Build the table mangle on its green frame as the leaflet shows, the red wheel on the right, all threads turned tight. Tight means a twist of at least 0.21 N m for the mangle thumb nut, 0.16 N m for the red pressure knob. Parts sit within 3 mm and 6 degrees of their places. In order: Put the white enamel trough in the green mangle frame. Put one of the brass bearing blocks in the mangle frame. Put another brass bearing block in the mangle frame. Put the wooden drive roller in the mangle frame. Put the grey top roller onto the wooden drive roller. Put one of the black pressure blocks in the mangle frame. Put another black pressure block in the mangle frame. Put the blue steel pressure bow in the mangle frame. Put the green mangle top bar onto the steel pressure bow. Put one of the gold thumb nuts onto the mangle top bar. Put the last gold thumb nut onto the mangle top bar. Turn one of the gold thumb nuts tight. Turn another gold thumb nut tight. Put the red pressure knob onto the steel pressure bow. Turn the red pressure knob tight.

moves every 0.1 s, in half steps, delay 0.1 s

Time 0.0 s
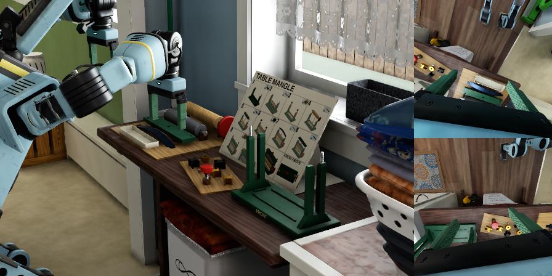C519 R471642692501600500435500576110e430602628 L418624780501600500434501576110e358589824

hold
R500496500 L500496500
R500486500e501492498 L500484498e509504502
R500472498e501480498 L500470498e513502503
R500458500e500466498 L500460500e512490499
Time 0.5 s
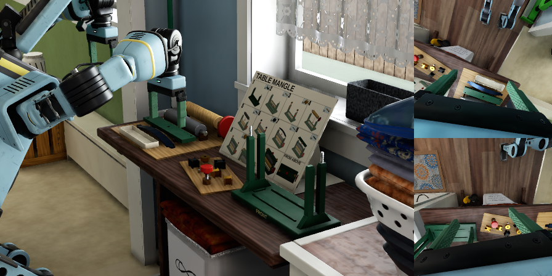C519 R471639692501600500435500576110e430601628 L418622779501600499434501576110e359590824

R500450500e498458500 L498450500502500500500e509480496
R500450500e498456500 L498450499e505474495
R500454500502500500500e498458499 L500454498e503472495
R500456500e498458499 L502458500e501470496
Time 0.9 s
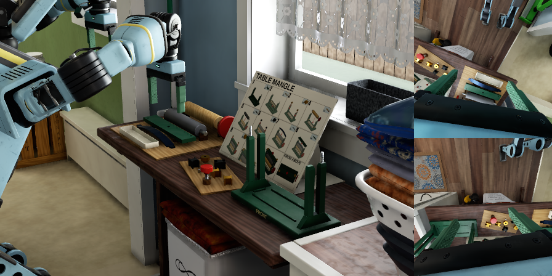C519 R471629692501600500435500576110e430593628 L417611779501600500434500576110e360586823

R500456500e498456500 L500456500e501466494
R500456500500500498500e498456500 L500456500e499466494
R500458500e498456500 L500458500e499466496
R500458500e498454500 L500458500e499466496
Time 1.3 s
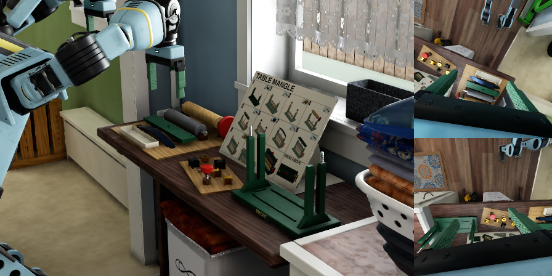C519 R471619692502600501435500576110e429583628 L417601779501600500434500575110e361578822

R500456500e498452500 L500456500e499464494
R500456500e498450500 L500456500e499464494
R500460500e498450500 L500460500e497464495
R500470500e500454500 L502472501e497470497
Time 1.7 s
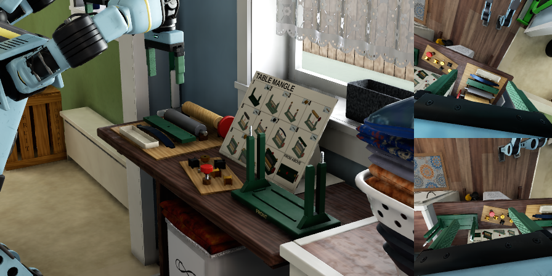C519 R471609692502600501435500576110e429573628 L417592779501600500434500576110e361571820

R500486502499500502500e502468501 L502486501498500500500e500484500
R502500501 L502498501e502500501
hold
hold
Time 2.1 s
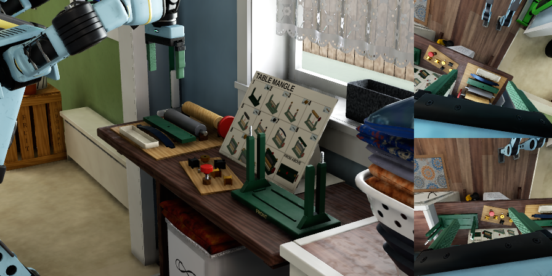C519 R471607692500600500435500576110e429566628 L418590780500600499434501575110e361567820

hold
hold
L500500500
B501498498
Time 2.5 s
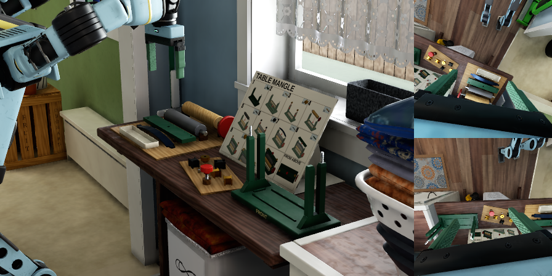C519 R471607692501600500435500576110e429566628 L418589780501600499434501576110e361567820

B503495495
B506491492
B508488489
B509485486
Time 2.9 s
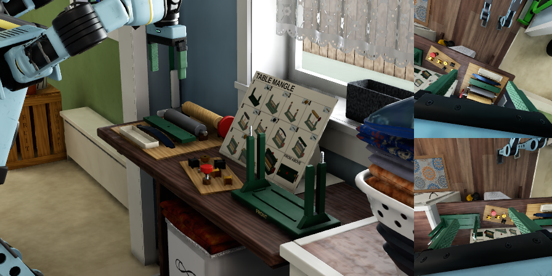C519 R474607688501600500436500577110e430566626 L421589777501600499436501577110e364567819

B510482483
B512479480
B514476478
B516474475
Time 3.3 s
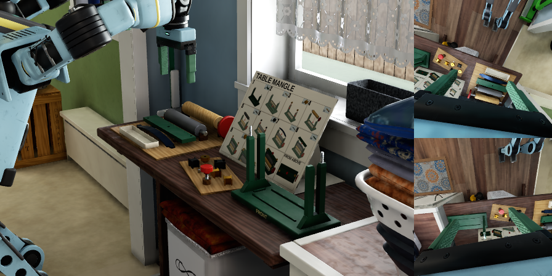C519 R480607677501600500440500580110e434566618 L433589769501600499440501580110e377567814

B517471473
B518469471
B519467469
B521466467
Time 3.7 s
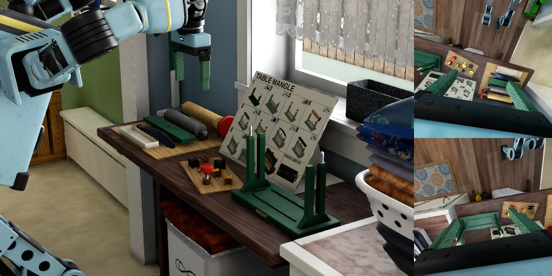C519 R490607659501600500447500585110e438566605 L451589754501600499447501585110e398567805

B522464466
B522462465
B522461464
B522461463
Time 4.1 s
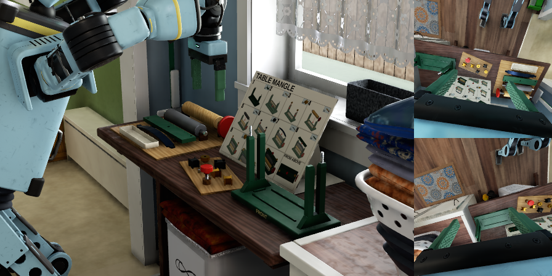C519 R500607636501600500456500590110e443566588 L471589735500600499456501590110e423567790

B523460463
B523460463
B523460463
B523460463
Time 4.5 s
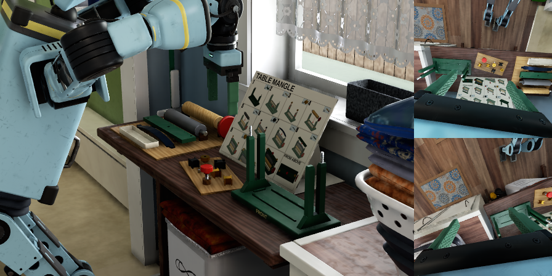C519 R508607610501600500467500594110e446566568 L490589711500600499467501594110e449567772

B523461463
B522462464
B521463465
B521465467
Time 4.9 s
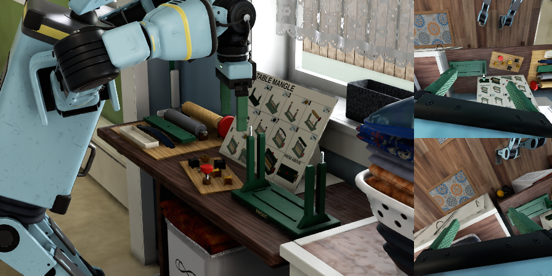C519 R513607583501600500477500597110e446566549 L507589686500600499477501597110e472567751

B520466469
B519468470
B517470472
B516473474
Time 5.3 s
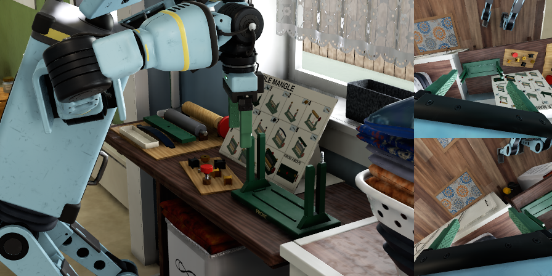C519 R515607560501600500487500599110e445566532 L518589663500600499487501599110e490567731

B515476477
B513478480
B511481482
B510484485
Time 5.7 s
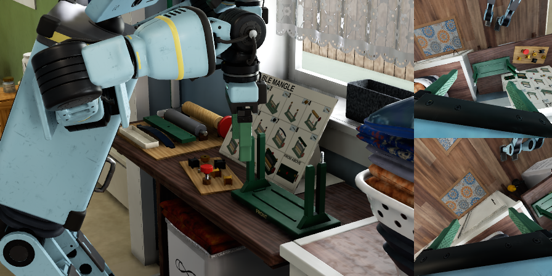C519 R515607544501600500493500600110e443566520 L525589646500600499493501600110e502567715

B508487488
B506490491
B504494493
B502497496
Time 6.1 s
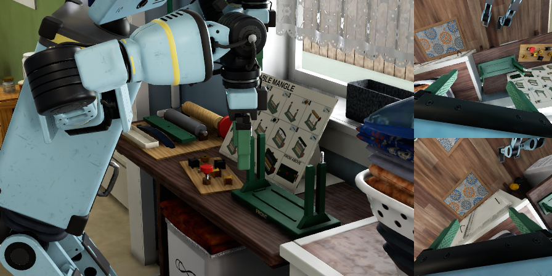C519 R514607535501600500497500600110e442566513 L528589637500600499497501600110e508567705

hold
hold
hold
R500500500
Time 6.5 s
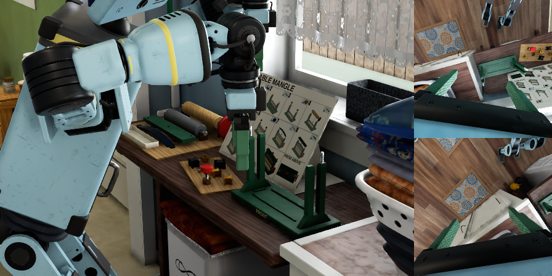C519 R514607535501600500497500600110e441566512 L528589637500600499497501600110e509567704

hold
hold
L500500502
L499506513500498500500e499494521
L499514529500496500500e499488539
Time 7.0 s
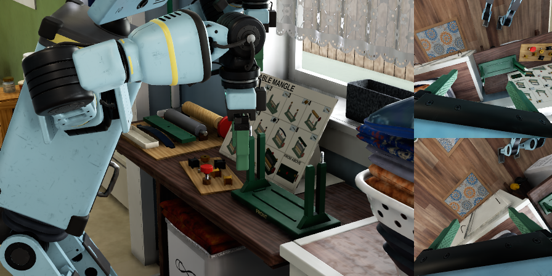C519 R514607535501600500497500600110e441566512 L528589637500600499497501600110e509567704

L501524555500492500500e494480571
L498534581500488500500e486472598
L494544600500482500500e478474616
L491550611500480500500e479496620
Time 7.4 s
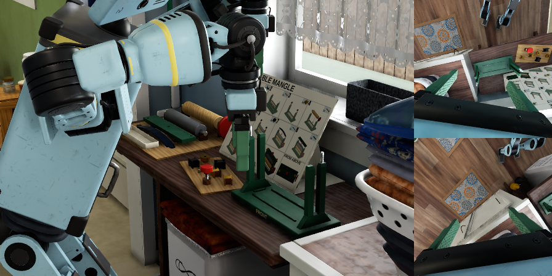C519 R514607535501600500497500600110e441566512 L528595648501600499491501600110e508563719

L490552615500476502500e479518620
L487552614500474502500
L485552612500472500500
L481552613500470500500
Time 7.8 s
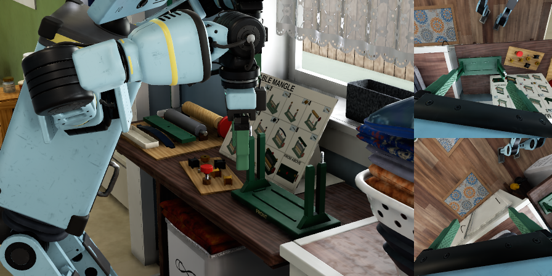C519 R514607535501600500497500600110e441566512 L525606672501600499474501597110e503565745

L477552612500468502500e447532601
L477552612500468502500
L474550611500466500500
L470552610502464500460
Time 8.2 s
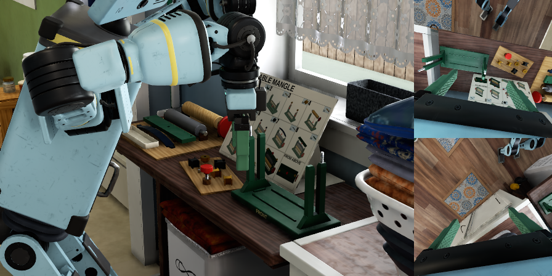C519 R514607535501600500497500600110e441566512 L521618697501600499452501588110e492573768

L466554609502462501460
L463554607500462502460e408548573
L461554608500462500500e398548565
L459554606502460500500e392548556
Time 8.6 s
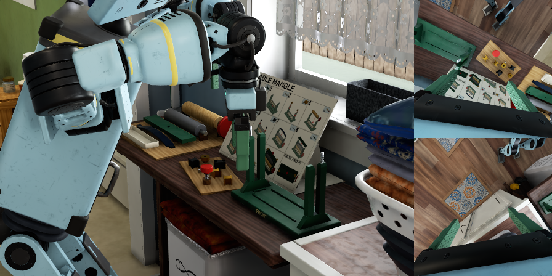C519 R514607535501600500497500600110e441566512 L514629721500600499429501571110e473584786

L457554605502458501500
L454552603500460502462
L449554600500460500500
L445554599502458500500
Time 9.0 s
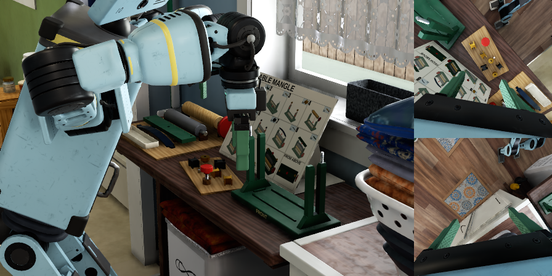C519 R514607535501600500497500600110e441566512 L504641744500600499411501546070e449596796

L443554598502458500500
L440552596500460502500
L438552595500462502500e391534480
L437554593502462500500e395532473
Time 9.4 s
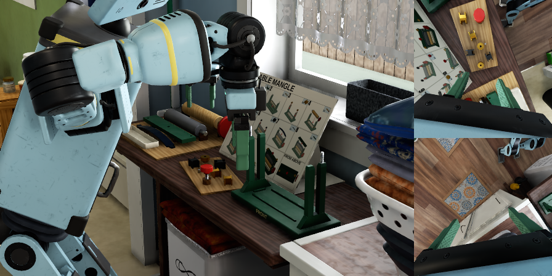C519 R514607535501600500497500600110e441566512 L492653765500600499401500516061e422604797

L433554592502462500500e400528468
L431552590502464500500e414516465
L428554587500466500500e422514465
L425552585500468500500e428514463
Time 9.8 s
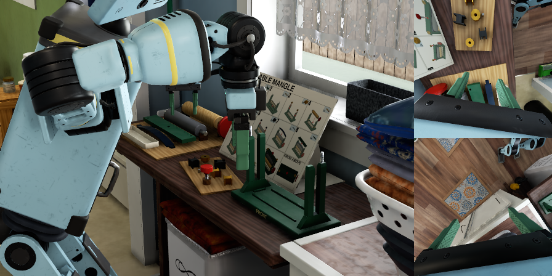C519 R514607535501600500497500600110e441566512 L477665785500600500401500488061e400610790

L421552584500470500500e438512463
L418552581502472501500e447510465
L418554579502474501500e458512469
L419552576500476500500e463514472
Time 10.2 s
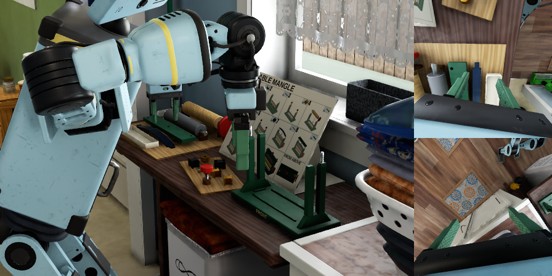C519 R514607535501600500497500600110e441566512 L460677803500600500406500466061e387613782

L423546567500480500500e470512476
L431540557502484500500
L450528540502490500500
L470516523500494500500
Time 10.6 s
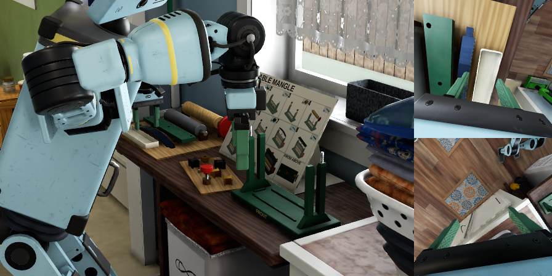C519 R514607535501600500497500600110e441566512 L443687818500600500413500452061e381615777

L488508511
hold
hold
hold
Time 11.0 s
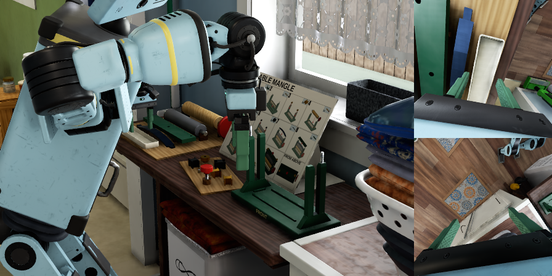C519 R514607535501600500497500600110e441566512 L439689821500600499414500449061e380616777

hold
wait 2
L494506508
L487516515
L488524517e507512503
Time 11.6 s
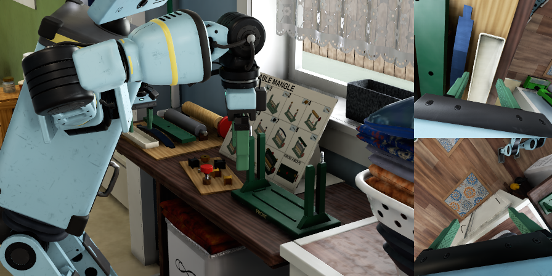C519 R514607535501600500497500600110e441566512 L438690822500600500414500449061e380615777

L490530517e506516501
L491530514e507512503
L493526512e504508501
hold
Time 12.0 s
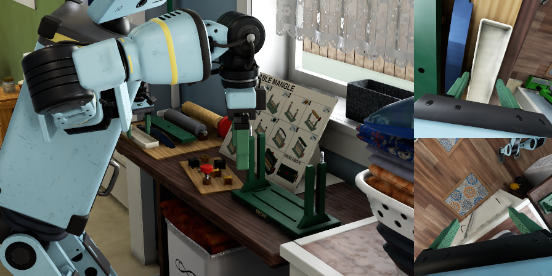C519 R514607535501600500497500600110e441565512 L436697826500600499414500449061e381618777

hold
L500500500
hold
L500500500502500500482
hold
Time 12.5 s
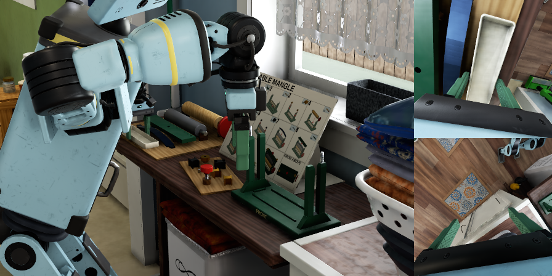C519 R514607535501600500497500600110e441566512 L436698826500600500414500449061e382619777

hold
hold
L500498500
L500486500
L501472498
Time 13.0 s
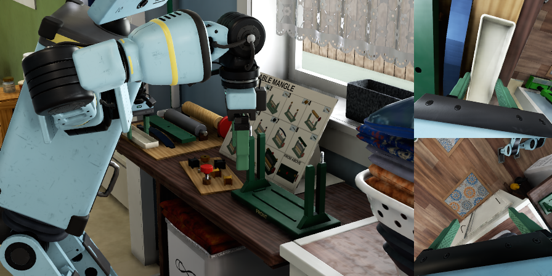C519 R514607535501600500497500600110e441566512 L436697826501600500414501449054e381619777

L511458487e494486499
L527444473e494488499
L543432455498500500500e498484500
L558426439e504480507
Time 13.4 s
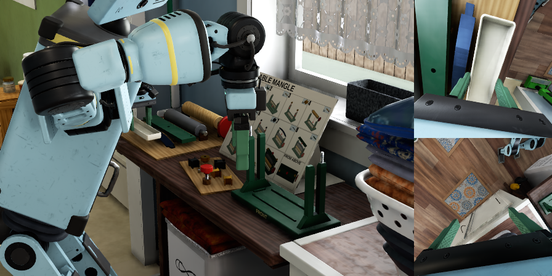C519 R514607535501600500497500600110e441566512 L440687822501600501414501449054e380616776

L565428427e509484510
L568432423e518488516
L569438418e528490522
L573444415e535488529
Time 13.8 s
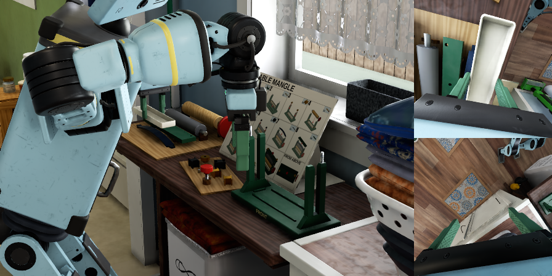C519 R514607535501600500497500600110e441566512 L454671806500600500414500449054e381612779

L572452411e545492533
L573458407500500500500e558492538
L570464406e567494540
L570466404e581490541
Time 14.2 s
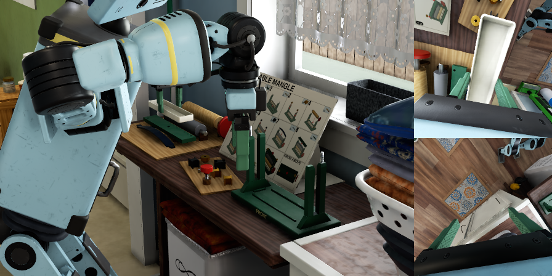C519 R514607535501600500497500600110e441566512 L470661787500600501414500449054e391610786

L570470402e594486542
L567470400e606480539
L565470399e616474533
L564470397
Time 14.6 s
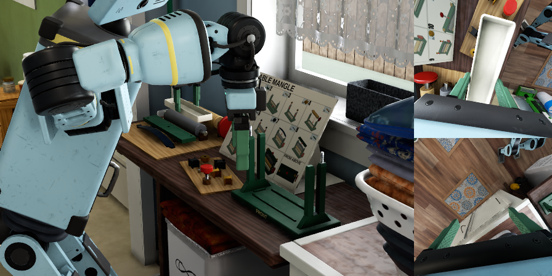C519 R514607535501600500497500600110e441566512 L484654765500600501414500449054e411607794

L562470395500502500500
L560470396
L558470394
L557470392e640456474
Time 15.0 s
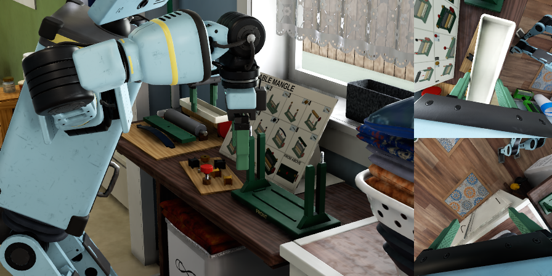C519 R514607535501600500497500600110e441566512 L498648743500600501413500450054e440599797

L553470391e634452459
L551470392e629454443
L550470390e620458433
L548470390e611462423
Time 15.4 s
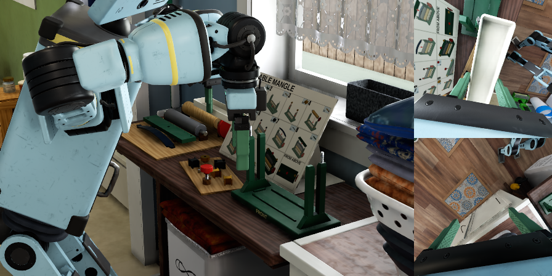C519 R514607535501600500497500600110e441566512 L509642719499600501413500450054e470590788

L546470389e599466415
L544474389e590470409
L541486392e578476410
L536508397e567488410
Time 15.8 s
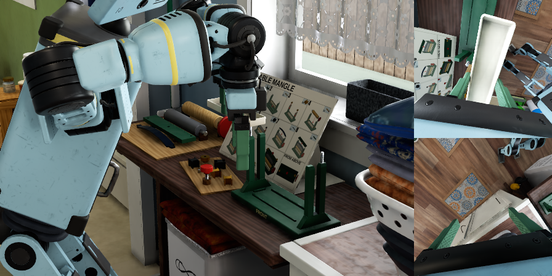C519 R514607535501600500497500600110e441566512 L519636695500600501413500450054e493582770

L531544411
L525574422
L521594431
L519602438500502498500
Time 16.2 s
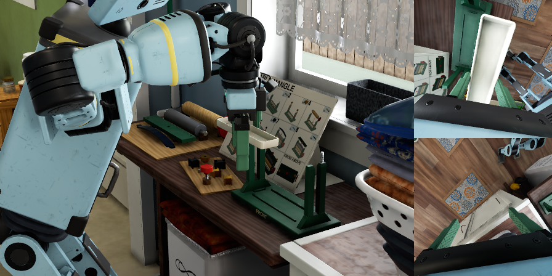C519 R514607535501600500497500600110e441566512 L525647675499600501413500450054e506584751

L516598447
L514584454e521540450
L509562469
L506538482
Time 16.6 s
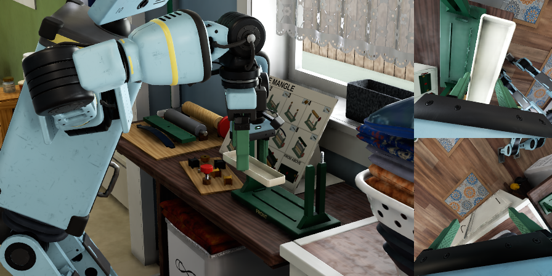C519 R514607535501600500497500600110e441566512 L528666664500600501413500451054e513594738

L503518493
hold
hold
hold
hold
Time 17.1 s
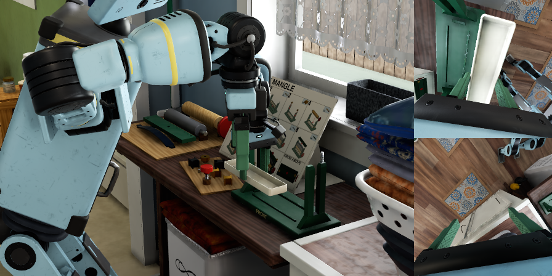C519 R514607535501600500497500600110e441566512 L529669662500600500413500451054e514597735

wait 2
L500500500e500488498
Le500466492
Le499446486
Le497442480
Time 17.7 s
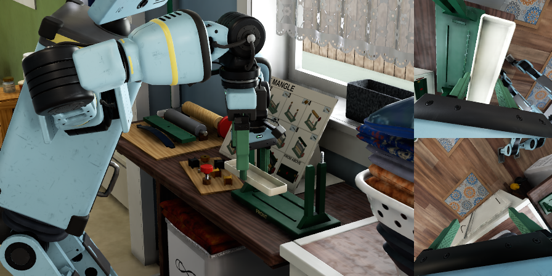C519 R514607535501600500497500600110e441566512 L529670662500600500413500451054e514594734

Le495442479
Le495456481
L500498502
hold
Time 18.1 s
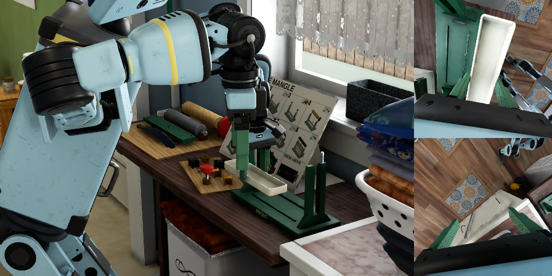C519 R514607535501600500497500600110e441566512 L529669662500600500413500451054e513582730

hold
hold
L512504506
L524508515e499502506
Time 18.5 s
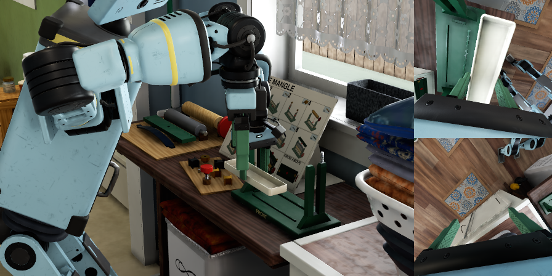C519 R514607535501600500497500600110e441566512 L529669662500600500413500451054e513582730

L541516527
L555520534
L562524539500498500500
L560526537
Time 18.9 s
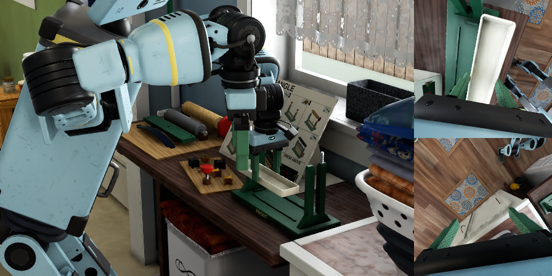C519 R514607535501600500497500600110e441566512 L539673669500600500413500451054e513585732

L550536531
L538550522500500498500
L521558510
L509558502
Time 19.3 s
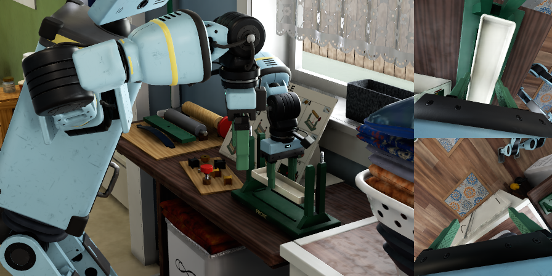C519 R514607535501600500497500600110e441566512 L549682675500600500413500450054e514592734

L501548498
L500534498
L500524498
L500518500e501504494
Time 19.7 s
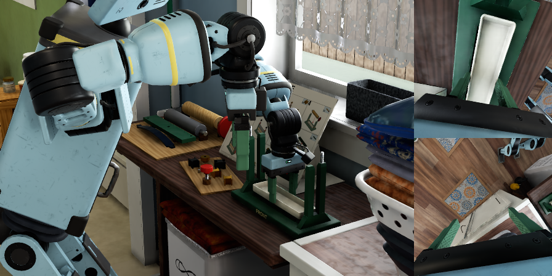C519 R514607535501600500497500600110e441566512 L549692674500600500413500450054e515599732

L497512505
L494508508
L492506510500498502500
L492508510
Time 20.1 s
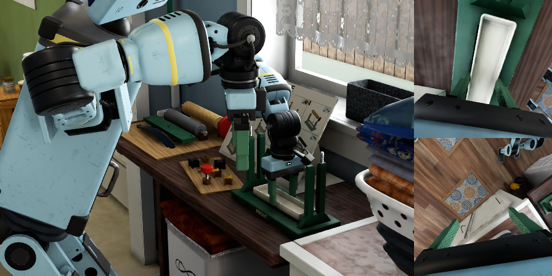C519 R514607535501600500497500600110e441566512 L549693675501600499413500450054e515599732

hold
hold
L498504499
L499506496
hold
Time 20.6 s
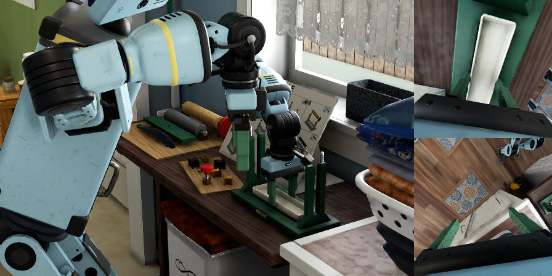C519 R514607535501600500497500600110e441566512 L549694676500600500413500450054e515599732

hold
hold
L499506496500500500511
hold
L500504498
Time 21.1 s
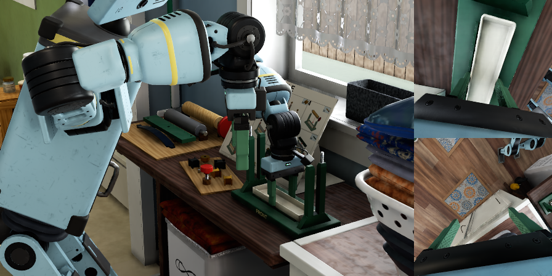C519 R514607535501600500497500600110e441566512 L549694675500600500413500450060e515600732

hold
L500492500
L500480500
L501458504
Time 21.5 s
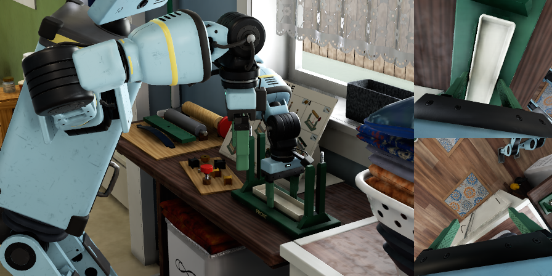C519 R514607535501600500497500600110e441566512 L549694675500600500413500450065e515600732

L505434511
L510412524
L513398540
L516400560
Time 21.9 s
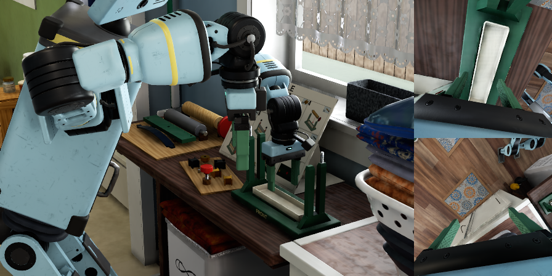C519 R514607535501600500497500600110e441566512 L550681678501600500413500450065e513592737

L518414578500502502500e468452559
L516440597500504502471
L509470611500506500500
L490502617500506502500
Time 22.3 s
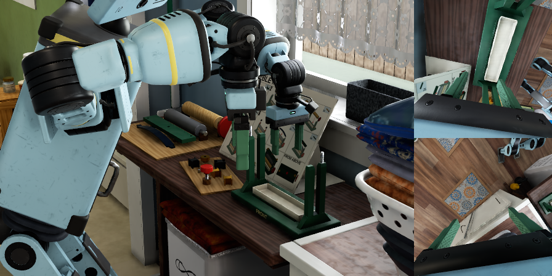C519 R514607535501600500497500600110e441566512 L554662694501600499413500451063e507582750

L473522615500506502500
L452536603502508500500e442512579
L431544590502508500500
L416548573500506500500e428532578
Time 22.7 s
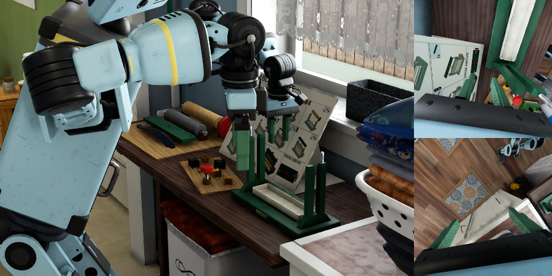C519 R514607535501600500497500600110e441566512 L548666719500600500410500456036e495584768

L407550559500506502500e426546573
L400554546500504502500e423552565
L395556535500504500500
L399552524500504500500e428540543
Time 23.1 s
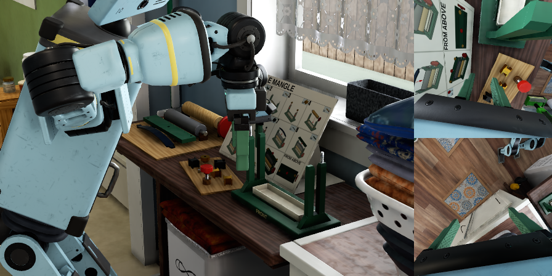C519 R514607535501600500497500600110e441566512 L528677732500600500408500460036e479593784

L407552515e438542533
L430540510
L454528507
L476516502
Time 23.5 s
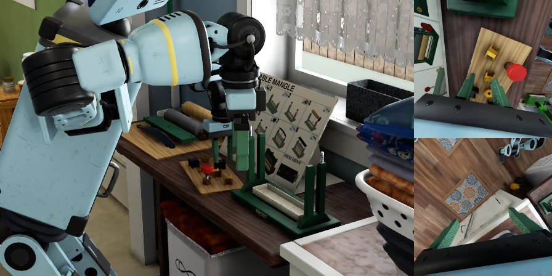C519 R514607535501600500497500600110e441566512 L509687736500600500408500462036e465601791

L490506500
hold
hold
hold
hold
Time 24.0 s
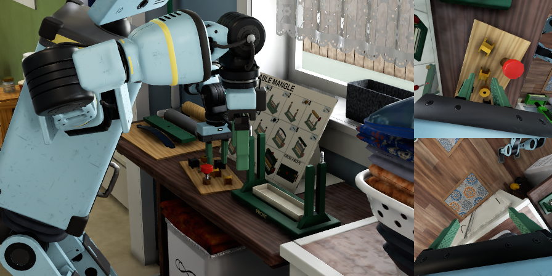C519 R514607535501600500497500600110e441566512 L506689737500600500408500461036e464602792

L497508503500504500500
L491518504500508500500
L491528504e494518501
L495534503500504500500
L497532503
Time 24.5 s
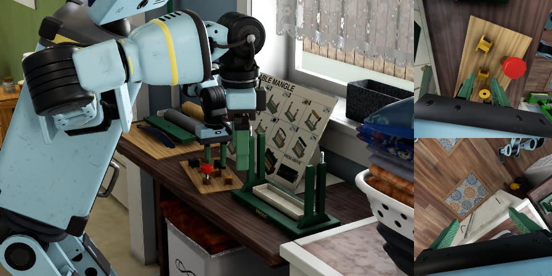C519 R514607535501600500497500600110e441566512 L504693737500600500406500465036e463604792

L500526500
L500514500
hold
hold
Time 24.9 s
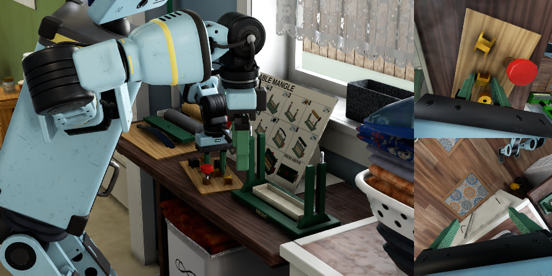C519 R514607535501600500497500600110e441566512 L504698737500600500406500466036e464606792

hold
L500500500500500500486
hold
hold
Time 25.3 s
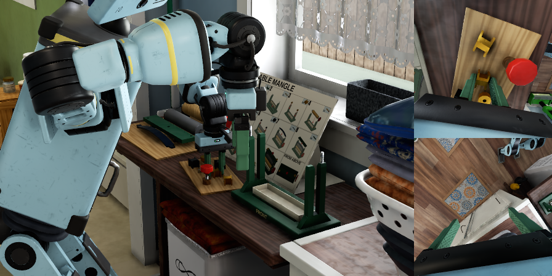C519 R514607535501600500497500600110e441566512 L504698738500600500406500466025e464606792

hold
L500498500
L500486500
L504470499
L516454496500502500500
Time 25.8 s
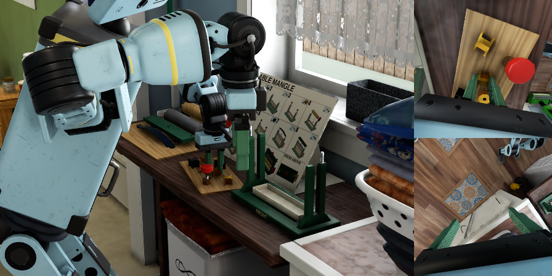C519 R514607535501600500497500600110e441566512 L504696738500600500406500466024e464606792

L531438491500504500500
L552424484500508500500
L570416475500514500500e547464481
L581416469500518500500
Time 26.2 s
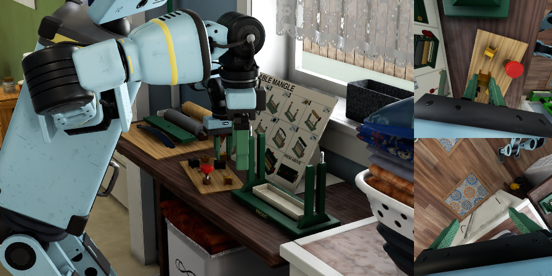C519 R514607535501600500497500600110e441566512 L512682735500600500405500470024e465602791

L588422463500522502500
L590432456500528502500
L593440450500532500500
L595448441500536498500
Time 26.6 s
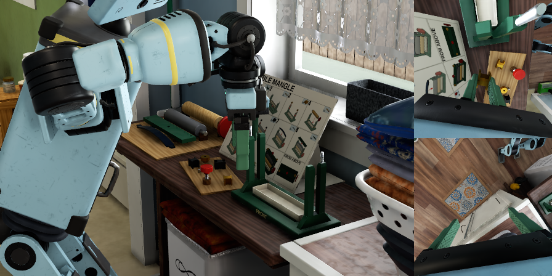C519 R514607535501600500497500600110e441566512 L531666726499600500401499489024e480595784

L593454433500542498500e576474429
L587460424500546500500
L579460418500550500500
L571460408500552498500
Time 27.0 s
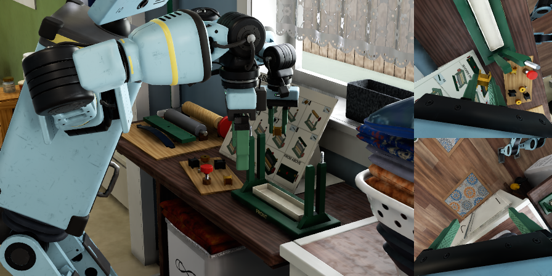C519 R514607535501600500497500600110e441566512 L551656711499600500402499521024e497590768

L562460404500552498500
L550460396500550500500
L543460392500550500500
L531462388500546498500e533482394
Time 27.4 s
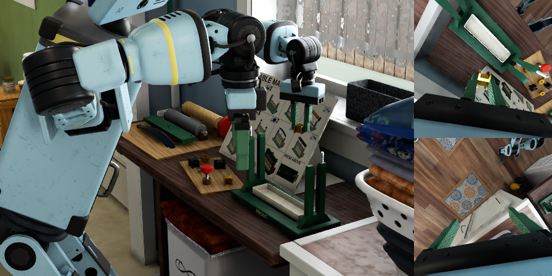C519 R514607535501600500497500600110e441566512 L564647689499600500417499556024e509588747

L520466384500542498500
L512476382500538498500
L503494382500534500500
L496506392500526500500
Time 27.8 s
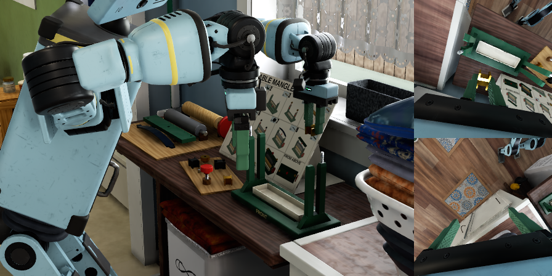C519 R514607535501600500497500600110e441566512 L568641664499600500439500579024e515586723

L491516410500520498500
L494516438500512498500
L495512462500506498500
L498506484
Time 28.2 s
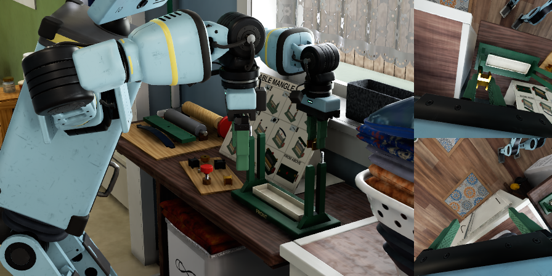C519 R514607535501600500497500600110e441566512 L566644647500600500449499586024e516589705

L499502496
hold
hold
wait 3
L503512503498500500500
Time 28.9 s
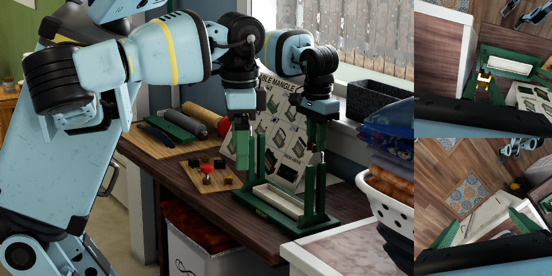C519 R514607535501600500497500600110e441566512 L566644646500600500450500587024e515589703

L503524505498498499500
L503536503
L502538501
L500536500
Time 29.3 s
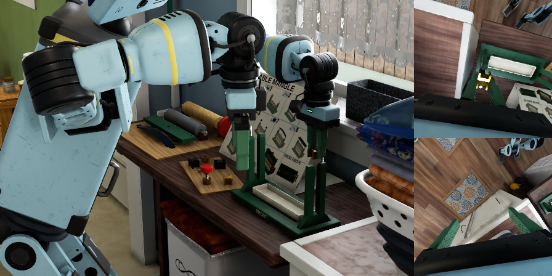C519 R514607535501600500497500600110e441566512 L567650646501600499449501586024e516591705

L500532500
L498536500
L498542500
L498544500501500498500
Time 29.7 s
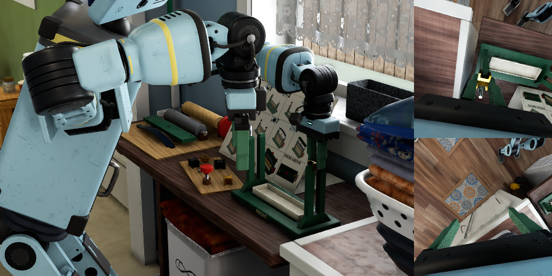C519 R514607535501600500497500600110e441566512 L567658646501600499449501586024e516595705

L498538500506500492500
L498526500512500481500
L498514500516500472500
L500510500517500469500
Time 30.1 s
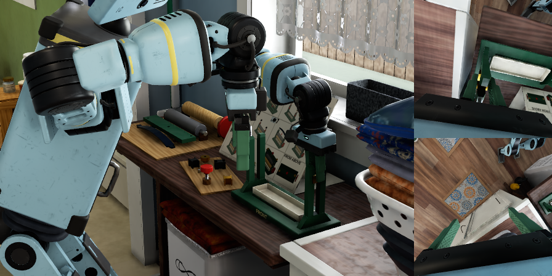C519 R514607535501600500497500600110e441566512 L567665646511599505449501586024e516598705

L500510500519500467500
L500510502519500467500e497476478
L500508502519500467500e496478472
L500508502521498466500
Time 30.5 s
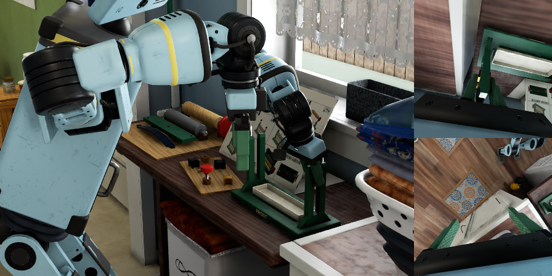C519 R514607535501600500497500600110e441566512 L567667646535592519450502587024e516594702

L500508500519498467500
L500508500519500465500
L500508502519500465500e494516466
L500508500519500467500e496536474
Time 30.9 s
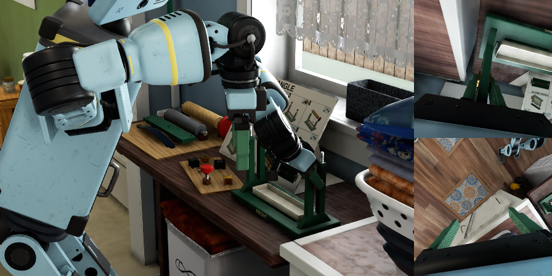C519 R514607535501600500497500600110e441566512 L568669647557576531450502586024e514592695

L500512500517500469500e497550480
L500522500513500478500e497554486
L498534500507500488500e496554493
L498548500e496550491
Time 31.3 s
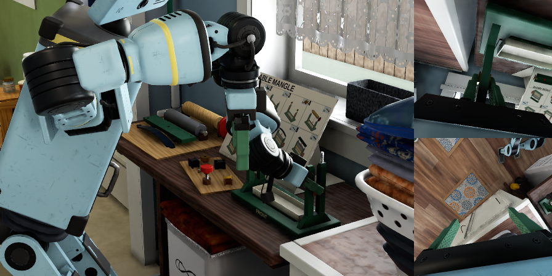C519 R514607535501600500497500600110e441566512 L568673647570560539450502587024e514602691

L498558500e494554493
L498548499500500500500e494550499
L498532499e494538499
L498524500
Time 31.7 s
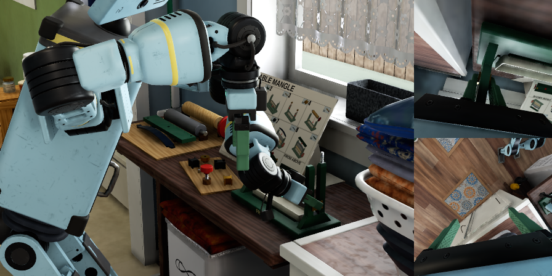C519 R514607535501600500497500600110e441566512 L568684647571559540450502586024e512613690

L498520499
L498512499
hold
hold
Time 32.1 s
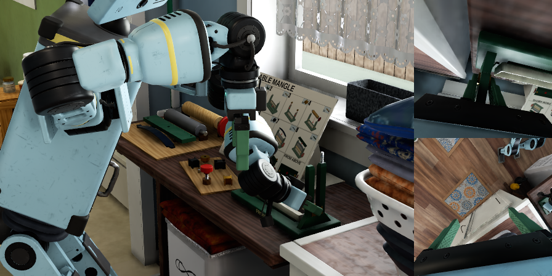C519 R514607535501600500497500600110e441566512 L568687647571558540450502586024e511616689

L498504500500500500510
hold
hold
hold
L495494497
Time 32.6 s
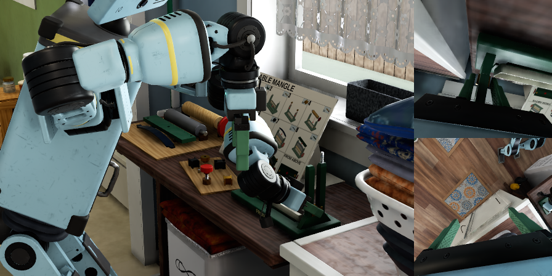C519 R514607535501600500497500600110e441566512 L567687647571558540450502586034e511617689

L488486493499500502500
L478478487496500507500
L472472484491500516500
L465464481484500530500
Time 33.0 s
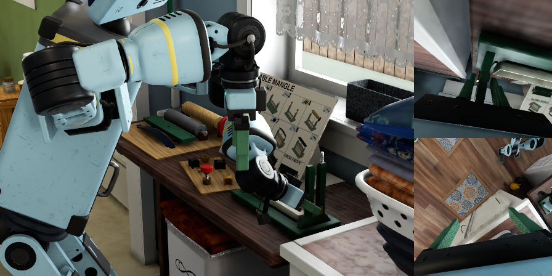C519 R514607535501600500497500600110e441566512 L565685645569561539450502587034e512614690

L461456480477500542500
L462454478475500545500
L464458480478500540500
L467468489484500530500
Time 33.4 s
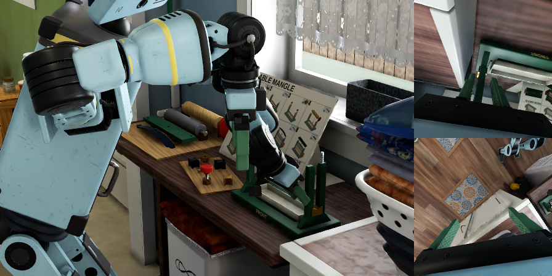C519 R514607535501600500497500600110e441566512 L557676641550582528450501586034e515607697

L466478504490496519500
L454484523493490512500
L436482544494484510500
L421480566494474510500
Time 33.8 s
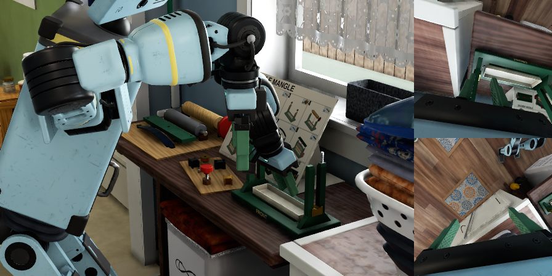C519 R514607535501600500497500600110e441566512 L548670641535591521447501585034e516605704

L412480580492464510500
L414478590491458512503
L420478597489452515500
L427480603487448513500
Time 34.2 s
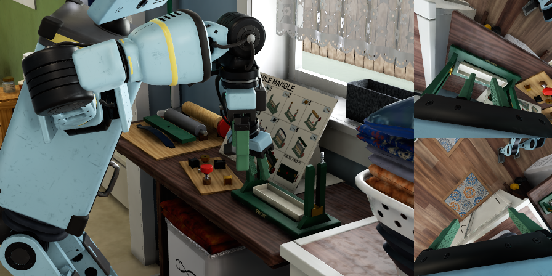C519 R514607535501600500497500600110e441566512 L530665657523595522428502570037e516604722

L437482607484448512500
L448484613484448512500
L459486616484448510500
L470494618483450508500
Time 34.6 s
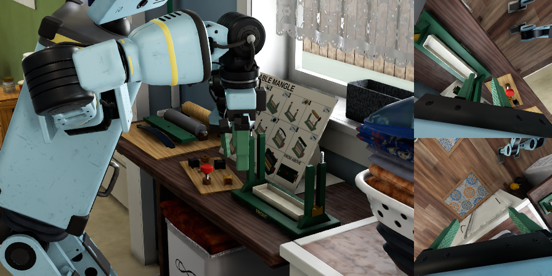C519 R514607535501600500497500600110e441566512 L517661680508598516408501538037e510605748

L478508618485456506500
L487528614486462503500
L496552606488470503500
L502570588492478502500
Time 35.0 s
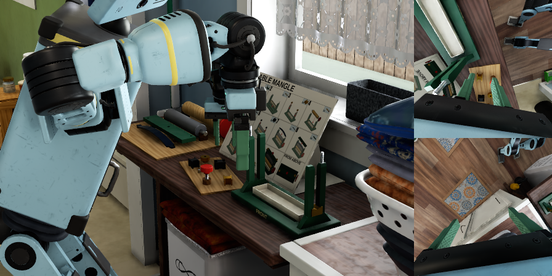C519 R514607535501600500497500600110e441566512 L512663705500600505400500506037e489608776

L504578569496486499500
L503566547498492499500
L502546528e480504511
L503526514500498500500
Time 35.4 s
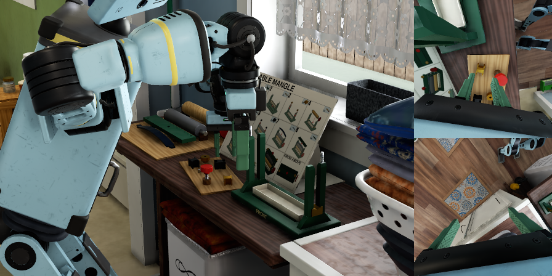C519 R514607535501600500497500600110e441566512 L512678721500600500400500494037e474612786

hold
hold
hold
L500500500
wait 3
L500508500500498500500
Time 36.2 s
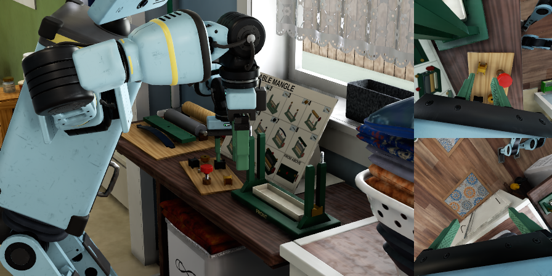C519 R514607535501600500497500600110e441566512 L512681723500600500400500493037e473612787

L500516500
L500520500
L500522500
L500522500
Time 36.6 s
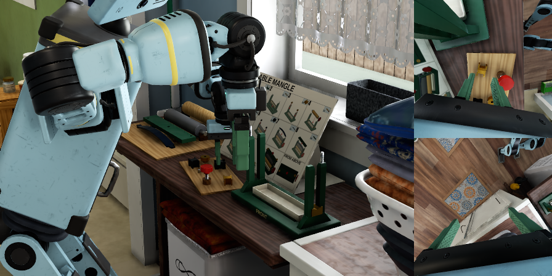C519 R514607535501600500497500600110e441566512 L512684723500600500400500492037e473613787

L500522500
L498522500
L500520498
L500520498
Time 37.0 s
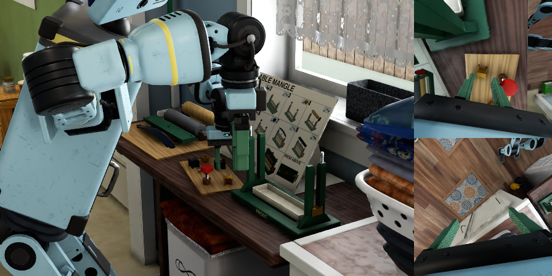C519 R514607535501600500497500600110e441566512 L512689723500600500400500492037e473615786

L500522500
L500522502
L500522500
L500524500
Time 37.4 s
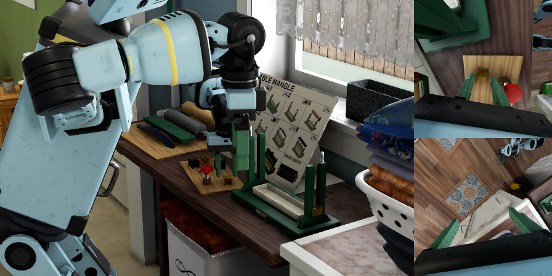C519 R514607535501600500497500600110e441566512 L512694723500600500400500492037e474617785

L500524500
L500516500
hold
hold
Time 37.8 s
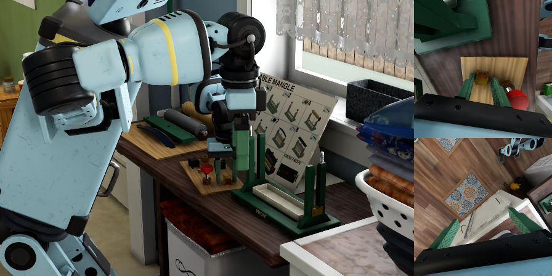C519 R514607535501600500497500600110e441566512 L512698723500600500400500492037e474619785

hold
L500500500500500500485
hold
hold
hold
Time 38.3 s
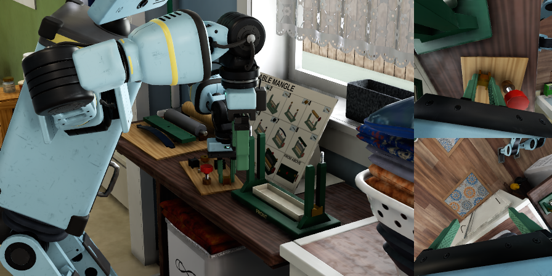C519 R514607535501600500497500600110e441566512 L512698723500600500400500492024e474619785

L500492500
L500478500
L500456500
L500432500
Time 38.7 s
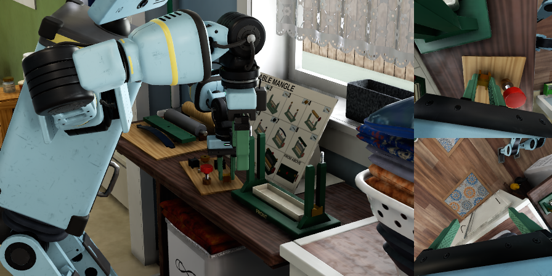C519 R514607535501600500497500600110e441566512 L512695723500600500400500492024e474619785

L504408499
L507388494500504500500e504452507
L515378486500518500500
L528378477500536500500
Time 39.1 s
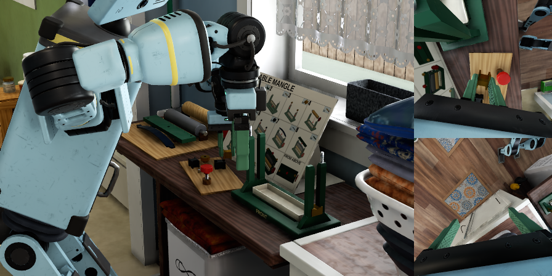C519 R514607535501600500497500600110e441566512 L513673722500600500400500495024e473611787

L537382467500556502500
L543386463500574502500
L542402461500582500500e553456461
L542426461500580500500
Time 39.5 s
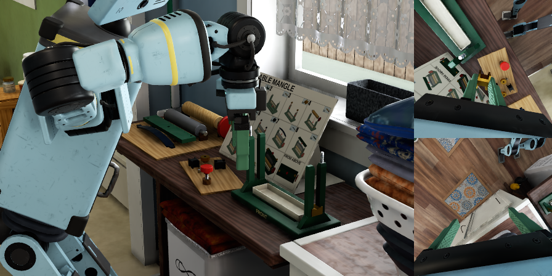C519 R514607535501600500497500600110e441566512 L521648715500600500408500540024e482602782

L541460464500574500500
L539496466500566500500
L532516470500550500500
L522520479500532500500
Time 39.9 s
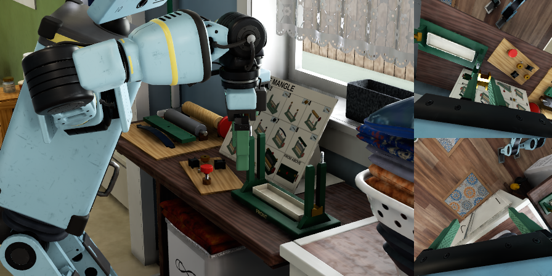C519 R514607535501600500497500600110e441566512 L530642707500600500441500581024e492598774

L514514489500516500500
hold
hold
L500500500
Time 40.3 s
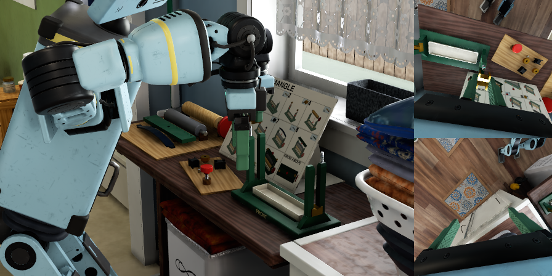C519 R514607535501600500497500600110e441566512 L532644705500600500450500586024e495600771

hold
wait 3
L500510500500500498500
L502522501
L502534501498500499500
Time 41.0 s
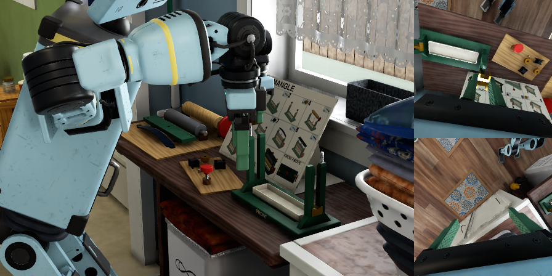C519 R514607535501600500497500600110e441566512 L532646705501600500450500586024e495600771

L502540500
L500536500
L500530500
L500530500
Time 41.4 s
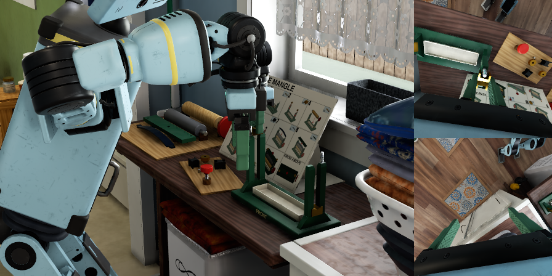C519 R514607535501600500497500600110e441566512 L533654705501600499450501586024e494604772

L500534500
L500542500
L500544500501500498500e500512500
L498534500507500488500
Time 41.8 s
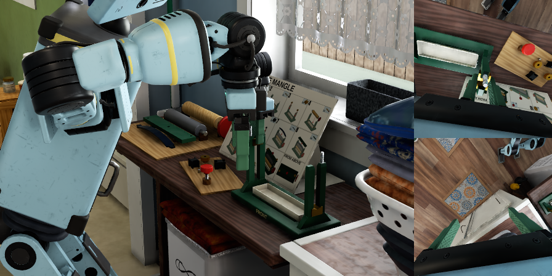C519 R514607535501600500497500600110e441566512 L533662705501600499450501586024e494608772

L500516502513500476500
L500508502516500472500
L500510502518500471500
L500512502519500469500
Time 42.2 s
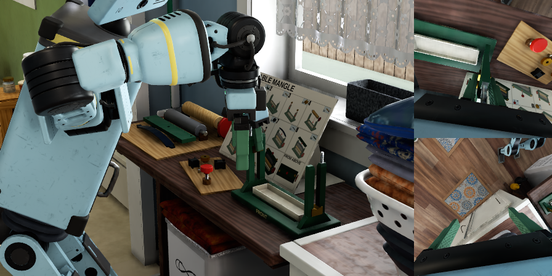C519 R514607535501600500497500600110e441566512 L533666705518598509450502586024e494608771

L500510502519500469500
L500508502517500469500
L500508502517500469500
L500508502519500469500
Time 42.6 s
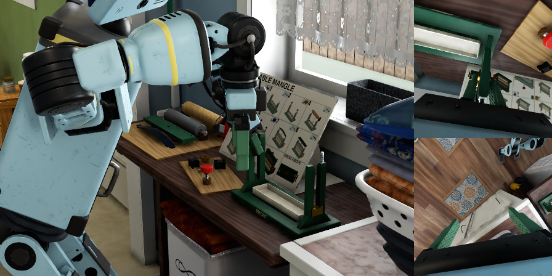C519 R514607535501600500497500600110e441566512 L534668705541589522450501587024e496610768

L499510502519500469500
L498510500517500469500e523504468
L498510500517500469500e529492458
L498506500518500471500e531490456
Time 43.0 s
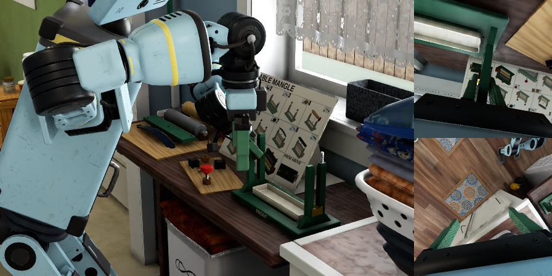C519 R514607535501600500497500600110e441566512 L534670705560573533450501587024e500613763

L498510500516500474500e529494456
L498526500510500483500e524496462
L498540500504500493500e517498467
L498550500e514502472
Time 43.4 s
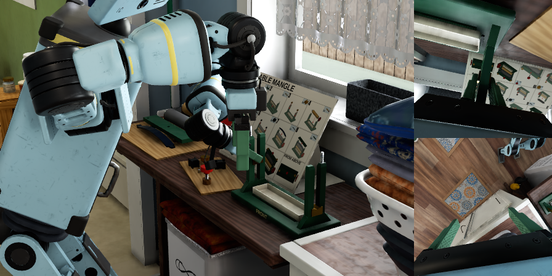C519 R514607535501600500497500600110e441566512 L534674705571558540450501587024e506611754

L499554502e512506473
L499544502e508510480
L499530502
L498524500
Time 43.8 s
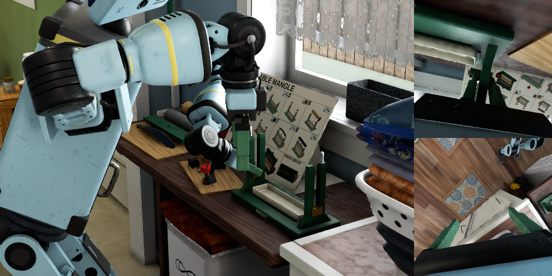C519 R514607535501600500497500600110e441566512 L534684705571558540450501587024e509613748

L498520500
hold
hold
L500504502
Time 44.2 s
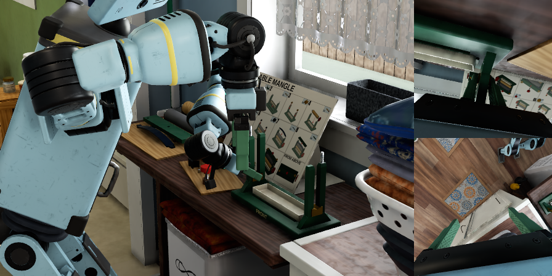C519 R514607535501600500497500600110e441566512 L534687705571558540450501587024e509615747

hold
L500504502500500502510
hold
hold
hold
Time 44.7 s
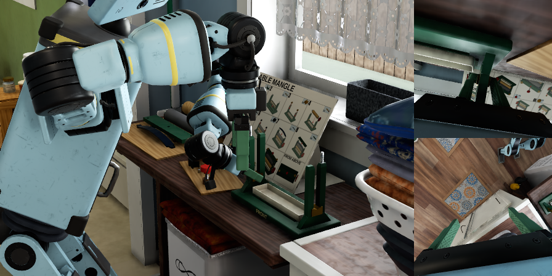C519 R514607535501600500497500600110e441566512 L534688705571558540450501587034e509615747

L498498499
L490492494
L481484490499500502500
L474474485493500512500
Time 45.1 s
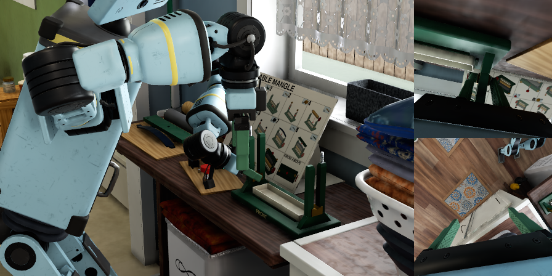C519 R514607535501600500497500600110e441566512 L532686705571559540450501587034e509615747

L469466483487500522500
L464458480481498533500
L460454478475498545500
L462456478475500543500
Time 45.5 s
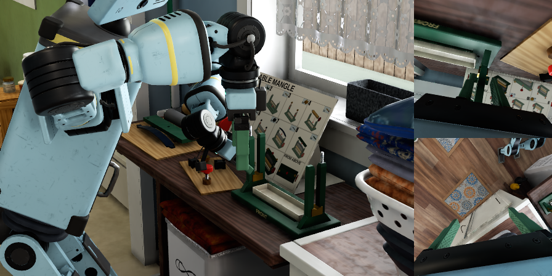C519 R514607535501600500497500600110e441566512 L525678701557575532450501586034e508610751

L467460481480500536500
L479460488487500524500
L490452494493500514500
L497428503
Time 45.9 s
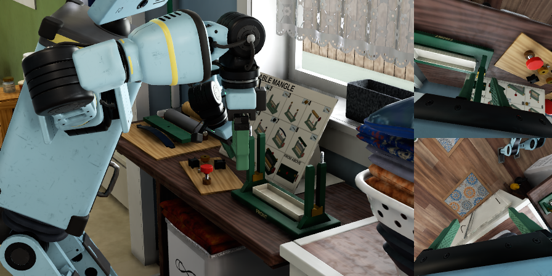C519 R514607535501600500497500600110e441566512 L519669697538590521450501587034e504602759

L501404512
L503394530500496500500e467434534
L506396552498492500528e447440553
L508416578497488503500e425462575
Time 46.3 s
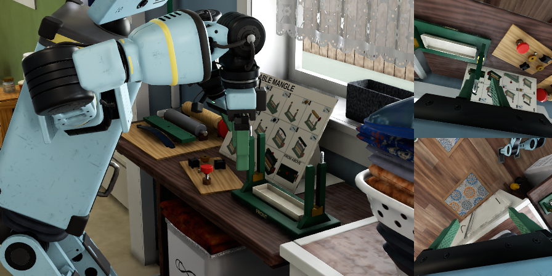C519 R514607535501600500497500600110e441566512 L519648702537591521448501586034e499590765

L507442601495482503500e409492585
L506470616492478502500e395512586
L503494620490474502500e389522579
L502508623490472502500
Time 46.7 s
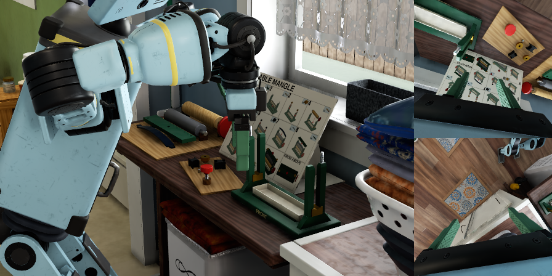C519 R514607535501600500497500600110e441566512 L521638724532592520437505578062e480587783

L500514623490468502500
L496516622490466500500
L493516621487464499500
L491518621487462499500
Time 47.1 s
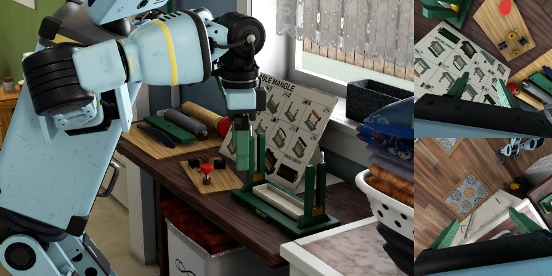C519 R514607535501600500497500600110e441566512 L520641751526594519420510559062e456595795

L489518622487460499500
L485516621487458497500
L483516621487458495500
L481516620486458493500
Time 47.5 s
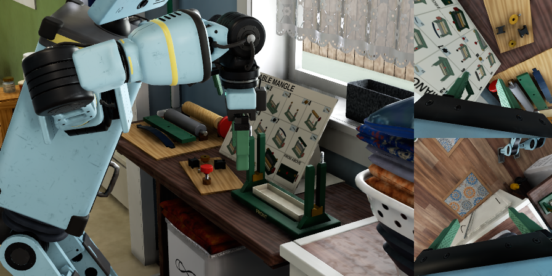C519 R514607535501600500497500600110e441566512 L517644777522596516406517531062e437600798

Re500500500 L479516620488456491500e444520497
L474518619488456491500e452520495
L472520617488458491500e458514495
L469528614489460490500e463514492
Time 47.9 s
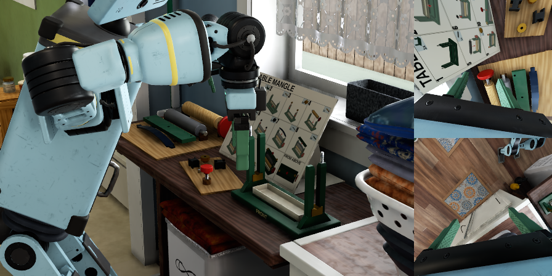C519 R514607535501600500497500600110e441566512 L512648803524596513403524498062e424604797

L467536612493462489500
L466544609495464489500
L464556603496468491500
L464568594496474493500e491506496
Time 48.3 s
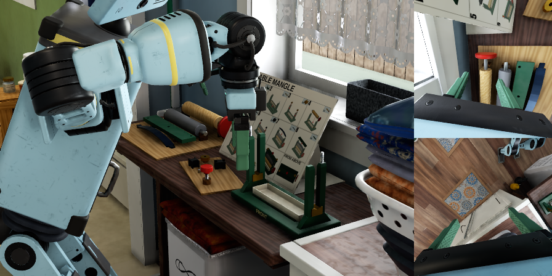C519 R514607535501600500497500600110e441566512 L505657827527595514410530469062e417606796

L465576586496478493500e500512498
L468574573499482494500
L473568560499486496500
L482552539499492496500
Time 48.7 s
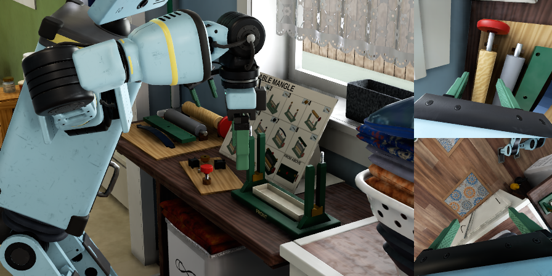C519 R514607535501600500497500600110e441566512 L497673845529594516417533455062e417607796

L491532523501496498500
L498514509
hold
hold
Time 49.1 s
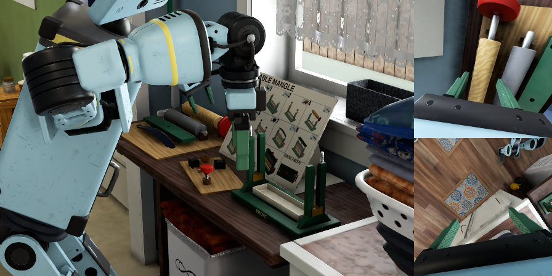C519 R514607535501600500497500600110e441566512 L495679850530594517419534452062e419607796

L500500498
hold
L500500500
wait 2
L496504511
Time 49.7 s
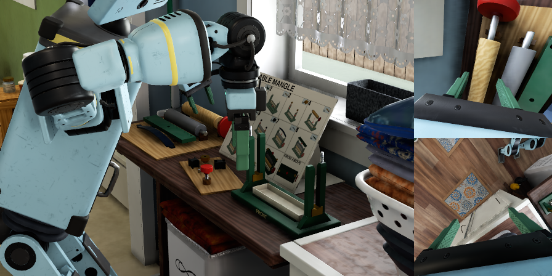C519 R514607535501600500497500600110e441566512 L495679850530594517419534452062e419607796

L491510523500500498500
L492522527
L495530524
L503534520
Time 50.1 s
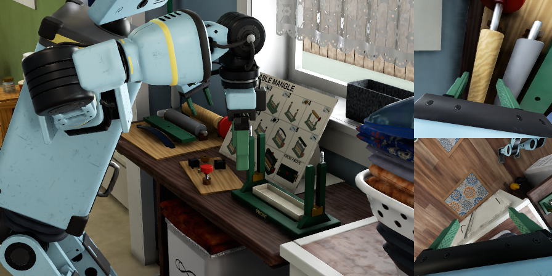C519 R514607535501600500497500600110e441566512 L494682854530594517419535452062e421607797

L506538517
L508536515
L507528511
L503516505
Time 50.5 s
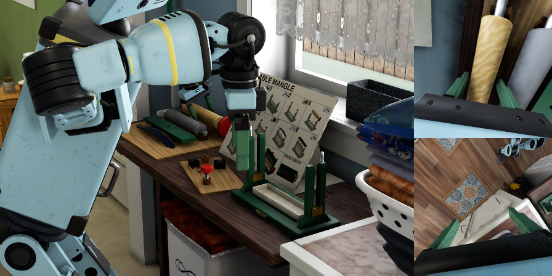C519 R514607535501600500497500600110e441566512 L495690857530594517419535452062e429606797

hold
hold
hold
L500500500500498500476
hold
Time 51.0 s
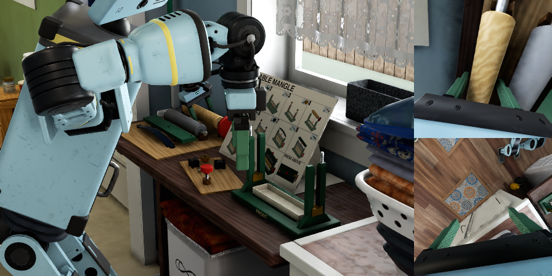C519 R514607535501600500497500600110e441566512 L495691858530594517419535452062e432606798

hold
hold
L498494499
L498480500e488494501
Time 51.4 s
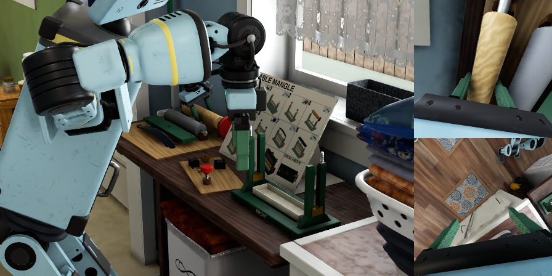C519 R514607535501600500497500600110e441566512 L495691858530594518420535452050e432606798

L498456499e476490502
L499430496
L489406488
L472390478
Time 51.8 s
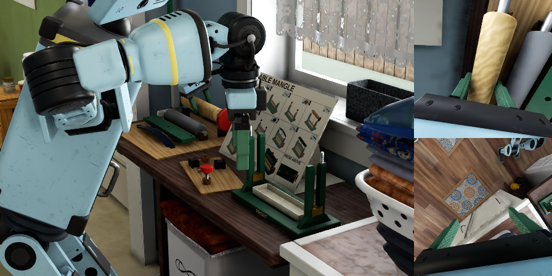C519 R514607535501600500497500600110e441566512 L494681858529594518419534452050e427604797

L460396460500500498500
L459416438
L476438413e423500477
L498454394e446502482
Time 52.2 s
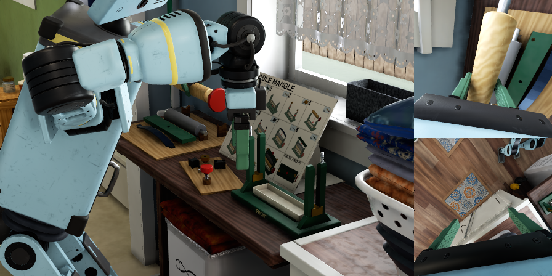C519 R514607535501600500497500600110e441566512 L486661847530594519420535452050e409603794

L522462382498502499500e464498486
L533470377e484498493
L544468379e507496503
L549470382e520496508
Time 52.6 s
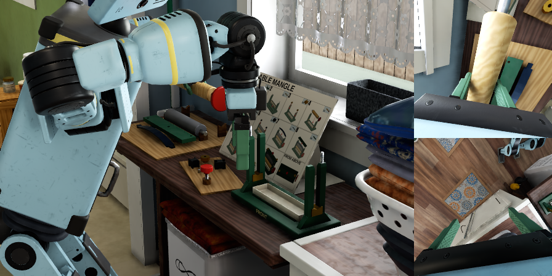C519 R514607535501600500497500600110e441566512 L491654823530594518419535452050e401603791

L551470383498502500500e538496514
L553468383e549498517
L557466384e560494519
L557472384e572494520
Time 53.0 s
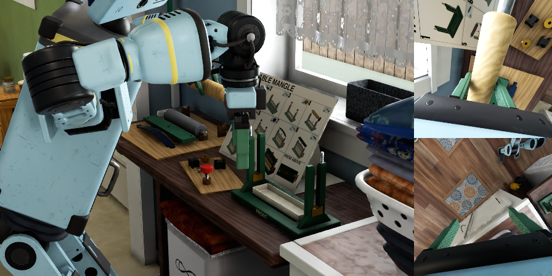C519 R514607535501600500497500600110e441566512 L502648798529594518419534452050e408601794

L558470386e587498519
L559470390
L559478390
L560480387
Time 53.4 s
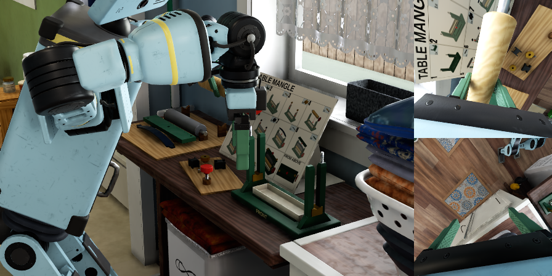C519 R514607535501600500497500600110e441566512 L515643774529594518419534452050e427600798

L560480387
L561482389
L561486389e626484467
L561490389e621474455
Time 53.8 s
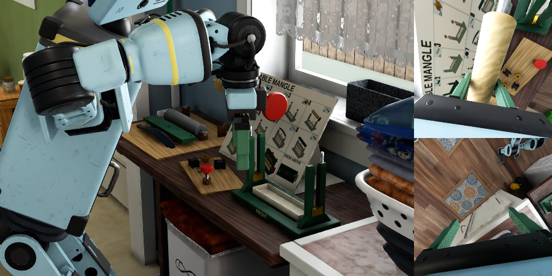C519 R514607535501600500497500600110e441566512 L528640750529594517419534452050e454599795

L561490389
L561492389500502498500
L561496389
L561496391e596488418
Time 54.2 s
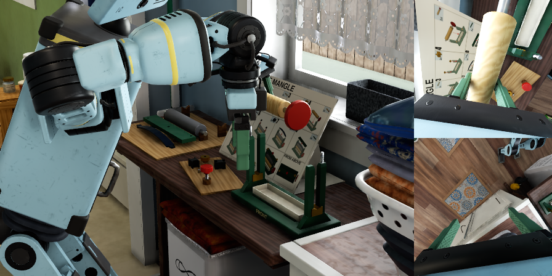C519 R514607535501600500497500600110e441566512 L541640726529594517419534452050e481595783

L561496391e588486410
L563494391
L563494389
L563494391
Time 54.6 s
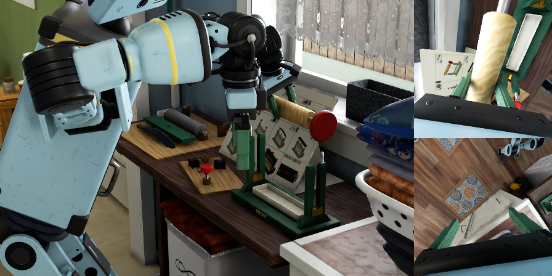C519 R514607535501600500497500600110e441565512 L555640703529594518419534452050e501593763

L560494396
L554494405
L542494426
L528494452
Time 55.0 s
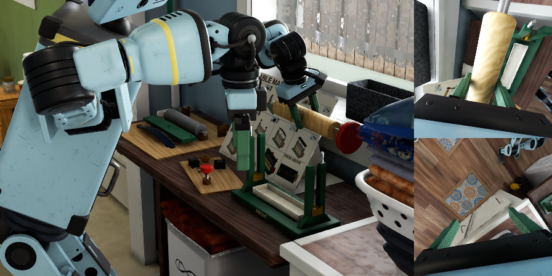C519 R514607535501600500497500600110e441566512 L567640681529594517419534452050e512593740

L515494478
L507496494
hold
hold
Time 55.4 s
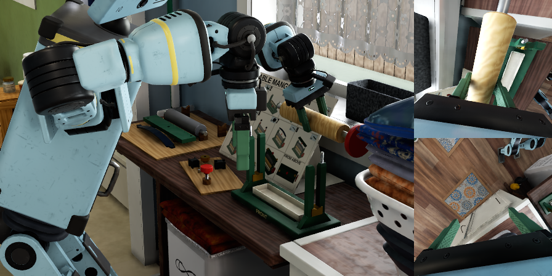C519 R514607535501600500497500600110e441566512 L571640676529594517419534453050e515593732

hold
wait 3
L485494497
L468494495500500498500
L449496493
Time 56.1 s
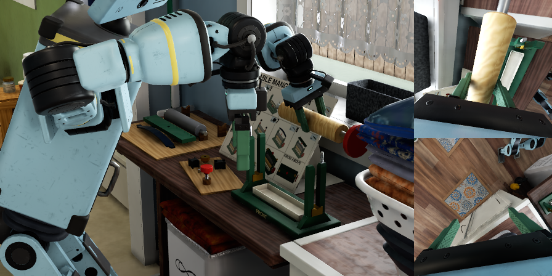C519 R514607535501600500497500600110e441566512 L569640676529594517419534452050e514593733

L435500495498500499500
L433506493498500499500
L441514493e496504517
L460528495e499508506
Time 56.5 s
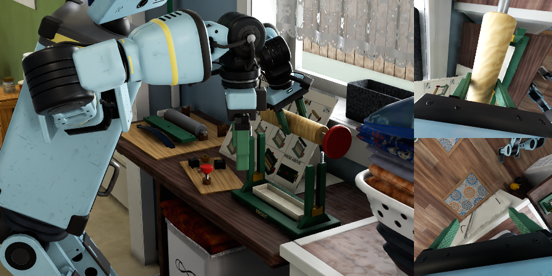C519 R514607535501600500497500600110e441566512 L556641674531594516419535452050e513593737

L479540497e499518506
L492544500e500522502
L496544501e500524502
L500538500500500498500e501520498
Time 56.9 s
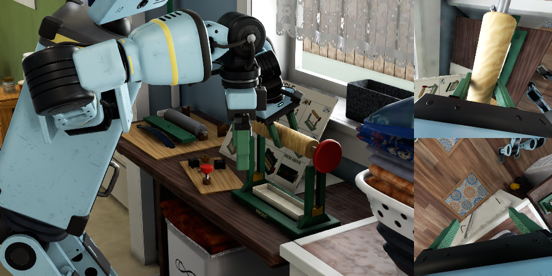C519 R514607535501600500497500600110e441566512 L551650674530594516419535452050e513597739

L500532498e500516500
L500526498e500514500
L498526499e500514500
L498538499e500520498
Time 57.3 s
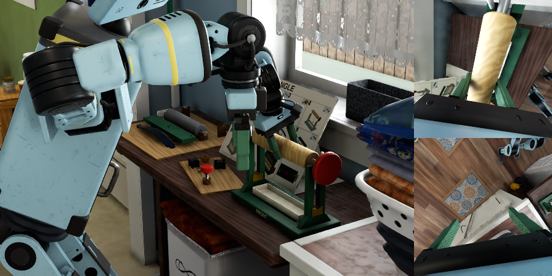C519 R514607535501600500497500600110e441566512 L552658674531594516419535452050e513601739

L498548500e500526498
L498558500e499532496
L498562499e499534496
L500560498e499532494
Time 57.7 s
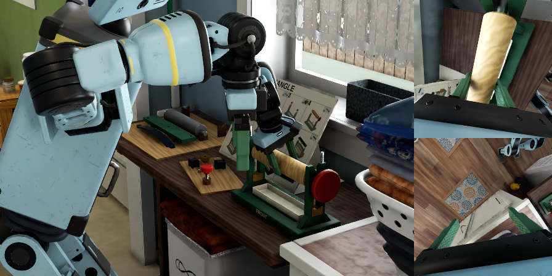C519 R514607535501600500497500600110e441566512 L551670674531594516419535452050e513607738

L500558498e497532495
L498542499e497524495
L498528500e498514499
L498520500e500510498
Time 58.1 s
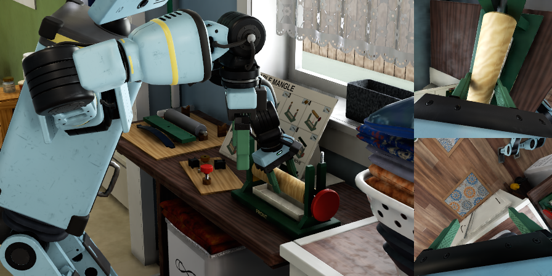C519 R514607535501600500497500600110e441566512 L552682674531594516419535452050e513614737

L498514499e500508498
L498506499e500504498
L500498500
hold
hold
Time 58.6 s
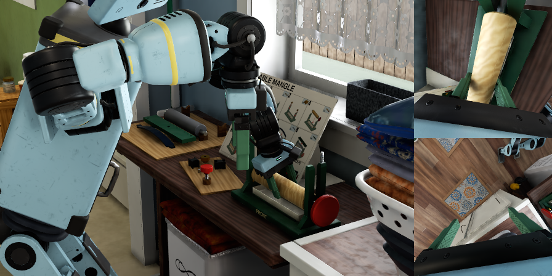C519 R514607535501600500497500600110e441566512 L552685674531594517419535452050e512616736

L500502500498500500513
hold
hold
hold
L498494499
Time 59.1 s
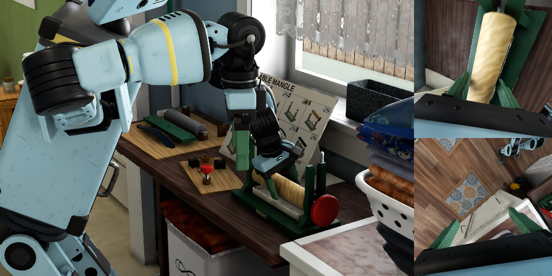C519 R514607535501600500497500600110e441566512 L552685674531594516419535452063e512616736

L493482497
L488462494
L481442490
L482422492
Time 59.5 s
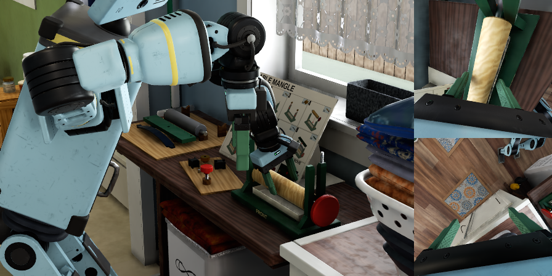C519 R514607535501600500497500600110e441566512 L550680673531594516419535452063e513614737

L488406503
L494396520
L495394538
L492404563500498502500
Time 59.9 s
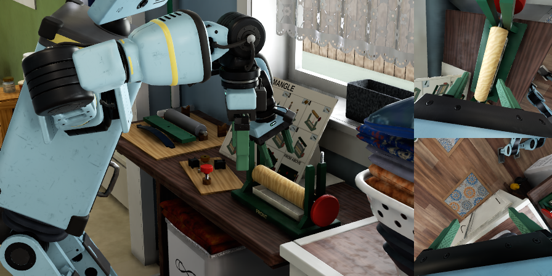C519 R514607535501600500497500600110e441566512 L547659675531594515419535452063e513605740

L487422587499498504500e465454578
L484446606499500504500e450468594
L482472615499500504500e438488603
L479490620497500507490e428500599
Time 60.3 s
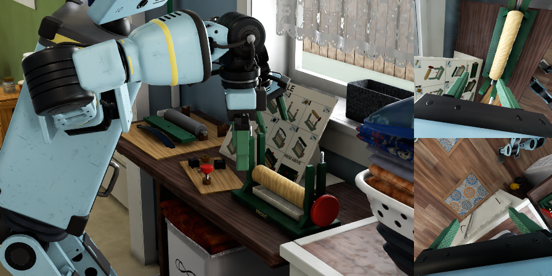C519 R514607535501600500497500600110e441566512 L544644695529594515419533452063e505595757

L475500621497500507500e419506595
L473504621497500507500e412508588
L470508620497500507500e404510582
L468506620497500507500e401508570
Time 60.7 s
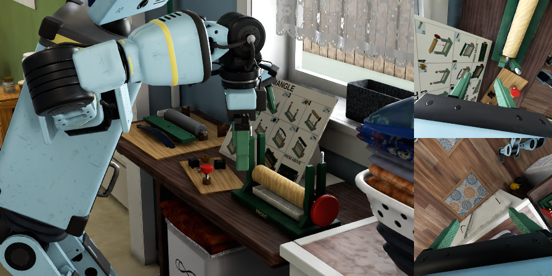C519 R514607535501600500497500600110e441566512 L538644721525596512417528451053e488596778

L466506619497500507500e399508560
L464508617497500507500e399508550
L464506617497500507500
L459506616496498509500
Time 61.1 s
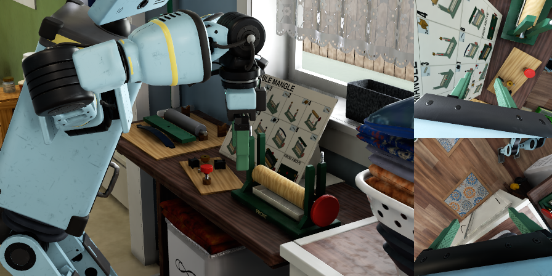C519 R514607535501600500497500600110e441566512 L531645747520597510416523451053e465598791

L457506615496498509500
L455508615497500507500
L452510614497500507500
L450514612496500507500
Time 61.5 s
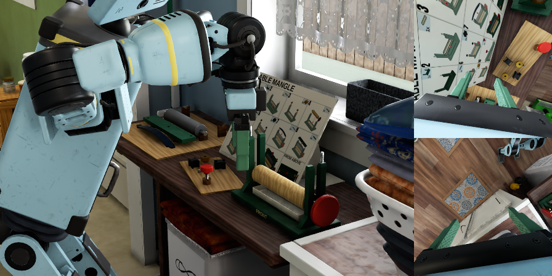C519 R514607535501600500497500600110e441566512 L521647772515599507415517450053e445600797

L450520610496500507500
L447526609497500507500
L446534605497500507500
L446540603497500507500e456506498
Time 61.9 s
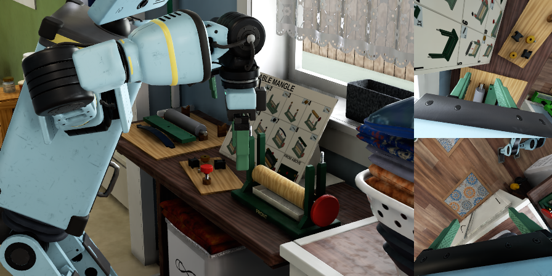C519 R514607535501600500497500600110e441566512 L510652796510599504414510449053e429600798

L443546601497500507500e467508497
L445554597499500504500e470506497
L444560593499500504500
L443564589499500506500
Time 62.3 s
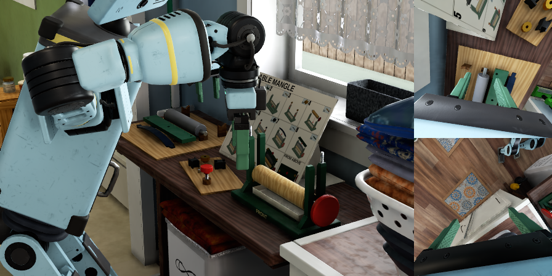C519 R514607535501600500497500600110e441566512 L498663818505600502414506449053e422601797

L442566587499500504500
L445564581499500502500
L449558573499500502500
L460544557500500502500
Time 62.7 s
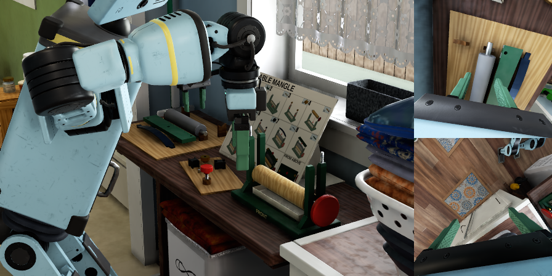C519 R514607535501600500497500600110e441566512 L485677836502600500414502449053e421601797

L474528537
L488514519
L496506507
hold
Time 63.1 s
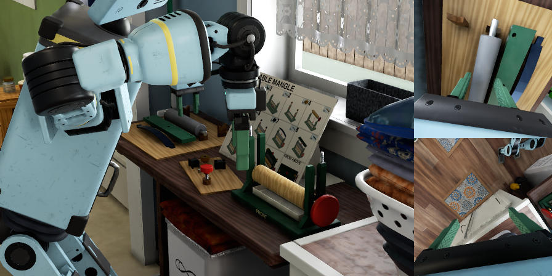C519 R514607535501600500497500600110e441566512 L480682843502600500414502449053e424601797

hold
hold
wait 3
L494502510499500502500
L488506519
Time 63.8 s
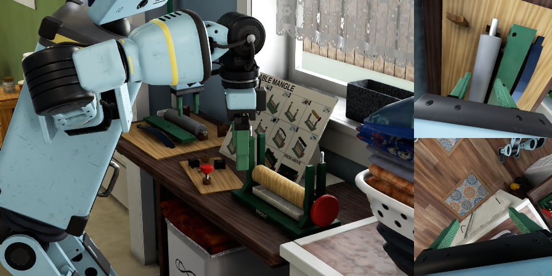C519 R514607535501600500497500600110e441566512 L480682843502600500414502449053e424601797

L488510521
L490512517500498500500
L493518514
L494522510
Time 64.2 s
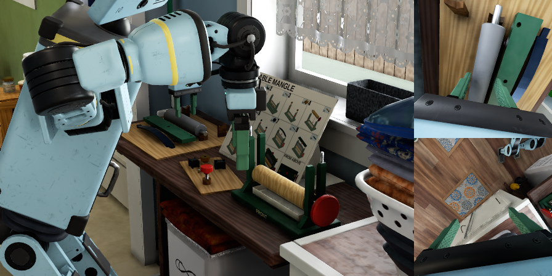C519 R514607535501600500497500600110e441566512 L478685848501600500414500449053e426602797

L494530510
L496536509
L497536505
L497528503
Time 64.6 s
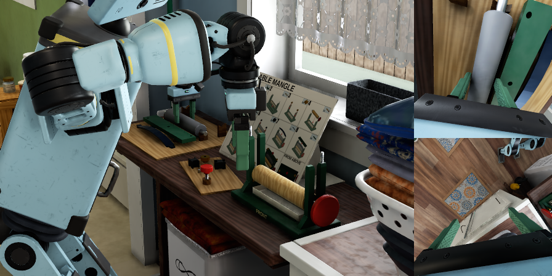C519 R514607535501600500497500600110e441566512 L477692850501600500414500449053e430603798

L497514503
hold
hold
L500500500500500500485
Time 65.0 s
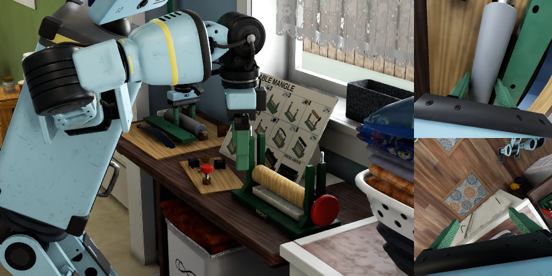C519 R514607535501600500497500600110e441566512 L476694850501600500414500449053e432604798

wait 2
L498502500
L498500500
L498488500
L498472499
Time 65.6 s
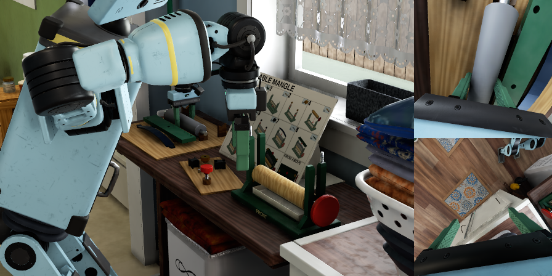C519 R514607535501600500497500600110e441566512 L477694850501600500414500449050e433604798

L501446496
L505424487e459492499
L513416466e448496498
L519422442e447494494
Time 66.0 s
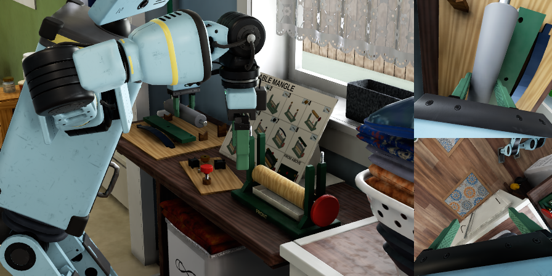C519 R514607535501600500497500600110e441566512 L477683848500600500414500449050e426602797

L530438417e455496494
L534454398
L538458389
L537460385
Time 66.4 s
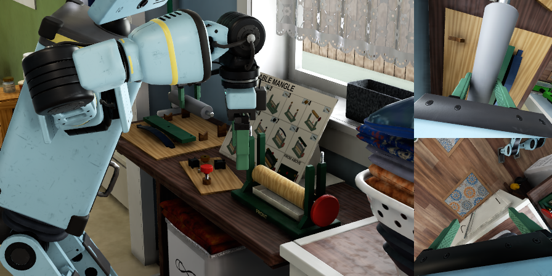C519 R514607535501600500497500600110e441566512 L483671829500600500414501448050e416601796

L539460384
L539460386498502500500e509500502
L537462387e517506504
L539462386e528504506
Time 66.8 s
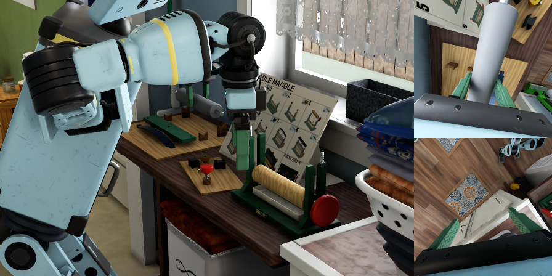C519 R514607535501600500497500600110e441566512 L491663805500600501414500449050e415600796

L539460384e541500507
L539460384e549498507
L537460385e561500508
L537462385
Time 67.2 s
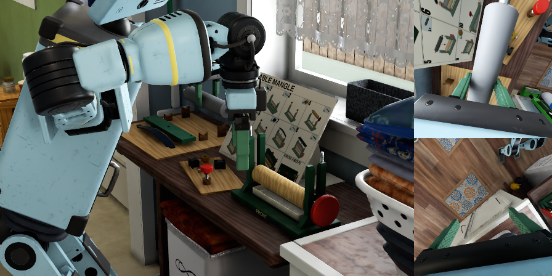C519 R514607535501600500497500600110e441566512 L499655781500600500414500449050e423600797

L539460386
L537462387
L537460387
L537460387
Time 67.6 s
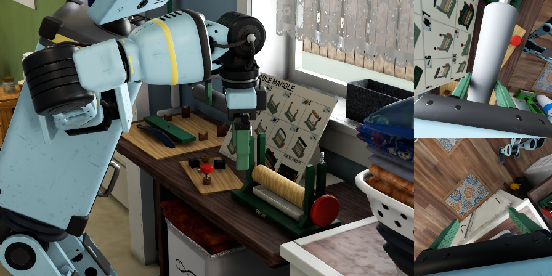C519 R514607535501600500497500600110e441566512 L507647757500600500414500449050e440600798

L537462387e611484474
L538464389e614478461
L538468389e614478451
L537474385500502500500e609480446
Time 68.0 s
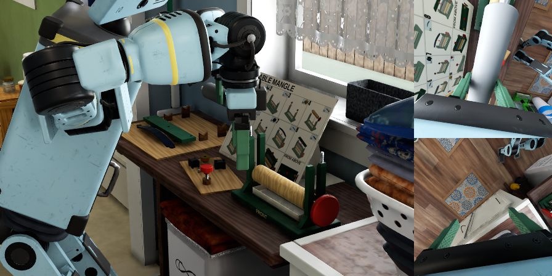C519 R514607535501600500497500600110e441566512 L516639732500600500414500449050e464597792

L537480385e609484431
L539480384e601480423
L537490385e592482417
L539494384e584486411
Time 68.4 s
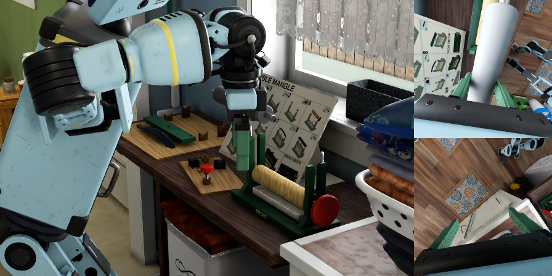C519 R514607535501600500497500600110e441566512 L524636707500600500414500449050e488593777

L537504385e577494406
L537508385e569498400
L539510384e560500396
L537514387e550502396
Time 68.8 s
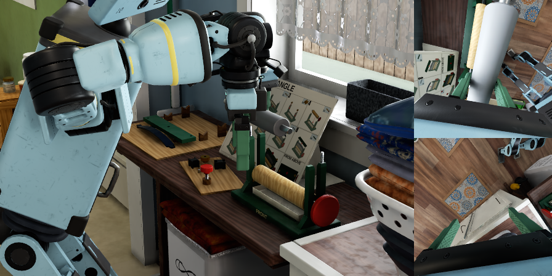C519 R514607535501600500497500600110e441566512 L532637682499600500414500450050e505591756

L534516398e537502405
L531514413
L523506439
L514502464
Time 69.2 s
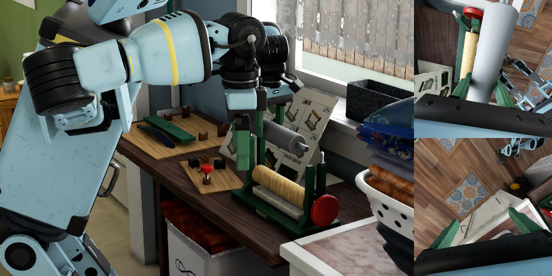C519 R514607535501600500497500600110e441566512 L539641660499600500414499450050e514592735

L507500486
L503498497
hold
hold
hold
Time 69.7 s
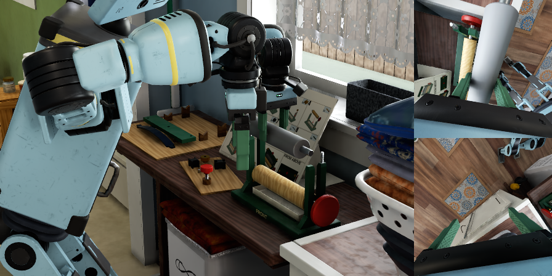C519 R514607535501600500497500600110e441566512 L540641657500600500414500450050e515592730

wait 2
L505496513
L513498528
L521500546
L528502557
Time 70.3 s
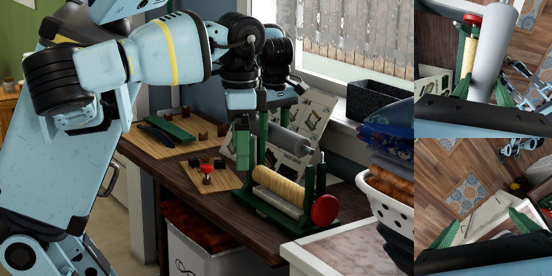C519 R514607535501600500497500600110e441566512 L542642660500600500414500450050e515593732

L531506561
L530512557
L519524539
L509534521
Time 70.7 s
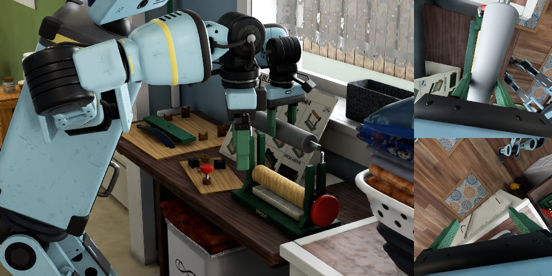C519 R514607535501600500497500600110e441566512 L548644673500600500414500450050e512594741

L504542507500498500500
L502540501
L498534500
L498526499
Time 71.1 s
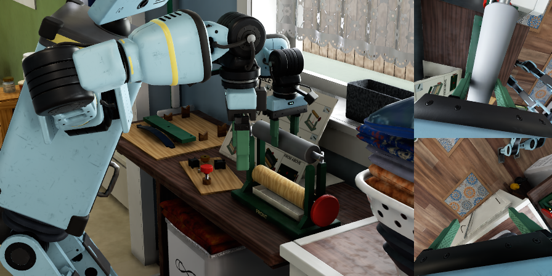C519 R514607535501600500497500600110e441566512 L550653675500600500414499449050e512599742

L498526499
L500532498
L500542500
L500550500
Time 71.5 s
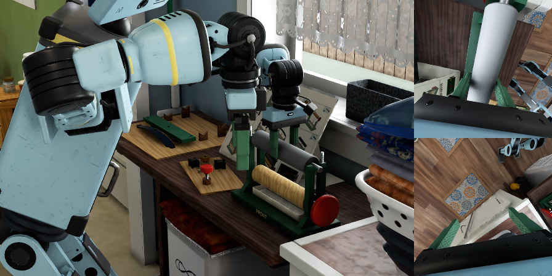C519 R514607535501600500497500600110e441566512 L549660675500600500414500449050e512603742

L498544500
L498530499
L500518498500500498500e500504498
L500514500e500502500
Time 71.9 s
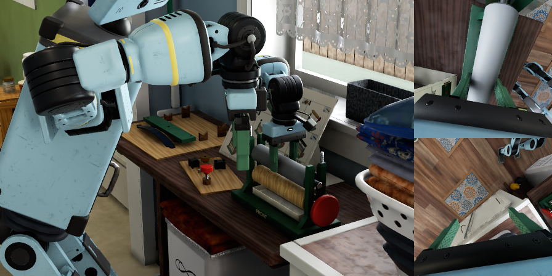C519 R514607535501600500497500600110e441566512 L549670675500600500414500449050e512608742

L498506500e500502500
hold
hold
hold
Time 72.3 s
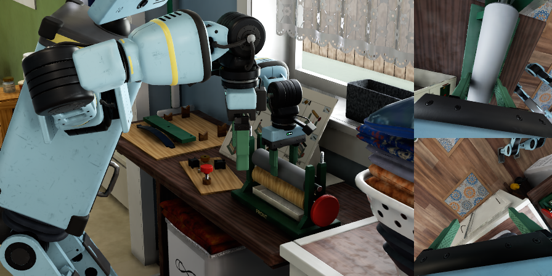C519 R514607535501600500497500600110e441566512 L550672675501600500414500449050e512609742

L500502500500500500513
hold
hold
hold
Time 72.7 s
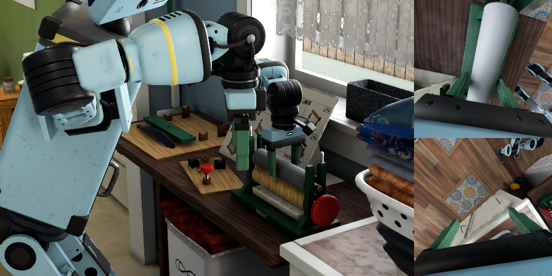C519 R514607535501600500497500600110e441566512 L549673675501600500414500449063e512609742

L500494500
L500482500
L500462500
L499442502
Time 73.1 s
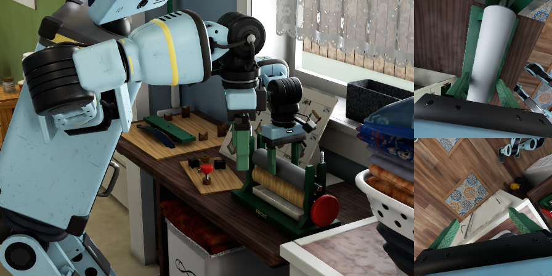C519 R514607535501600500497500600110e441566512 L549670675501600499414500449063e512608742

L499436513500504500500
L501442531500510502500
L499450556500520502500
L496450581500534500500
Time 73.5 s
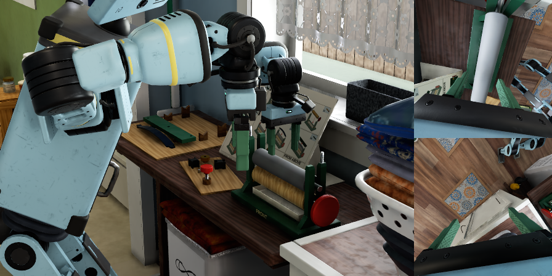C519 R514607535501600500497500600110e441566512 L549657680500600500411500454063e511602745

L491458601500548500500
L481472611500562502500e450482584
L473490615500574502473
L465504615500584500500
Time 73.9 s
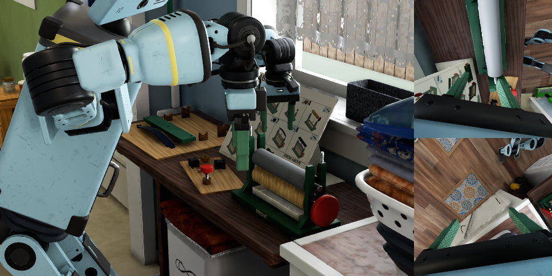C519 R514607535501600500497500600110e441566512 L546650702500600499400500492063e502598761

L460520610500590500500
L452538603500590502500
L448554592500584502500
L445566583500578500500e419516556
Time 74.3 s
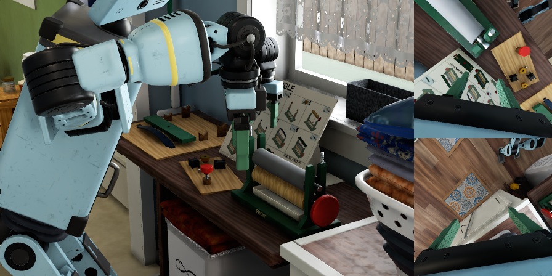C519 R514607535501600500497500600110e441566512 L537655725500600500416500555059e486600779

L443574575500572500500
L440578569500566500500
L437580564500560500500
L434580561500554500500
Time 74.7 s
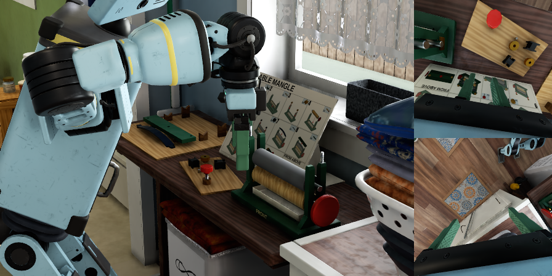C519 R514607535501600500497500600110e441566512 L524672741500600500455500589036e468605790

L435572554500544500500
L441560545500534500500
L452546534500524500500
L468530522500514500500
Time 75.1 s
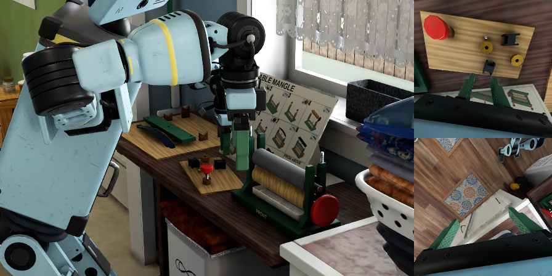C519 R514607535501600500497500600110e441566512 L511687752500600500484500599036e453607795

L482516512
hold
hold
hold
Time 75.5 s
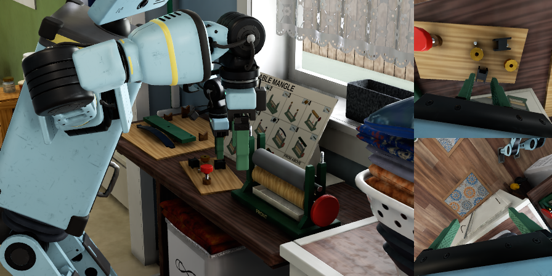C519 R514607535501600500497500600110e441566512 L507690755500600500488500599036e449607796

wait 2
L501510498
L503520497
L502524500
L500522500
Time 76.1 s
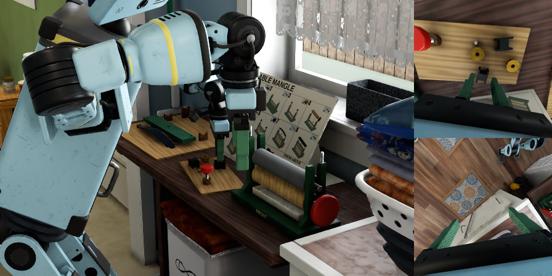C519 R514607535501600500497500600110e441566512 L508692754500600500488500599036e450607796

L500514500
hold
hold
hold
L500500500500502500485
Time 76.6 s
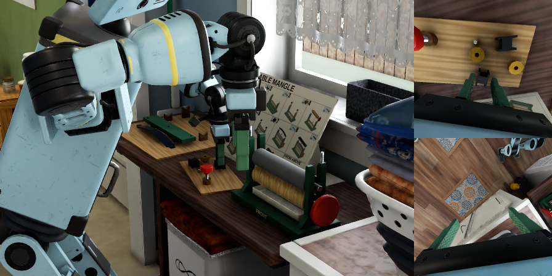C519 R514607535501600500497500600110e441566512 L508695754500600500488500599036e451608795

hold
hold
hold
L500492500
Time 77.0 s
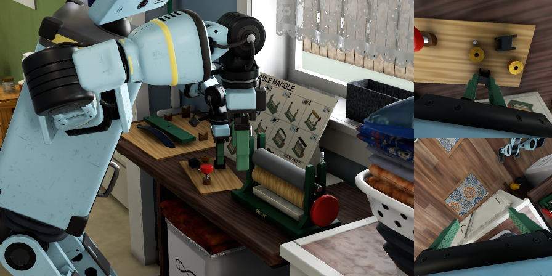C519 R514607535501600500497500600110e441566512 L508695754500600500489500599024e451608795

L500478500
L507462494500498500500
L517450486
L532436472500498502500
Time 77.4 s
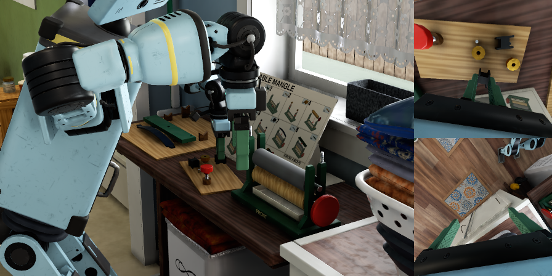C519 R514607535501600500497500600110e441566512 L509689754500600500488500599024e450607796

L548418458500496502500e549486489
L558408448500494500500e562480484
L561406443502494500500
L560410439502494500500
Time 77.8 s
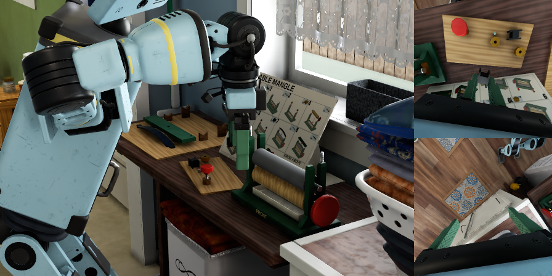C519 R514607535501600500497500600110e441566512 L519671744500600500485500599024e459604794

L562414432500492500500
L565422425500490500500
L567432417500490500500
L567442410500488500500e591470432
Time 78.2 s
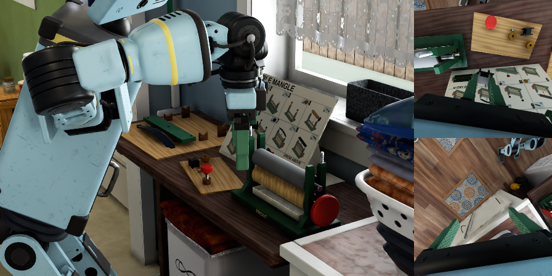C519 R514607535501600500497500600110e441566512 L533653729500600500478500598024e477600785

L566450405500486500500
L563458399500486498500
L560468394500486498500
L556474388500486498500
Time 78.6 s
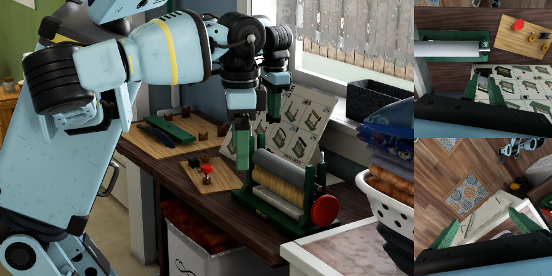C519 R514607535501600500497500600110e441566512 L547642707500600500469500595024e496595769

L551478385500486500500
L547480384500486498500
L542482381500486498500e542478388
L538488380500488498500e534480381
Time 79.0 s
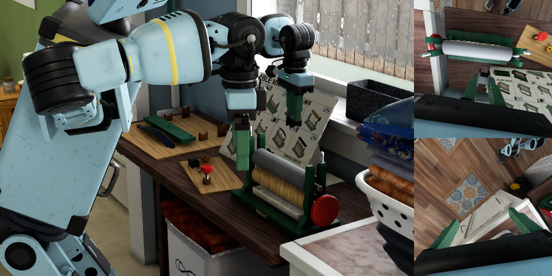C519 R514607535501600500497500600110e441566512 L558638682499600500459500591024e510592746

L533496377500490498500e525492377
L526508383500492498500
L521520395500492498500
L514524419500494498500
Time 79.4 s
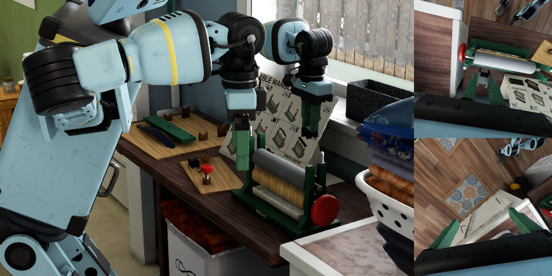C519 R514607535501600500497500600110e441566512 L564637656499600500452500588024e516590719

L508520447
L504512474
L502506491
hold
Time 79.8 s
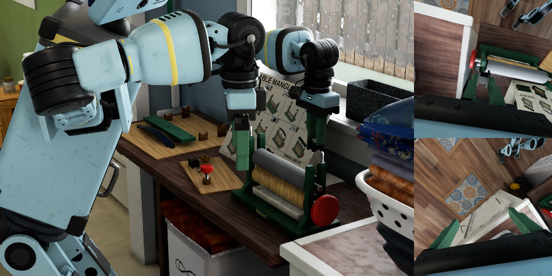C519 R514607535501600500497500600110e441566512 L566641646500600500450500587024e516592704

hold
hold
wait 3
L500512500500498500500
L502524500499498502500
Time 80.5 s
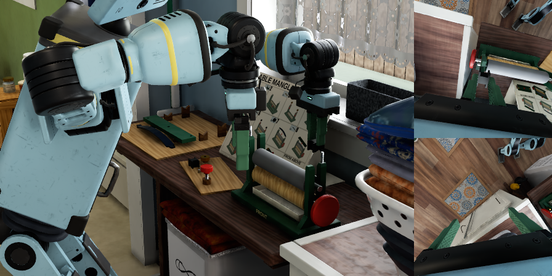C519 R514607535501600500497500600110e441566512 L566641646500600500450500587024e516592704

L502534501
L500538500
L500536500
L498530500
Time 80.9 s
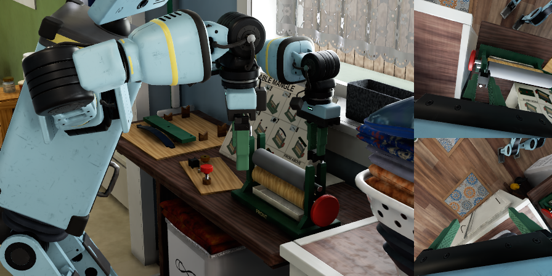C519 R514607535501600500497500600110e441566512 L566649646499600499450500586024e516596704

L500530500
L500532500
L498540500
L499542502
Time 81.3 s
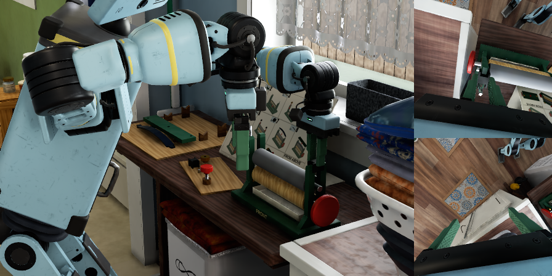C519 R514607535501600500497500600110e441566512 L566655646499600499450501586024e516599705

L499538502
L499530502
L499518502
hold
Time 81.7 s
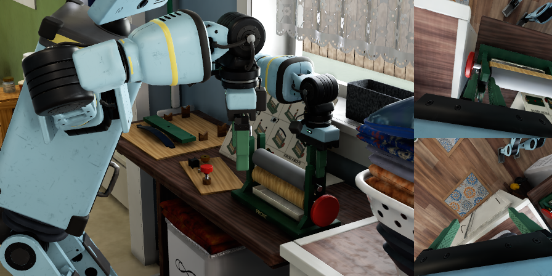C519 R514607535501600500497500600110e441566512 L566663646499600499449501586024e516603705

hold
hold
L499500502500500500510
L499500502500500500508
hold
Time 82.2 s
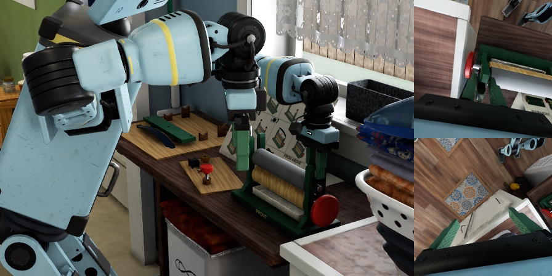C519 R514607535501600500497500600110e441566512 L566663646499600499450500586033e516604705

hold
L500492498
L500478500
L500452500
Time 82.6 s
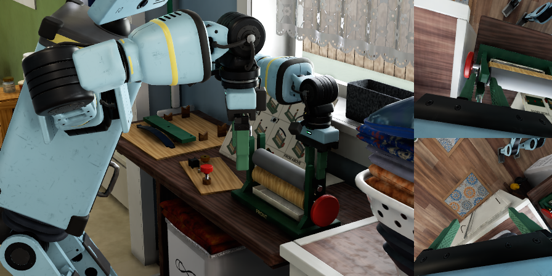C519 R514607535501600500497500600110e441566512 L566663646499600499449500586032e516604705

L502422500
L499408506500498500500
L494410520500496500500
L488430546500490500500
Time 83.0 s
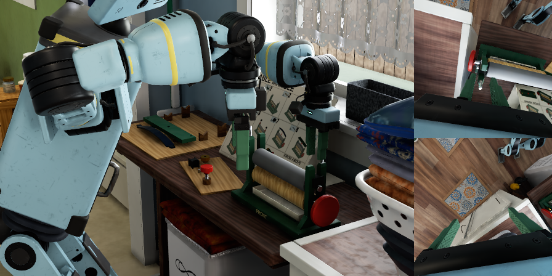C519 R514607535501600500497500600110e441566512 L566648647499600499449501586032e516596706

L480460572500484502500
L469488596500478502500
L462504609500472500500
L455512617500466500504
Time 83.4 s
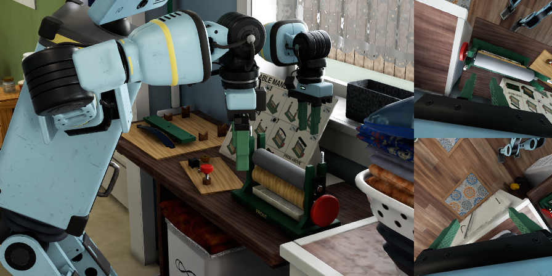C519 R514607535501600500497500600110e441566512 L562638661499600499440501580032e516591723

L449516617500460502500
L445516616500456502500
L440516613500454502500e444504614
L436518611500452502500e435502608
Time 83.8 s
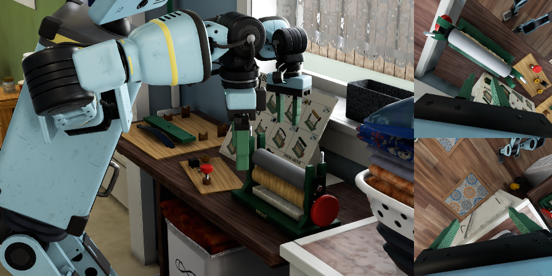C519 R514607535501600500497500600110e441566512 L551640686500600499420501560036e508593750

L433520608502452501500
L431528602502452501500
L430546596500452502500
L431558590500456502500
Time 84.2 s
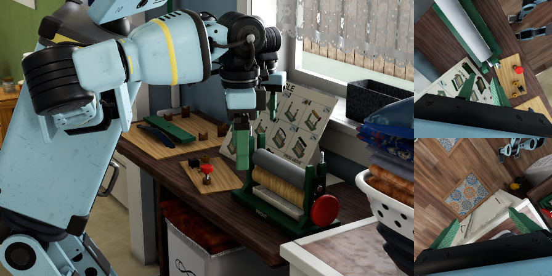C519 R514607535501600500497500600110e441566512 L537645709501600500404501528036e493594773

L429568584500460502500
L430572580500462500500
L428572578500464500500
L425570575500466502500
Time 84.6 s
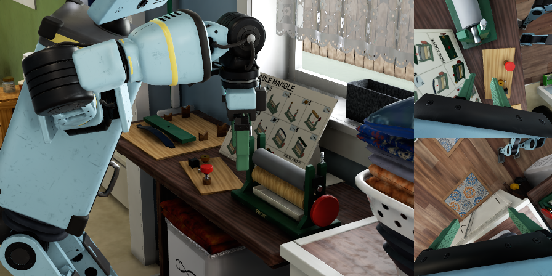C519 R514607535501600500497500600110e441566512 L522659728500600499400500496036e473601788

L422570571500468502500
L422572570500470500500
L420572570502472500500
L422566563502476500500
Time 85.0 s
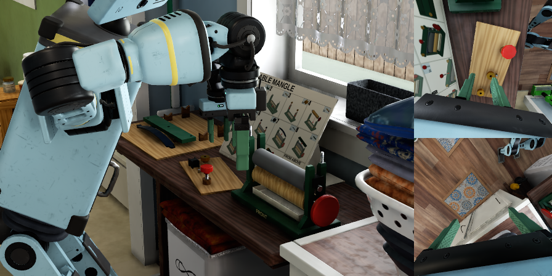C519 R514607535501600500497500600110e441566512 L505675744500600499404500472036e450604796

L429560556500482500500
L442546544500486500500
L462530529500492500500
L479516515500496500500
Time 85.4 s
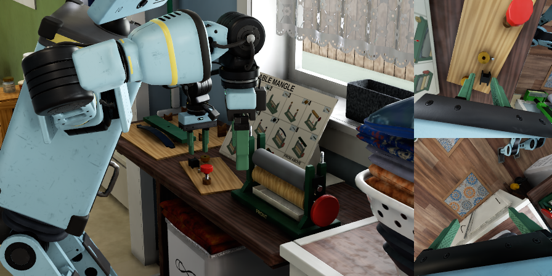C519 R514607535501600500497500600110e441566512 L490688756500600500409500458036e433602798

hold
hold
hold
hold
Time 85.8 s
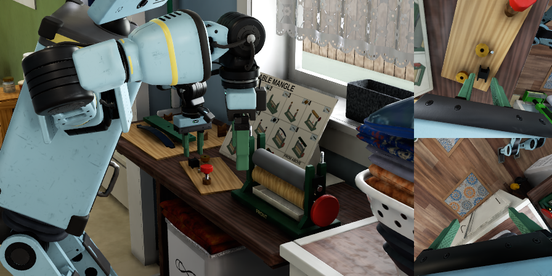C519 R514607535501600500497500600110e441566512 L487690758500600500410500456036e430601798

hold
L500510500
L498520499
L498524499
L500522500
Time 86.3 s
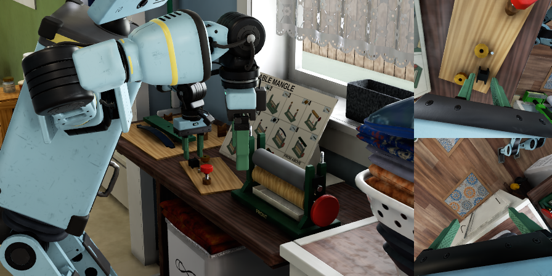C519 R514607535501600500497500600110e441566512 L487692758500600500410500456036e431602798

L500514500
hold
hold
hold
L500500500500500502485
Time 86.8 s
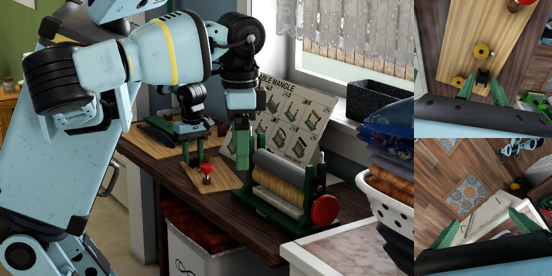C519 R514607535501600500497500600110e441566512 L487695758500600500410500456036e432603798

hold
hold
hold
L500494502
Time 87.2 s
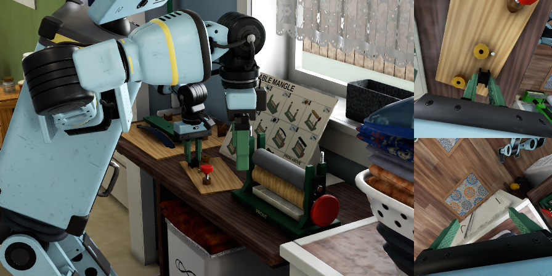C519 R514607535501600500497500600110e441566512 L487695758499600500410500456024e433603798

L500480502
L505468495500504500500
L514462482500508500500
L527458467500518500500
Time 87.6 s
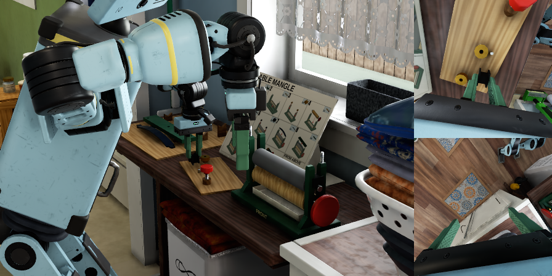C519 R514607535501600500497500600110e441566512 L488690757500600500409500458024e431602798

L542452451500530500500
L554440440500542500500
L557428435498550500500
L556416434498554500500e585496486
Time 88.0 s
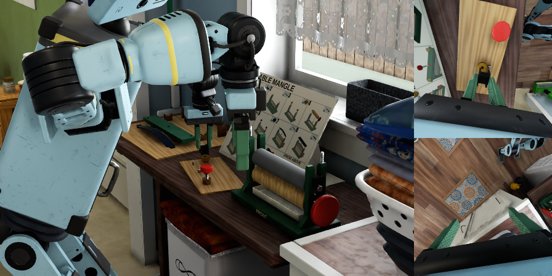C519 R514607535501600500497500600110e441566512 L497678746500600500402500482024e441604797

L553410438500556500500e586482482
L550406443500556500500
L545404446500554500500
L547404446500554500500
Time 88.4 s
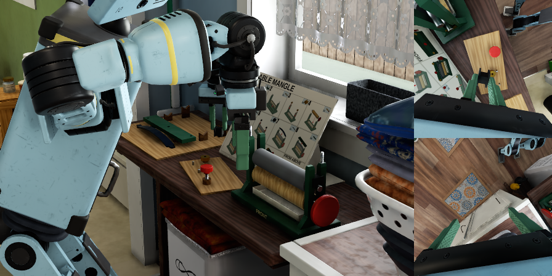C519 R514607535501600500497500600110e441566512 L508658733500600500403500524024e459601794

L554410440500558500500
L558430431500564502500
L564454423500566500500e593472439
L564480423498560500500e584482437
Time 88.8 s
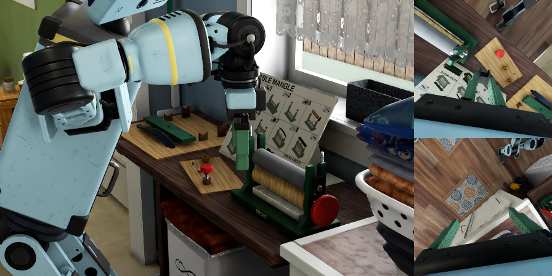C519 R514607535501600500497500600110e441566512 L520641719499600500424499565024e477595785

L556500434498546500500e567492443
L544510451500532498500
L530510468500518498500
L514510482500510500500
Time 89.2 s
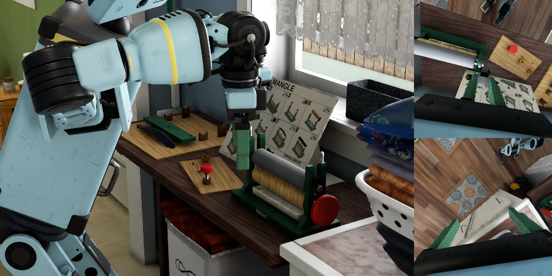C519 R514607535501600500497500600110e441565512 L531640706500600500448500585024e492592773

hold
hold
hold
L500500500
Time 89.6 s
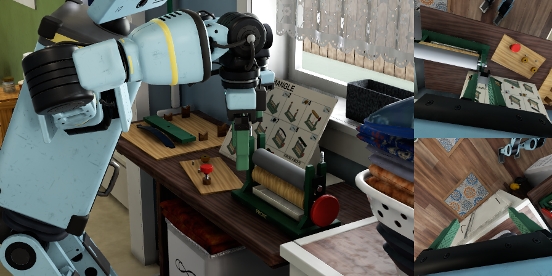C519 R514607535501600500497500600110e441566512 L532641705500600500450500587024e494593771

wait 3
L502512501498500500500
L504526501
L502536501
L500540500
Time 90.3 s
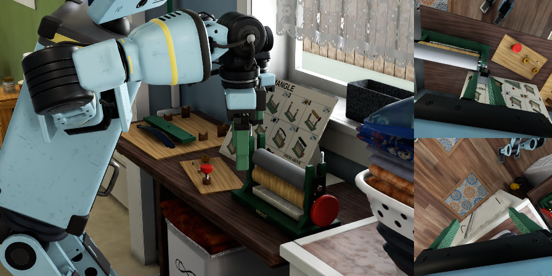C519 R514607535501600500497500600110e441566512 L533644705499600499450500587024e494595771

L500536500
L500530500
L500530500
L500534500
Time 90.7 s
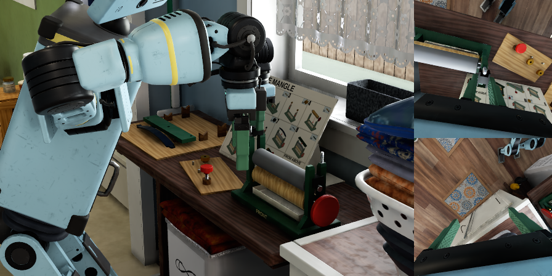C519 R514607535501600500497500600110e441566512 L533651705499600499450500587024e494598771

L500540500
L500542500
L500538502
L500530502498500499500
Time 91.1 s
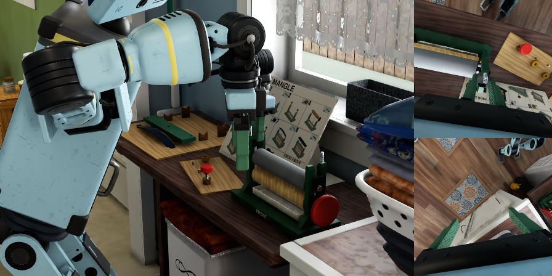C519 R514607535501600500497500600110e441566512 L533660705499600500450500587024e494602771

L500516502
hold
hold
L499502502502500501510
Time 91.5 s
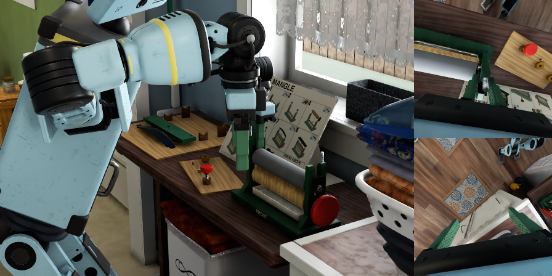C519 R514607535501600500497500600110e441566512 L533664705500600498450501587024e494604772

L499502502502500500508
L500500500500500500500
hold
L500498498
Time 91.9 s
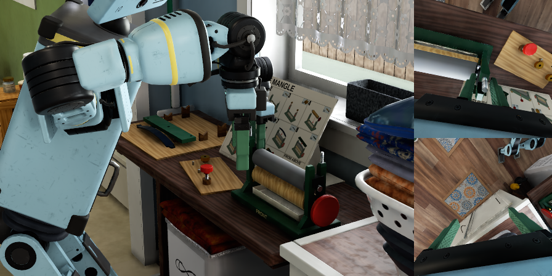C519 R514607535501600500497500600110e441566512 L533664705500600499450501587032e494604772

L500486498
L500468500
L500438502e500466502
L499416504e499456502
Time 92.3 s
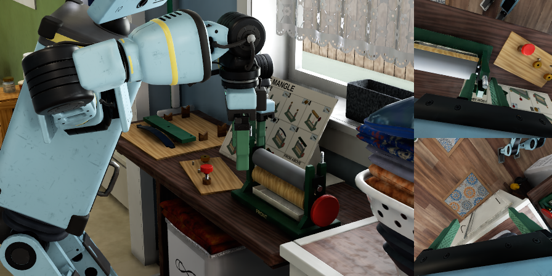C519 R514607535501600500497500600110e441566512 L533661705499600499450501587032e494603771

L491416514500498500500e488462511
L482434529500494500500e473472525
L467470553500488500500e454490541
L453500572500482500500e431500557
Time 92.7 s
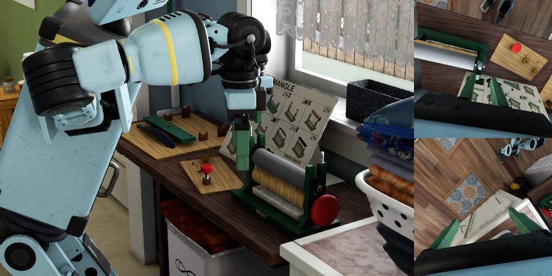C519 R514607535501600500497500600110e441566512 L531644708500600499448501586032e491595774

L440526588500476502500
L436536597500470500500
L433544600500464502500
L435540599500462500500
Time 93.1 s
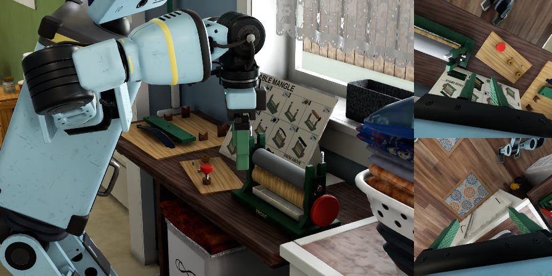C519 R514607535501600500497500600110e441566512 L519648726500600499434501575032e472597788

L435540599500460500500
L435542601500458502500
L435542601502456501500
L435542599502456500500
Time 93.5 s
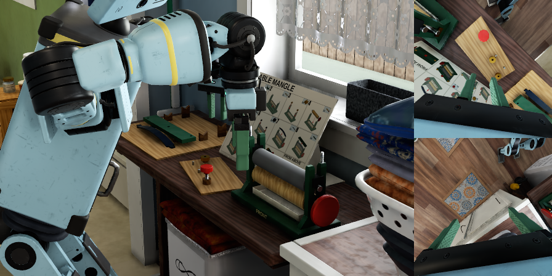C519 R514607535501600500497500600110e441566512 L505657748500600499414501552032e445600797

L435542599500456500500e380502497
L435542599500454500500e388502487
L435542599500454500500e403496481
L435542601502456501500e413496479
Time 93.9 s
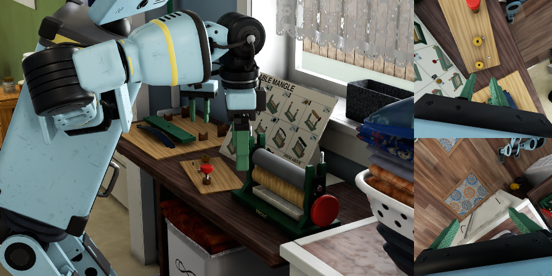C519 R514607535501600500497500600110e441566512 L491666770501600499402501520032e419601796

L437540601502458500500
L435542599500458500500
L435540599500458500500e448498479
L433542600502462501500e463502484
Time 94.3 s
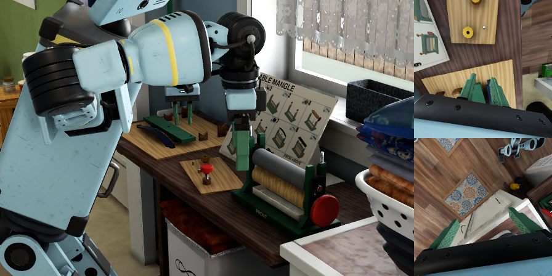C519 R514607535501600500497500600110e441566512 L476675792501600499401501487032e402599792

L435542601502466501500e470502486
L435540599500468500500e484504491
L441536590500474500500e488508494
L448530578502480500500e498508499
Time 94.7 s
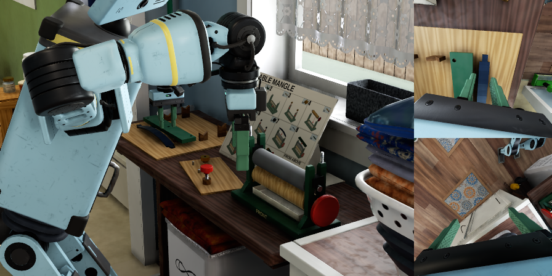C519 R514607535501600500497500600110e441566512 L462684814500600499408500461032e396600789

L466522555502488500500e500506500
L479514534502492500500e502506501
L491504516
L497502505500500502500
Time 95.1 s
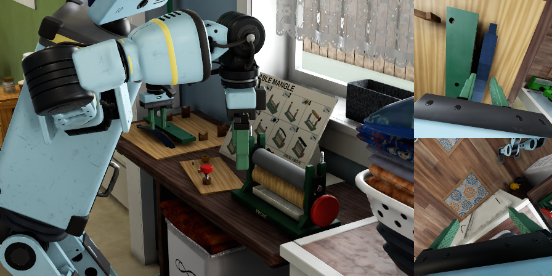C519 R514606535501600500497500600110e441566512 L454689827501600500413501451032e395601789

hold
hold
hold
hold
hold
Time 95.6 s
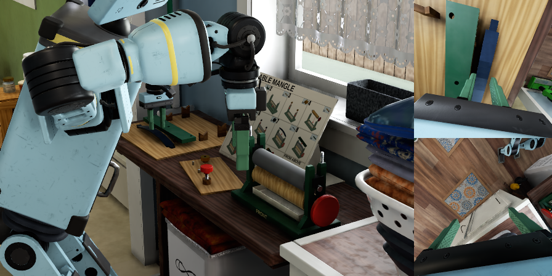C519 R514607535501600500497500600110e441566512 L453690827500600500413500451032e396601789

L496506507
L491512514500498500500
L491514516
L493514514
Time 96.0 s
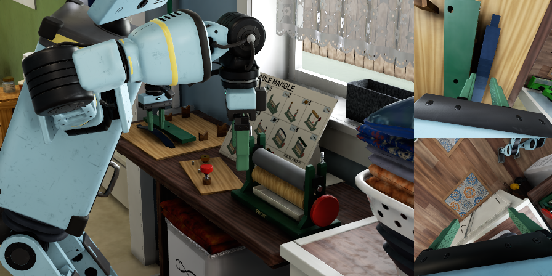C519 R514607535501600500497500600110e441566512 L452691829500600500413500450032e396602789

L494516512
L494518512
L494518512
L491524512
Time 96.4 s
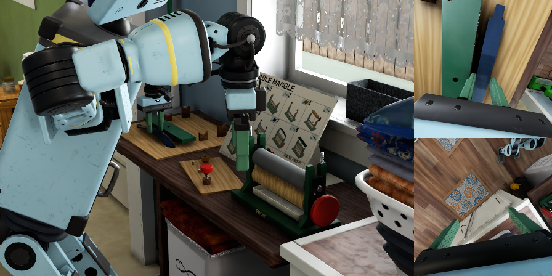C519 R514607534501600500497500600110e441566512 L451694832501600500413501451032e398602790

L488524511
hold
hold
hold
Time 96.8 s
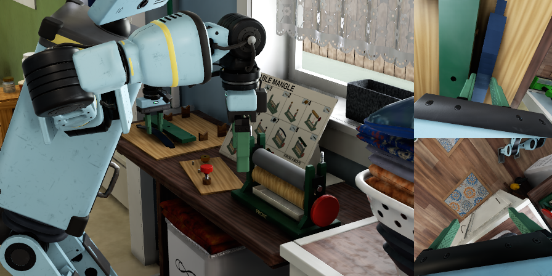C519 R514607535501600500497500600110e441566512 L450697833501600500413501451032e398603790

hold
hold
L501498498
L501498498
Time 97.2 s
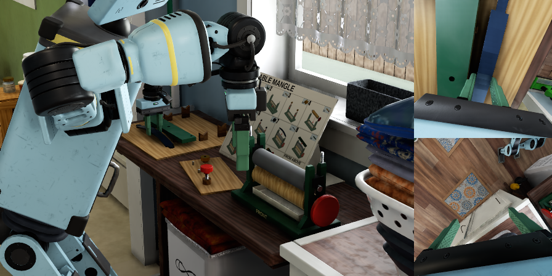C519 R514607535501600500497500600110e441566512 L450697833500600500413500450032e399603790

hold
hold
hold
hold
L500502500500500500487
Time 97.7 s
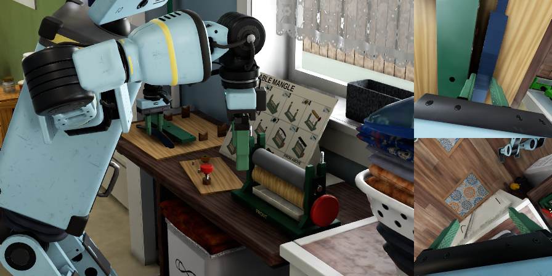C519 R514607535501600500497500600110e441566512 L450697833500600500413500450032e399603790

Le495506497
hold
hold
L500496500
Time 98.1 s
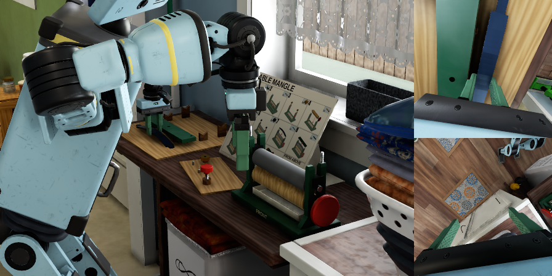C519 R514607535501600500497500600110e441566512 L450697833500600500413500450030e398604790

L500482500
L502462500
L505438495
L514420482e477482489
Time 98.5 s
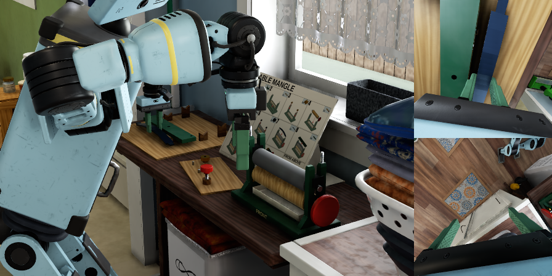C519 R514607535501600500497500600110e441566512 L450693833500600500413500450030e397602789

L533418464e481484490
L552426443e495486497
L568440423e509488504
L576450413e519492510
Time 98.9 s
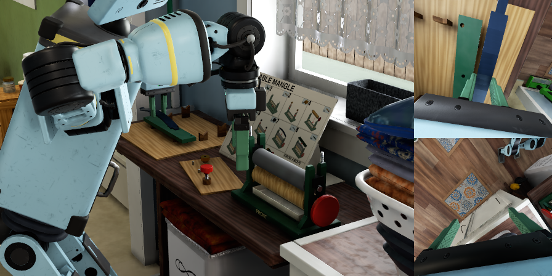C519 R514607535501600500497500600110e441566512 L457676825500600500413500450030e394599788

L577456406e528496514
L574456405e535500517
L572458403e543504519
L574456403e554504522
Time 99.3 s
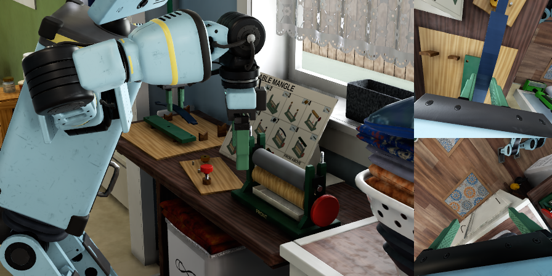C519 R514607535501600500497500600110e441566512 L473666805500600500413500450030e399597790

L572456401e561506523
L570454402
L565456401
L565454401
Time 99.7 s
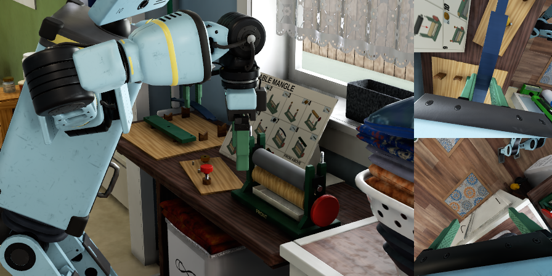C519 R514607535500600500497500600110e441566512 L488657784500600500413500450030e412599795

L563456399
L562458395
L562458395
L560464394500500500500e626496487
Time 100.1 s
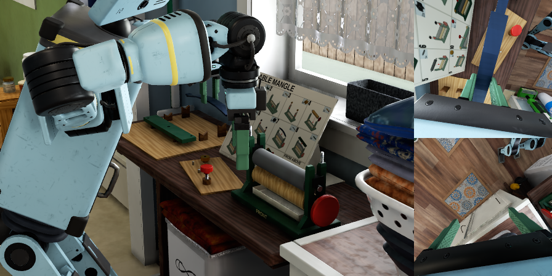C519 R514607535501600500497500600110e441566512 L502647762500600500413500450030e435600798

L559474390e624492477
L558484386e625490465
L553494385
L553496385
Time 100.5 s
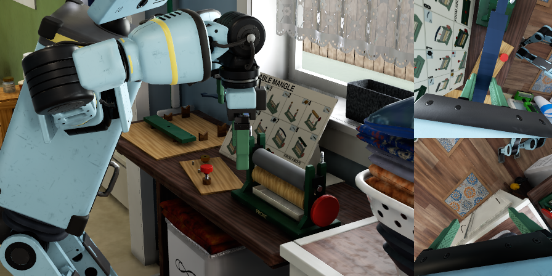C519 R514607535501600500497500600110e441566512 L515642738500600500413500450030e462599793

L551498383500500498500
L549498384
L547500382e597492416
L546500380e589488407
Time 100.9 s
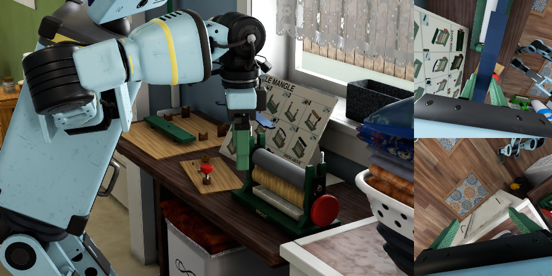C519 R514607535501600500497500600110e441566512 L526641713500600500413500450030e488599778

L544498381
L542496379
L538500380
L536498383
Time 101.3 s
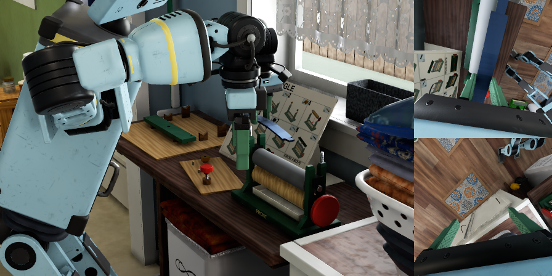C519 R514607535501600500497500600110e441566512 L536641687500600500413500450030e506597756

L532498392
L527498412
L519500440
L511498467
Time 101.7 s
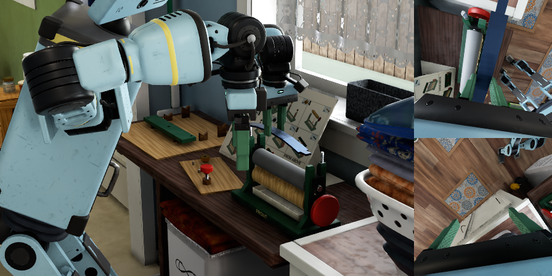C519 R514607535501600500497500600110e441566512 L542641663500600500413500450030e514597734

L506498488
hold
hold
hold
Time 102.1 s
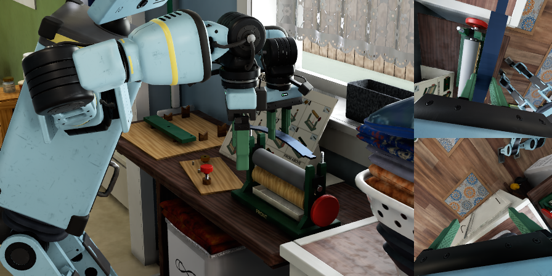C519 R514607535501600500497500600110e441566512 L544641659500600500413500450030e515596729

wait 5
L499500502
hold
L499500502
hold
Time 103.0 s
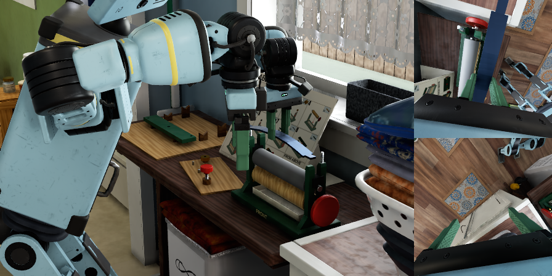C519 R514607535501600500497500600110e441566512 L544642659500600500413500450030e515597730

hold
hold
L503498512500498500500
L508498525
L514500542
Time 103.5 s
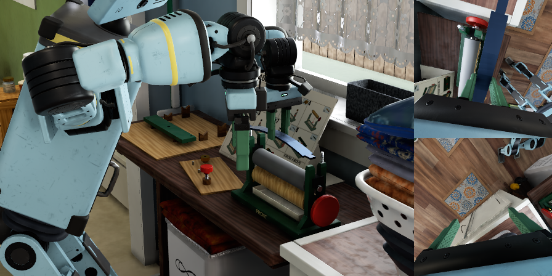C519 R514607535501600500497500600110e441566512 L544642660500600500414500450030e515597731

L517502556
L518504559
L517508554500498498500
L512520534
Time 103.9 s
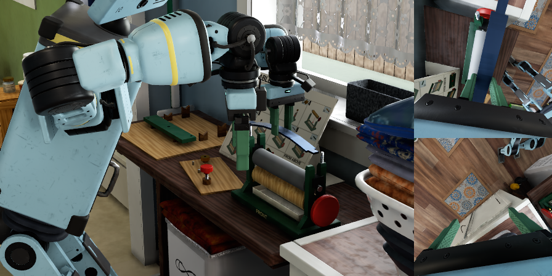C519 R514607535501600500497500600110e441566512 L547643671500600500414500449030e513598739

L506532515500500500500
L501536504
L500534500
L500528500e499508502
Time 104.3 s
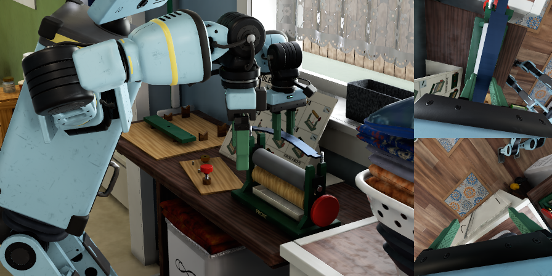C519 R514607535501600500497500600110e441566512 L549649676501600499414500449030e512601743

L500524500e499506502
L500520500e499508502
L498522500e499512504
L499522502e499510504
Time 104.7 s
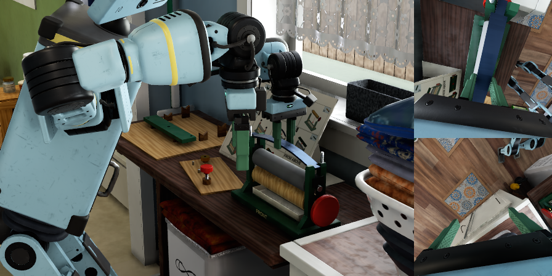C519 R514607535501600500497500600110e441566512 L549655675501600500414500449030e512603743

L499520502
L497522505
L496526507
L497516505
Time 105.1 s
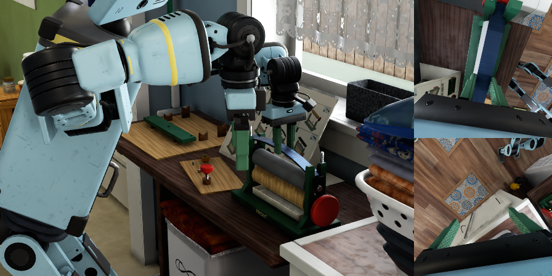C519 R514607535501600500497500600110e441566512 L550658675502600498414501449030e512605743

L497504505
hold
hold
L497504505502498501511
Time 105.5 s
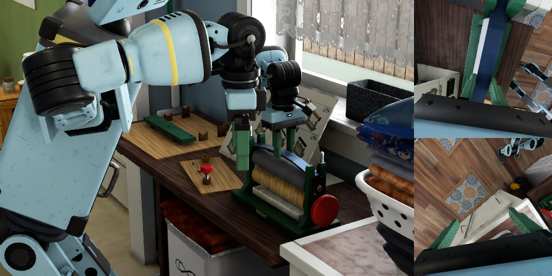C519 R514607535501600500497500600110e441566512 L549660675502600498414501449030e512606743

hold
hold
hold
L500496500
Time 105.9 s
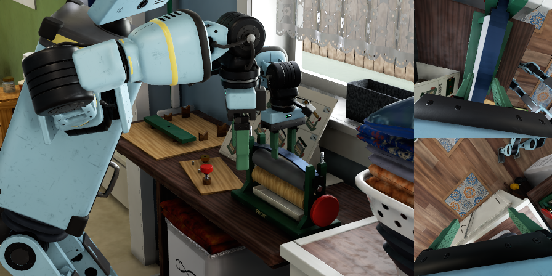C519 R514607535501600500497500600110e441566512 L549661676501600499414500449041e511606744

L500486500
L499472502
L493460512
L486452528
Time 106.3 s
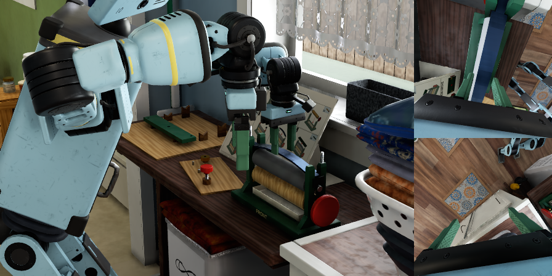C519 R514607535501600500497500600110e441566512 L549657676501600499414500449041e512605744

L472450556
L459452579
L450458596
L444470605
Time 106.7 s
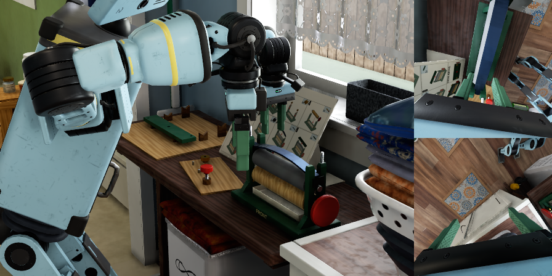C519 R514607535501600500497500600110e441566512 L542646690501600499414501449041e506600755

L443486608
L441500610e413496592
L441516610
L443526608500500502528
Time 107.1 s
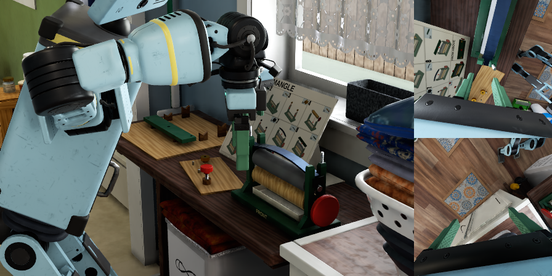C519 R514607535501600500497500600110e441566512 L529644713502600499414501449041e490599775

L442534606
L444534605
L444536605
L444534605
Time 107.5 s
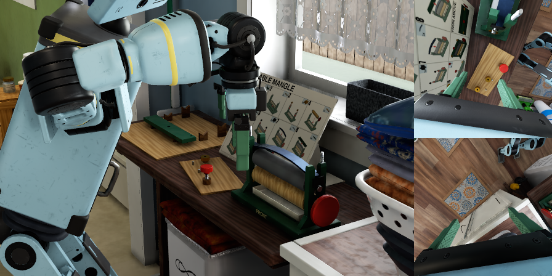C519 R514607535501600500497500600110e441566512 L517651736501600499414501449069e467601791

L444534605
L444534605
L444534605
L444534605e398492503
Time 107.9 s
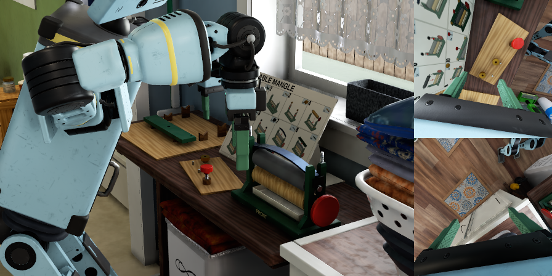C519 R514607535501600500497500600110e441566512 L505658759501600500414501449069e441601797

L444536605
L444534605
L442534606
L444534605e442492487
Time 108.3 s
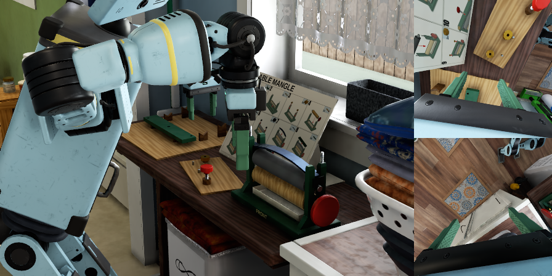C519 R514607535501600500497500600110e441566512 L493666782501600500414501449069e420598797

L444534605e450498487
L444536605e462496488
L444540603500500502500e475496491
L446540603e482500494
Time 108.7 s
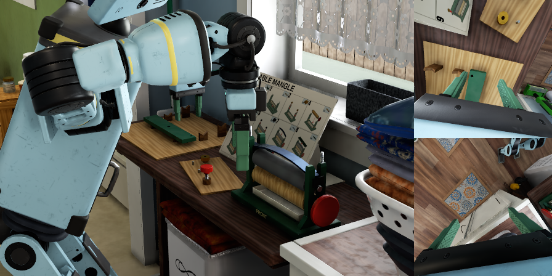C519 R514607535501600500497500600110e441566512 L480674805500600500414500449069e408597794

L448542602e496504499
L447544601e502506501
L451544591e509512504
L459540579
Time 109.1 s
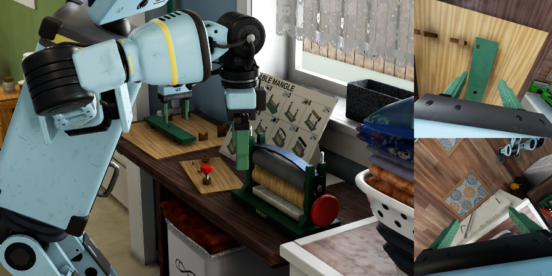C519 R514607535501600500497500600110e441566512 L469683827500600499414500449069e407597793

L472530556
L483518533
L493506514
hold
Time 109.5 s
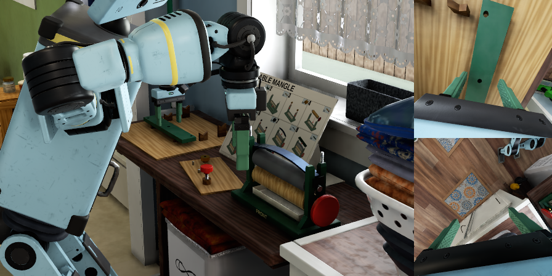C519 R514607535501600500497500600110e441566512 L463689838500600499414500449069e410599794

hold
hold
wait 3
L498508509
L497516515
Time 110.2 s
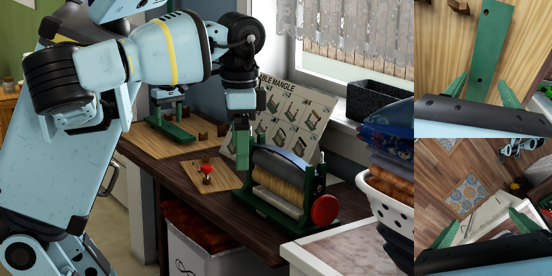C519 R514607535501600500497500600110e441566512 L463689838500600500414500449069e410599795

L497526515
L494532512
L496530509
L497524505
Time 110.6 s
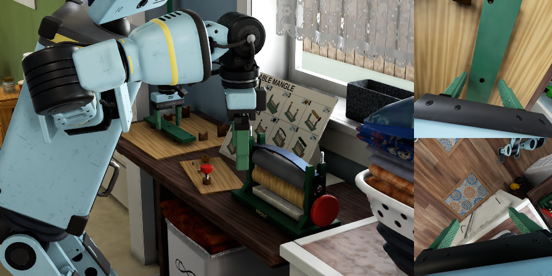C519 R514607535501600500497500600110e441566512 L462694841500600500414500449069e414601795

L499514502
hold
hold
hold
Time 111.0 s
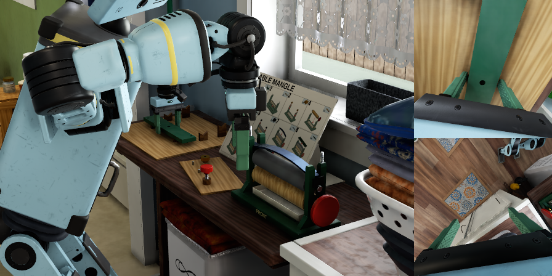C519 R514607535501600500497500600110e441566512 L462698842500600500414500449069e416601796

L500500500500500500475
hold
hold
hold
hold
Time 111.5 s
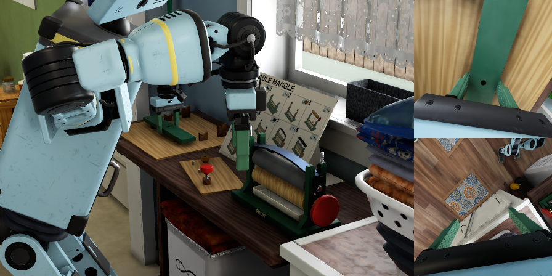C519 R514607535501600500497500600110e441566512 L462698842500600500414500449056e416601796

hold
L500492500
L500480500
L504462491
L510446473e463490490
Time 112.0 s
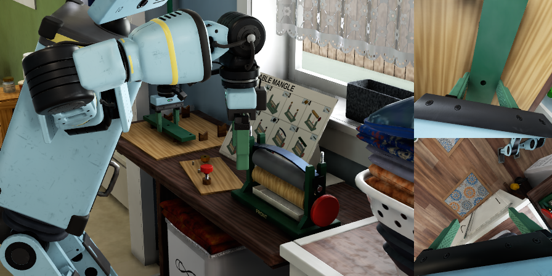C519 R514607535501600500497500600110e441566512 L462695842500600500414500449056e415601796

L522432452e456490488
L531422431
L538420415
L539424405
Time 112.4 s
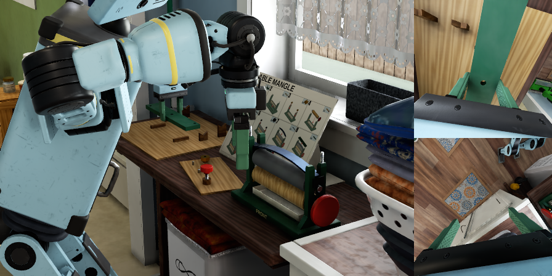C519 R514607535501600500497500600110e441566512 L467681830500600500414500449056e407598793

L542428400e484490493
L544434397e493496497
L546440397e502498501
L547444393e518500506
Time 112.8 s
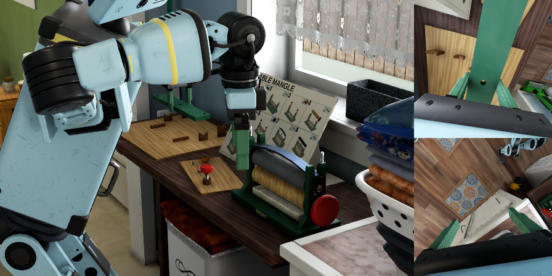C519 R514607535501600500497500600110e441566512 L476666809500600501414500448056e403595792

L548448390e527502510
L548454388e544504514
L548456388e557512517
L548458388
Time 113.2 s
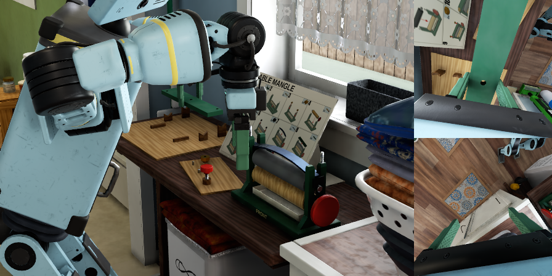C519 R514607535501600500497500600110e441566512 L486656785500600500414500448056e408595794

L548460386
L549462384500502500500
L549464386
L549470386
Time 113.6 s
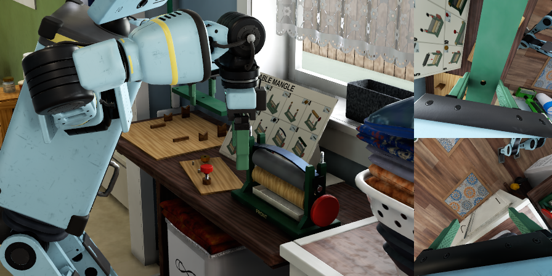C519 R514607535501600500497500600110e441566512 L496648761500600501414501449056e426598797

L549476386
L549478384
L549482384e635506464
L549488384e632502451
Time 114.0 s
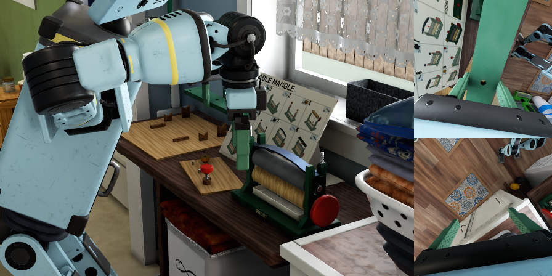C519 R514607535501600500497500600110e441566512 L507644736500600501414500449056e455601795

L549492384e626502440
L549496384e621506427
L549498384e611502419
L549500384e600500409
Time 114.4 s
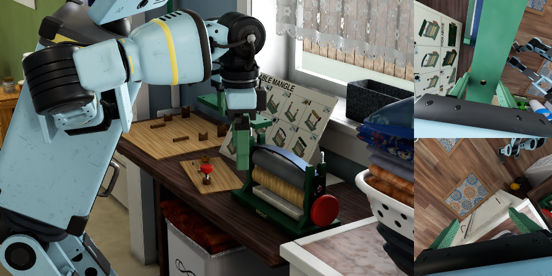C519 R514607535501600500497500600110e441566512 L518643711499600501414500449056e483602781

L549498384500502498500e588498403
L549500384e579498399
L549500386e568498396
L551498385e559496390
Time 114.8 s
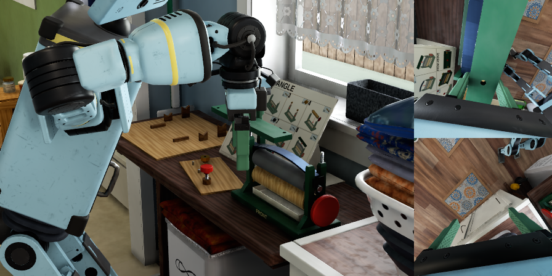C519 R514607535501600500497500600110e441566512 L528644686499600501414500449056e503602760

L548498390e545494395
L543502402e535494404
L535498422
L525498449
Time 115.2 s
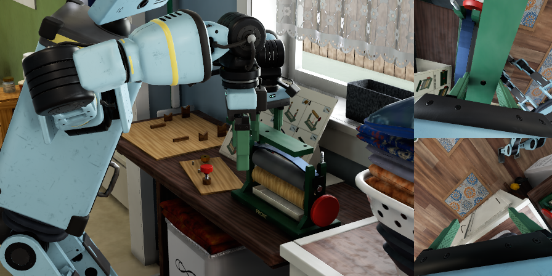C519 R514607535501600500497500600110e441566512 L538644663499600501414500450056e514601737

L515496474
hold
hold
hold
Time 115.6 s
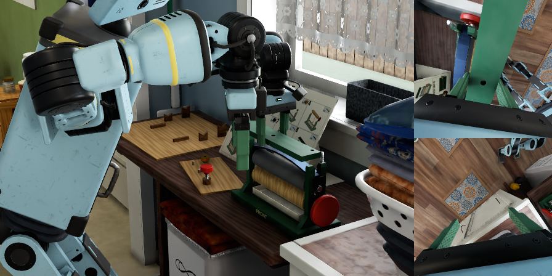C519 R514607535501600500497500600110e441566512 L540644658500600500414500450056e516601729

hold
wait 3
L507496511
L512498524
L520498541
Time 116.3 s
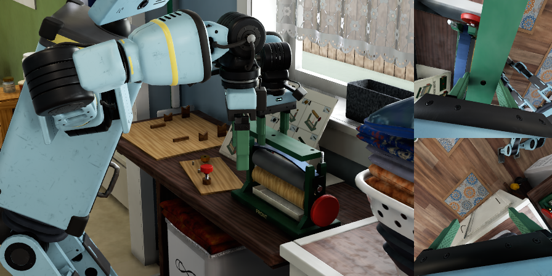C519 R514607535501600500497500600110e441566512 L541644659500600500414500450056e515601730

L527500553500498500500
L531500561
L528502557
L520506543
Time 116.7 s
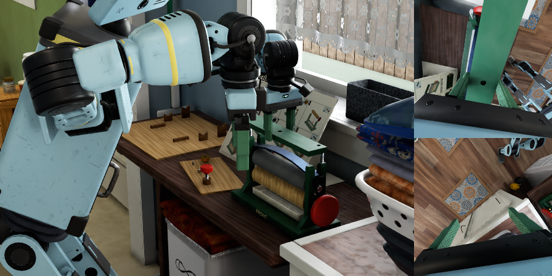C519 R514607535501600500497500600110e441566512 L546645669500600500414500449056e514602738

L513514528
L505516513
L501514504
L500510500
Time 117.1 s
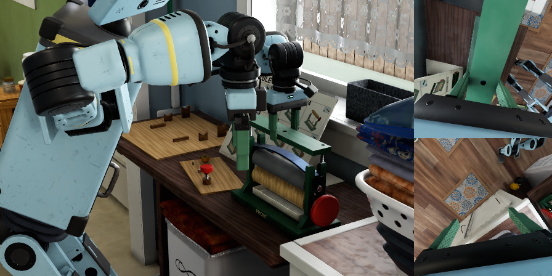C519 R514607535501600500497500600110e441566512 L549648676500600500414500449056e512603742

L500510500
L500506500
hold
hold
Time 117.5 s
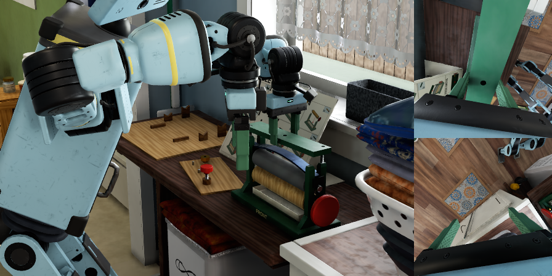C519 R514607535501600500497500600110e441566512 L550651676501600500414500449056e512605743

L498504500
L498512500
L498516500
L500516498
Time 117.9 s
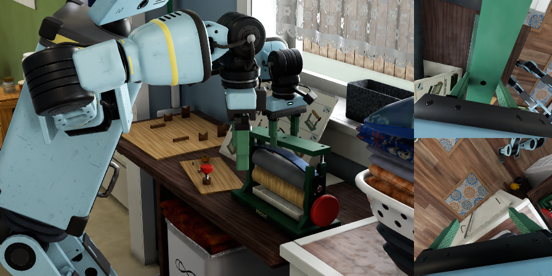C519 R514607535501600500497500600110e441566512 L549653676501600500414500449056e512606743

L500522498
L500528498
hold
hold
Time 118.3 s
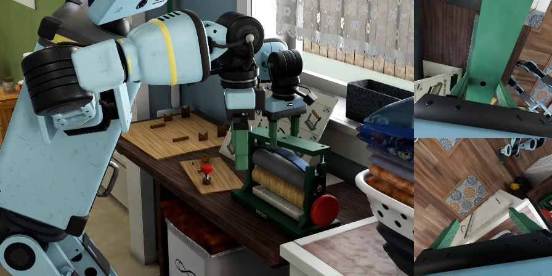C519 R513607535501600500497500600110e441566512 L549653676500600500414500449056e512606743

L500522500
hold
L500520500
L500514500
L500504500
L500494500505500503500
L498484499510500506500
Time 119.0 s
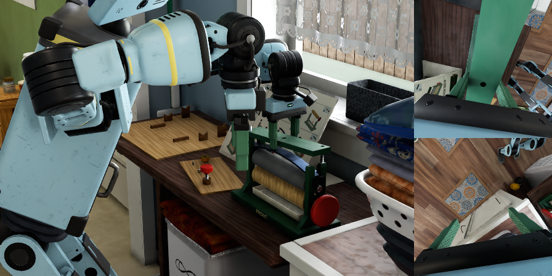C519 R514607535501600500497500600110e441566512 L549653676500600500414500449056e512606743

L498478499512500506500
L500480498509500504500
L500486500
hold
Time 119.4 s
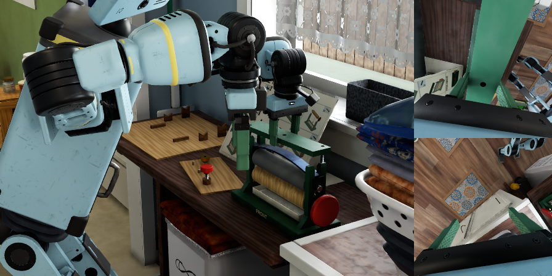C519 R514607535501600500497500600110e441566512 L549651676496600507414500449056e513604739

L500496500500500500500
hold
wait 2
L498496500500502500500
hold
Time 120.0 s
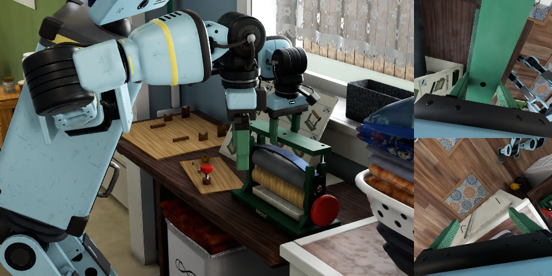C519 R514607535501600500497500600110e441566512 L549650676496600507414500449056e513603738

L498498499
L498500499502500501500
hold
L500498500
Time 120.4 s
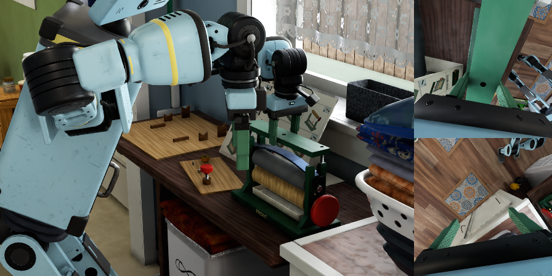C519 R514607535501600500497500600110e441566512 L549651676496600508414500450056e513604738

L500498500502502501500
hold
L500498498
L500498498500500500500
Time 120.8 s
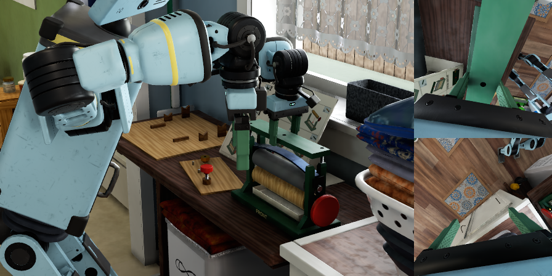C519 R514607535501600500497500600110e441566512 L549651676495599509413500450056e514603737

L500498500502500501500
L500498500
hold
L498498500
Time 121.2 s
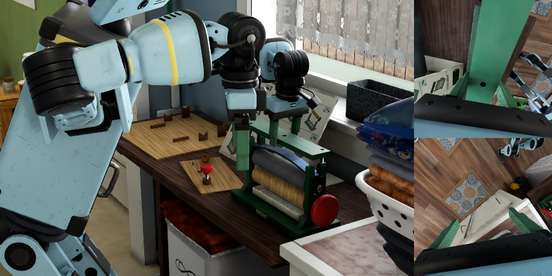C519 R514607535501600500497500600110e441566512 L549652676494599511413500450056e514604736

hold
hold
hold
L500502498
L500510500
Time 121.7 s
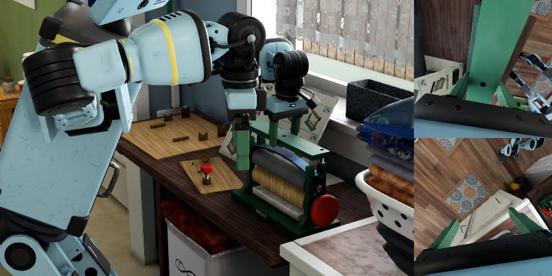C519 R514607535501600500497500600110e441566512 L549652676494599510413500450056e514604737

L500516500502500501500
L500516500
L500514498
L500510500
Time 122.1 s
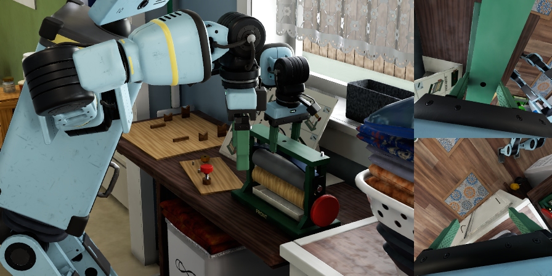C519 R514607535501600500497500600110e441566512 L549656676494599512413500450056e514605736

L498504500
hold
L500498500
hold
L500502500500500500511
hold
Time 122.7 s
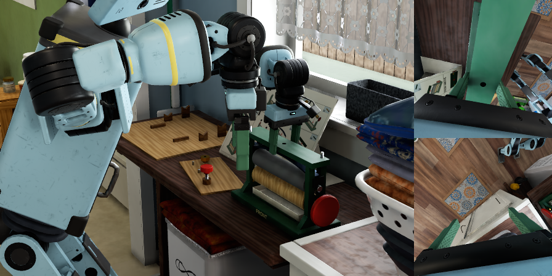C519 R514607535501600500497500600110e441566512 L549657676494599511413500450056e514606736

hold
hold
L500498500
L500488498
L501474498
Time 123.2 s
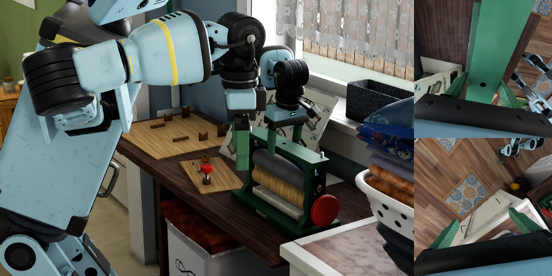C519 R514607535501600500497500600110e441566512 L549657676494599511413500450067e514606736

L499460502e500462502
L492450510500504500500e497448513
L480446529500512500500e489456533
L463450552500522500500e477458561
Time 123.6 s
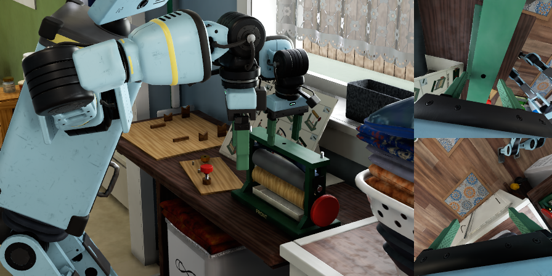C519 R514607535501600500497500600110e441566512 L548649677494599511413500451067e514599737

L449454571498536500500e462454585
L440464586496548501500e451470598
L433482593494558501500
L430500594494566501475
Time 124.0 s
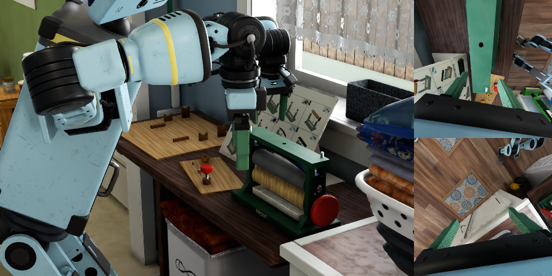C519 R514607535501600500497500600110e441566512 L538639691498599511403501474067e506591754

L431518594494568501500
L434536589494568501500
L439556582495564503500
L443572575497558503500
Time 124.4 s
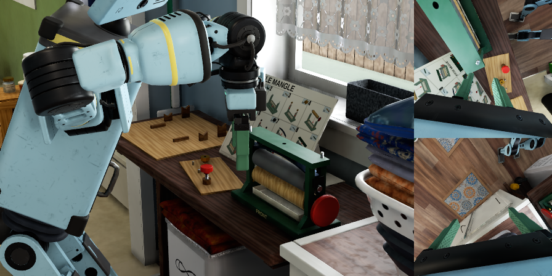C519 R514607535501600500497500600110e441566512 L524643711502600506403501524042e489596776

L450584569497552503500
L453590562497546503500e414526547
L454592560497542503500e418518537
L452592560499540502500
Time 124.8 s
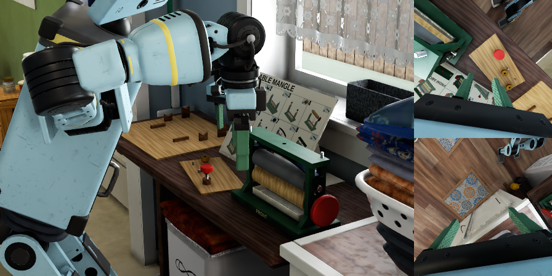C519 R514607535501600500497500600110e441566512 L512660726502600502420500560042e470603789

L453590562499536502500
L454588560499532502500
L459578555499526502500
L464566547499522502500
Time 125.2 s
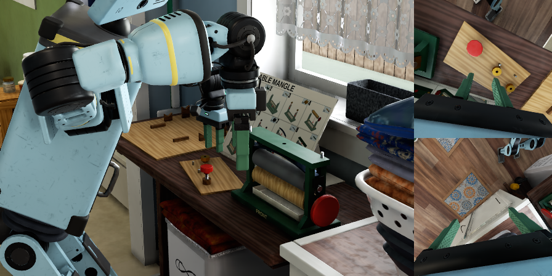C519 R514607535501600500497500600110e441566512 L502680739501600501439500579042e453606795

L475546535500514500500
L486528520500506500500
L494512508500502500500
hold
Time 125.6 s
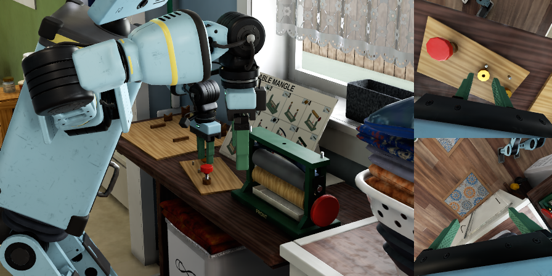C519 R514607535501600500497500600110e441566512 L497691747500600500449500586042e446607797

hold
hold
hold
L500512502500502500500
L502524501500504500500
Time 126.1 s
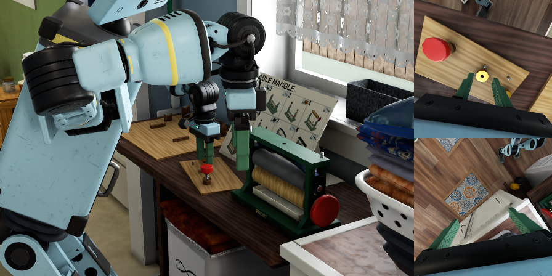C519 R514607535501600500497500600110e441566512 L496692747500600500449500586042e445607797

L502528501
L500526500
L500516500
L500506500
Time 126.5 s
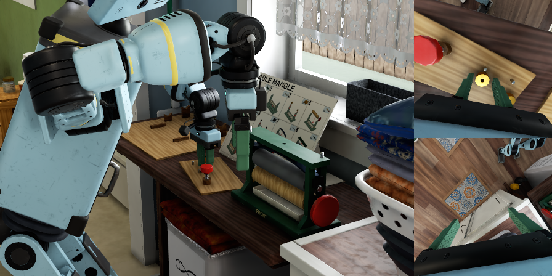C519 R514607535501600500497500600110e441566512 L497697748500600500450500587042e447608796

hold
hold
L498500500500500500477
hold
hold
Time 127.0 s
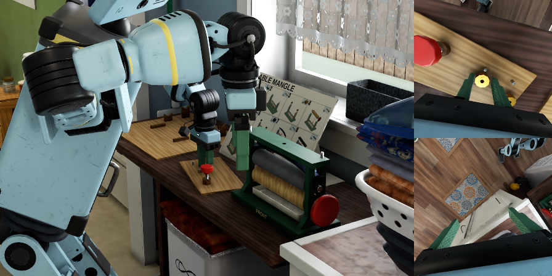C519 R514607535501600500497500600110e441566512 L497698748500600500450500587031e448609796

hold
L500492500
L500478500
L512464497
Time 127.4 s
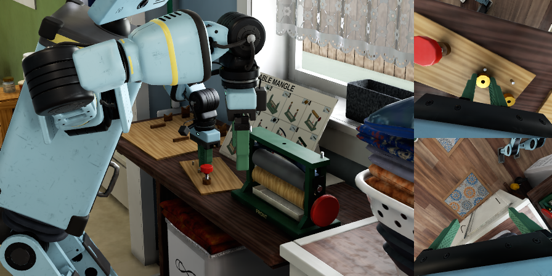C519 R514607535501600500497500600110e441566512 L496696748500600500450500587027e447608796

L531454491
L555448481
L580440473e566496485
L597436465
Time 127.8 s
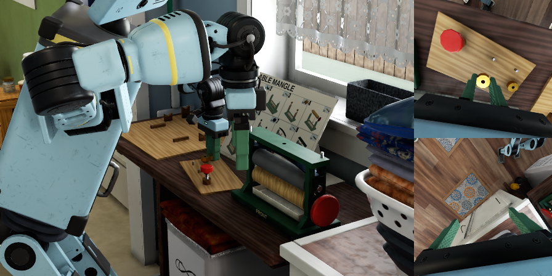C519 R514607535501600500497500600110e441566512 L505686745500600500450500587027e450608796

L604436460
L604440451
L603442447
L599444442e596484445
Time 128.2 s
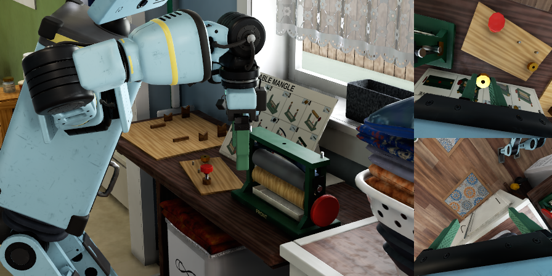C519 R514607535501600500497500600110e441566512 L527672735500600500450500587027e470607789

L598446434e594480437
L592446429e589480430
L587446422
L581446415
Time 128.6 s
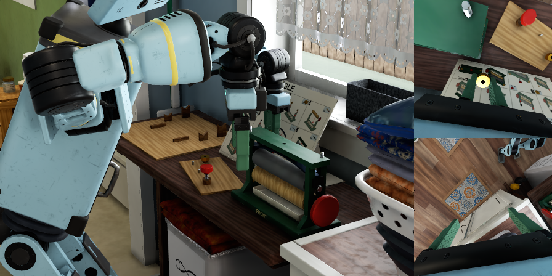C519 R514607535501600500497500600110e441566512 L548660721500600500450500587027e490603776

L573450409
L568452402
L560458396
L552462389
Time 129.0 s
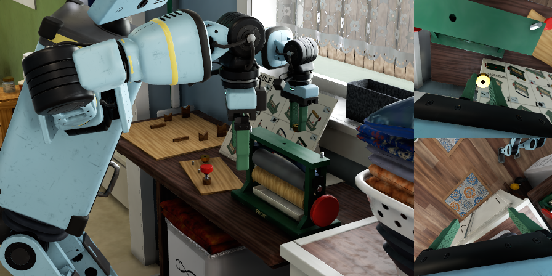C519 R514607535501600500497500600110e441566512 L564650701499600500450500587027e506599756

L543470383
L534476379
L524480375501498498500
L515486379
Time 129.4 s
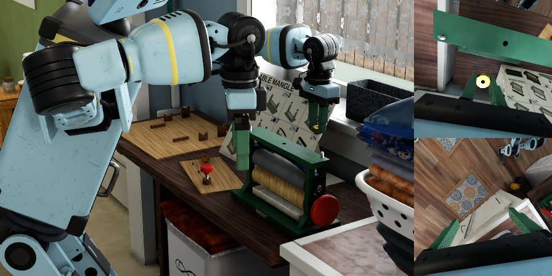C519 R514607535501600500497500600110e441566512 L572643675499600500450500587027e515595730

L507494388
L502498411
L499500443
L500500471
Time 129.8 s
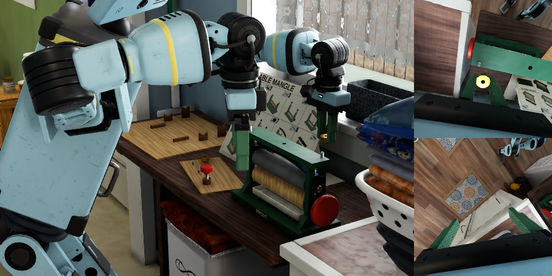C519 R514607535501600500497500600110e441566512 L573642653500600501450499586027e516594705

L502500489
hold
hold
hold
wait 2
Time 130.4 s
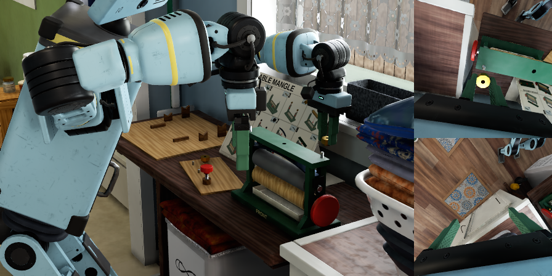C519 R514607535501600500497500600110e441566512 L574642651500600500450500586027e516594701

hold
L490502494
L481506490498500500500
L481514490498502500500
L488518493
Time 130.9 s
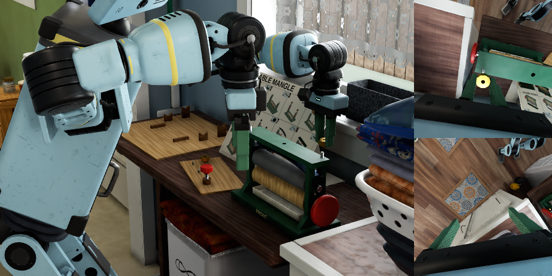C519 R514607535501600500497500600110e441566512 L571643649500600500450500586027e516594702

L493520496
L498518499
L500516500
L500520500
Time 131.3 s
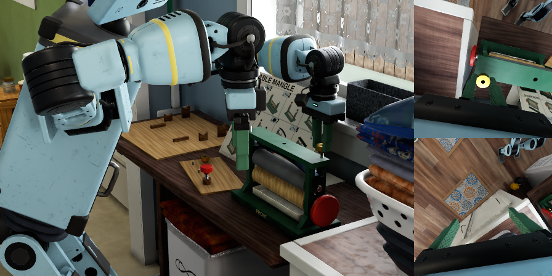C519 R514607535501600500497500600110e441566512 L570646648500600499450501587027e516596704

hold
L500520500
hold
hold
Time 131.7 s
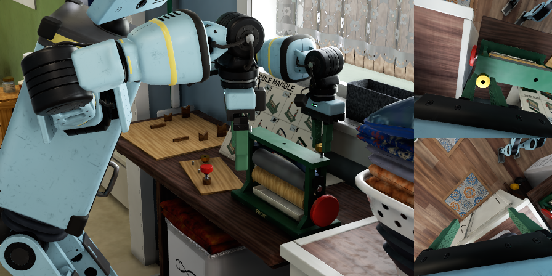C519 R513607535501600500497500600110e441566512 L570646648501600499450501587028e516596704

L500514500
L502508500
L502506500
L504504499
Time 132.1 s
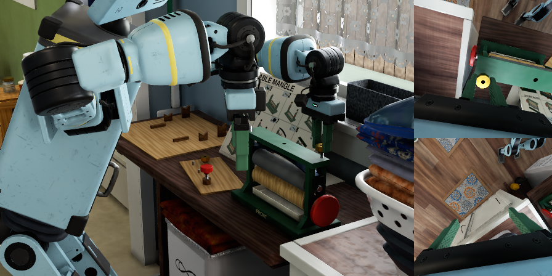C519 R514607535501600500497500600110e441566512 L570646648500600499450501587027e516596703

L504504501
L503504503
L499500506
L497498505
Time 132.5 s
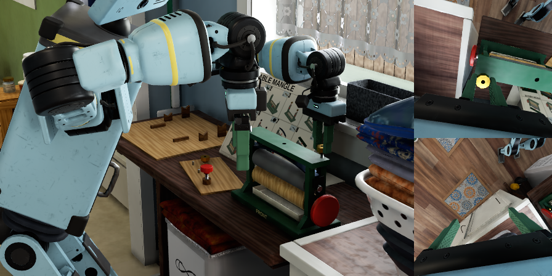C519 R514607535501600500497500600110e441566512 L570647648500600499450501587027e516597703

L497498505
hold
hold
L499500502
L498504500
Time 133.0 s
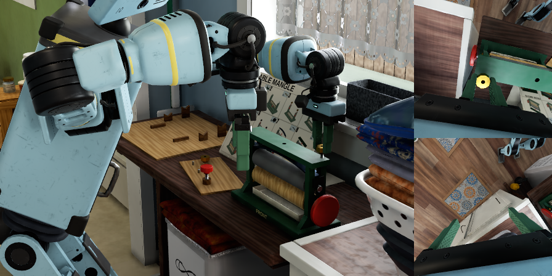C519 R514607535501600500497500600110e441566512 L570647648501600499450501587027e516597704

L500508500
L500512500
hold
hold
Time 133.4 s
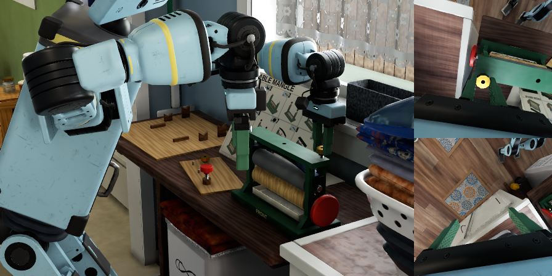C519 R514607535501600500497500600110e441566512 L570648648500600499450501587027e516597703

L499500502
hold
R498502500 L499500502500500500512
R495512505
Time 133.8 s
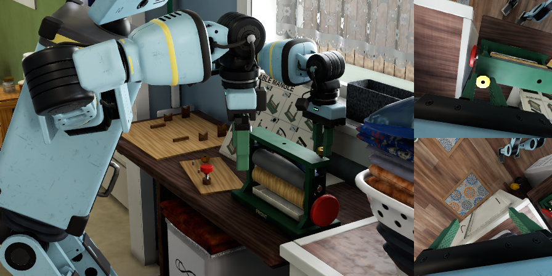C519 R514607535501600500497500600110e441566512 L570649648500600499450501587029e516598703

R492528510
R485556516500498500500
R476580522
R470600530500496502500
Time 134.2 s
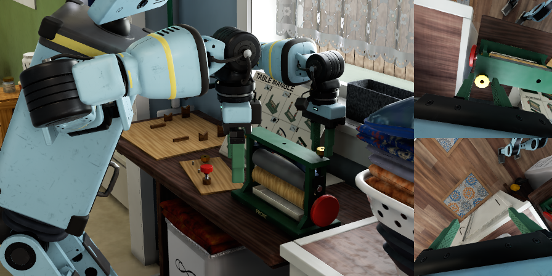C519 R511616537501600500497500600110e440570510 L570649649500600499450501587039e516598704

R467610534 L500498500
R465614537500496500500 L500486500
R468610538500496500500 L499474502
R478600548500494500500 L495472515
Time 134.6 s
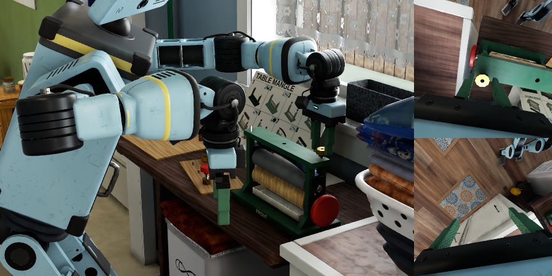C519 R504640545501600500494500600110e437582507 L570647649500600499450501587039e516597704

R494586561500492502500 L495478530
R510554561500492502500 L492488543
R521526555500492500500e561654506 L489498550
R524510552500492500500e564630520 L486502555
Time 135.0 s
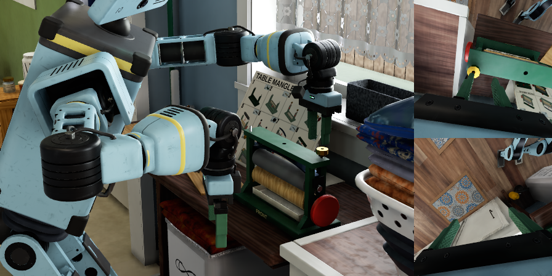C519 R504655557500600500489500599110e445599505 L568643656500600499450501587039e517595711

R527504553500492500500e571598531 L484502557
R539496561500490500500e588580543 L479504570e491496578
R549486571500488500500e604572558 L474508584500502502500
R557478579500488500460e612550568 L469508596500502502503
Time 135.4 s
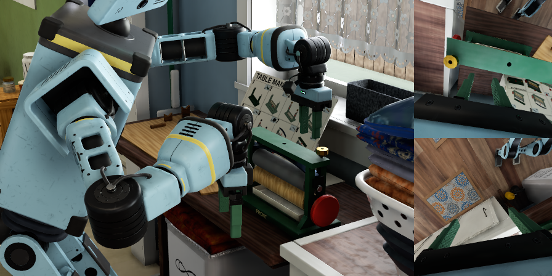C519 R512655569500600500482500598110e461623512 L564644670500600499450501587039e516595726

R565474587500486500460e617510569 L461510608
R571472594498484500460e615480570 L453514616500502500500
R572472598500486500460e607456570 L447518617
R572470598500486500465e593438567 L444520614500502502500
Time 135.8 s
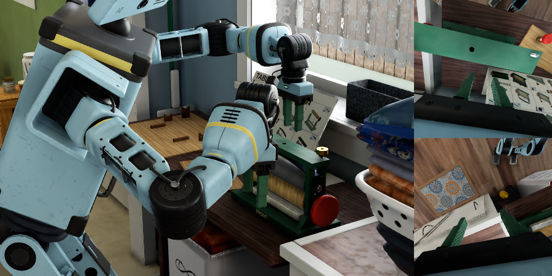C519 R526649588500600500471500596067e486627527 L555646693501600499452501588039e509596750

R572472596500484500500e583426567 L441528610
R574470596501484498500e572416572 L440530606500504502500
R574470596501486498500e563412576 L436540603
R576470595501486498500e555422586 L435544599
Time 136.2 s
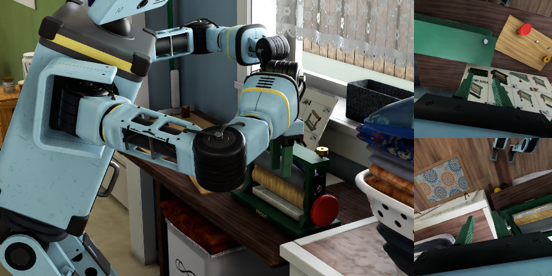C519 R542643610499600499460501592039e505611542 L543652717500600500454501589042e494599772

R576474595502486500500e548450600 L433552593500502500500
R574480596504488499500e539472606 L433554590
R569496593501490498500 L430560586500502502500
R563510586501494498500 L429564584500502502500
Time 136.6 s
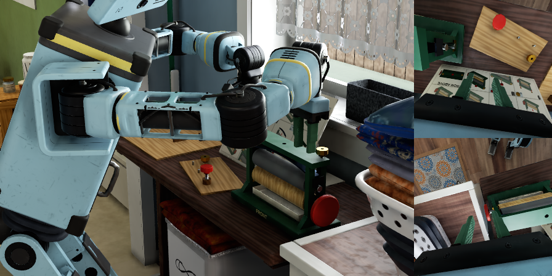C519 R557637631499600499452500588039e516599564 L528664737501600500455501589042e474603787

R557520579 L426566581
R548522565 L424566577
R533518546 L423564575500502500500
R520512524 L424562571
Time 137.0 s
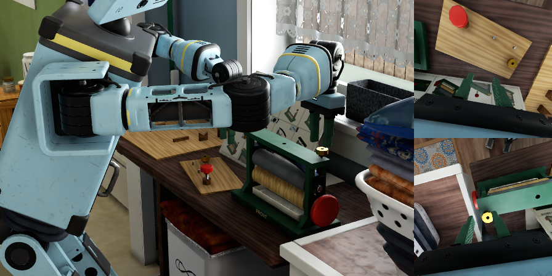C519 R568641646499600499450500587039e520598586 L512678755500600500455500590042e452605795

R508508508 L429556564
R502504501 L442546550
L461532534
L477518518
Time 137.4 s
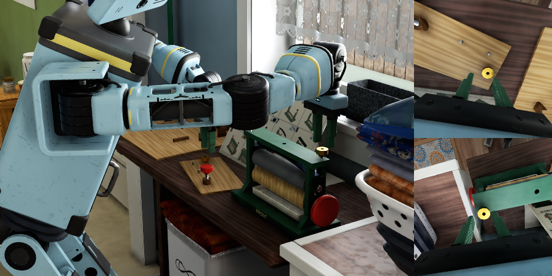C519 R570642648500600500450500587039e520599591 L498689767500600500456500590042e436603798

hold
L499500502
hold
hold
hold
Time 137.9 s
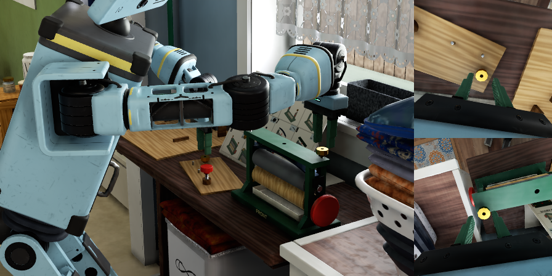C519 R570642648500600500450500587039e520599591 L496691769500600500456500590042e433602798

R498510500 L502506500
R497518503502498500500 L502514500
R497524503 L502522500
R498524500 L500526500
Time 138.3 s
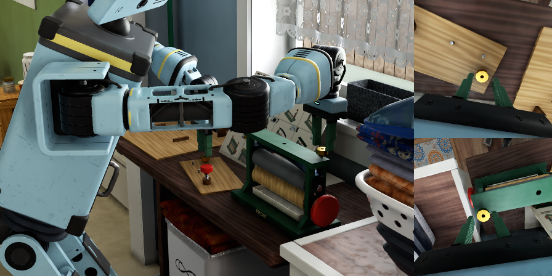C519 R570645649500600501450499586039e520600590 L496693769500600500456500590042e434603798

R500516500 L500524500
L500518500
hold
hold
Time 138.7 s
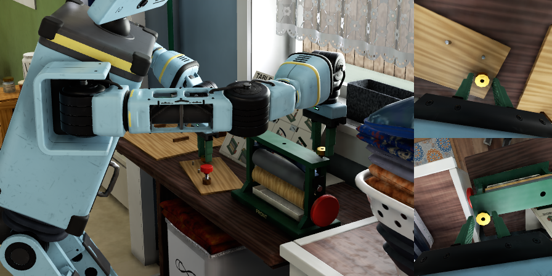C519 R570647649500600501450499586039e520602590 L496697769500600500456500590042e436604798

L500500500
hold
R500500500500494500500 L500500500500500500476
R500500500500456500500
R500500500500412500500e500492498
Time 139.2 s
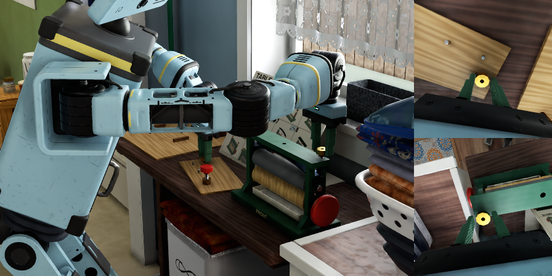C519 R570647649500600501445499583039e520602590 L496697769500600500456500590029e436604798

R500500500500394500500
R500498500500390500500
R500500500500390500500
R500500500500390500500e500494498 L500498500
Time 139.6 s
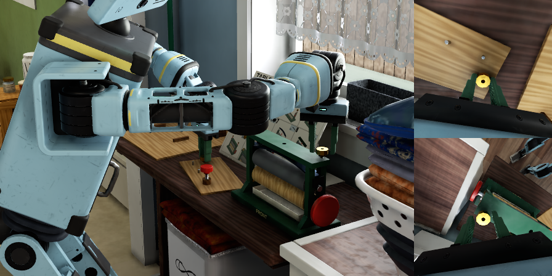C519 R570647649500600501402500519039e520601590 L496697769500600500456500590028e436604798

R500500500500390500500 L500488500
R500498500500390498500 L501474498
R500500500500390500500 L507464486
R500500500500390500500e500496500 L516456472
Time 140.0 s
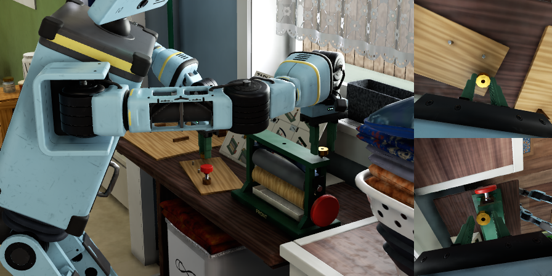C519 R569647649500600501419501441039e520601590 L496694768500600500456500590028e435603798

R500500500500390500500 L529448450500498500500
R502500500500390500500 L539440431
R502502500500390500500 L544432422500498502500
R500500500500388500500e499494496 L544424422
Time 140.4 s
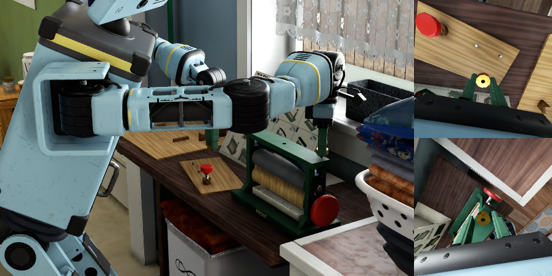C519 R570647649500600501489501401039e520600590 L503682756500600500455500589028e440604797

R500500500500388500500 L542416425500498500500e571494488
R500500500500406500479 L539412429e569484486
R500500500500482500500 L538408434500498500500e572480481
R500502498500564500500 L536410436500496500500
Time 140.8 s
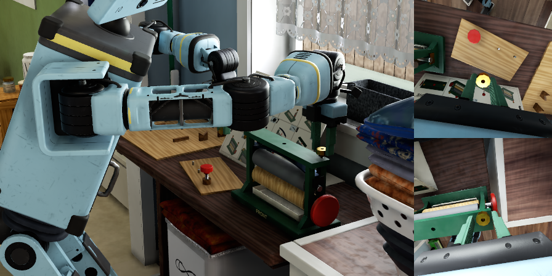C519 R570647649500600501555500417033e520599590 L512663740500600500454500589028e455603795

R500500498500602500500 L538410434
R500500500500610500500 L541418427500498500500
R500500500500610500500e497498497 L546436415
R500500500500610500500 L551458408500496500500
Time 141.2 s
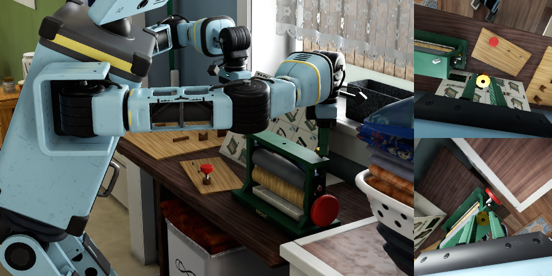C519 R570647649500600501485501401027e520601590 L520645725500600500452500588027e472598788

R500500500500610500500 L549482411
R500500500500610500500 L544500422e568492441
R500500502500610500500 L531508446e545494457
R500500502500610498500 L519508467
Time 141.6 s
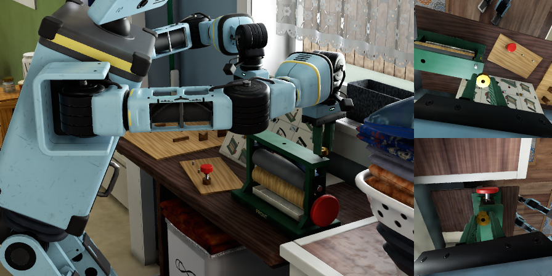C519 R569647649500600501417500444027e520601590 L530641707500600500451499587027e491595774

R500500502500610498500e500498498 L507504486
R500500502500610500500
R502500501500608500500 L500500500
R502500501500608500500
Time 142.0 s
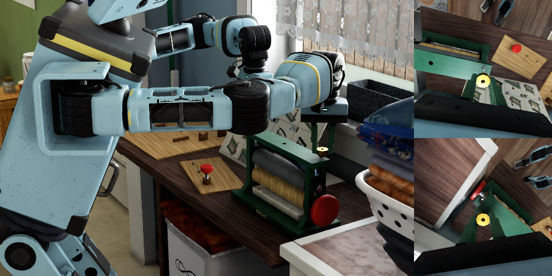C519 R569647649500600501403500523027e520601590 L532642704500600500450500587027e495595771

R502500501500610500500e500498500
R502500501500604500500
R502500501500564498500 L500500502
R502500501500522498500
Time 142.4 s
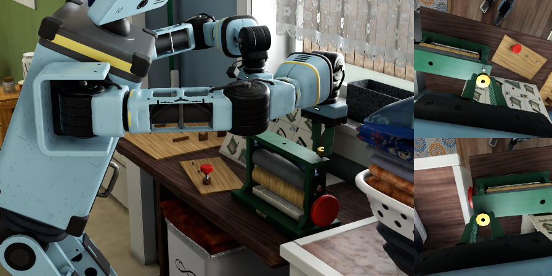C519 R569647649500600501445499583027e520601590 L532642704500600500451500587027e495595771

hold
hold
R502500501500544500500 L491504496
R502500501500590500500 L484508491498498500500
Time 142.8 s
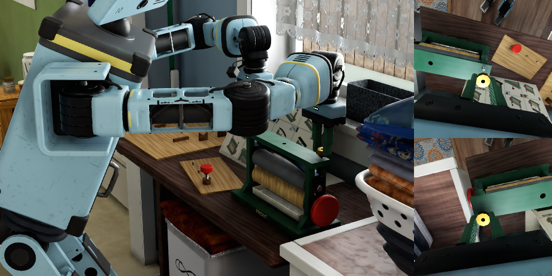C519 R569647649500600501452499588027e520602590 L532642704500600500450500587027e495595771

R502500501500608498500e500500500 L486514493
R502500501500610498500 L491518496
R502500500500610498500 L495520497
R502500500500608498500e500500498 L500518498
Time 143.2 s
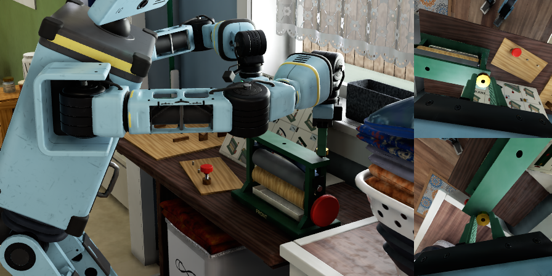C519 R569647649500600501529499596027e520602590 L529645703500600499450501586027e494597771

R502500500500608500500 L500516500
R502500500500610500500 L500520500
R502500500500610500500 L500522500
R500500500500608500500e500502498
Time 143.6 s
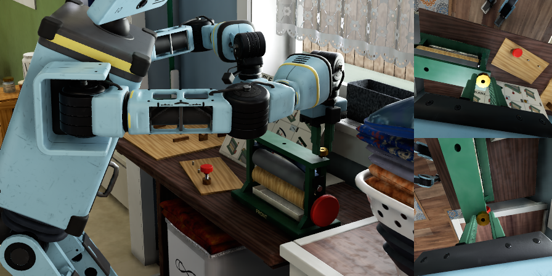C519 R569647649500600501590499544027e520603590 L529646703501600499449501586028e494597772

R500500498500608500500
R500500498500602500500
R500500498500564500500
hold
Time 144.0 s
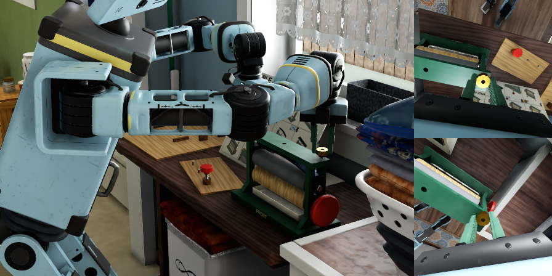C519 R569647649500600501596500471027e520604590 L529647703501600499450501586028e494597772

R498500499500504500500
hold
hold
R498500499498452500512e500492498 L500512500
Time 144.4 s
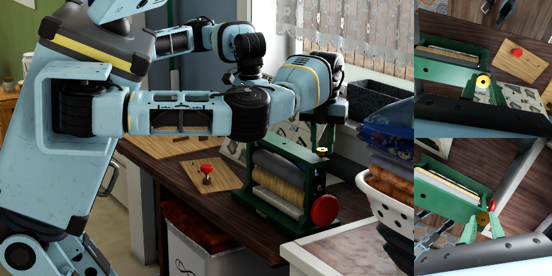C519 R570647649501600502594500466027e520605590 L529647703501600499450501586027e494597772

R500500498498406500500 L502508500
R500500498498390500500 L503506497
R500502500500390500500 L505506497
R500500502500390500500e502490500 L504504501
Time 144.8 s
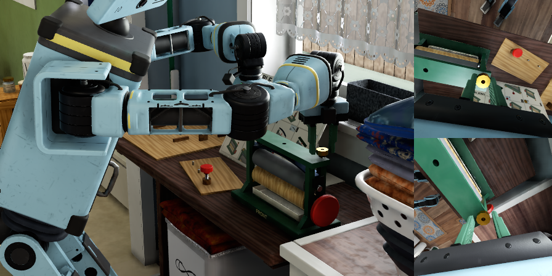C519 R569647649501600501596499529039e520604590 L529647702500600499450501586027e494597771

R500500500500390500500 L501498506
R500498500500390500500 L497498507
R500500500500398500500 L497498505
R500502502498436500500
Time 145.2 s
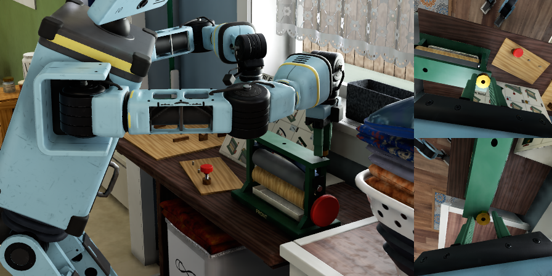C519 R569647649501600501544499590039e520603590 L529647703501600499450501587027e494598772

L497500505502500501500
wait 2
R500500500
hold
R500500500500476500500
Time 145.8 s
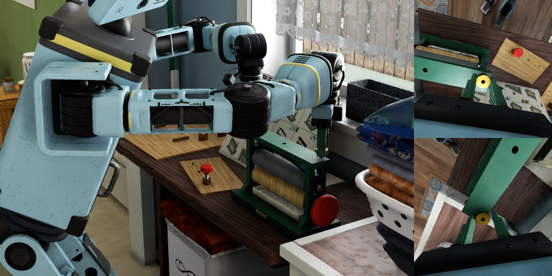C519 R569648649500600501526499596039e520603590 L529647703500600499450501586027e494598772

R500500500500432500500e499492494 L499502502
R498500500500400500500 L500504500
R499500502500392500500 L500508500
R500500500500416500500 L500508502
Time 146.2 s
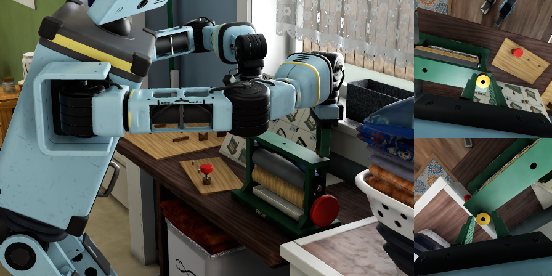C519 R569647649501600501483499599039e520602590 L529648703500600499450501586027e494598771

R500500500500458500500
hold
hold
hold
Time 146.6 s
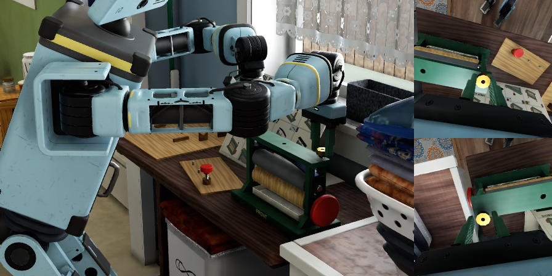C519 R569647649501600501447499585039e520602589 L529649702500600499450501587027e494598771

hold
R500500500500454500500 L500500502500540500500
R500500500500408500500e502492501 L500500500500582500500
R500500500500392500500 L500500500500596500500
R500500500500392500500 L500500500500596500500e500496500
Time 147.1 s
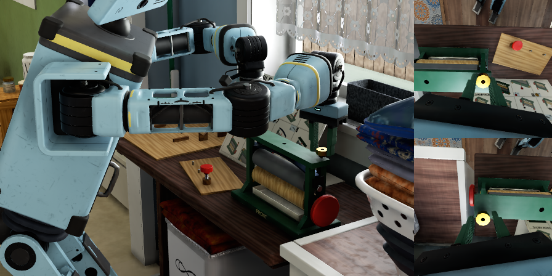C519 R569648649500600501422500563039e520602589 L529649702500600499477501597027e494599771

R500500500500390500500 L500500502500596500500
R500500502500390500500 L500498502500598500500
R500500502500390500500 L500498502500598498500
R500500502500390498500e502492501 L500498502500584498512
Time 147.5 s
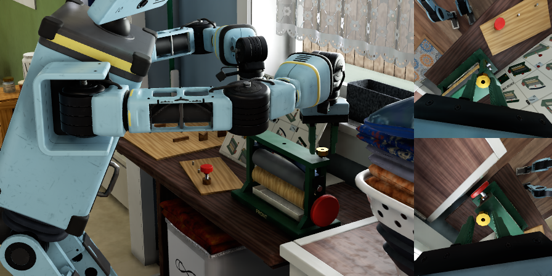C519 R569648649500600501401500486039e520601590 L529649702499600500548501588027e495599771

R500500500500392498500 L501498504500510500500
R500500500500392500500 L501498504500434500500e499492502
R500500500498390500500 L500500500500398500500
R500500500500390500500e500496500 L500500498500390500500
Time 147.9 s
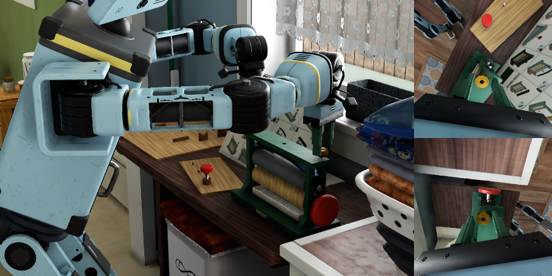C519 R569647649500600501443501418039e520601589 L529649703500600499557501582039e495599771

R500498500500390500500 L500500498500390500500
R500500498500390500500 L498502500500390500500
R500502500500390500500 L500500500500390500500e500498500
R500500500500406500479 L500500500500390500500
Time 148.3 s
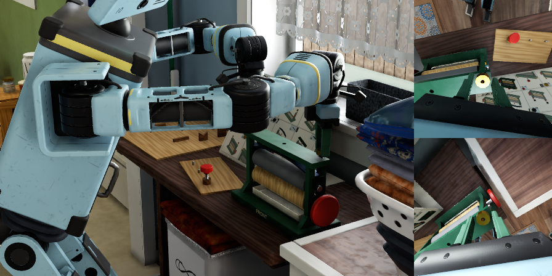C519 R569647649500600501522501402039e520600590 L529649703500600499478501598039e494599771

R500500500500482500500e500494500 L500500500500390500500
R500500500500564500500 L500500500500392502500
R500500500500602500500 L500500500500392502500e500494500
R500500500500610500500 L500500500502390500500
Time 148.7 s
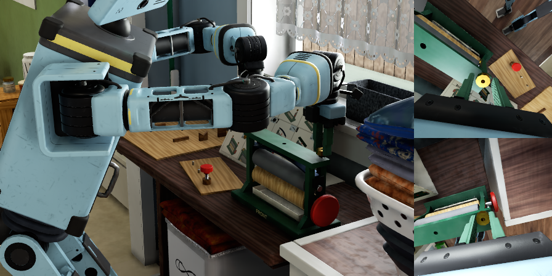C519 R569647649500600501537501407027e520600589 L529649703500600499414500551039e494598771

R500500500500610500500 L500498500502390500500
R500500500500610500500e500498500 L500500500500390500500e498494499
R500500500500610500500 L500502500500390500500
R500500500500610500500 L500500500500390500500
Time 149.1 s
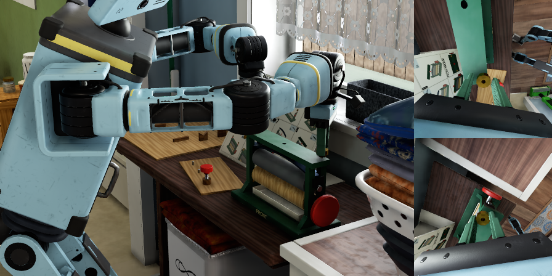C519 R569647649500600501457501410027e520600589 L529649703500600500404500471039e494597771

R500500500500610500500 L500500500500392500500
R500500500500610500500e500498500 L500498500502392500500e500494500
R500500500500610500500 L500500500502390500500
R500500500500610500500 L500500500500390500500
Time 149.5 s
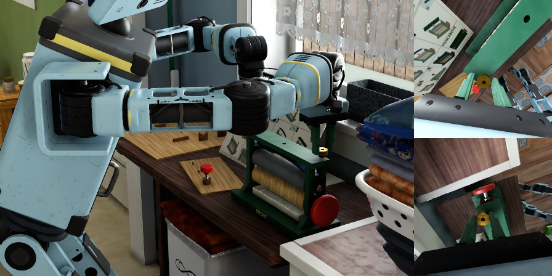C519 R569648649500600501404500470027e520601590 L529649703500600500456500410039e494597771

R500500500500610500500 L500502500500390500500e500494500
R500500500500610500500e500498500 L500500500500390500500
R500500500500608500500 L500500498500390500500
R500500500500608500500 L500498500500390500500
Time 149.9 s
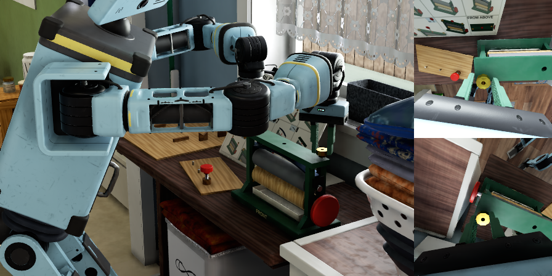C519 R569648649500600501413500550027e520601590 L529649703500600499536499407039e494596771

R500500500500610500500 L500500500500392502500
R500500500500610500500e500502498 L500500500500392502500
R500500500500610500500 L500500500502390500500e500492500
R500500500500610500500 L500500500502404500479
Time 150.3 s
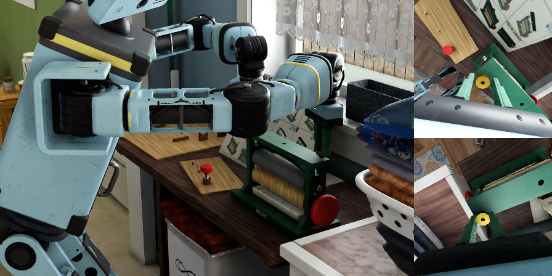C519 R569648649500600501477499597027e520602590 L529649703500600499593500463039e494596771

R500500500500610500500 L500500500500482500500
R500500500500610500500e500500500 L500502500500564500500
R500500500500610500500 L502502501500602500500
R500500500500610500500 L500502500498610500500
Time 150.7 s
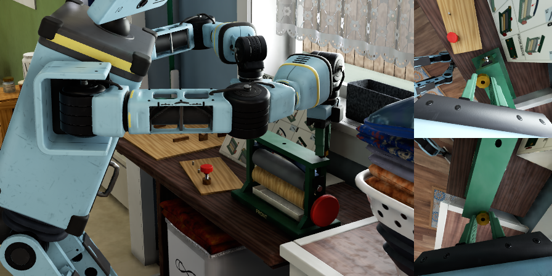C519 R569648649500600501556499583027e520603590 L529649702500600500598500478027e494595771

R500500500500610500500 L500502500498610500500e500500500
R500500500500608500500e500502500 L500502502500610500500
R500500500500608500500 L500502502500610500500
R500500500500596500512 L500502502500610500500
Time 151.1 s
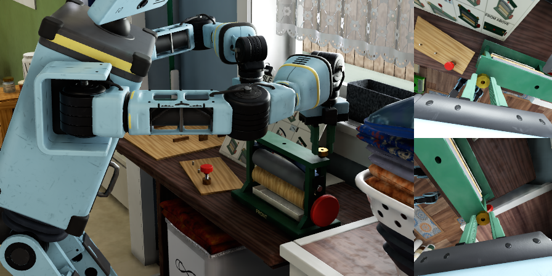C519 R569648649500600501599500515027e520604590 L529649702500600500551500414027e494595771

R500500500500520500500 L500502502500610500500
R500502500500436500500e501494498 L500502502498610500500
R500502502500398500500 L500502502498610500500e497500505
R500500500500390500500 L500502502498610500500
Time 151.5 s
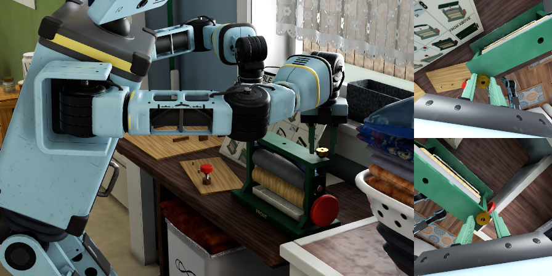C519 R569648649500600501600500499039e520604590 L529649702500600500471500404027e495597771

R500498502500390500500 L500502502500608500500
R500500502500390500500 L501502504500608500500
R500500502500390500500e500492500 L501502504498610500500e499502502
R502500500500390500500 L501502504498610500500
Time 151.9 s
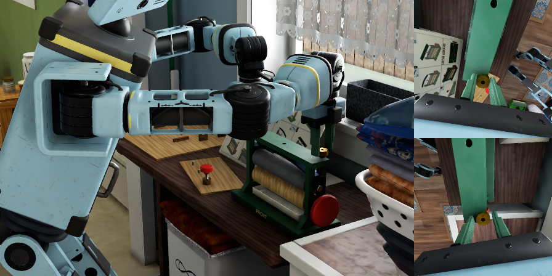C519 R569648649500600501569499573039e520604590 L529649702500600500410500456027e495597771

R502500500500390500500 L501502504500610500500
R500502500500392500500 L501502504500610500500
R500500502500392500500e500492500 L501502504500610500500e498498500
R500500502500390500500 L503502503500608500500
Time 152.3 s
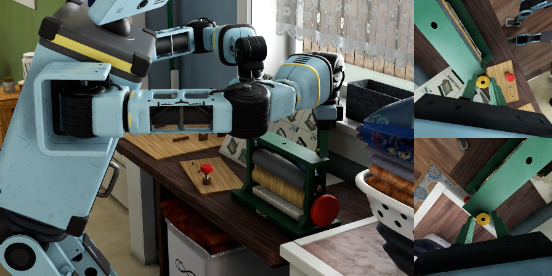C519 R569648649500600501494499600039e520603590 L529649702500600499407500536027e495598771

R500500502500390500500 L503502503500608500500
R500502500498390500500 L503502503500610500500
R500500500498390500500e500492500 L503502503500610500500
R500500500500390500500 L503502503498610500500e499498502
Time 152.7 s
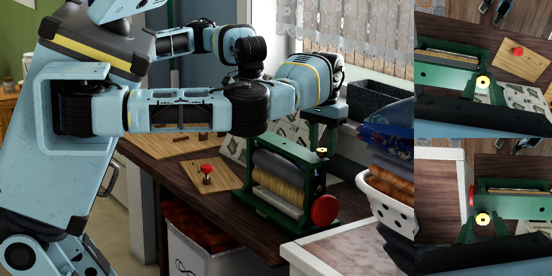C519 R569648649500600501422499563039e520602590 L529649702500600500463500593027e495599771

R502500500500392500500 L503502503498610500500
R502500501500392500500 L502502501500608500500
R500500502500390500500 L502502501500608498500
R500500500500398500500e500494498 L502502501498602500500e498500500
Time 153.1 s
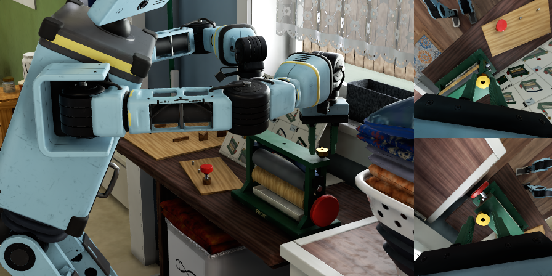C519 R569648649500600501401500486039e520601590 L529649702500600500543500590027e495599771

R502500500500436500500 L502502501500564500500
L502500501500524500500
R500504502500496500500
R500500500
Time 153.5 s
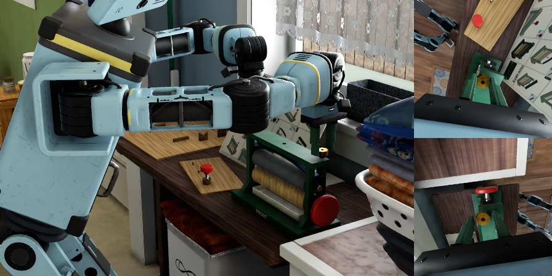C519 R569648649500600501419501441039e520600590 L529649702500600500581501559027e495599771

hold
R500500500500494500500 L502500501500490500512
R500500500500456500500 L502500501500452500500
R500500500500414500500 L500500500500412500500
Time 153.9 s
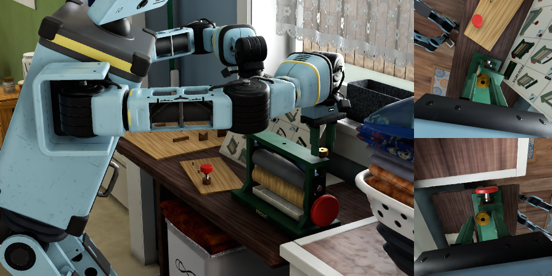C519 R569648649500600501421501439039e520600590 L529649702500600500580500561033e495599771

R500500500500394500500 L500500500500394500500
R500500500500390500500e500494500 L500500500500390500500e500494500
R500500500500390500500 L500500500500390500500
R500500500500392500500 L500500500502392500500
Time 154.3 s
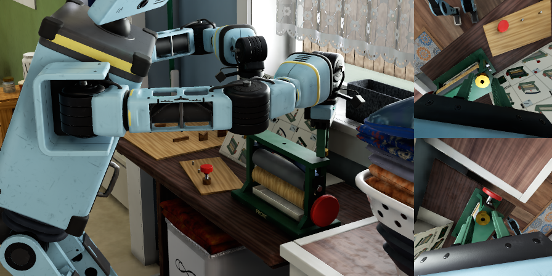C519 R569648649500600501481501402039e520600589 L529649703500600499519501598039e495599771

R500502500500392500500 L500502498500392500500
R500500500500406500479e500494500 L500500498500390500500e500494500
R500500500500482500500 L500500500500390500500
R500498500500564500500 L500498500500390500500
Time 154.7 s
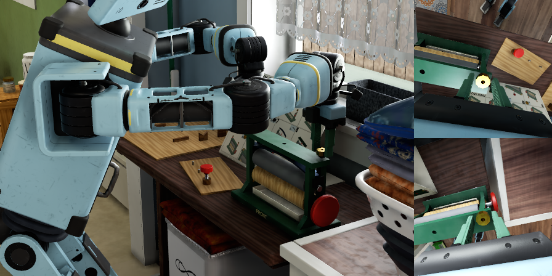C519 R569648649500600501555501416034e520600589 L529649702500600500441500581039e495598771

R500500500500602500500 L498500500500390500500
R500500500500610500500e500500500 L500500500500390500500e500494500
R500500500500610500500 L500502500500390500500
R500500500500610500500 L500500500500390500500
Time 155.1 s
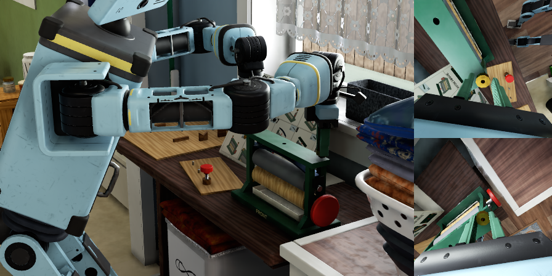C519 R569648649500600501496501400027e520600589 L529649702500600499401500511039e494598771

R500500500500610500500 L500500500500392502500
R500500500500610500500e500498500 L500500500502392501500e500492498
R500500500500610500500 L500500500502390500500
R500500500500610500500 L500498500500390500500
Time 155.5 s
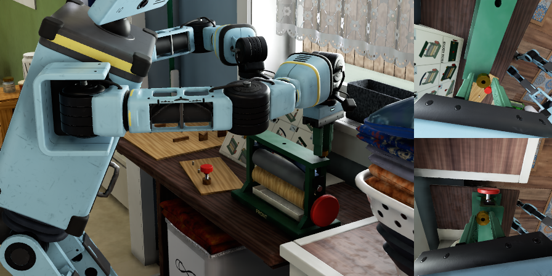C519 R569648649500600501424501435027e520601590 L529649702499600500424499435039e495597771

R500500500500608500500e500500500 L500502500500390500500
R500500500500608500500 L500500500502390500500
R500500500500610500500 L500500500502390500500e500492500
R500500500500610500500 L500500500500390500500
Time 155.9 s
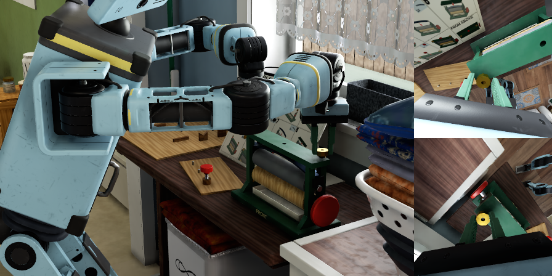C519 R569648649500600501401500511027e520601590 L529649702500600500496500400039e494597771

R500500500500610500500 L500500500500392500500
R500500500500610500500e500498500 L500500500500392500500
R500500500500610500500 L500500500500390500500
R500500500500610500500 L500500500500390500500e500494500
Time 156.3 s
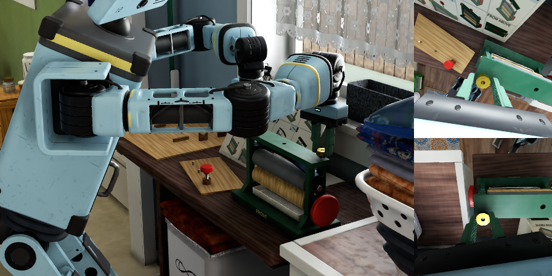C519 R569648649500600501441499581027e520602590 L529649702500600499570500429039e494596771

R500500500500610500500 L500500500500390502500
R500500500500610500500e500500500 L500500500500406502479
R500500500500610500500 L500500500500482500500
R500500500500610500500 L500500500500564500500
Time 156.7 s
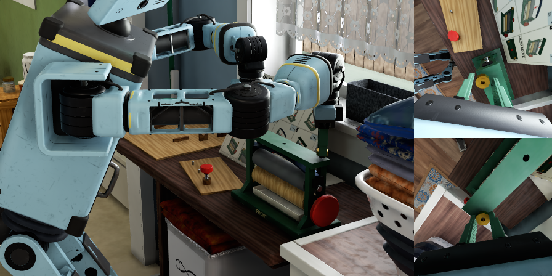C519 R569648649500600501519499598027e520603590 L529649702500600499600500499039e494595771

R500500500500610500500 L500500500500602500500e500498500
R500500500500608500500 L500500502500610500500
R500500500500608500500e500500500 L500500500500610500500
R500500500500610500500 L500500502500610500500
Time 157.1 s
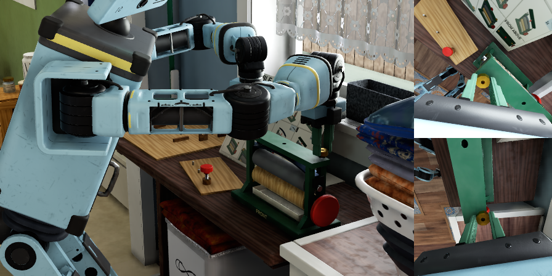C519 R569648649500600501585499553027e520604590 L529649702500600499581500441027e494595771

R500500500500610500500 L500500502498610500500
R500500500500594500512 L500500502500610500500e499500502
R500500500500518500500 L500500502500608498500
R500500500500438500500e501492498 L499500502498608500500
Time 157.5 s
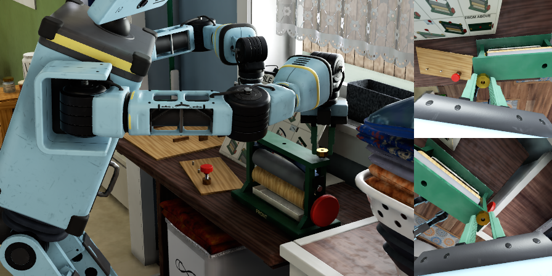C519 R569648649500600501598500478034e520604590 L529649702500600500512500401027e495596771

R500502502500398500500 L499500502498610500500
R500500500500390500500 L499500502500610500500e499500502
R499498502500390500500 L500500502500610500500
R500498500500390500500 L500500502498610500500
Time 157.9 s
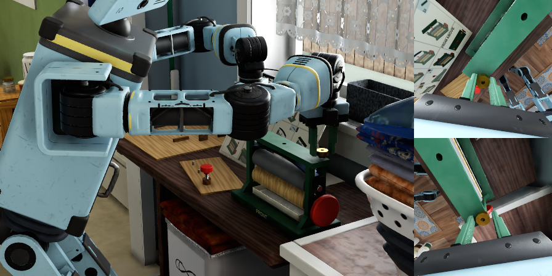C519 R569648649500600501592499539039e520604590 L529649702500600500435500424027e495597771

R500500502500390500500e500494500 L500500502498610500500
R500502500500392500500 L500500502498610500500
R500500500500392500500 L500500502500610500500e499498502
R500500500500390500500 L500500502500608500500
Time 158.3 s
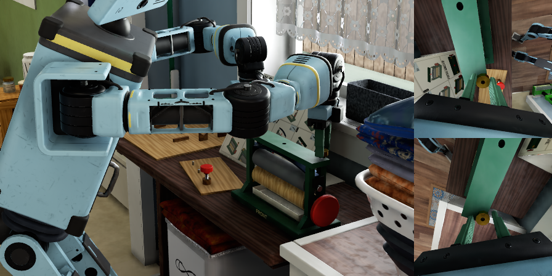C519 R569648649501600501534499594039e520603590 L529649702500600500400500496027e495598771

R500500500500390500500e500492500 L501500504500608500500
R500500500498390500500 L501500504500610500500
R500500500500390500500 L500500502500610500500
R500502502500390500500 L500500502500610500500
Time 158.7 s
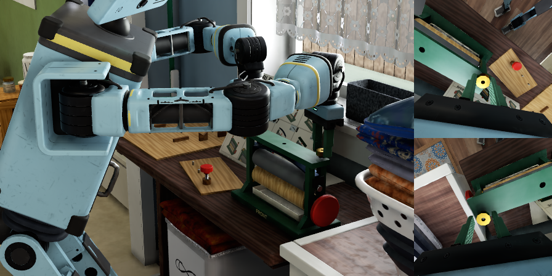C519 R569648649500600501454499589039e520601590 L529649702500600500429500570027e495598771

R500500502500392500500 L500500502498610500500e499498502
R500500502500392500500e500492500 L500500502498610500500
R500500500500390500500 L500500502500610500500
R502498500500390498500 L502500501500610500500
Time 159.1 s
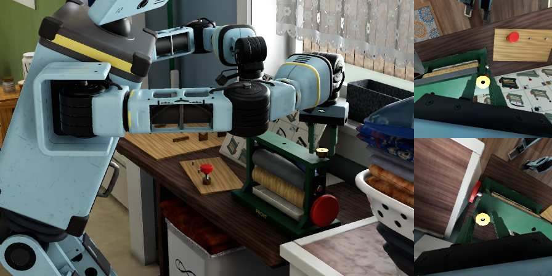C519 R569648649500600501404500528039e520602590 L529649702500600499503501600027e494598771

R500502500500390498500 L502500501500610500500
R500500500500398500500 L500500502500602500500
R500500500500436500500e502492501 L500500502500564500500
hold
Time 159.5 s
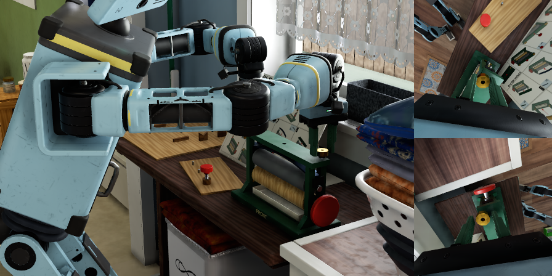C519 R569648649500600501414501450039e520602589 L529649702500600500574500567027e495600771

hold
R500500500500500500500
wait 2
R500500500500454500500 L500500500500454500512e499492502
R500500500500408500500 L500500500500408500500
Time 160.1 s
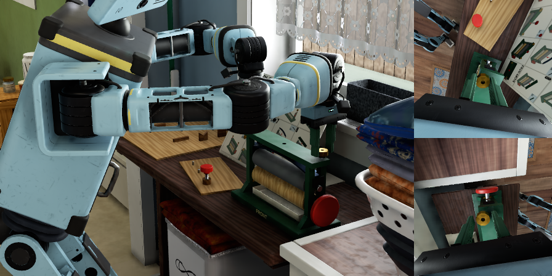C519 R569648649501600501419501441039e520600589 L529649702500600500580500559027e495600771

R500500502500392500500 L500500500500392500500
R500500500498392500500 L500500500500390500500
R500500500498390500500e500494502 L500500500500390500500e498494500
R500500500500390500500 L500500500500390500500
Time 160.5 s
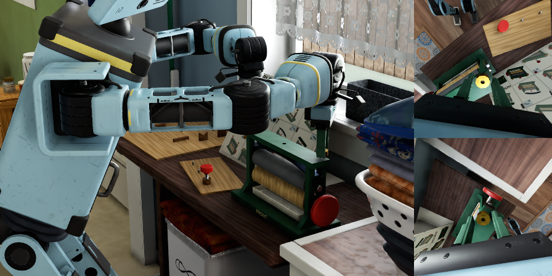C519 R569648649500600501480501402039e520601590 L529649702500600500519500598039e495599771

R500500500500390500500 L500500500500392500500
R500500500500406500479 L500500500500392500500
R500500500500482500500 L500500500500390500500e500494498
R500500500500562500500 L500500500500390500500
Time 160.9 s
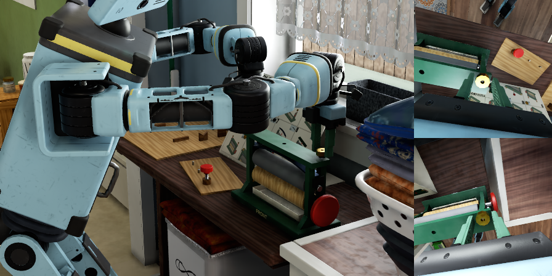C519 R569648649500600501555500416034e520600590 L529649702500600500441500581039e494599771

R500500500500602500500e500496500 L500500500500390500500
R500500500500610500500 L500502500500390500500
R500500500500610500500 L500500500502392500500e501494498
R500500500500610500500 L500498500500392500500
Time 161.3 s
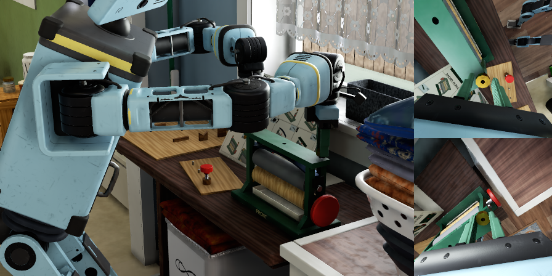C519 R569648649500600501497501400027e520600590 L529649703500600499401500511039e494599771

R500500500500610500500 L500500500500390500500
R500500500500610500500 L500502500500390502500e502496500
R500500500500610500500e501498498 L500500500500390500500
R500500500500610500500 L500498500502390500500
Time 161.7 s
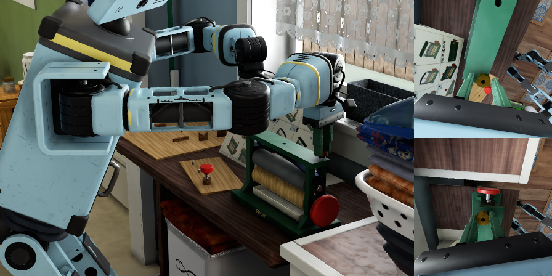C519 R569648649500600501424500435027e520601590 L529650702500600499424499435039e494597771

R500500500500610500500 L500498500502392500500
R500500500500610500500 L500502498500392500500
R500500500500608500500e500498500 L500500500500390500500e498496500
R500500500500608500500 L500500500500390500500
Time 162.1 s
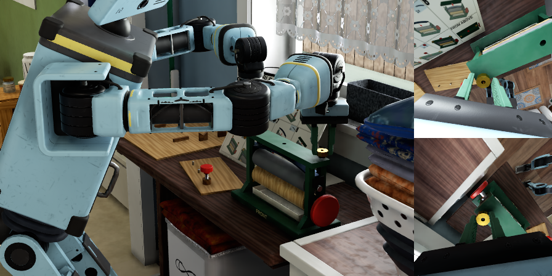C519 R569648649500600501401500511027e520602590 L529649702500600500495500400039e494597771

R500500500500610500500 L500500500500390500500
R500500500500610500500 L500502500500392500500e500496500
R500500500500610500500 L500500500500392500500
R500500500500610500500e500498502 L500500500500390502500
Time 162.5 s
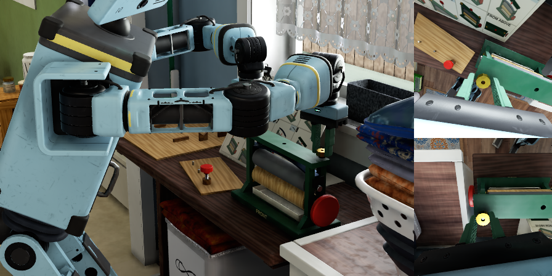C519 R569648649500600501440499580027e520602589 L529649702500600499570499429039e494596771

R500500500500610500500 L500498500500390502500
R500500500500610500500 L500500500502406500479
R500500500500610500500 L500502500500482500500
R500500500500610500500e500498502 L500500500500564500500e502498501
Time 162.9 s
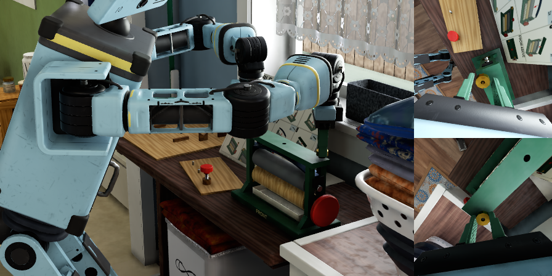C519 R569648649500600501518499598027e520603590 L529649702500600500600500498037e494596771

R500500500500610500500 L500500500500602500500
R500500500500610500500 L500500500500610500500
R500500500500608500500 L500500500500610500500
R500500500500608500500e500500502 L500500500498610500500e498500500
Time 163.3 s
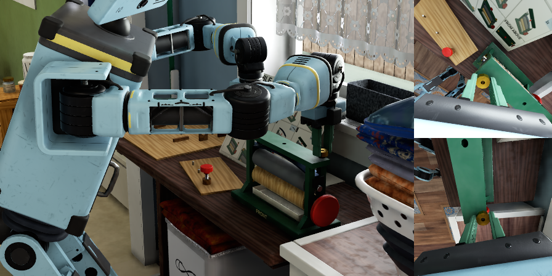C519 R569648649501600501585499553027e520603590 L529649702500600500581500441027e494596771

R500500500500610500500 L498500500498610500500
R500500500500596500512 L498500500500610500500
R500500500500522500500 L498500500500610500500
R500500500500442500500 L498500500498610500500e499500502
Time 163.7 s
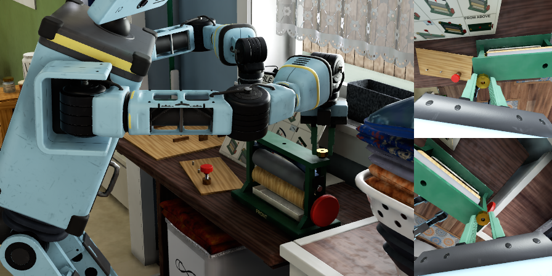C519 R569648649500600501598500478027e520604590 L529650702500600500511500401027e495597771

R498500500500402500500e501492498 L499500502498608500500
R500500500500396500500 L499500502500608500500
R500498502500396500500 L499500502500610500500
R499502502500396500500 L499500502498610500500
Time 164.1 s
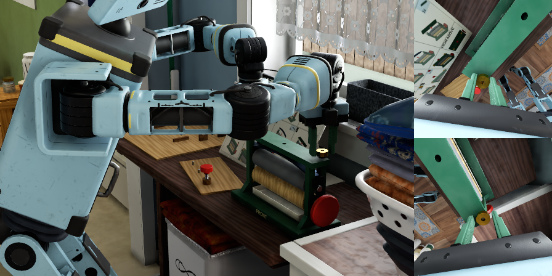C519 R569648649501600501593499536039e520603590 L529650702500600500435500424027e495597771

R500500500500396500500e500492498 L499500502498610500500
R500500500500396500500 L499500502500610500500
R500498500500396500500 L500500502500610500500e500498500
R498500500500396500500 L500500502500610500500
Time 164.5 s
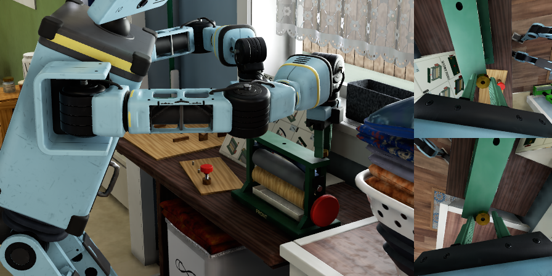C519 R570648649501600501541499591039e520602590 L529650702500600499400500496027e494598771

R500498500500396500500 L500500502500610500500
R502500500498396500500e498492500 L500500502500608500500
R500502500498398500500 L500500502500608500500
R500500502500398500500 L500500502500610500500e500498500
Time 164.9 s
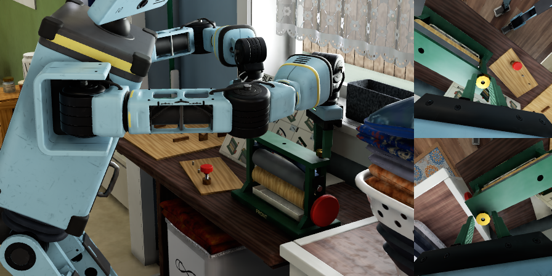C519 R569648649500600501465499594039e520602590 L529650702500600500429500571027e495599771

R500500502500396500500 L500500502500610500500
R500500500500396500500 L500500502500610500500
R500500500500396500500e500494498 L500500502500610500500
R500500500500396500500 L500500502498610500500
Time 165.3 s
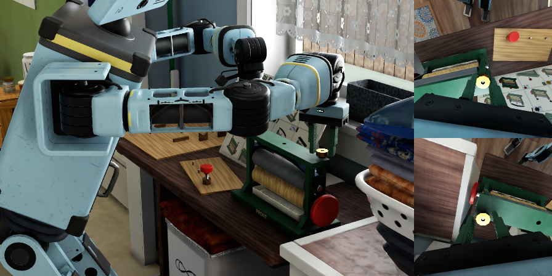C519 R569648649500600501409500542039e520602590 L529650702500600500504500600027e495599771

R500498500500396500500 L500500502498610500500e500498498
R500500500500404500500 L500500500500602500500
R500500502500440500500 L500500500500564500500
R500502500500478500500
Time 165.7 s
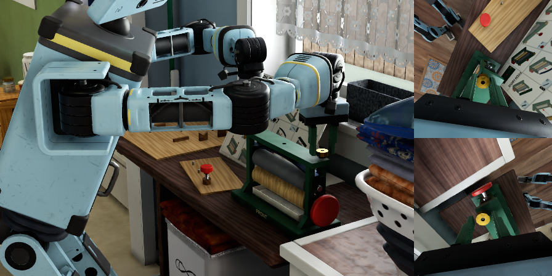C519 R569648649500600501405500468039e520601589 L529650702500600500574500567027e494599771

hold
hold
R500500500500458500500 L500500500500454500512
R500500500500414500500 L500500500500410500500
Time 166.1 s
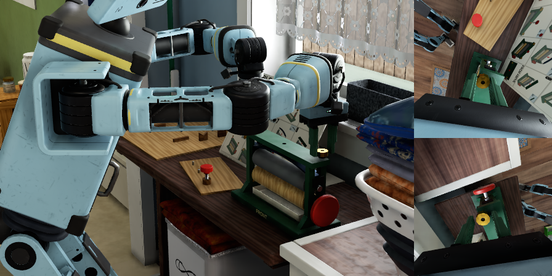C519 R569648649500600501409501459039e520601589 L529650702500600500581500559027e495600771

R500500502500398500500e500494500 L500500500500392500500e500494500
R500500502500398498500 L500500500500390500500
R500498500500398498500 L500498500500390500500
R500500500500396500500 L500498500500390500500
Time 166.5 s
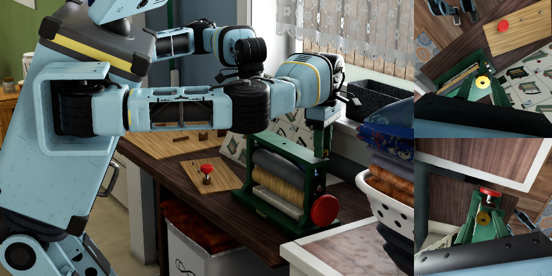C519 R569648649500600501456501410039e520601590 L529650702500600500519500598039e495599771

R500500500500396500500e500496500 L500500500500390500500e500494500
R500500500500412500479 L500500500500392500500
R500498500500486500500 L500500500500392500500
R500502500500566500500 L500502500500390500500
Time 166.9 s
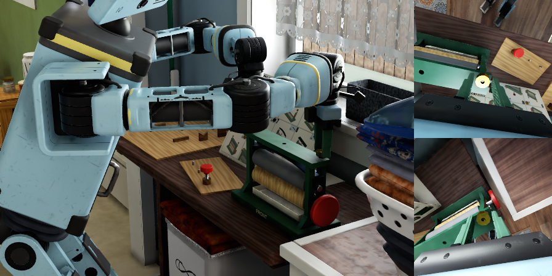C519 R569648649501600501528501404038e520600589 L529649702500600500442500581039e494598771

R500502500500604500500e500500500 L502500500500390500500e500494500
R500502500500612500500 L500498500500390500500
R500502500500612500500 L500500500500392500500
R500502500500610500500e500500500 L500502500500392500500
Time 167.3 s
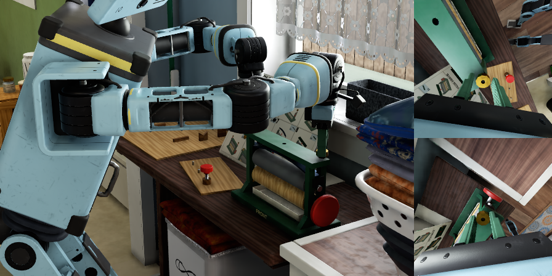C519 R569648649501600501465501406029e520600590 L529649702500600499401500512039e494598771

R500502500500610500500 L500500500500390500500e500494500
R500502500502612500500 L500500500500390502500
R500502500502612500500 L500500502500390502500
R500502502500610500500 L500498500502390500500
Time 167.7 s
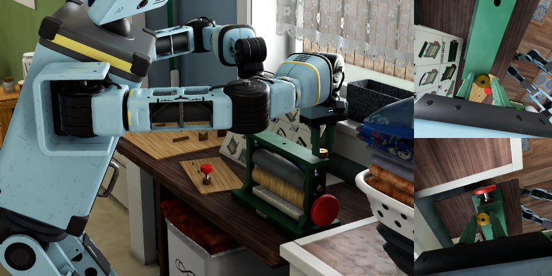C519 R569648649500600501407501463029e520601589 L529650702500600499423499436039e494598771

R500502502500610500500e500498502 L500498500502390500500e498492500
R500502502500612500500 L500500500500392500500
R500502502500612500500 L502500501500392500500
R500502502500612500500 L500502500500390500500
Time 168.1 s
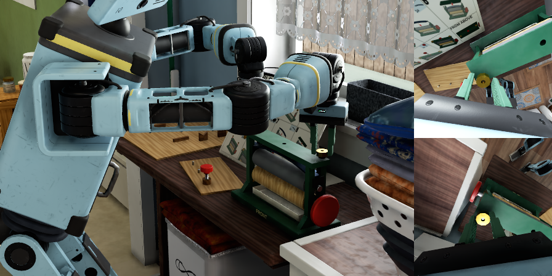C519 R569648649500600501410500543029e520601590 L529649702500600499495499400039e494597771

R500502502502610500500e500500498 L500500500502390500500e501492498
R500502500502610500500 L500500500502390501500
R500502500500612500500 L502500500500390500500
R500502502500612500500 L500502500500392500500
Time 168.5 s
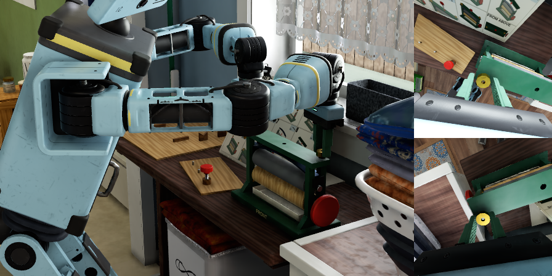C519 R569648649500600501471499596029e520602590 L529649702500600500570500429039e494596771

R500502502500612500500e500502500 L500500500500392500500e500492500
R500502500500612500500 L500500500500406500479
R500500500500612500500 L500500500500482500500
R500500500500604500500 L500500502500564500500
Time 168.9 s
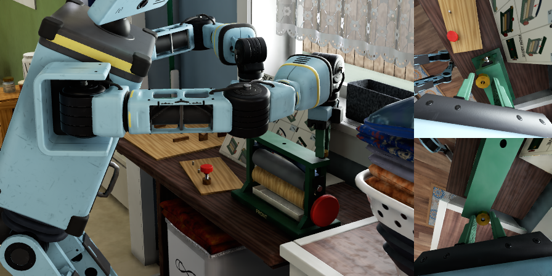C519 R569648649500600501552499586028e520603590 L529650702500600500600500498039e494595771

R500500500500566500500 L500500500500602500500
R502500500500526500500 L500500500500608500500e500500500
L500500500500608500500
L500500500500610500500
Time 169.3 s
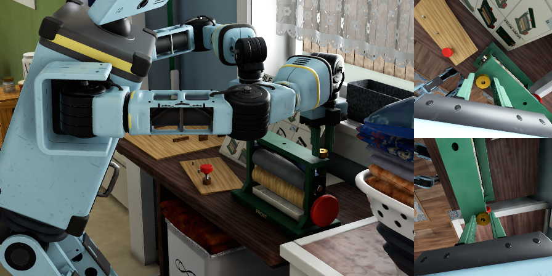C519 R569648649500600501586500551029e520604590 L529650702500600500580500440034e494596771

L498500500500610500500
L498500500498610500500e498496500
L498500500498610500500
L498500500500610500500
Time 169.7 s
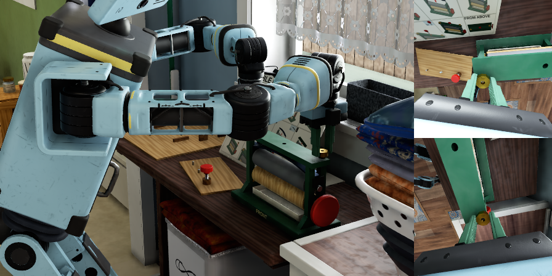C519 R569648649500600501586500551029e520604590 L529650702500600500511500401027e495597771

L499500502500610500500
L499500502500610500500
L499500502500610500500
L499500502500608500500e499498502
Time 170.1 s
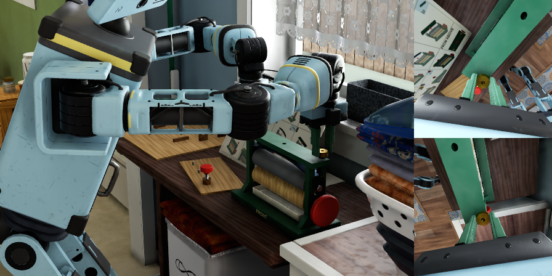C519 R569648649500600501586500551029e520604590 L529650702500600500434500425027e495598771

L499500502498608500500
L499500502498610500500
L499500502500610500500
L501500504500610500500e500498500
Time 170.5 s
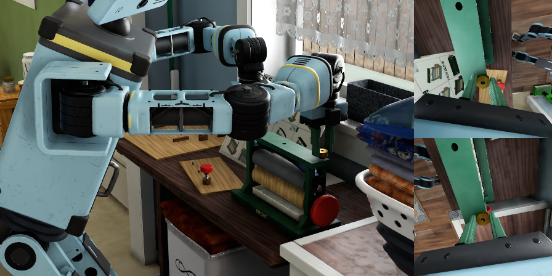C519 R569648649500600501586500551029e520604590 L529650702500600499400500497027e494598771

L501500504500610500500
L501500504500610500500
L500500502500608500500
L500500502500608500500e499498502
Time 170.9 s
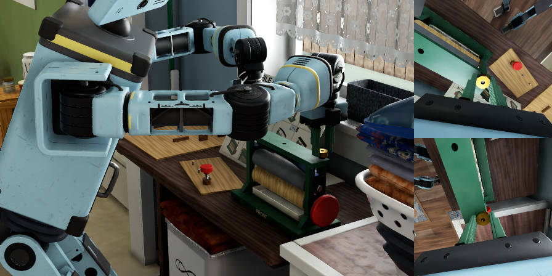C519 R569648649500600501586500551029e520604590 L529650702500600499430500571027e495599771

L500500502500610500500
L502500501500610500500
L502500501498610500500
L502500501498610500500e498498500
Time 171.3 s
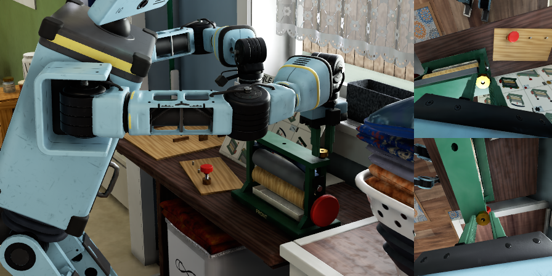C519 R569648649500600501586500551029e520604590 L529650702500600500504500600027e495599771

L502500501498610500500
L502500500498602500500
L502500500500564500500
hold
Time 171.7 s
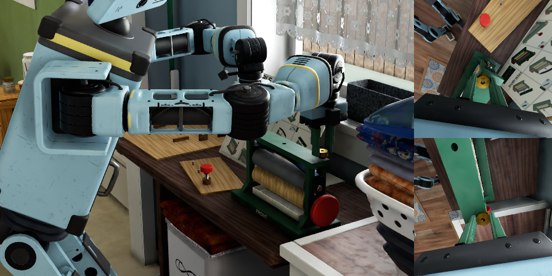C519 R569648649500600501586500551029e520604590 L529650702500600500575500566027e495599771

hold
hold
R500500500500532500500 L500500500500456500512
R500500500500558500500e501498498 L500500500500412500500e499494502
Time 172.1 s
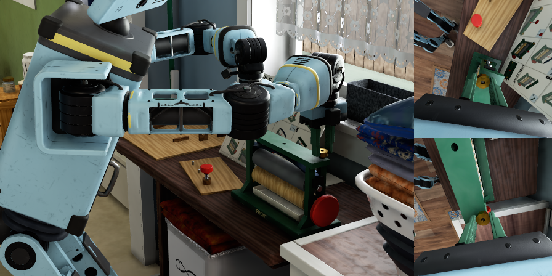C519 R569648649500600501586500551029e520604590 L529650702500600500581500558027e495600771

R500500500500544500500 L500500500500394500500
L500500500500392500500
L500498500500394500500
L500500500500394500500e500496500
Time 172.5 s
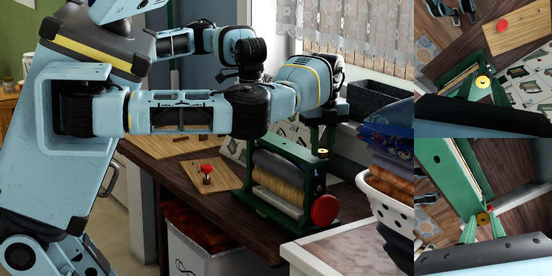C519 R569648649500600501597500525029e520603590 L529650702500600500522500598039e495599771

L500500500500394500500
L500500500500394500500
L500500500500394500500
L500500500500394500500e500494498
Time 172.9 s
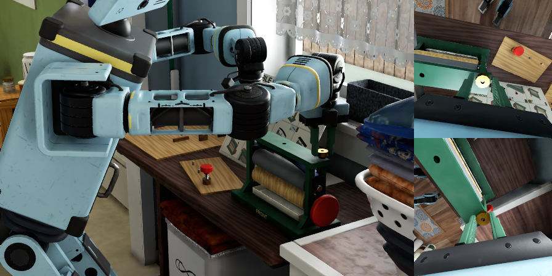C519 R569648649500600501597500525029e520604590 L529650702500600499446500584039e495599771

L500500500500394500500
L500500500500394500500
L500502500500394502500
L500500500500394500500e500492500
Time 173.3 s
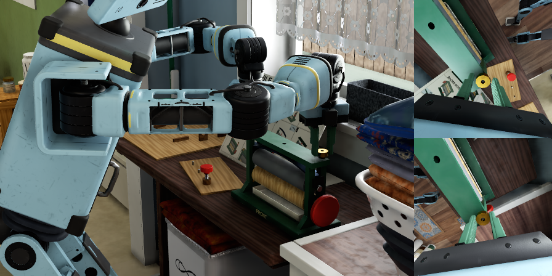C519 R569648649500600501597500525029e520603590 L529650702500600499402500520039e494599771

L500500500502394500500
L500500500502394500500
L500500500500394500500
L500500500500394500500e499498502
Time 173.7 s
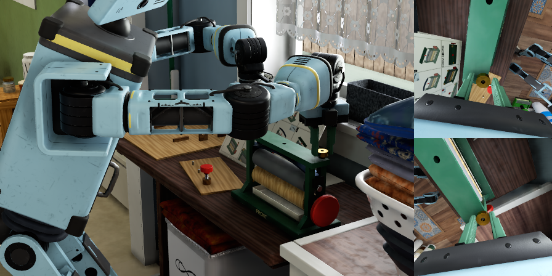C519 R569648649500600501597500525029e520603590 L529650702500600500417500444039e495598771

L500500500500394500500
L500500500500408500479
L500500500500480500500
L500500500500560500500e500496500
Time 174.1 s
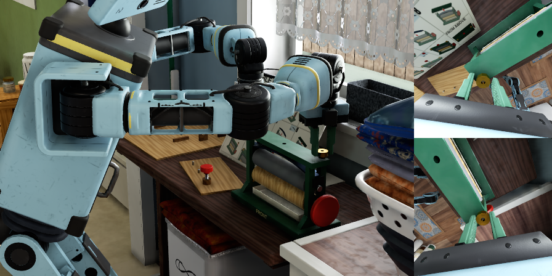C519 R569648649500600501597500525029e520604590 L529650702500600499479499402035e494598771

L500500502500598500500
L500500502500604500500
L500500500500604500500
L500500500500604500500e500498500
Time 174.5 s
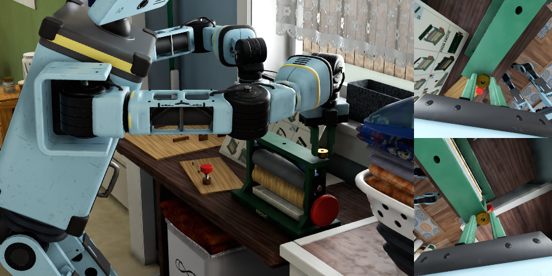C519 R569648649500600501597500525029e520603590 L529650702500600500428499430027e494598771

L500500500500604500500
L500500500498602500500
L500500500498602500500
L500500500498604500500e499498502
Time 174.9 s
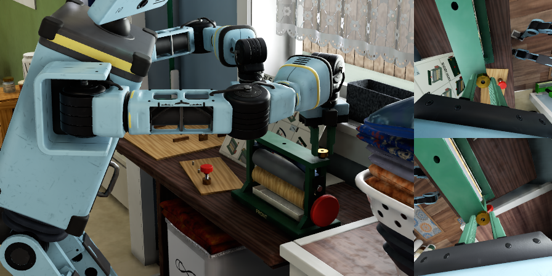C519 R569648649500600501597500525029e520603590 L529650702500600500400500500027e495598771

L500500500498604500500
L500500500498604500500
L500500500500604500500
L500500500500604500500
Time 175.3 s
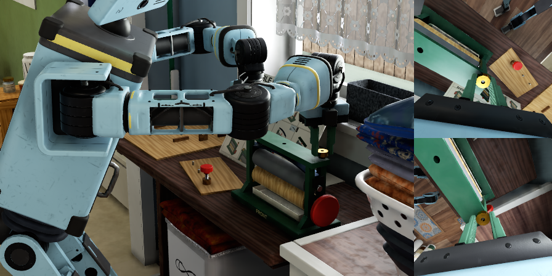C519 R569648649500600501597500525029e520603590 L529650702500600500429500571027e495599771

L500500500498604500500e498498500
L498500500498596500500
L498500500500560500500
L498500500500522500500
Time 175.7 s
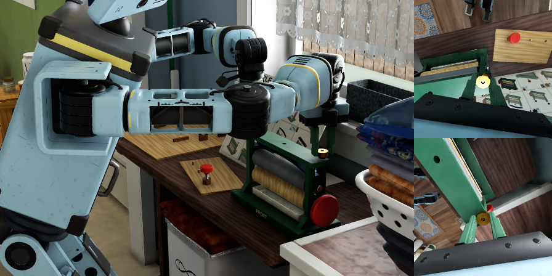C519 R569648649500600501597500525029e520603590 L529650702500600500497500600027e495599771

hold
hold
R500500500500532500500 L500500500500518500500
R500500500500558500500 L500500500500532500500
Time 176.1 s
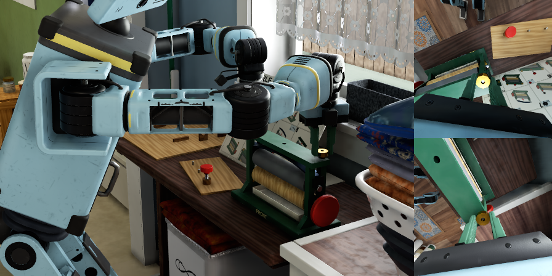C519 R569648649500600501597500525029e520603590 L529650702500600500507500600027e495599771

R500502502500542500500 L500498502500524500500
R500502502500514500500
hold
hold
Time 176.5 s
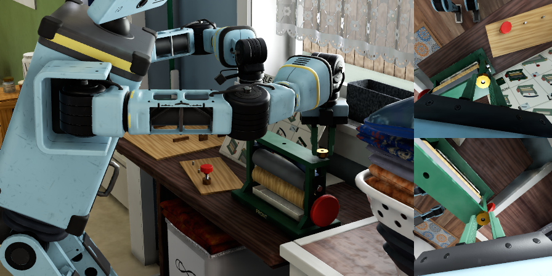C519 R569648649500600501600500498027e520604590 L529650702500600500522500597027e495599771

R500502500500520500500 L500498500500518500500
R500502500500534500500 L500498500500532500500
R500500500500528500500 L500498500500524500500
hold
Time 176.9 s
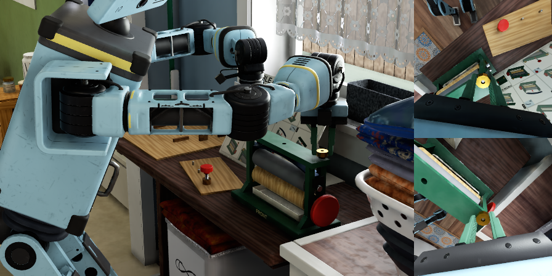C519 R569648649500600501599500486028e520604590 L529650702500600500533500594027e495600771

hold
hold
hold
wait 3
R500500500500520500500 L500498502500520500500
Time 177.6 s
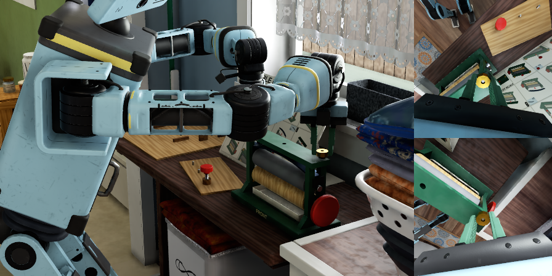C519 R569648649500600501598500482028e520604590 L529650702500600500536500593027e495600771

R500500500500530500511 L500498500498534500500
R500500500500488500500 L500498500500526500500
R500500500500434500500e501492496
R500500500500408500500 Le500492502
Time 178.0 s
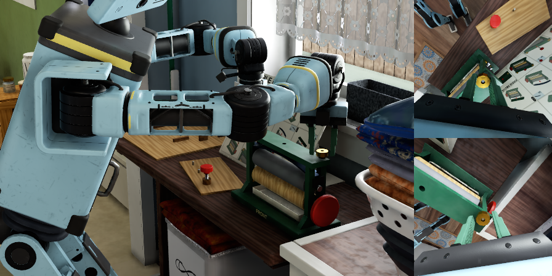C519 R569649649500600501599500485039e519605590 L529650702500600500550500587027e495600771

R500500500500404500500
R500498500500404500500
R500498500500404500500
R500500500500402500500e500490500
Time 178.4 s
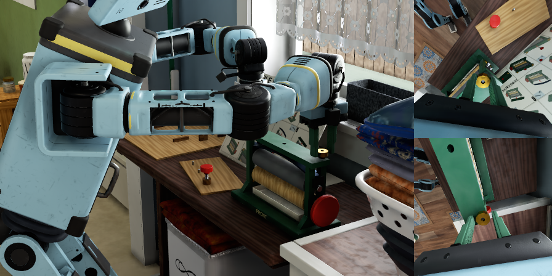C519 R569648649500600501584499554039e520604590 L529650702500600500550500586027e495599771

R500502500500414500479
R500500500500476500500
R498502500500542500500
R500500500500572500500
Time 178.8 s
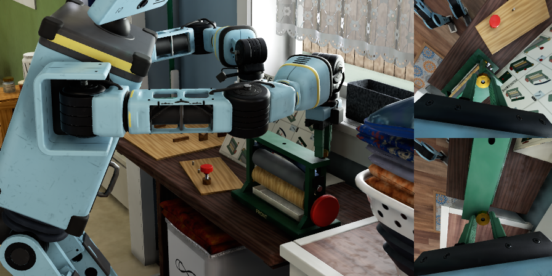C519 R569649649500600501559499580029e520603590 L529650702500600500550500586027e495599771

R500500500500572500500
R500500500500546500500
R500500502500518500500
hold
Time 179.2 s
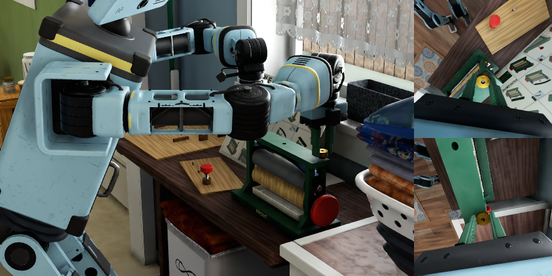C519 R569649649500600501586500551029e520604590 L529650702500600500551500586027e495599771

hold
R500500500502526500500 L500498502500502500512
R500500500502550500500e501498498
R500500500500560500500
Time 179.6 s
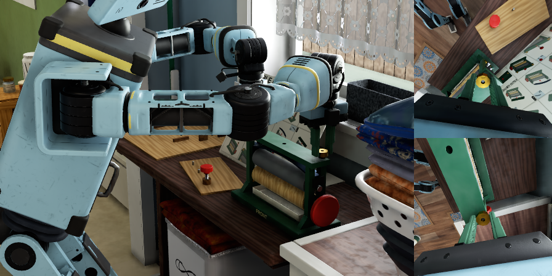C519 R569649649500600501592499539030e520604590 L529650702500600500551500586037e495599771

R500500500500556500500
R500500500500534500500
R500500500500512500500 L500498498
L500486498
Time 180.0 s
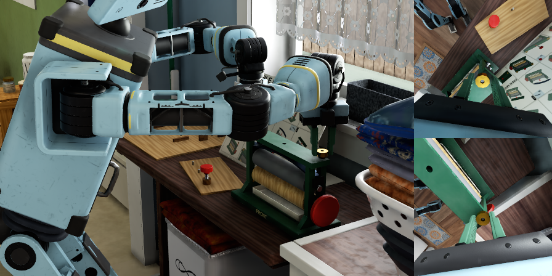C519 R569649649500600501600500508028e520604590 L529650702500600500551500586039e495599771

L498474500
L492468508500494500500
L481468515500484500500
L465476525500470500500
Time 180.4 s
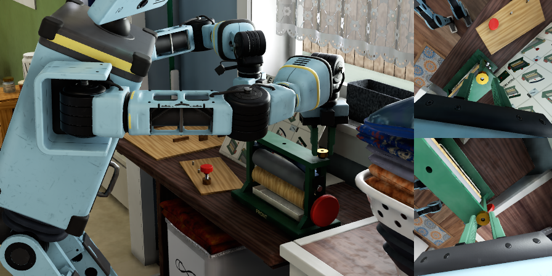C519 R569649649500600501600500507028e520604590 L528644703500600500548500588039e494597771

L450492534500454500500
L443522538500440500500
L443552538500434502511
L445580535500432502500
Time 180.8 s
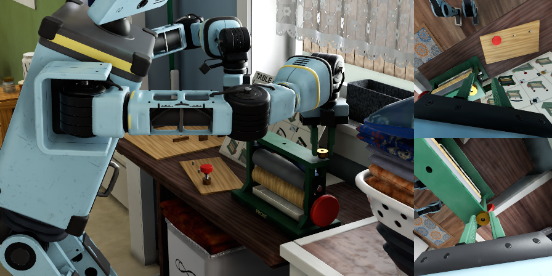C519 R569649649500600501600500507028e520604590 L517646710500600500513500599039e486597779

L448596535500434500500e448534535
L448602533500438500500e448534531
L448598533500444500500
L453586529500454500500
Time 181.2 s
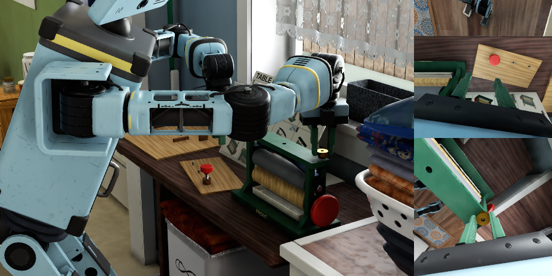C519 R569649649500600501600500507028e520604590 L506666718500600500466500594050e475604787

L461570526500466500500
L473548518500478500500
L482528510500488500500
L491512504
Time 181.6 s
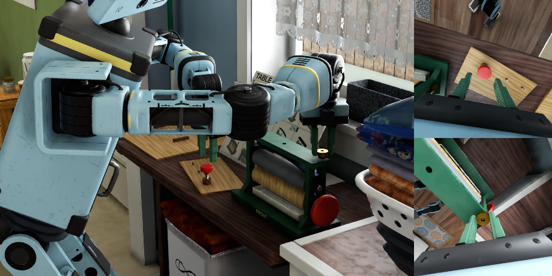C519 R569649649500600501600500507028e520604590 L498680723500600500445500583050e466610790

L496504501
hold
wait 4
L502502500
hold
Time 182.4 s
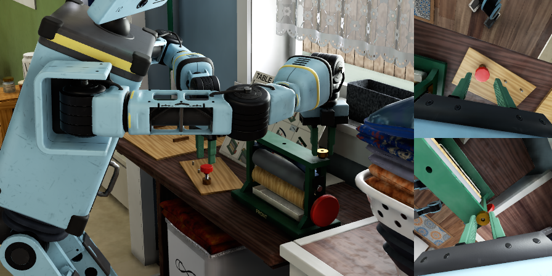C519 R569649649500600501600500507028e520604590 L497681723500600500444500583050e465610791

hold
hold
R500500500500504500500 L500510502500498500500
R500500500500508500500 L502520501
R500500500500510500500 L502528501500498500500
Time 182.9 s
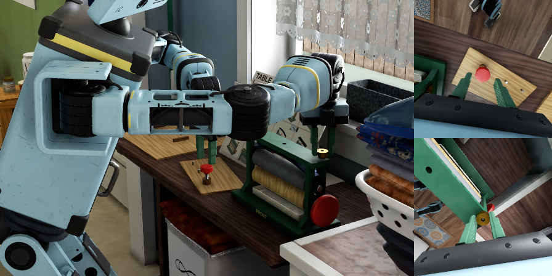C519 R569649649500600501600500506028e520604590 L498682723500600500444500583050e465611791

R500500500500510500500 L500532500
R500500500500510500500 L500528500
R500500500500510500500 L498522500
R500500500500508500500 L500514500
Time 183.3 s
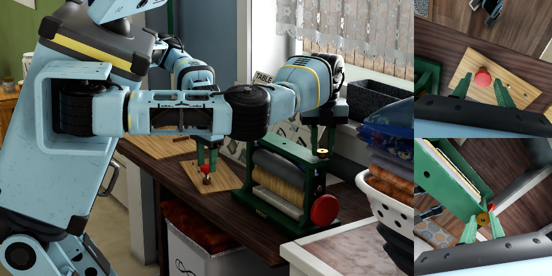C519 R569649649500600501600500499027e520604590 L498688723500600500443500582050e466613790

hold
L500500500
hold
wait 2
R500500500500510500500
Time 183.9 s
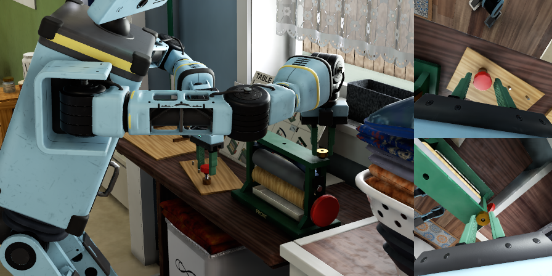C519 R569649649500600501600500497027e520604590 L498690723500600500443500582050e466614790

R500500500500516500500
hold
hold
R500500500500504500511 L500500500500500500476
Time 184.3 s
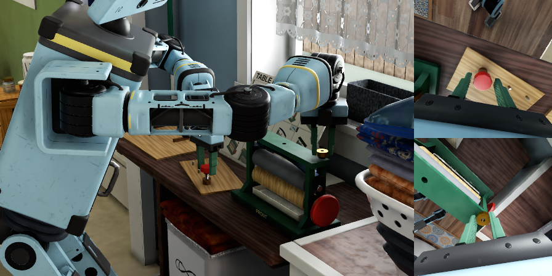C519 R569649649500600501600500491028e520604590 L498690723500600500443500582050e466614790

hold
hold
hold
hold
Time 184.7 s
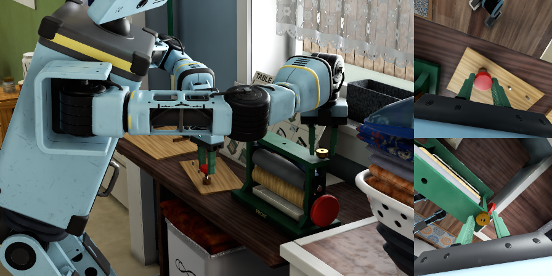C519 R569649649500600501599500490039e520604590 L498690723500600500443500582036e466614790

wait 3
L500498500
R500490500 L500486500
R500478498 L502472500
R496470493500498500500 L503454495
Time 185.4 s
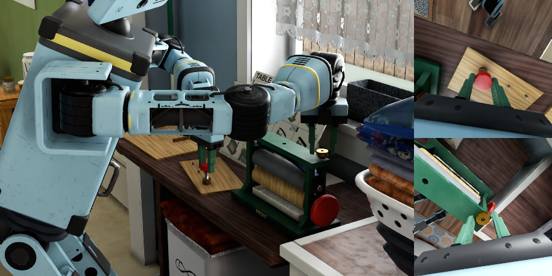C519 R569647649500600501599500490039e520604590 L498688723500600500443500582036e466614790

R494470485500492500500 L507438488e512474499
R489476470500480500500e502484465 L516420474
R482482451500468502500 L527408457
R477482436500450502500 L537404440
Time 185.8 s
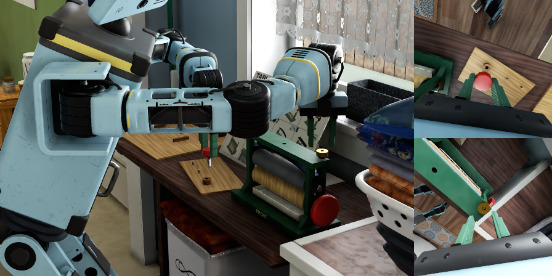C519 R567641644500600501600500500039e520601586 L500673719500600500443500582036e469609790

R473480426500436500500 L545410428
R467478421500422500500 L551422420e592466436
R466476417499416502500e478480415 L556432413500502500500e591464425
R469476419499418502500e475470420 L561442408e585470417
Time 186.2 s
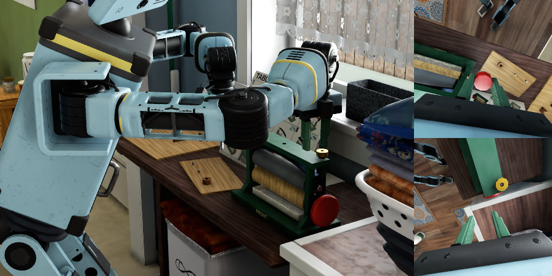C519 R561637628501600501587499549039e517601569 L511654703500600500443500582036e486602779

R472480422500426502500e473480426 L565452407500502500500e578476410
R474482432500442502500 L571454408e569474406
R479486443499458502500 L574458411500504498500
R485488460498474500500e482492465 L581458424500506498500
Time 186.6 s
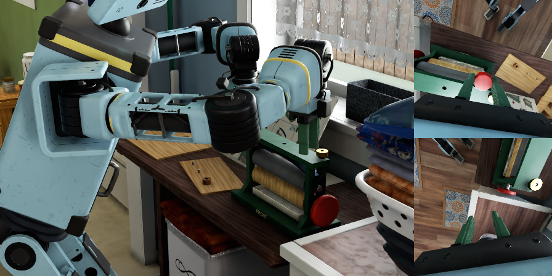C519 R555633612500600500553500585039e512596552 L525643683499600500445499583036e504596759

R490492476500486500500e486486476 L587460441500506498500
R495498489 L586464474500506498500
R500500498500498500500 L577470505500506498500
L558478519
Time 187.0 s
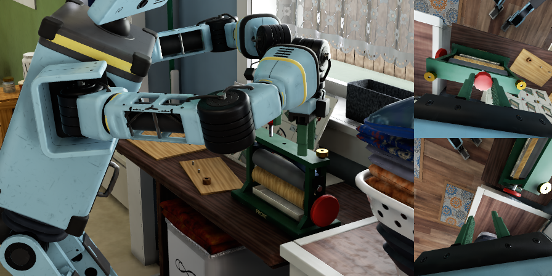C519 R553631607500600500544500590039e508595547 L543635673499600500449499586036e511591743

L537486518500502498500
L517492510
hold
hold
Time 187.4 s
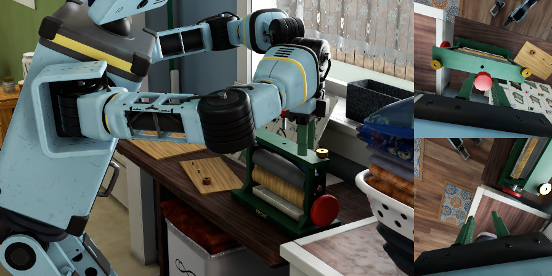C519 R553631607501600500544500590039e509595547 L550632676500600500450500587036e512590741

hold
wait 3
L501512498
L501524496
L499534496499500502500
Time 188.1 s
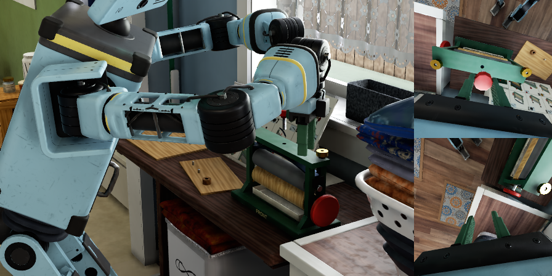C519 R553631607501600500544500590039e509595547 L550633676500600500450500586036e512591741

L500538498
L500534500
L500522500
L500516500
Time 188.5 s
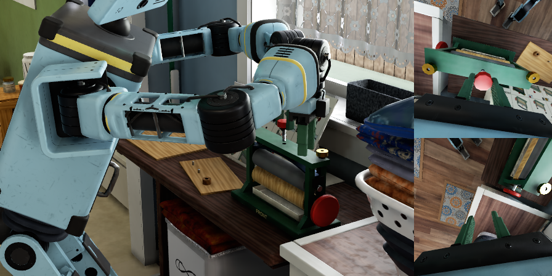C519 R553631607500600500544500590039e509595547 L550641675499600499450500586036e512595742

L500514500
hold
hold
hold
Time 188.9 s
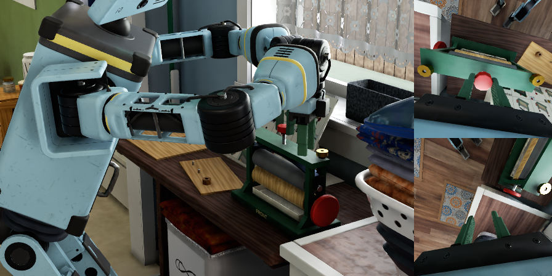C519 R553631607500600500544500590039e509595547 L550644675499600499450500586036e512596742

hold
L500506500
L500510500
L500512500
L500512500
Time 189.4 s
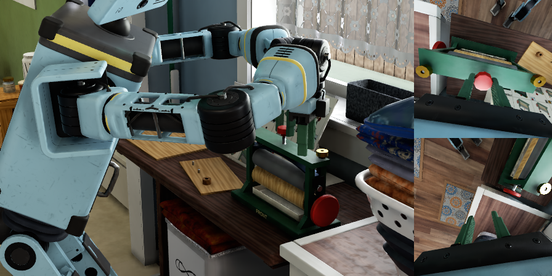C519 R553631607500600500544500590039e509595547 L550645675499600499450500586036e512597742

hold
hold
hold
hold
L500500500500540500500
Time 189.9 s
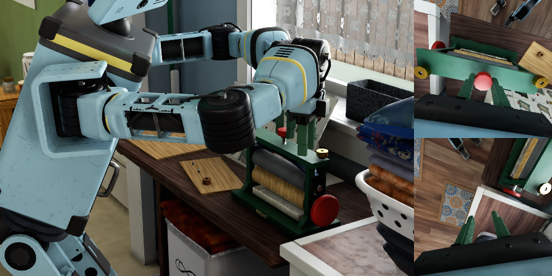C519 R553631607500600500544500590039e509595547 L550646675499600499450500586036e512597742

L500500500500578500500
L500502500500592498500
L500502500498594500500e499496502
L500502502498594500500
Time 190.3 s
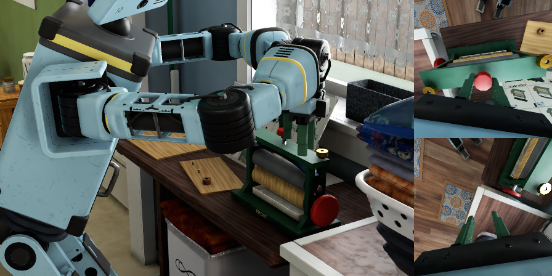C519 R553631607500600500544500590039e509595547 L550646675500600500493500600036e512598742

L500502502498594500500
L500502502498594500500
R500500500 L500502502498580500511
L501502504498510500500
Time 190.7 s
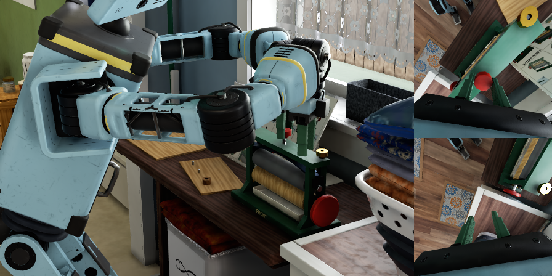C519 R553631607500600500544500590039e509595547 L550646675500600500560500580036e512598742

L500500502498434500500
L500498500500396500500
L500498498500390500500
L500500498500390500500e500492500
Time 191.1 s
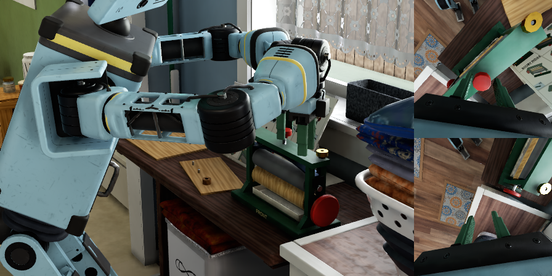C519 R553631607500600500544500590039e509595547 L550646676500600499534501594047e512598742

L500500500500390502500
L500500502500390502500
L500500500502392500500
L500500500502392500500
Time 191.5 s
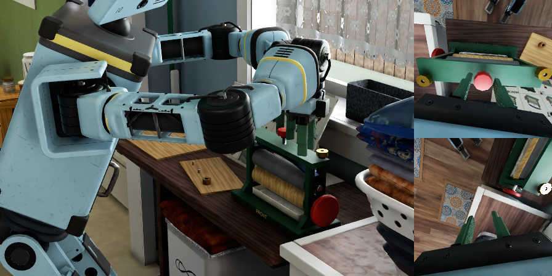C519 R553631607500600500544500590039e509595547 L550646675499600499454500589047e512597742

L500500500500390500500
L500500500500390500500
L500500500500390500500
L500500500502390500500e499490502
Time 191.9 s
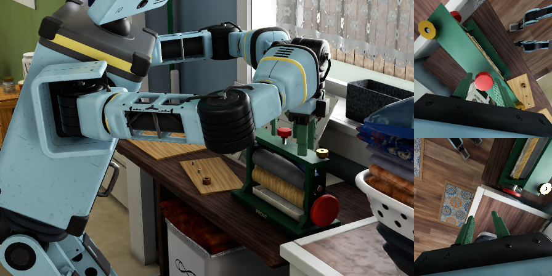C519 R553631607501600500544500590039e509595547 L550646675499600499404500527047e512597742

L500500500502390500500
L500498498500392500500
L500500500500392500500
L500502502500390500500
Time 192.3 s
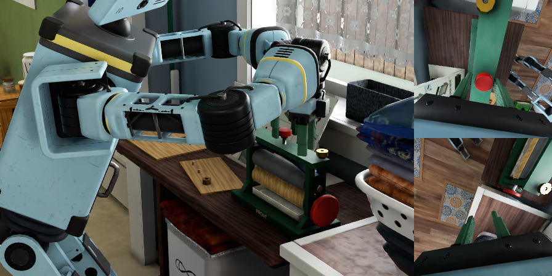C519 R553631607500600500544500590039e509595547 L550646675500600499415499448047e512596742

L500502500502390500500
L500500498502390500500
L500498500500390500500e500488498
L500500500500390500500
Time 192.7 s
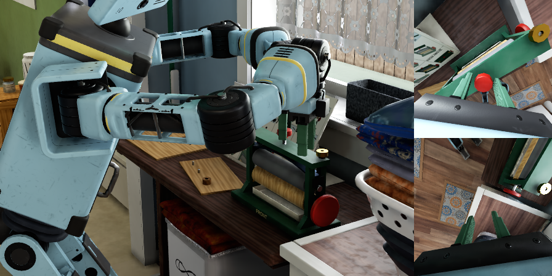C519 R553631607501600500544500590039e509595547 L550646675500600500480500402047e512596742

L500500500500392500500
L498502500500392502500
L500500500500390500500
L500500500502390500500
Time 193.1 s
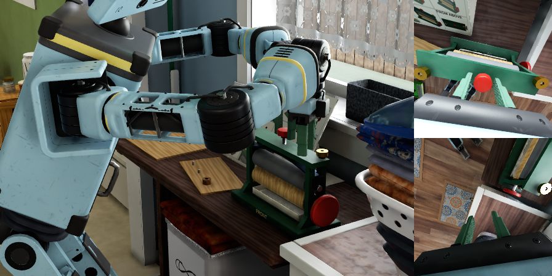C519 R553632607500600500544500590039e508595547 L550646675499600499558500419047e512594742

L500500500502390500500
L500498500500390500500
L500498500500406500479e500490500
L500500500500482500500
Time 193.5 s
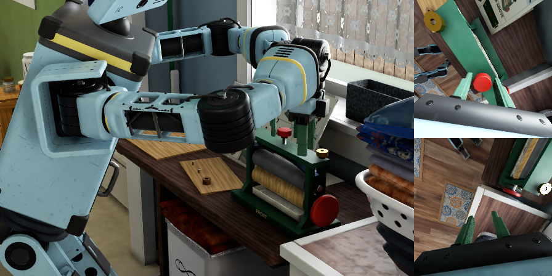C519 R553631607500600500544500590039e508595547 L550646675500600499599500488047e512594742

L500500500500564500500
L502500501500604500500
L502500500500610500500
L502500500498610500500
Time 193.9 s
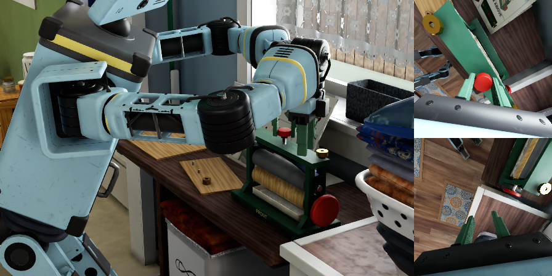C519 R553631607501600500544500590039e509595547 L550646675500600500593500463036e512594742

L502500500498610500500
L502500501498610500500
L500500502500610500500e499498502
L500500502498610499500
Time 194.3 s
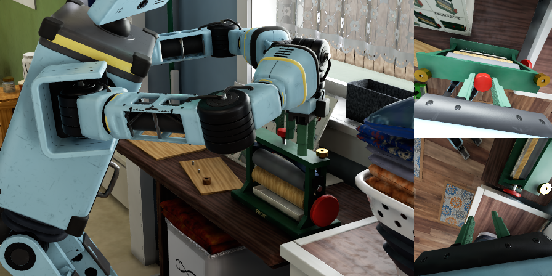C519 R553631607501600500544500590039e509595547 L550646675499600500536500407036e512595742

L500500502498610499500
L500500502498608500500
L500500502498608500500
L500500502498610500500
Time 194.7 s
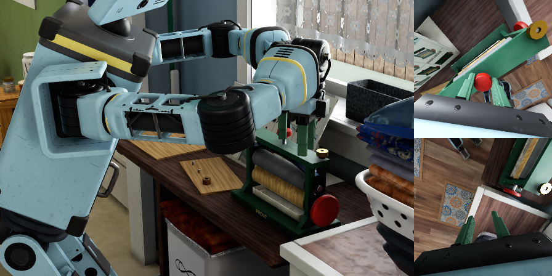C519 R553631607500600500544500590039e509595547 L550646675500600500456500410036e512596742

L501500504498610500500
L501500504498610500500e499498502
L501500504499610502500
L503500503499610502500
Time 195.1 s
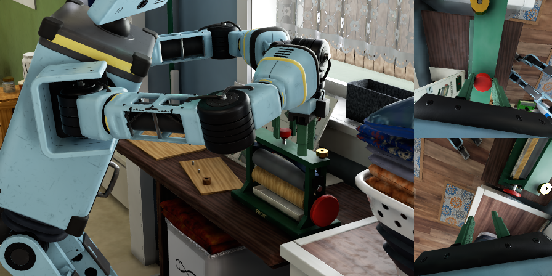C519 R553631607501600500544500590039e508595547 L550646675500600500404500471036e512596742

L503500503500608502500
L503500503500608500500
L503500503500610500500
L503500503500610500500
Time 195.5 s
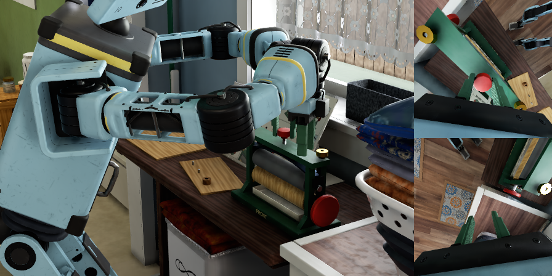C519 R553631607501600500544500590039e508595547 L549646675500600499414500550036e512597742

L505500503500610500500
L505500503500608500500
L505500503500608500500
L505500503500610500500e500496500
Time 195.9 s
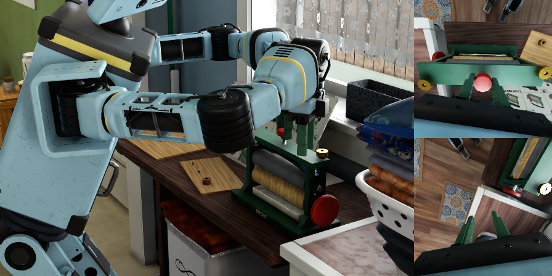C519 R553631607501600500544500590039e508595547 L549646675499600499478500598036e512598742

L505500503498610499500
L504500501498610499500
L504500501498602500500
L504500501498564500500
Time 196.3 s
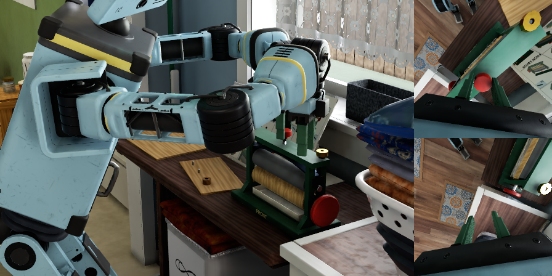C519 R553631607501600500544500590039e508595547 L549647675499600500557500582036e512598742

hold
hold
hold
L504500501498454500511
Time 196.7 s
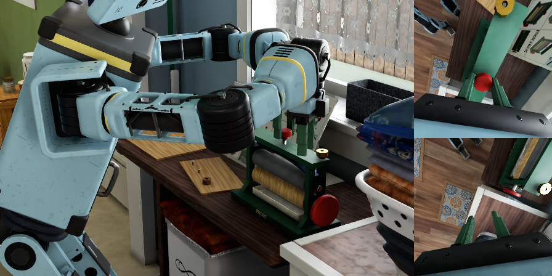C519 R553631607501600500544500590039e508595547 L549647675499600500578500563036e512598742

L504500501500408500500
L502500500500390500500e500494500
L498500499500390500500
L498500500500390500500
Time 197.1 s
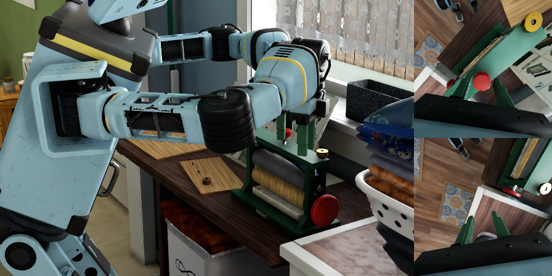C519 R553631607500600500544500590039e508595547 L550647675499600500535500594047e512598742

L498502500500390500500
L500502500500390500500
L500500500500390500500
L500500500500390500500e500492500
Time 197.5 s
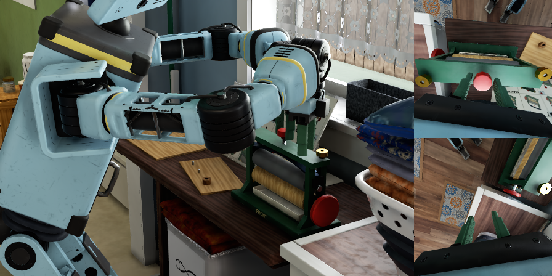C519 R553631607500600500544500590039e508595547 L550647675500600500455500589047e512598742

L500500500500392500500
L500500500500392500500
L500500500500390500500
L500500500502390500500
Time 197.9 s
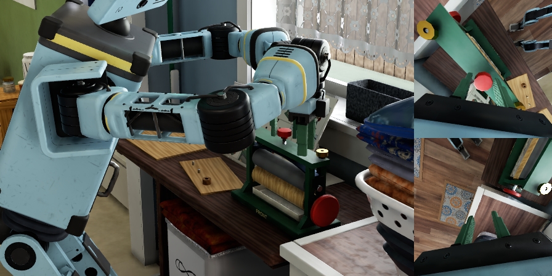C519 R553631607501600500544500590039e508595547 L550647675500600499404500528047e512597742

L500500500502390501500
L500498498500390500500e500492500
L500498500500392500500
L500500500500392500500
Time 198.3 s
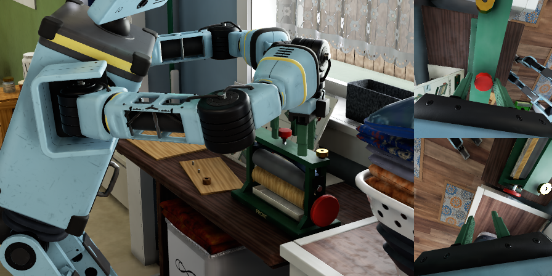C519 R553631607500600500544500590039e508595547 L550647675499600499415499448047e512596742

L500502500502390500500
L500500500502390500500
L500500500500390500500
L500500500500390500500e499492502
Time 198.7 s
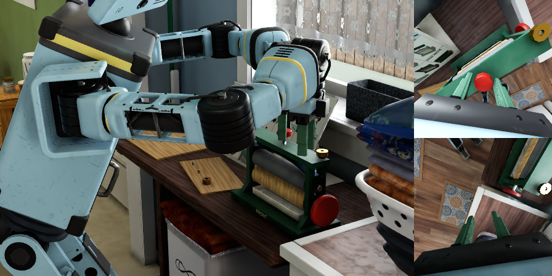C519 R553631607500600500544500590039e509595547 L550647675500600500480500402047e512596742

L500500500500390500500
L500498500500392500500
L498500500500392502500
L500500500502390501500
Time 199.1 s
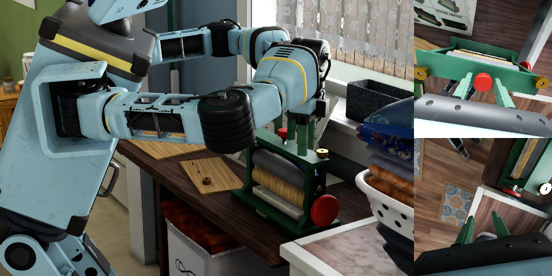C519 R553631607500600500544500590039e509595547 L550647675500600499558499419047e512595742

L500500500502390500500
L500500500502390500500e498488500
L500500500500406500479
L502500500500482500500
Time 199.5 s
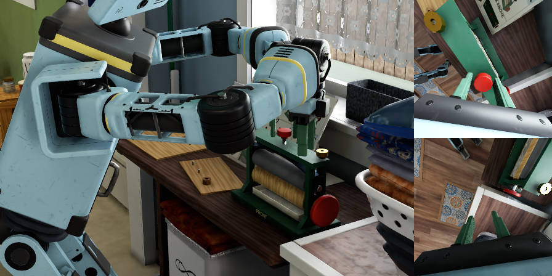C519 R553631607500600500544500590039e508595547 L550647675500600500599500487047e512593742

L500502500500564500500
L500502502500602500500
L500502502498610500500
L500502500498610500500
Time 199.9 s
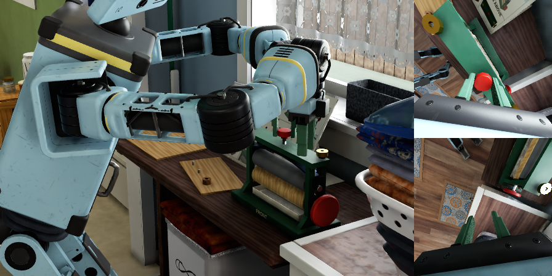C519 R553631607500600500544500590039e508595547 L550646675500600500593500463036e512594742

L500502502500610500500
L500502502500610500500
L500502502500610500500
L500502502500610500500e500496500
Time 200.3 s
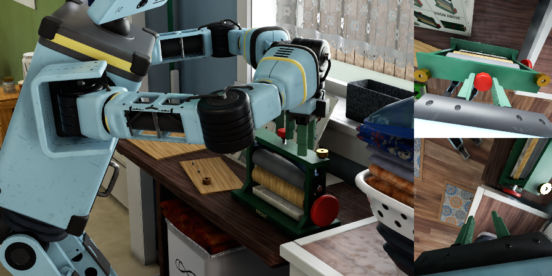C519 R553631607500600500544500590039e508595547 L550646675499600500536500407036e512595742

L500502502498610500500
L500502502498610500500
L500502502498610500500
L500502502498608500500
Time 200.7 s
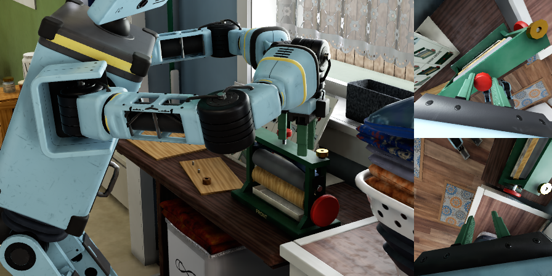C519 R553631607501600500544500590039e508595547 L550646675500600500456500410036e512595742

L500502502498608500500
L500502502498610500500
L500502502499610502500
L501502504499610502500
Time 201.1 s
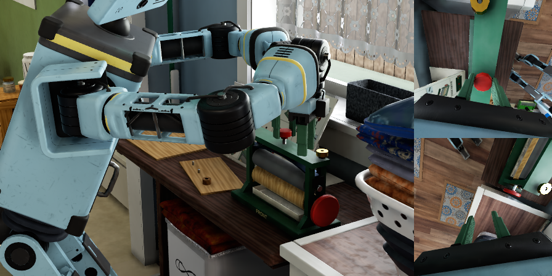C519 R553631607501600500544500590039e508595547 L550647675500600500404500471036e512597742

L501502504499610502500
L501502504500608502500e500498500
L501502504500608502500
L501502504500610500500
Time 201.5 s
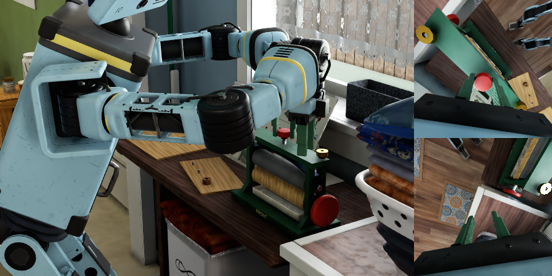C519 R553631607501600500544500590039e508595547 L549647675500600499414501550036e512597742

L501502504500610500500
L502502501500610500500
L502502501500610500500
L502502501500608500500
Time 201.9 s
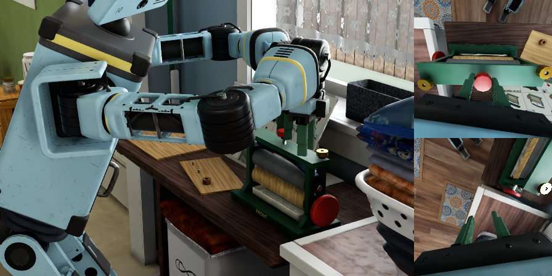C519 R553631607501600500544500590039e509595547 L549647675499600499479501598036e512598742

L502502501500608500500
L502502501500610500500e499496502
L502502501498602500500
L502502501498564500500
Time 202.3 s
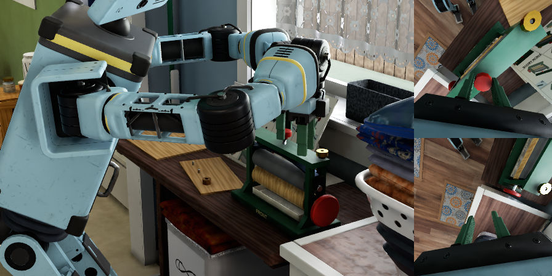C519 R553631607501600500544500590039e509595547 L549647675499600500557500582036e512598742

hold
L502502501498504500500
hold
hold
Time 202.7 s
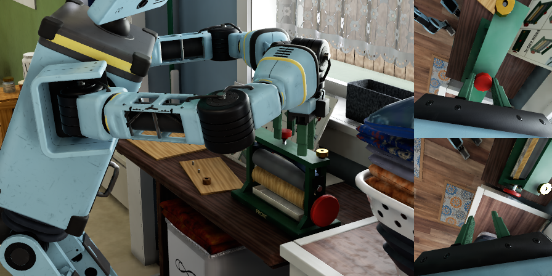C519 R553631607501600500544500590039e509595547 L549647675500600500578500563036e512598742

L502502501500452500511
L502502501500406500500
L500500500500390500500
L500500498500390500500
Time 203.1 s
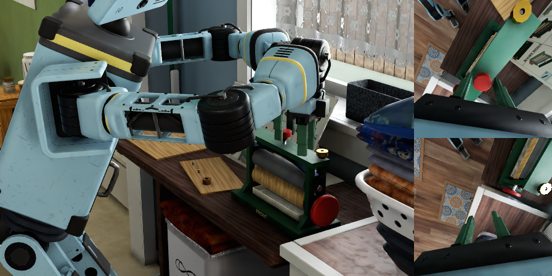C519 R553631607500600500544500590039e509595547 L550647675500600500553500585047e512598742

L500500498500392500500
L500500500500392500500e499492502
L500500500500390500500
L500500500500390500500
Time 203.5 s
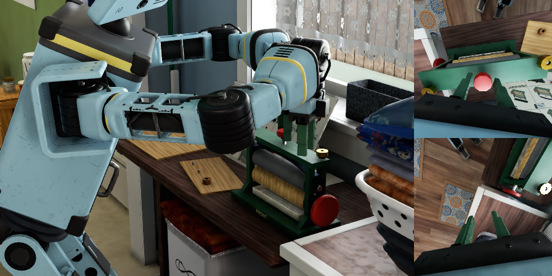C519 R553631607501600500544500590039e509595547 L550647675500600500474500597047e512598742

L498500500500390500500
L500498500500390500500
L500500500500390500500
L500500500500390502500
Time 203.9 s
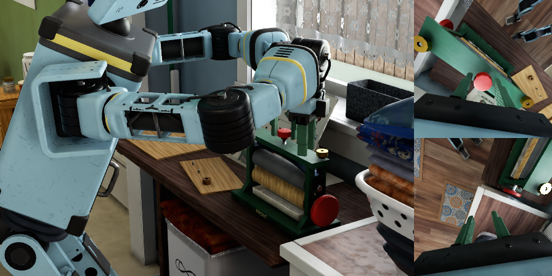C519 R553631607500600500544500590039e508595547 L550647675500600499411500546047e512597742

L500500500500392502500e500492500
L500500500502392500500
L500500500502390500500
L500500500500390500500
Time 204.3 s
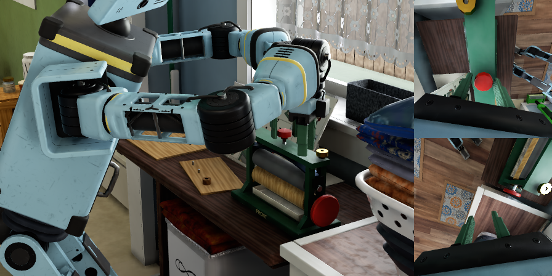C519 R553632607500600500544500590039e509595547 L550647675499600500406499467047e512596742

L500500500500390500500
L500500500502390500500
L500500500502390500500
L500500500500390500500e500492500
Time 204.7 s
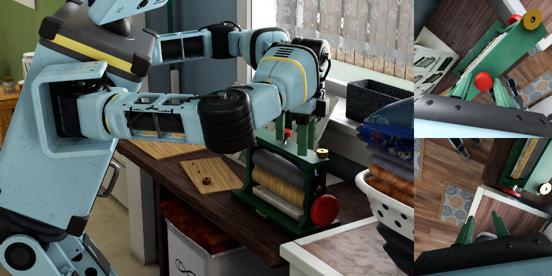C519 R553631607501600500544500590039e509595547 L550647675499600499461499408047e512596742

L500500500500390500500
L500500500500392500500
L500500500502392501500
L500500500502390501500
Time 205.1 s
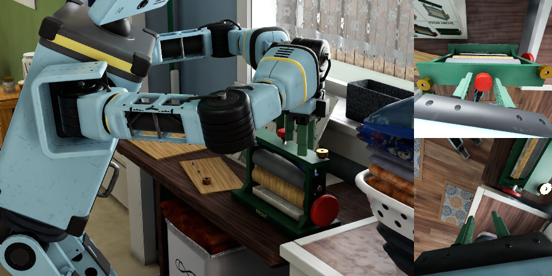C519 R553631607500600500544500590039e509595547 L550647675500600499540499409047e512595742

L500500500500390500500
L500500500500390500500e499492502
L500500502502390500500
L500500500502406500479
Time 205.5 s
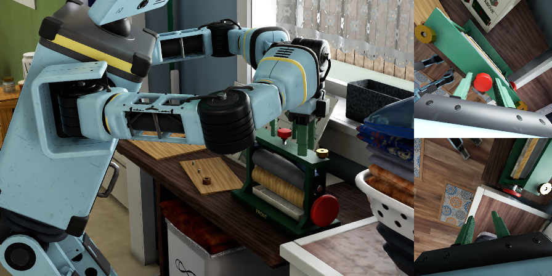C519 R553631607500600500544500590039e509595547 L550647675499600499595500468047e512594742

L500500498500482500500
L500500500498564500500
L500500500498602500500
L500500500500608500500
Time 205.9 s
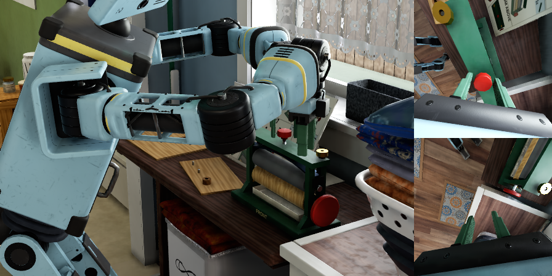C519 R553631607501600500544500590039e509595547 L550647675500600499598500483047e512594742

L500500500500610500500
L500502500500610500500e500496498
L498502500500610500500
L498502500498610500500
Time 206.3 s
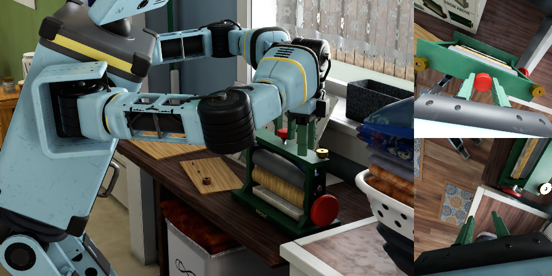C519 R553631607500600500544500590039e509595547 L550647675499600500555500416036e512595742

L498502500498610500500
L498502500498610500500
L499502502498610500500
L499502502498610500500
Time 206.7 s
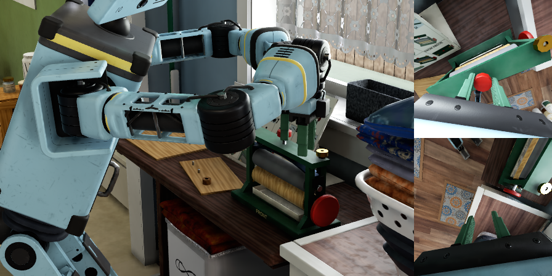C519 R553632607500600500544500590039e508595547 L550647675500600500476500403036e512596742

L499502502498608500500
L499502502499608502500
L499502504499610502500
L499502504499610502500
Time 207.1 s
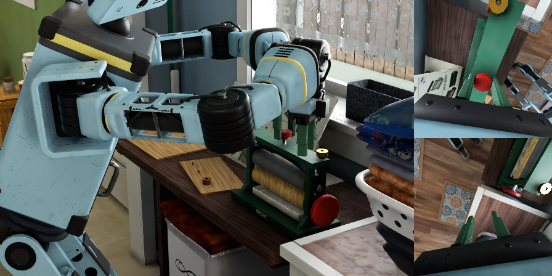C519 R553631607500600500544500590039e508595547 L550647675500600500413500452036e512597742

L499502504499610502500e500498502
L501502504500610502500
L501502504500608502500
L501502504500608502500
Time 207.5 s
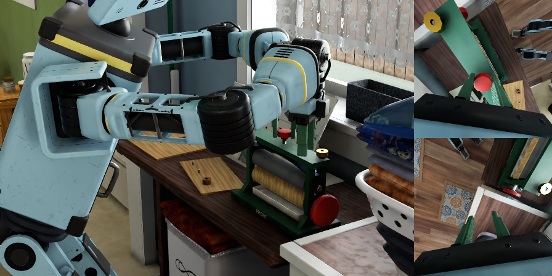C519 R553632607500600500544500590039e509595547 L549647675500600499405500532036e512597742

L501502504500610500500
L503502503500610500500
L503502503500610500500
L503502503500608500500
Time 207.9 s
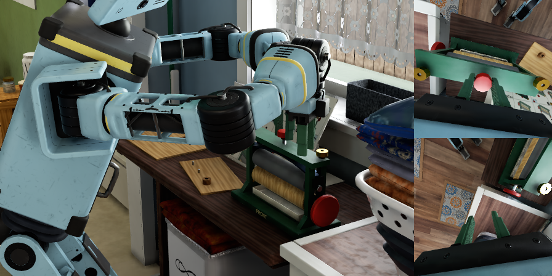C519 R553631607501600500544500590039e509595547 L549647675499600499459501591036e512598742

L503502503500608500500
L502502501500610498500e499496502
L502502501500610498500
L502502501498602500500
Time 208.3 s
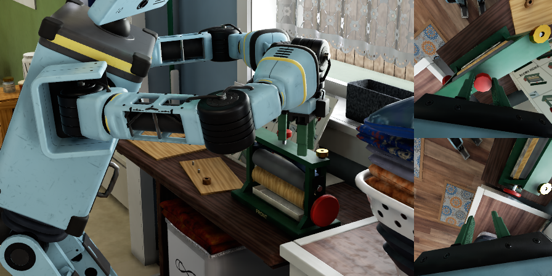C519 R553631607501600500544500590039e509595547 L549647675499600500539500592036e512598742

L502500501500564500500
hold
hold
L502500500500500500500
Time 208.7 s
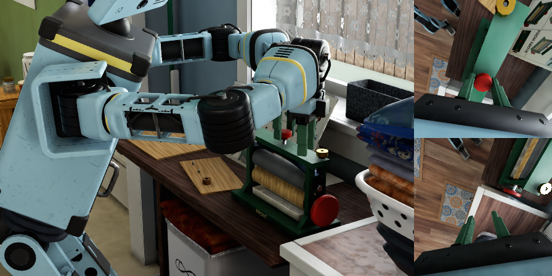C519 R553631607500600500544500590039e509595547 L549647675500600500577500563036e512598742

hold
L502500500500492500511
L502500500500454500500
L500500500500412500500
L500500500500394500500
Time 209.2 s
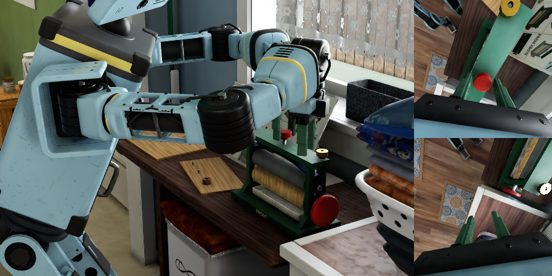C519 R553631607500600500544500590039e509595547 L550647675500600500568500573047e512598742

L500500500500392500500
L500500500500392500500e500494500
L500500500500390500500
L500500500500390500500
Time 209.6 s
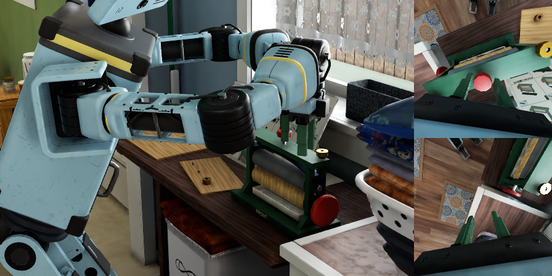C519 R553631607501600500544500590039e509595547 L550647675500600500494500600047e512598742

L498502500500390502500
L500500500500390500500
L500500500502392500500
L500500500502392500500e499492502
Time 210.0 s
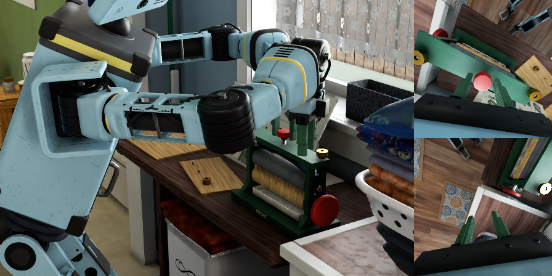C519 R553631607500600500544500590039e509595547 L550647675500600499423500563047e512598742

L500500500500390500500
L500500500500390500500
L500500500500390500500
L500500500500390500500
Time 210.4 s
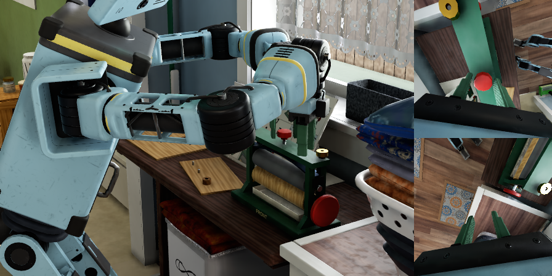C519 R553631607500600500544500590039e509595547 L550647675500600499401500487047e512597742

L500500500500392500500e500492500
L500500500502392500500
L500500500502390500500
L500500500500390500500
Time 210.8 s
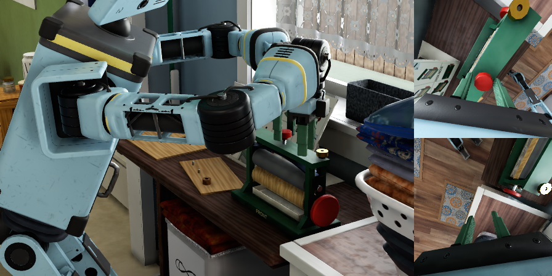C519 R553631607500600500544500590039e509595547 L550647675500600500442500419047e512596742

L500500500500390500500
L500500500500390502500
L500500500500392502500
L500500500500392500500e500488498
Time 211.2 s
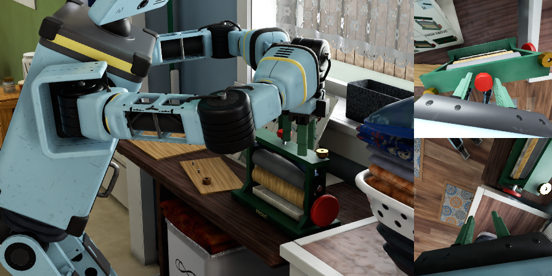C519 R553631607501600500544500590039e509595547 L550647675499600499521500402047e512596742

L500500500502390500500
L500500500502390500500
L500502500500392500500
L500498500500392500500
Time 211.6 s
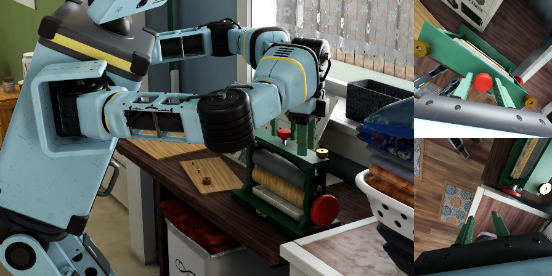C519 R553631607500600500544500590039e508595547 L550647675500600500586500448047e512594742

L500498500500406500479
L500500500500482500500
L500500500500562500500
L500500500500602500500
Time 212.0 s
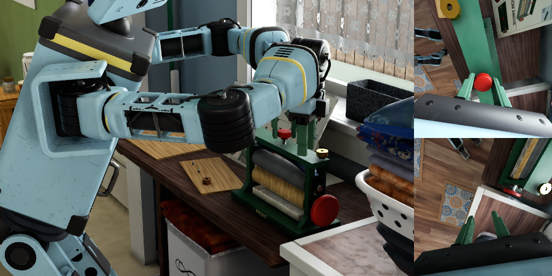C519 R553631607500600500544500590039e508595547 L550647675500600499600500499037e512594742

L500500500500610500500
L500500500500610500500
L498500500500610500500
L498500500500610500500e500498500
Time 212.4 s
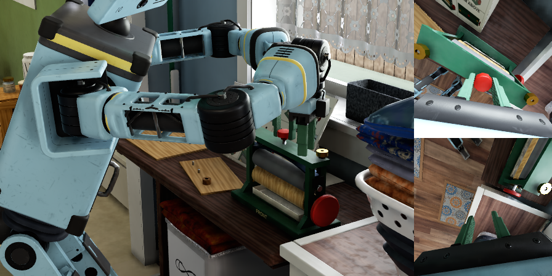C519 R553631607500600500544500590039e508595547 L550647675500600500570500429036e512595742

L498500500498610500500
L498500500498610500500
L499500502498610500500
L499500502498610500500
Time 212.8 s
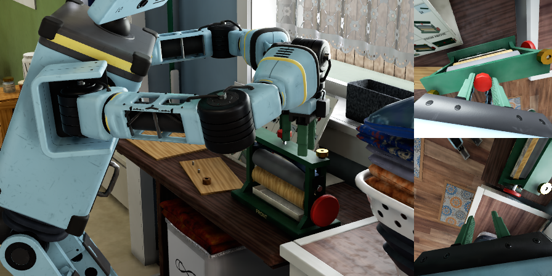C519 R553631607500600500544500590039e508595547 L550647675500600500495500400036e512596742

L499500502498610500500
L499500502498610500500
L499500502499608502500
L499500504499608502500
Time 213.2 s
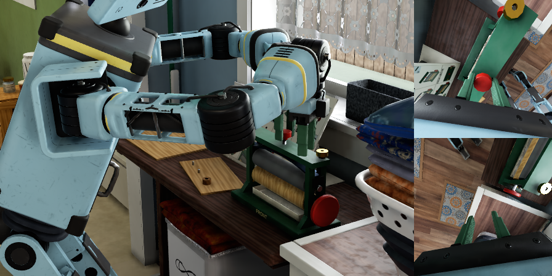C519 R553631607500600500544500590039e508595547 L550647675500600500423500436036e512597742

L499500504499610502500e499496504
L499500504500610502500
L499500504500610502500
L501500504500610502500
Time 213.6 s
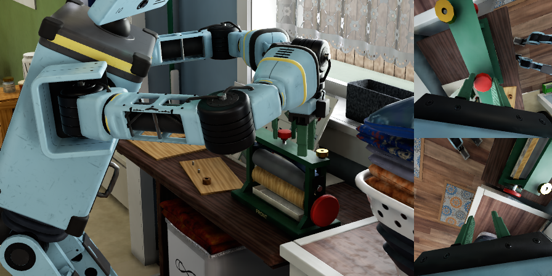C519 R553632607500600500544500590039e509595547 L550647675500600499401500512036e512597742

L501500504500608502500
L501500504500608500500
L501500504500610500500
L501500504500610500500
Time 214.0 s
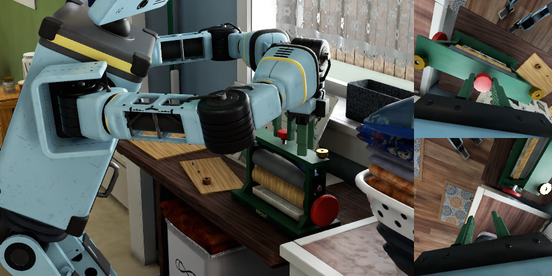C519 R553631607501600500544500590039e509595547 L549647675500600499441501581036e512598742

L503500503500610500500
L503500503500608500500e499496502
L502500501500608500500
L502500501500610500500
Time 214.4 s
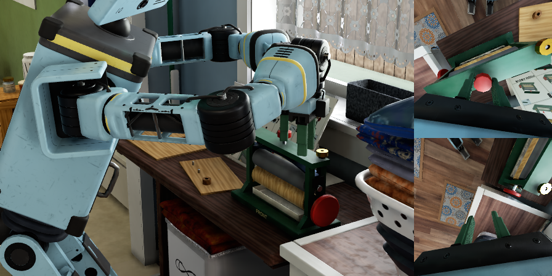C519 R553631607501600500544500590039e509595547 L549648675499600499520501598036e512598742

L502500501498602500500
L502500501498564500500
hold
L502500500498504500500
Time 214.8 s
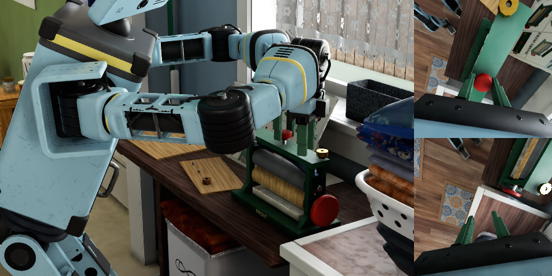C519 R553631607501600500544500590039e509595547 L549648675499600500577500564036e512599742

hold
hold
L502500500500454500511
L502500500500410500500
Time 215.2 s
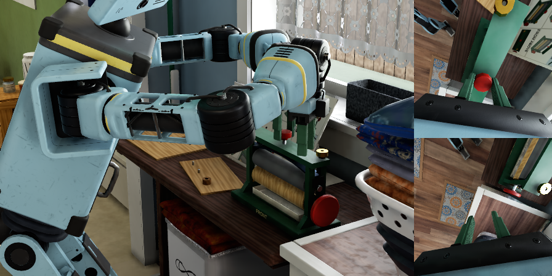C519 R553631607501600500544500590039e509595547 L549648675500600500578500562036e512599742

L500500500500392500500e499494502
L498500500500392500500
L500500500500394500500
L500502500500394500500
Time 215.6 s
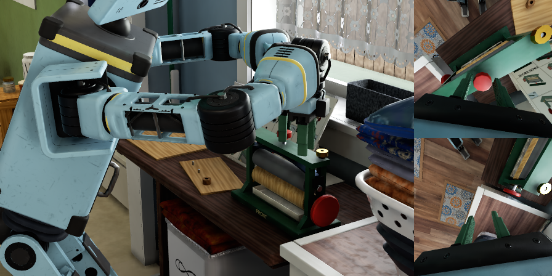C519 R553631607501600500544500590039e509595547 L550647675500600500517500599047e512598742

L500500500500392500500
L500500500500392500500
L500500500500394500500
L500500500500394500500e500492500
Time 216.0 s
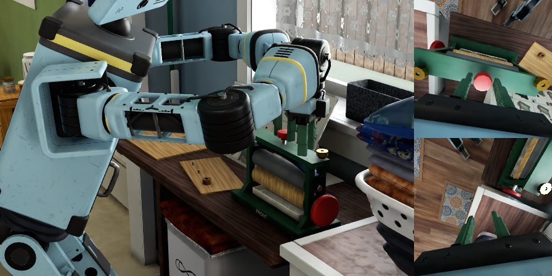C519 R553631607500600500544500590039e509595547 L550648675500600500440500580047e512598742

L500500500500392500500
L500498500502392500500
L500500500502394500500
L500500500500394500500
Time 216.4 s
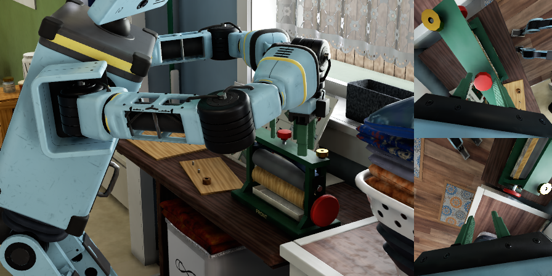C519 R553631607500600500544500590039e509595547 L550648675500600500401500513047e512597742

L500500500500392500500
L500500500500392500500
L500500500500394500500e500492500
L500500500500408500479
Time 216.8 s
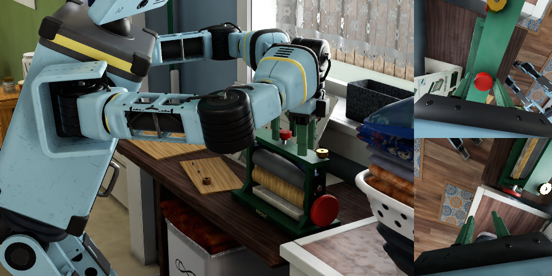C519 R553631607500600500544500590039e509595547 L550648675500600499422499437047e512597742

L500500500500480500500
L500500500500560500500
L500500502500598500500
L500500502500604500500
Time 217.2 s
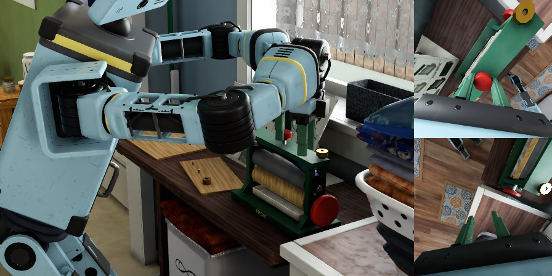C519 R553631607500600500544500590039e509595547 L550648675500600499433499425036e512597742

L500500502500604500500
L500500502500604500500
L500500502500606500500
L500500502498606500500e499496502
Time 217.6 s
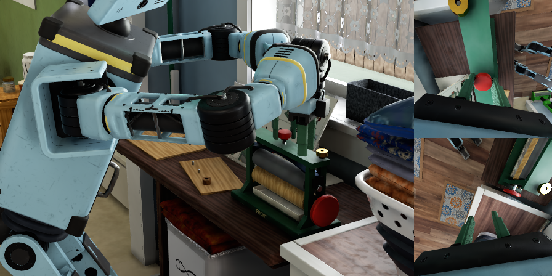C519 R553631607501600500544500590039e509595547 L550648675499600500400499494036e512598742

L500500502498604500500
L500500502500604500500
L500500502500604500500
L500500502500604500500
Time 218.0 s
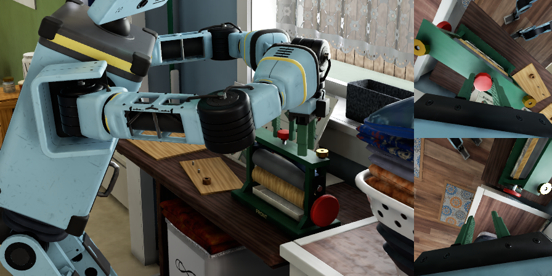C519 R553631607501600500544500590039e508595547 L550648675499600500425500566036e512598742

L500500502498606499500
L498500500498602500500
L496500501500566500500
hold
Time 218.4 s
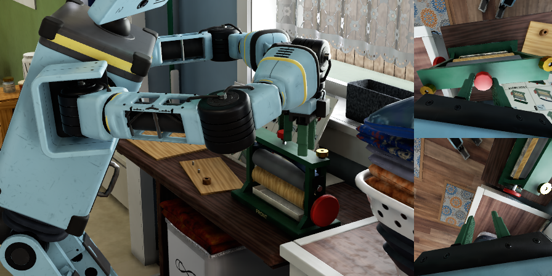C519 R553631607500600500544500590039e509595547 L550648675500600499490501600037e512599742

hold
hold
L499502502502504501511
hold
hold
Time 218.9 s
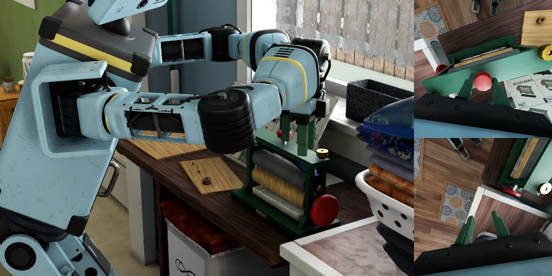C519 R553631607500600500544500590039e508595547 L550648675500600499500501600036e512599742

hold
hold
hold
hold
L500500500500502500500
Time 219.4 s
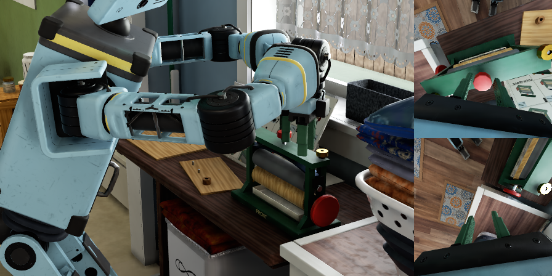C519 R553631607500600500544500590039e508595547 L550648675500600499501501600047e512599742

L500492498
L500478500
L495466497
L486458493
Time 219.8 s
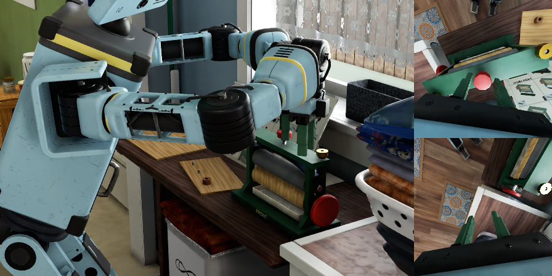C519 R553631607500600500544500590039e508595547 L550646675500600500502500600047e512598742

L467454481
L442454464e500468492
L419462451
L405470444
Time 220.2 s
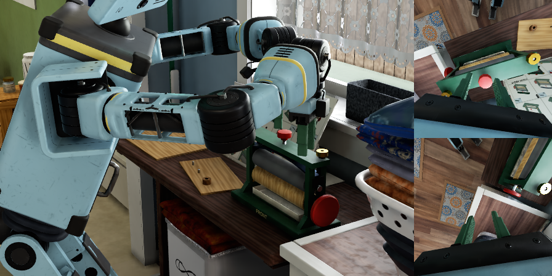C519 R553631607500600500544500590039e509595547 L542636671500600499502501600047e512592741

L402482443
L410490447
L426496458
L452496472500500500500
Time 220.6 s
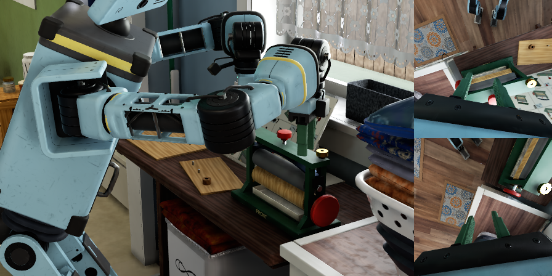C519 R553631607500600500544500590039e509595547 L522632659500600500502500600047e513589735

L474498485
L490500494
hold
hold
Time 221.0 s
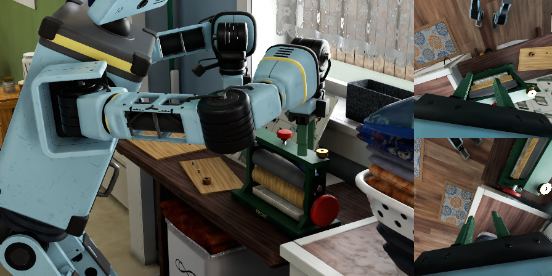C519 R553631607500600500544500590039e509595547 L515631655500600500502500600047e514588731

L500500500
hold
hold
hold
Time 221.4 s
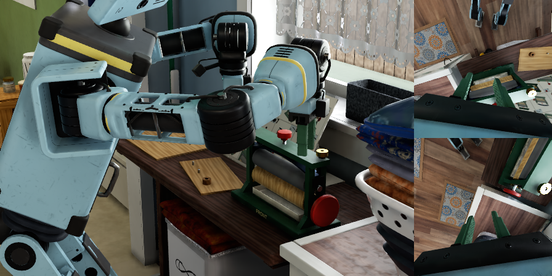C519 R553631607501600500544500590039e509595547 L515631655500600500502500600047e514588731

hold
hold
hold
hold
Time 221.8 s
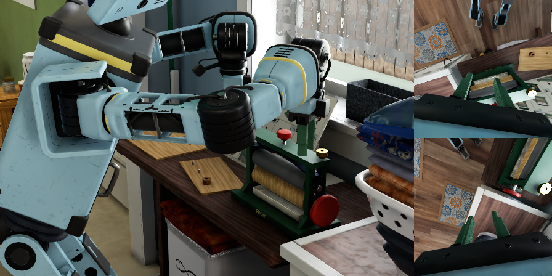C519 R553631607500600500544500590039e509595547 L515631655500600500502500600047e514588731

done
